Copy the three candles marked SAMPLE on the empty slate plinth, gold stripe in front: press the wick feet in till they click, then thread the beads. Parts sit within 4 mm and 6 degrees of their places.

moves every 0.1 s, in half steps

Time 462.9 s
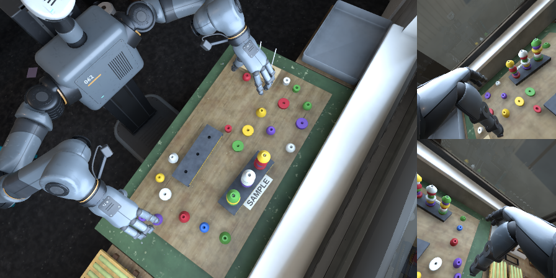C572 R435671260500600500574500432096t517487622i529606624m506607625r482607621e337667274 L514678361500600500425500567096t517513622i529394623m506393625r482393621e490682452

hold
R500496500 L500496500
R500488500e500488500 L500488500e500488500
R500476500e500474500 L500476500e500474500
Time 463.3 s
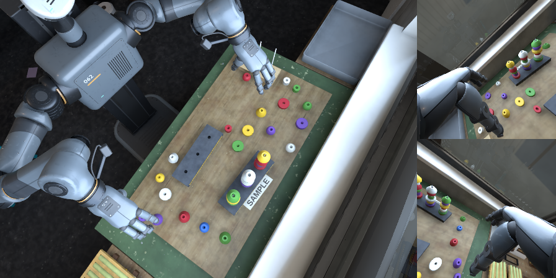C572 R435670260500600500574500432096t517487622i529606624m506607625r482607621e337666274 L514677360500600500426500567096t517513622i529394623m506393625r482393621e490681452

R498464501e500462500 L500464500e500462500
R498454501e502458499 L498454501e500456500
R500446500e504452500 L498444501e501452497
R500450500e503454501 L500450500e501456497
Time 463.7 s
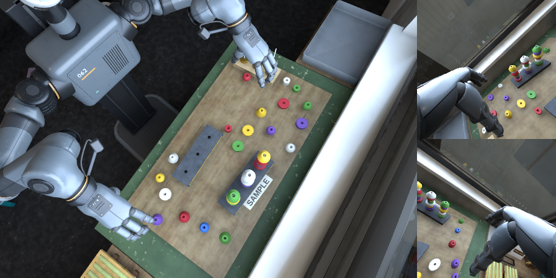C572 R435660260500600499574500432096t517487622i529606624m506607625r482607621e337657274 L514667361500600500425500567096t517513622i529394623m506393625r482393621e490671451

R500460500e500462500 L501462502e500464500
R500462500e500464500 L500462500e500462500
R500462500e500464500 L500462500e500462500
R498464501e500466500 L500464500e500466500
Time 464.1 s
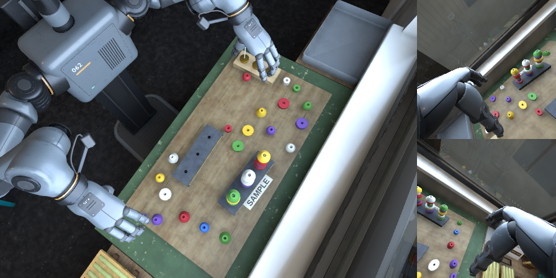C572 R435650260500600500574500432096t517487622i529606624m506607625r482607621e337649275 L514657361500600500425500567096t517513622i529394623m506393625r482393621e490663451

R500466500e500466500 L500464500e500466500
R501468502e500466500 L500468500e500466500
R500468500e500466500 L500468500e499468503
R500466500e500464500 L498468501e498468501
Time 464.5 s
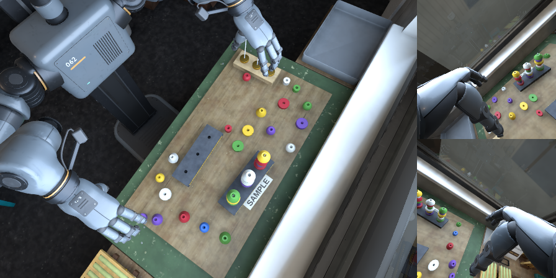C572 R435643260500600500574500432096t517487622i529606623m506607625r482607621e337641274 L515650361500600500425500567096t517513622i529394623m506393625r482393621e490656451

R500460500e500462500 L498460501e500462500
R498464501e500464500 L500462500e500462500
R498464501e500464500 L500462500e500462500
R500464500e500462500 L500464500e500464500
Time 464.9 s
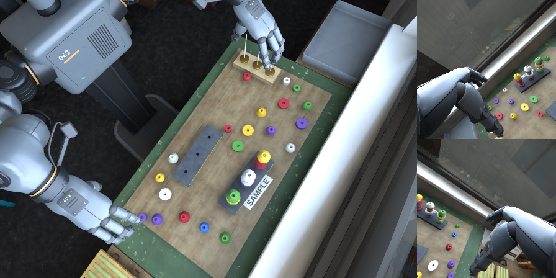C572 R435635260500600499574500432096t517487622i529606623m506607625r482607621e337633274 L514642361500600500425500567096t517513622i529394623m506393625r482393621e490648451

R500462500e500462500 L500462500e500462500
R500464500e498462501 L500466500e499464503
R500472500e497468499 L500472500e499468503
R500484500e496476500 L498484501e498478505
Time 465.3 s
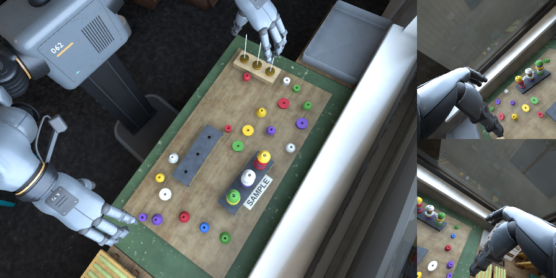C572 R435628260500600500574500432096t517487622i529606623m506607625r482607621e337625274 L514635361500600500426500567096t517513622i529394623m506393625r482393621e490640451

hold
hold
L502498499
hold
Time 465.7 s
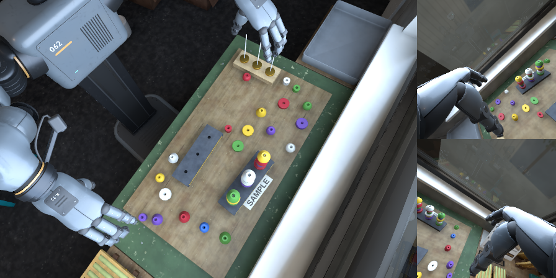C572 R435628260500600500574500432096t517487622i529606623m506607625r482607621e337624275 L514635360500600500425500567096t517513622i529394623m506393625r482393621e490639452

hold
B503500500
B514500500
B525500500
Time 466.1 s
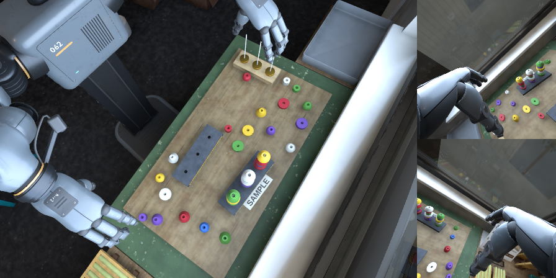C572 R436627259500600499574499432096t517487622i529606623m506607625r482607621e338624273 L516634359501600499425501567096t517513622i529394623m506393625r482393621e492639450

B529500500
B523500500
hold
hold
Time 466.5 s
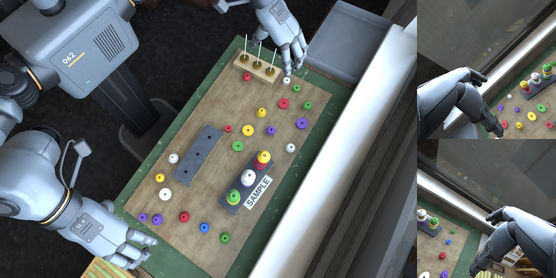C572 R446630250499600500574501432096t517487622i529606623m506607625r482607621e345624267 L525636351499600501425499567096t517513622i529394623m506393625r482393621e498639444

hold
hold
hold
hold
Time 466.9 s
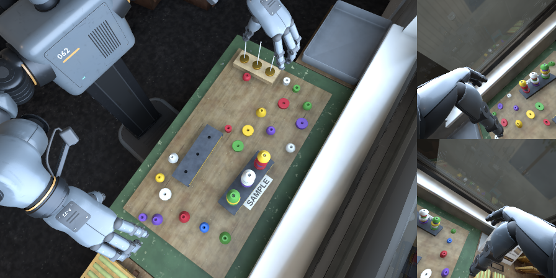C572 R442628254500600499574499432096t517487622i529606623m506607625r482607621e345624267 L522634354501600500425501567096t517513622i529394623m506393625r482393621e498639444

hold
hold
hold
hold
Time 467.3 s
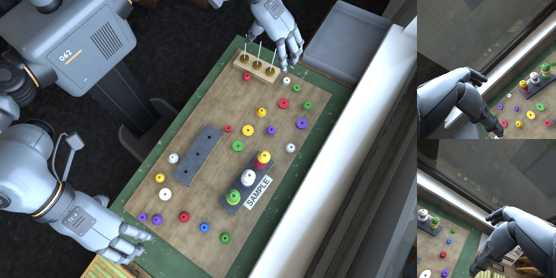C572 R443628253500600499574500432096t517487622i529606623m506607625r482607621e345624267 L523635353500600500425500567096t517513622i529394623m506393625r482393621e498639444

hold
Lm500513500r500505501
Lm500539491r502527499
Li500501500m500556469r505559478
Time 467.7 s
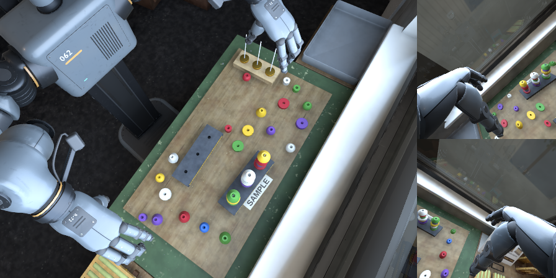C572 R444628252500600500574500432096t517487622i529606623m506607625r482607621e345624267 L523635353500600500425500567089t517513622i529394623m506421620r484411622e498639444

Lm500546455r504559453
Lm500523461r502535449
R500500500 L500500500r500509468
Lm500502493r500500490
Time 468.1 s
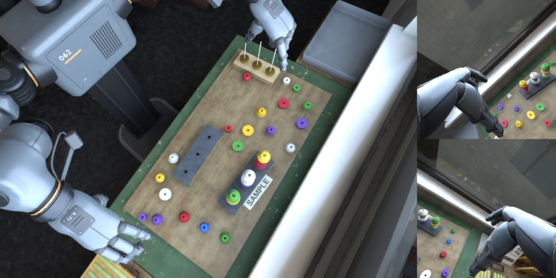C572 R443628253500600499574500432096t517487622i529606623m506607625r482607621e345624267 L523635353500600500425500567071t517513622i529395624m506455577r487460570e498639444

Lm500501498r500500497
L502506504t500496501i499509501r500500498
L506522517497504504500t500490502i499515502
L513542531495508504500t500489501i499515497
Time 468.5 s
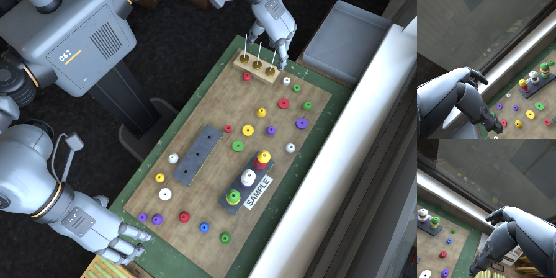C572 R443628252500600500574500432096t517487622i529606623m506607625r482607621e345624267 L524638355499600499427500568058t517506623i528407625m506456575r487460567e497640446

L523562547493510508500t500489500i499513491
L528572558492514511500t500490496i499512486
L531576565493516512500t500488488i500504493e458562556
L532576567491516513500t500489487i500502496e456572543
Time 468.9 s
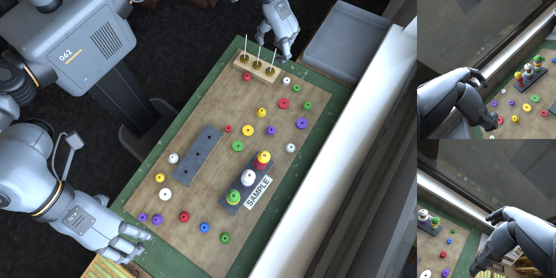C572 R443628253500600500574500432096t517487622i529606623m506607625r482607621e345624267 L530654367491599493435499576036t517491617i527419613m506456575r487460567e489650460

L532574567491516513500t500492498i500504499m500500499r500500499
L534572566493516512500t500503502i500501498m500499500r500499500
L535574568494516514500t500499497i500500499m500500501r500500501
L533574568494516514500t501492496i500506499m500500499r500500499
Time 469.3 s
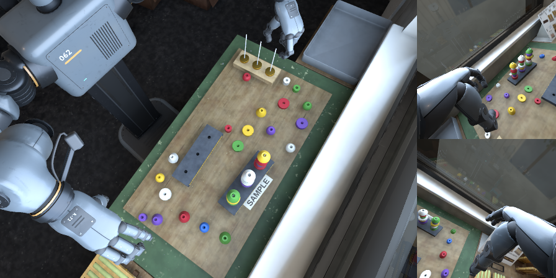C572 R443628253500600500574500432096t517487622i529606623m506607625r482607621e345624267 L537670382480597488445498583032t517487613i527421611m506456575r487460567e481663466

L532574567495516513500t500501498i500500499m500501500r500501500
L533576564495516513500t499500500i500501499
L532578562495516513500t500495499i500505498m500500498r500500498
L531580559497516512500t500501499i500499500m500499500r500499500
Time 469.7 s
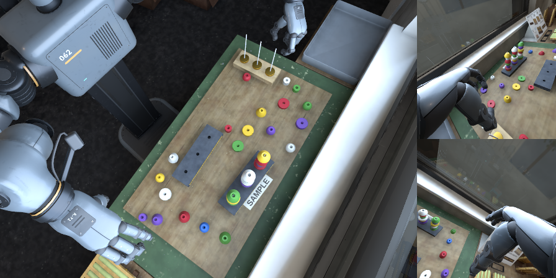C572 R443628253500600500574500432096t517487622i529606623m506607625r482607621e345624267 L543686396468594487455497589025t517483612i526426610m506456574r487460565e477669466

L526582554497514512500t500496498i500502499m500500499r500499499
L523586549497512512500t500504498i501495501m500500502r500500501
L522590545498512510500m500500501
L520594537499510507500
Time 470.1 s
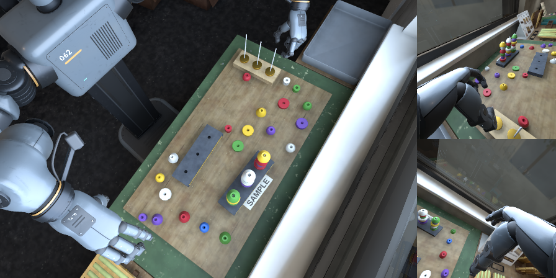C572 R443628253500600499574500432096t517487622i529606623m506607625r482607621e345624267 L548705406459591488465496593030t517486610i527422611m506456575r487460566e478672463

L517598530501508506500r500500501
L511596523500506504500
L508594516499504503500
L505582511
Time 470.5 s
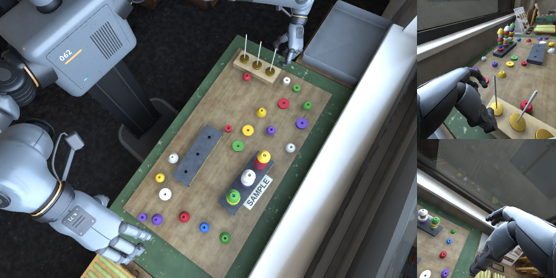C572 R443628253500600499574500432096t517487622i529606623m506607625r482607621e345624267 L551726411455589489468496595031t517486609i527422611m506456575r487460567e480676456

L503564505
L499540503502500499500
L498518501
hold
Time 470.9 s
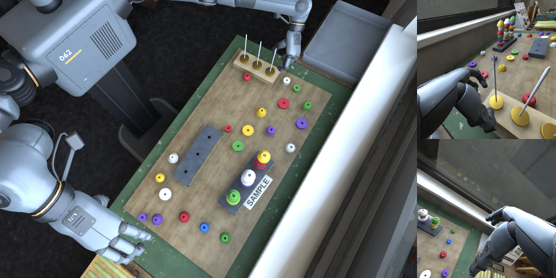C572 R443628253500600499574500432096t517487622i529606623m506607625r482607621e345624267 L551734412455589490468495595031t517486609i527422611m506456575r487460567e481678452

hold
hold
hold
R503524505502500499500 L501500502500494500500
R506550513505500497500 L501502502500488500500
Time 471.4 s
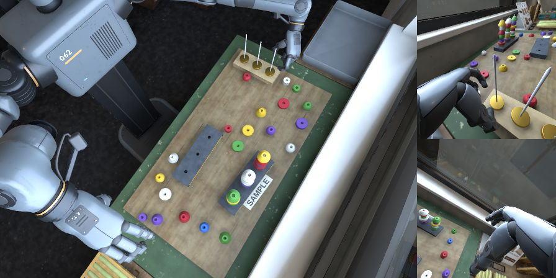C572 R444632254500600501574500433096t517487622i529606623m506607625r482607621e345625267 L551734412456589489466495594031t517486609i527422611m506456575r487460567e481678453

R508574521508500494500 L499502503500482500500
R511590528511500490500 L500500504500478500500
R515600531513502489500 L500500504500480500500
R517602534514502491500 L501500502500484500500
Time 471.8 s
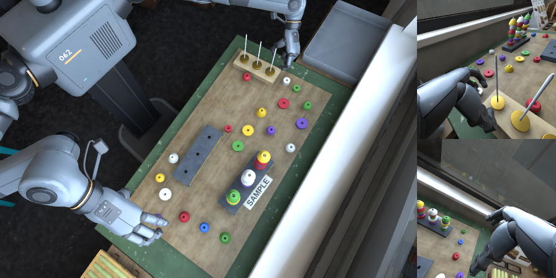C572 R447651260507599508573501432096t517487622i529606623m506607625r482607621e339631267 L551734412458589482453495588031t517486609i527422611m506456575r487460567e476680457

R519602535514500491500
R520602537514500489500e487536504
R520600537516500488500 L500500500
R519598540516500488500
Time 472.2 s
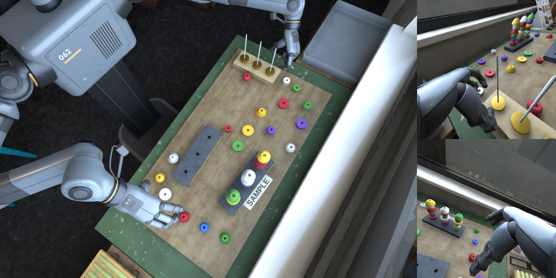C572 R452673268514597520574503432096t517487622i529606623m506607625r482607621e336640268 L551734412458589482451495587031t517486609i527422611m506456575r487460567e475680458

R519596540516502488500
R518588538514502489500
R515568531511500490500
R510548522508500494500
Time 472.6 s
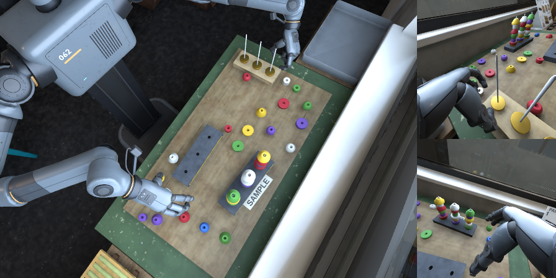C572 R456690276522593529574504432096t517487622i529606623m506607625r482607621e336651270 L551734412458589482451495587031t517486609i527422611m506456575r487460567e475680458

R505524511505500496500
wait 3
R500500500
hold
hold
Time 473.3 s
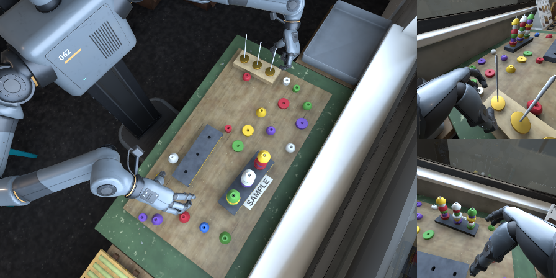C572 R456692277523593530574504433096t517487622i529606623m506607625r482607621e336654271 L551734412458589482451495587031t517486609i527422611m506456575r487460567e475680458

R503502496 L511500508500492500500
R505504493501500502500 L523500520500482500500
R505502496 L534500534500474500500
L538500546500468500500
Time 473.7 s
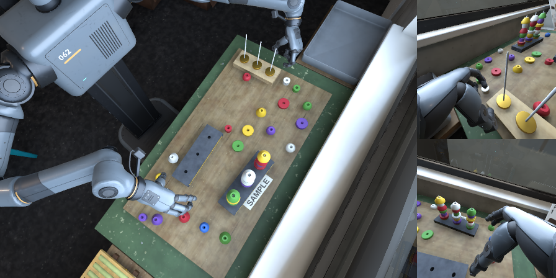C572 R457693276522593530574504433096t517487622i529606623m506607625r482607621e337654270 L556734416460589477441495580031t517486609i527422611m506456575r487460567e475679458

L525500557500464500500
L506500564502464499500
L482502560502464499500
L461502552500464500500
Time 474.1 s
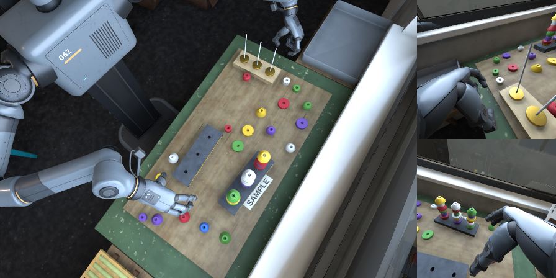C572 R457693276522593530574504433096t517487622i529606623m506607625r482607621e337654270 L558734428468589468422494562031t517486609i527422611m506456575r487460567e468680466

L445500542500462500500
L438498532500462500500e397510559
Re496494497 L433500523500464500500
L432502515498464501500
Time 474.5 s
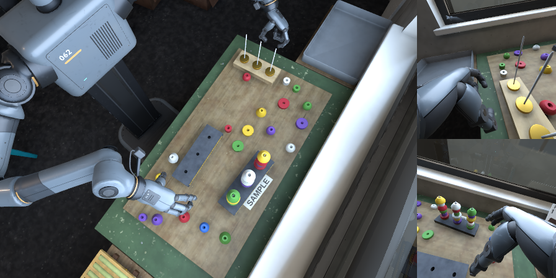C572 R457693276522593530574505433096t517487622i529606623m506607625r482607621e337654270 L546734436478589461407494538031t517486609i527422611m506456575r487460567e446683478

L432500511498464501500
L431500504500464500500
L430500498500464500500
L430502494498464501500
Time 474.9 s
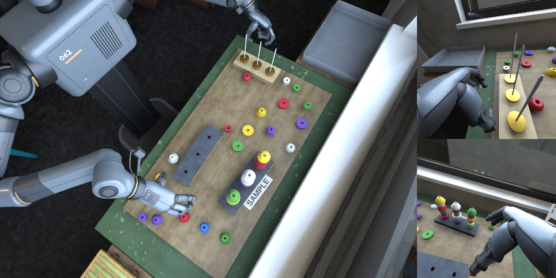C572 R457693276522593530574505433096t517487622i529606623m506607625r482607621e337653270 L531734437491589456401495511031t517486609i527422611m506456575r487460567e424685480

L435500489498466501500
L439500485500470500500
L454500487500476500500
L470502488500482500500
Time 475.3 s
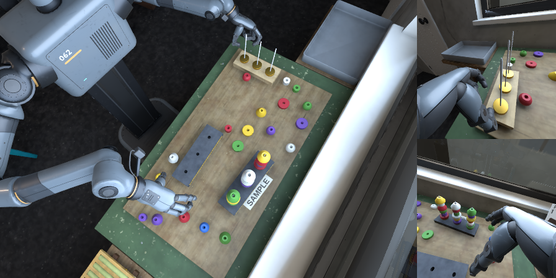C572 R457693276522593530574504433096t517487622i529606623m506607625r482607621e337653270 L520734435500589454401495489031t517486609i527422611m506456575r487460567e405688473

L486502494
hold
hold
L500500500
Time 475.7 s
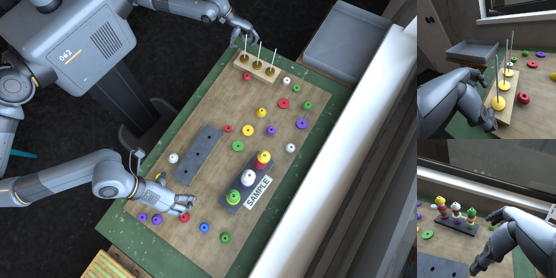C572 R457693276522593530574504433096t517487622i529606623m506607625r482607621e337653270 L517734434503589455401495484031t517486609i527422611m506456575r487460567e403689471

hold
hold
hold
hold
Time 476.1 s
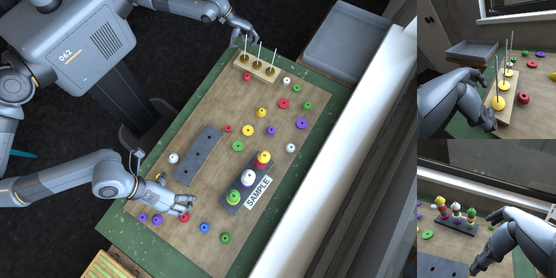C572 R457693276522593530574504433096t517487622i529606623m506607625r482607621e337653270 L517734434503589455401495484031t517486609i527422611m506456575r487460567e403689471

L502518486
L503534474
L503542470
L503544474
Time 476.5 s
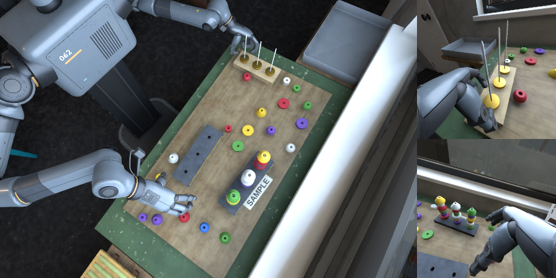C572 R457693276522593530574504433096t517487622i529606623m506607625r482607621e337653270 L517741429503589455401495484031t517486609i527422611m506456575r487460567e404693467

L501540484
L500532491
L499518498
L500506500
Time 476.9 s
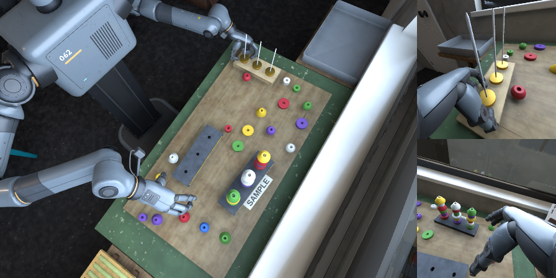C572 R457693276522593530574504433096t517487622i529606623m506607625r482607621e337653270 L518747427503589455401495484031t517486609i527422611m506456575r487460567e404695464

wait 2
Lt500498498i500502498
Lt500495498i500504498
Li500504499
Lt500495500i500505500
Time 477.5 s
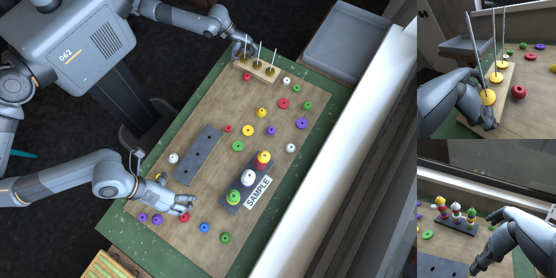C572 R457693276522593530574504433096t517487622i529606623m506607625r482607621e337653270 L518747427503589455401495484025t517483608i527425609m506456575r487460567e404695464

Lt500496500i500505500
Li500505500
Lt500499500i500499500
Lt500495498i499507497m500500499r500500499
Lt501487496i499515493m500500497r500500497
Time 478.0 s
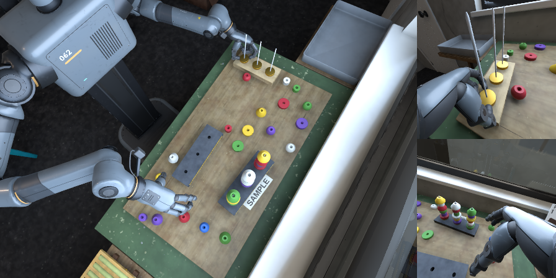C572 R457693276522593530574504433096t517487622i529606623m506607625r482607621e337653270 L518747427503589455401495484021t517479608i526428609m506456575r487460567e404695464

Lt502482494i499520491
L500498500t502484495i499517492m500500497r500500497
L500482500t502486496i499515494m500500497r500500497
L497466504t502491498i499511497m500500497r500500497
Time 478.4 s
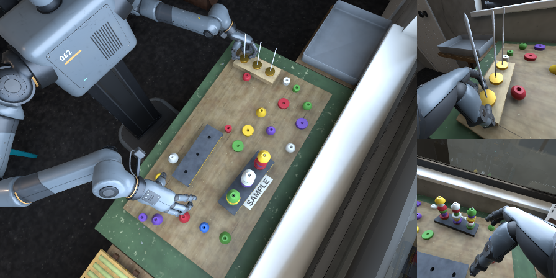C572 R457693276522593530574504433096t517487622i529606623m506607625r482607621e337653270 L518746427503589455401495484020t516479608i526429609m506456571r487460563e404695464

L491464513500504500500m500500497r500500497
L482472518500510500500i499510496m500500497r500500497
L472480498498518501500t502490497m500500497
L466484467498522501500t502489496i499511495m500500497r500499497
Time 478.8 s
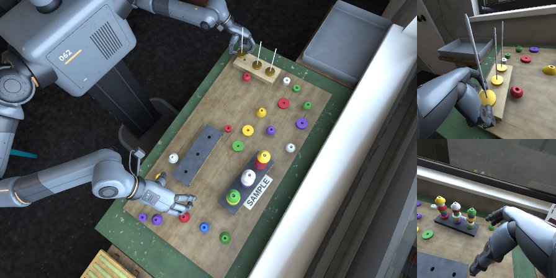C572 R457693276522593530574504433096t517487622i529606623m506607625r482607621e337653270 L515740429501589455401495489020t516480608i526429609m506456567r487460560e402690470

L463488433501528502500t502490497i499510496m500500497
L463488409501534502500
L464488398498536501500t502489496i499511495m500499498r500499499
L467488396498538501500t503487496i499513494
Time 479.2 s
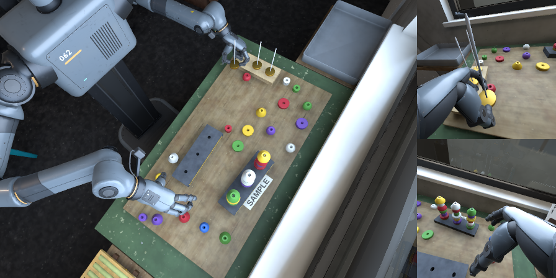C572 R457693276522593530574504433096t517487622i529606623m506607625r482607621e337653270 L506737411488589456401494515020t516480608i526429609m506456564r487458557e405688473

L469490395501538502500t503485495i499515493r500499499
L471492394501538502500t504482494i499517492
L471494394498538501500t504480493i499519491
L471496394498538501500t504478492i499520489
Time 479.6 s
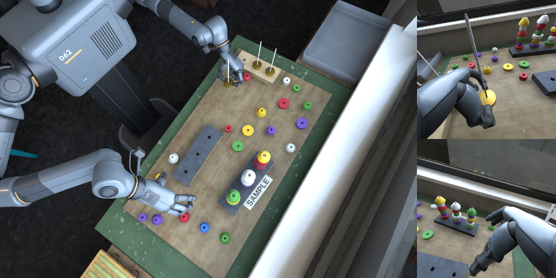C572 R457693276522593530574504432096t517487622i529606623m506607625r482607621e337653270 L499735388475589462409493542021t516480608i526429609m506455563r486457556e417692472

L471496394500538500500
L471496394500538500500
L469498395501538502500
L468498393501538502500
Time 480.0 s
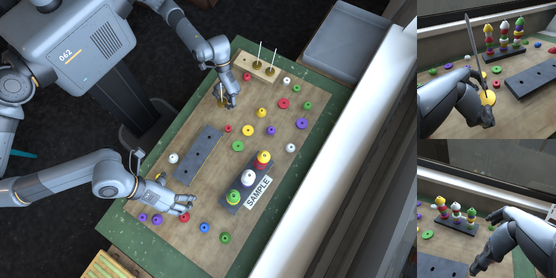C572 R457693276522593530574504432096t517487622i529606623m506607625r482607621e337653270 L493735368466589470423492563021t516479608i526429609m506455563r486457556e434697465

L468498393500538500500
L468498393500538500500
L467500394500538500500
L465502395498538501500
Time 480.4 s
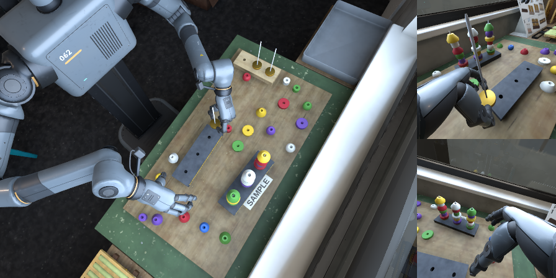C572 R457693276522593530574504432096t517487622i529606623m506607625r482607621e337653270 L484735343458589483447491584021t516479608i526429609m506455563r486457556e451701450

L463502396498538501500
L461504397500536500500
L457504397500536500500
L453506398500536500500
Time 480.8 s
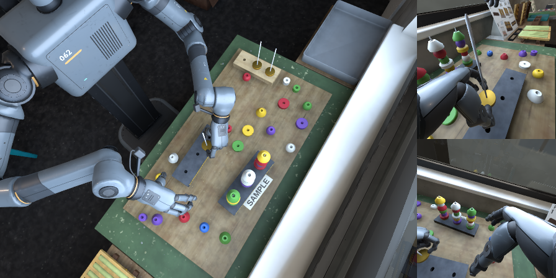C572 R457693276522593530574504432096t517487622i529606623m506607625r482607621e337653270 L477736323455589494469491595021t516479608i526429609m506455563r486457556e463701430

L449508404500536500500e520490395
L447508414500534500500
L452506437500526500500
L462504463500518500500
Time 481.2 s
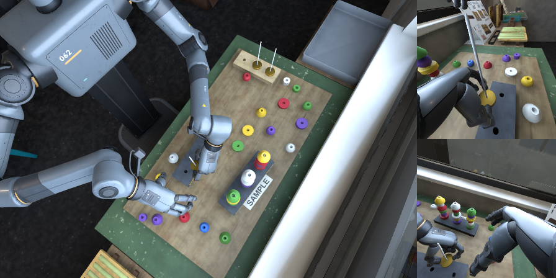C572 R457693276522593530574504432096t517487622i529606623m506607625r482607621e337653270 L465738303454589508497489599021t516479608i526429609m506455563r486457556e466699409

L477502484
Lt505480493i498519490
Lt505485495i499515493m500500499r500499499
Lt504490497i499511496
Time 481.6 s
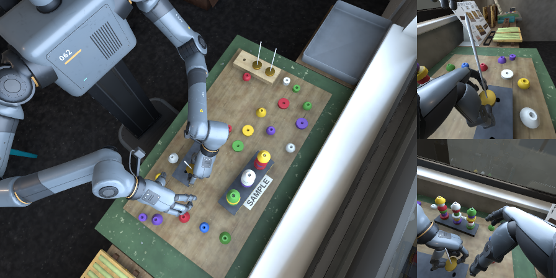C572 R457693276522593530574504433096t517487622i529606623m506607625r482607621e337653270 L462739301455589510501490599021t517480608i526429609m506455563r486457556e466698407

Li499510496
Lr500500501
Lm500500501
hold
L498500501
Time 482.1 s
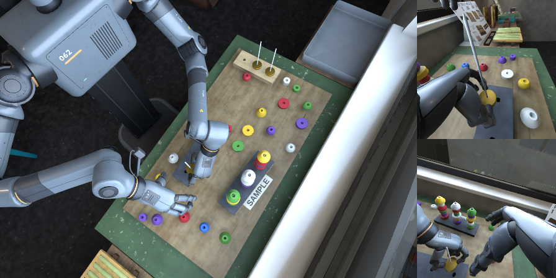C572 R457693276522593530574504433096t517487622i529606623m506607625r482607621e337653270 L463739301455589509501490599021t518480608i526429610m506455563r486457556e466698407

L482502500497500499500
L464504500
L462510499495500498500
L473516500
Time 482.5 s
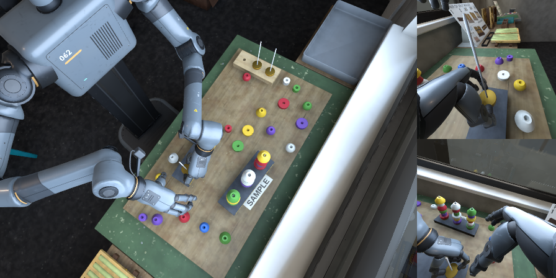C572 R457693276522593530574504433096t517487622i529606623m506607625r482607621e337653270 L457740300456589507500492600021t518480608i526429610m506455563r486457556e463700408

L487520500497502499500
L497520499t502488496i499512495
L500520500t502485495i499514493
L500518500t502483494i499516492
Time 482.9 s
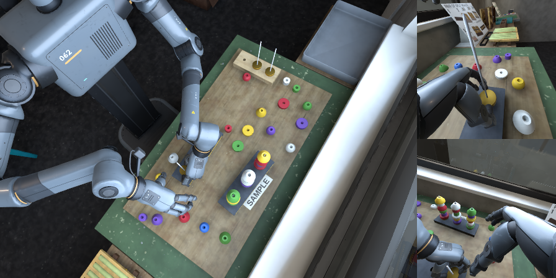C572 R457693276522593530574504433096t517487622i529606623m506607625r482607621e337653270 L455744300456589507501493600021t518480608i526429609m506455563r486457556e462701409

L501512502t502481493i498518491
Lt503479493i499520490
L501500502t503478492i498521489
hold
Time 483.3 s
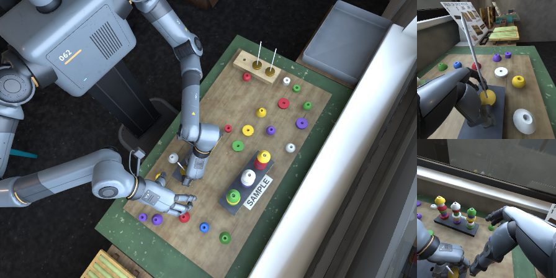C572 R457693276522593530574504433096t517487622i529606623m506607625r482607621e337653270 L455746300456589507501493600021t517479608i526429610m506455563r486457556e462701409

Lt504478492
L501506502
L501514502
L501518502
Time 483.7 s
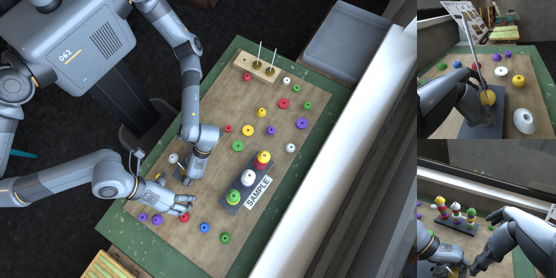C572 R457693276522593530574504433096t517487622i529606623m506607625r482607621e337653270 L455747300456590507501493600021t517479608i526429609m506455563r486457556e461701409

L501522502
L501528502
L501534502t502479493
hold
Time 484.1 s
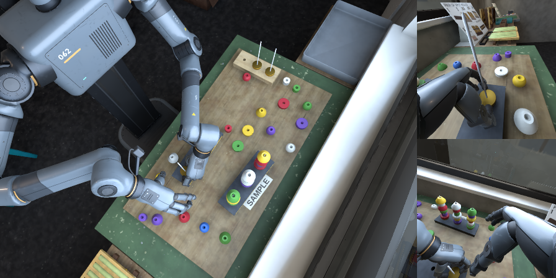C572 R456692277522593530574504433096t517487622i529606623m506607625r482607621e337653270 L455747300456590505502495600021t517480607i526429609m506455563r486457556e461701408

hold
hold
L502518504
L502506504
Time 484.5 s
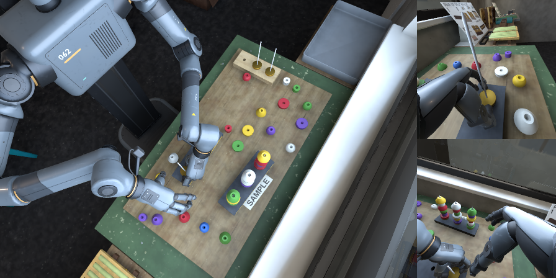C572 R456693277522593530574504433096t517487622i529606623m506607625r482607621e337653270 L455747300456590506501494600021t517480607i526430609m506455563r486457556e461701408

L502498504
L500490504
hold
L501492502
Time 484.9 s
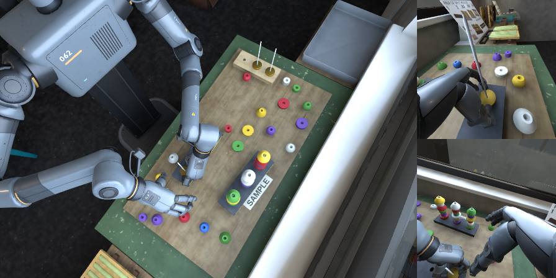C572 R457693276522593530574505432096t517487622i529606623m506607625r482607621e337653270 L455747300456590507501493600020t516479609i526429610m506455563r486457556e461701409

hold
hold
L500492500t503484495i499517492
L500490500t501494499i500506498
Lt500501500i500499500
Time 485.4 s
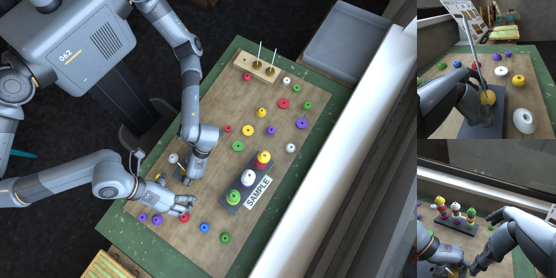C572 R457693276522593530574504433096t517487622i529606623m506607625r482607621e337653270 L455747300456589507501493600020t516479609i526429610m506455563r486457556e461701409

Lt500502500
Lt500503500i500497500
L505500502500498500500t501506500i501494500m500501503r500501503
L523494507500492500500t501506501i501493501m500501507r500501505
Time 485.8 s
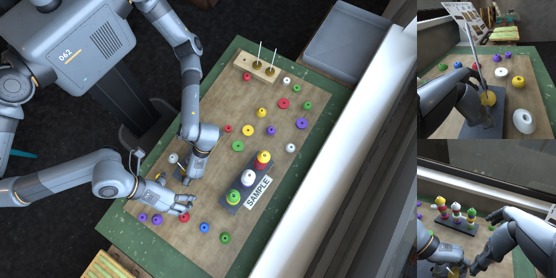C572 R457693276522593530574504433096t517487622i529606623m506607625r482607621e337653270 L455746300456590507501493600023t516481609i526427610m506455563r486457556e462701409

L544484512500486500500m500502507r500501505
L565472524500478500500m500500507r500501505
L579466535500472500500t500501500i500499500m500500505r500501505
L585462543498468501500r500501504
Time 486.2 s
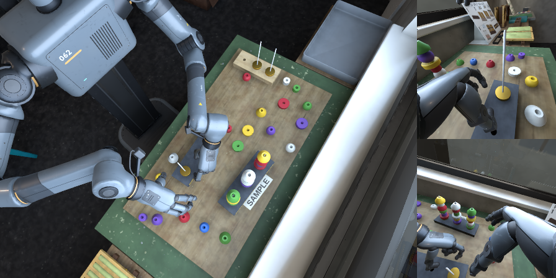C572 R457693276522593530574504433096t517487622i529606623m506607625r482607621e337653270 L469740305456590499485493599030t517486610i527421611m506457573r487459564e464701415

L584458550498468501500m500500502r500501503
L581456557500470500500
L578456560500470500500
L573458565501468502500
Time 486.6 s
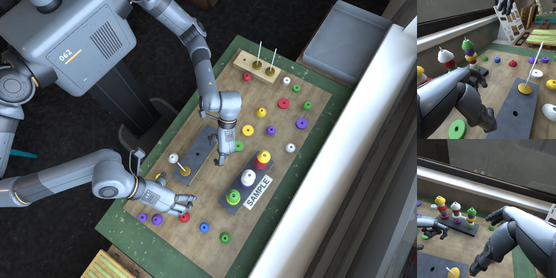C572 R457693276522593530574504433096t517487622i529606623m506607625r482607621e337653270 L484732315457590490465494594031t517486610i527421611m506457575r487460567e465700427

L571456568501468502500
L566456572500470500500
L565454575500470500500
L562454577500468500500e486496545
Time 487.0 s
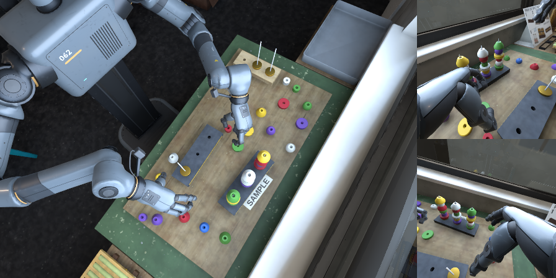C572 R457693276522593530574504433096t517487622i529606623m506607625r482607621e337653270 L501721332461589478442494581031t517486610i527421611m506457575r487460567e464699439

L557456577500468500500
L553456581501470502500
L550456585501470502500
L548458586502470499500
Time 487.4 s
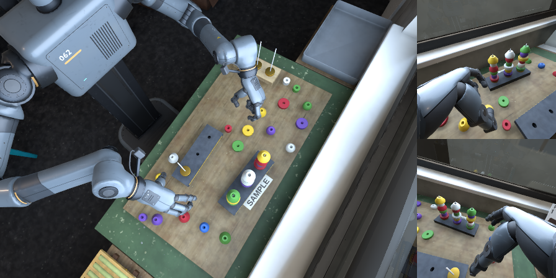C572 R457693276522593530574504433096t517487622i529606623m506607625r482607621e337653270 L513711349467589469424494565031t517486610i527421611m506457575r487460567e460698448

L546458586502468499500
L542458591500468500500
L538462593500468500500
L535464594500468500500
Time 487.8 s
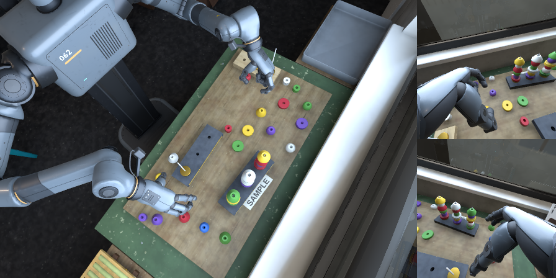C572 R457693276522593530574504433096t517487622i529606623m506607625r482607621e337653270 L523702369476589462411495545031t517486610i527421611m506457575r487460567e455696457

L533466595500468500500
L527472598500468500500
L525478601501466502500
L519486604501466502500
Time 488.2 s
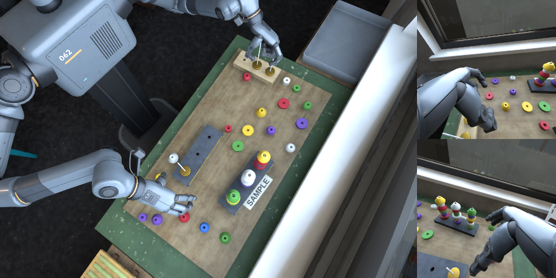C572 R457693276522593530574504433096t517487622i529606623m506607625r482607621e337653270 L529695390486589457402495521031t517486610i527421611m506457575r487460567e448695463

L515498604500466500500
L509516602502468499500
L505536598502470499500
L502560581500474500500
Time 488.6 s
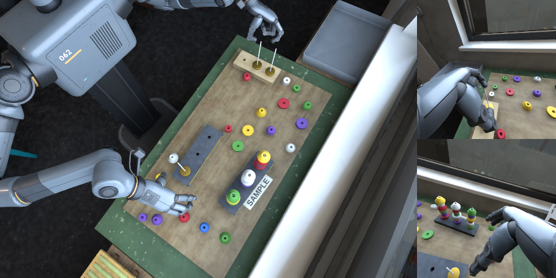C572 R457693276522593530574504433096t517487622i529606623m506607625r482607621e337653270 L532698412497589455400495497031t517486610i527421611m506457575r487460567e435696467

L498580565500478500500
L498596546502484499500
L497602530502490499500
L497598517500494500500
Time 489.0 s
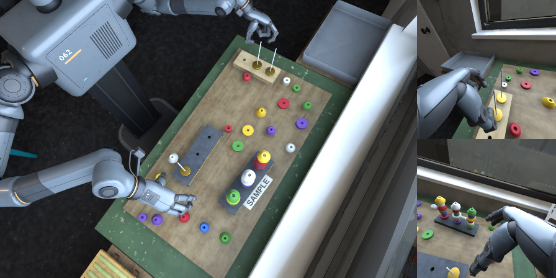C572 R457693276522593530574504433096t517487622i529606623m506607625r482607621e337653270 L532717423503589455401495485031t517486610i527421611m506457575r487460567e422698464

L498592510500496500500
L499576503
L498554501
L500528500
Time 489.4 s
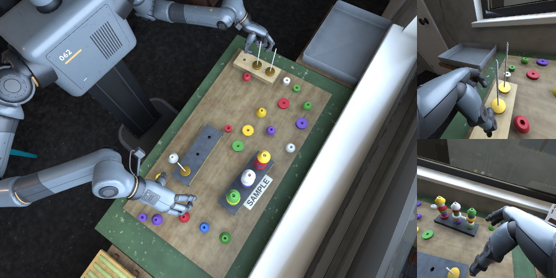C572 R457693276522593530574504433096t517487622i529606623m506607625r482607621e337653270 L532733425503589455402495483031t517486610i527421611m506457575r487460567e418700461

hold
L500500500
hold
hold
L498514486
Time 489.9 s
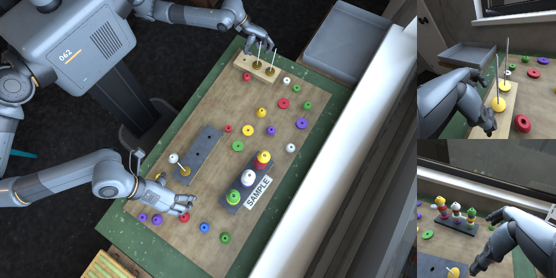C572 R457693276522593530574504433096t517487622i529606623m506607625r482607621e337653270 L532735425504589455402495483031t517486610i527421611m506457575r487460567e418700460

L498528472
L497538470
L498542477
L499538485
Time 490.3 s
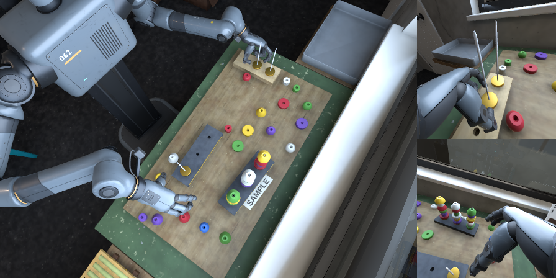C572 R457693276522593530574504433096t517487622i529606623m506607625r482607621e337653270 L531744419503589455402495483031t517486610i527421611m506457575r487460567e417703456

L501528493
L498518496
hold
hold
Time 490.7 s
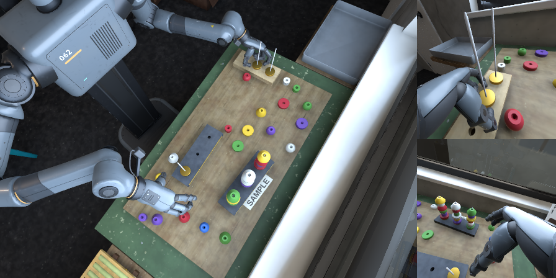C572 R457693276522593530574504433096t517487622i529606623m506607625r482607621e337653270 L531747418504589455402495483031t517486610i527421611m506457575r487460567e417703454

hold
Lt500496498i499505498
hold
hold
Lt500495500i499505500
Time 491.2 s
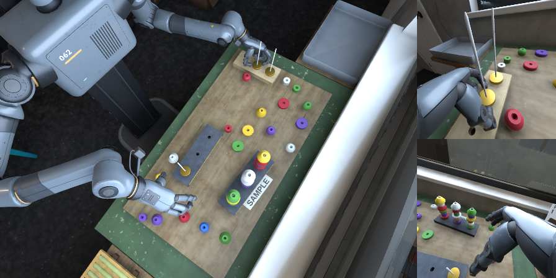C572 R457693276522593530574504433096t517487622i529606623m506607625r482607621e337653270 L531747418504589455402495483025t517483608i527425609m506457575r487460567e417703454

Lt500496500i499505500
Li500502500
Lt500500499
Lt501494498i500508497m500500499r500500499
Lt502486496i499516493m500500497r500500497
Lt502483495i499519491
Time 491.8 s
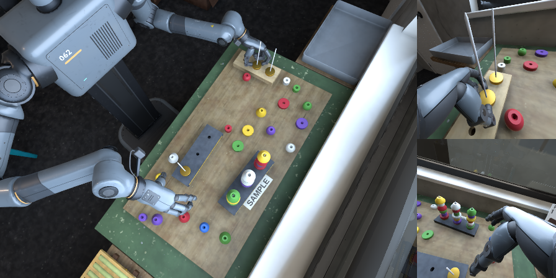C572 R457693276522593530574504433096t517487622i529606623m506607625r482607621e337653270 L531747418504589455402495483020t517479607i526428609m506456574r487460566e417703455

L500490500t502486496i499516493m500500497r500500497
L500474500t501488497i499514495m500500497r500500497
L491464500500504500500t502486496i499516494m500500497r500500497
L475466494500510500500t502490497i499512496m500500497r500500497
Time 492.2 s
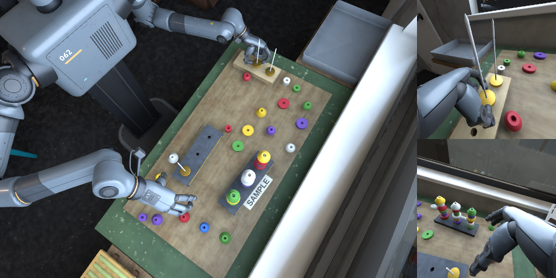C572 R457693276522593530574504433096t517487622i529606623m506607625r482607621e337653270 L530742418503589455401495484020t516479608i526429609m506456570r487459562e417703456

L462470476500518500500i499511495m500500497r500500497
L451470450498528501500t503487496i499513494m500500497
L448472430498534501500t503485495i499515493m500500497r500499498
L450474420501538502500t503483494i499517492m500500497r500499498
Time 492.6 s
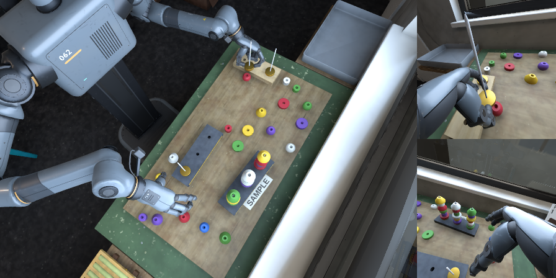C572 R457693276522593530574504433096t517487622i529606623m506607625r482607621e337653270 L520736409494589455400495503020t516479608i526429609m506456566r487459559e414700460

L453476416501538502500t503481493i498519490m500499498
L455478415499538503500t503479492i498521489r500499499
L456482413499538503500t504479492m500499499
L455484411498538501500r500499499
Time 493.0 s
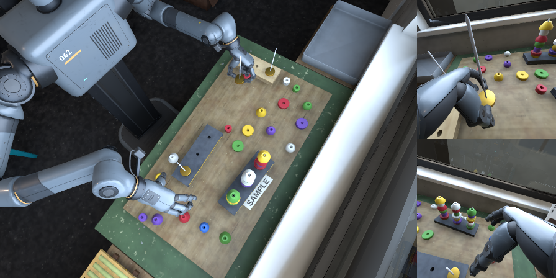C572 R457693276522593530574504433096t517487622i529606623m506607625r482607621e337653270 L510732390481589459405493531020t515479608i526429609m506455564r487458557e419699463

L457486412500538500500
L457486412501538502500
L457490412501538502500
L456494410498538501500
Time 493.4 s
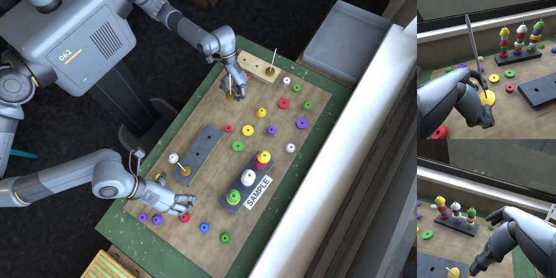C572 R457693276522593530574504433096t517487622i529606623m506607625r482607621e337653270 L500729371469589467418492556020t515479608i526429610m506455563r486457556e429701461

L457496412498536501500
L456498410501536502500
L457502412501538502500
L456506410500538500500
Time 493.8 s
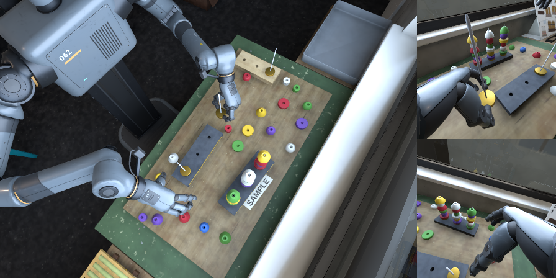C572 R457693276522593530574504432096t517487622i529606623m506607625r482607621e337653270 L491729354462589476434492574020t515479608i526429610m506455563r486457556e442703453

L455512411500538500500
L455516411500536500500e545510432
L456520413500536500500e539508428
L455526415500536500500
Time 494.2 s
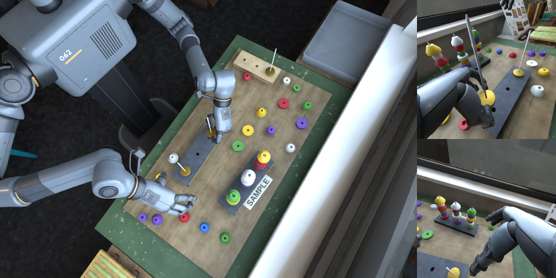C572 R457693276522593530574504433096t517487622i529606623m506607625r482607621e337653270 L481733335456589488457491590020t515479608i526429610m506455563r486457556e452705438

L462526430500530500500
L471524450500520500500
L481516469498512501500
Lt506479492
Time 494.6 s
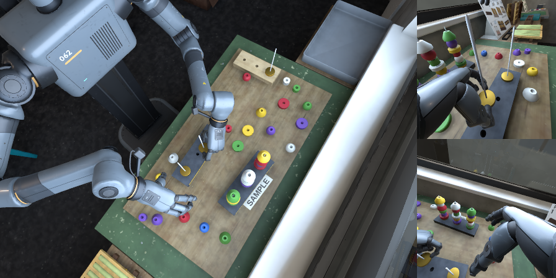C572 R457693276522593530574504432096t517487622i529606623m506607625r482607621e337653270 L474738321454589498477490597020t515479608i526429610m506455563r486457556e457704428

Lt506480493i499519490
Lt505485495i499515493m500500499r500499499
L500500500t504490497i499511495m500499499
Lt503490497i499510496
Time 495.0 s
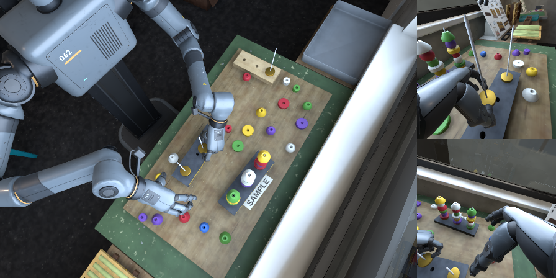C572 R457693276522593530574504433096t517487622i529606623m506607625r482607621e337653270 L474738321454589498477491597021t518480608i526429610m506455563r486457556e457704428

hold
Lt501490497m500500501r500500501
hold
L492500497
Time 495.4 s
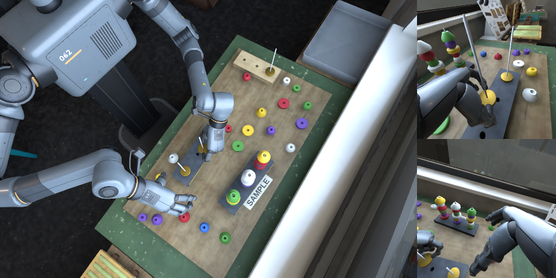C572 R457693276522593530574504433096t517487622i529606623m506607625r482607621e337653270 L474739321454589498477491597021t518480608i526429610m506454563r486456556e457704427

L473502491499500498500
L465506488498500496500
L471514490
L482518495497500499500
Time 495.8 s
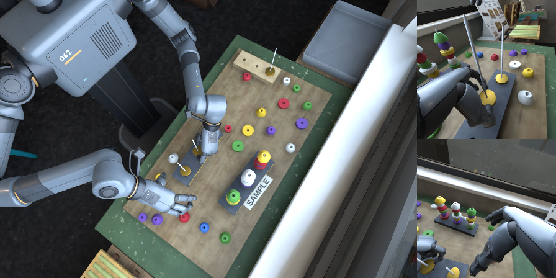C572 R457693276522593530574504433096t517487622i529606623m506607625r482607621e337653270 L468740319455589497477492597021t518480608i526429610m506454563r486456556e454706427

L493520499
L499520498t501489497i499511495r500501500
L500520500t501487496i499513494m500501500
L500514500t502485495i499515493
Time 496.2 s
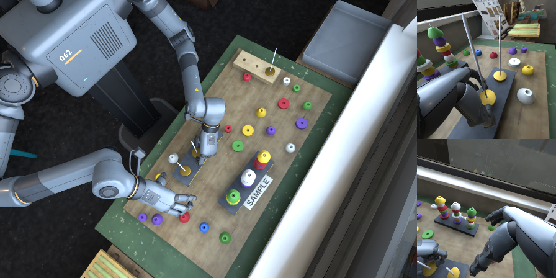C572 R457693276522593530574504433096t517487622i529606623m506607625r482607621e337653270 L467745318455589496477492597021t517480608i526429610m506455563r486457556e453706427

Lt503483494i499517492
L500502500t503481493i499519490
Lt503485495i499515493
Lt502490497i499511495m500499499r500499499
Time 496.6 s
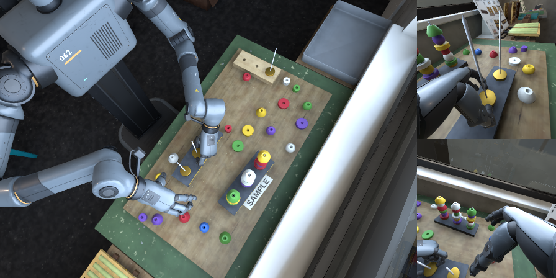C572 R457693276522593530574504433096t517487622i529606623m506607625r482607621e337653270 L467746318455589496477492597021t517479608i526429609m506455563r486457556e453706427

L501502502i499510496
L501510502
L500516500m500500501r500500501
L498518501i499511495
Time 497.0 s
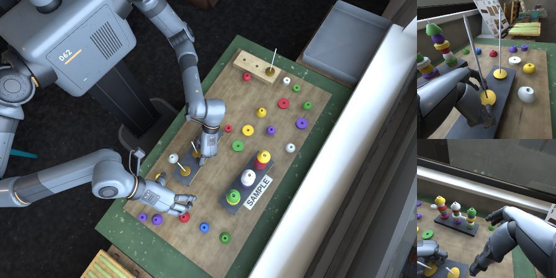C572 R457693276522593530574504433096t517487622i529606623m506607625r482607621e337653270 L467747318455589496477493597021t518480608i526429609m506454562r486456556e453706427

L498524501t501487496i499513494
L498530501502500499500t501485496i499515494
L499532503t501483496i499517493
Lt501481495i499519492
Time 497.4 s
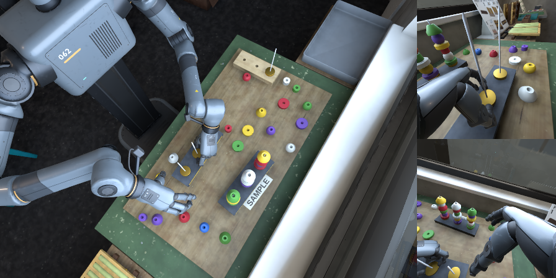C572 R456692277522593530574504433096t517487622i529606623m506607625r482607621e337653270 L467747318456590495477494597022t519480607i526429608m506454563r486457556e453706427

Lt501479494i499521490
hold
L499530503
L499524503
L499510503
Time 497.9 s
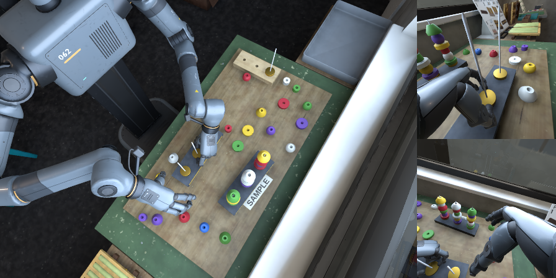C572 R456692277522593530574504433096t517487622i529606623m506607625r482607621e337653270 L467747318456590495477494597022t519480607i526429608m506454563r486457556e453706427

L499500503
L499492503
L499490503
L498490501
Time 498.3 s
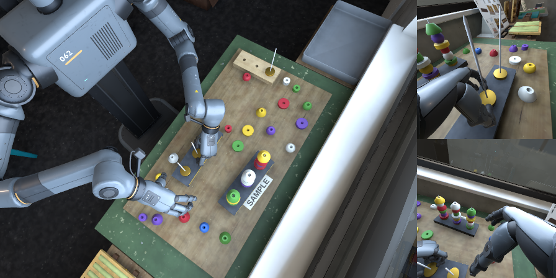C572 R457693276522593530574505432096t517487622i529606623m506607625r482607621e337653270 L467747318456590497476492597021t518479608i526429610m506454563r486457556e453706427

hold
hold
Lt502484494i499517492
L498490501t501495499i500506498
Lt500501500i500499500
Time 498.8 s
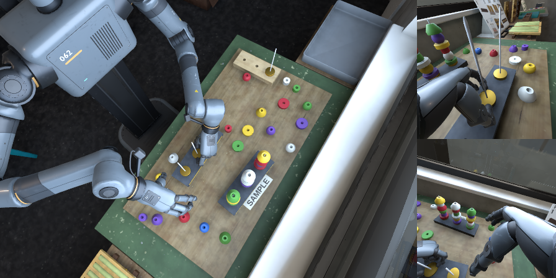C572 R457693276522593530574505433096t517487622i529606623m506607625r482607621e337653270 L467746318456590496476492597020t517479609i526429610m506454563r486457556e453706428

Lt501502500i500498500
Lt500503500i500497500
L505500502t500506500i501493500m500501504r500502503
L522496509500498500500t500506501i501493501m500500506r500503506
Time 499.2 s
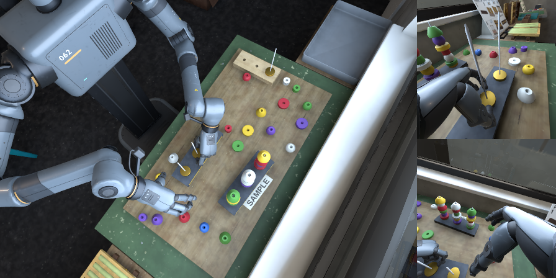C572 R457693276522593530574504433096t517487622i529606623m506607625r482607621e337653270 L467745319456590496477493597025t517482609i526425610m506455564r486457557e453706428

L543488519500496500500i500495501m500500506r500503506
L562478532500492500500m500500506r500501506
L575468544500490500500t500501500m500501505r500500504
L577462554501490502500m500501504r500500503
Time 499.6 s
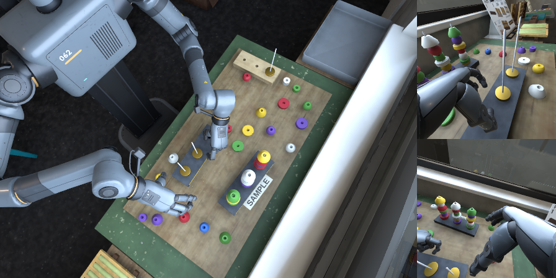C572 R457693276522593530574504433096t517487622i529606623m506607625r482607621e337653270 L477741323456590494472493596031t517486610i527421611m506455571r487460564e457704432

L577458558501490502500r500500502
L574456562500490500500e512486534
L569454564498490501500m500500501
L564452569500490500500
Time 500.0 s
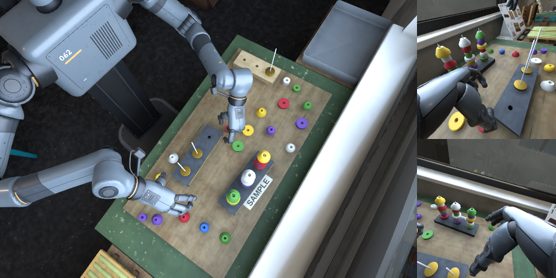C572 R457693276522593530574504433096t517487622i529606623m506607625r482607621e337653270 L495731338456589490464493593031t517486609i527421611m506456574r487460567e460701440

L561448571500490500500
L559450571501490502500
L557450572501490502500
L555448573500490500500
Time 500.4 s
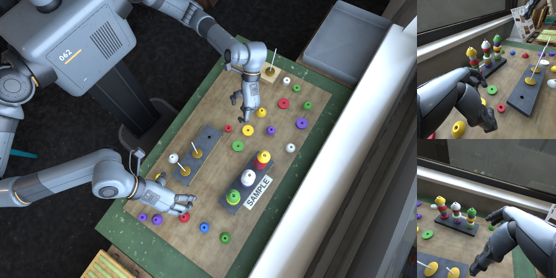C572 R457693276522593530574504433096t517487622i529606623m506607625r482607621e337653270 L508720354457589486457493590031t517486609i527421611m506456575r487460567e462696448

L554448576500490500500
L554450576501490502500
L553450577501490502500
L553450577500490500500
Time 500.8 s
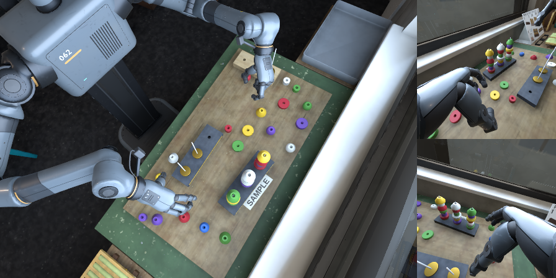C572 R457693276522593530574504433096t517487622i529606623m506607625r482607621e337653270 L518710368458589483451494587031t517486609i527421611m506456575r487460567e464692455

L554454579500490500500e509484518
L554458580500490500500
L557460581500490500500
L558468583500488500500
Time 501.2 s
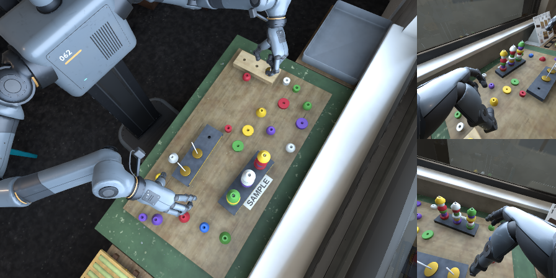C572 R457693276522593530574504433096t517487622i529606623m506607625r482607621e337653270 L532699387460589479444494582031t517486609i527421611m506456575r487460567e466688459

L558480583500488500500
L558504583501490502500
L558526579500490500500
L550554562500490500500
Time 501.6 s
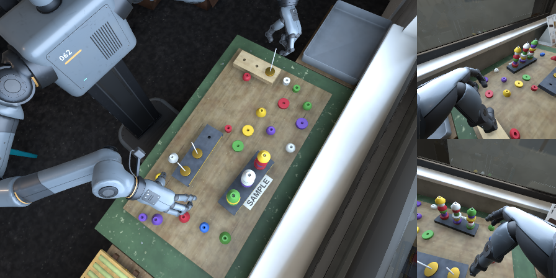C572 R457693276522593530574504433096t517487622i529606623m506607625r482607621e337653270 L544698405462589475437495577031t517486609i527421611m506456575r487460567e468684462

L539578548500492500500
L526596532
L516602519502498499500
L509598509502498499500
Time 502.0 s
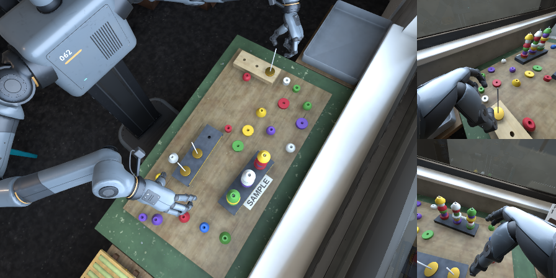C572 R457693276522593530574504433096t517487622i529606623m506607625r482607621e337653270 L551718413462589473434494575031t517486609i527421611m506456575r487460567e468686460

L504590505
L501572502
L498552501
L500528500
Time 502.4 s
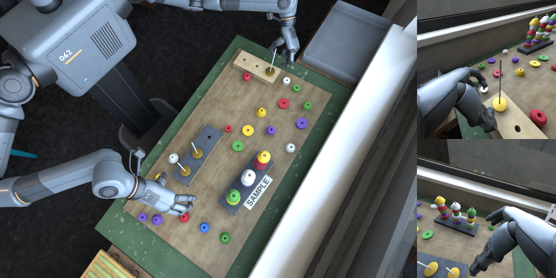C572 R457693276522593530574504432096t517487622i529606623m506607625r482607621e337653270 L552732414462589473434494575031t517486609i527421611m506456575r487460567e467689457

hold
hold
hold
hold
L487514491
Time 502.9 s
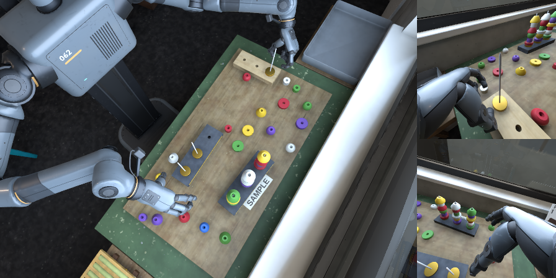C572 R457693276522593530574504433096t517487622i529606623m506607625r482607621e337653270 L552735414463589473434494574031t517486609i527421611m506456575r487460567e467689456

L474530484
L471540481
L476540483
L484538490
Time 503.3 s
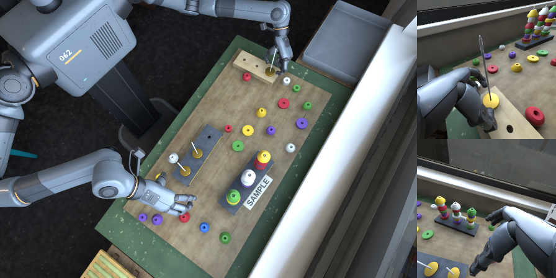C572 R457693276522593530574504433096t517487622i529606623m506607625r482607621e337653270 L546742410463589474433494574031t517486609i527421611m506456575r487460567e463693456

L491532495
L496518497
hold
hold
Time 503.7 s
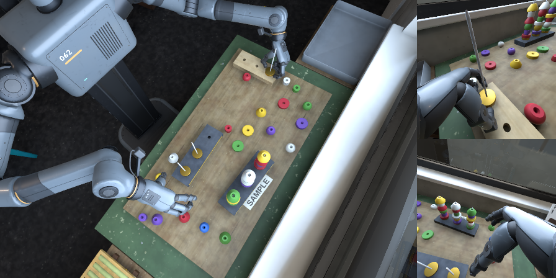C572 R457693276522593530574504433096t517487622i529606623m506607625r482607621e337653270 L545747409463589474433494574031t517486609i527421611m506456575r487460567e462694455

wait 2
Lt500498498i500503498
Lt500496498i500505498
Lt500496499
L500500500t500495500i500505500
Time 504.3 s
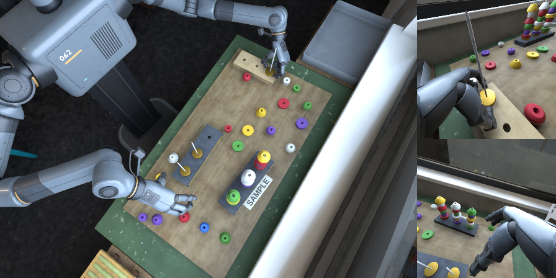C572 R457693276522593530574504433096t517487622i529606623m506607625r482607621e337653270 L545747409463589474433494574027t517484608i527424609m506456575r487460567e462694455

Lt500496500i500505500
Li500505500
Lt500501500i500501500
Lt500494498i499507497m500500498r500500499
Lt501485496i499515494m500500497r500500497
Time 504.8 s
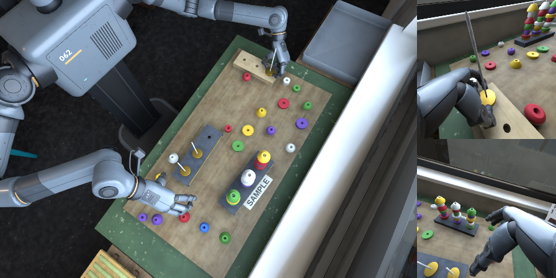C572 R457693276522593530574504433096t517487622i529606623m506607625r482607621e337653270 L545747409463589474433494574021t517480608i526428609m506456575r487460566e462694455

Lt502480493i499519490
L500496500m500500497r500500497
L500482500i499519491m500500497r500500497
L499466498t503485496i499515494m500500497r500500497
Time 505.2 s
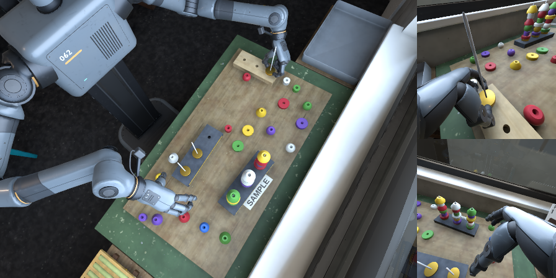C572 R457693276522593530574504433096t517487622i529606623m506607625r482607621e337653270 L545744409463589474433494574020t516479608i526429609m506456570r487460562e462694455

L485464483500506500500t503490497i499511496m500500497r500500497
L468470462500512500500m500500497r500500497
L450478438500520500500m500500497
L439486420501526502500t502488496i499512495m500500497r500499498
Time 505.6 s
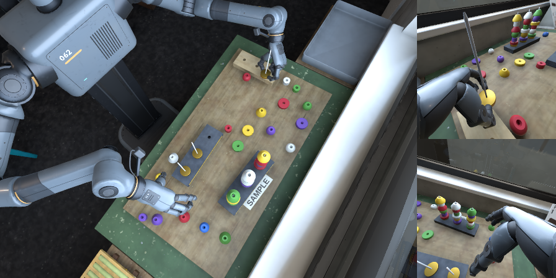C572 R457693276522593530574504433096t517487622i529606623m506607625r482607621e337653270 L537739399460589478442494581020t517480608i526429609m506456566r487460559e459694457

L433490412501528502500t502486495i499514494m500500497r500499498
L432492411501530502500t503483495i499516493
L433496412500530500500t503481494i499518492m500499498r500499499
L431498413500528500500t503479493i498520491
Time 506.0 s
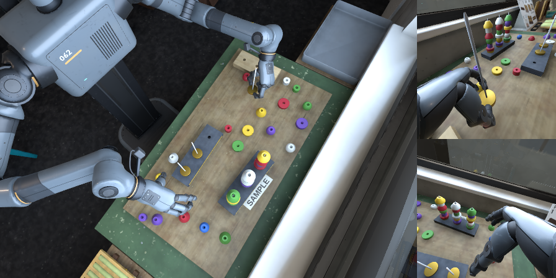C572 R457693276522593530574504433096t517487622i529606623m506607625r482607621e337653270 L522738380456589489461493592021t516479608i526429609m506455563r487458557e459697453

L431498413501528502500t503478492i498521490r500499499
L431498411501528502500t504477491i498522489
L431500411500528500500
L431500413500528500500
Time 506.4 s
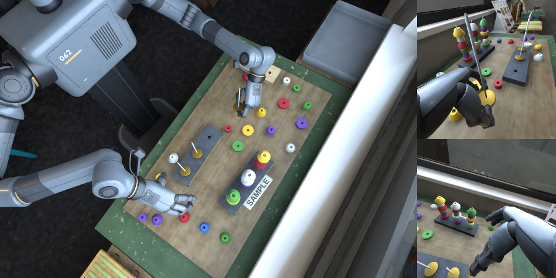C572 R457693276522593530574504433096t517487622i529606623m506607625r482607621e337653270 L507738362454589499482492598020t515479608i526429610m506455563r486457556e460699446

L431500413502528499500t505479493i499520490
L431500411502528499500t505479492i498521489
L432500415500528500500t504481493i498519491
L436502422501526502500t504478492i498521489
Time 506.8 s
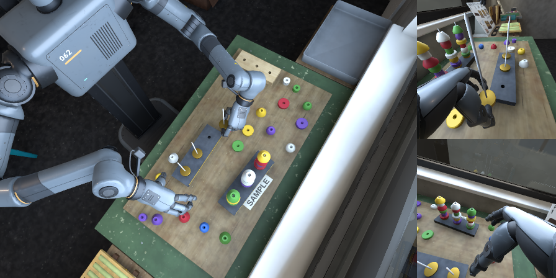C572 R457693276522593530574504432096t517487622i529606623m506607625r482607621e337653270 L492738343455589510503490599021t516479608i526429610m506455563r486457556e464700435

L451502439500520500500t504477491
L467500458500514500500
L482498477
Lt505481493i499518491r500499500
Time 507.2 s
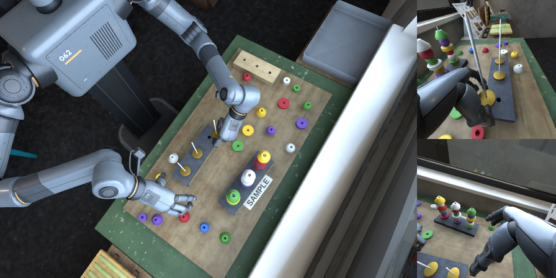C572 R457693276522593530574504433096t517487622i529606623m506607625r482607621e337653270 L486738335456589514512490599020t516479608i526429610m506455563r486457556e466700427

Lt505486496i499514494m500500499r500499499
L501500502t504489497i499511496
Li499511495
Lr500500501
hold
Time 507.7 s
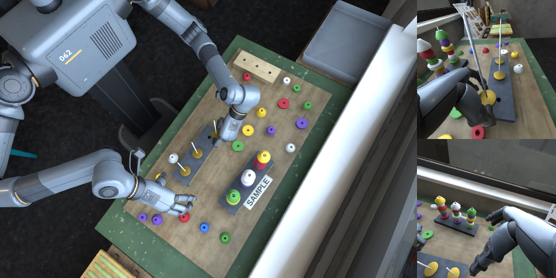C572 R457693276522593530574504433096t517487622i529606623m506607625r482607621e337653270 L486739336456589514511490599021t518480608i526429610m506455562r486457556e466700427

hold
L483500502499500498500
L468502502497500499500e476512510
L463506502
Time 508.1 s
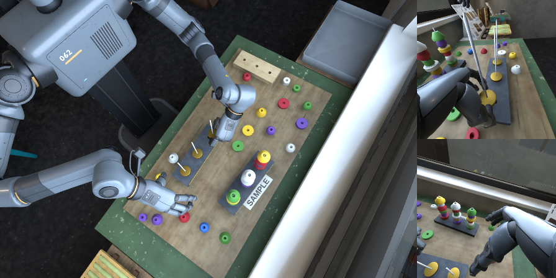C572 R457693276522593530574504433096t517487622i529606623m506607625r482607621e337653270 L482739336456589513511491599021t518480608i526429610m506455562r486457556e463701428

L470510503497500499500
L481514502496500500500
L492518502
L496518500t502488496i499512495m500500501
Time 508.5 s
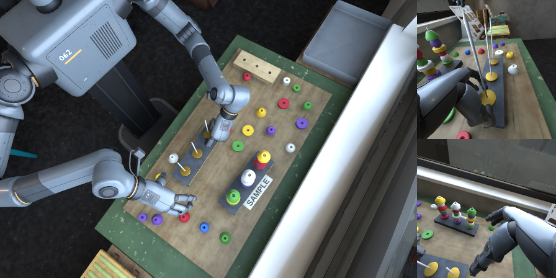C572 R457693276522593530574504433096t517487622i529606623m506607625r482607621e337653270 L479742336456589511511493599021t518480608i526429610m506455562r486457556e459703430

L498518501t502486495i499514494
L500516500t502483494i499516492
L500514500499500498500t502481493i498518491
Lt503479493i499520490
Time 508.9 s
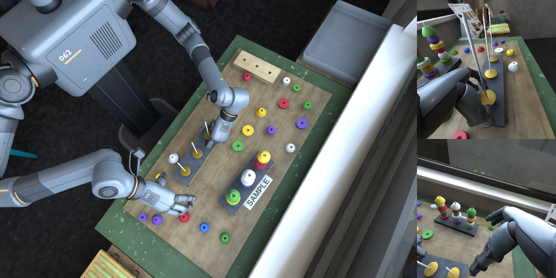C572 R457693276522593530574504433096t517487622i529606623m506607625r482607621e337653270 L478746336457590511511493599021t517479608i526429610m506455563r486457556e459703430

Lt503477492i498522489
L500500500
Lt504477491
hold
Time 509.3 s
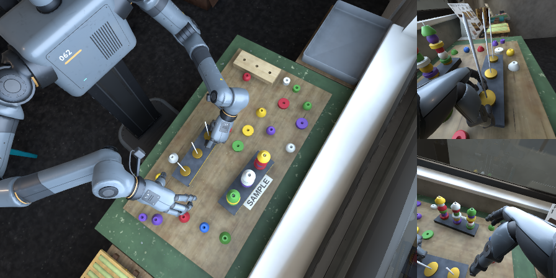C572 R457693276522593530574504433096t517487622i529606623m506607625r482607621e337653270 L478746336457590511511493599020t516479608i526429610m506455563r486457556e459703430

L500506500
L500514500
L500518500
L501520502
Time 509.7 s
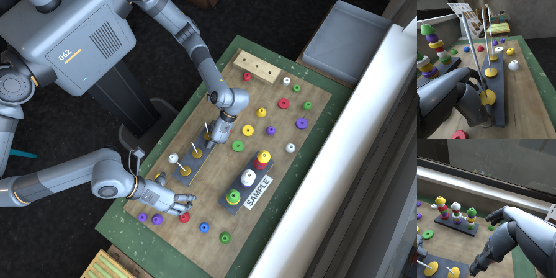C572 R456692276522593530574504433096t517487622i529606623m506607625r482607621e337653270 L478747336457590510511494599021t517479608i526429610m506455563r486457556e459703430

L501526502
L501532502t502478492
L501530502503500501500
L502530504
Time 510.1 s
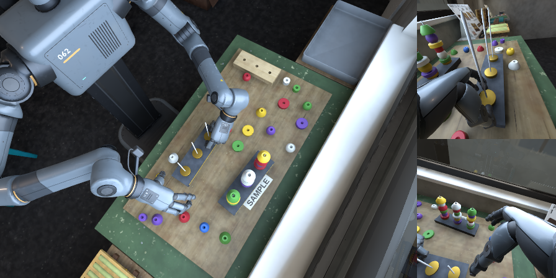C572 R456692277522593530574504433096t517487622i529606623m506607625r482607621e337653270 L478748336457590510512494599022t518480607i526429609m506455563r486457556e459703429

hold
hold
L500518504
L500506504
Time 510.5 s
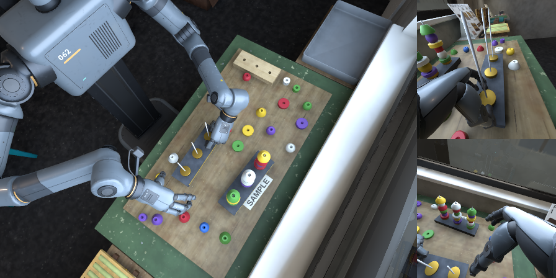C572 R456693276522593530574504433096t517487622i529606623m506607625r482607621e337653270 L478747336457590511511494599021t518480608i526430609m506455563r486457556e459703430

L500498504
L500490504
hold
hold
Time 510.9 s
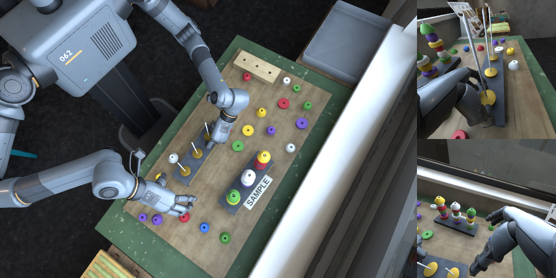C572 R457693276522593530574505432096t517487622i529606623m506607625r482607621e337653270 L478747336457589511511493599020t516479609i526429610m506455563r486457556e459704430

hold
L500492500
Lt503483494i499518491
Lt501494499i499506498
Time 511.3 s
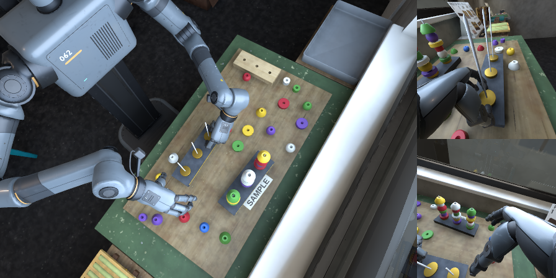C572 R457693276522593530574505433096t517487622i529606623m506607625r482607621e337653270 L478747336457589511511493599020t516479609i526429610m506455563r486457556e459703430

Lt500501500i500499500
L501492502t500502500
Lt500503500i500497500
Lt500504500i500497500
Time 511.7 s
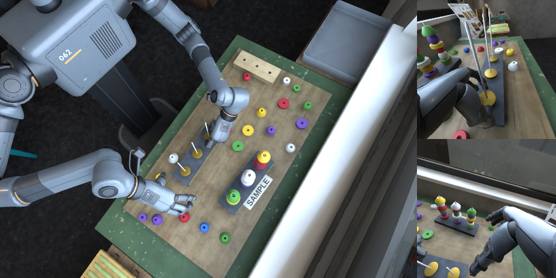C572 R457693276522593530574504433096t517487622i529606623m506607625r482607621e337653270 L479746336457590511511493599023t516481609i526427610m506455563r486457556e459703430

L504500498t501506501i501493500m500501503r500501503
L522498494499498498500m500502507r500501505
L542496491498494496500m500502508r500501505
L550494489498492496500m500500507r500501505
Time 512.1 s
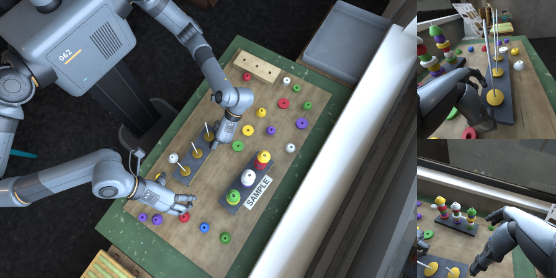C572 R457693276522593530574504433096t517487622i529606623m506607625r482607621e337653270 L485745335458590509508494599030t517486610i527421610m506457570r487458561e461702429

L544492490498494496500m500499505r500501504
L526496494t500501499r500501504
L508498498m500500502r500501503
Lr500501502
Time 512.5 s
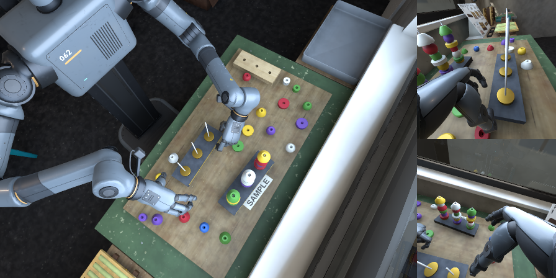C572 R457693276522593530574504433096t517487622i529606623m506607625r482607621e337653270 L489744333459591508507494600031t517487609i527421610m506456574r487459566e464701427

hold
hold
Lt500501503i500497505
Lt500508511i501489512
L500500500t500518513i501480513
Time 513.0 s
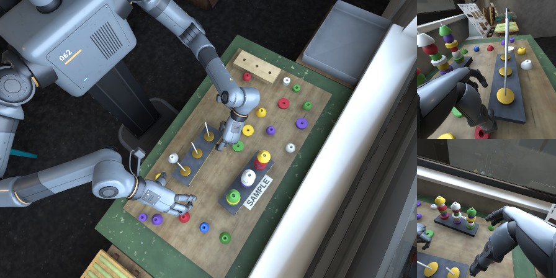C572 R457693276522593530574504433096t517487622i529606623m506607625r482607621e337653270 L489744333459591508506494600036t517489613i527416617m506456575r487460567e464701427

Lt500522509i501482508
Lt500518503i501487501
hold
hold
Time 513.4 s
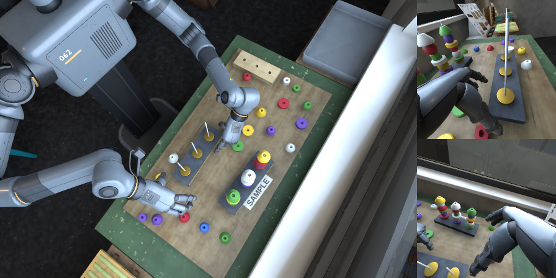C572 R457693276522593530574504433096t517487622i529606623m506607625r482607621e337653270 L489744333459591508506494600068t516511622i529397624m506456575r487460567e464701427

Li500499500
hold
hold
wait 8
R490520489 L518496496501498497500t501494502i500503501
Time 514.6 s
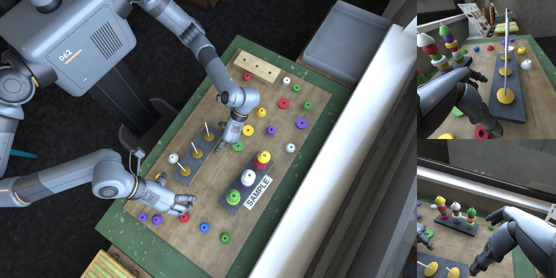C572 R457693276522593530574504433096t517487622i529606623m506607625r482607621e337653270 L489744333459591508506494600070t516513622i529395624m506456575r487460567e464701427

R478542477 L540492492500494496500t500488502i499511502
R464564462 L562486486497492495500t500484501i498516501
R457576452 L575484481497490493500t500488500
R452580447 L581482479498490492500t500491499i499509499
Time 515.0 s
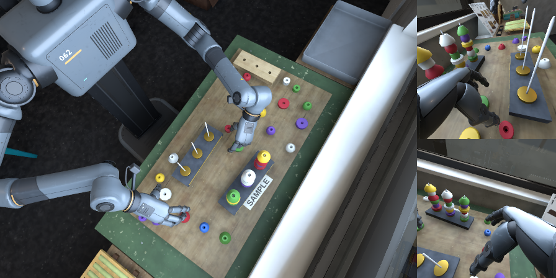C572 R449707267522593530574505433096t517487622i529606623m506607625r482607621e330654272 L504741330463593504500495600046t517496624i527411625m506456575r487460567e469698422

R453576449 L575482481498490492500t500495500i500505500
R460560459 L560484486497492495500t501482499i499518499m500500498r500500498
R474540473 L540488492498494496500t500499500i500502500m500499500r500500501
R487518486 L521494497m500500501r500500501
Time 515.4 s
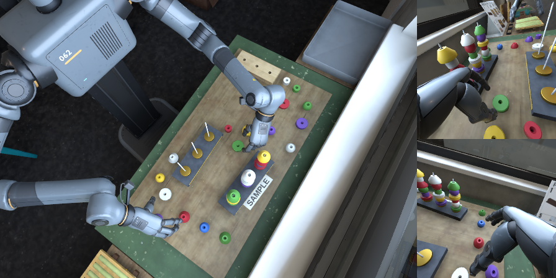C572 R441719260522593531574505433096t517487622i529606623m506607625r482607621e325655275 L515738327465594501494496600031t517487623i526421625m506456574r487460566e474694417

R496506495500502500500 Li501492500m500500501r500500501
hold
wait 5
R500498500
hold
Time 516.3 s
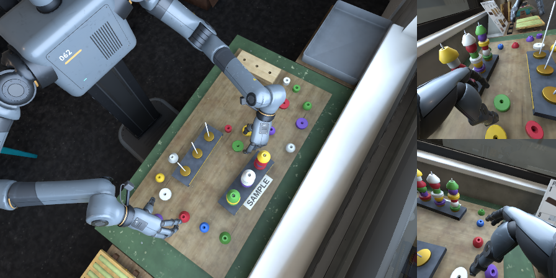C572 R441719259522593530573505432096t517487622i529606623m506607625r482607621e324655275 L516738327466594501494497600040t517492623i527415625m506456575r487460567e475694417

hold
hold
L487516500
L474532501
L471540501
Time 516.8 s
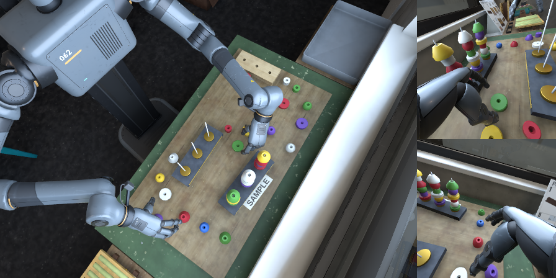C572 R441719259522593530573505432096t517487622i529606623m506607625r482607621e324655275 L513742327466594501494496600040t517492623i527415625m506456575r487460567e473695418

L478540500
L484538499
L493532499
L498518501
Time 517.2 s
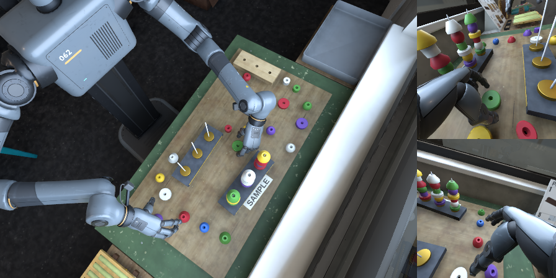C572 R441719259522593530573505432096t517487622i529606623m506607625r482607621e324655275 L510750327466594501494496600040t517492623i527415625m506456575r487460567e470697418

L498506501
hold
hold
Lt500496500i500503500
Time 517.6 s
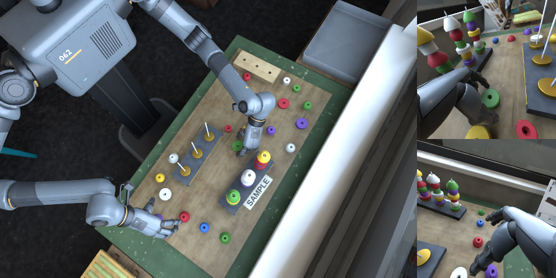C572 R441719259522593530573505432096t517487622i529606623m506607625r482607621e324655275 L509751327466594501494496600039t517492623i527415625m506456575r487460567e470697418

Lt500494500i499506500
hold
Li500505500
Lt500498500i500505500
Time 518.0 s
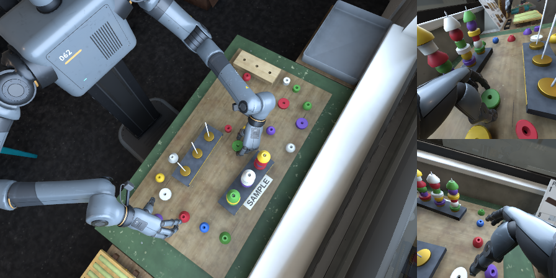C572 R441719259522593530573505432096t517487622i529606623m506607625r482607621e324655275 L509751327466594501494496600031t517487623i526421625m506456575r487460567e470697418

Lt500498500i500505500
Lt500497500i500505500
Lt500496500i500501500
Lt500498500i500502500
Lt500494499i499506499m500500498r500500498
Lt501490499i499510498m500500497r500500497
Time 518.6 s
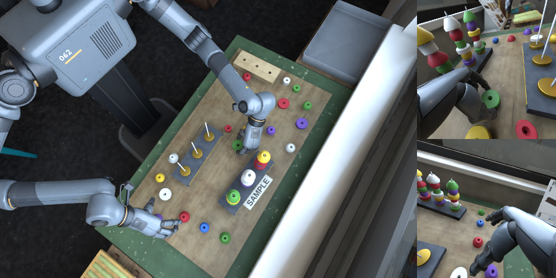C572 R441719259522593530573505432096t517487622i529606623m506607625r482607621e324655275 L509751327466594501494496600027t517484623i526426625m506456574r487460566e470697418

Lm500500497r500500497
L499496498t501489499i499511498m500500497r500500497
L493482495500504500500m500500497r500500497
L482466486500512500500m500500497r500500497
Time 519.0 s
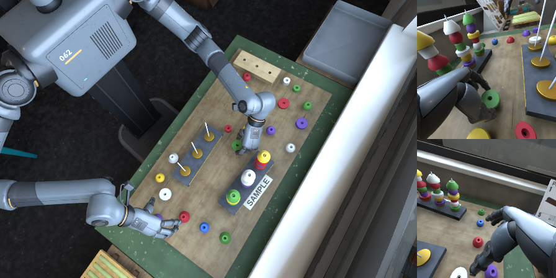C572 R441719259522593530573505432096t517487622i529606623m506607625r482607621e324655275 L508748326466594502497496600026t516484623i526426625m506456570r487460562e470697417

L465454474500520500500m500500497r500500497
R500500500 L451446464500528500500
L442444459500534500500t502489499m500500497r500499497
L440442458500536500500
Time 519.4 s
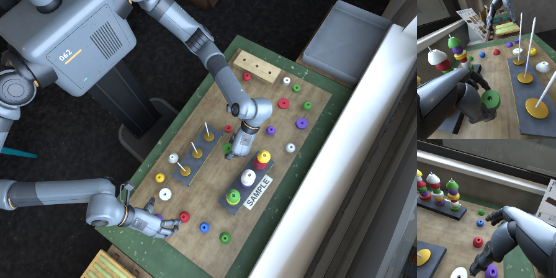C572 R441719259522593530573505432096t517487622i529606623m506607625r482607621e324655275 L498737319467594509518497598026t516484624i526427625m506456566r487459558e472695413

L442444457502536499500m500500497r500499498
L442444457500536500500
L440444458500534500500
L440442458500534500500m500499499r500499499
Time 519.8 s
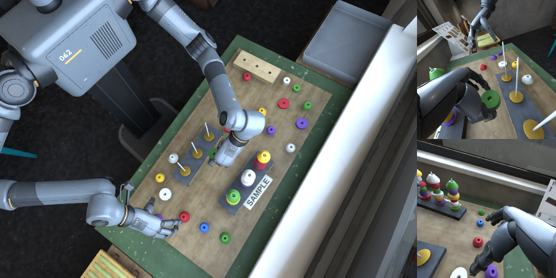C572 R441719259522593530573505432096t517487622i529606623m506607625r482607621e324655275 L485725310472594518543496590026t516484624i526426625m506456564r487458557e475691403

L442442457501536502500
L440442458501536502500
L439440456500536500500
L440438458500534500500
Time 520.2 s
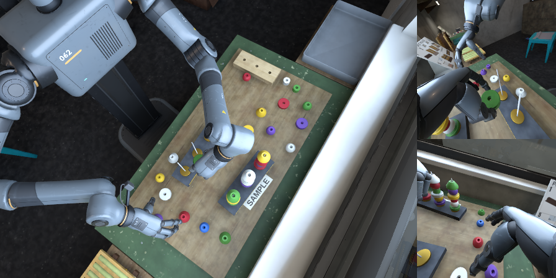C572 R441719259522593530573505432096t517487622i529606623m506607625r482607621e325655275 L472712300477594525566496575026t516484624i526426625m506455564r486457556e475683389

L442438459500532500500e509444440
L447442464500530500500e518434449
L462452472500524500500e511444459
L473466482501516502500e501462470
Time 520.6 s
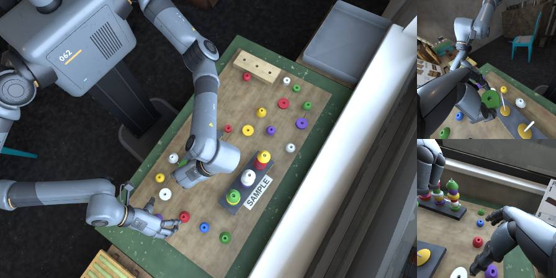C572 R441719259522593530573505432096t517487622i529606623m506607625r482607621e324655275 L462700293483594530580496560026t516484624i526426625m506455564r486457556e477671377

L487482491e500480487
L496494497498502501500e504492498
Le501500502
hold
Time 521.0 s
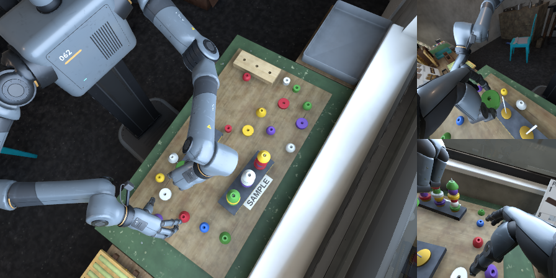C572 R441719259522593530573505432096t517487622i529606623m506607625r482607621e324655275 L461699292483594529581496558026t516484624i526426625m506455564r486457556e477668376

Lt503489498
hold
hold
L487500515
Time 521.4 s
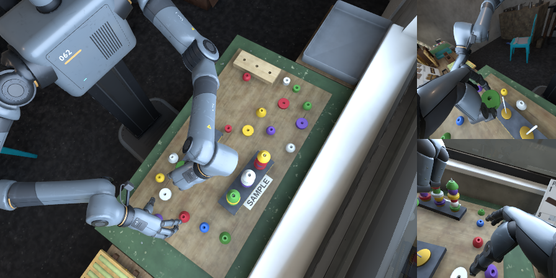C572 R441719259522593530573505432096t517487622i529606623m506607625r482607621e325655275 L461699293483594529581497558026t517484623i526426625m506455564r486457556e477668376

L475502527
L472506529
L476508525
L485514516
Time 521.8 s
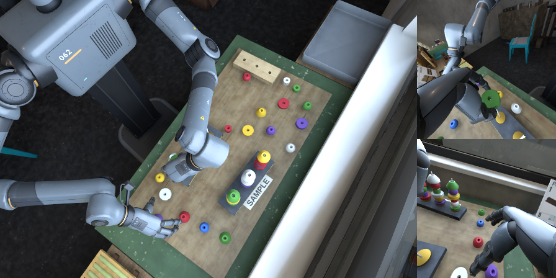C572 R441719260522593530573505432096t517487622i529606623m506607625r482607621e325655275 L455701298483594529581497558026t517484623i526426625m506455564r486457556e478674381

L494520505
L500524500
L500532500
L500548500
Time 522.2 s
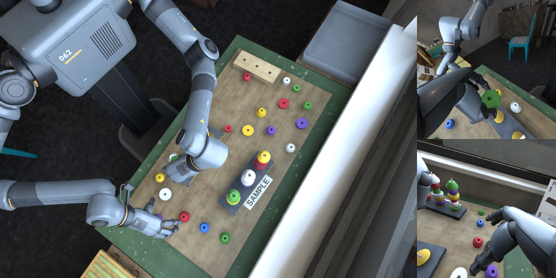C572 R441719259522593530573505432096t517487622i529606623m506607625r482607621e325655275 L455706299483594529581497558026t517484623i526426625m506455564r486457556e477676382

L500564500
L500572500
L500576500
L500578500
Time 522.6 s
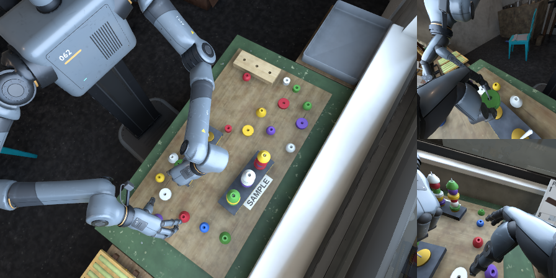C572 R441719259522593530573505432096t517487622i529606623m506607625r482607621e324655275 L455723298483594530581497558026t517484623i526426625m506455564r486457556e474680383

L498576501
L501572502
L501564502
L500550500
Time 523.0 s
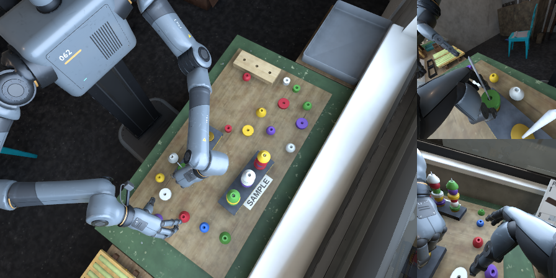C572 R441719259522593530573505432096t517487622i529606623m506607625r482607621e324655275 L455738299483594530581497558026t517484623i526426625m506455564r486457556e471683382

L500534500
L500516500
L500504500
hold
hold
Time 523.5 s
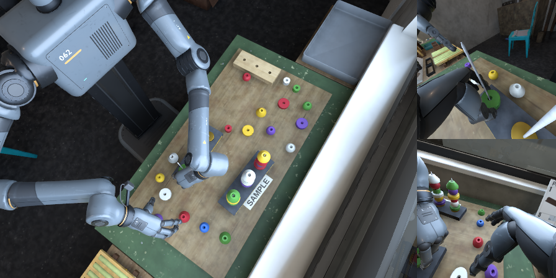C572 R441719259522593530573505432096t517487622i529606623m506607625r482607621e324655275 L455741299483594529581497558026t517484623i526426625m506455564r486457556e469683381

Lt500495499i499505499
L500498500t500501500i500501500
Li500499500
Lt500501500i500498500
Lt500501500i500498500
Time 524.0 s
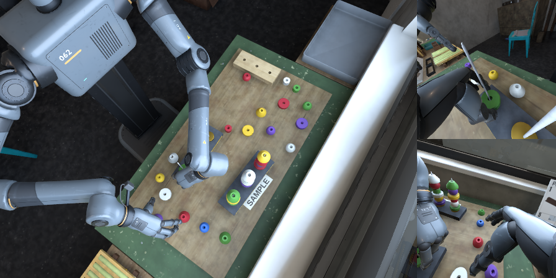C572 R441719259522593530573505432096t517487622i529606623m506607625r482607621e324655275 L455741298483594529581497558029t517486623i526425625m506455564r486457556e469683381

L502496499t500502500i500497500
L514484491500494500500t500507500i501492500m500501504r500501504
L530470483500484500500t500506500m500500506r500502506
L555454485500476500500m500500506r500502507
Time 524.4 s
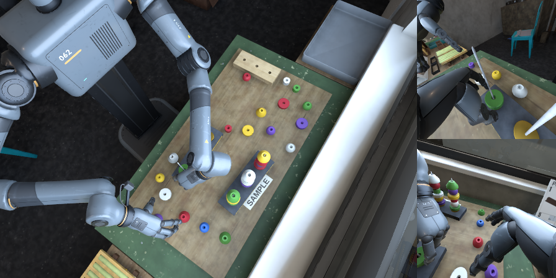C572 R441719259522593530573505432096t517487622i529606623m506607625r482607621e324655275 L457739297482594529579497561035t517490623i527419625m506456566r487458558e471682381

L573444491500470500500i500498500m500500506r500501506
L583444511500466500500m500500505r500500504
L584452531500464500500m500501504
L579460544500462500500r500500501
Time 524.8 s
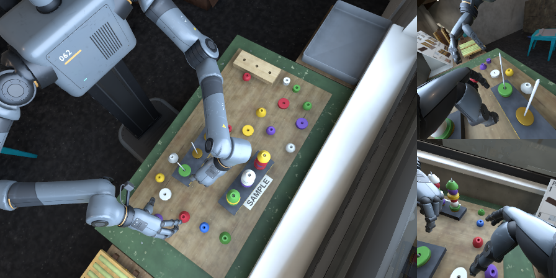C572 R441719259522593530573505432096t517487622i529606623m506607625r482607621e324655275 L473727297476594524563496578040t517492623i527416625m506456573r487460566e478681389

L574466551500462500500m500500501r500500501e533510577
L572474556501464502500
L571480559501464502500
L569484560500464500500
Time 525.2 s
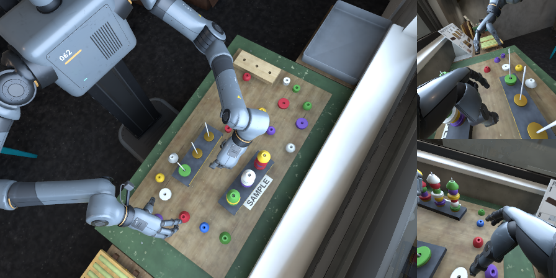C572 R441719259522593530573505432096t517487622i529606623m506607625r482607621e324655275 L491720310470594515535496593040t517492623i527416625m506456575r487460567e483683406

L568488563500464500500
L568492563500462500500
L568496563501462502500
L567502561501464502500
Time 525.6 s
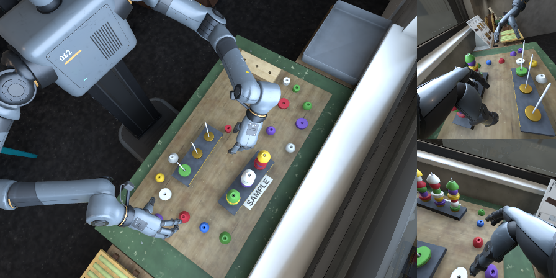C572 R441719259522593530573505432096t517487622i529606623m506607625r482607621e324655275 L505718323466594506508497600040t517492623i527416625m506456575r487460567e484685421

L567506561500464500500
L569508560500464500500
L569508560502464499500
L571512559502464499500
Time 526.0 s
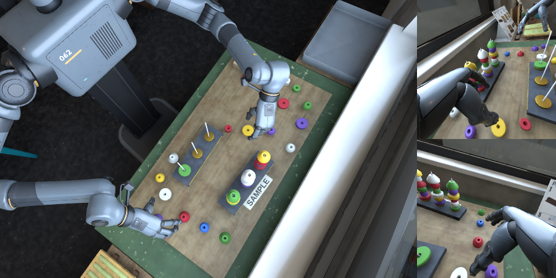C572 R441719259522593530573505432096t517487622i529606623m506607625r482607621e324655275 L520719336466594497480496598040t517492623i527416625m506456575r487460567e482685433

L573514554500462500500
L576518552500462500500
L574520548500464500500
L577522545500464500500
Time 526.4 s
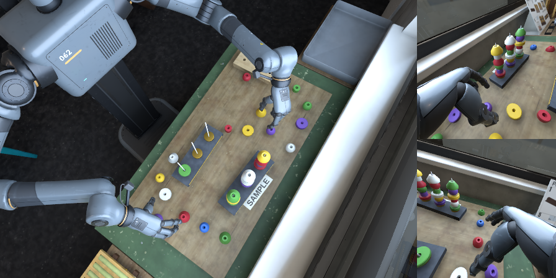C572 R441719259522593530573505432096t517487622i529606623m506607625r482607621e324655275 L536723347468594487454496589040t517492623i527416625m506456575r487460567e481685439

L580524541502462499500
L582526536502462499500
L584528531500464500500
L586530521499464498500
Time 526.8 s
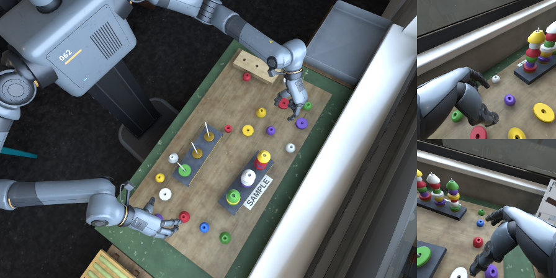C572 R441719259522593530573504432096t517487622i529606623m506607625r482607621e324655275 L555728355472594479431495573040t517492623i527416625m506456575r487460567e481685438

L586532512501464497500
L583534502502464499500
R500500500 L578532496501466497500
L561526493501474497500
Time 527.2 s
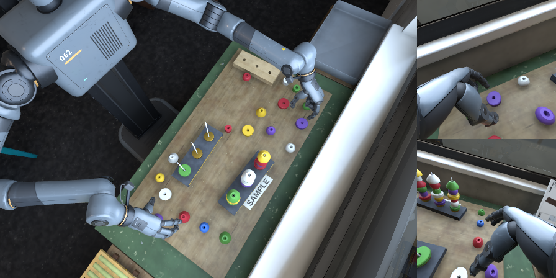C572 R441719259522593530573504432096t517487622i529606623m506607625r482607621e324655275 L571734357477594473416495555040t517492623i527416625m506456575r487460567e485683427

L542520491501482497500
L521510492501490497500
hold
hold
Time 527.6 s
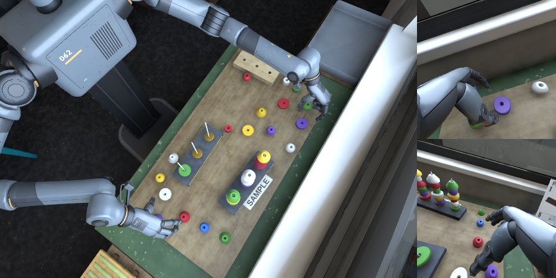C572 R441719259522593530573505432096t517487622i529606623m506607625r482607621e324655275 L579738356481594471411496545040t517492623i527416625m506456575r487460567e487681421

hold
hold
hold
hold
L491516491
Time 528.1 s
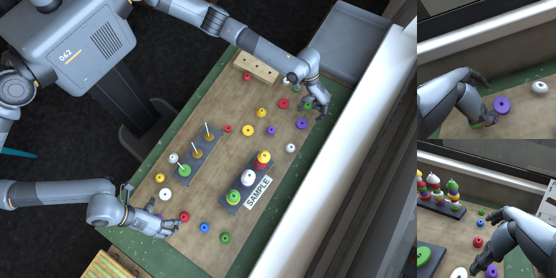C572 R441719259522593530573505432096t517487622i529606623m506607625r482607621e324655275 L579738355482594471411496545040t517492623i527416625m506456575r487460567e487681421

L483532484
L482542482
L487540486
L490538489
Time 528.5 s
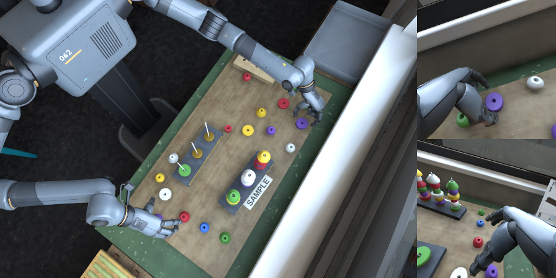C572 R441719259522593530573505432096t517487622i529606623m506607625r482607621e324655275 L575746352481594471411496545040t517492623i527416625m506456575r487460567e485683418

L496530495
L499516498
L500504500
hold
hold
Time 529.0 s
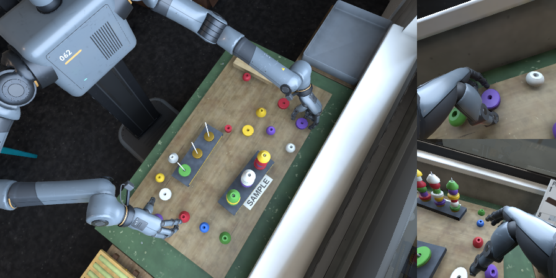C572 R441719259522593530573505432096t517487622i529606623m506607625r482607621e324655275 L575750351481594471411496545040t517492623i527416625m506456575r487460567e485684416

Lt500497500i500503500
Lt500495500i499505500
hold
Lt500496500i499505500
Li499505500
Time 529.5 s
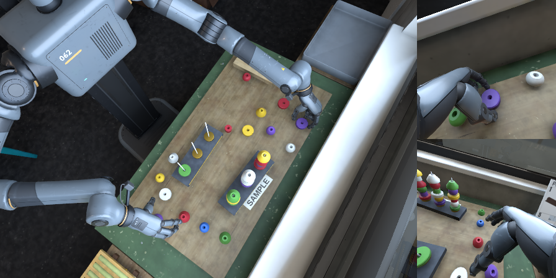C572 R441719259522593530573505432096t517487622i529606623m506607625r482607621e324655275 L575750351481594471411496545033t517488623i527420625m506456575r487460567e485684416

Lt500497500i500505500
Lt500497500i500505500
Lt500496500i500505500
Lt500499500i500501500
Lt501496500i500504499m500500499r500500499
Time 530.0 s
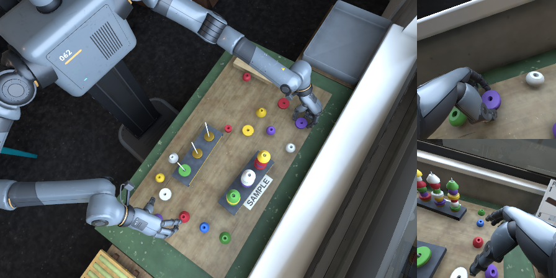C572 R441719259522593530573505432096t517487622i529606623m506607625r482607621e324655275 L575750351481594471411496545028t517485623i526426625m506456575r487460567e485684416

Lt501491499i500508498m500500497r500500497
Lt501489499i499510498
L497498499m500500497r500500497
L489484496500506500500t501489499i499510498m500500497r500500497
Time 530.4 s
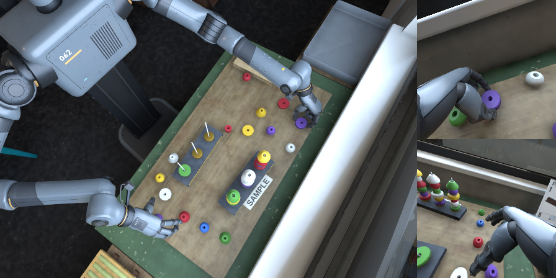C572 R441719259522593530573505432096t517487622i529606623m506607625r482607621e324655275 L575750351481594471411496545026t516484623i526427625m506456572r487460564e485684416

L476468492500512500500m500500497r500500497
L457454485500522500500m500500497r500500497
L439448476498530501500
L431446473498536501500m500500497r500499497
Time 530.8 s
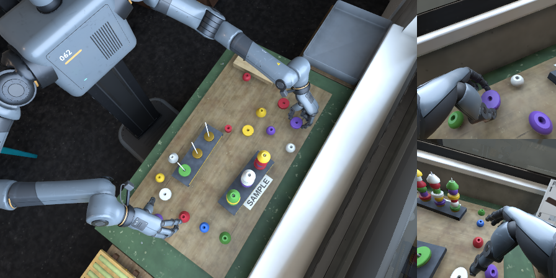C572 R441719260522593530573505432096t517487622i529606623m506607625r482607621e324655275 L566741348478594474418497558026t516484623i526427625m506456568r487459560e483686424

L428448470501538502500
L428450470501540502500
L425450469499540503500m500500497r500499498
L425452469499540503500
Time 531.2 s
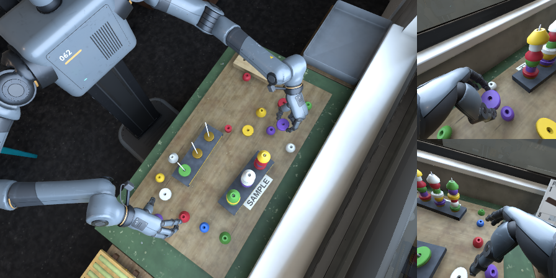C572 R441719259522593530573505432096t517487622i529606623m506607625r482607621e324655275 L552732343472594481435496576026t516484623i526427625m506456566r487458558e482686429

L426452471499540503500
L425454469499540503500
L425456469501538502500
L427456469501538502500
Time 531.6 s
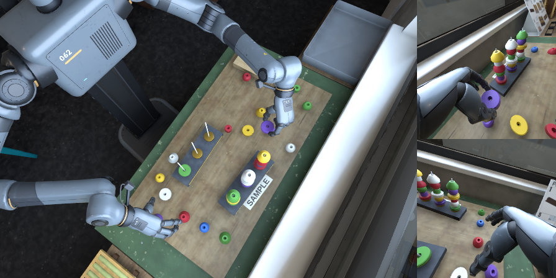C572 R441719260522593530573505432096t517487622i529606623m506607625r482607621e324655275 L534721336468594491463496593026t516484623i526427625m506456563r486458556e483685429

L427458469499540503500
L425460469499540503500
L424460468500540500500
L424462468500540500500
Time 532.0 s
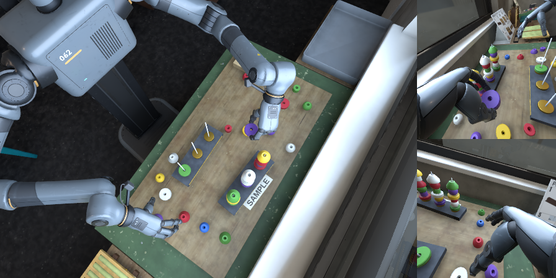C572 R441719260522593530573505432096t517487622i529606623m506607625r482607621e324655275 L518712330466594501491496600026t516484623i526427625m506456563r486458556e485683425

L425464469501538502500
L425466469501538502500
L425468469501538502500
L425472469498538501500
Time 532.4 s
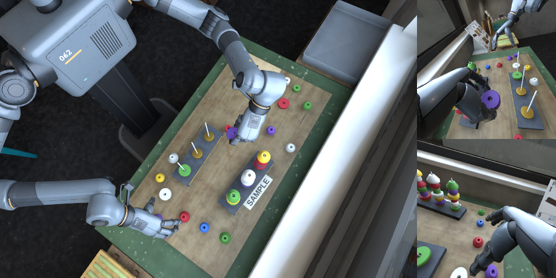C572 R441719259522593530573505432096t517487622i529606623m506607625r482607621e324655275 L502705323468594511520495598026t516484623i526427625m506456563r486458556e487681418

L425474469498538501500
L423476470501538502500
L426480471501538502500
L429486472500536500500
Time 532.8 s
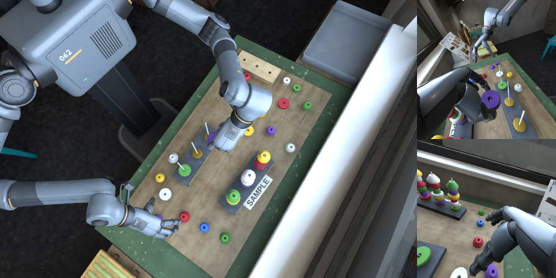C572 R441719259522593530573505432096t517487622i529606623m506607625r482607621e324655275 L486700317472594519547496588026t516484623i526427625m506456563r486458556e487680408

L432490475500534500500
L446492480500528500500
L464496486500518500500
L481498493500510500500
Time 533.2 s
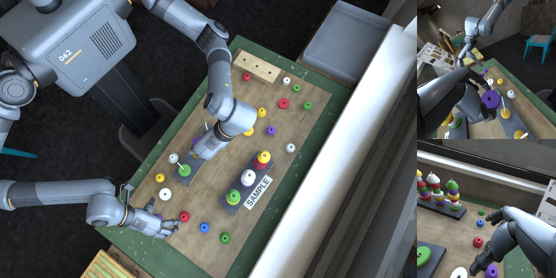C572 R441719259522593530573505432096t517487622i529606623m506607625r482607621e324655275 L474699312477594525564496577026t516484623i526427625m506456563r486458556e486678400

L495500498t503489499m500499500r500499500
hold
hold
hold
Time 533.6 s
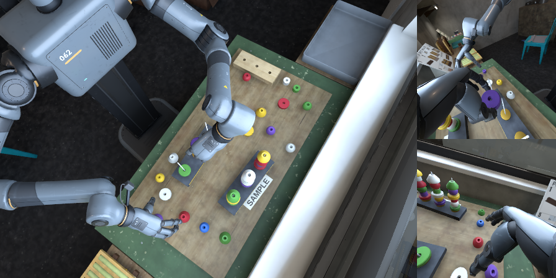C572 R441719260522593530573505432096t517487622i529606623m506607625r482607621e324655275 L473699312477594525566496575026t517484624i526427625m506455563r486457556e485678399

L486500511
L473502522
L471508523
L476514518
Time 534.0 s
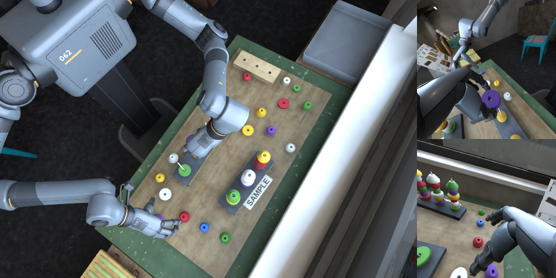C572 R441719259522593530573505432096t517487622i529606623m506607625r482607621e324655275 L470699315477594525565496576026t517484624i526427625m506455563r486457556e485681403

L486518509
L495520503
L500524500
L500532500
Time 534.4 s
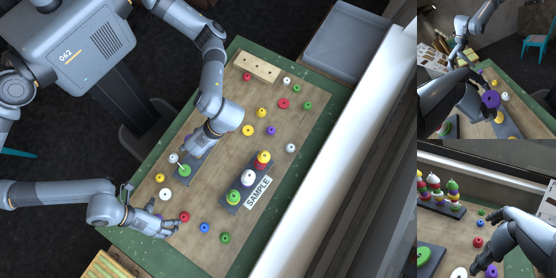C572 R441719259522593530573505432096t517487622i529606623m506607625r482607621e324655275 L467704317477594525565496575026t517484624i526427625m506455563r486457556e484683405

L501550502
L501566502
L500574500
L498576501
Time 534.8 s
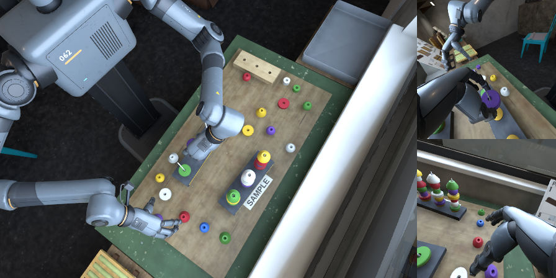C572 R441719259522593530573505432096t517487622i529606623m506607625r482607621e324655275 L467715317477594526565496576026t517484624i526427625m506455563r486457556e481686406

L498576501
L499574503
L501570502
L500566500
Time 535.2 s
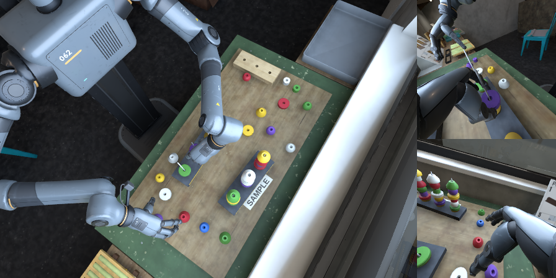C572 R441719259522593530573505432096t517487622i529606623m506607625r482607621e324655275 L467731317477594526565496575026t517484624i526427625m506455563r486457556e478690407

L498550501
L498534501t501489499
L501516502
L501504502
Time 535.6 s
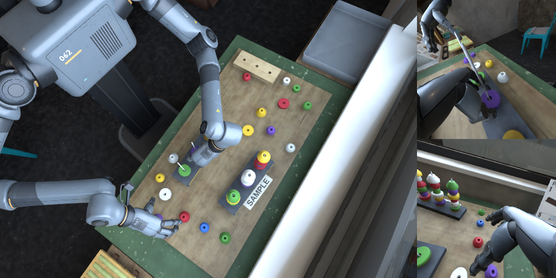C572 R441719259522593530573505432096t517487622i529606623m506607625r482607621e324655275 L467741317477594526565496576026t517484624i526427625m506455563r486457556e476691406

hold
L500502500
Lt501492499i499508499
L500500500t500497500i500503500
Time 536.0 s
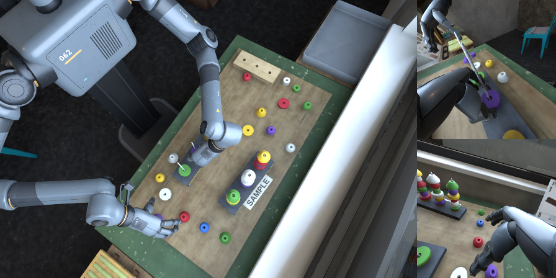C572 R441719259522593530573505432096t517487622i529606623m506607625r482607621e324655275 L467741317477594526565496576026t517484624i526427625m506455563r486457556e476691406

Lt500501500i500499500
L500498500t500502500i500499500
Lt500502500i500498500
Lt500502500i500498500
L503496501t500505500i500494500m500500502r500501502
L511480499498496501500t501506500i501492500m500501505r500501505
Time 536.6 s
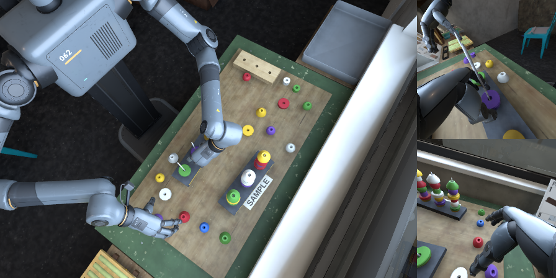C572 R441719259522593530573505432096t517487622i529606623m506607625r482607621e324655275 L467741317477594525565496576031t516486624i526423625m506455563r486457556e476691406

L526462499500492500500m500500506r500501505
L559460507500482500500t500503500m500500506r500501505
L587466520500474500500t500501500m500500506r500501505
L600480536501470502500m500501505r500501504
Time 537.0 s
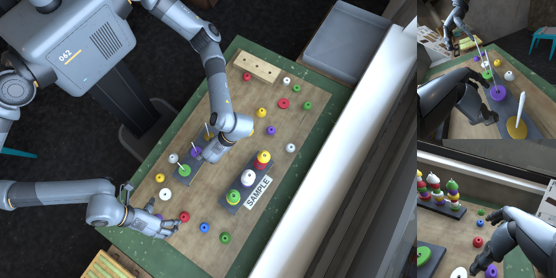C572 R441719259522593530573505432096t517487622i529606623m506607625r482607621e324655275 L479733318474594522555496583040t517492624i527416625m506456571r487459563e480688410

L601490549501468502500r500501503
L600498556500466500500
L596502560500466500500m500500501
L592506562500466500500
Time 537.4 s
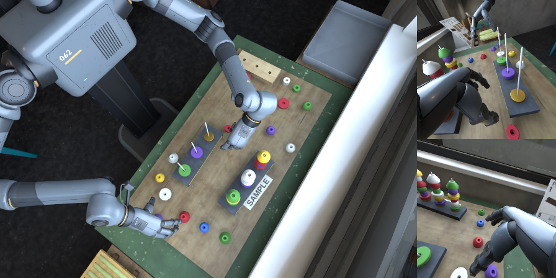C572 R441719259522593530573505432096t517487622i529606623m506607625r482607621e324655275 L501732330469594515533496594039t517492624i527416625m506456574r487460566e482687421

L593508564500468500500
L592510567500468500500
L591510569500466500500
L591510569500466500500
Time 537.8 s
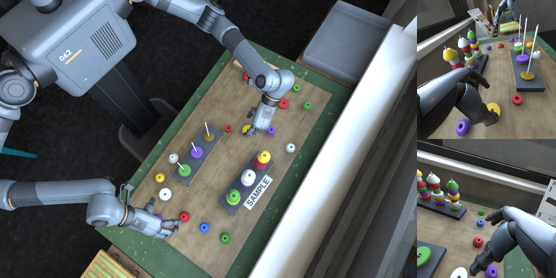C572 R441719259522593530573505432096t517487622i529606623m506607625r482607621e324655275 L520734344466594506508497600039t517492624i527416625m506456575r487460566e483685431

L589512568500468500500e507484532
L588512566499468498500
L590512567501466497500
L591510569502466499500
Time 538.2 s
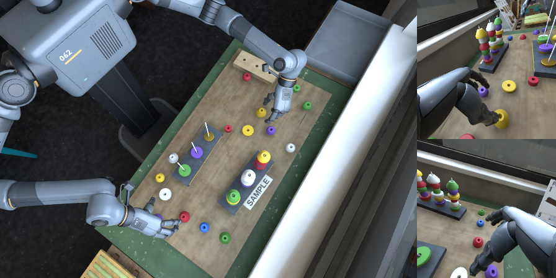C572 R441719259522593530573505432096t517487622i529606623m506607625r482607621e324655275 L538736357465594498487497599039t517492624i527416625m506456575r487460566e484682436

L589510566500468500500
L589508564500468500500
L584508559502470499500
L566504546501476497500
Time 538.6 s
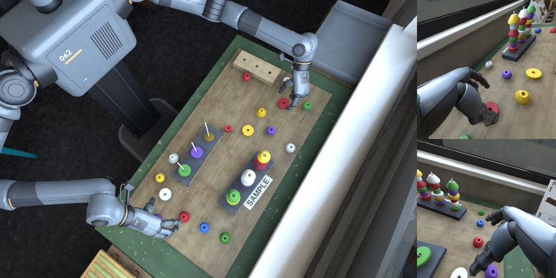C572 R441719260522593530573505432096t517487622i529606623m506607625r482607621e324655275 L559738372466594489461496592039t517492624i527416625m506456575r487460566e488678434

L545502529501484497500
L522500514
L506500504
hold
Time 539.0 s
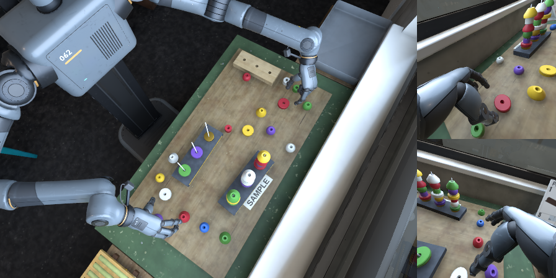C572 R441719260522593530573505432096t517487622i529606623m506607625r482607621e324655275 L565738376468594487454497589039t517492624i527416625m506456575r487460566e490676432

L500500500500498500500
hold
L500500500500500500500
hold
hold
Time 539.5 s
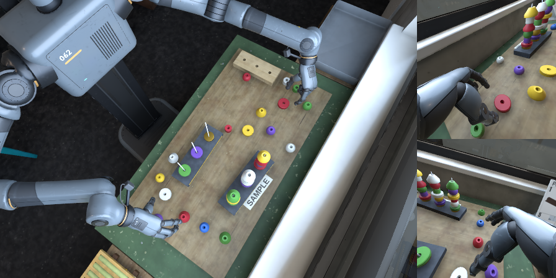C572 R441719259522593530573505432096t517487622i529606623m506607625r482607621e324655275 L565738376468594487454497589039t517492624i527416625m506456575r487460566e489676432

L487514495
L475530490
L472542489
L479542493
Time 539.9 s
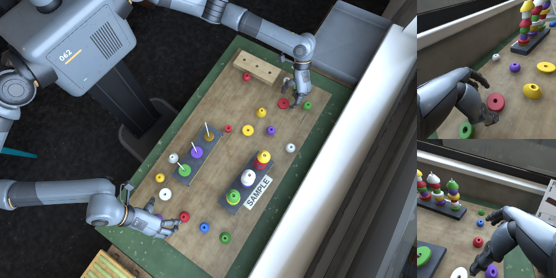C572 R441719260522593530573505432096t517487622i529606623m506607625r482607621e324655275 L561745374468594487454496589039t517492624i527416625m506456575r487460566e487680433

L487538495
L492530497
L497518499
hold
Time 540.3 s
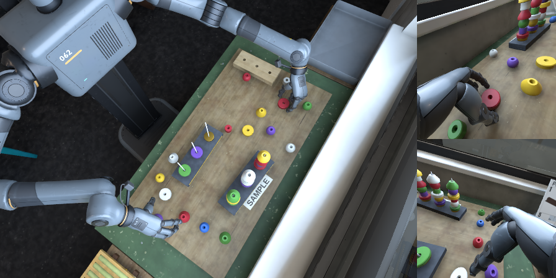C572 R441719259522593530573505432096t517487622i529606623m506607625r482607621e324655275 L560750374468594487454497589039t517492624i527416625m506456575r487460566e486682432

hold
hold
Lt500496500i500505500
hold
Li500505500
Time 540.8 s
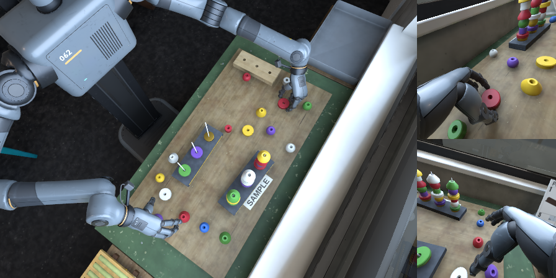C572 R441719259522593530573505432096t517487622i529606623m506607625r482607621e324655275 L559750374468594487454497589034t517489624i527420625m506456575r487460566e486682432

Lt500497500i500505500
Li500505500
Lt500497500i500505500
Lt500497500i500505500
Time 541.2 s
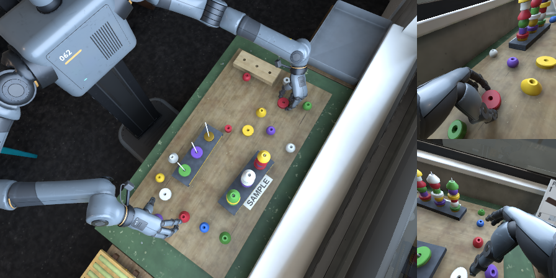C572 R441719259522593530573505432096t517487622i529606623m506607625r482607621e324655275 L559750374468594487454497589028t517486624i526426625m506456575r487460566e486681432

Lt500496500i500505500
Lt500499500i500501500
Lt500495499i499505499m500500499r500500499
Lt500491499i499508498m500500497r500500497
Lt501489499i499510498
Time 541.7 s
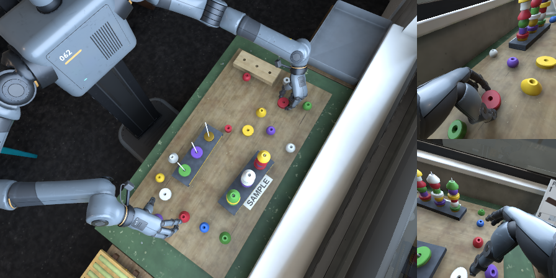C572 R441719259522593530573505432096t517487622i529606623m506607625r482607621e324655275 L559750374468594487454497589027t516485623i526427625m506456574r487460565e486681432

L495490498t501488499i499511498m500500497r500500497
L488472493500502500500m500500497r500500497
L470456483500506500500t502489499m500500497
L449448473500510500500m500500497r500500497
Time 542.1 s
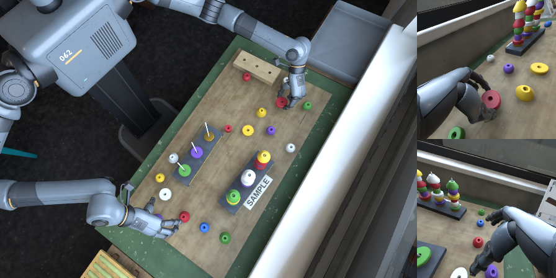C572 R441719259522593530573505432096t517487622i529606623m506607625r482607621e324655275 L556745372468594488455496589026t516484624i526428625m506456570r487460561e484682436

L432448466500514500500e481504547
L425448461498516501500m500500497r500499497e484500541
L422450458498516501500
L422450458499516503500m500500497r500499498
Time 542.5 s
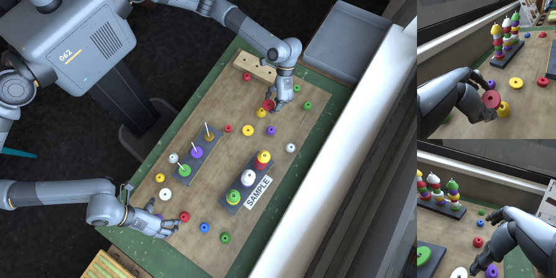C572 R441719260522593530573505432096t517487622i529606623m506607625r482607621e324655275 L541734364468594491465497594026t516484624i526428625m506456567r487459558e480683446

L419450457499516503500
L419450457501516502500
L422452458500516500500m500499498r500499499
L422450458498516501500
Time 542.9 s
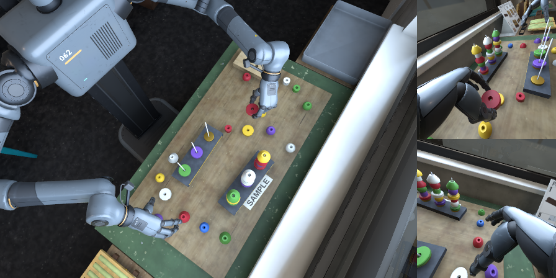C572 R441719259522593530573505432096t517487622i529606623m506607625r482607621e324655275 L521722353467594496478497598026t516484624i526428625m506456564r487458557e479683448

L422450458499516503500
L423448460501516502500
L425448459500516500500
L425448459498516501500
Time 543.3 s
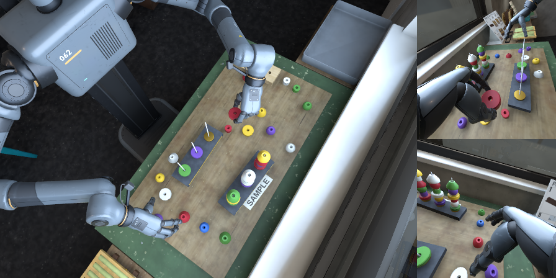C572 R441719259522593530573505432096t517487622i529606623m506607625r482607621e324655275 L504711345466594500490497599026t516484624i526428625m506455563r486458556e480683447

L427446460499516503500
L431446462501514502500
L440454469500512500500
L457464476498508501500
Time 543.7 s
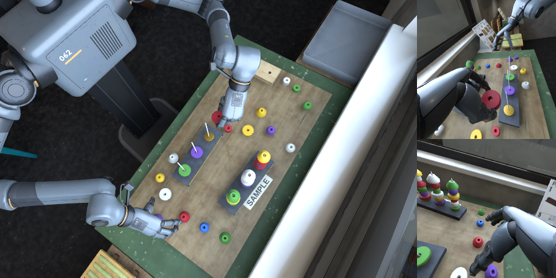C572 R441719259522593530573505432096t517487622i529606623m506607625r482607621e324655275 L492701338466594503499496600026t516484624i526428625m506455563r486457556e483682441

L476478487499506503500
L489490496
L497498499500500500500
L500500500
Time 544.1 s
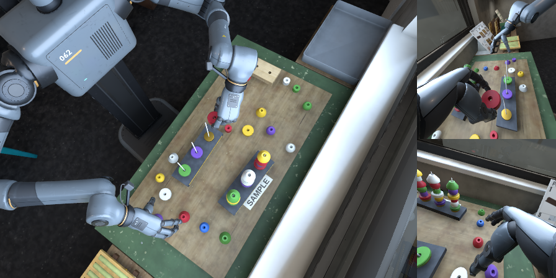C572 R441719260522593530573505432096t517487622i529606623m506607625r482607621e324655275 L488699336466594504501497600026t516484624i526428625m506455563r486457556e483682440

hold
hold
L483500497
L465502497
L461508497
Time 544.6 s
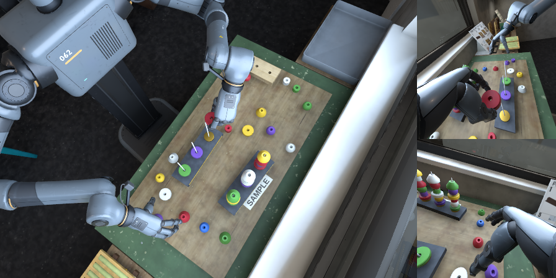C572 R441719259522593530573505432096t517487622i529606623m506607625r482607621e324655275 L486699336466594504501497600026t516484624i526428625m506455563r486457556e483683440

L467514496
L480516496
L493520499
L500524500
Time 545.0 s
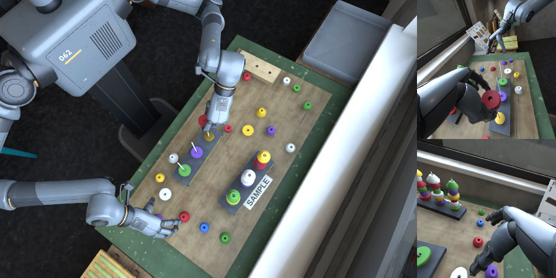C572 R441719259522593530573505432096t517487622i529606623m506607625r482607621e324655275 L480702335466594504501497600026t516484624i526428625m506455563r486457556e481684440

L500532500t503489499
L500548500
L500564500
L500572500
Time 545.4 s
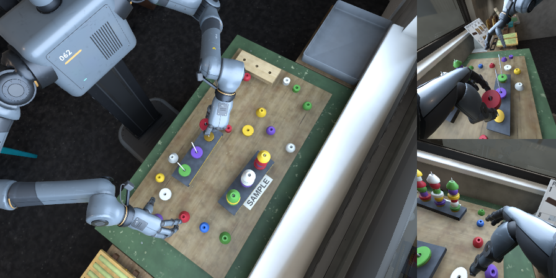C572 R441719259522593530573505432096t517487622i529606623m506607625r482607621e324655275 L480712335466594504501496600027t517485624i526428625m506455563r486458556e478687442

L498576501
L498578501
L501576502
L500572500
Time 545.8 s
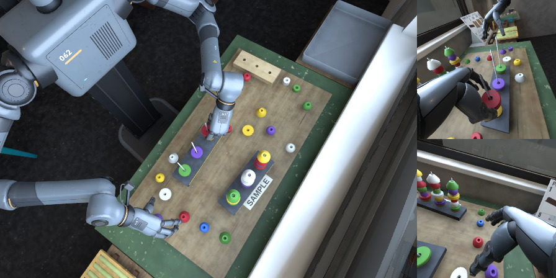C572 R441719259522593530573505432096t517487622i529606623m506607625r482607621e324655275 L480729335466594504501497600027t517485624i526428625m506455563r486458556e474690442

L498566501
L500550500
L500534500
L500518500
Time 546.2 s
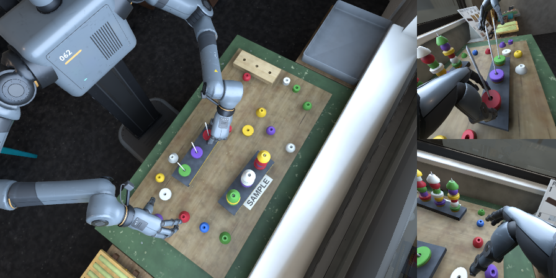C572 R441719259522593530573505432096t517487622i529606623m506607625r482607621e324655275 L480741335466594504501497600027t517485624i526428625m506455563r486458556e472693442

hold
hold
Lt500491499i499508498
L500498500t500497500i500503500
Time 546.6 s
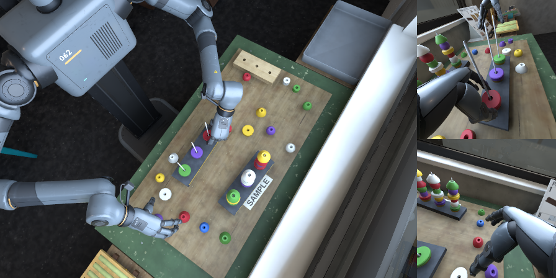C572 R441719259522593530573505432096t517487622i529606623m506607625r482607621e324655275 L480741335466594504501497600027t517485624i526427625m506455563r486458556e472693442

Lt500501500i500499500
Li500499500
Lt501502500i500498500
L503498501t500502500i500498500
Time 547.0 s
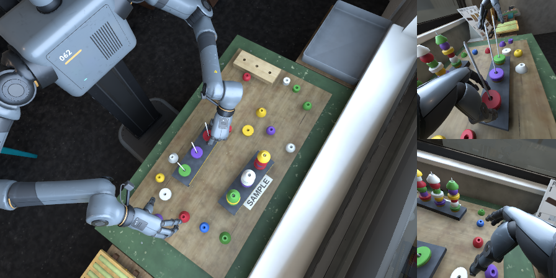C572 R441719259522593530573505432096t517487622i529606623m506607625r482607621e324655275 L480741335466594504501497600030t518487624i526425625m506455563r486458556e472693442

L521496501500494500500t500506500i501493500m500500502r500501502
L544494499500484500500t500507500i501491500m500501506r500501505
L570492497500476500500t500504500m500502507r500501505
L588492498500470500500m500501507r500501506
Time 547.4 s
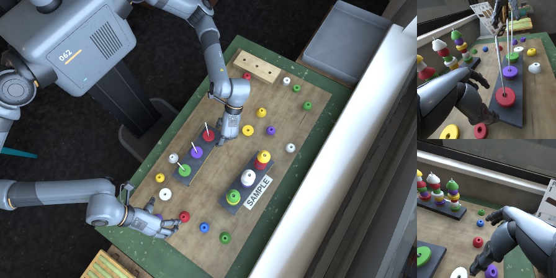C572 R441719259522593530573505432096t517487622i529606623m506607625r482607621e324655275 L489740335465594500491496600039t517492624i527417625m506456568r487459560e473692441

L598492495500466500500t499500500m500500506r500501505
L599494494500464500500r500501504
L599494494500464500500r500500503
L599496494499464498500
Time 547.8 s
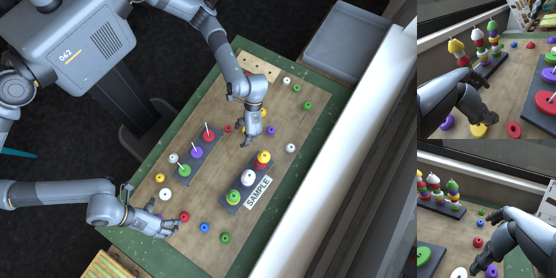C572 R441719259522593530573505432096t517487622i529606623m506607625r482607621e324655275 L513738333466594490462496593040t517493624i527416625m506456574r487460566e475691438

L599498494501464497500m500500501r500500501
L599498494501464497500
L598496492499464498500
L598498492499464498500
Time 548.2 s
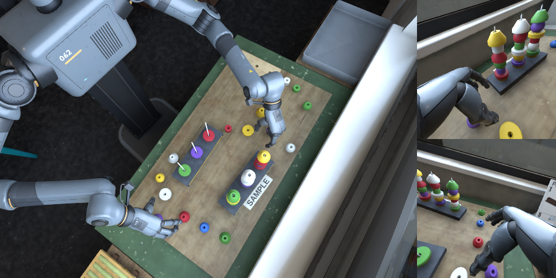C572 R441719259522593530573505432096t517487622i529606623m506607625r482607621e324655275 L535738332470594481439496579040t517493624i527416625m506457575r487460567e479690431

L598498492501464497500
L598498492502464499500
L595496494501466497500
L588496493501468497500
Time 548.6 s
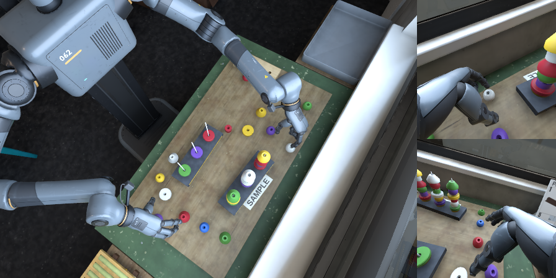C572 R441719259522593530573505432096t517487622i529606623m506607625r482607621e324655275 L556737330476594475421496561040t517493624i527416625m506456575r487460567e483686420

L569498496499474498500
L545498496499482498500
L524498499
hold
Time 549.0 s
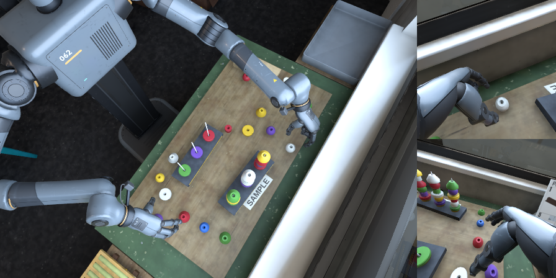C572 R441719259522593530573505432096t517487622i529606623m506607625r482607621e324655275 L565737329479594472415496552040t517493624i527416625m506456575r487460567e485683413

hold
hold
hold
L491516491t500497500i499504500
L481532483
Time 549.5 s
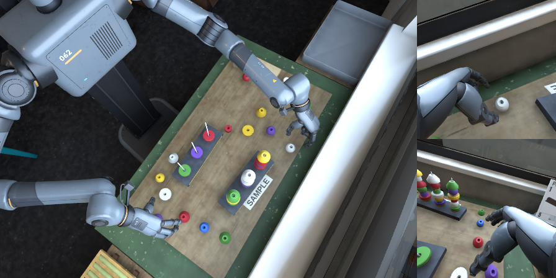C572 R441719260522593530573505432096t517487622i529606623m506607625r482607621e324655275 L564738329479594472415497552039t517492624i527417625m506456575r487460567e485683412

L480542481
L483542484t500497500
L490538489
L496532495t500501500i500502500
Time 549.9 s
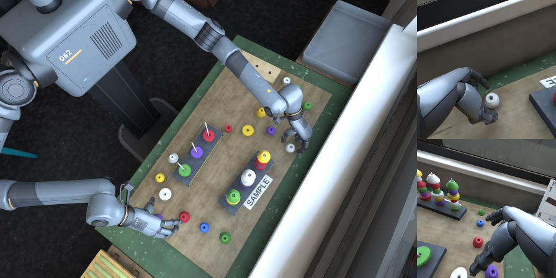C572 R441719259522593530573505432096t517487622i529606623m506607625r482607621e324655275 L561746325479594472415496552034t517489624i527420625m506456575r487460567e483685408

L497518499t500497500i499506500m500500498r500500498
Lt500501500i500501500m500499500r500500499
Lt500499500i500498500r500500501
Lm500500501r500500501
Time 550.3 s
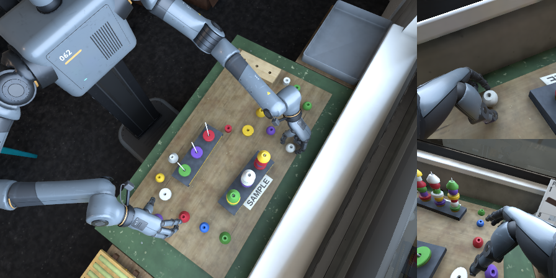C572 R441719259522593530573505432096t517487622i529606623m506607625r482607621e324655275 L560749325479594472415497552033t517488624i526422625m506456575r487460566e482685407

Lt500498500i500504500
Lt500495500
Li499505500
Lt500495500i499506500
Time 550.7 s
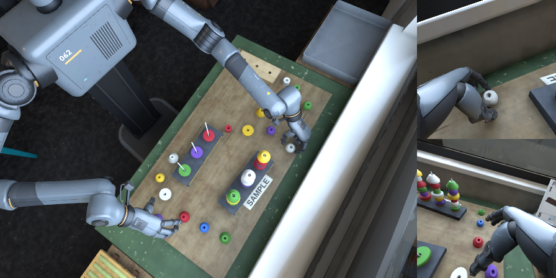C572 R441719259522593530573505432096t517487622i529606623m506607625r482607621e324655275 L560749325479594472415497552028t517485624i526425625m506456575r487460567e482685407

Lt500496500i499506500
Lt500496500i499506500
Lt500495500i499506500
Lt500499500i500502500
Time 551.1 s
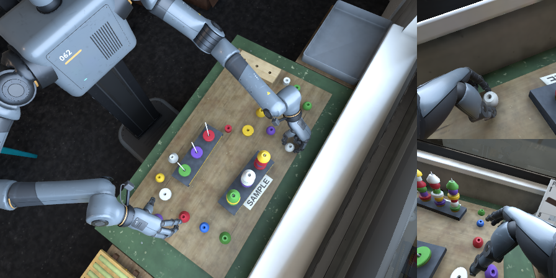C572 R441719259522593530573505432096t517487622i529606623m506607625r482607621e324655275 L560749325479594472415497552021t517481624i525431626m506456575r487460567e482685407

Lt501496499i500505498m500500499
Lt501492498i499509497m500500497r500500497
L498498501t501488498i499511497
L491480504500502500500m500500497r500500497
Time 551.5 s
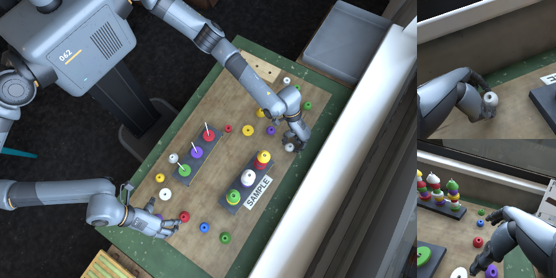C572 R441719259522593530573505432096t517487622i529606623m506607625r482607621e324655275 L560749325479594472415497552019t516480623i525433625m506456573r487460564e482685408

L483460511500506500500m500500497r500500497
L464446522500516500500i499511497m500500497r500500497
L443438530500524500500m500500497r500500497
L432434535501528502500
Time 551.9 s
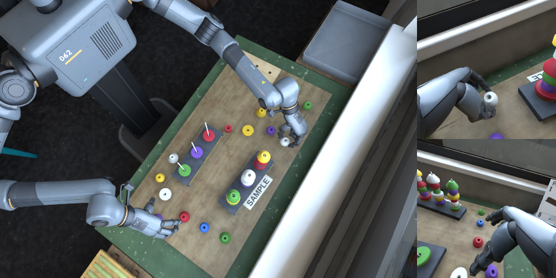C572 R441719259522593530573505432096t517487622i529606623m506607625r482607621e324655275 L553739329477594475420497561019t515480623i525433625m506456569r487460561e481688420

L425434534499530503500t503489498m500500497r500500497
L422436531499532503500
L418438528501532502500m500500497r500499498
L416440523501532502500
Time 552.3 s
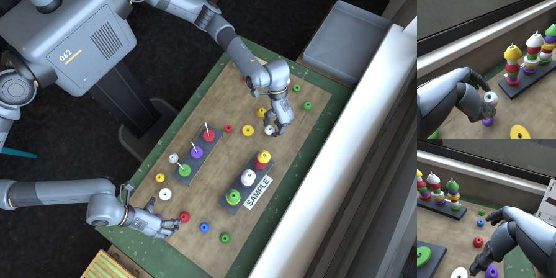C572 R441719259522593530573505432096t517487622i529606623m506607625r482607621e325655275 L536725336473594481436497577019t516480623i525433625m506456566r487459558e479688435

L413444518499532503500
L410444510499534503500m500499498r500499499
L408446502501534502500
L407448492501534502500
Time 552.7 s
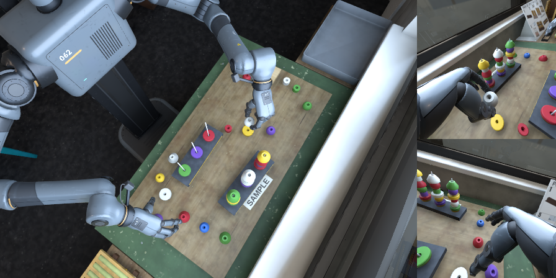C572 R441719260522593530573505432096t517487622i529606623m506607625r482607621e325655275 L516713339469594488456497590019t516480623i525433625m506455563r487458557e478686443

L405452484500536504500
L407454474499536503500
L409456464501536502500
L410460452501536502500
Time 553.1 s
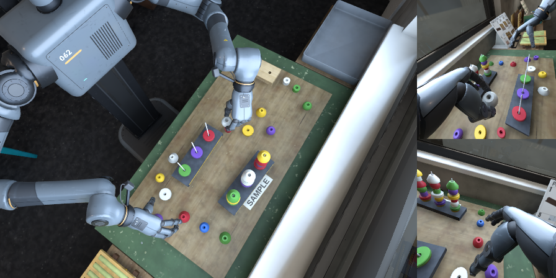C572 R441719260522593530573505432096t517487622i529606623m506607625r482607621e324655275 L496703334466594497481496598019t516480623i525433625m506455563r487458557e481685440

L415464443501536502500
L419470435500536500500
L423474428498538501500
L428482424498538501500
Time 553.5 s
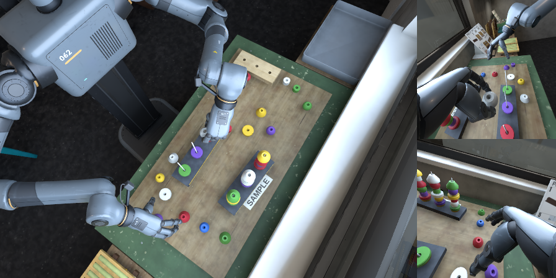C572 R441719259522593530573505432096t517487622i529606623m506607625r482607621e324655275 L480697323467594505505496600019t516480623i525433625m506455563r487458557e486683424

L434490419500536500500
L440500418500534500500
L446508421500532500500
L461512439498524501500
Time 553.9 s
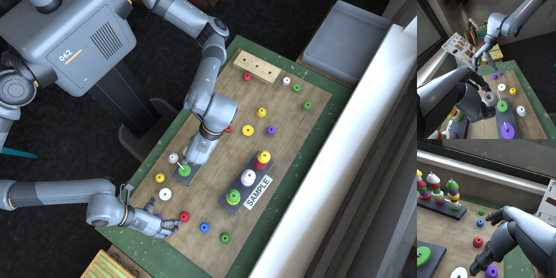C572 R441719259522593530573505432096t517487622i529606623m506607625r482607621e324655275 L465696303469594516534496594019t516480623i525433625m506455563r487458557e486679402

L476512459498516501500
L488508479498508501500
hold
hold
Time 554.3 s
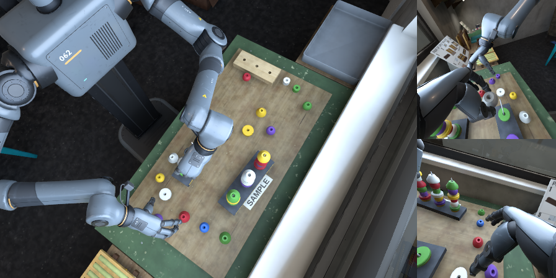C572 R441719259522593530573505432096t517487622i529606623m506607625r482607621e324655275 L462698297470594518542496591019t516480623i525433625m506455563r487458557e484678395

hold
hold
L483500506
L467504509
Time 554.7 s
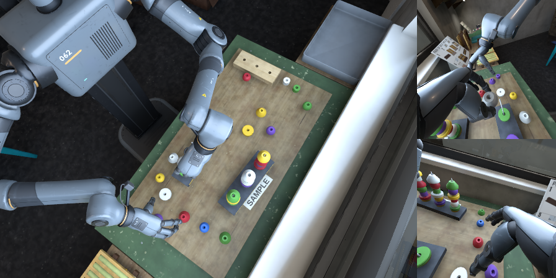C572 R441719259522593530573505432096t517487622i529606623m506607625r482607621e324655275 L461698298470594517541497591019t516480623i525433625m506455563r487458557e484678396

L469512509
L478516506
L490518503
L498522501
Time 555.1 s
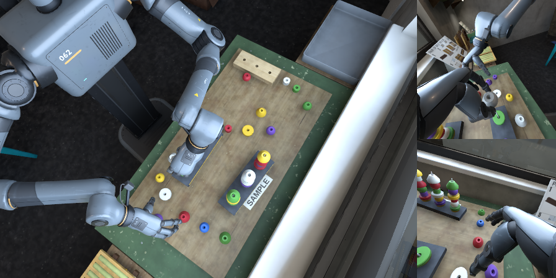C572 R441719259522593530573505432096t517487622i529606623m506607625r482607621e324655275 L456701299470594517541497591019t516480623i525433625m506455563r487458557e483681397

L500534500
L500548500
L501562502t504489498r500499499
L501574502
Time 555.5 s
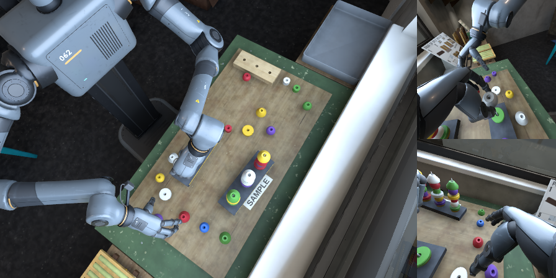C572 R441719259522593530573505432096t517487622i529606623m506607625r482607621e324655275 L456711299470594517541496591019t516480623i525433625m506455563r486458557e481684399

L500578500
L498578501
L498574501
L500568500499500498500
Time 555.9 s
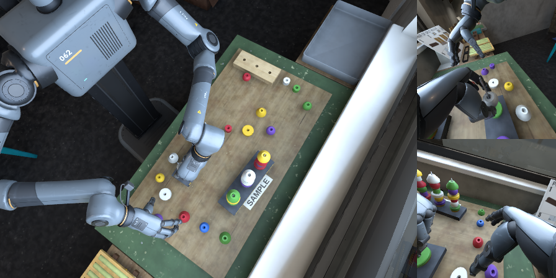C572 R441719259522593530573505432096t517487622i529606623m506607625r482607621e324655275 L456728299470594518541496591019t518480623i525433625m506455563r486457556e477688400

L500552500
L499536503
L499518503t501489498
hold
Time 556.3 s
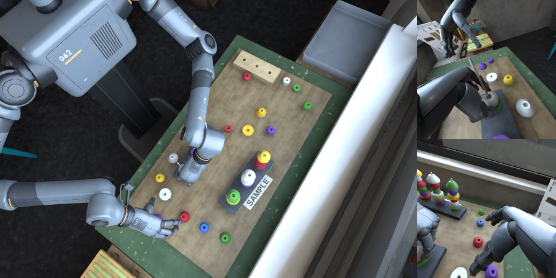C572 R441719259522593530573505432096t517487622i529606623m506607625r482607621e324655275 L456736299470594517541497591019t517480623i525433625m506455563r486457556e475690400

hold
Rm500499500 L500502500
Rm500485500r501492501
Rm500453486r503463497
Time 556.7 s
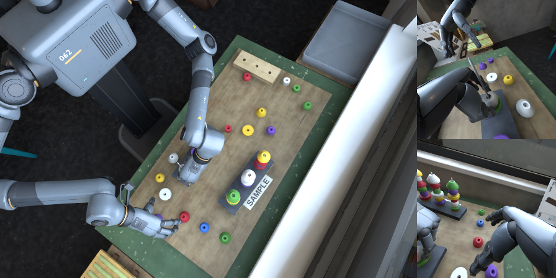C572 R441719260522593530573505432096t517487622i529606623m506606625r482607621e324655275 L456736299470594517541497591019t517480623i525433625m506455563r486457556e475690400

Ri500499500m500445466r505438472
Rm500458454r504446451
Rm500482465r502472455
hold
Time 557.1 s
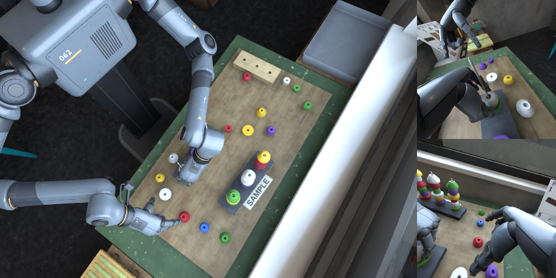C572 R441719260522593530573505432072t517487622i529605624m506547585r487541585e324655275 L456736299470594517541497591019t517480623i525433625m506455563r486457556e475690400

Rm500498494r500498492
Rr500500495
R495504507500498500500t500505502i499490502r500501496 Lt501495500i499505499
R487514520500496500500t500511502i498484502r500501497 L501500502t500499500i500501500
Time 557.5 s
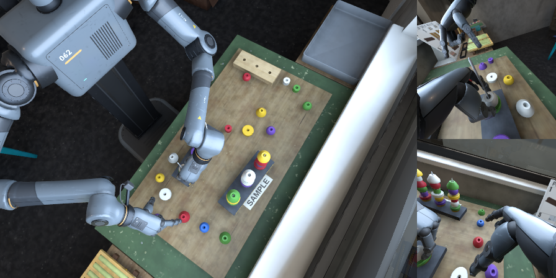C572 R441719260522593530574505433069t517488622i529603624m506544575r487540568e324655275 L456736299470594517541497591020t517480623i525433625m506455563r486457556e475690400

R475526536498492501500i499485501 Lt500501500i500499500
R465536552498490501500t500510500i499489499 Lt500501500i500498500
R459542562498488501500t500511500i499490500 Lt500502500i500498500
R457544567498486501500t500511500i500495500e469504519 Lt500503500i500498500
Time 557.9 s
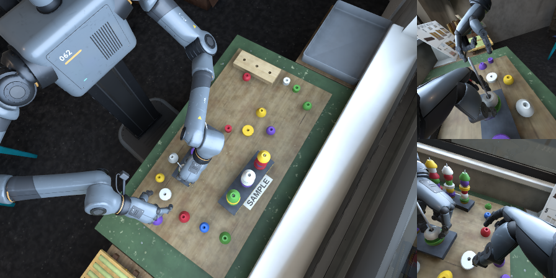C572 R435725269520593531578504437048t517500624i527586625m506544575r487540567e318656278 L456736299470594517541496591022t517481624i526430625m506455563r486457556e475690400

R456544566498486501500t500504500i500498500e469502519 L512498497500496500500t500508500i501490500m500501504r500502504
R457542563498488501500t500508500i499490499m500500499r500500499e472506520 L531498491500488500500t500506500m500502507r500503506
R465536552498490501500t499500500i500498500m500500501r500501500 L556496491500478500500t500503500m500501508r500502508
R476526538500492500500t500502500m500500501 L575492495500470500500m500500506
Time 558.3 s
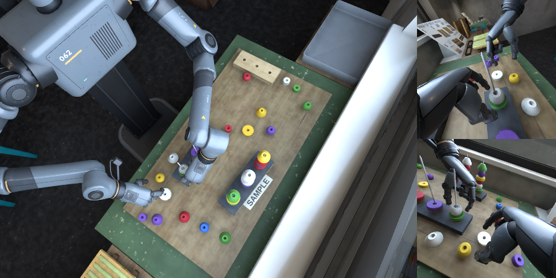C572 R425735284516594530584503445033t517510624i526577625m506544574r487540566e312657283 L462736298469594515533496594032t516488624i526421625m506457570r487460562e476689401

R485516525500494500500t500502500 L588490508501466502500m500499505r500500504
L592490524501464502500r500500503
Rt500504500i499494500m500500499 L586488540500464500500m500500502
Rt501516498i499483497m500500497r500500497 L578486556500464500500
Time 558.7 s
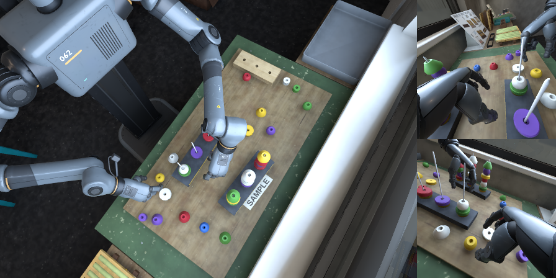C572 R423737287515594531585503448034t517512624i527580625m506544575r487541567e311658284 L479734301465594508511496599033t516488624i527420625m506456574r487460566e479689409

Rt500501500i500501500m500500499r500499500 L570484566498462501500
Rt500497500m500500501 L563484572499462503500
L559482576501464502500
L558480579501464502500
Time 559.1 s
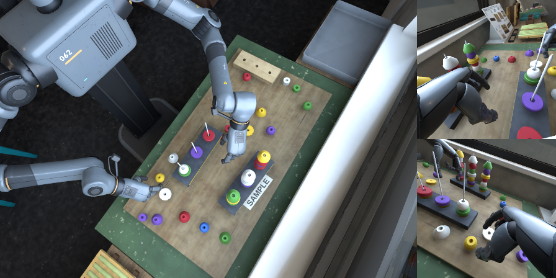C572 R423737287515594531585504448031t517514624i526579625m506544575r487540567e311658284 L495730317464593496479496598033t516488624i527420625m506456575r487460567e479690427

L556478579501464502500
L556474579501464502500
L556472575501464502500
L558470570501466502500
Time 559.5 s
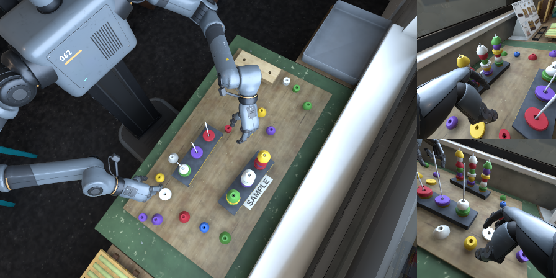C572 R423737287515594531585504448032t517513624i527580625m506544575r487540567e311658284 L508724334466593486453496588033t516488624i527420625m506456575r487460567e476689443

L552472557500470500500
R500500500 L542476540500478500500
L527484523500488500500
L511492508
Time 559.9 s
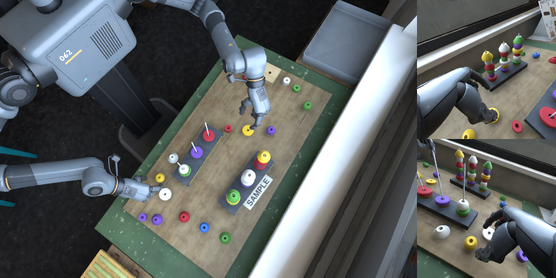C572 R423737287515594531585504448032t517513624i527580625m506544575r487540567e311658284 L517719343468593480439496579033t516488624i527420625m506456575r487460567e474687450

hold
hold
hold
hold
R504516513
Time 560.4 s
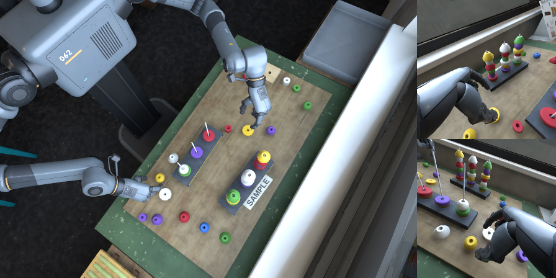C572 R423737287515594531585504448032t517513624i527580625m506544575r487540567e311658284 L517719343468593480439496579033t516488624i527420625m506456575r487460567e474687450

R510534524
R510544526
R509544522
R504540513
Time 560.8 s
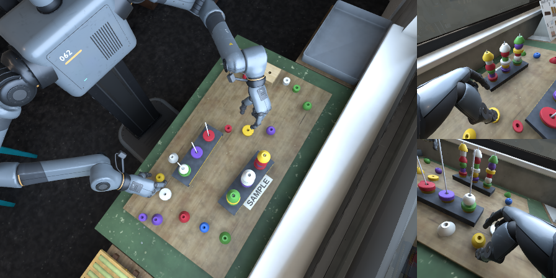C572 R425745292515594531585504448032t517513624i527580625m506544575r487540567e313668287 L517719343468593480439496579033t516488624i527420625m506456575r487460567e474687450

R502532508
R500518504 L500500500
hold
R500500500
hold
Rt500504500i500497500
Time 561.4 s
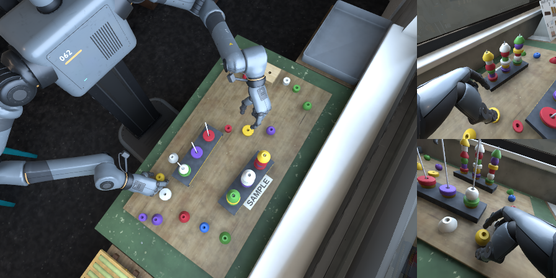C572 R425750293515594531585504448032t517513624i527580625m506544575r487540567e313672289 L517719343468593480439496579033t516488624i527420625m506456575r487460567e474687450

Rt500506500i500495500
Rt500506500
Rt500505500i500495500
Rt500504500i500495500
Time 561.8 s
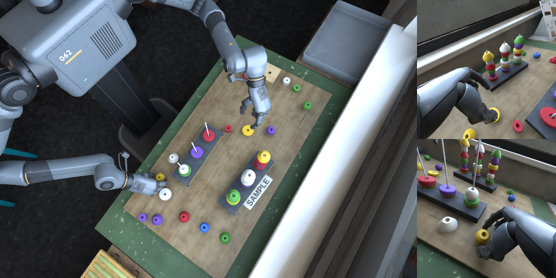C572 R425750293515594531585504448024t517518624i526575625m506544575r487540567e313672289 L517719343468593480439496579033t516488624i527420625m506456575r487460567e474687450

Rt500504500i500495500
Rt500504500i500495500
Rt500501500i500498500
Rt500504499i499495499m500500499r500501499
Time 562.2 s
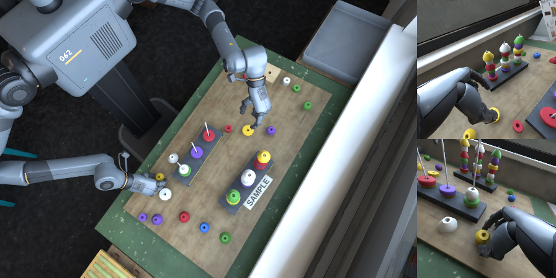C572 R425750293515594531585503448020t517521624i526571625m506544575r487540567e313672289 L517719343468593480439496579033t516488624i527420625m506456575r487460567e474687450

Rt500508498i499491498m500500497r500500497
R502496499t501510498i499490497
R508480494500494500500m500500497r500500497
R517462489500488500500t502511498i499489497m500500497r500500497
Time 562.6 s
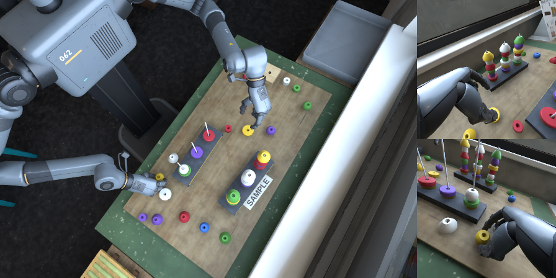C572 R426748292515594531586504449018t516522623i526569625m506544572r487540564e314670288 L517719343468593480439496579033t516488624i527420625m506456575r487460567e474687450

R533448482500478500500m500500497r500500497
R546440476500470500500m500500497r500500497
R554434474500464500500
R555436476501464502500t503511498m500500497r500501497
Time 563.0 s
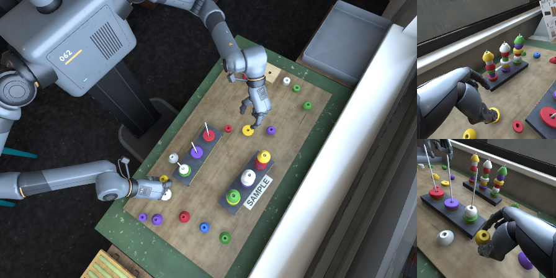C572 R435736288508594533595503468018t516522623i526569625m506544568r487540560e324658276 L517719343469593480439496579033t516488624i527420625m506456575r487460567e474687450

R557438479501464502500
R559440485500464500500m500500497r500501498
R560442495500464500500
R561444502500464500500
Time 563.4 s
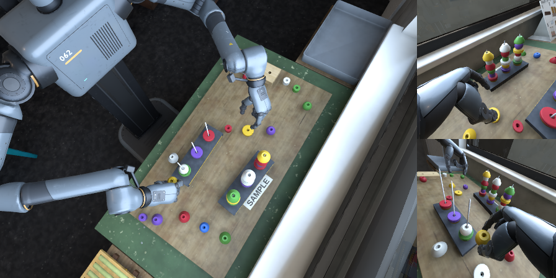C572 R445725284500594534599504490018t516522623i526569625m506544566r487541558e338649269 L517719343469593480439496579033t516488624i527420625m506456575r487460567e474687450

R559446512500462500500m500501498r500501499
R555450522500462500500
R551450533500464500500
R546452540500464500500e570496497
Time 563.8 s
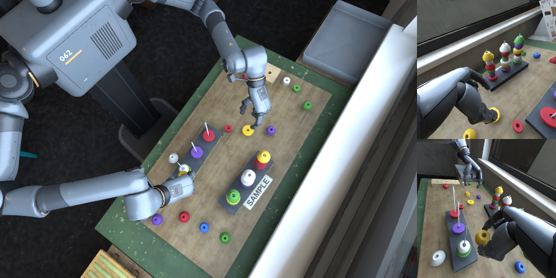C572 R459713288489594533598504521018t516522623i526569625m506545563r486542557e353650267 L517719343468593480439496579033t516488624i527420625m506456575r487460567e474687450

R540456545500464500500
R534460548500464500500
R530462552500464500500
R526466554500466500500
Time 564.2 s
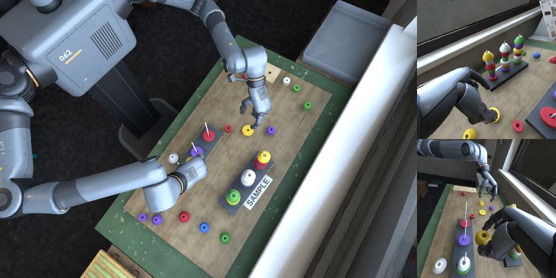C572 R466704299481594528588504547018t516522623i526569625m506545563r486542557e367649267 L517719343468593480439496579033t516488624i527420625m506456575r487460567e474687450

R520470555500466500500
R515476550500468500500
R511484541500476500500
R507492528500484500500
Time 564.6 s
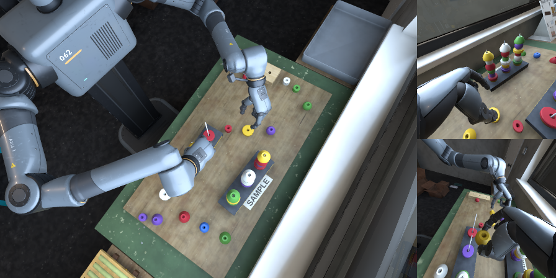C572 R470698309475594523575504566018t516522623i526569625m506545563r486542557e378650270 L517719343468593480439496579033t516488624i527420625m506456575r487460567e474687450

R502496513502492499500
R502498504
R500500500500500500500
hold
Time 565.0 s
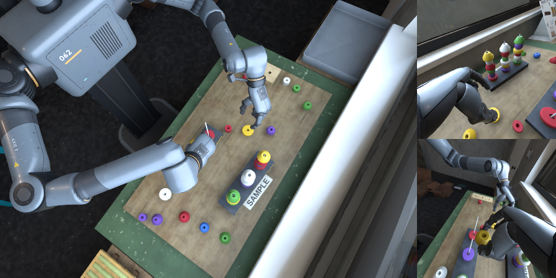C572 R471698311474594523573504569018t516522623i526569625m506545563r486542557e379650270 L517719343468593480439496579033t516488624i527420625m506456575r487460567e474687450

hold
R488502512
R476506525e481498493
R478512524t504511498r500501500e484498494
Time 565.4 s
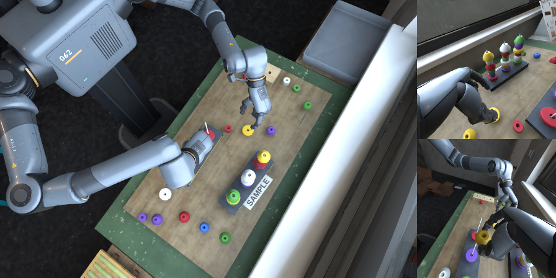C572 R468699314474594522573504569018t516522623i526569625m506545563r486542557e377650270 L517719343468593480439496579033t516488624i527420625m506456575r487460567e474687450

R485518516 L500498500500498500500
R494522505 L500500500
R498524501
R500532500
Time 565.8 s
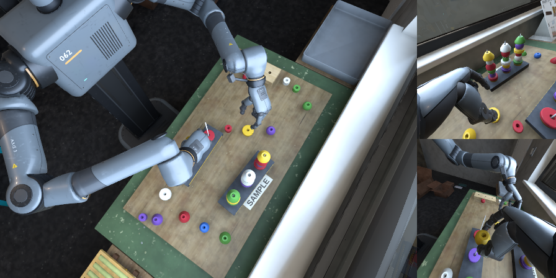C572 R466704315474594522573504569018t518522623i526569625m506545563r486543557e376651270 L517719343469593480438496579033t516488624i527420625m506456575r487460567e474687450

R500546500
R500562500
R500574500
R498580501
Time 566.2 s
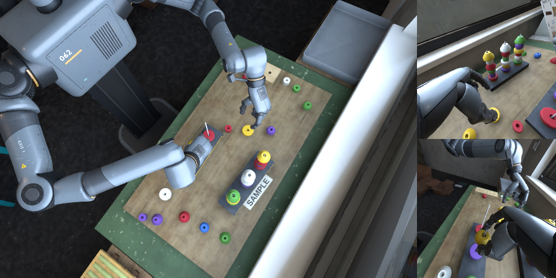C572 R466716316474594523573504569018t518522623i526569625m506545563r486543557e377657272 L517719343469593480438496579033t516488624i527420625m506456575r487460567e474687450

R500578500e506528513
R500574500e509526514
R500568500e509526514
R500554500
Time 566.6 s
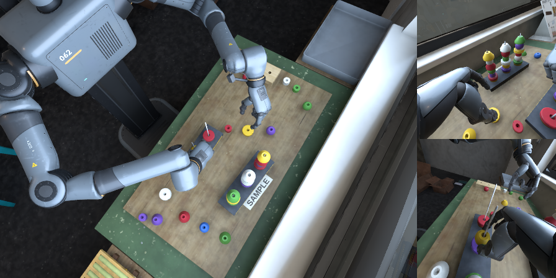C572 R466734316474594523572504569018t518522623i526569625m506545563r486543557e379664275 L517719343468593480438496579033t516488624i527420625m506456575r487460567e474687450

R500536500
R500516500t501511498
R500504500
hold
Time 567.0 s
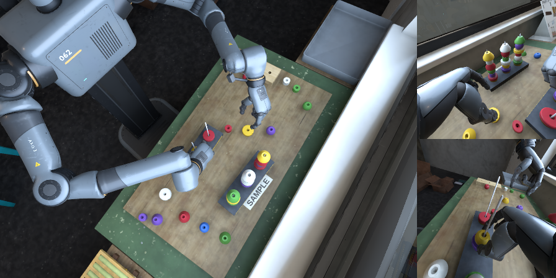C572 R466737316474594522573504569018t517522623i526569625m506545563r486543557e379666276 L517719343469593480438496579033t516488624i527420625m506456575r487460567e474687450

hold
Rt501508499i499492499
R500500500t501503500i500497500
Rt500499500i500501500
Rt500499500
Rt500498500i500502500
R501498497500502500500t500498500i500502500
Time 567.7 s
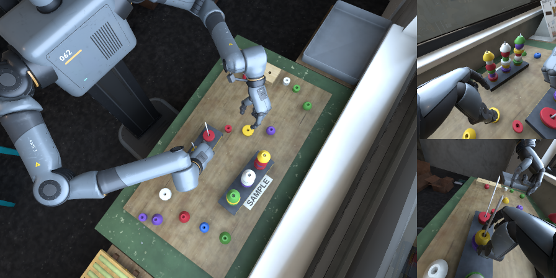C572 R466737316474594522573504569021t517520624i526571625m506545563r486543557e379666276 L517719343468593480438496579033t516488624i527420625m506456575r487460567e474687450

R506488486500508500500t500494500i501506500m500500502r500499501
R515474471500516500500t500493500i501508500m500499506r500499505
R520464455500526500500m500498507
R520460441500532500500m500499507r500499505
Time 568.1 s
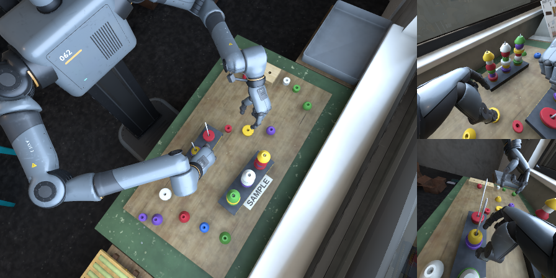C572 R469732310476594525580504560031t517514624i526579625m506544569r487542561e377664274 L517719343468593480438496579033t516488624i527420625m506456575r487460567e474687450

R515462430500536500500m500500506r500499505
R507468428500536500500r500499504
R497476428500536500500r500499503
R488484428500538500500e456476483
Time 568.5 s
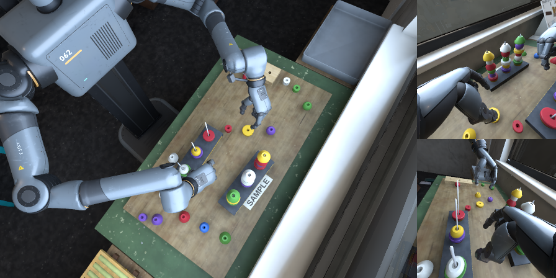C572 R472726297483594530592504539032t517513624i527580625m506543574r487541565e371659271 L517719343468593480438496579033t516488624i527420625m506456575r487460567e474687450

R479490430500538500500
R472494433500536500500
R467500436500536500500
R461504439500538500500
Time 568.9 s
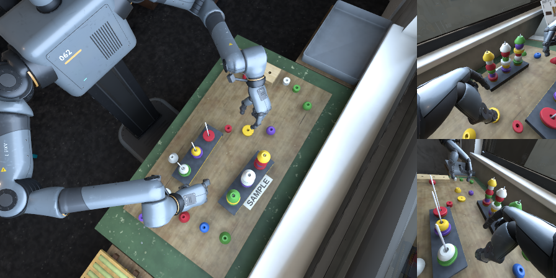C572 R466724280493594534600504509033t517513624i527580625m506544574r487540566e360655268 L517719343468593480438496579033t516488624i527420625m506456575r487460567e474687450

R454508442500538500500
R452512446500536500500
R449514449500536500500
R444516454500536500500
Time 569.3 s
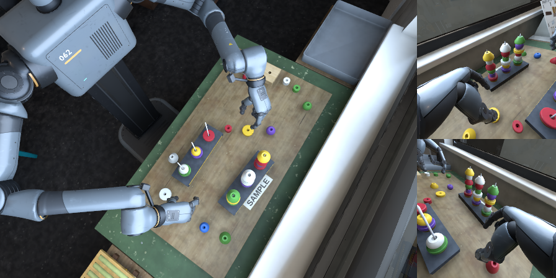C572 R456726268503594534598504481033t517513624i527580625m506544574r487540566e347652268 L517719343468593480438496579033t516488624i527420625m506456575r487460567e474687450

R441520455500538500500
R438522459500538500500
R436522464500538500500
R436520469500536500500
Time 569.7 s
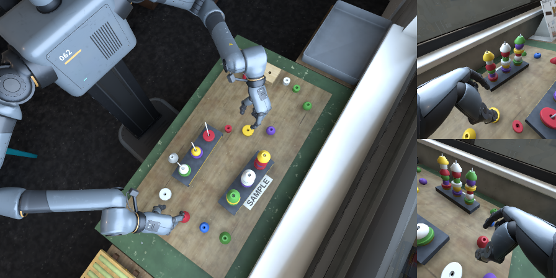C572 R443730259513594532589504454033t517513624i527580625m506544574r487540566e333651271 L517719343468593480438496579033t516488624i527420625m506456575r487460567e474687450

R433522472500536500500
R430522474500538500500
R428522479500538500500
R430520483500538500500
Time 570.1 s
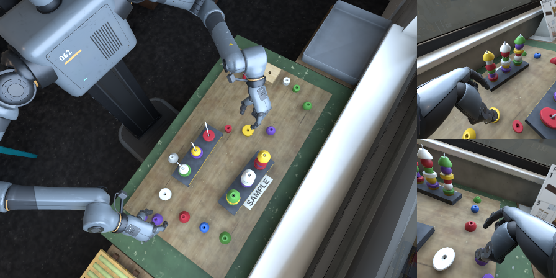C572 R428735254521594527573504432033t517513624i527580625m506543574r487540566e320652276 L517719343468593480438496579033t516488624i527420625m506456575r487460567e474687450

R428518488500538500500e447502532
R429516492500536500500
R431512495500536500500
R435508498500534500500
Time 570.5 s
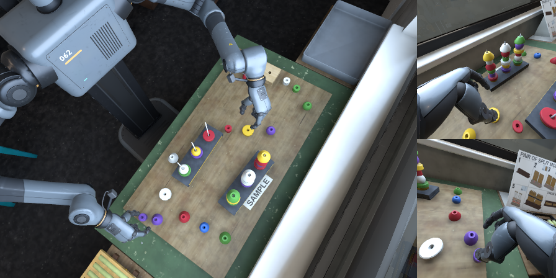C572 R413738252528594520551503414033t517513624i527580625m506543574r487540566e309652284 L517719343468593480438496579033t516488624i527420625m506456575r487460567e474687450

R447506501500526500500
R464504500500518500500
R482502500500510500500
hold
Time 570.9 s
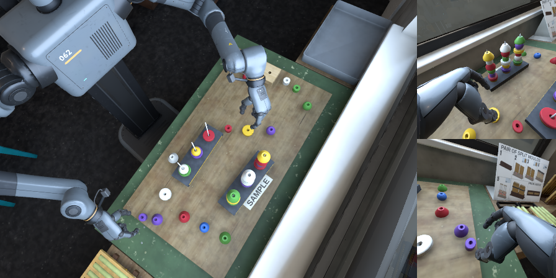C572 R405738251531594516538503408033t517513624i527580625m506543574r487540566e304652288 L517719343468593480438496579033t516488624i527420625m506456575r487460567e474687450

hold
hold
hold
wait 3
R498502501
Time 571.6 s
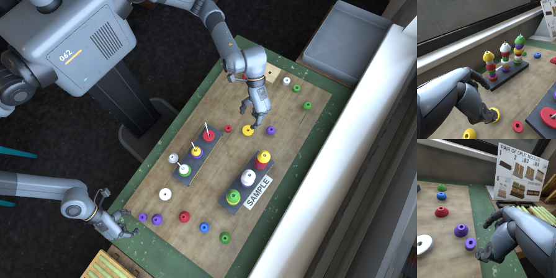C572 R405739252530594516538503408033t517513624i527580625m506543574r487540566e304652288 L517719343469593480438496579033t516488624i527420625m506456575r487460567e474687450

hold
R500500500
hold
R501502502t500503500i500497500
R509514509
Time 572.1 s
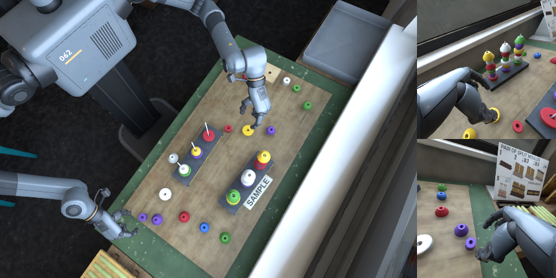C572 R405739252530594516538503408031t517514624i526579625m506543574r487540566e304652288 L517719343469593480438496579033t516488624i527420625m506456575r487460567e474687450

R519530515t500507499i500493499m500500498r500500499
R521538516t499500500i500499500m500500501r500500501
R518542514t500503500i500496500m500501500r500499500
R511538510t500499500i500501500m500500501r500500501
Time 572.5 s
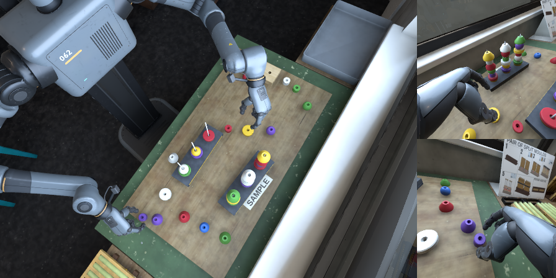C572 R409748255530594516538503408026t517517623i526574625m506544574r487540566e306662290 L517719343469593480438496579033t516488624i527420625m506456575r487460567e474687450

R505530506i500501500
R501516502
R501506502
hold
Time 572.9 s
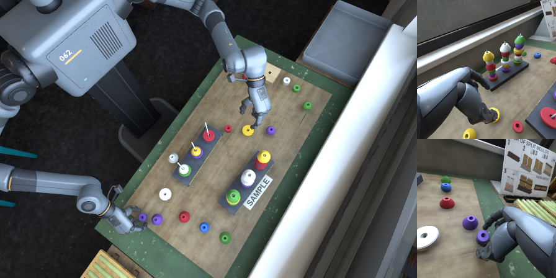C572 R410751256530594516538503408027t517516623i526576625m506544575r487540567e307667291 L517719343469593480438496579033t516488624i527420625m506456575r487460567e474687450

hold
Rt500503500i500498500
Rt500505500i500495500
hold
Rt500504500i500496500
Rt500503500i500496500
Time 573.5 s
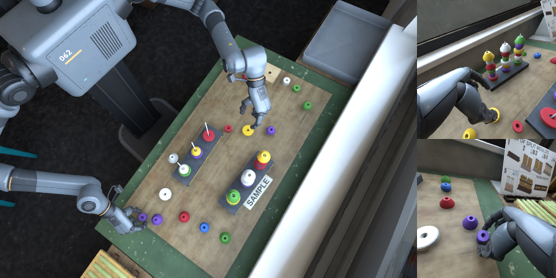C572 R410751256530594516538503408020t517521623i526572625m506544575r487540567e307667291 L517719343469593480438496579033t516488624i527420625m506456575r487460567e474687450

Rt500503500i500496500
Rt500503500i500496500
Rt500503500i500496500
Rt500504500i500496500
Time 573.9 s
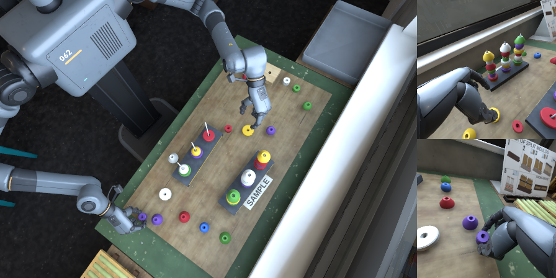C572 R410751256530594516538503408015t517524623i525567625m506544575r487540567e307667291 L517719343469593480438496579033t516488624i527420625m506456575r487460567e474687450

Rt500499500i500499500
Rt500503499i500496499r500500499
Rt501507499i500493498m500500497r500500497
R500496500t501511498i499491497
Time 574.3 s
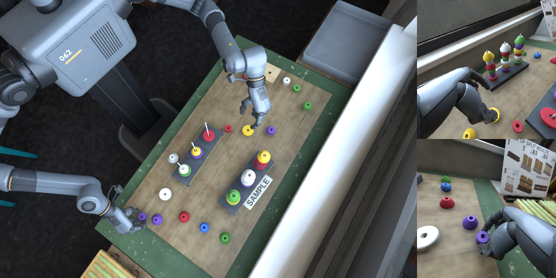C572 R410751256530594516538503408014t517524623i525566625m506544575r487540566e307667291 L517719343469593480438496579033t516488624i527420625m506456575r487460567e474687450

R504478505503496501500t501510498m500500497r500500497
R512458512503492501500t501510498i499490497m500500497r500500497
R533446526500480500500t502510498m500500497r500500497e508454471
R550444540500470500500m500500497r500500497
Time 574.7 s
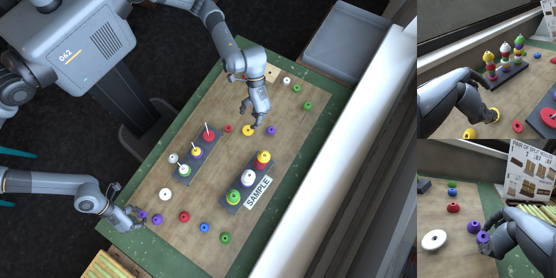C572 R413743259529594519545504411012t516526623i525565624m506544570r487540562e307660288 L517719343469593480438496579033t516488624i527420625m506456575r487460567e474687450

R562446546500464500500m500500497r500500497
R566454544500462500500
R567460541500462500500m500500497r500501497
R567462541500462500500
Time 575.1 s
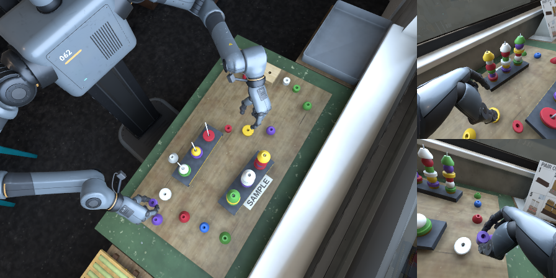C572 R425734267524594525565504424012t516526623i525565624m506544567r487540559e315655280 L517719343469593480438496579033t516488624i527420625m506456575r487460567e474687450

R568464540500462500500
R569466538500464500500m500501498r500501499
R569466538502464499500
R569468538502462499500
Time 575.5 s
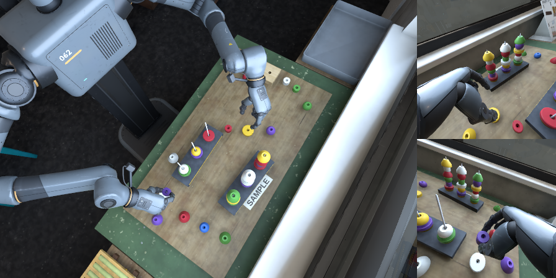C572 R441726277515594531585504448013t516526623i525565624m506545564r487542557e326654274 L517719343469593480438496579033t516488624i527420625m506456575r487460567e474687450

R569468538500462500500
R569470538500464500500e575490475
R570470539500464500500
R570470539499462498500
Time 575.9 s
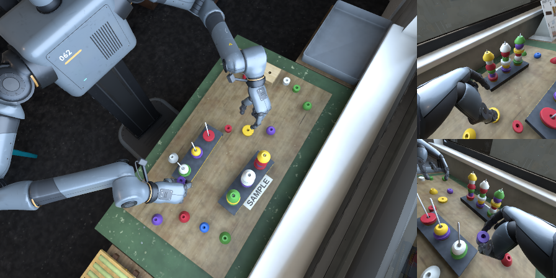C572 R456720285505594534596504473013t516526623i525565624m506545564r487542557e342653269 L517719343469593480438496579033t516488624i527420625m506456575r487460567e474687450

R567472541499462498500
R567470543500464500500
R566470544500464500500
R563472547500462500500
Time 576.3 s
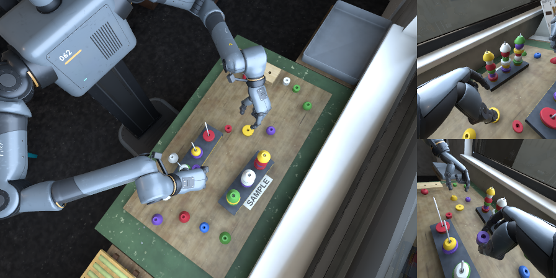C572 R471714294496594534600504501013t516526623i525565624m506545564r487542557e360653268 L517719343469593480438496579033t516488624i527420625m506456575r487460567e474687450

R560472551500462500500t503511498r500501500
R556472555499464498500
R549472561499464498500
R541472567500464500500e573492522
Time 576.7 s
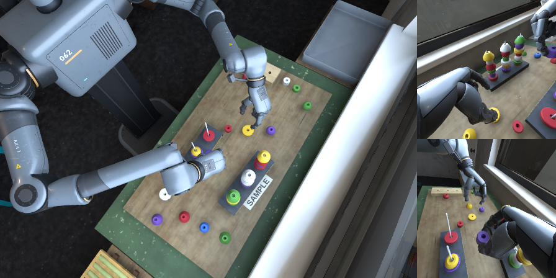C572 R481709304488594532597504526012t516526623i525565624m506545564r486543557e378654271 L517719343469593480438496579033t516488624i527420625m506456575r487460567e474687450

R526472572500464500500
R512472576500464500500
R495474573500464500500
R482474564500468500500
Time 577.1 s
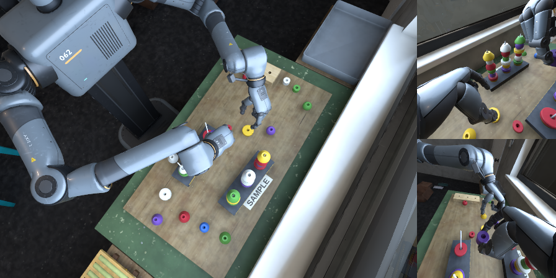C572 R486702322478594527584504554012t517526623i525565624m506545564r486543557e390652276 L517719343468593480438496579033t516488624i527420625m506456575r487460567e474687450

R477480549500474500500
R481486534502482499500
R490494516502490499500
R495498504
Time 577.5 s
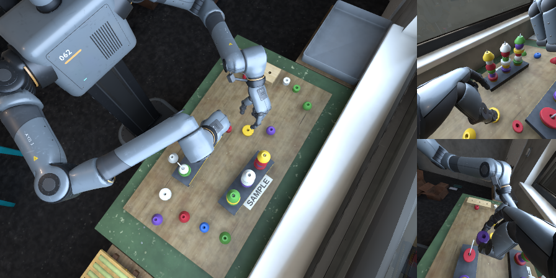C572 R482699329475594524575504566012t517526623i525565624m506545564r486543557e391652276 L517719343468593480438496579033t516488624i527420625m506456575r487460567e474687450

hold
hold
hold
R488502512
R480506523
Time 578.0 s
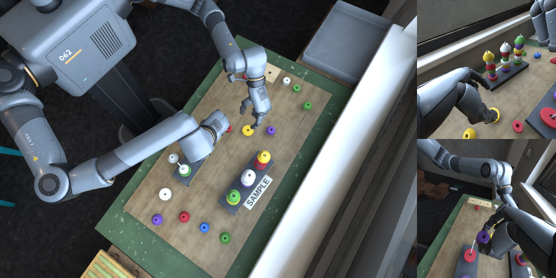C572 R481699330475594524575503566012t517526623i525565624m506545564r486543557e391652276 L517719343468593480438496579033t516488624i527420625m506456575r487460567e474687450

R482514522e491500495
R490520511
R495520504
R498524501
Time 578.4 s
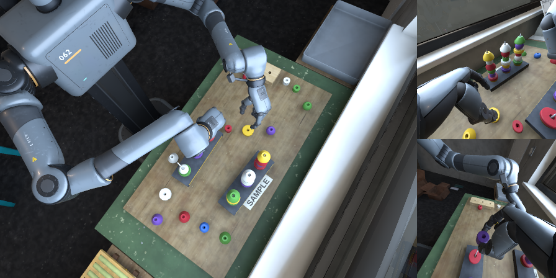C572 R478702334475594524575504566012t517526623i525565624m506545564r486543557e389653276 L517719343469593480438496579033t516488624i527420625m506456575r487460567e474687450

R500536500
R500550500
R500564500
R498574501
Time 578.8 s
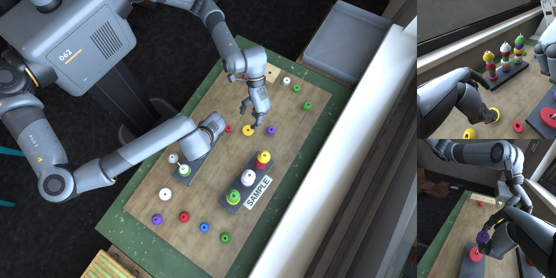C572 R478713333475594524575504566012t516526623i525565624m506545564r486543557e390658277 L517719343468593480438496579033t516488624i527420625m506456575r487460567e474687450

R498578501
R498576501e504528513
R498574501
R499568503
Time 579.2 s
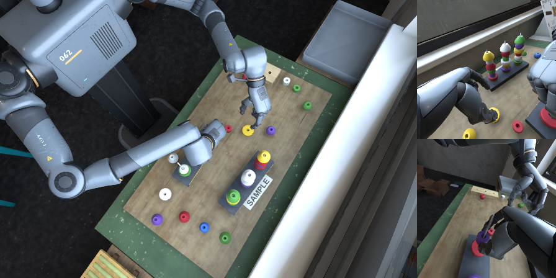C572 R478727333475594524575504566012t516526623i525565624m506545564r486543557e390665281 L517719343468593480438496579033t516488624i527420625m506456575r487460567e474687450

R498552501
R498536501
R498518501
hold
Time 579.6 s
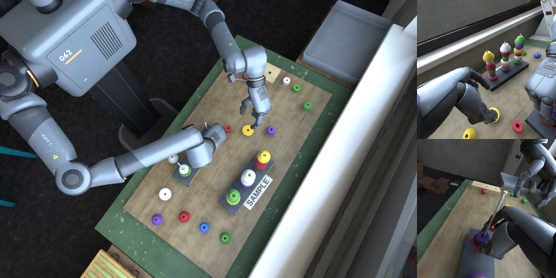C572 R478738334475594524575504566012t516526623i525565624m506545564r486543557e391669283 L517719343468593480438496579033t516488624i527420625m506456575r487460567e474687450

hold
Rt503508498i499493498 L493514503502502499500t501497500i500503500
R498500501t501503500i500497500 L483530511
Rt500499500i500501500 L472544516502502499500t501493499i500507499m500500498r500500498
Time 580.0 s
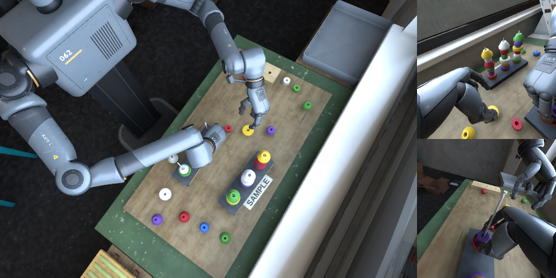C572 R478738333475594524575504566013t517526623i525566625m506545564r486543557e391669283 L516722344469593481439496579030t517486624i526422625m506456575r487460567e473687451

Rt500498500i500501500 L465554519501502497500t500501500i500501500m500500501r500501500
Rt500498500i500501500 L461558521501502497500t500497500i500504500m500500499r500500499
R501496497500502500500t500498500i500502500 L463554520501502497500t499501500i500499500m500500501r500500501
R511486481500510500500t500495500i500505500m500500502r500499502 L470540517501502497500i500499500
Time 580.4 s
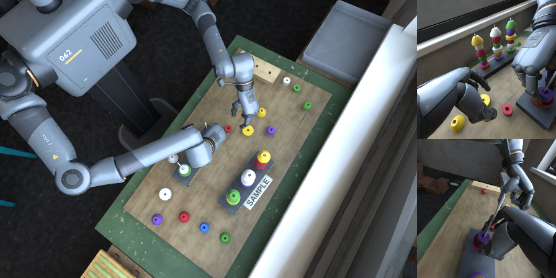C572 R478737334475594524576504565016t516524624i525568625m506545564r486543557e391669283 L508734349470594482440496580025t517483623i526426625m506456574r487460566e466690456

R519474462500518500500t500493500i501508500m500499506r500499505 L481528511
R523464438500526500500m500500506r500499505 L489514505500502500500
R519458420500534500500m500500506r500499505
R503462410501538502500m500500505r500499505e459472466 L500500500
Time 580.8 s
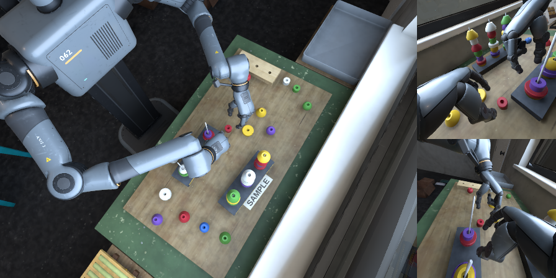C572 R483730321479594528587504550026t516517623i526575625m506544570r487542562e387665279 L505737350470594483441496581027t517484623i526424625m506456575r487460567e463691458

R485470409501538502500m500499505r500499504e445472464
R469478413500538500500r500499503e432476464
R455484417502538499500e422480467
R446490421503538501500
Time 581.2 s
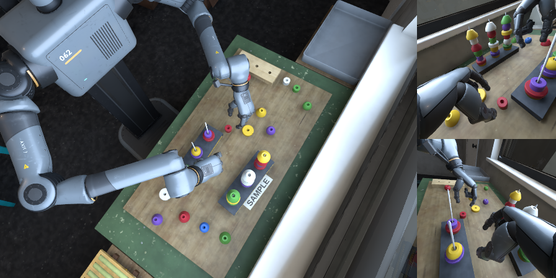C572 R478725305487594533596504527026t516517623i526576625m506543575r487540566e373660271 L505738350470594483441496581027t517484623i526424625m506456575r487460567e463691458

R442494426501538502500
R437496430500538500500
R436498431500538500500
R435498434503538501500
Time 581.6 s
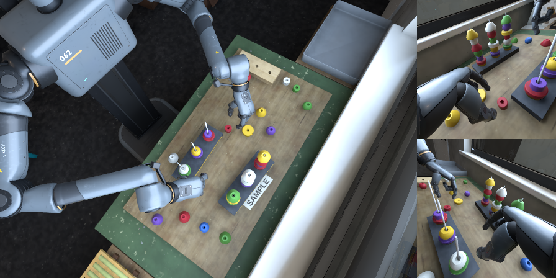C572 R464724287498593536600504494026t516517623i526576625m506543575r487540566e354656268 L505737350470594483441496581027t517484623i526424625m506456575r487460567e464691458

R435498434503538501500
R434496432500538500500
R436494431500536500500
R440490431503536501500
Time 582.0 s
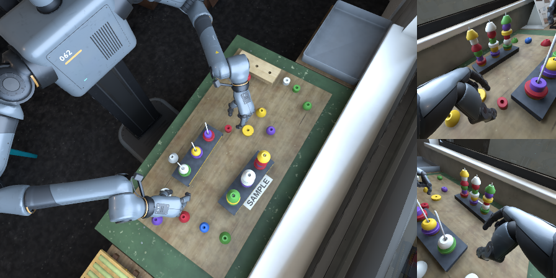C572 R450723272509593536594504466026t516517623i526576625m506543575r487540566e337650269 L505737350470594483441496581027t517484623i526424625m506456575r487460567e464691458

R448486434503534501500
R461486448500526500500
R475488461500520500500e482478504
R488494479
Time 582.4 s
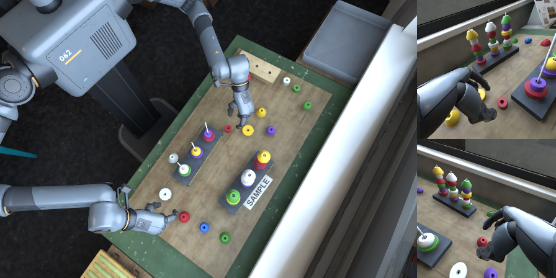C572 R441720260516593534585504448026t516517623i526576625m506543575r487540566e329645271 L505737350470594483441496581027t517484623i526424625m506456575r487460567e464691458

hold
hold
hold
hold
L488514493
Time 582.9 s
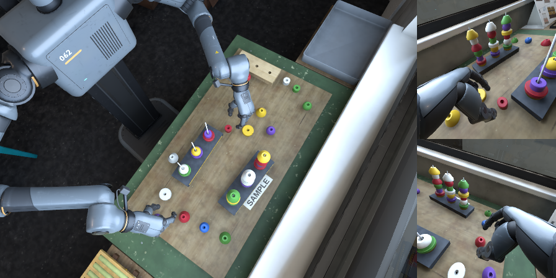C572 R441720260517593534585505447026t516517623i526576625m506543575r487540566e328644271 L505737350470594483441496581027t517484623i526424625m506456575r487460567e463691458

L476532487
L473542486
L477542489
L486538494
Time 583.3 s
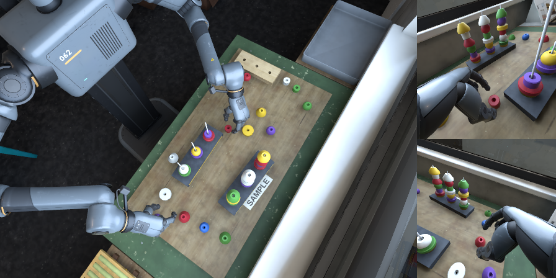C572 R441720260516593534585505447026t516517623i526576625m506543575r487540566e328644271 L500745347470594483441496581027t517484623i526424625m506456575r487460567e460694456

L494532496
L497518499
hold
hold
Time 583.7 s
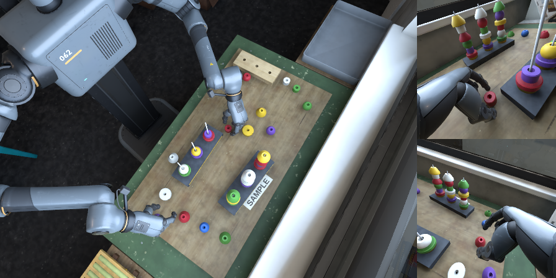C572 R441720260516593534585505447026t516517623i526576625m506543575r487540566e328644271 L500750347470594483441496581027t517484623i526424625m506456575r487460567e459695455

L500500500
Lt500497500i500503500
Lt500495500i499505500
hold
Lt500496500i499505500
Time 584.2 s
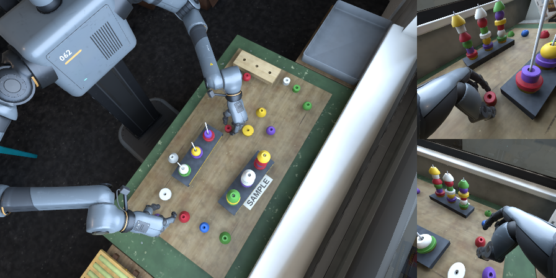C572 R441720260516593534585505447026t516517623i526576625m506543575r487540566e328644271 L500750347470594483441496581021t517480623i526429625m506456575r487460567e459696455

Lt500497500i499505500
Lt500497500i499505500
Lt500497500i499505500
Lt500496500i499505500
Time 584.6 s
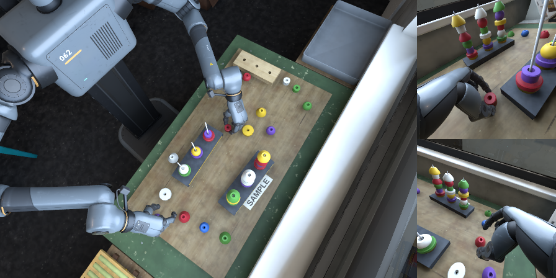C572 R441720260516593534585505447026t516517623i526576625m506543575r487540566e328644271 L500750347470594483441496581015t517477623i525434625m506456575r487460567e459696455

Lt500501500i500501500
Lt501497500i500504499m500500499
Lt501493498i499508497m500500497r500500497
Lt501489498i499510497
L500496500m500500497r500500497
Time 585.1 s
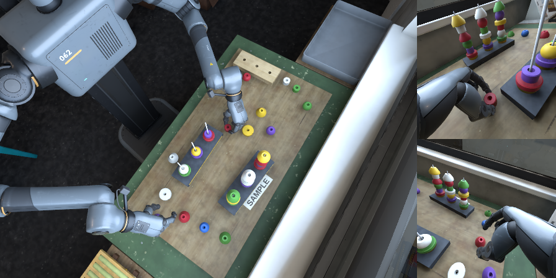C572 R441720260516593534585505447026t516517623i526576625m506543575r487540566e328644271 L500750347470594483441496581013t516476623i525436625m506456572r487460564e459696455

L496478497500502500500t501489498i499510497m500500497r500500497
L493456490500506500500m500500497r500500497
L484436472500514500500m500500497r500500497
L474426455500522500500t502490498m500500497r500500497
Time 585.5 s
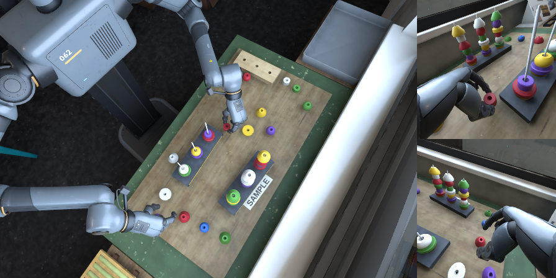C572 R441720260516593534585505447026t516517623i526576625m506543575r487540566e329644271 L498741344470594484445496584013t516476623i525436625m506456569r487460561e462694454

L468424442500528500500
L466426434500532500500m500500497r500499498
L465428428500534500500
L466434425500534500500
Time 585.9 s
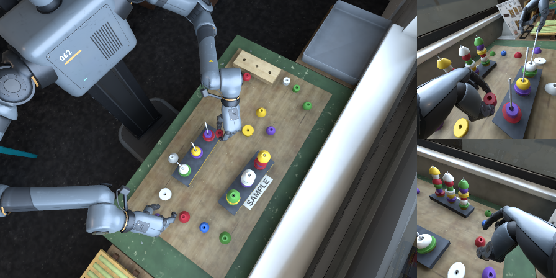C572 R441720260516593534585505447026t516517623i526576625m506543575r487540566e328644271 L490726331467594492466496594013t516476623i525436625m506456565r487459558e473691443

L465436424500534500500m500499498r500499499
L463438423500536500500
L461440423500536500500
L459442424500536500500t503490498r500499499
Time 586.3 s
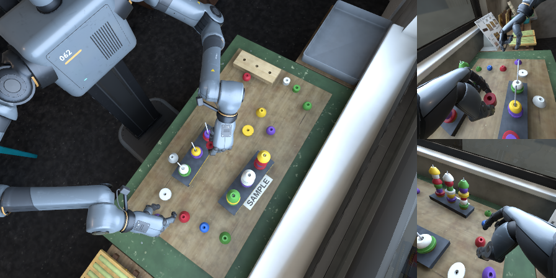C572 R441720260516593534585505447026t516517623i526576625m506543575r487540566e328644271 L483714316466594500488496599013t516476623i525436625m506455564r487458557e482687424

L451446430500536500500
L445450438500536500500
L438454450498534501500
L435462462498530501500
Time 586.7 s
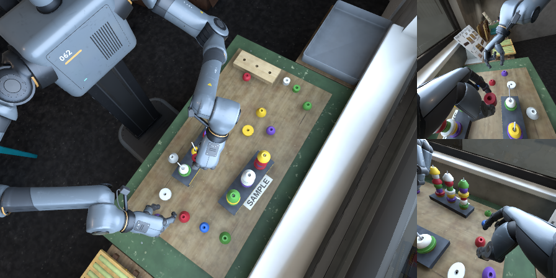C572 R441720260516593534585505447026t516517623i526576625m506543575r487540566e328644271 L473703302467594509516496599013t517476623i525436625m506455564r486457557e486680405

L446474480500524500500
L462486494500518500500
L480496501
hold
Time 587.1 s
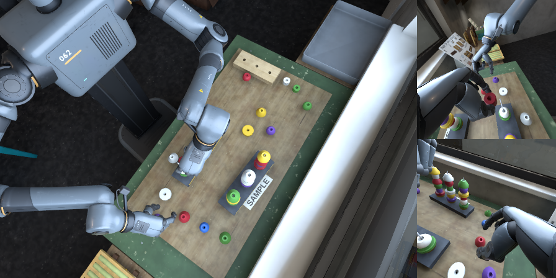C572 R441720260516593534585505447026t516517623i526576625m506543575r487540566e328644271 L462698298469594514532496595014t517476623i525436625m506455564r486457557e485679399

hold
hold
hold
L484500503
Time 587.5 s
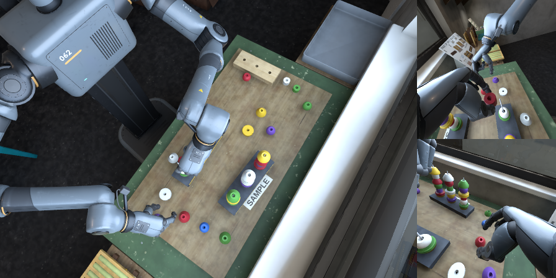C572 R441720260516593534585505447026t516517623i526576625m506543575r487540566e328644271 L462698298469594514532496595014t517476623i525436625m506455564r486457557e485679399

L468504507
L468510507
L479516503
L489520501
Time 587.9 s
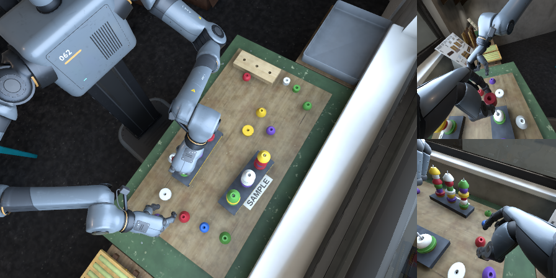C572 R441720260516593534585505447026t516517623i526576625m506543575r487540566e328644271 L456701299469594514532496595014t517476623i525436625m506455564r486457557e484681400

L498524501
L501538502
L500552500
L500566500
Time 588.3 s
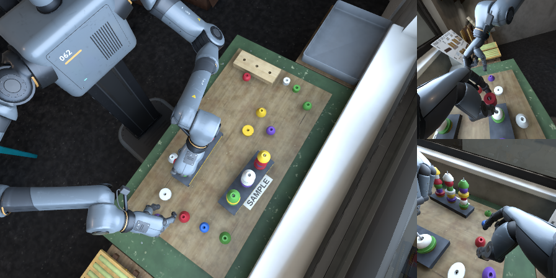C572 R441720260516593534585505447026t516517623i526576625m506543575r487540566e328644271 L456708299469594514532496595013t517476623i525436625m506455564r486457557e482683401

L501574502
L499574503
L498570501
L500554500
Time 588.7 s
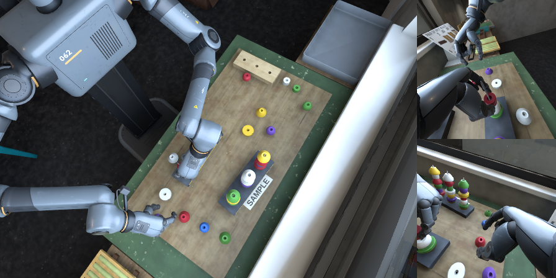C572 R441720260516593534585505447026t516517623i526576625m506543575r487540566e328644271 L456724299469594514532496595013t517476623i525436625m506455564r486457557e479688403

L501536502
L499518503
hold
hold
hold
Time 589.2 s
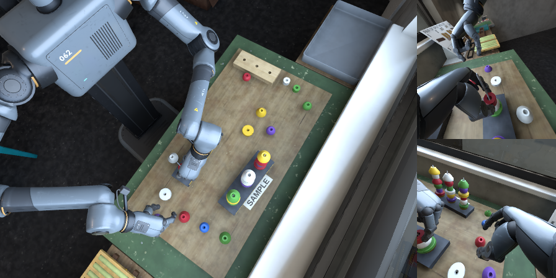C572 R441720260516593534585505447026t516517623i526576625m506543575r487540566e328644271 L456729299469594514532496595013t517475623i525436625m506455564r486457557e477689404

R495514504500494500500t501495500i501506500 Lt501495499i500505499
R490530511502488499500t501491500i501509500 L500498500t500501500i500501500
R484542517504480498500 Li500499500
R481548520505474497500t500495500 Lt500502500i500499500
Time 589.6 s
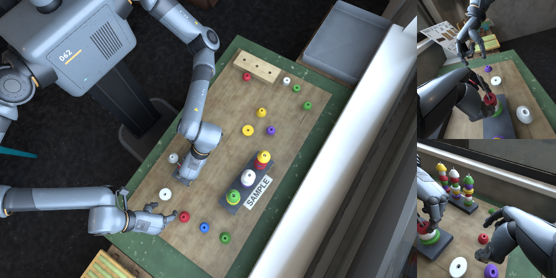C572 R439725262514592537589505455037t517510624i527583625m506543575r487540566e329645271 L456729299469594514531496595015t516477623i525434625m506455564r486457557e477689403

R480548523506472499500 Lt500502500i500498500
R478546524506470499500 L501496502t500503500i500498500
R479540521506472499500 L512482501500496500500t500507500i501491500m500501504r500501504
R481534520506474499500 L527466505500492500500t501505500m500500506r500501505
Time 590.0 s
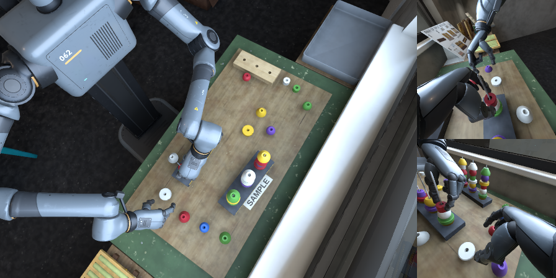C572 R434735267506590543597506475040t517508624i527584625m506543575r487540566e331649271 L457727300469594514530496595020t516480623i526431625m506455564r486458557e478688404

R485524516504480500500 L553460517500482500500m500500506r500501505
R492514511502486499500 L577462531501472502500t500501500m500500506r500501505
R496508506500492500500 L590472548499466503500i500499500m500500505r500501505
L590480558499464503500m500501504r500501504
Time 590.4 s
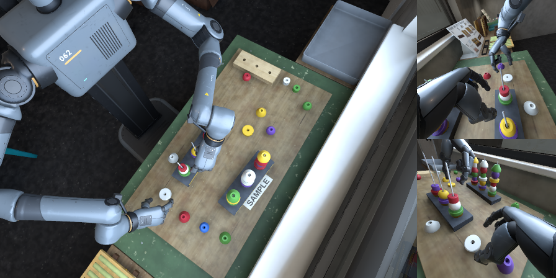C572 R432739269501589546599506486040t517508624i527584625m506543575r487540566e332652271 L471719306466594507512497599027t517483623i526424625m506456572r487459564e482687413

L585488566501464502500
L582492569501464502500m500500501
L580496573501464502500
L578498574501464502500
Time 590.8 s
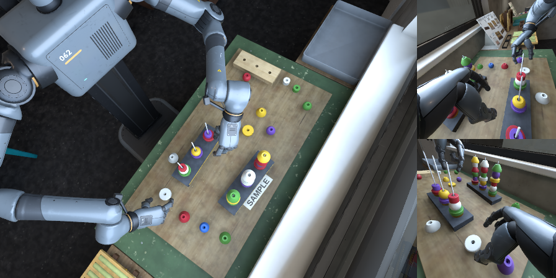C572 R432739269501589546599506486040t517508624i527584625m506543575r487540566e333652271 L488717318464593499488497599027t517484623i526424625m506456574r487460566e482687431

L579500575501462502500
L577502576501464502500
L575502577500464500500
L575502577500464500500
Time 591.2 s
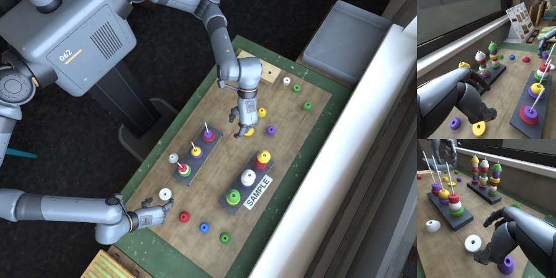C572 R432739269501589546599506486040t517508624i527584625m506543575r487540566e332652271 L504717334465593489461496592027t517484623i526424625m506456575r487460566e478685446

L575504577501464502500
L577506576501464502500e474498543
L575506573500464500500e475500536
L569506564500466500500
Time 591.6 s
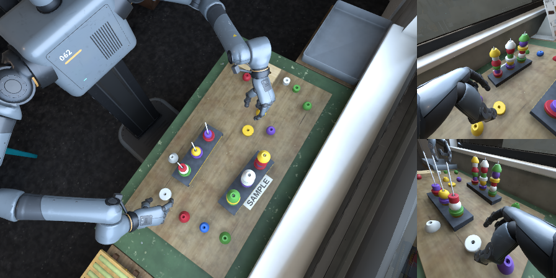C572 R432739269501589546599506486040t517508624i527584625m506543575r487540566e332652271 L523718353469593478435496576027t517484623i526424625m506456575r487460566e473684456

L555504549500474500500
L539502535500482500500
L521502516
L506500504
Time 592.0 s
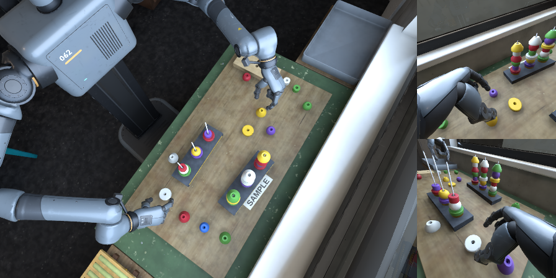C572 R432739269501589546599506486040t517508624i527584625m506543575r487540566e332652271 L532719360472592474425496566027t517484623i526424625m506456575r487460566e471684459

hold
hold
hold
R500514513
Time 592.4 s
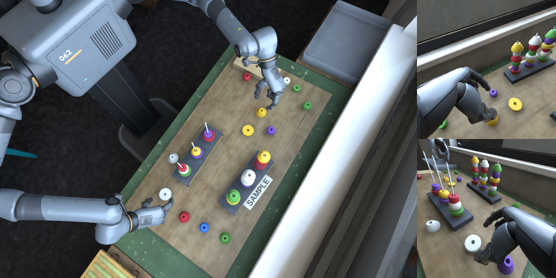C572 R432739269501589546599506486040t517508624i527584625m506543575r487540566e332652271 L532719360473593474425496566027t517484623i526424625m506456575r487460566e471683459

R500530527
R501542529
R500542522
R498538514
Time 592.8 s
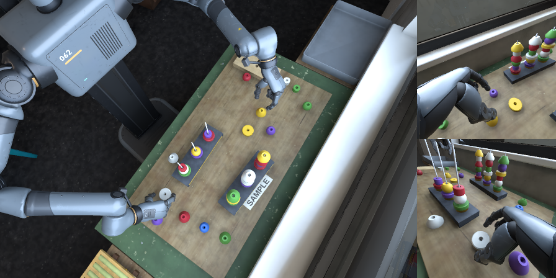C572 R432747275501589546599506486040t517508624i527584625m506543575r487540566e334657272 L532719360473593474425496566027t517484623i526424625m506456575r487460566e471683459

R499530507
R501518502
hold
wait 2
Rt500506500i500495500
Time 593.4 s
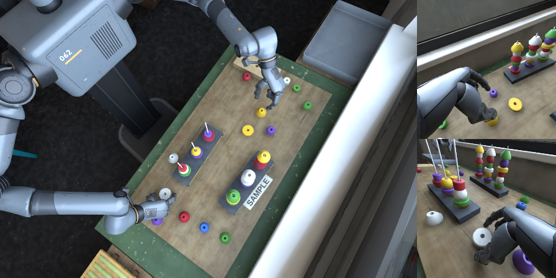C572 R432751275501589546599506486040t517508624i527584625m506543575r487540566e335659272 L532719360473593474425496566027t517484623i526424625m506456575r487460566e471683459

hold
Ri500495500
Rt500503500i500495500
Ri500495500
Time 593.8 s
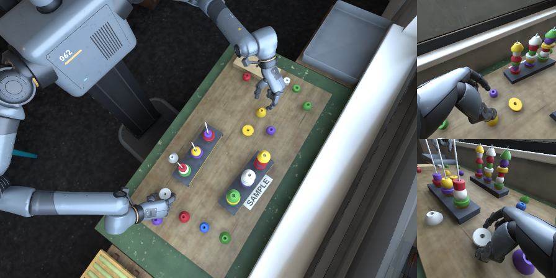C572 R432751275501589546599506486031t517514624i526579625m506543575r487540566e334659272 L532719360473593474425496566027t517484623i526424625m506456575r487460566e471684459

Rt500502500i500495500
Rt500503500i500495500
Rt500501500i500499500
Rt500505499i500496499m500500499r500500499
Rt500509499i499492498m500500497r500500497
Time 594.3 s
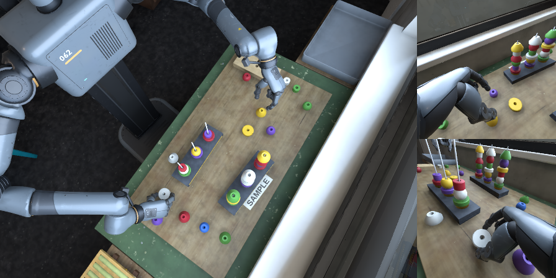C572 R432751275501589546599506486028t517515624i526575625m506543575r487540566e334659272 L532719360473593474425496566027t517484623i526424625m506456575r487460566e471684459

Rt500510499i499490498
Rt501509499m500500497r500500497
R504492500500498500500t502511499i499489498m500500497r500500497
R514476498500494500500m500500497r500500497
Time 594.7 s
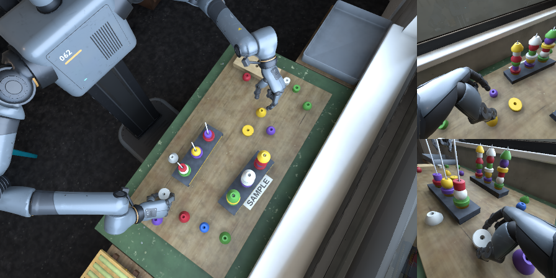C572 R432751275501589546599506486026t516516623i526574625m506543571r487540562e335659272 L532719360473593474425496566027t517484623i526424625m506456575r487460566e471684459

R535462494500488500500m500500497r500500497e526490490
R557452490500480500500
R575446490500474500500m500500497r500501497
R584444495500472500500
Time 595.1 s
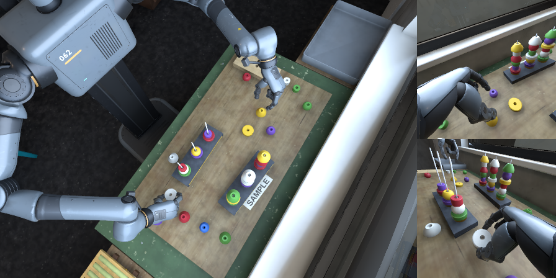C572 R443741274495589545600506500026t516516623i526574625m506543567r487540559e344659270 L532719360473593474425496566027t517484623i526424625m506456575r487460566e471684459

R585444506500470500500m500500497
R582442518500470500500r500501499
R576442532500472500500
R568440545500472500500m500501499r500501499e575486504
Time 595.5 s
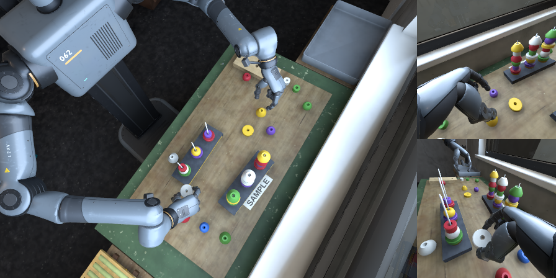C572 R460729277485589544597506522026t516516623i526574625m506543565r487542557e362660270 L532719360473593474425496566027t517484623i526424625m506456575r487460566e471684459

R555440558499472498500e563480503
R540440569497472499500
R528438576500472500500
R517436576500472500500
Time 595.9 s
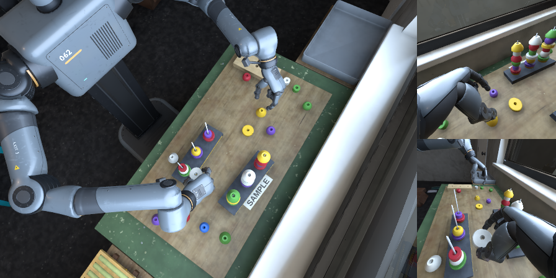C572 R470716291476589539591506542027t516516623i526574625m506544564r486542557e374656270 L532719360473593474425496566027t517484623i526424625m506456575r487460566e471683459

R509436573500474500500
R503436570500476500500
R500444555500480500500
R499458540500486500500e515480499
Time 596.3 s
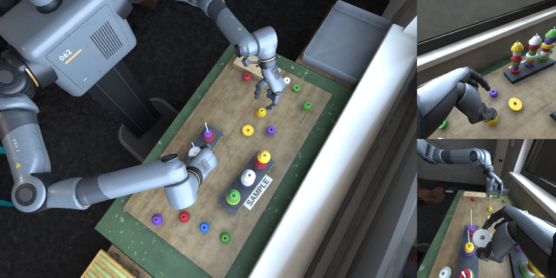C572 R471704304470589534583506556027t516516623i526574625m506544564r486542557e379652271 L532719360473593474425496566027t517484623i526424625m506456575r487460566e471683459

R498476523503492501500
R498490510
hold
R499500498500500500500
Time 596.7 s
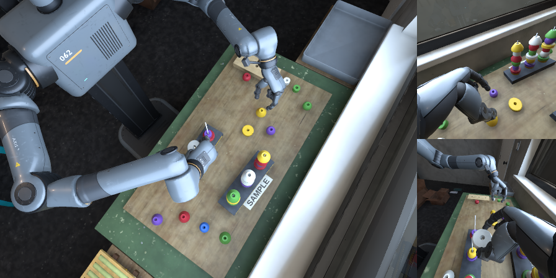C572 R471700309468589533580506560027t516516623i526574625m506544564r486542557e380650271 L532719360473593474425496566027t517484623i526424625m506456575r487460566e471684459

hold
hold
hold
R492500515
R483502530
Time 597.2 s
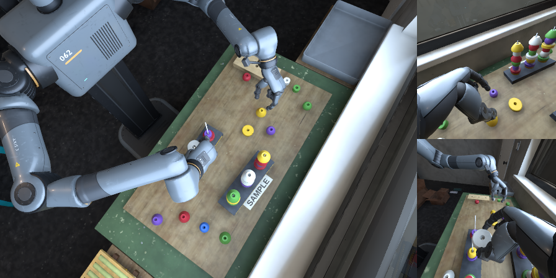C572 R470700310468589533580506560027t516516623i526574625m506544564r486542557e379650270 L532719360473593474425496566027t517484623i526424625m506456575r487460566e471684459

R483508533
R484512528
R491516518
R498520505
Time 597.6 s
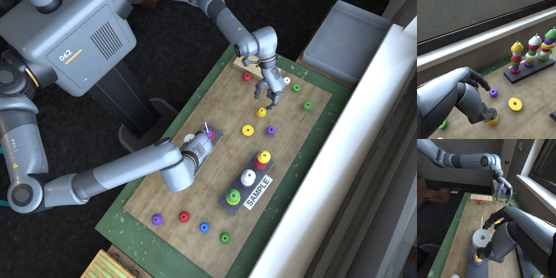C572 R467702315469589533580506560027t516516623i526574625m506544564r486542557e377652270 L532719360473593474425496566027t517484623i526424625m506456575r487460566e471684459

R500522500
R500526500
R498542501
R500558500t503511499m500501499r500501500
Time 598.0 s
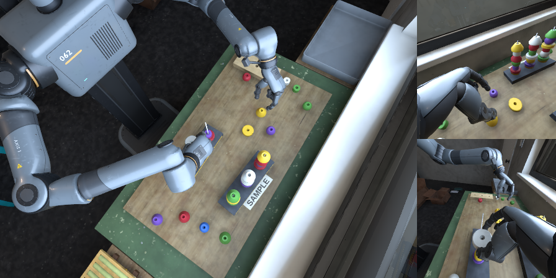C572 R467709316468589533580506560027t516516623i526574625m506544564r486542557e377655271 L532719360473593474425496566027t517484623i526424625m506456575r487460566e471684459

R500568500e507522510
R500570500
R502566499
R500562500
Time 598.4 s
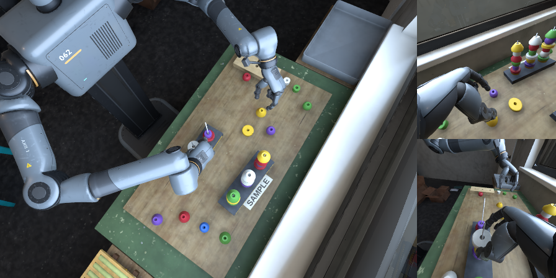C572 R467724315468589533579506561027t517516624i526574625m506545563r486543557e379661274 L532719360473593474425496566027t517484623i526424625m506456575r487460566e471683459

R500546500
R498532501
R500514500
R498504501
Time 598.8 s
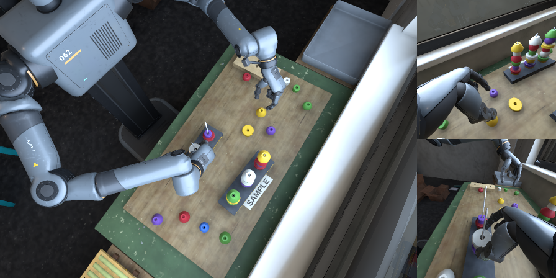C572 R467731315468589533579506560027t518516624i526574625m506545563r486543557e379664275 L532719360473593474425496566027t517484623i526424625m506456575r487460566e471683459

R498502501
hold
Rt500508499i499492499 L505502502500498500500t500502500i500497500
Rt500503500i500497500 L521508507500494500500t500504500i500496500
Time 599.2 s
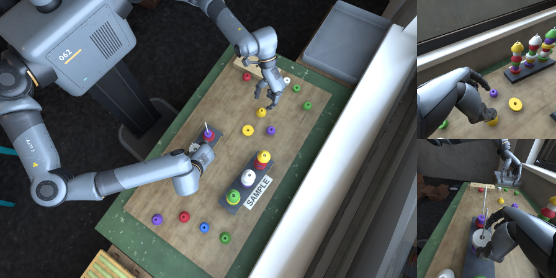C572 R467731315468589533579506560027t518516624i526574625m506545563r486543557e379664275 L532719361473593474425496566027t517484623i526424625m506456575r487460566e471683459

R500500500t500499500i500501500 L544516512500488500500
Rt500498500i500501500 L570524520502482499500
Rt500498500i500502500 L588532526502476499500
Rt500498500i500502500 L596534529502474499500
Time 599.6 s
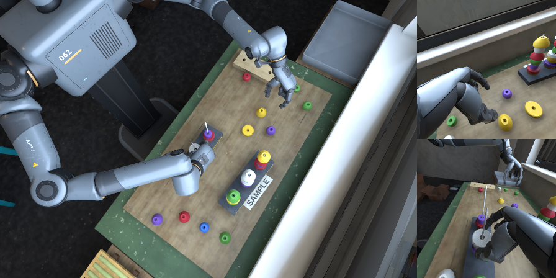C572 R467731315468589533579506560030t518514624i526576625m506545563r486543557e379664275 L544723364475593472418496558032t517487623i527420625m506456575r487460566e474684455

R500498500t500495500i500506500m500499502r500499501 L596536529504474498500
R506494490500506500500t500494500i501508500m500499506r500499505 L596536529503472496500
R512488479499516498500t500496500m500498507 L596534529503472496500
R518480464499524498500m500499507r500499505 L595532527501474497500
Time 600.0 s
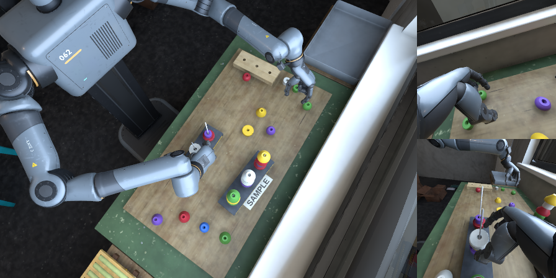C572 R469730313471589534583506556039t517508624i527583625m506544568r487542560e379664275 L568731371483593469408496538033t517487623i527420625m506456575r487460566e479684446

R520476455497530499500t499500500m500500506r500499505 L588530526501476497500
R520476450497532499500r500499504e481478485 L570524520503480496500
R517478447497534499500r500499503 L549516514503486496500
R509478445496536497500m500500501r500499502 L524508508501492497500
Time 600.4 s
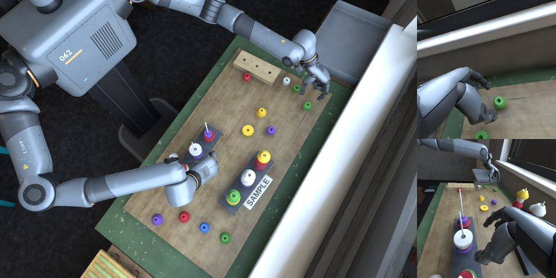C572 R473725303480590539594506535039t517508624i527584625m506544574r487541566e374660272 L583736375488594467403496525033t517487623i527420625m506456575r487460566e485682436

R498480445496536497500m500500501 L506502504
R483484446497534499500
R473486449497534499500
R463488456497534499500
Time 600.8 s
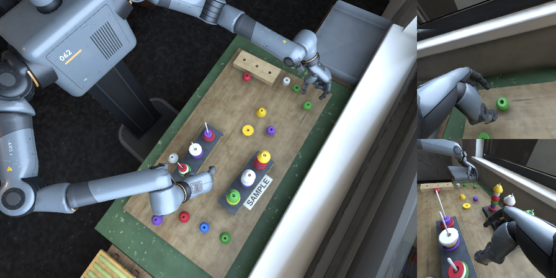C572 R471721291492591540599505509039t517508624i527584625m506544575r487540567e364655268 L584737376489594467403497523033t517487623i527420625m506456575r487460566e485682435

R457490461497534499500
R454492464497534499500
R455496466498534501500e437472497
R458498465498532501500
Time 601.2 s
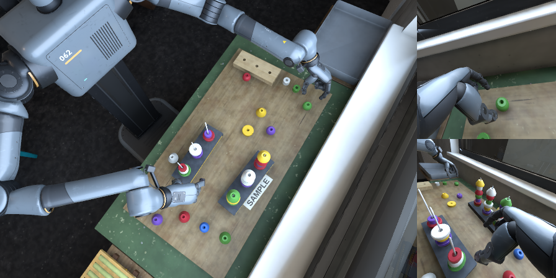C572 R462719283502592539598505483039t517508624i527584625m506544575r487540567e350650267 L584737376489594467403497523033t517487623i527420625m506456575r487460566e485682435

R465502464498530501500
R477504471498524501500
R488504479498516501500
R496502487
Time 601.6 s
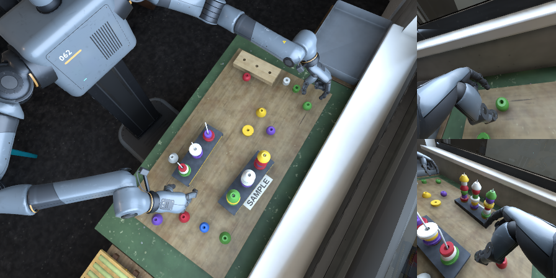C572 R457719277509592537594505467039t517508624i527584625m506544575r487540567e342649268 L584737376489594467403497523033t517487623i527420625m506456575r487460566e485682435

R500502496500502500500
hold
hold
hold
L494516487
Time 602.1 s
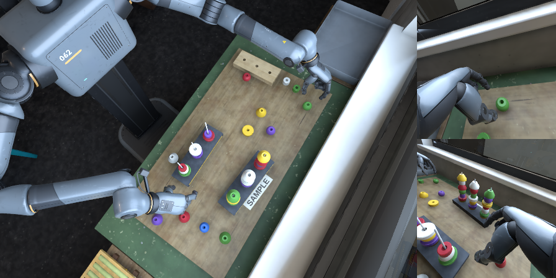C572 R456720276509593537593505465039t517508624i527584625m506544575r487540567e342649268 L584737376489594467403497523033t517487623i527420625m506456575r487460566e485682435

L489534477
L488542475
L490542480
L494538487
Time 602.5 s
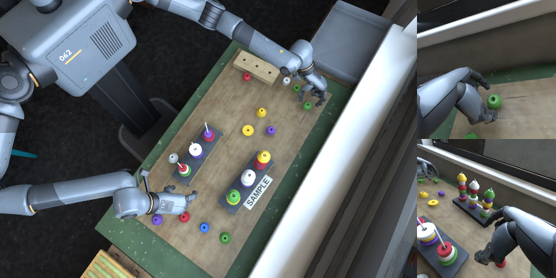C572 R456720276509593537593505465039t517508624i527584625m506544575r487540567e342649268 L582745371489594467403497523033t517487623i527420625m506456575r487460566e484684431

L497532493
L499518498
hold
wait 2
Lt500494500i499505500
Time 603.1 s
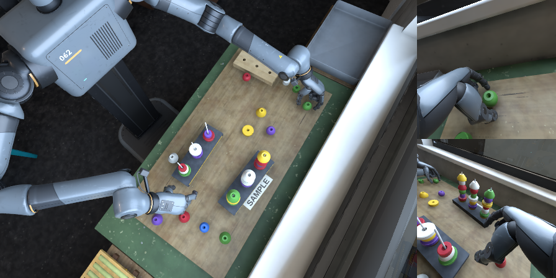C572 R456720276509593537593505465039t517508624i527584625m506544575r487540567e342649268 L582750370489594467403497523033t517487623i527420625m506456575r487460566e483685429

hold
Lt500494500i499505500
Lt500496500i499506500
Lt500497500i499506500
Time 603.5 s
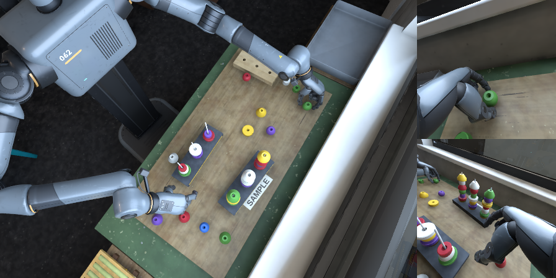C572 R456720276509593537593505465039t517508624i527584625m506544575r487540567e342649268 L582750370489594467403497523023t517481623i526427625m506456575r487460566e483685429

Lt500497500i499506500
Lt500497500i499506499
Lt501499500i500503499
Lt501495499i500506498m500500499r500500499
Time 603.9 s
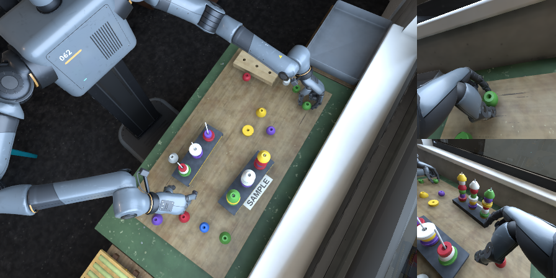C572 R456720276509593537593505465039t517508624i527584625m506544575r487540567e342649268 L582750370489594467403497523020t516480624i525431625m506456575r487460566e483685429

Lt501490499i499509498m500500497r500500497
L493492499500502500500t501489498i499509498
L482478495500506500500t501489498i499510498m500500497r500500497
L463466489500514500500t501489498m500500497r500500497
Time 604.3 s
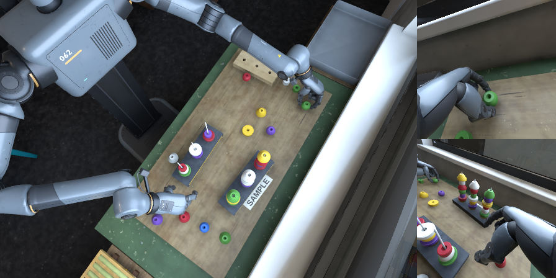C572 R456720276509593537593505465039t517508624i527584625m506544575r487540567e342649268 L581748370489594467403497524018t516479623i525432625m506456572r487460564e483686431

R498498501 L439458479500524500500i499511497m500500497
L420456472500530500500t502490498m500500497r500500497
L411454467499534503500
L408454467499536503500m500500497r500499497e488492548
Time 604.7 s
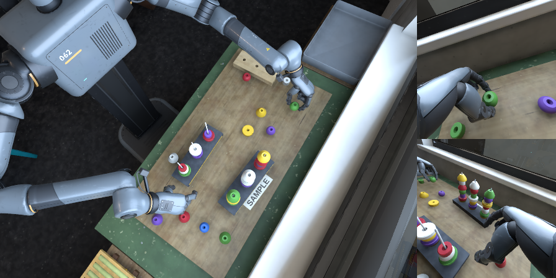C572 R456720276509593537593505465039t517508624i527584625m506544575r487540567e342649268 L567740365484594470409497541018t515479623i525432625m506456568r487460560e478687442

L407454467499536503500
L407456467499536503500
L406454466498536501500m500500497r500499498
L406454466498538501500
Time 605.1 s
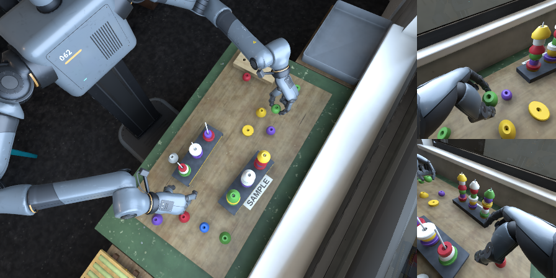C572 R456720276509593537593505465039t517508624i527584625m506544575r487540567e342649268 L546730358476594476423497564018t516479623i525433625m506456566r487459558e476685450

L408454467501536502500
L408452467501536502500
L408452467499536503500
L406452466499536503500
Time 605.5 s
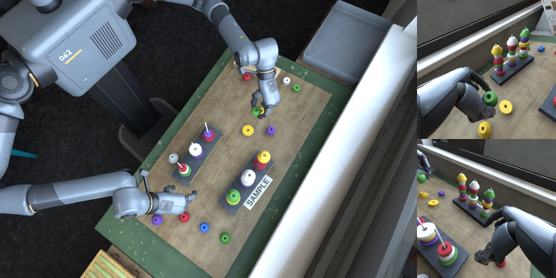C572 R456720276509593537593505465039t517508624i527584625m506544575r487540567e342649268 L524719350470594484445497583018t516479623i525433625m506456563r487458556e476683453

L407452465501536502500
L408450467501536502500
L408448467499536503500
L410448466499536503500
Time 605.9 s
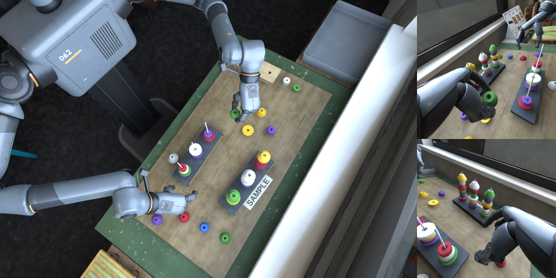C572 R456720276509593537593505465039t517508624i527584625m506544575r487540567e342649268 L504708344467594493468496595018t516479623i525433625m506456563r487458556e479681451

L415450468498532501500
L427454473500528500500
L446466480501522502500
L467478487499512503500t503489498i499510498m500499500r500499500
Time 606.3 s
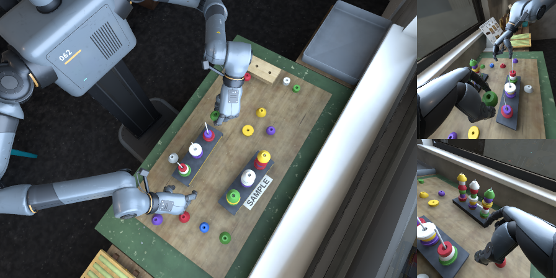C572 R456720276509593537593505465039t517508624i527584625m506544575r487540567e342649268 L489700338466594499487496599018t516479623i525433625m506456563r487458556e483680445

hold
L498498501500502500500
hold
L500500500
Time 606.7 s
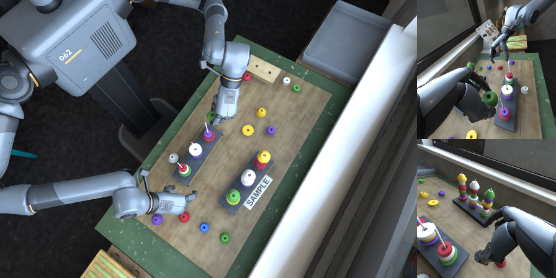C572 R456720276509593537593505465039t517508624i527584625m506544575r487540567e342649268 L486698337466594500491496600019t517479623i525432625m506455563r486457556e483680445

hold
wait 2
L484500494
L469502491
L467508492
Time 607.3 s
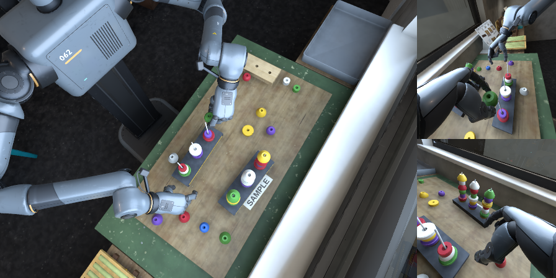C572 R456720276509593537593505465039t517508624i527584625m506544575r487540567e342649268 L483698336466594500491496600019t517479623i525432625m506455563r486457556e483680444

L474514492
L485516496
L496518500
L500524500
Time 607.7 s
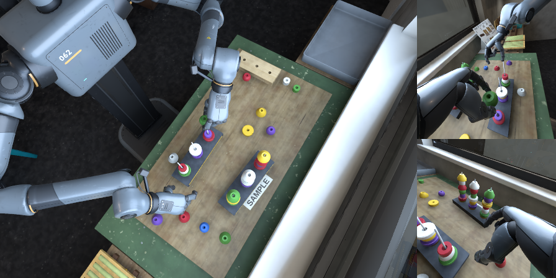C572 R456720276509593537593505465039t517508624i527584625m506544575r487540567e342649268 L480702335466594500491496600019t517479623i525432625m506455563r486457556e482682444

L500532500
L500548500
L498564501
L500570500
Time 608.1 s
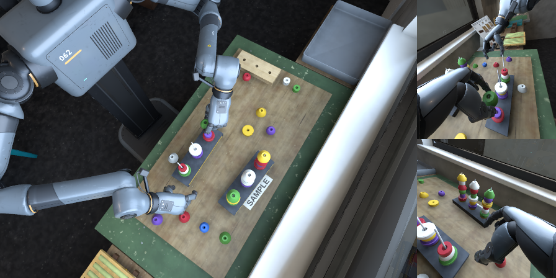C572 R456720276509593537593505465039t517508624i527584625m506544575r487540567e342649268 L480710335466594500491496600019t517479623i525432625m506455563r486457556e479685445

L498572501
L500568500
L500560500
L498546501
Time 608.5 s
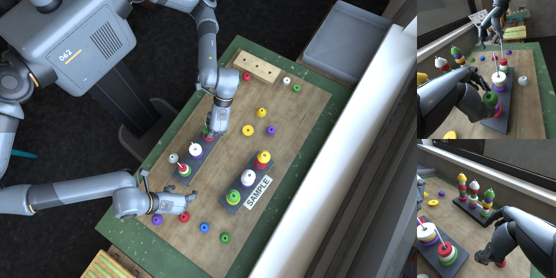C572 R456720276509593537593505465039t517508624i527584625m506544575r487540567e342649268 L480727335465594500491496600019t517479623i525432625m506455563r486457556e475688446

L500532500
L500516500
hold
hold
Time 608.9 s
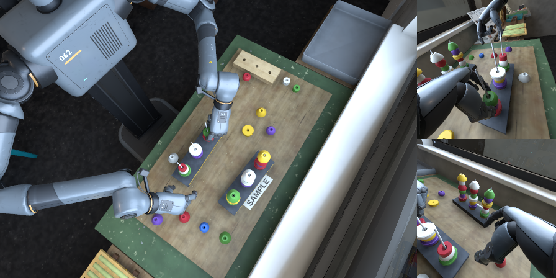C572 R456720276509593537593505465039t517508624i527584625m506544575r487540567e342649268 L480731335466594500491496600019t517479623i525432625m506455563r486457556e474689446

R482500482500506500500 Lt501492499i499508498
R466500461500514500500 Lt501497500i500503500
R448500443500520500500 Lt500501500i500499500
R437500435500522500500 Lt500501500i500499500
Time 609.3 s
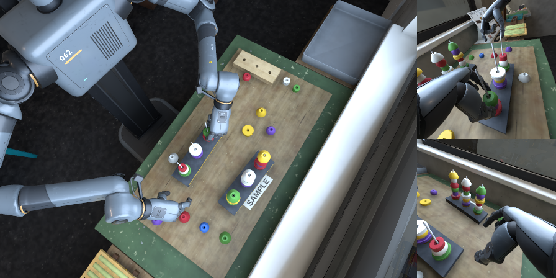C572 R450720269512593536590505456039t517508624i527584625m506544575r487540567e336646269 L480731335466594500491496600020t517480624i525431626m506455563r486457556e474689446

R445500442500518500500 L500498500t500502500i500498500
R463502460500514500500 L503500501t500502500i500498500
R483500479 L520504504500502500500t500505500i500493500m500500502r500501502
L541510507500504500500t500510500i501488500m500501506r500501505
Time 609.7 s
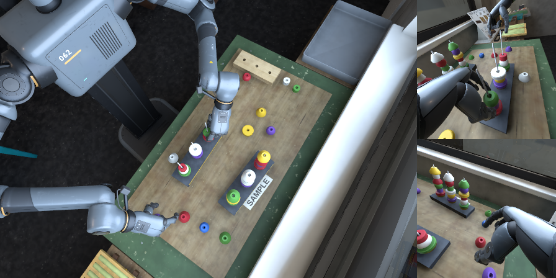C572 R441720260516593534585505447039t517508624i527584625m506544575r487540567e329643271 L480731335466594500491496600023t516482623i526429625m506455563r486457556e475689446

L562514510500506500500t500511500i501488499m500500506r500501505
L579514511500508500500t501506500m500500506r500501505
R500500500 L588514511500510500500t500502500m500500505r500501505
L592514511500512500500m500501505r500501504
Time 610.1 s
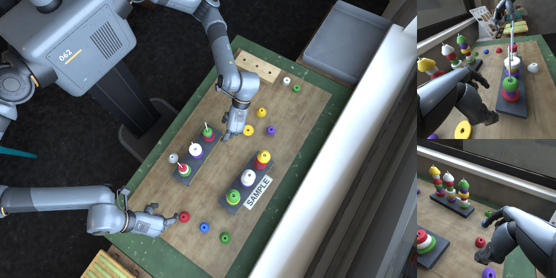C572 R441720260516593534585505447039t517508624i527584625m506544575r487540567e329643271 L495734338466594502496496600039t517492624i527416625m506455570r487459562e479686442

L593514513500510500500r500501503
L593512513500510500500
L587512514500510500500
L579510511501508497500
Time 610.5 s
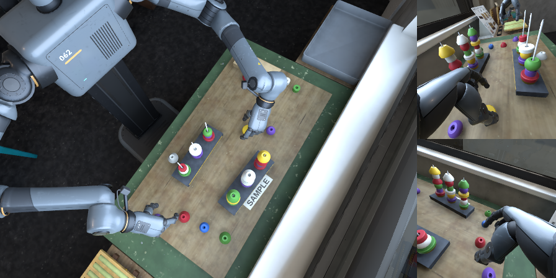C572 R441720259516593534585505447039t517508624i527584625m506544575r487540567e329643271 L517737341465594505506497600039t517492624i527416625m506456575r487460566e485682433

L560506509501506497500
L541504507500506500500
L521502503
hold
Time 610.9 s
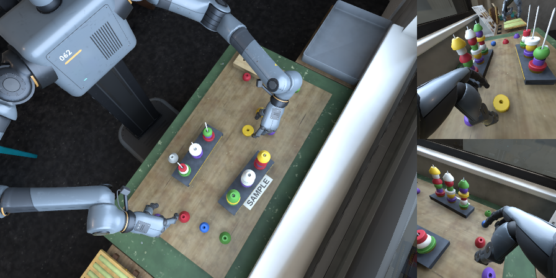C572 R441720259516593534585505447039t517508624i527584625m506544575r487540567e329643271 L526738342465594506510497599039t516492624i527416625m506456575r487460566e488679426

hold
hold
hold
L488516503
L476532505
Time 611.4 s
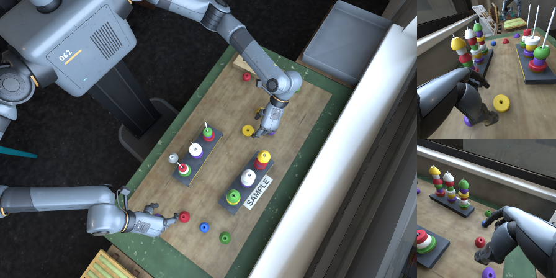C572 R441720259516593534585505447039t517508624i527584625m506544575r487540567e329643271 L526739342466594506509497599039t516492624i527416625m506456575r487460566e488680427

L471542505
L478542504
L486540502
L494532501
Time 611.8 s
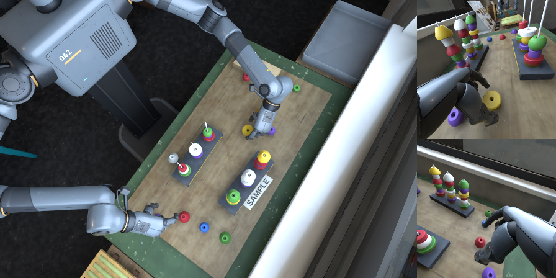C572 R441720260516593534585505447039t517508624i527584625m506544575r487540567e329643271 L521748343466594506509497599039t516492624i527416625m506456575r487460566e485684428

L497518499
hold
hold
hold
hold
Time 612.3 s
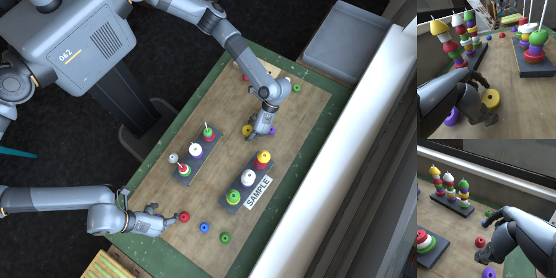C572 R441720259516593534585505447039t517508624i527584625m506544575r487540567e329643271 L520750343466594506509497599039t516492624i527416625m506456575r487460566e484684427

Lt500499500i499503500
Lt500496500i499506500
hold
Li499505500
Lt500497500i499504500
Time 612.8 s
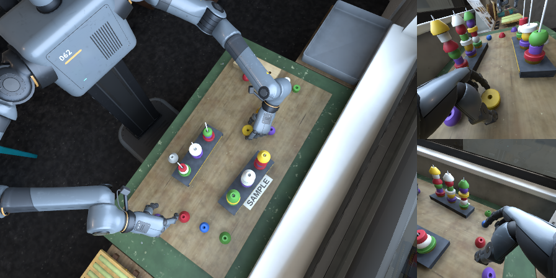C572 R441720259516593534585505447039t517508624i527584625m506544575r487540567e329643271 L520750343466594506509497599033t517489624i526421625m506456575r487460566e484684427

Li499505500
Lt500497500
Lt500496500i499504500
Lt500496500i500501500
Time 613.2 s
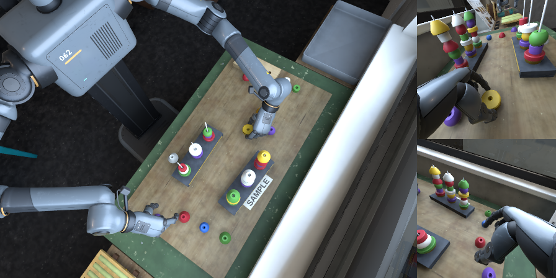C572 R441720259516593534585505447039t517508624i527584625m506544575r487540567e329643271 L520750343466594506509497599028t517486624i526426625m506456575r487460566e484684427

Lt501498500i500502500
Lt501494499i500506499m500500498r500500498
Lt501490499i499510498m500500497r500500497
L497498499m500500497
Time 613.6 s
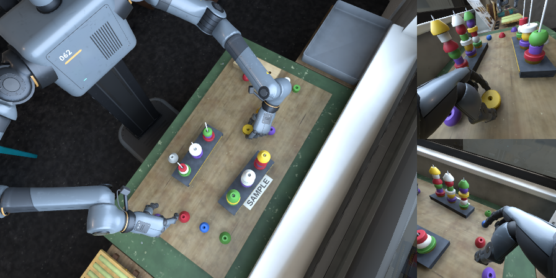C572 R441720259516593534585505447039t517508624i527584625m506544575r487540567e329643271 L520750343466594506509497599026t517484623i526427625m506456573r487460565e484684427

L490484494t501489499i499511498m500500497r500500497
L480468487m500500497r500500497
L462454472m500500497
L443446456m500500497r500500497
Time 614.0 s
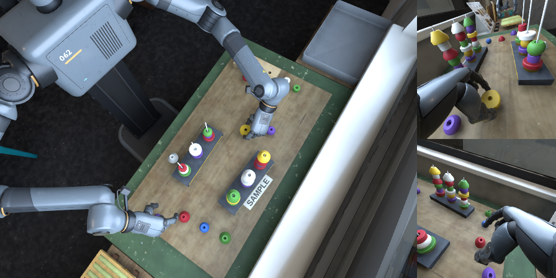C572 R441720260516593534585505447039t517508624i527584625m506544575r487540567e329643271 L516744340466594506509497600026t516484623i526427625m506456569r487460561e484684429

L435442447
L432442446m500500497r500499497
L431442445500502500500
L431442445
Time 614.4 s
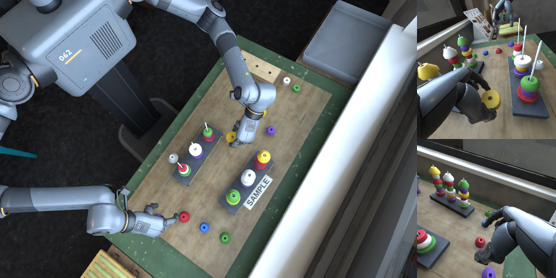C572 R441720259516593534585505447039t517508624i527584625m506544575r487540567e329643271 L503734330466594507510496599026t516484623i526427625m506456566r487459558e484684428

L429442445m500499498r500499499
L430442447
L432440446
L432442446
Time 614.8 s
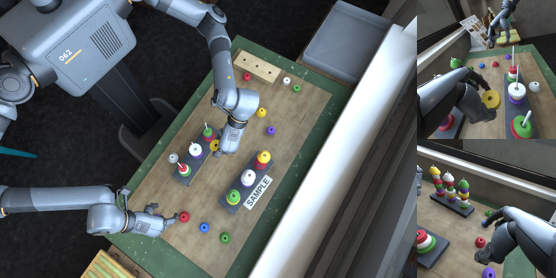C572 R441720259516593534585505447039t517508624i527584625m506544575r487540567e329643271 L486719316466594507510496599026t516484623i526427625m506455564r487458557e484684422

L433440448
L433438448500502500500
L436438451
L442442455
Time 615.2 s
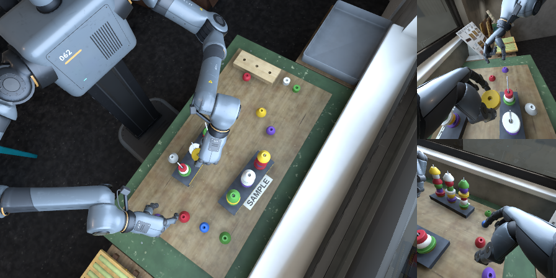C572 R441720259516593534585505447039t517508624i527584625m506544575r487540567e329643271 L472706305466594507511496599026t516484623i526427625m506455564r487458557e485683411

L457454465
L469468477
L484484490498500501500
L496494497
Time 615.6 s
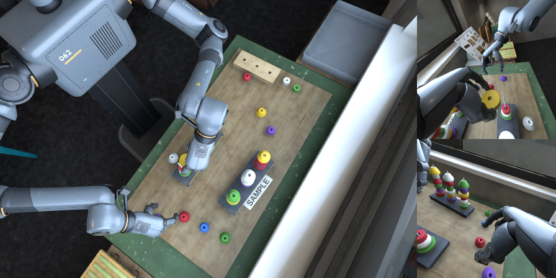C572 R441720259516593534585505447039t517508624i527584625m506544575r487540567e329643271 L465699299466594507511496599026t516484623i526427625m506455564r487458557e485681405

hold
Lt503489499r500499499
hold
hold
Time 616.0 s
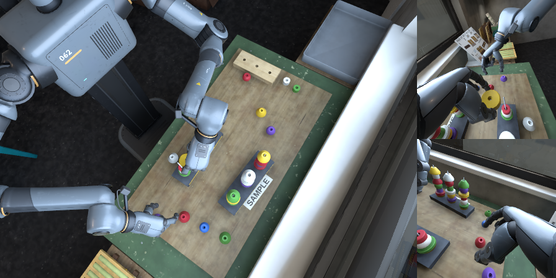C572 R441720259516593534585505447039t517508624i527584625m506544575r487540567e329643271 L465699299466594507511497599026t516484624i526427625m506455564r486457556e485681405

L481500502
L463502502
L459504502
L465510501
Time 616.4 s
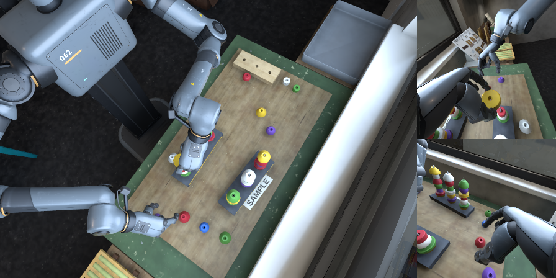C572 R441720259516593534585505447039t517508624i527584625m506544575r487540567e329643271 L459699300466594507511497599026t517484624i526427625m506455564r486457556e484683405

L478514500
L491520500
L500526500
L501530502
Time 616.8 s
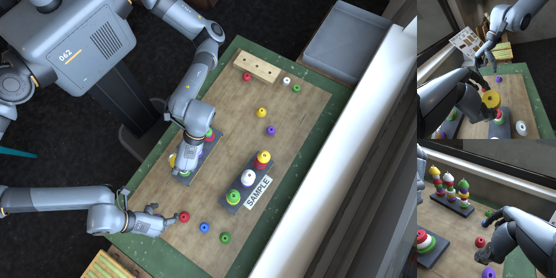C572 R441720259516593534585505447039t517508624i527584625m506544575r487540567e329643271 L456704300466594507511497599026t517484624i526427625m506455564r486457556e482684406

L501546502
L500564500
L500570500
L500564500
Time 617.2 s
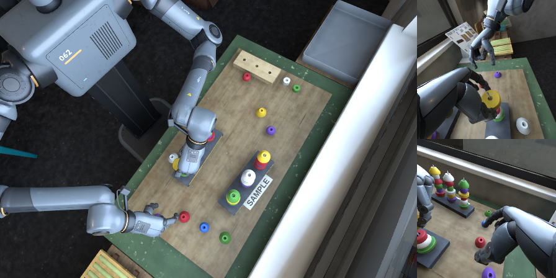C572 R441720259516593534585505447039t517508624i527584625m506544575r487540567e329643271 L457716300466594507511497599026t517484624i526427625m506455564r486457556e480688408

L498550501
L500534500
L498518501
hold
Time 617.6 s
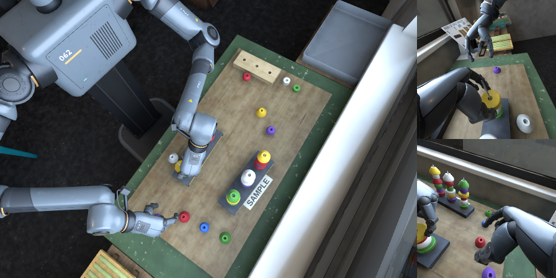C572 R441720259516593534585505447039t517508624i527584625m506544575r487540567e329643271 L456724300466594507511497599026t517484624i526427625m506455564r486457556e478690409

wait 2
Lt501495499i500506499
L501498502t499500500i500501500
Lt500501500i500499500
Lt500502500i500498500
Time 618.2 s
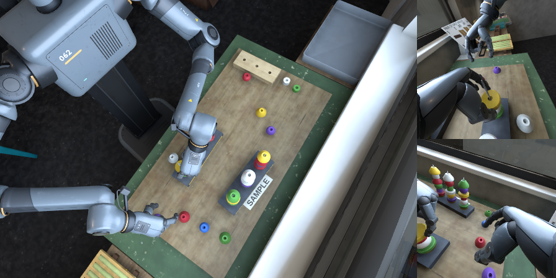C572 R441720259516593534585505447039t517508624i527584625m506544575r487540567e329643271 L456724300466594507511497599028t516485624i526426625m506455564r486457556e478690409

Lt501502500i500498500
L504498498t500503500i500498500
L521488498500492500500t501507500i501491500m500501504r500501504
L544476499500484500500t500505500m500501507r500503506
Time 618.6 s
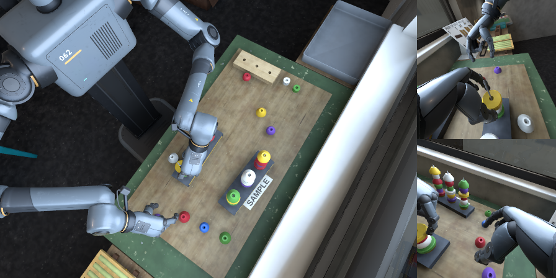C572 R441720259516593534585505447039t517508624i527584625m506544575r487540567e329643271 L457724300466594507510497599032t516488624i526424625m506455564r486457556e478690409

L570466502500476500500m500501507r500502507
L589458506500470500500m500500506r500501506
L598458515500466500500m500500504r500500504
L601462525500466500500m500500503r500500503
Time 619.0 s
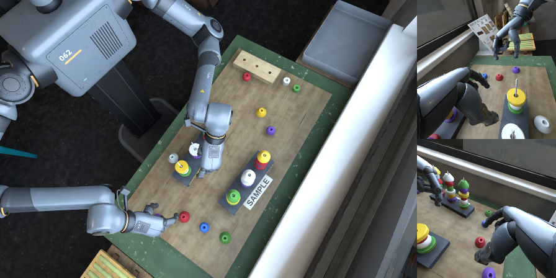C572 R441720259516593534585505447039t517508624i527584625m506544575r487540567e329643271 L473716300465594500491497600039t517492624i527416625m506457572r487460564e482687413

L600468536502464499500
L597472544502464499500
L595480554500462500500
L590484563500462500500
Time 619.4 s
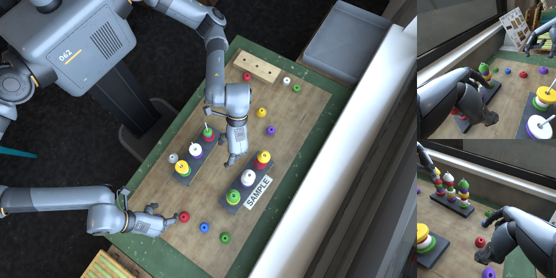C572 R441720259516593534585505447039t517508624i527584625m506544575r487540567e329643271 L495709308467594491465496593039t517492624i527416625m506457574r487460566e484685422

L588492571500462500500
L580496574500464500500
L577502581502464499500
L573506582502462499500
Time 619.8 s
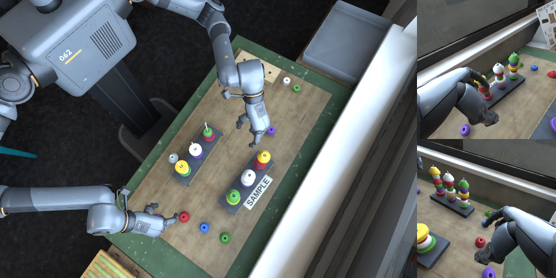C572 R441720259516593534585505447039t517508624i527584625m506544575r487540567e329643271 L515707326471594481437496578039t517492624i527416625m506457574r487460566e482684436

L570512586500462500500
L565518589500462500500e479496561
L562522588502464499500
L562524588502464499500
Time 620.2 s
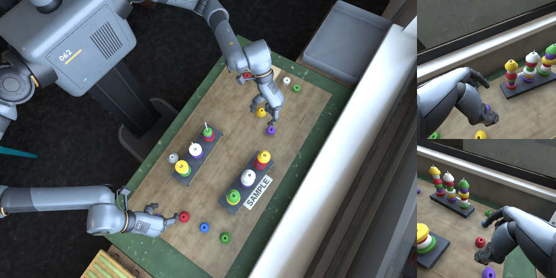C572 R441720260516593534585505447039t517508624i527584625m506544575r487540567e329643271 L530711345478594474418496557039t517492624i527416625m506457574r487460566e478684449

L561528588500464500500
L559532589500464500500
L560536587502464499500
L559538585502464499500
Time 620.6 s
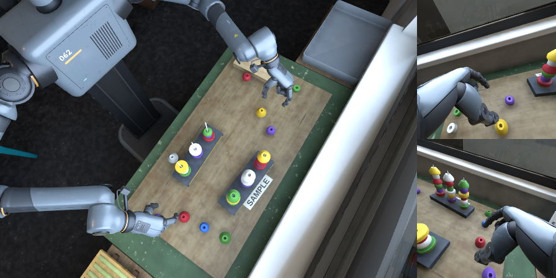C572 R441720260516593534585505447039t517508624i527584625m506544575r487540567e329643271 L544717364486594469406496533039t517492624i527416625m506457574r487460566e471685457

L558542583500464500500
L560544582500464500500
L562546579502464499500
L563546576502466499500
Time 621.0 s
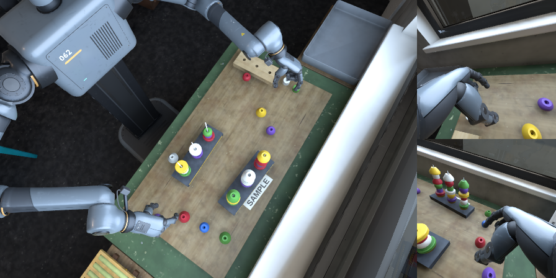C572 R441720259516593534585505447039t517508624i527584625m506544575r487540567e329643271 L555725380493594466401496509039t517492624i527416625m506457574r487460566e467688459

L561546571502468499500
L559546563500470500500
L549536547500474500500
L535524532502482499500e509502487
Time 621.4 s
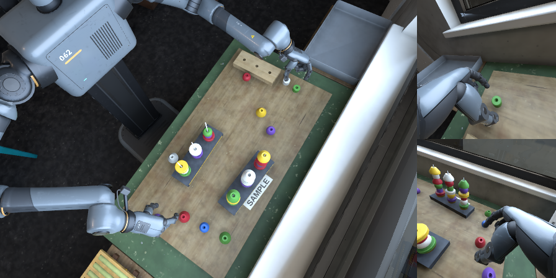C572 R441720260516593534585505447039t517508624i527584625m506544575r487540567e329643271 L570736395501594465401495484039t517492624i527416625m506457574r487460566e467690455

L516512515502492499500
L506502504
hold
hold
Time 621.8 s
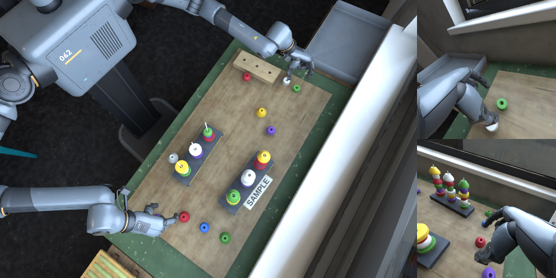C572 R441720259516593534585505447039t517508624i527584625m506544575r487540567e329643271 L572737398503594466402496481039t517492624i527416625m506457574r487460566e468690455

hold
hold
L498516487t500498500i500503500
L497530475t500496500i499505500
L496540473
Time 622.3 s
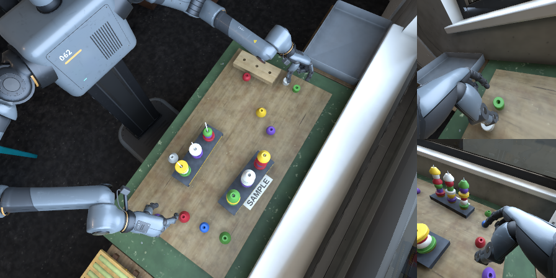C572 R441720260516593534585505447039t517508624i527584625m506544575r487540567e329643271 L572741395503594466402496481037t517491624i527418625m506457574r487460566e468691452

L498542477t500497500i499505500
L500538487t500497500i500504500
L499530494
L499516498t500497500
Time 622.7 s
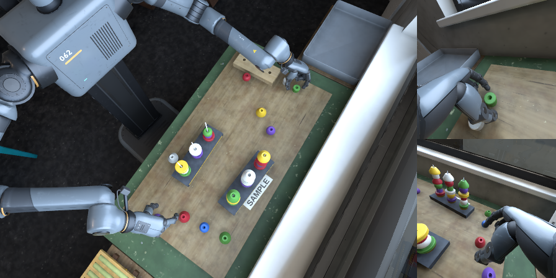C572 R441720259516593534585505447039t517508624i527584625m506544575r487540567e329643271 L572749392503594466402496481030t517487624i526423625m506457574r487460566e468693448

Lt500501500
Lt500496500i499505500m500500499r500500499
Lt500498500i500501500m500500501r500500501
Lt500497500i500502500m500499500r500500501
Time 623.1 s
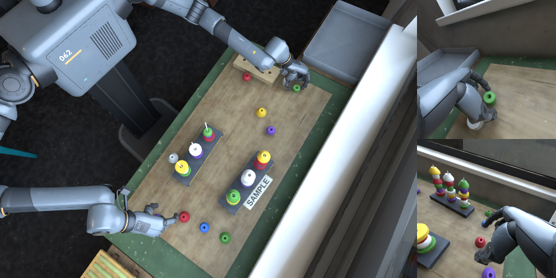C572 R441720259516593534585505447039t517508624i527584625m506544575r487540567e329643271 L572749391503594466402496480026t517484624i526426625m506456575r487460567e468694447

Li500502500m500500501r500500501
Lt500495500i500505500
Li500505500
Lt500495500i500505500
Lt500496500i500505500
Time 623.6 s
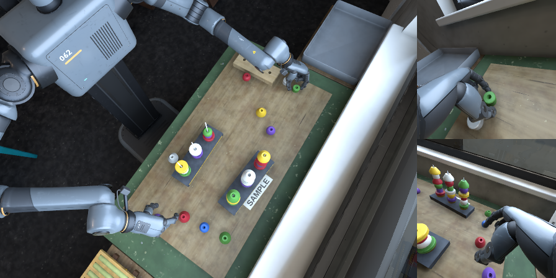C572 R441720259516593534585505447039t517508624i527584625m506544575r487540567e329643271 L572749391503594466402496480019t517480624i525431625m506457575r487460567e468694447

Lt500496500i500505500
Lt500496500i500505500
Lt500495500i500503500
Lt500497499i500503499m500500499r500500499
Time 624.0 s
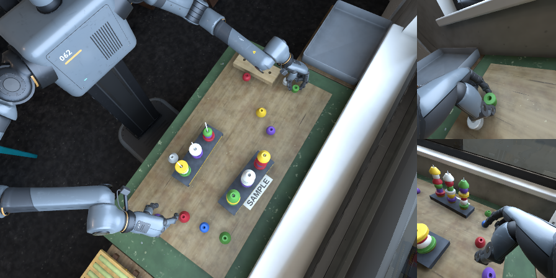C572 R441720259516593534585505447039t517508624i527584625m506544575r487540567e329643271 L572749391503594466402496480014t517477624i525435625m506457575r487460567e468694447

Lt501494499i500507498m500500498r500500498
Lt501490497i499511496m500500497r500500497
L498498501t501490498m500500497r500500497
L491484495500504500500t501489498i499511497m500500497r500500497
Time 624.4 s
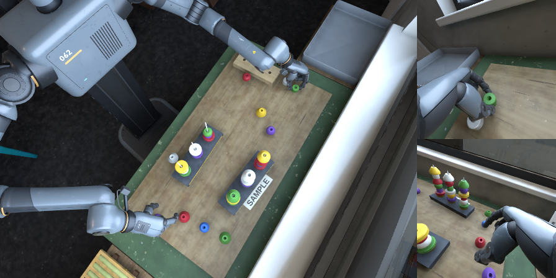C572 R441720259516593534585505447039t517508624i527584625m506544575r487540567e329643271 L572749391503594466402496480013t516476623i525437625m506456573r487460565e468694448

L482470486500510500500t502489498m500500497r500500497
L465458473500520500500m500500497r500500497
L449452463500528500500t503489498m500500497r500500497e494484538
L439450456500534500500e495480540
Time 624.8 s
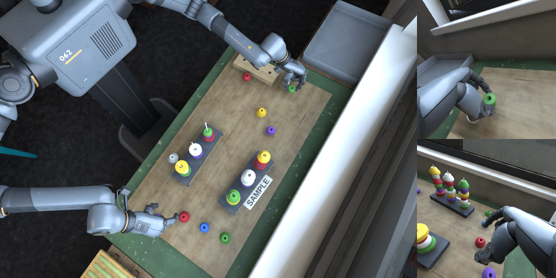C572 R441720259516593534585505447039t517508624i527584625m506544575r487540567e329643271 L566743387499594466400496491012t516476623i525437625m506456569r487460561e466692453

L434450452500536500500m500500497r500499497e497478535
L434452450498536501500
L434454450499538503500m500500497r500499498
L434456450501538502500
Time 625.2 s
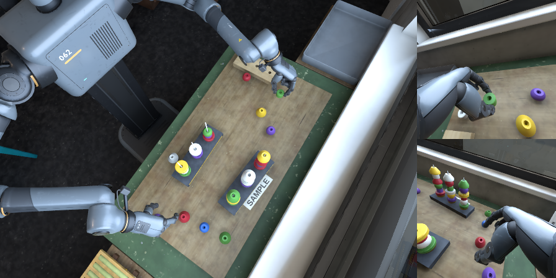C572 R441720259516593534585505447039t517508624i527584625m506544575r487540567e330642271 L550731375490594468402496521012t516476623i525437625m506456565r487458558e466687460

L435454449500538500500m500499498r500499499
L434456450498538501500
L434458450499536503500
L434460450501536502500
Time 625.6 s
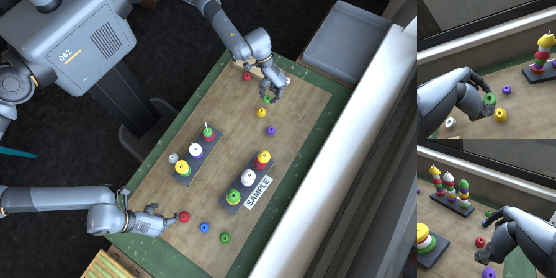C572 R441720259516593534585505447039t517508624i527584625m506544575r487540567e330643271 L537723366482594471410497544013t516476623i525437625m506455564r486458557e469683462

L435460447500538500500
L435462449498538501500
L435462449498536501500
L434464450499536503500
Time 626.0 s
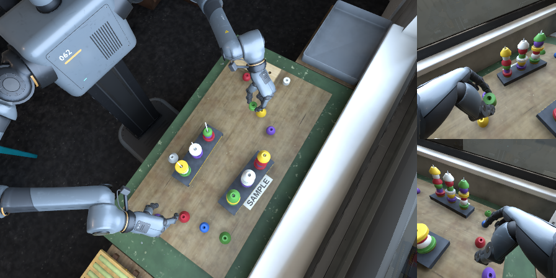C572 R441720259516593534585505447039t517508624i527584625m506544575r487540567e329642271 L521713354475594478428497569013t516476623i525437625m506455564r486458557e473680460

L434464450501536502500
L433466448500538500500
L435468447500536500500
L435470447498536501500
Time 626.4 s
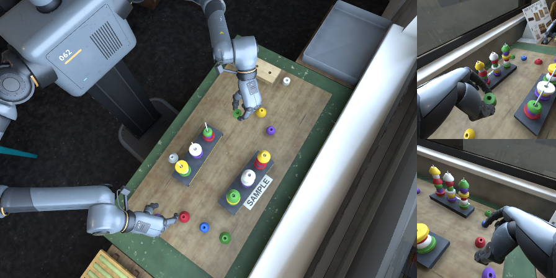C572 R441720259516593534585505447039t517508624i527584625m506544575r487540567e329642271 L506706343469594486449496586013t516476623i525437625m506455564r486458557e479679454

L433472448498536501500
L434474450500536500500
L434476450500536500500
L433478448500538500500
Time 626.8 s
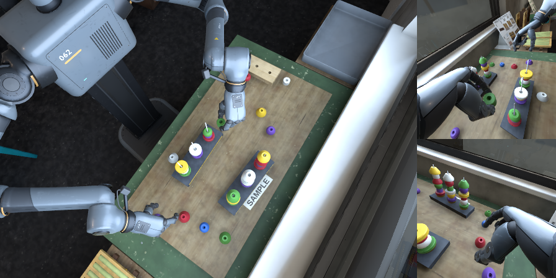C572 R441720259516593534585505447039t517508624i527584625m506544575r487540567e329642271 L491701332467594495474496596013t516476623i525437625m506455564r486458557e485678443

L433482448501536502500
L436488451501534502500
L441492455498532501500
L452494465498526501500
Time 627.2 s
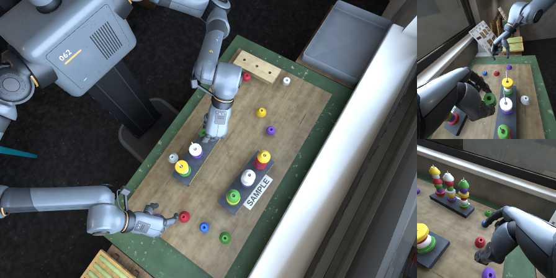C572 R441720259516593534585505447039t517508624i527584625m506544575r487540567e329642271 L477698321466594504500496600013t516476623i525437625m506455564r486458557e488678429

L466496476500516500500
L485498487500508500500
L496500497
hold
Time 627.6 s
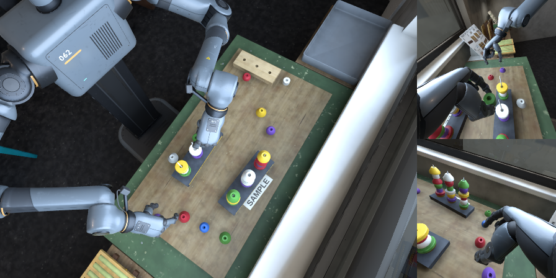C572 R441720259516593534585505447039t517508624i527584625m506544575r487540567e329642271 L473698318467594507508496600013t516476623i525437625m506455564r486458557e489678424

hold
Lt504489498
hold
hold
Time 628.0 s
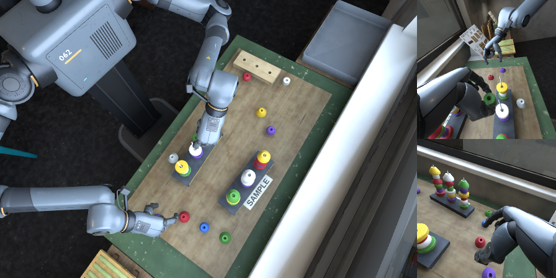C572 R441720259516593534585505447039t517508624i527584625m506544575r487540567e329642271 L473698318466594507508496600013t517476624i525437625m506455564r486458557e489678424

L484502499
L470504497
L469512495
L479518497
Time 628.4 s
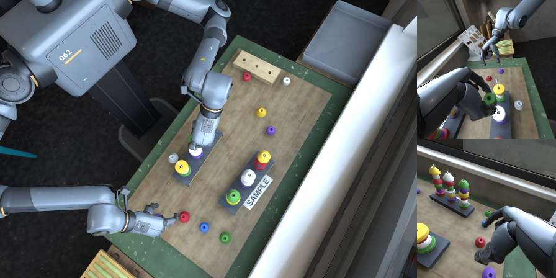C572 R441720259516593534585505447039t517508624i527584625m506544575r487540567e330642271 L468699317466594507508496600013t518476624i525436625m506455564r486458557e488680424

L491520500
L498522501
L500528500
L500538500t501489498
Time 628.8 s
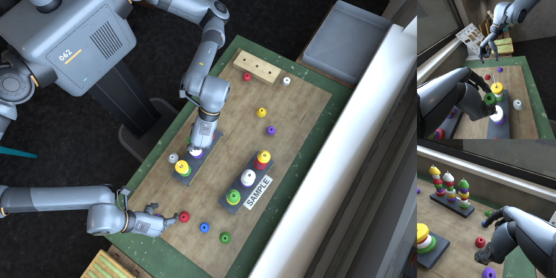C572 R441720259516593534585505447039t517508624i527584625m506544575r487540567e329642271 L467703317466594507508496600013t518476624i525436625m506455564r486458557e487681424

L500554500
L498568501
L498568501
L498562501
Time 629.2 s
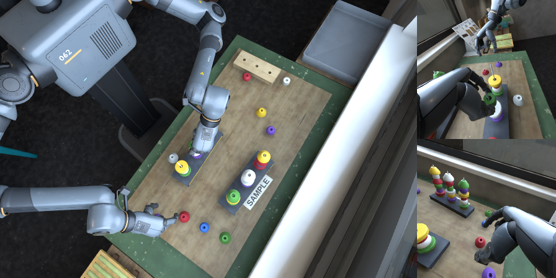C572 R441720259516593534585505447039t517508624i527584625m506544575r487540567e329642271 L467717317466594507508496600013t516476624i525437625m506455564r486458557e483685426

L500548500
L498534501
L498518501
hold
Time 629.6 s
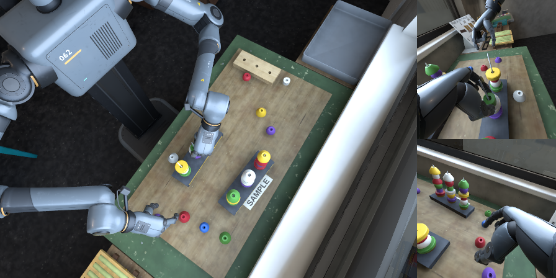C572 R441720259516593534585505447039t517508624i527584625m506544575r487540567e329642271 L467725317466594507508496600013t516476624i525437625m506455564r486458557e481687427

hold
Rt500499500i500501500
Rt500495500i500506501
Rt500487500i501514501
Rt501483499i502518499
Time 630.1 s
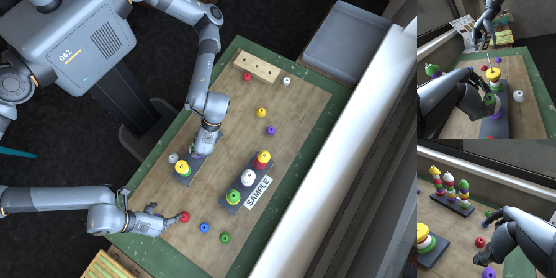C572 R441720259516593534585505447054t516500624i528596626m506544575r487540567e330642271 L467725317466594507508496600013t516476624i525437625m506455564r486458557e481687427

Rt500484498i501513498
Ri501507498
Rt500496499
hold
hold
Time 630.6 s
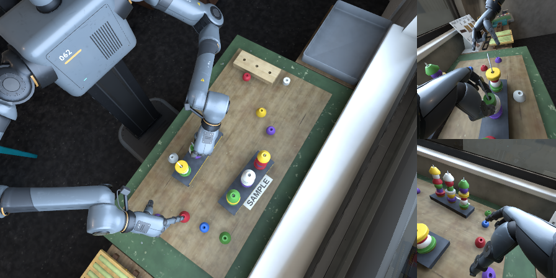C572 R441720259516593534585505447071t517487622i529605624m506544575r487540567e329642271 L467725317466594507508496600013t516476624i525437625m506455564r486458557e482687427

R504520494502508499500t500505501i499495501 L500500500t501495499i499506498
R509542487504516498500t500511502i499489502 Lt500501500i500501500
R513560480505524497500i499489501 L500500500i500499500
R515568475505530496500t500511500i499488497 Lt500502500i500498500
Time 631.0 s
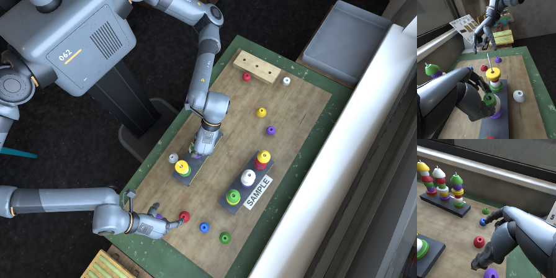C572 R443727257521592534579505439057t517496624i528595625m506544575r487540567e331650271 L467725317466594507508496600015t516477624i525435625m506455564r486458557e482687427

R515572475506532495500t500511494i499490493 Lt500502500i500498500
R516564477506532495500t500511490i499489487 L503498501t500503500i500497500
R514550482503526496500t501511486i500495492 L521490501500492500500t501507500i501491500m500501504r500501504
R509534487501518497500t500504493i500496493 L546480504500484500500i501490500m500501507r500502506
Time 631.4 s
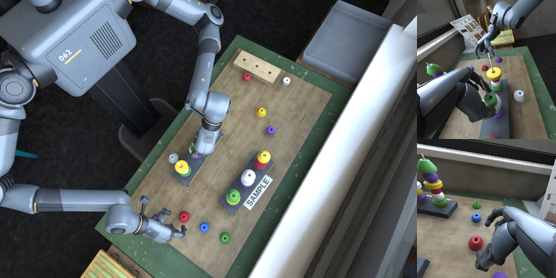C572 R447741252531589533564506423035t517511614i527581614m506544575r487540567e334665275 L469724317466594506506496600020t516480624i526431625m506456564r487458557e482687427

R504516494t500503494i500497496 L572476512498476501500t501503500i501493500m500502507r500502507
Rt500501501i500497498m500500499r500500499 L592476520498470501500m500500506r500501505
R500500500t500501497i500499498m500500501r500501500 L598480533501466502500m500499505r500500504
Rt500502500i500498500m500500499r500500499 L600488545501464502500
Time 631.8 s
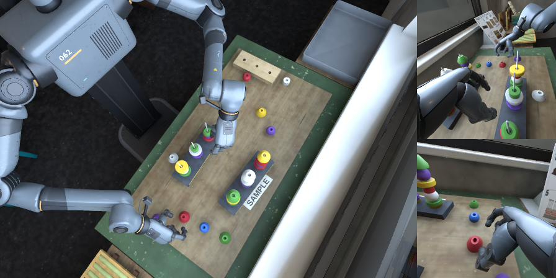C572 R447743251533589532561506421031t517514611i527578611m506544575r487540566e334668276 L487719321465594498485496599027t517484624i526424625m506457573r487460565e483684433

Rt500500498i500500499m500500501r500500501 L595498559500462500500
Rt500500499 L586504567500462500500r500500501
L579506575499464503500
L577508581498464501500
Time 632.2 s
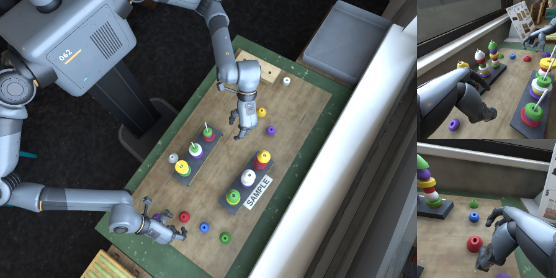C572 R447743251533589532561505421030t518514609i527578610m506544575r487540567e334668276 L506719335466593488458496591027t517484624i526424625m506456575r487460567e481681447

L574508584500464500500
L571506583501464502500
Rm500500499 L571500577501464502500
L569496569500466500500
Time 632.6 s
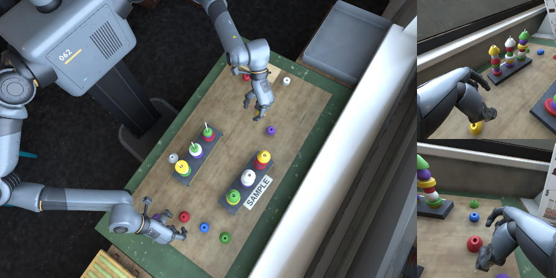C572 R447743251533589532561505421030t518514608i527578610m506544575r487540567e334668276 L522720353469593479435496576027t517484624i526424625m506456575r487460567e476679459

L557492553500474500500
L541492534500482500500
L521496516
hold
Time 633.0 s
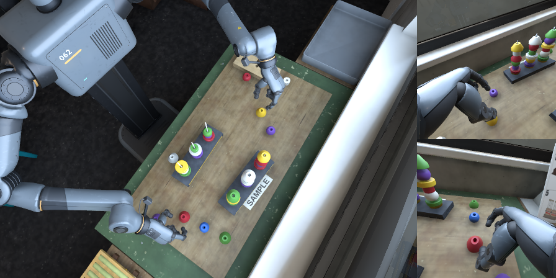C572 R447743251533589532561505421030t518514608i527578610m506544575r487540567e334668276 L531719361473593474425496566027t517484624i526424625m506456575r487460567e474677463

hold
hold
hold
R510514511
R517530521e517526507
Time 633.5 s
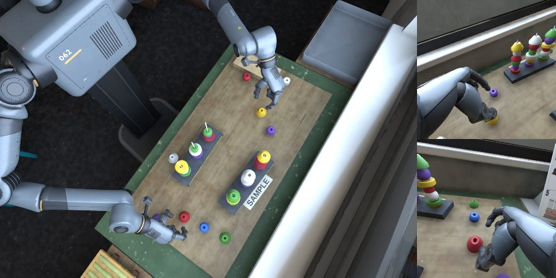C572 R448744252533589532561505421030t518514608i527578610m506544575r487540567e335669277 L532719361473593474425496566027t517484624i526424625m506456575r487460567e474677463

R518542523e519532511
R515542517
R510538511
R505530506
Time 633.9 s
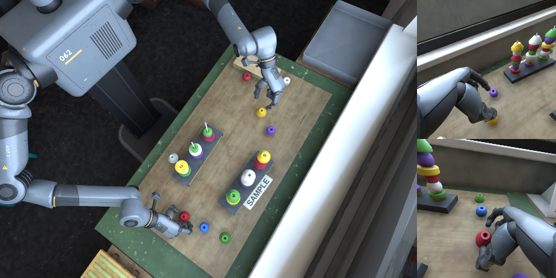C572 R451753256533589532561506421030t518514608i527578610m506544575r487540567e339676279 L532719361473593474425496566027t517484624i526424625m506456575r487460567e474677463

R502518504
hold
hold
hold
Rt500505499i500495499
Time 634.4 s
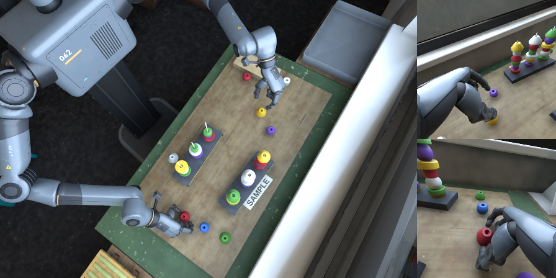C572 R452755256533589532561505421030t518514608i527578610m506544575r487540567e340678280 L532719361473593474425496566027t517484624i526424625m506456575r487460567e474677463

hold
hold
Rt500504500i500495500
Rt500501500i500498500r500500499
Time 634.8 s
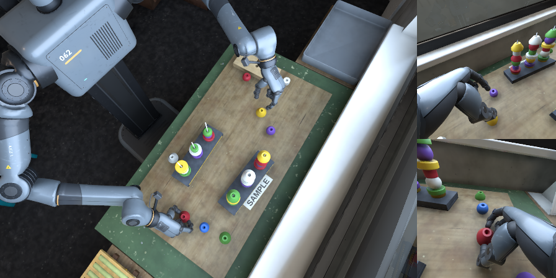C572 R452755256533589532561505421023t517519608i526573609m506544575r487540567e340678280 L532719361473593474425496566027t517484624i526424625m506456575r487460567e474677463

Rt500503499i500496498m500500498r500500497
Rt500506498i499493497m500500497
Rt500504499i500496499m500500497r500500497
R500488500m500500497r500500497
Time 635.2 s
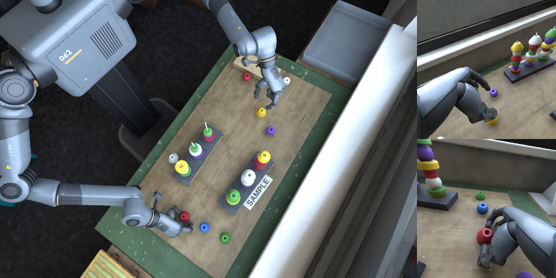C572 R452755256533589532561505421022t517519607i526572608m506544572r487540564e340678280 L532719361473593474425496566027t517484624i526424625m506456575r487460567e474677463

R500466500t501504499i500495499m500500497r500500497
R501438502t501505499i499494498m500500497r500500497
R502414508500502500500m500500497r500500497
R502402517i499495498m500500497e479448479
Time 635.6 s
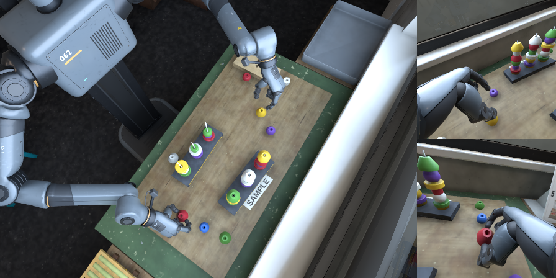C572 R452743257533589531561505421022t517520608i526572609m506544568r487540560e336672277 L532719361473593474425496566027t517484624i526424625m506456575r487460567e474677463

R503398525502502499500t501505499i499494498m500500497r500501498e481448480
R506400535501504502500t502506499m500500497r500501498e486456485
R510404544501506502500t502507499i500493498e492466488
R514410556500506500500t502508498i499492497m500501498r500501498e500476491
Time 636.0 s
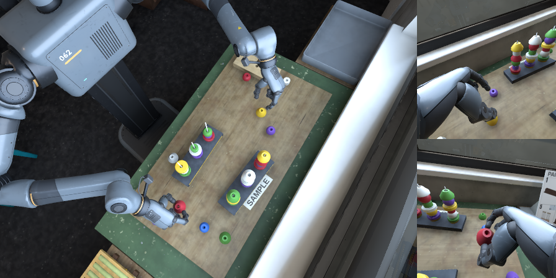C572 R453721264534589530558505419022t517520608i526572609m506544565r487541558e333662274 L532719361473593474425496566027t517484624i526424625m506456575r487460567e474677463

R515418568500508500500
R516430579501510502500r500501499
R518442587501512502500
R520452592500512500500
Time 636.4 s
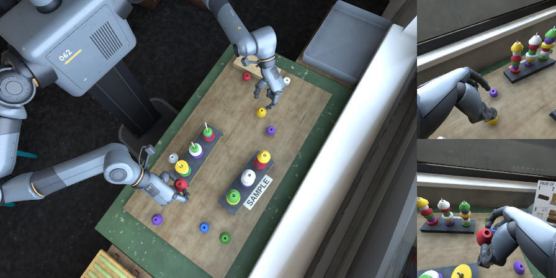C572 R457704283537589527550505414022t517520608i526572609m506545563r486542556e336663273 L532719361473593474425496566027t517484624i526424625m506456575r487460567e474677463

R523464598500512500500e558534501
R523474602500512500500e571538505
R522484605501514502500e581544512
R522494605501514502500e590548521
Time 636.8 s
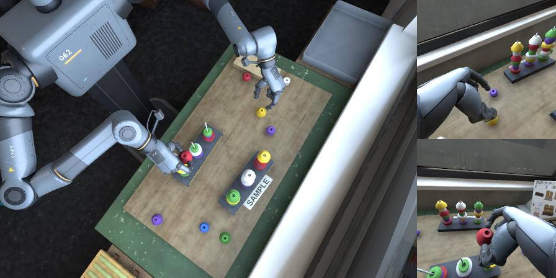C572 R461699302539589524542505409022t517520608i526572609m506545563r486542556e351671275 L532719361473593475425496566027t517484624i526424625m506456575r487460567e474677463

R523502607500514500500e594548530
R523508602500512500500e594544539
R521514599500512500500e589538546
R518518583501510502500e573530545
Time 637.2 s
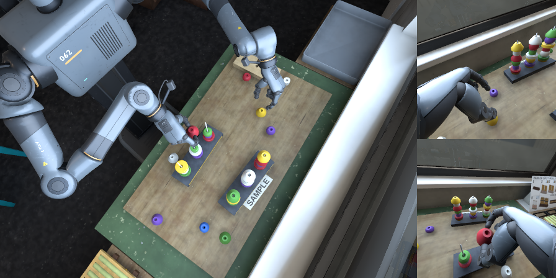C572 R466701324542589519533505406022t517520608i526572609m506545563r486542556e371681283 L532719361473593474425496566027t517484624i526424625m506456575r487460567e474677463

R512516561501508502500e551522537
R507510537t502507498i499493498e529512524
R502504514t502505499i500495499
R501502502500500500500t502504499i500496499m500500501r500500501
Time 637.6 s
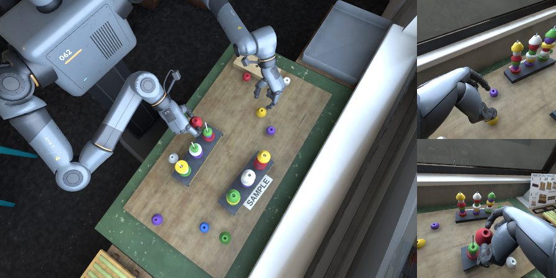C572 R468703333542589518529506404022t518520608i526572609m506545563r486542556e379684288 L532719361473593474425496566027t517484624i526424625m506456575r487460567e474677463

Rt501504499
Rm500500502r500500502
hold
hold
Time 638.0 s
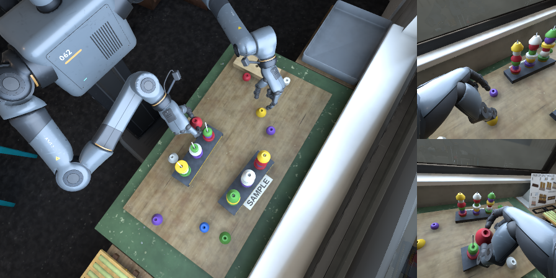C572 R468703333542589518529506404022t518520608i526572609m506545565r487542558e379684288 L532719361473593474425496566027t517484624i526424625m506456575r487460567e474677463

R515500504
R532502507
R537508507
R532512507
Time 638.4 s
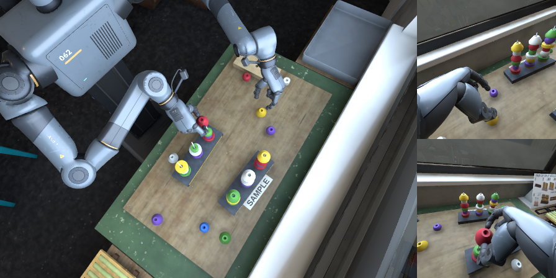C572 R475705334541589518529506404022t518520608i526572609m506545565r487543558e383684290 L532719361473593474425496566027t517484624i526424625m506456575r487460567e474677463

R518514505
R504518500
R497524499
R498532501e492504497
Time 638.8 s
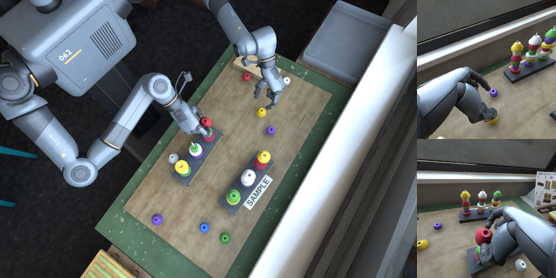C572 R476709334542589518529506405022t518520608i526572609m506545565r487543558e383685291 L532719361473593474425496566027t517484624i526424625m506456575r487460567e474677463

R500548500e490506498
R502562499e486510502
R499568498e483514506
R497564499e486512507
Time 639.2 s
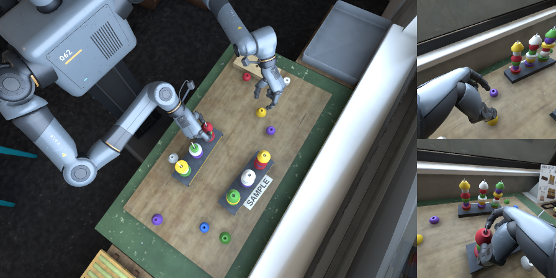C572 R476721334542589518529506405022t518520608i526572609m506545565r487543558e381687292 L532719361473593474425496566027t517484624i526424625m506456575r487460567e474677463

R497550499e491510504
R500532500e495506504
R500518500
Rt500504499
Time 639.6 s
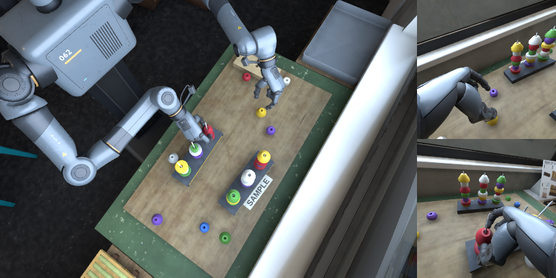C572 R476728334542589518529505405022t518520608i526572609m506545565r487543558e379688293 L532718361473593474425496566027t517484624i526424625m506456575r487460567e474677463

Rt500505499i499495499r500500499
Ri499494498m500500499 L502500499
R500504500i500495499 L504502498t500502500i500498500
R500504500500502500500t500502500i500498500 L513514489500504500500t500504500i501496500
R500502500t500499500i500501500m500500501r500500501 L524528477502508499500
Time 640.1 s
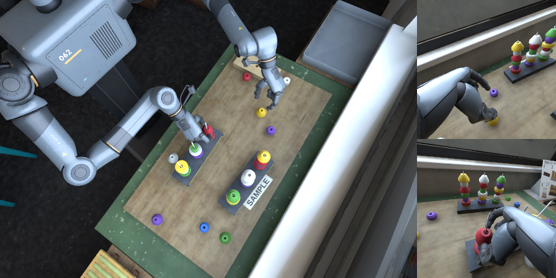C572 R476728334542589518529505404022t518520608i526572609m506545565r486543557e379688293 L533720360473593475426496567029t517485624i526422625m506456575r487460567e475678461

Rt500498500m500500501 L539542466502514499500
Rt500497500i500502500 L548552457501518497500
Rt500497500i500503500 L551556453503518496500
R500496500t500495502i500506501m500500501r500499501 L548552457503518496500
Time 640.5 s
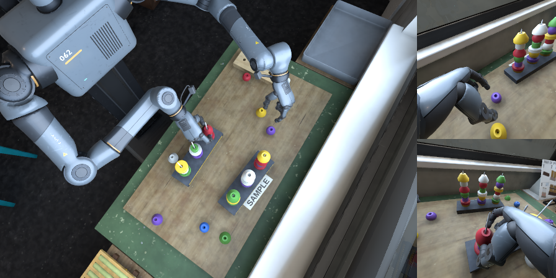C572 R476729334542589517528505404026t518517607i526574609m506545565r487543558e379688293 L542730352471593480434496575033t517487624i527420625m506456575r487460567e482680447

R500476500t500497501m500499505r500499504 L537540467500514496500
R499452498m500499507r500498506 L525526479500508496500
R495424494m500499507r500499505e508482485 L513512489501504497500
R492406488r500499504e512474479
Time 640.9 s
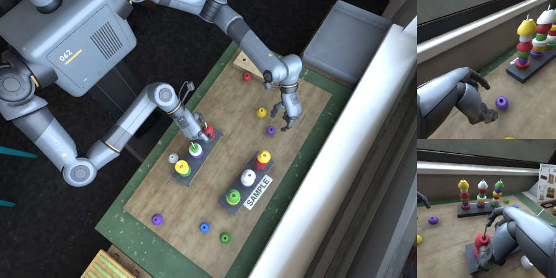C572 R476722334542589518528506404030t518514609i527579610m506544571r487541563e380687292 L548737346471594482440496580033t517487624i527420625m506456575r487460567e485681437

R489400477m500500502e507472477
R483402464499498503500m500500501r500500502e499474474
R475412448e482472467
R467428432499500503500e464474462
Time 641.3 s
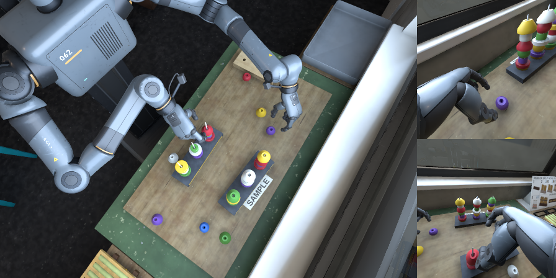C572 R472698326541589518529505404030t518514608i527579610m506544574r487540566e379681285 L548737346471594482440496580033t517487624i527420625m506456575r487460567e485681437

R462452416499500503500e441476462 L500500500
R457476407499500503500e422478462
R456498404499500503500e411478467
R454514405497500504500e404478475
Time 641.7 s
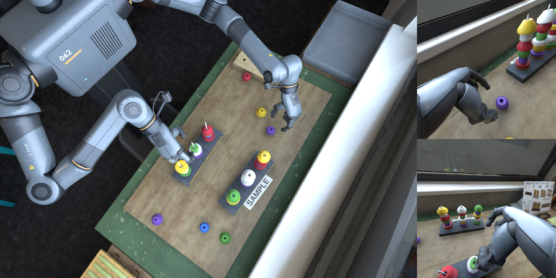C572 R464691309540590517529506404030t518514608i527579610m506544574r487540567e363676277 L548737346471594482440497580033t517487624i527420625m506456575r487460567e485681437

R456528408e404478484
R456538410e405476492
R459544411499500503500e411474496
R459548411e423472502
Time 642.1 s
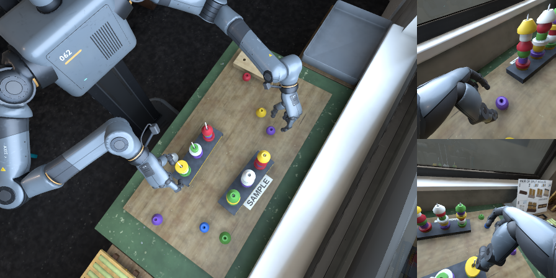C572 R455698289538591517529505404030t518514608i527579610m506544574r487540567e343670275 L548737346471594482440497580033t517487624i527420625m506456575r487460567e485681437

R461554415496502502500e432476506
R460558417496502502500e442478508
R463558423
R466556430499500503500
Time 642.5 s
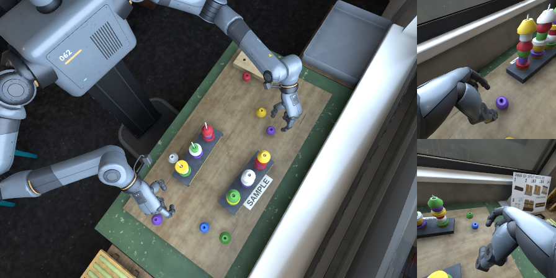C572 R445712269536592515529504404030t518514608i527579610m506544574r487540567e330666276 L548737346471594482440497580033t517487624i527420625m506456575r487460567e485681437

R473544444
R482532462
R491516482
R497504495
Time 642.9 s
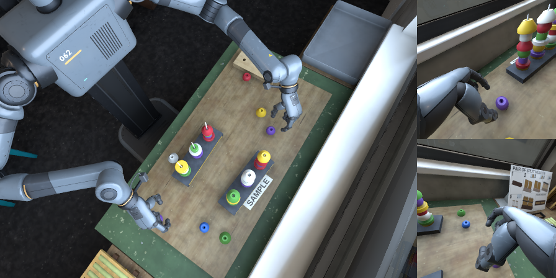C572 R441719260535592515529505404030t518514608i527579610m506544574r487540567e326665278 L548737346471594482440497580033t517487624i527420625m506456575r487460567e485681437

hold
R500500500
hold
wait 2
L488516494
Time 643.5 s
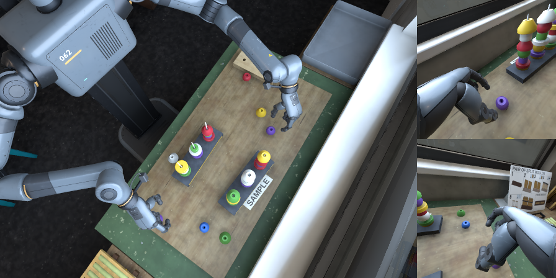C572 R441719260535592515529504404030t518514608i527579610m506544574r487540567e326665278 L548737346471594482440497580033t517487624i527420625m506456575r487460567e485681437

L478532486
L475540485
L481542489
L488538493
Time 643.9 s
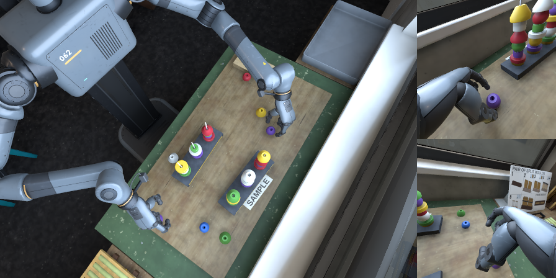C572 R441719260535592515529504404030t518514608i527579610m506544574r487540567e326665278 L544746344471594482440496580033t517487624i527420625m506456575r487460567e483684435

L494532496
L497518499
hold
hold
L500498500
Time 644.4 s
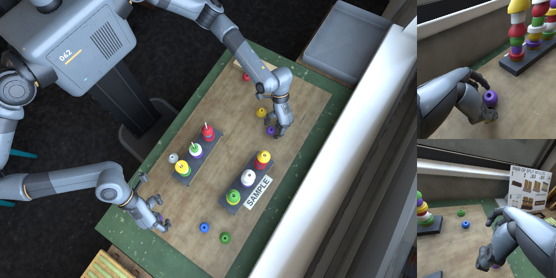C572 R441719260535592515529504404030t518514608i527579610m506544574r487540567e326665278 L543749343471594482440497580033t517487624i527420625m506456575r487460567e482685434

hold
hold
hold
L502498499
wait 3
Lt500494500i500505500
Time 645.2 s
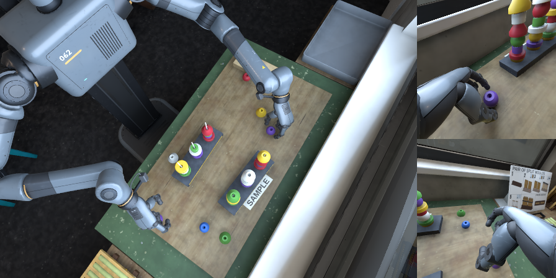C572 R441719260535592515529504404030t518514608i527579610m506544574r487540567e326665278 L543749343471594482440496580033t517487624i527420625m506456575r487460567e482685434

hold
Li500505500
Lt500496500i500506500
Lt500496500i500506500
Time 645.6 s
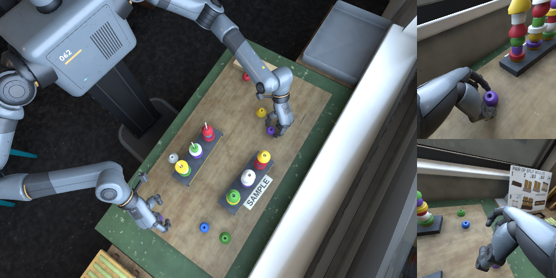C572 R441719260535592515529504404030t518514608i527579610m506544574r487540567e326665278 L543749343471594482440497580024t517481624i526426625m506456575r487460567e482685434

Li500506500
Lt500496500
Lt500497500i500505499
Lt500493499i499508498m500500497r500500497
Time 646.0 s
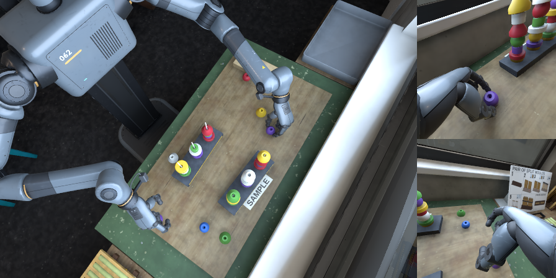C572 R441719260535592515529504404030t518514608i527579610m506544574r487540567e326665278 L543749343471594482440497580020t517480624i526430625m506456575r487460567e482685434

Lt501491498i499510497
L495492498m500500497r500500497
L483474493500502500500t502489498i499511498m500500497r500500497
L465456483500504500500m500500497r500500497
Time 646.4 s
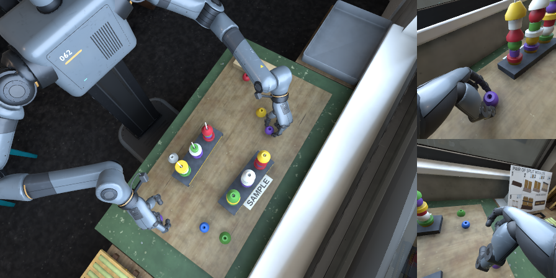C572 R441719260535592515529504404030t518514608i527579610m506544574r487540567e326665278 L542747342471594483441496580019t516479623i525431625m506456571r487460563e482685435

L445444473500506500500t502488498m500500497r500500497
L430438465500508500500i499511497m500500497r500500497
L422436458498510501500m500500497
L419438457499512503500m500500497r500499497
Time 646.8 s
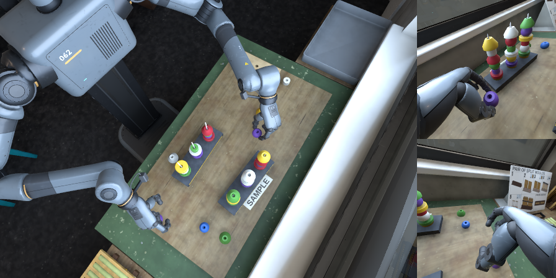C572 R441719260535592515529504404030t518514608i527579610m506544574r487540567e326665278 L525732334470594484446497584019t516479624i525432625m506456567r487459559e481685439

L419440457501512502500
L419440457500510500500m500500497
L417442456500510500500m500499498r500499499
L417444456500512500500
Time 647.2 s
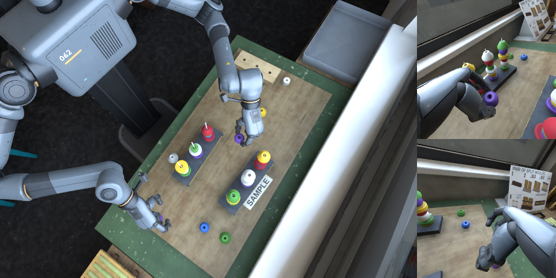C572 R441719260535592515529504404030t518514608i527579610m506544574r487540567e326665278 L508719325469594487453497588019t516479624i525432625m506455563r487458557e481685437

L416446454501512502500
L414446455501510502500
L412448456500510500500
L413450458498512501500
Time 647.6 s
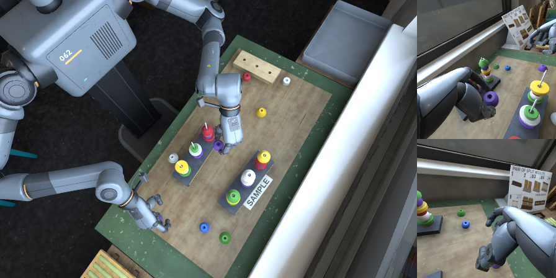C572 R441719260535592515529504404030t518514608i527579610m506544574r487540567e326665278 L491709316468594489459497591019t516479624i525432625m506455563r487458557e483686430

L411452459498512501500
L411456459500512500500
L412460460501512502500
L422468467501510502500
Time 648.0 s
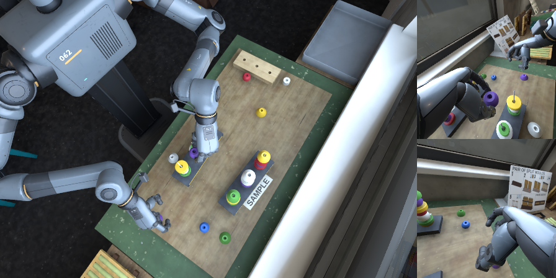C572 R441719260535593515529504404030t518514608i527579610m506544574r487540567e326665278 L472700307467594492467497594019t516479624i525432625m506455563r487458557e483686419

L439480476500506500500
L464490486500504500500
L487494495498502501500
hold
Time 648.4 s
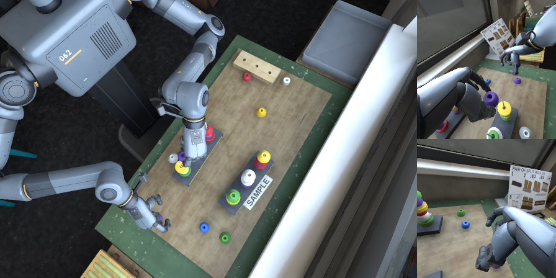C572 R441719260535592515529504404030t518514608i527579610m506544574r487540567e326665278 L463697304467594493470497595019t516479624i525432625m506455563r487458557e483686413

hold
hold
hold
L483502493t504488498r500499500
L466506485
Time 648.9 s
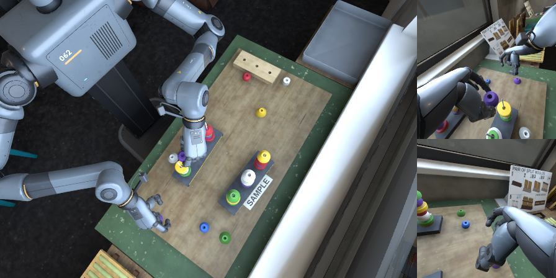C572 R441719260535592515529504404030t518514608i527579610m506544574r487540567e326665278 L463697304466594493470497595019t516479624i525432625m506455563r486458557e482686413

L466512485
L475516490
L488520494e497502499
L497522499
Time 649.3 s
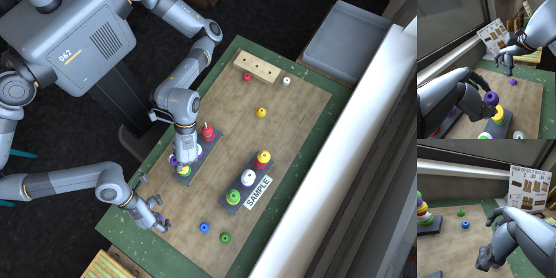C572 R441719260535592515529504404030t518514608i527579610m506544574r487540567e326665278 L456700300466594493470497595019t518479624i525432625m506455563r486457557e480688411

L501532502
L500546500
L500560500
L500566500t501488498
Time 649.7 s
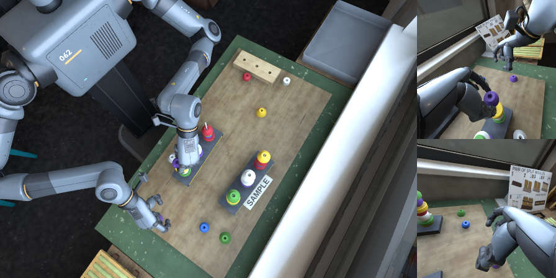C572 R441719260535592515529504404030t518514608i527579610m506544574r487540567e326665278 L457710300466594493470497595019t518479624i525432625m506455563r486457557e478690413

L498556501
L498538501
L500518500
hold
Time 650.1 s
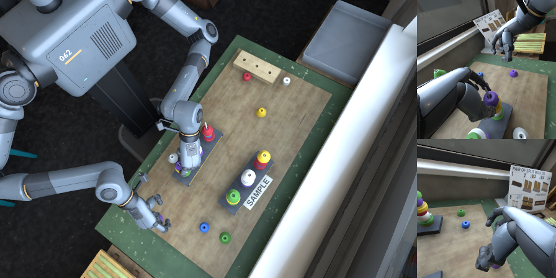C572 R441719260535592515529504404030t518514608i527579610m506544574r487540567e326665278 L457719300466594493470497595019t517479624i525432625m506455563r486457557e476692415

hold
Lt501491499i499508498
L500498500t501497500i500503500
Lt500501500i500499500
Lt500501500i500499500
Lt500502500i500498500
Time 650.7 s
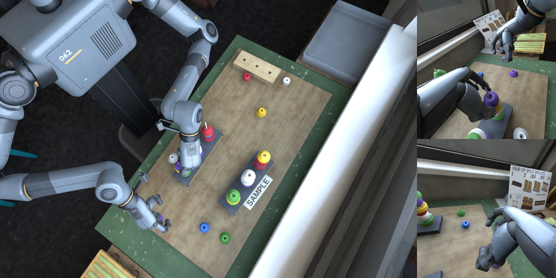C572 R441719260535592515529504404030t518514608i527579610m506544574r487540567e326665278 L457719300466594493470497595022t516481624i526430625m506455563r486457557e476692415

L501496502t500502500i500498500
L501476502t500505500i500493500m500501502r500501501
L506452504t500508500i501491500m500501505r500501505
L520426510502496499500t501505500m500500506
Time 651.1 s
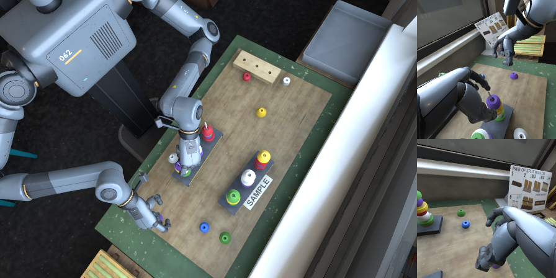C572 R441719260535592515529504404030t518514608i527579610m506544574r487540567e326665278 L457714301466594493470497595029t516485624i526424626m506456565r487458558e478691415

L536412520502494499500t500502500m500500506r500501505
L555420536500490500500m500500506r500501505
L570440553499488498500m500501505
L576464570501486497500r500501503
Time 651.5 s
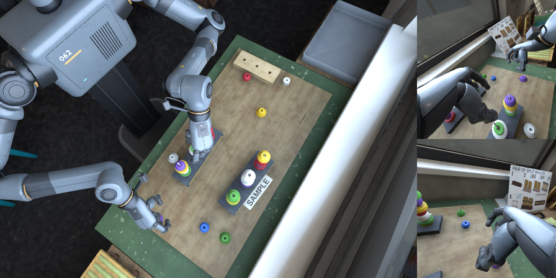C572 R441719260535592515529504404030t518514608i527579610m506544574r487540567e326665278 L470696310469594490462498593033t517487624i527420626m506456574r487459565e483686419

L574484580502484499500r500501502
L569502587502484499500
L564512591502484499500
L559520594502484499500
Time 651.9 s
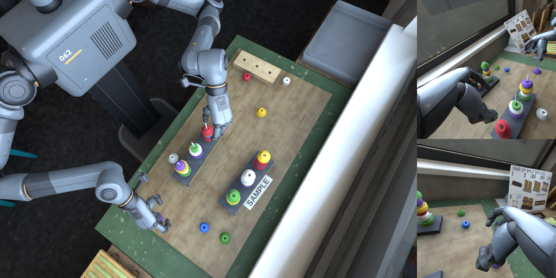C572 R441719260535592515529504404030t518514608i527579610m506544574r487540567e326665278 L485697329471595487451497587032t516487624i527420626m506456574r487460567e482684439

L555526596501484497500
L551530596503484496500
L549534596504484498500
L546538595502484499500
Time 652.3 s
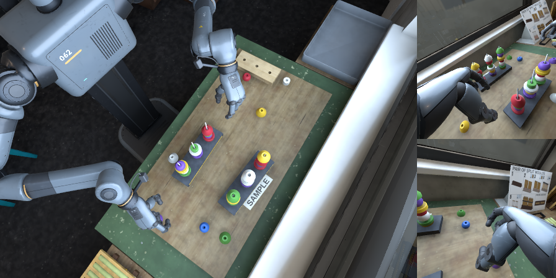C572 R441719260535592515529504404030t518514608i527579610m506544574r487540567e326665278 L496703350474595484441497581032t516487624i527420626m506456574r487460567e473681460

L542542595502484499500
L540542596502484499500
L540544596503484496500
L541548594503484496500
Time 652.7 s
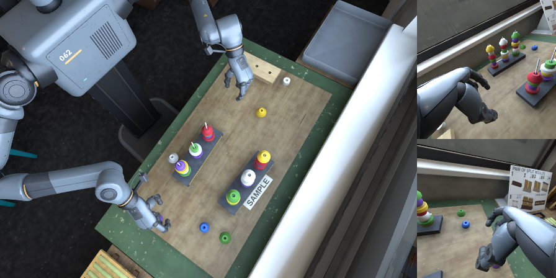C572 R441719260535592515529504404030t518514608i527579610m506544574r487540567e326665278 L505713371478596482432498573032t516487624i527420626m506456574r487460567e459678475

L540548592502484499500
L541550594502484499500
L540550592502486499500
L540552592504486498500
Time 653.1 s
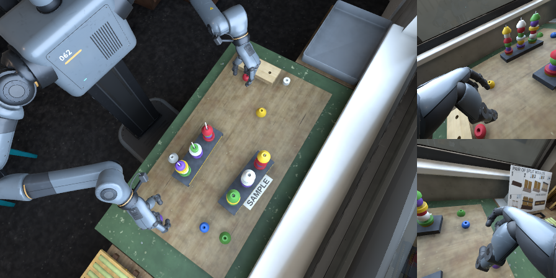C572 R441719260535592515529504404030t518514608i527579610m506544574r487540567e326665278 L514723391480596480424497565032t516487624i527420626m506456574r487460567e447675483

L541552589504486498500
L541552585502486499500
L540550578502486499500
L532540562502488499500
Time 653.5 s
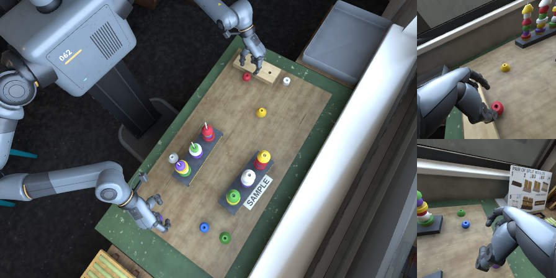C572 R441719260535592515529504404030t518514608i527579610m506544574r487540567e326665278 L523734409483596480418497557032t516487624i527420626m506456574r487460567e441674486

L523528542501492497500
L512514521
hold
hold
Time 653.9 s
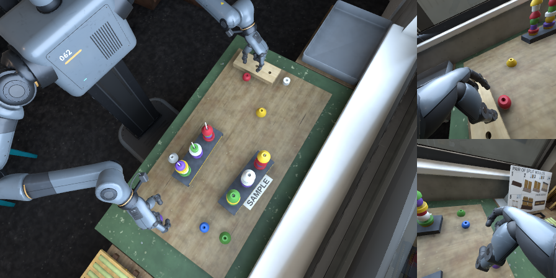C572 R441719260535592515529504404030t518514608i527579610m506544574r487540567e326665278 L525737413484597479416498555032t516487624i527420626m506456574r487460567e440674486

hold
hold
L490514489
L481530478
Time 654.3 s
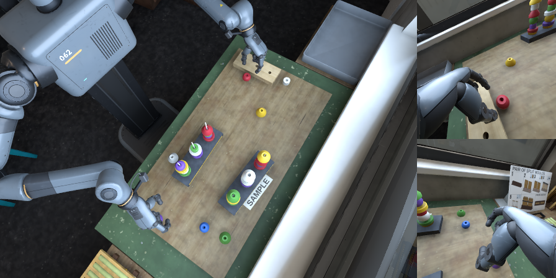C572 R441719260535592515529504404030t518514608i527579610m506544574r487540567e326665278 L524738412484597480416498555032t516487624i527420626m506456574r487460567e440675485

L479540475
L483542479
L489540487
L495532494
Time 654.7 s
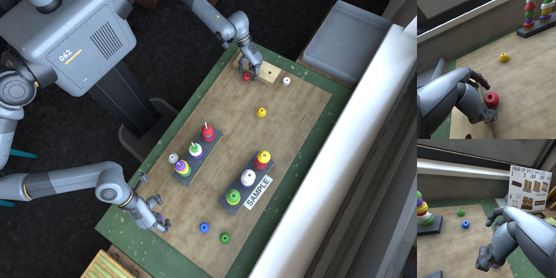C572 R441719260535592515529504404030t518514608i527579610m506544574r487540567e326665278 L521748407484597480416498555032t516487624i527420626m506456574r487460567e438680482

L498518496
L499506498
hold
hold
Lt500495500i499506500
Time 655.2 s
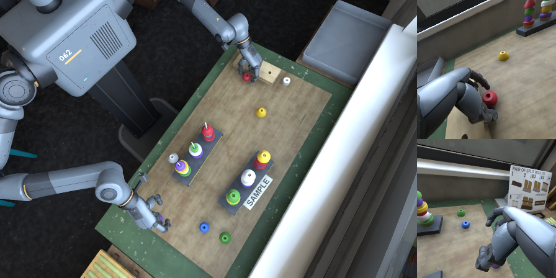C572 R441719260535592515529504404030t518514608i527579610m506544574r487540567e326665278 L521749407484597480416498555032t516487624i527420626m506456574r487460567e438681482

hold
Li499506500
Lt500496499i499508499
Lt500496499i499508499
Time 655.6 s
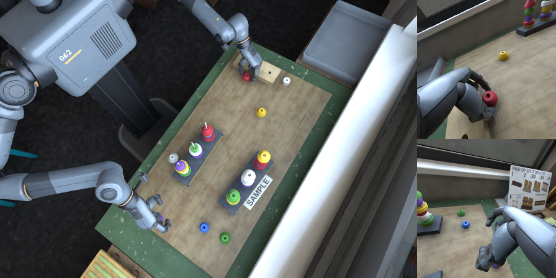C572 R441719260535592515529504404030t518514608i527579610m506544574r487540567e326665278 L521749407484597480416498555023t517482624i526428625m506456574r487460567e438681482

Lt500496500i499507500
Lt501500500i500502500
Lt501495500i500505499m500500499r500500499
Lt501491498i499508497m500500497r500500497
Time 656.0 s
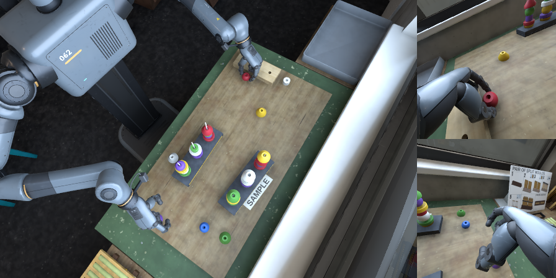C572 R441719260535592515529504404030t518514608i527579610m506544574r487540567e326665278 L521749407484597480416498555020t517481624i525432625m506456574r487460566e438681482

Lt500489498i499509497
L497492495500502500500t501488498i499510497m500500497r500500497
L493476486500506500500m500500497r500500497
L483462466500512500500m500500497r500500497
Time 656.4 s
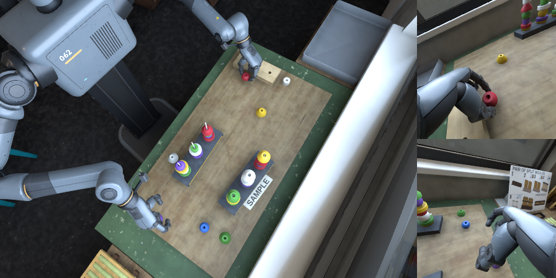C572 R441719260535592515529504404030t518514608i527579610m506544574r487540567e326665278 L520746405484597480418498557019t516480623i525432625m506456570r487460562e438680482

L473454440500520500500m500500497r500500497
L468450420500526500500
L466448412501528502500m500500497r500499497
L465448410501528502500
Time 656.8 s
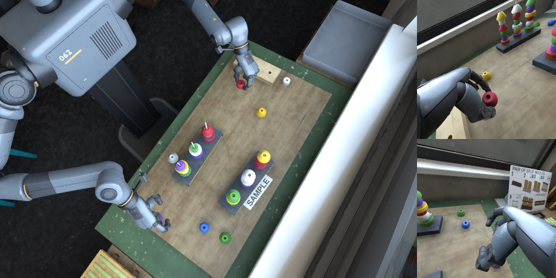C572 R441719260535592515529504404030t518514608i527579610m506544574r487540567e326665278 L513736390481597483428498570019t516480623i525432625m506456567r487460559e445679481

L466450407500530500500
L466450407500530500500m500499498r500499499
L468450407498530501500
L467450405498530501500
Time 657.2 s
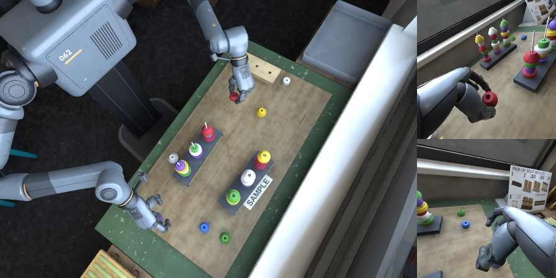C572 R441719260535593515529504404030t518514608i527579610m506544574r487540567e326665278 L505725368477597489448497585019t516480623i525432625m506455564r487458557e459680474

L465452406500530500500m500499499r500499499
L465452406500530500500
L464452406498530501500
L462452407498530501500
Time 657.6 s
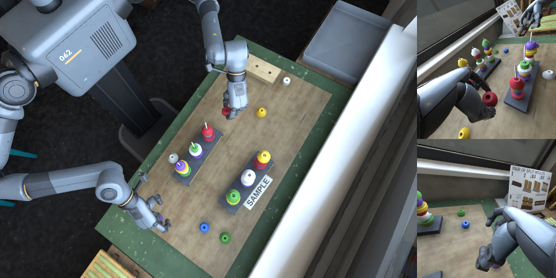C572 R441719260535593515529504404030t518514608i527579610m506544574r487540567e326665278 L497714347475597495469497595020t516480623i525432625m506455564r486457557e473681460

L459452406498530501500
L454454409498530501500
L449454413500530500500
L444456421499530498500
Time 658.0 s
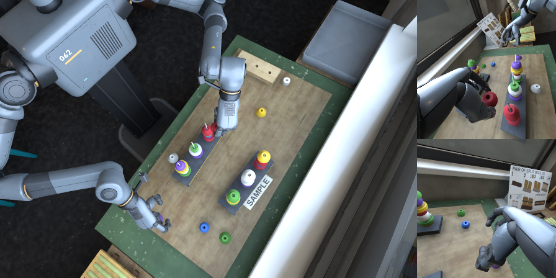C572 R441719260535593515529504404030t518514608i527579610m506544574r487540567e326665278 L489706330474597500488497599020t516480623i525432625m506455563r486457557e484681440

L438456428497528499500
L440464445498524501500
L450474466500518500500
L468484484500510500500
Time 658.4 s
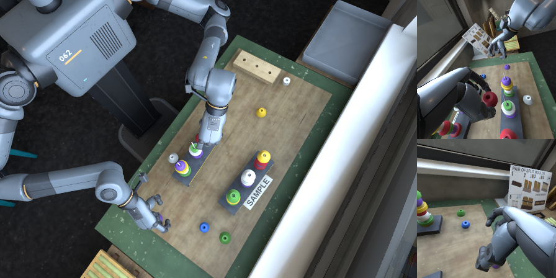C572 R441719260535592515529504404030t518514608i527579610m506544574r487540567e326665278 L476698318475597505506497600020t516480623i525432625m506455563r486457557e488680425

L487492495498504501500
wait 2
L500500500
hold
Lt503489499
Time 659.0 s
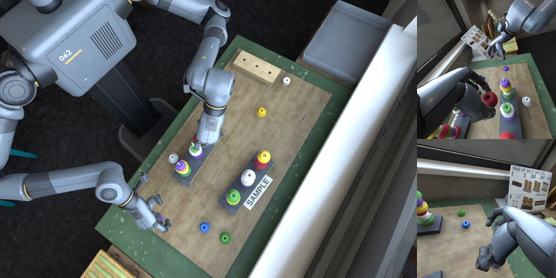C572 R441719260535592515529504404030t518514608i527579610m506544574r487540567e326665278 L475697317475597504508498600020t516480623i525432625m506455563r486457557e488680424

hold
hold
L480500501
L462504500
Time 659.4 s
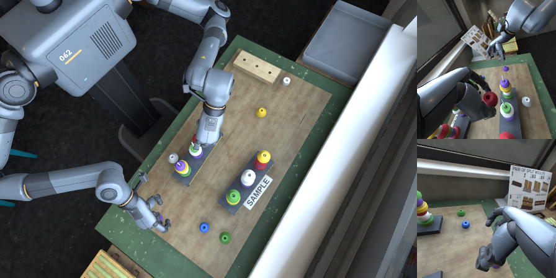C572 R441719260535592515529504404030t518514608i527579610m506544574r487540567e326665278 L473697317475597504508498600020t517480624i525432625m506455563r486457557e488680424

L462510500
L474516501
L487518502
L496522500
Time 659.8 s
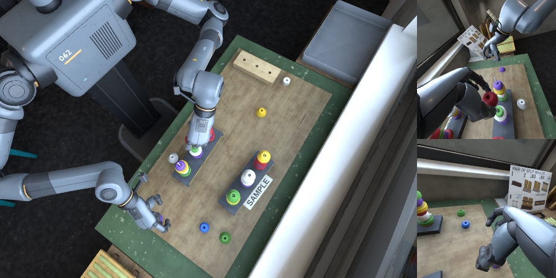C572 R441719260535592515529504404030t518514608i527579610m506544574r487540567e326665278 L467700318475597504508498600020t517480624i525432625m506455563r486457557e486682424

L500534500
L500546500
L500560500
L498566501
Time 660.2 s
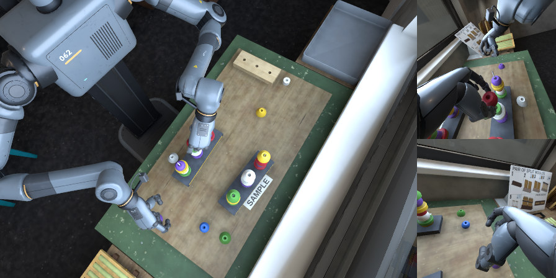C572 R441719260535592515529504404030t518514608i527579610m506544574r487540567e326665278 L467710317474597504508498600020t517480624i525432625m506455563r486457557e484685426

L499556503
L499538503
L498520501
hold
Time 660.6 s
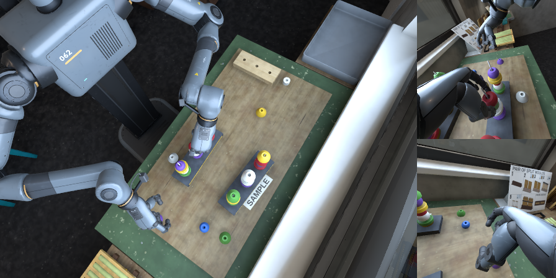C572 R441719260535592515529504404030t518514608i527579610m506544574r487540567e326665278 L467719317475597504508498600020t517480624i525432625m506455563r486457557e481687427

hold
Lt501492498i499508498
L498498501t501497500i500503500
Lt500501500i500499500
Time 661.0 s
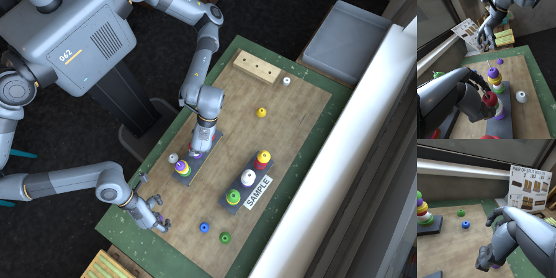C572 R441719260535592515529504404030t518514608i527579610m506544574r487540567e326665278 L467719317475597504508498600021t516480624i525431625m506455563r486457557e481687427

Lt500501500i500499500
Lt500502500i500498500
L503498501t500503500i500498500
L519484502500498500500t501505500i501494500m500501502r500501502
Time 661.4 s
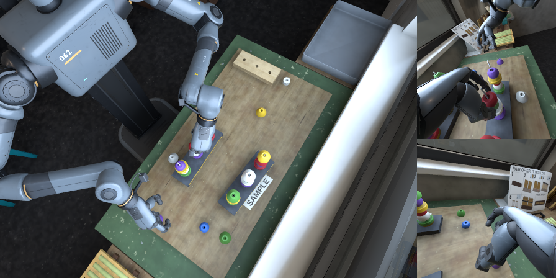C572 R441719260535592515529504404030t518514608i527579610m506544574r487540567e326665278 L468718318474597504508498600024t516483624i526429625m506455564r486457557e481687427

L540472505500496500500t501506500i501491500m500501505r500501505
L567470514501492502500m500500506r500502506
L588474526501490502500m500500506r500502506
L598484537501488502500m500500505r500501505
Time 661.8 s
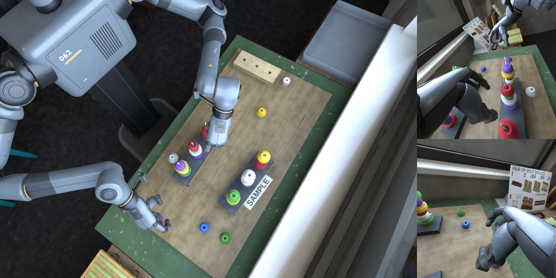C572 R441719260535592515529504404030t518514608i527579610m506544574r487540567e326665278 L483712322474596503502498600033t517488624i526421625m506455571r487460564e485683430

L599494548501486502500m500501505
L594504557501486502500r500500502
L589510564501488502500e495490545
L586516567499488503500r500500501
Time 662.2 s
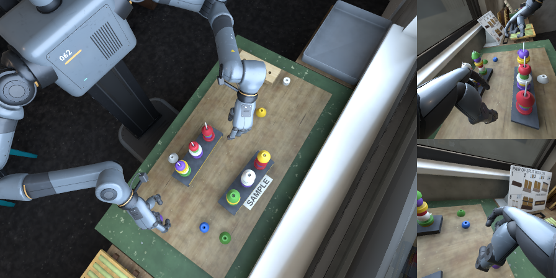C572 R441719260535592515529504404030t518514608i527579610m506544574r487540567e326665278 L503713334472596500492497600033t517488624i527420625m506456574r487460566e485680439

L583520571501488502500
L580522573501488502500
L576524574501488502500
L575526577501486502500
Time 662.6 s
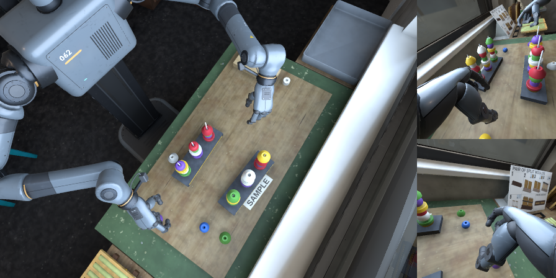C572 R441719260535592515529504404030t518514608i527579610m506544574r487540567e326665278 L520718350470595498483497598033t517488624i527420625m506456575r487460567e483677448

L573528578501486502500
L571528579501488502500
L571530579501488502500
L571530579501488502500
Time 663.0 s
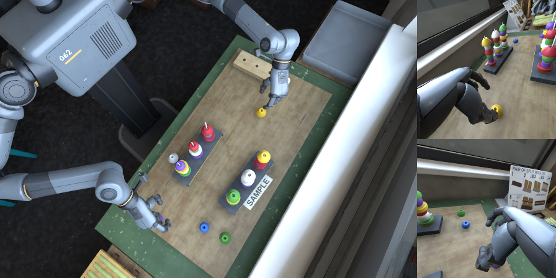C572 R441719260535592515529504404030t518514608i527579610m506544574r487540567e326665278 L536724367469595495473497596033t517488624i527420625m506456575r487460567e482676454

L571530579501488502500
L571530577501488502500
L571532577501488502500
L572530576500488500500
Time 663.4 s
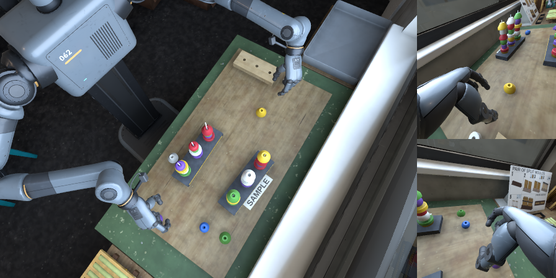C572 R441719260535592515529504404030t518514608i527579610m506544574r487540567e326665278 L550730382468594492466496594033t517488624i527420625m506456575r487460567e483675453

L572530576500488500500
L572528572501488502500
L572524565501488502500
L557516550502490499500
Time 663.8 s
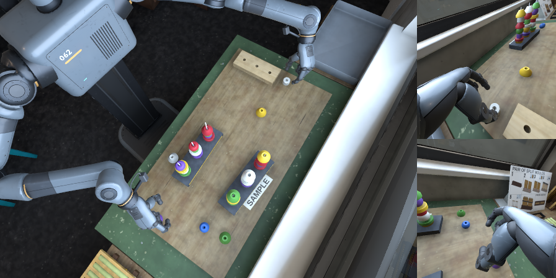C572 R441719260535592515529504404030t518514608i527579610m506544574r487540567e326665278 L567737399467594488457497590033t517488624i527420625m506456575r487460567e489672443

L539508535502494499500
L520502519
hold
hold
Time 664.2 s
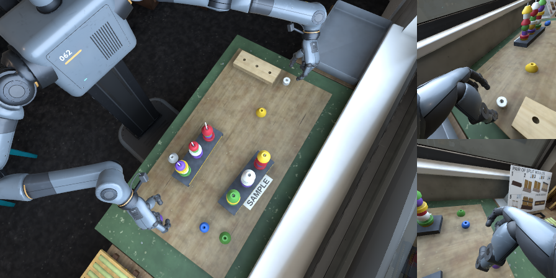C572 R441719260535592515529504404030t518514608i527579610m506544574r487540567e326665278 L570737402468594488455497589033t517488624i527420625m506456575r487460567e493668436

hold
hold
hold
L488516494t500495500i500503500
L475532490t500496500i500504500r500500499
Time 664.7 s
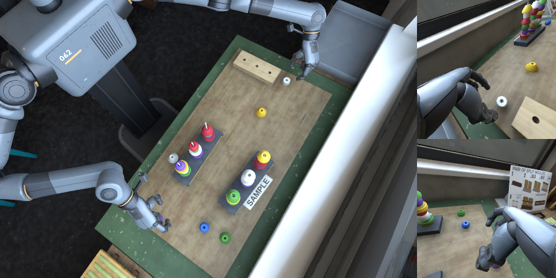C572 R441719260535592515529504404030t518514608i527579610m506544574r487540567e326665278 L570739402468594488455496589032t517487624i526421625m506456575r487460567e492669437

L471540490t500499500i500502500r500499500
L479540493t500499500i500502500r500499500
L487538495t500494499i499506499m500500499r500500499
L491532495t500499500i500502500m500500501r500501500
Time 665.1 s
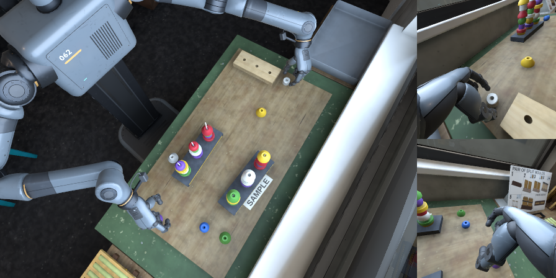C572 R441719260535592515529504404030t518514608i527579610m506544574r487540567e326665278 L565746400468594488455496589028t517485624i526424625m506456575r487459566e489674439

L496518497i500499500
L500506500t500502500m500500501
hold
hold
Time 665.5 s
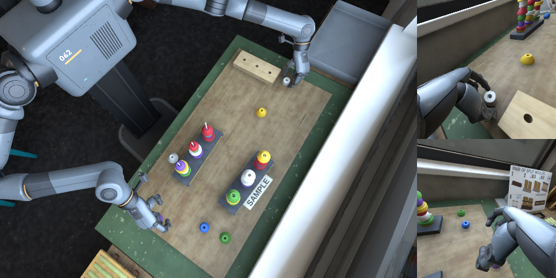C572 R441719260535592515529504404030t518514608i527579610m506544574r487540567e326665278 L565750400468594488455496589027t517484623i526424625m506456575r487460566e489675437

Lt500497500i500502500
Lt500495500i500505500
Lt500495500
Lt500495500i500505500
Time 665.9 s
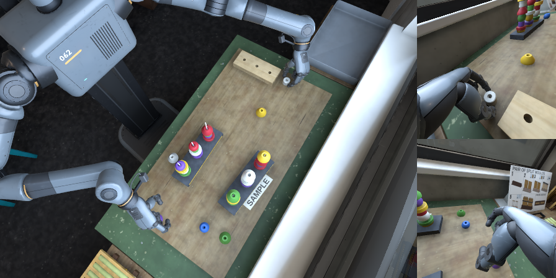C572 R441719260535592515529504404030t518514608i527579610m506544574r487540567e326665278 L565750400468594488455496589020t517479623i526429625m506456575r487460566e489675437

Lt500496500i500505500
Lt500496500
Lt500496500i500505500
Lt500496500i500505500
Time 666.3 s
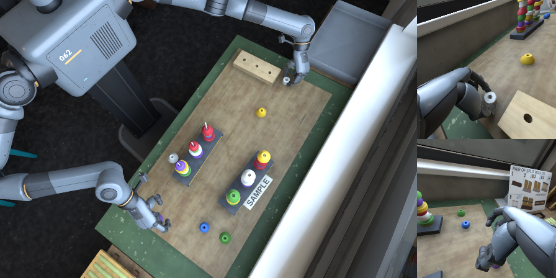C572 R441719260535592515529504404030t518514608i527579610m506544574r487540567e326665278 L565750400468594488455496589014t517475624i525433625m506456575r487460566e489675437

Lt500499500i500501500
Lt501496499i500504499m500500499r500500499
Lt501492498i500508497m500500497r500500497
Lt501490498i499510497
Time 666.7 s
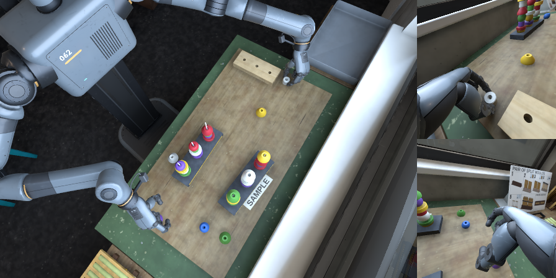C572 R441719260535592515529504404030t518514608i527579610m506544574r487540567e326665278 L565750400468594488455496589012t517474623i525435625m506456573r487460565e489675437

L499496498m500500497r500500497
L492482493500502500500t501489498i499510498m500500497r500500497
L481464485500506500500m500500497r500500497
L459450466500514500500t502490498i499510497m500500497r500500497e480500556
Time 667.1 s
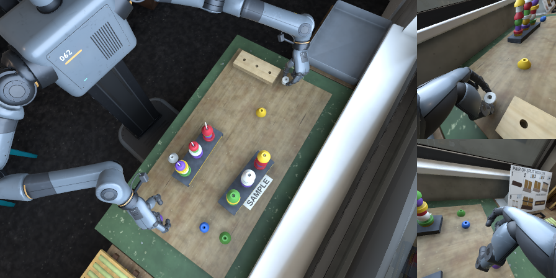C572 R441719260535592515529504404030t518514608i527579610m506544574r487540567e326665278 L562744398468594489458496591011t515474623i525435625m506456570r487460561e487676442

L440444449498522501500
L428446439498526501500t503490498m500500497r500499497
L425448436498526501500
L424450435499526503500m500500497
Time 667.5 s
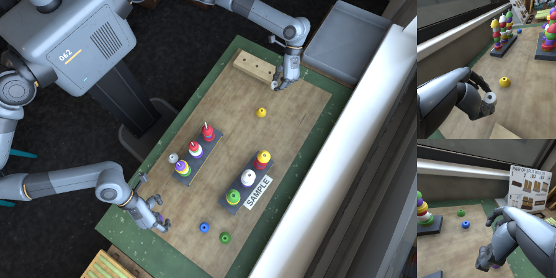C572 R441719260535592515529504404030t518514608i527579610m506544574r487540567e326665278 L546733384467594495476496597012t516474623i525435625m506456567r487459558e483675452

L424450435501528502500m500500497r500499499
L424452435501528502500
L423452433498528501500
L423454433498528501500m500499499r500499499e511494490
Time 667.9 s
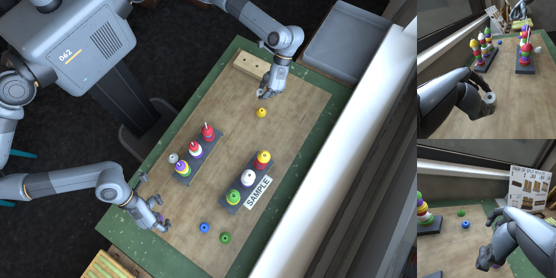C572 R441719260535592515529504404030t518514608i527579610m506544574r487540567e326665278 L529722370467594503497496600012t516474623i525435625m506456564r487458557e482675453

L423454433499528503500
L423454433499528503500
L422454431498528501500
L422456431500528500500
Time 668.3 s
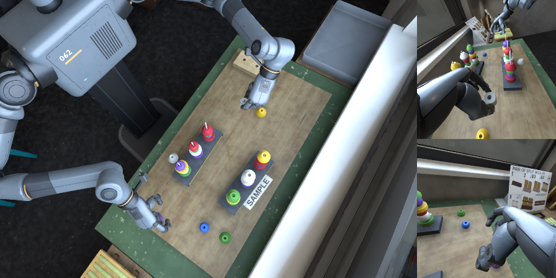C572 R441719260535593515529504404030t518514608i527579610m506544574r487540567e326665278 L515714358467594509516496599012t516474623i525435625m506455563r486457556e485674448

L423456433500528500500
L420456432498528501500
L421456434498528501500
L424458435501528502500
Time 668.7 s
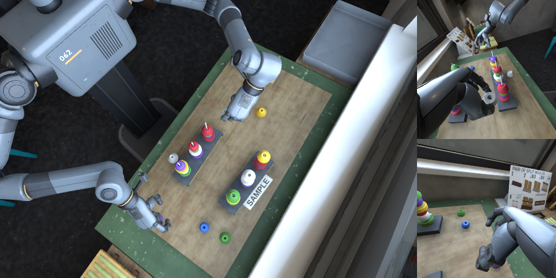C572 R441719260535593515529504404030t518514608i527579610m506544574r487540567e326665278 L496704341470594516539496592012t516474623i525435625m506455563r486457556e489675437

L428462439501524502500
L443470452500520500500
L460478468500514500500
L481488485498506501500
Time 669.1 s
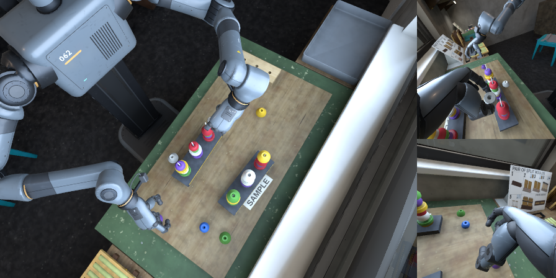C572 R441719260535592515529504404030t518514608i527579610m506544574r487540567e326665278 L485698332473594521551495586012t516474623i525435625m506455563r486457556e492674425

L496496495
hold
hold
hold
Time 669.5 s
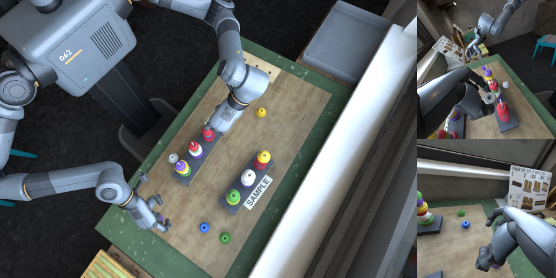C572 R441719260535592515529504404030t518514608i527579610m506544574r487540567e326665278 L485698332472594520550496586012t516474623i525435625m506455563r486457556e492675425

L484502508
L471506514
L473512513
L482518509
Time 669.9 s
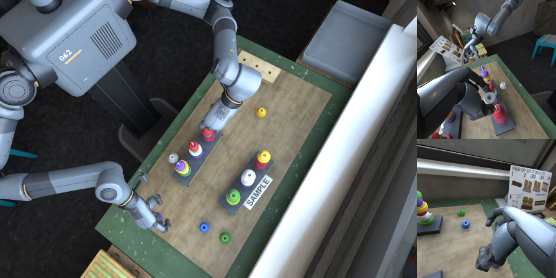C572 R441719260535592515529504404030t518514608i527579610m506544574r487540567e326665278 L480700334472594520550496586012t516474623i525435625m506455563r486457556e490676428

L491520504t504490498
L498522501
L500530500
L500538500
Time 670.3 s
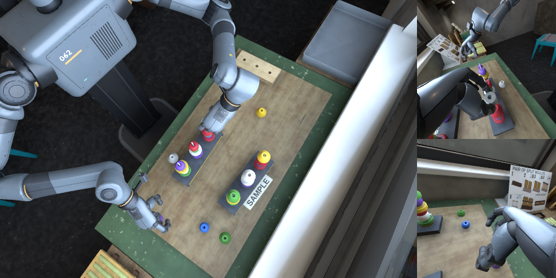C572 R441719260535592515529504404030t518514608i527579610m506544574r487540567e326665278 L479706334472594520550496586012t518474624i525435625m506455563r486457556e489678429

L500550500
L500556500
L498548501
L498534501
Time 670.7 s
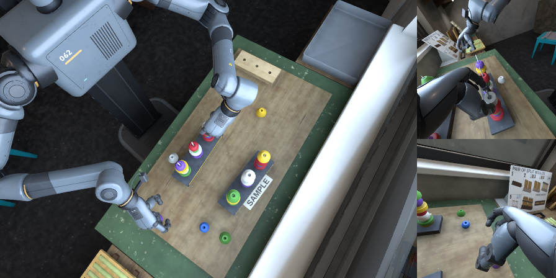C572 R441719260535592515529504404030t518514608i527579610m506544574r487540567e326665278 L479716335472594520550496586012t518474624i525435625m506455563r486457556e487681429

L501518502t501490497
hold
hold
L500502500
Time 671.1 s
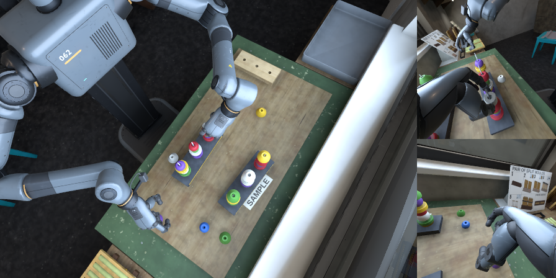C572 R441719260535592515529504404030t518514608i527579610m506544574r487540567e326665278 L479717335472594520550496586012t517474623i525435625m506455563r486457556e486682430

hold
R504502498 Lt501492499i499507498
R518512491 Lt500497500i500502500
R537524480501500497500 L501500502t500501500i500499500
R559536469e554532496 Lt500501500i500499500
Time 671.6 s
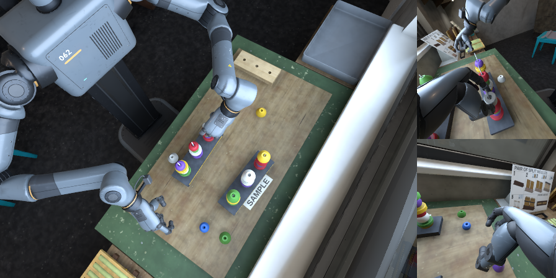C572 R445722258536592515529504404030t518514608i527579610m506544574r487540567e330668278 L479717335472594520550496586014t517475623i525434625m506455563r486457556e486682430

R574544460503500496500e569536496 L502500499t500502500i500498500
R581544456502500495500e580536499 Lt500502500i500498500
R585544455502500495500e584534504 L502498499t500506500i500493500m500500502r500501502
R584542453502500495500e589528506 L513496498500492500500t500507500i501492500m500501506r500501505
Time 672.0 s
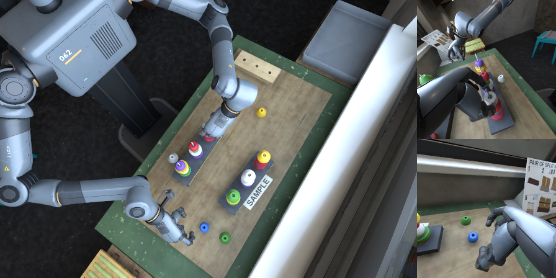C572 R462731248538591517529505405030t518514608i527579610m506544574r487540567e347675277 L480717334472594520550496586018t517478623i526430625m506455564r486458557e486681429

R584542453502500495500e592522511 L525496497500484500500m500502507r500502506
R582538454499500494500e594516515 L539496499500474500500m500501507r500502506
R577534458499500494500e593508517 L550496502501468502500m500500506r500501505
R562526468500502496500 L554498510501464502500r500500504
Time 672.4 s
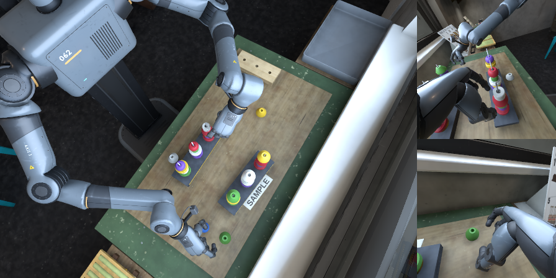C572 R479740238541589518530506405030t518514608i527579610m506544574r487540567e367678280 L487716334469594515534496594026t517483623i526424625m506457572r487460564e486681432

R542516477 L553498514500462500500
R521508488 L552498521500462500500
R505502496499500498500 L550500525500464500500
L547502528500464500500
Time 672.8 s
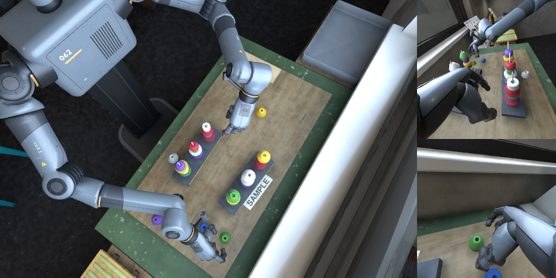C572 R485742235542589518530506405030t518514608i527579610m506544574r487540567e375678282 L498716337465594507510496599027t517483623i526424625m506456574r487460566e485680440

L546502531500462500500
L547504533501462502500
L547504533501464502500
L545504534498464501500
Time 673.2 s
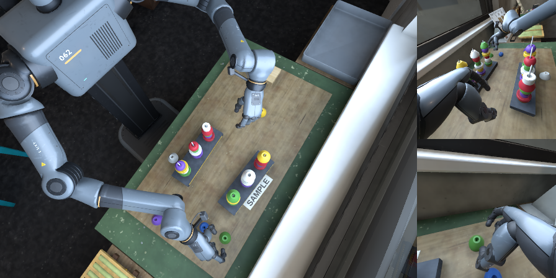C572 R485742235542589518530505405030t518514608i527579610m506544574r487540567e375678282 L508717344464593498482495598027t517483623i526424625m506456574r487460566e482680448

L543504535498462501500
L544504536500462500500
L543504535500464500500
L545504534500464500500
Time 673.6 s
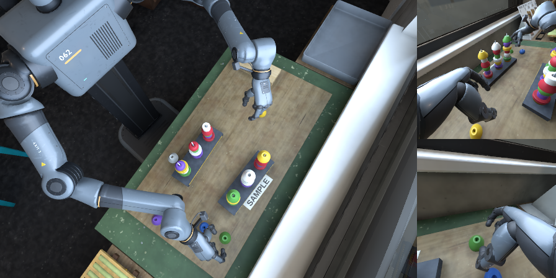C572 R485742235542589518530505405030t518514608i527579610m506544574r487540567e375678282 L518717351466593487456496590027t517483623i526424625m506456574r487460566e477679456

L545504534500462500500
L544504532500464500500
L540504527500468500500
L532504520500474500500
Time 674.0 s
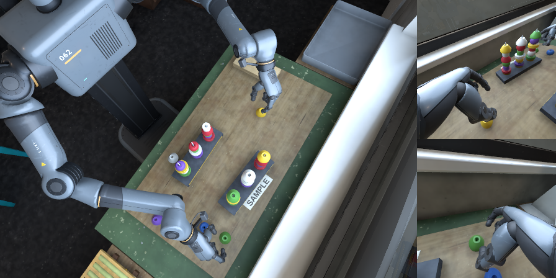C572 R485742235542589518530505405030t518514608i527579610m506544574r487540567e375678282 L528718357470593478433496574027t517483623i526424625m506456574r487460566e474680460

L524504513500482500500
L512502506500490500500
hold
L500500500
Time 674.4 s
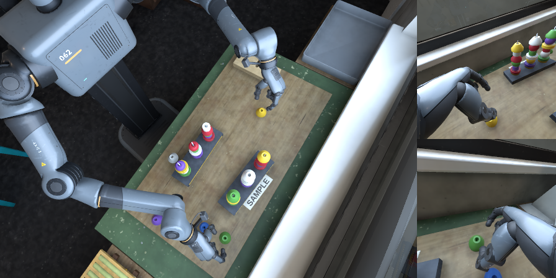C572 R485742235542589518530505405030t518514608i527579610m506544574r487540567e375678282 L532719360472593474425496566027t517483623i526424625m506456574r487460566e473681460

hold
hold
R512516506
R522534509
R524542508
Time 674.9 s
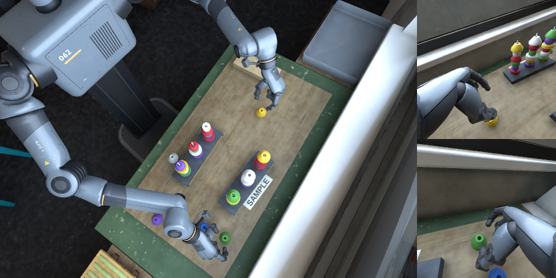C572 R487746236542589519530506405030t518514608i527579610m506544574r487540567e379679284 L532719360473593474425496566027t517483623i526424625m506456574r487460566e473681460

R519542507
R511540504
R505530502
R500516500
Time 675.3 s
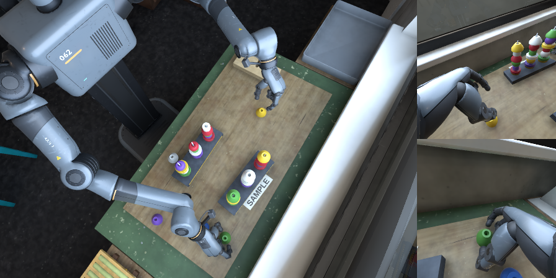C572 R490754237542589519530506405030t518514608i527579610m506544574r487540567e386681289 L532719360473593474425496566027t517483623i526424625m506456574r487460566e473681460

hold
hold
hold
R500500500t500505499i500495499
hold
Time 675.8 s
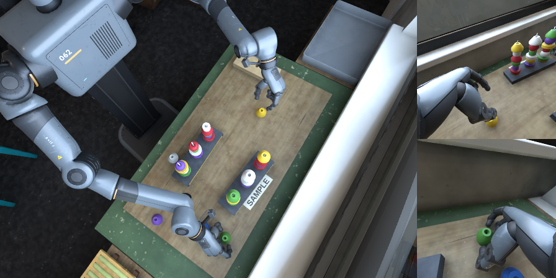C572 R490755237542589518530505405029t518515608i527578610m506544574r487540567e386681290 L532719360473593474425496566027t517483623i526424625m506456574r487460566e473681460

hold
Rt500504500i500495500
Rt500498500i500498500
Rt500501499i500498499r500500499
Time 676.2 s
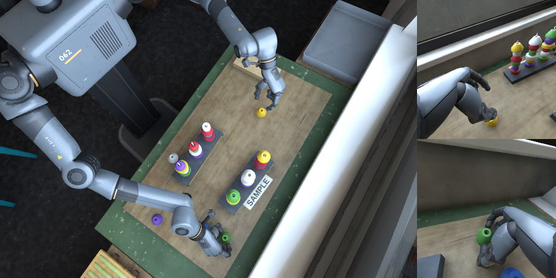C572 R490755237542589518530505405024t518518608i526573609m506544574r487540567e386681290 L532719360473593474425496566027t517483623i526424625m506456574r487460566e473681460

Rt500502499i500497499m500500498r500500497
Rt500505499i500497499m500500497
R497490504i500497500m500500497r500500497
R492472511500496500500i500496499m500500497r500500497
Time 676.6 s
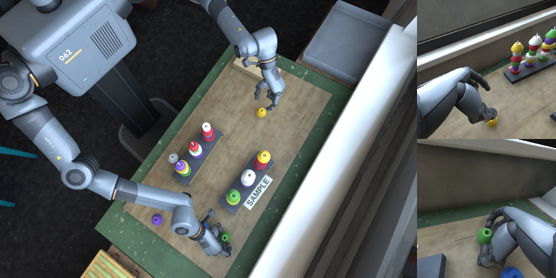C572 R490754238542589518530505405022t517520607i526573609m506544572r487540564e385682289 L532719360473593474425496566027t517483623i526424625m506456574r487460566e473681460

R480454523500488500500t501505500i500495499m500500497e441490460
R466442541500478500500t501505499i500494498m500500497r500501498
R454438558500472500500t501506499i500494498m500500497r500501498
R449440565500468500500t501507498i500493498m500500497r500501498
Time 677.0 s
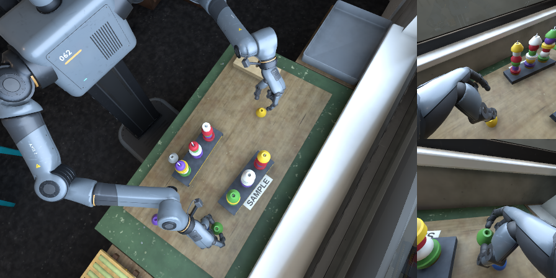C572 R482741248539589524545504411022t517520608i526572609m506544568r487541560e369679281 L532719360472593474425496566027t517483623i526424625m506456574r487460566e473681460

R450440566503466501500t501508498i500492497r500501497
R451440568503466501500m500501498e426454467
R451442568502466499500e432448470
R448444567503466501500m500501498r500501498
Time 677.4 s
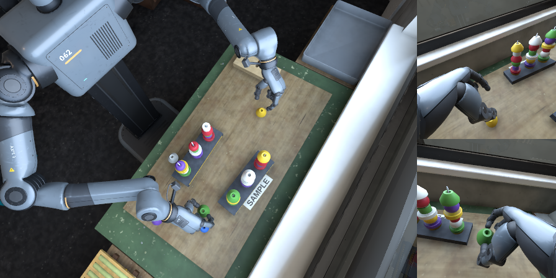C572 R473730261533589532563504422022t517520608i526572609m506545565r487542558e352671274 L532719360472593474425496566027t517483623i526424625m506456574r487460566e473681460

R446444568501466502500
R449442569501466502500
R449442569503466501500
R451442568503466501500
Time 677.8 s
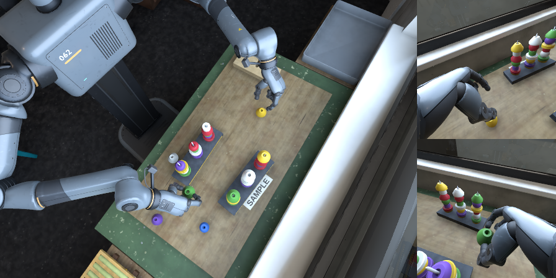C572 R460716277523589540581505442022t517520608i526572609m506545564r486543556e341659271 L532719360472593474425496566027t517483623i526424625m506456574r487460566e473681460

R452442566500468500500
R453444563500468500500e466430494
R460452555503472501500e474440497
R473462540503480501500e482458500
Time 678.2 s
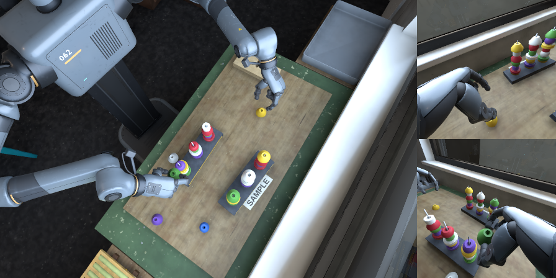C572 R450705290514589544592505460022t517520608i526572609m506545564r486543556e333646270 L532719360473593474425496566027t517483623i526424625m506456574r487460566e473681460

R484476523501488502500
Ri500493498m500500499
Rt501504499i500495499
R500500500i500496499m500500501r500499501
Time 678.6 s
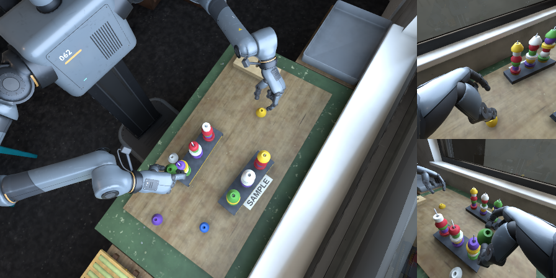C572 R449703292512589544593506463022t518520608i526572609m506545563r486543556e332643270 L532719360473593474425496566027t517483623i526424625m506456574r487460566e473681460

Rt500503499
Rr500499502
Rm500500501
hold
hold
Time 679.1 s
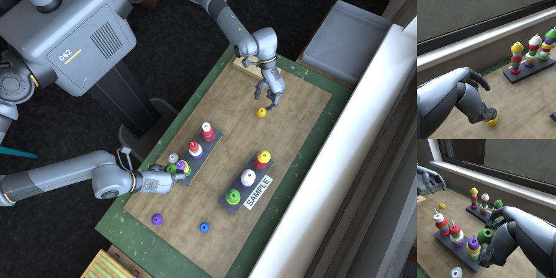C572 R449703292512589544593506463022t517520608i526572609m506545565r487542558e332643270 L532719360473593474425496566027t517483623i526424625m506456574r487460566e473681460

R507500514
R515502531
R517506536
R516508532
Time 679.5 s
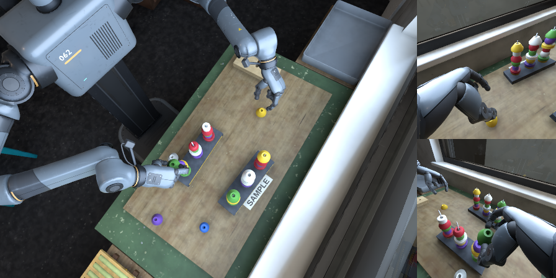C572 R451703296512589544593506464022t517520608i526572609m506545565r487542558e335646269 L532719360473593474425496566027t517483623i526424625m506456574r487460566e473681460

R510512520
R503518507
R501520502
R500522500
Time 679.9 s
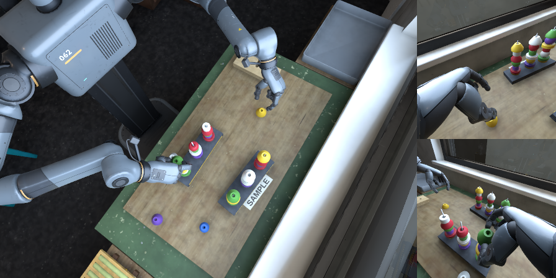C572 R453707300512589544593506463022t517520608i526572609m506545565r487542558e336650269 L532719360473593474425496566027t517483623i526424625m506456574r487460566e473681460

R500532500
R498542501
R498540501
R500530500
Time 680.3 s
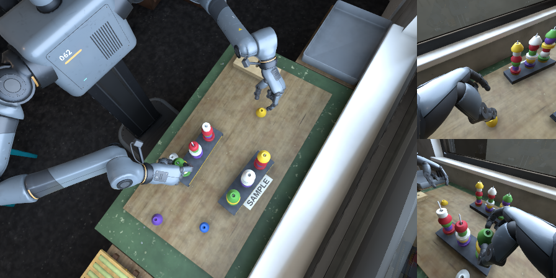C572 R453715300512589544593506464022t517520608i526572609m506545565r487542558e337655270 L532719360473593474425496566027t517483623i526424625m506456574r487460566e473681460

R500516500
hold
R498504501500500500500t501504499i500495498
Rt501505499i500494498m500500499r500500499
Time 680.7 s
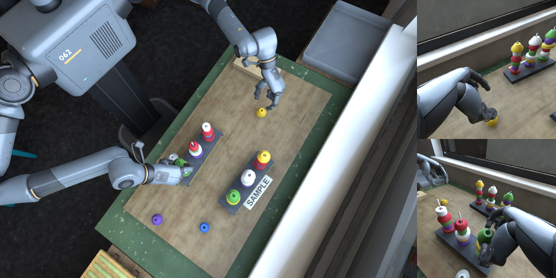C572 R453717300512589544593505464022t517520607i526572609m506545565r487542558e337656271 L532719360473593474425496566027t517483623i526424625m506456574r487460566e473681460

Rt501504499i500495498
R499502498t500501500i500498500m500500499
Rt499500500i500501500m500500501r500500501
Rt499498500m500500501r500500501
Rt499497500i500502500
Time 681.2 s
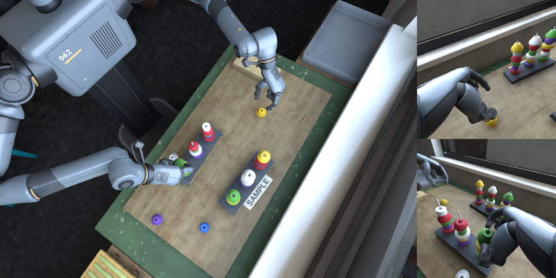C572 R453717300512589544593505464023t517520607i526573609m506545565r487542558e337656271 L532719360473593474425496566027t517483623i526424625m506456574r487460566e473681460

R500500500t500497500i500503500
R500496500500502500500t500495501i500506501m500500502r500500501
R497478493500506500500t500497501m500499505r500499504
R489462483500512500500t500498501m500499507r500499505
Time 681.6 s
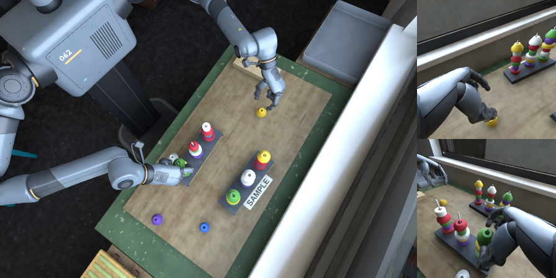C572 R453715299513589544592506462030t517515608i527578610m506545567r487542560e336655271 L532719360473593474425496566027t517483623i526424625m506456574r487460566e473681460

R481460469498522501500r500499505
R474470459496532502500m500500504r500499504
R468486456496536502500m500500503r500499503
R464502457498536501500i500499500
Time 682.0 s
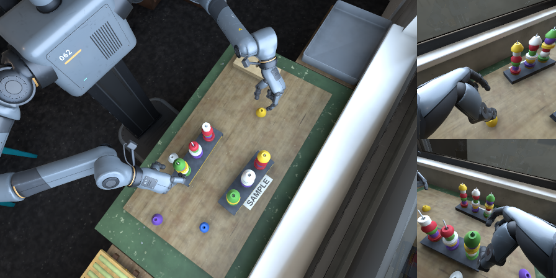C572 R449709292520590540584505446030t517514609i527579610m506544573r487540565e328651272 L532719360473593474425496566027t517483623i526424625m506456574r487460566e473681460

R458512465498536501500r500500501
R452520470496538502500e462496518
R448526485496538502500
R447532501497536504500
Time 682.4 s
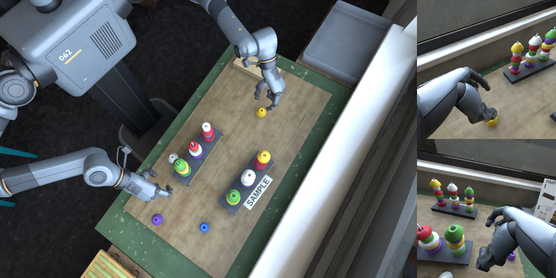C572 R438712284530591530563504422030t517514609i527578610m506544575r487540566e320651276 L532719360473593474425496566027t517483623i526424625m506456574r487460566e473681460

R452536521497536504500
R461538539497538504500
R473542551497538504500
R483544557499536503500
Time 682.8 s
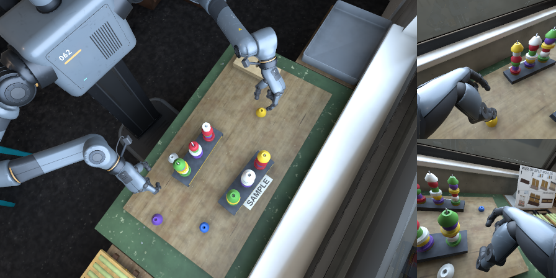C572 R429720291535592519539504408030t517514609i527578610m506544575r487540566e316662282 L532719360473593474425496566027t517483623i526424625m506456574r487460566e473681460

R493546559500536504500e534600533
R498548561498536505500e547602537
R505550562498536505500e554600547
R509552560500538504500e558594556
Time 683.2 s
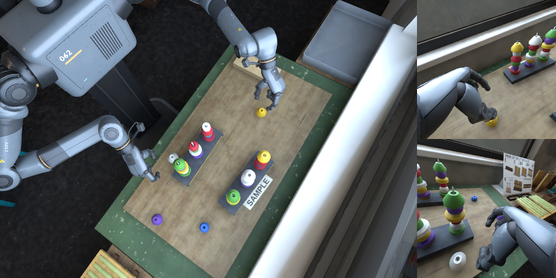C572 R428729302537593509515504401030t517514609i527578610m506544575r487540566e325684291 L532719360473593474425496566027t517483623i526424625m506456574r487460566e473681460

R513550558500536504500e560582560
R514548553500532504500e557568559
R514538542499526503500
R509526529499518503500
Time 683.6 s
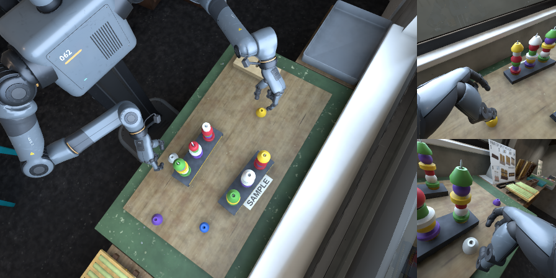C572 R431740314536593498487503401030t517514609i527578610m506544575r487540566e336699303 L532719360473593474425496566027t517483623i526424625m506456574r487460566e473681460

R504514513
hold
hold
hold
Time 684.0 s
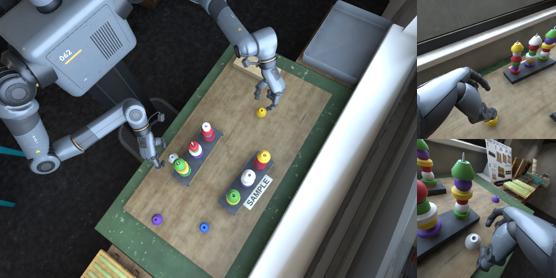C572 R432742316535594497484503401030t517514609i527578610m506544575r487540566e338700305 L532719360473593474425496566027t517483623i526424625m506456574r487460566e473681460

R500500500
hold
hold
R513516498
R525532497
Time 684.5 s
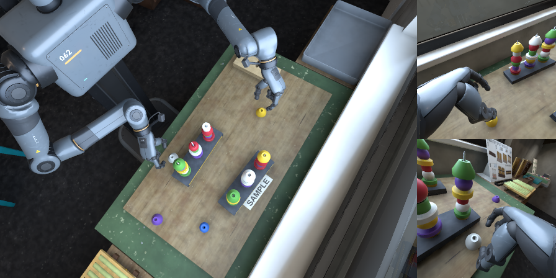C572 R433744316535594497484503401030t517514609i527578610m506544575r487540566e339701306 L532719360473593474425496566027t517483623i526424625m506456574r487460566e473681460

R528540498 L500500500
R523542498e521506503
R515540499e514502502
R506532499e508502503
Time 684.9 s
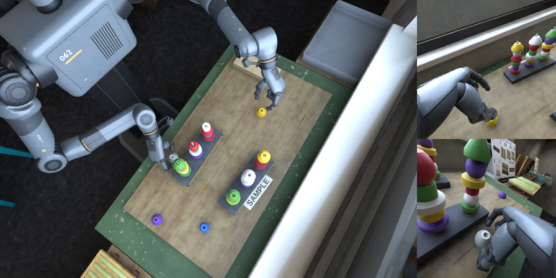C572 R438752315534594497484503401030t517514609i527578610m506544575r487540566e344702307 L532719360473593474425496566027t517483623i526424625m506456574r487460566e473681460

R502516499
hold
R500500500
hold
Rt500502499i500498499
Rt500504499i499496499
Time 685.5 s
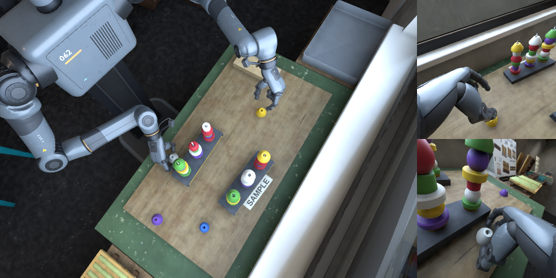C572 R438755315535594497484503401030t517515609i527578610m506544575r487540566e344702307 L532719360473593474425496566027t517483623i526424625m506456574r487460566e473681460

Rt500504499
Rt500505500i499495500
Rt500504500i499495500
Rt501501500i500499500
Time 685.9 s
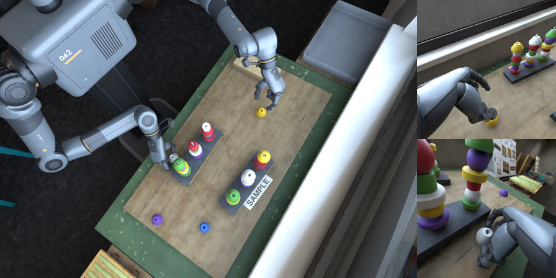C572 R438755315535594497484503401024t517518608i526574609m506544575r487540566e344702307 L532719360473593474425496566027t517483623i526424625m506456574r487460566e473681460

Rt501503499i500496498m500500498r500500498
Rt501506498i500494497m500500497r500500497
R500496500t501507498i500493497
R503478505500498500500t500506499i499495499m500500497r500500497
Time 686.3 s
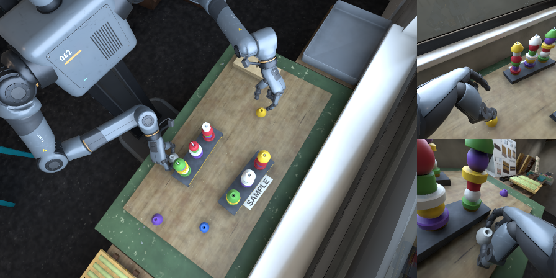C572 R438754315535594497484503401023t517519607i526573608m506544572r487540564e344702307 L532719360473593474425496566027t517483623i526424625m506456574r487460566e473681460

R505456511500492500500t501504499m500500497r500500497
R511430519500484500500t501505499m500500497e506492484
R516414528500478500500t501506499i500494498m500500497r500501498e514490478
R518406533500472500500e521490479
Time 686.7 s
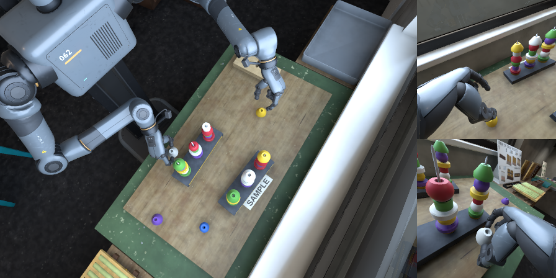C572 R440743318535594500492503400022t517519607i526573609m506544569r487540561e345701304 L532719360473593474425496566027t517483623i526424625m506456574r487460566e473681460

R522404536500468500500t501507499i500492498m500500497r500501498e528492480
R525406539500468500500e536492483
R528408540500466500500t501508498m500500497r500501498e546492485
R532412538500464500500e550490485
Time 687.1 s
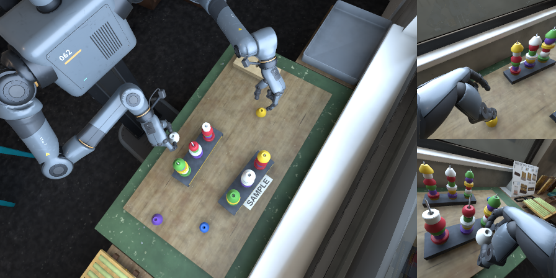C572 R446720328534594509519503402022t516520608i526572609m506544565r487542559e353699300 L532719360473593474425496566027t517483623i526424625m506456574r487460566e473681460

R535414536500464500500e557488484
R541420525502464499500i499492497m500501499r500501498e556484482
R544430508500464500500e548480479
R539440484500464500500e524474471
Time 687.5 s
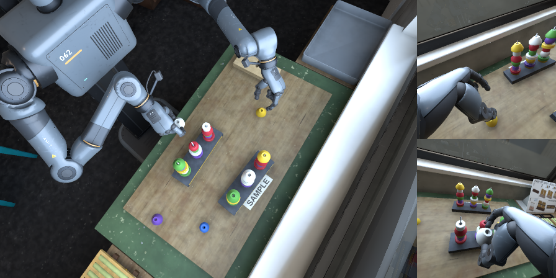C572 R454703333530594518544503410022t516520608i526573609m506545564r486543557e365696296 L532719360473593474425496566027t517483623i526424625m506456574r487460566e473681460

R532446465502464499500e500468462
R521458452502464499500
R514470447500464500500
R511486446499464498500
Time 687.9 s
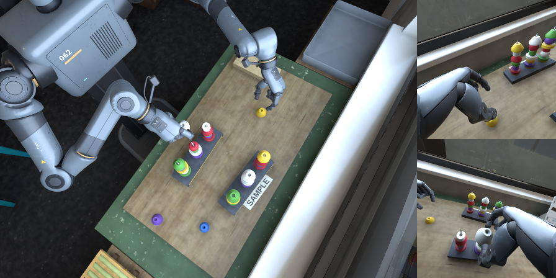C572 R459695326524594525565504424022t516520607i526573609m506545564r486543556e362689288 L532719360473593474425496566027t517483623i526424625m506456574r487460566e473681460

R510500446501464497500
R506520448501466497500
R505536451502470499500
R502542463500476500500
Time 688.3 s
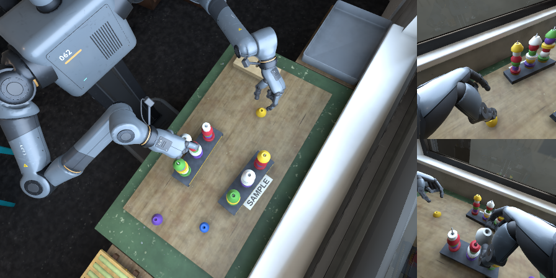C572 R461696314517594530583503444022t516520607i526573609m506545564r486543556e352685284 L532719360473593474425496566027t517483623i526424625m506456574r487460566e473681460

R501540475500484500500
R500524487t503508499i499491497
hold
R500500500499500498500
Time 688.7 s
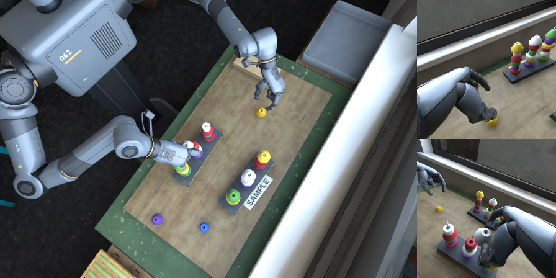C572 R461703310514594532588504452021t517520608i526572609m506545564r486543556e349684283 L532719360473593474425496566027t517483623i526424625m506456574r487460566e473681460

R500500500
hold
hold
R509502518
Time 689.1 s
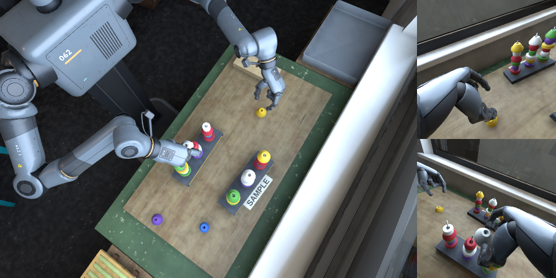C572 R461703310514594532588503452021t517520608i526571609m506545564r486543556e349684283 L532719360473593474425496566027t517483623i526424625m506456574r487460566e473681460

R517506532
R518512529
R511518519
R504522509
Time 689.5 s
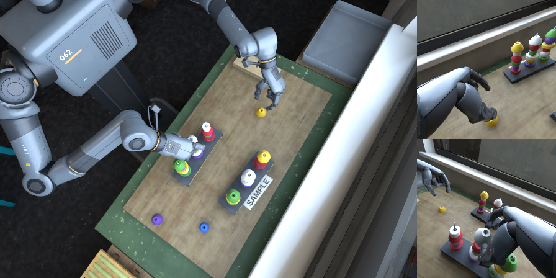C572 R465705315514594532588503452021t517520608i526571609m506545564r486543556e353687285 L532719360473593474425496566027t517483623i526424625m506456574r487460566e473681460

R499524503
R500534500
R501544502e489506505
R500542500
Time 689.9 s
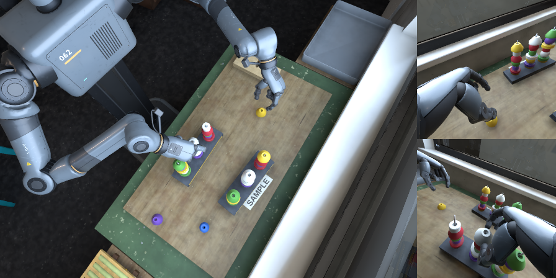C572 R465714316514594532588503453021t517520608i526571609m506545564r486543556e351688287 L532719360473593474425496566027t517483623i526424625m506456574r487460566e473681460

R499534498
R500518500
R498508501
hold
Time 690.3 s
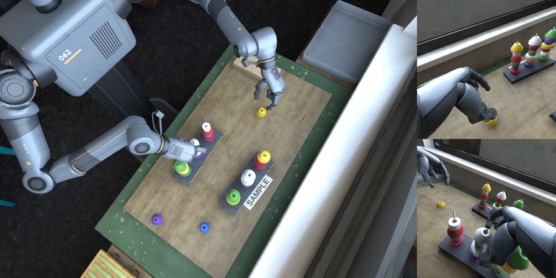C572 R465716316515594532588502453022t517520608i526572609m506545564r486543556e350689288 L532718360473593474425496566027t517483623i526424625m506456574r487460566e473681460

hold
Lt500501500i500498500
Lt500507501i501491501
Lt500517501i502481501
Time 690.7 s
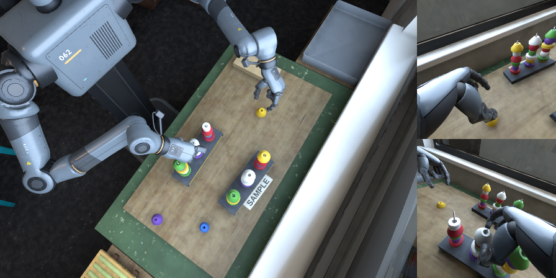C572 R465716316515594532588502453022t517520608i526571609m506545564r486543556e350689288 L532719360473593474425496566033t517487624i527418626m506456574r487460566e473681460

Lt500523500i502479500
Lt500522497i502480497
Lt500514497
hold
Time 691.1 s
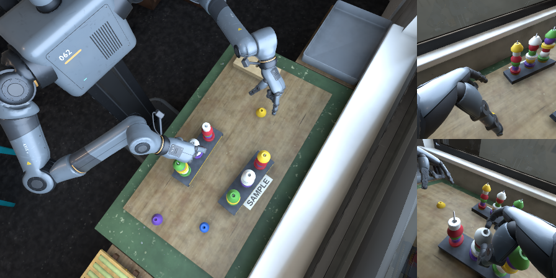C572 R465716316515594532588502453022t517520608i526571609m506545564r486543556e350689288 L532719360473593474425496566068t517511622i529396624m506456574r487460566e473681460

hold
hold
hold
hold
Rt500508498i499492497 L500504500t500497501i500502501
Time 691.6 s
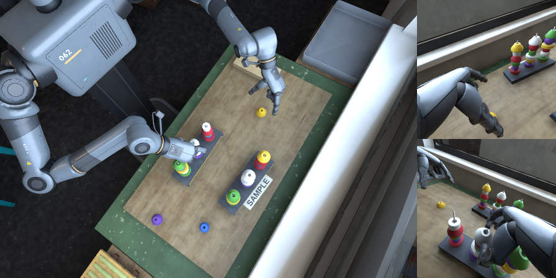C572 R465716316515594532588502453022t517520608i526571609m506545564r486543556e350689288 L532719360473593474425496566071t517513622i529394623m506456574r487460566e473681460

Rt500504499i500496499 L504518503501504502500t500488502i499512502
Rt501500500i500500501 L511536508499506503500t500483500i498517499
R500506500t500499500i500501500 L518556514495510504500t500485497
R500506500501500502500t500498500i500502500 L521570521496516506500t500489491i499510491
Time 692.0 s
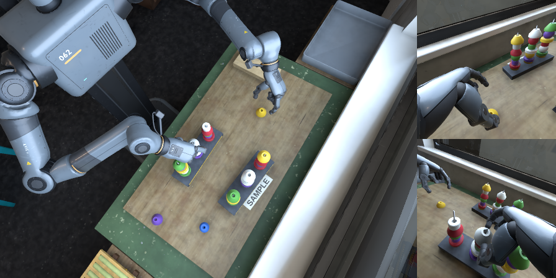C572 R465717316514594532588502452022t518520608i526572609m506545564r486543556e350689288 L534728362468591475430495571044t517495621i527412623m506456574r487460566e473682459

Rt499497501i500503500 L525572524496518506500t500489486i499510486
R499500498t500496500i500504500 L527566523496518506500t501493497i500503500
R497482493t500494502i501506501m500499505r500498504 L520552519495514504500t500501499i500500499
R492462484t500496501m500498507r500499505 L513534514497510504500t500500498i500501498
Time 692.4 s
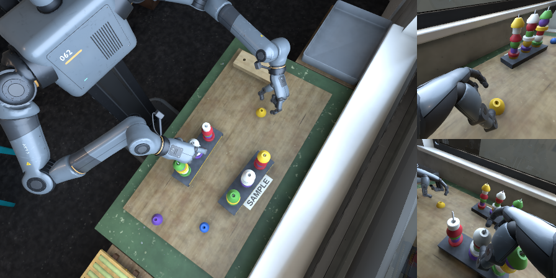C572 R464715315514594532588503452030t517514609i527578610m506544566r487542558e350689287 L539741367461589476439495579035t517489615i527418617m506456574r487460566e475683454

R484446468500502500500t500499500i500502500m500499508r500499505 L506516508t500498497i500505495
R476440450m500500506r500499506 L501504502500502500500t500499497i500500498
R469448431502502499500m500501504r500499505 Lt500501500i500499500
R464464417r500499504 Lt500498500i500502500m500500499r500500499
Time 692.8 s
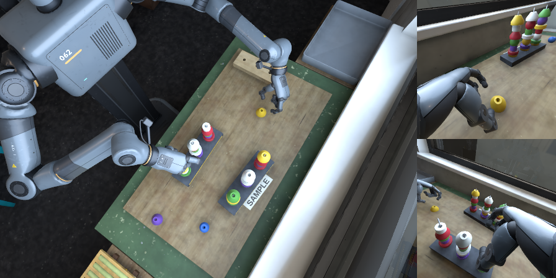C572 R459703302515593532587503451030t517514608i527579610m506544574r487541565e345682282 L539742367461589477440495580033t517487611i527420613m506456574r487460566e476684453

R462486412503502501500 Lt500501500i500499500m500500501r500500501
R464502411503504501500m500500501 Lt500497500i500502500m500500499r500500499
R464516411 Lt500495499i500504499m500500497r500500497
R462528412500504500500 Lt500494499i499506498r500500497
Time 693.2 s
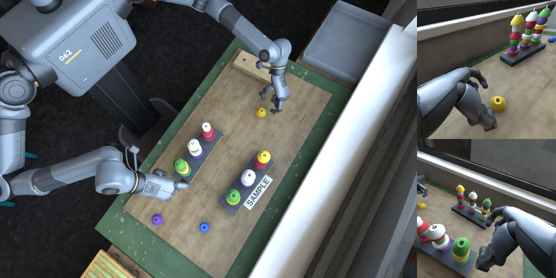C572 R451705283515593533586504449030t517514608i527579610m506544575r487540566e334675280 L539742367461589477440495580027t517484611i527423613m506456572r487460564e476684453

R463538414502504499500 Lm500500497r500500497
R465544419502504499500 Lm500500497r500500497
R469546426 Lt500505500i501495500m500500504r500500503
R472548433500502500500e483490502 Lt500502498i500498498m500500503r500500503
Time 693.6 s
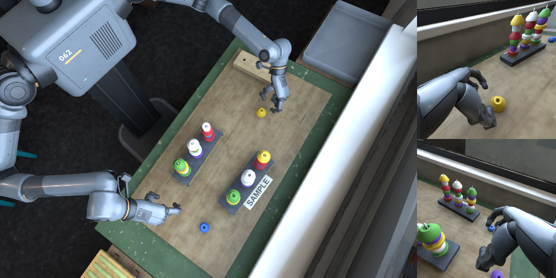C572 R443714266516593534585504448030t517514608i527579610m506544575r487540566e327673282 L539742367461589477440495580026t517483610i527424611m506457572r487460564e476684453

R480540450 Lt500504498i500496498m500500504r500500504
R486530467500502500500 Lr500500502
R492514484
hold
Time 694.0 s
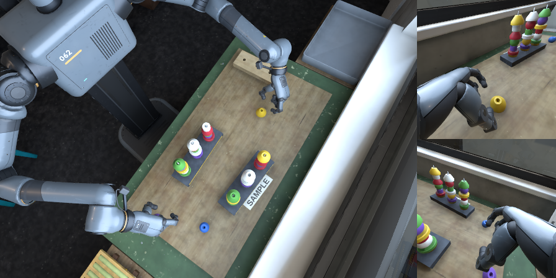C572 R441719260517592534585504447030t517514608i527579610m506544575r487540566e325672282 L539742367461589477440495580030t517485609i527422609m506457574r487460567e476684453

hold
hold
hold
L488516493
L476530487
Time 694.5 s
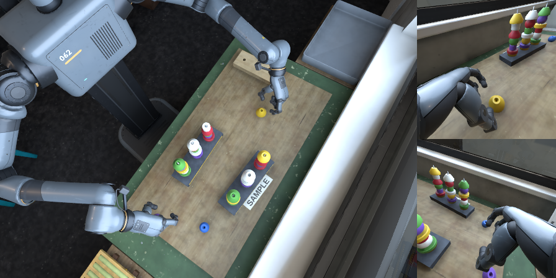C572 R441719260517593534585504447030t517514608i527579610m506544575r487540566e325672282 L537744366461589477440494580030t517486609i527421609m506457574r487460567e475684453

L475540485
L480540487
L487538491
L494530496
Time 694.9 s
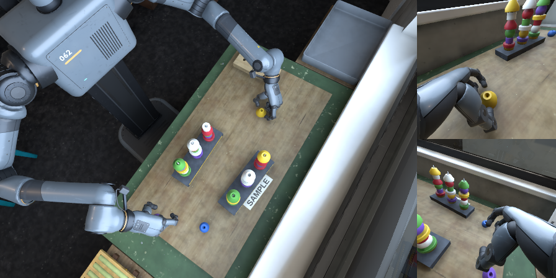C572 R441719260517593534585504447030t517514608i527579610m506544575r487540566e325672282 L534752364461589477440494580030t517486609i527421609m506457574r487460567e473688451

L497518499
hold
L500500500
hold
Lt500498499i500503499
Lt500496499i499505499
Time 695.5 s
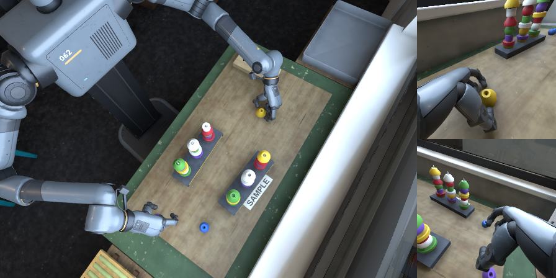C572 R441719260517593534585504447030t517514608i527579610m506544575r487540566e325672282 L534754364461589477440495580030t517485608i527421609m506457574r487460567e473688450

Lt500496499
Lt500495500i500505500
Lt500496500i500505500
Lt500499500i500502500
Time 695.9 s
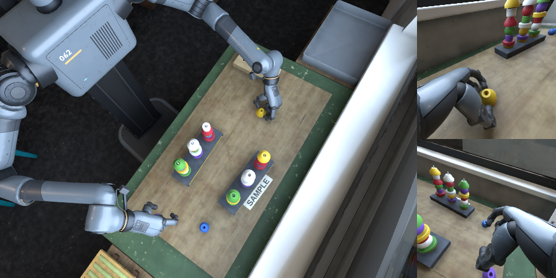C572 R441719260517593534585504447030t517514608i527579610m506544575r487540566e325672282 L534754364461589477440495580023t517481608i526427609m506457574r487460567e473688450

Lr500500499
Lt501496499i500504499m500500497r500500497
L497498499t501493498i500507497
L491482495500502500500m500500497r500500497
L481464489500506500500t500492498i499508497m500500497r500500497
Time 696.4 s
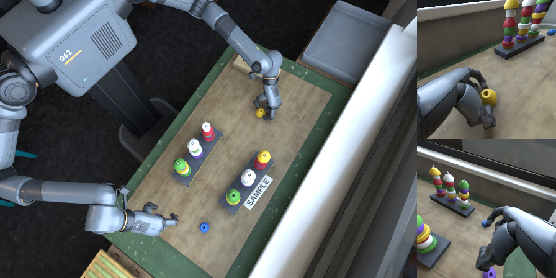C572 R441719260517593534585504447030t517514608i527579610m506544575r487540566e325672282 L533753364461589477440495580021t517480608i526428609m506456572r487460564e472688451

L463448478500510500500m500500497r500500497
L443438470500516500500t501492498m500500497r500500497
L434434465500518500500t501493498i499507498m500500497r500500497
L431432462500518500500t501492498i499508498m500500497
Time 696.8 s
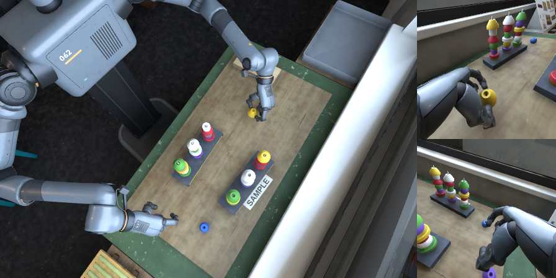C572 R441719260517593534585504447030t517514608i527579610m506544575r487540566e325672282 L524742359459589480448495585021t517480608i526428609m506456568r487460560e472686455

L433434462501520502500m500500497r500499498
L433434462499520503500m500500497r500499498
L433432462498518501500m500499498
L433430462500518500500
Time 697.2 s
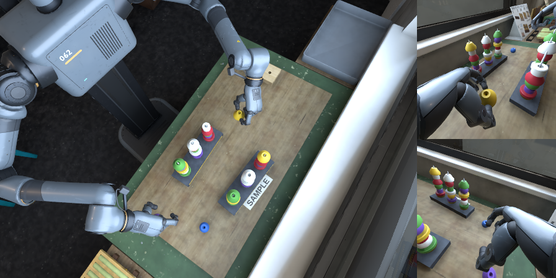C572 R441719260517593534585504447030t517514608i527579610m506544575r487540566e325672282 L507726349457589487461495592021t517480608i526428609m506456564r487459557e474684455

L433430463501518502500m500499499r500499499
L433430463499518503500e524486482
L439430465498518501500
L445434469500516500500
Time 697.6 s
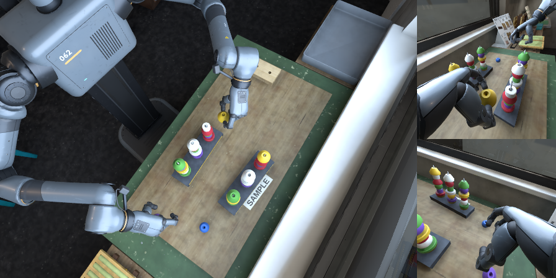C572 R441719260517593534585504447030t517514608i527579610m506544575r487540566e325672282 L493711342455589493474495596022t517480608i526428609m506455563r487458556e479681452

L457448476501512502500
L472464484501508502500
L486482494t502493498i500507497r500499500
L496494497498502501500t502496499i500505498
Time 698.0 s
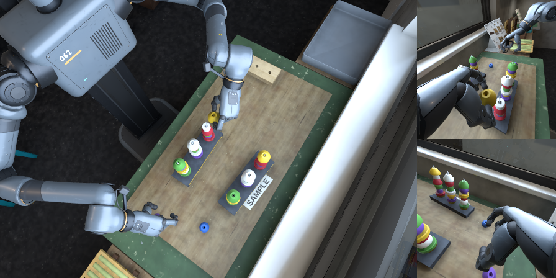C572 R441719260517593534585504447030t517514608i527579610m506544575r487540566e325672282 L486702338455589496480494598022t517480608i526428609m506455563r486458556e482680448

L500500500t502497499i500504498m500500501r500500501
Lt501497499
Lt500497499m500500502r500501502
hold
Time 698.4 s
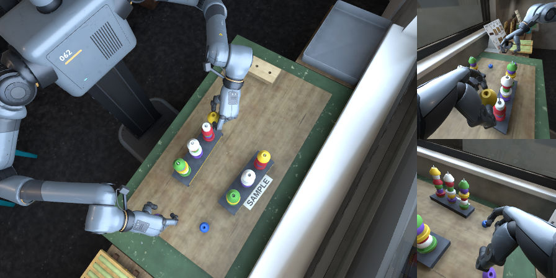C572 R441719260517593534585504447030t517514608i527579610m506544575r487540566e325672282 L486702338454589496481495598022t518480608i526428609m506455565r487458558e482680448

hold
L485500496
L469502491
L464506491
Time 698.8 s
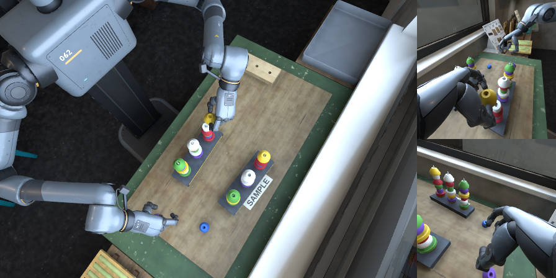C572 R441719260517593534585504447030t517514608i527579610m506544575r487540566e325672282 L482703337454589496481495598022t517480608i526428609m506455565r487458558e481681448

L468512493
L480516496
L492518497
L497520499
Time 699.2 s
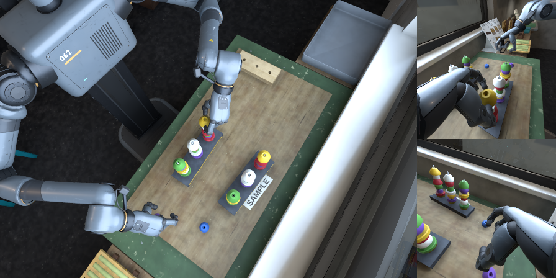C572 R441719260517593534585504447030t517514608i527579610m506544575r487540566e325672282 L478706336454589496481495598022t517480608i526428609m506455565r487458558e480682448

L500522500
L500532500
L500540500
L500536500
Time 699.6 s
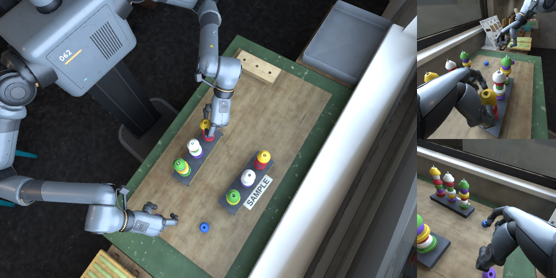C572 R441719260517593534585504447030t517514608i527579610m506544575r487540566e325672282 L478713336454589496481495598022t517480608i526428609m506455565r487458558e478684448

L500528500
L500516500
hold
Lt500496499i500505499
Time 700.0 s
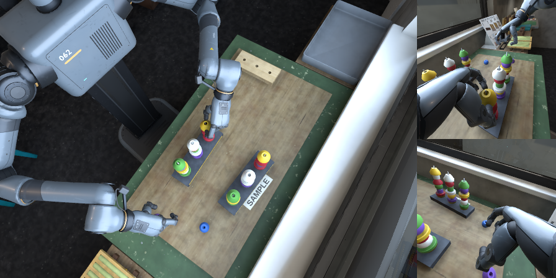C572 R441719260517593534585504447030t517514608i527579610m506544575r487540566e325672282 L478716336454589496481495598022t518480608i526428608m506455565r487458558e477685448

L501504502t500495499i500506499m500500499r500500499
Lt500496499i500505499
Lt500499500i500502500
L500502500t500501500i500499500m500500501r500500501
Lt500502500i500498500m500500501r500500501
Lt500503500i500498500
Lt500503500i500497500
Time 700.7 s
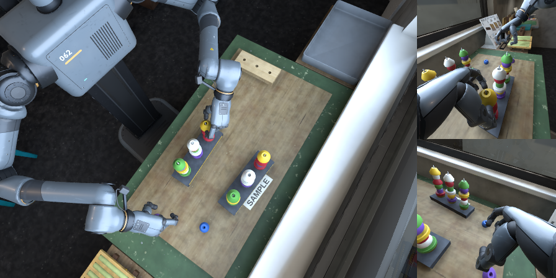C572 R441719260517593534585504447030t517514608i527579610m506544575r487540566e325672282 L478716336454589496481495598025t518483607i526426609m506455565r487458558e477685448

L501498502t500504501i501495500m500500501r500500501
L503482501i501496501m500501505r500501504
L508464498501496497500m500501507r500501505
L524448490501490497500m500501507r500501505
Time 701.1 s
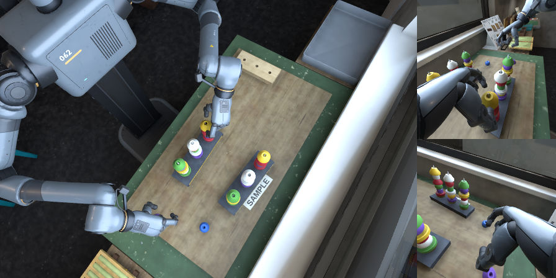C572 R441719260517593534585504447030t517514608i527579610m506544575r487540566e325672282 L480711336455589495478494597030t518486608i527422610m506456571r487459563e478684448

L542440482500486496500r500501504
L558442477501482493500m500500502
L566448475501478493500t499500500m500500501r500500502
L566452475501478493500m500500501
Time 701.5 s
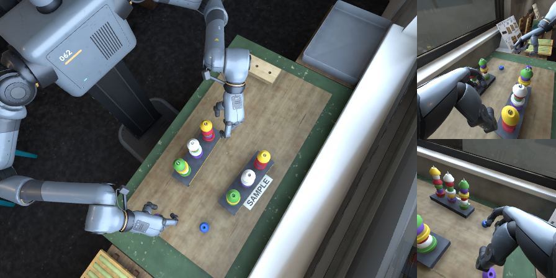C572 R441719260517593534585504447030t517514608i527579610m506544575r487540566e325672282 L493699330460591489464495593030t517486608i527422610m506456574r487460566e483680443

L559458476501480493500
L544468481502484495500
L530476488503490496500
L513488496501494497500
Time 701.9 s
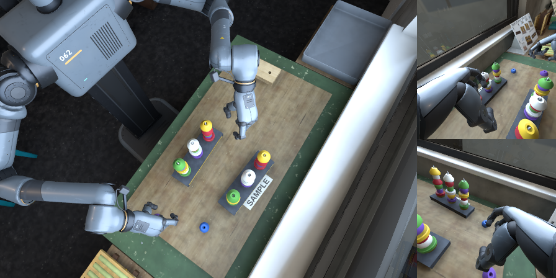C572 R441719260517593534585504447030t517514608i527579610m506544575r487540566e325672282 L502692327465593487455495589030t517486608i527422610m506456575r487460567e488677438

L504496500
hold
hold
hold
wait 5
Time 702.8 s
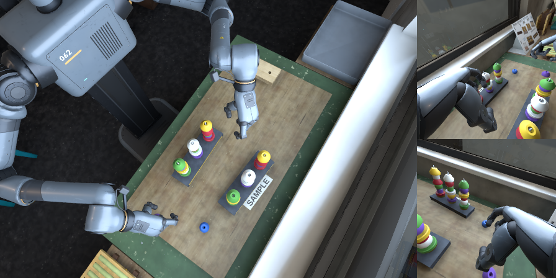C572 R441719260517593534585504447030t517514608i527579610m506544575r487540566e325672282 L502692327465593487454496589030t517486608i527422610m506456575r487460567e488677438

L499502498
hold
hold
hold
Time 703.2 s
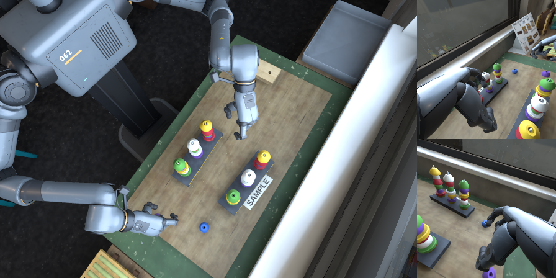C572 R441719260517593534585504447030t517514608i527579610m506544575r487540566e325672282 L502693327465593487454496589030t517486608i527422610m506456575r487460567e488677438

hold
hold
hold
hold
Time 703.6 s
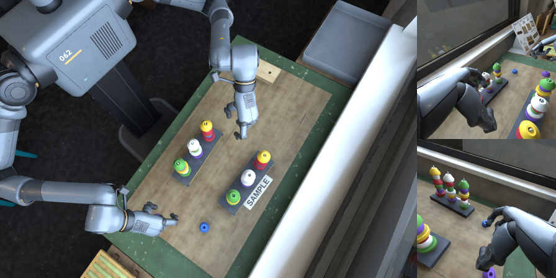C572 R441719260517593534585504447030t517514608i527579610m506544575r487540566e325672282 L502693327465593487454496589030t517486608i527422610m506456575r487460567e488677438

hold
hold
hold
hold
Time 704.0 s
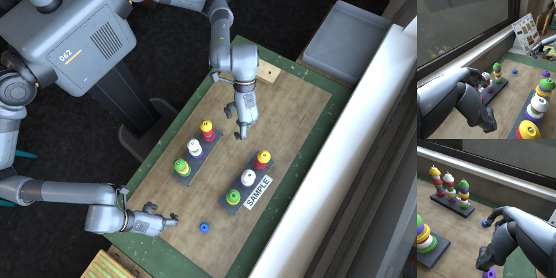C572 R441719260517593534585504447030t517514608i527579610m506544575r487540566e325672282 L502693327465593487454496589030t517486608i527422610m506456575r487460567e488677438

done
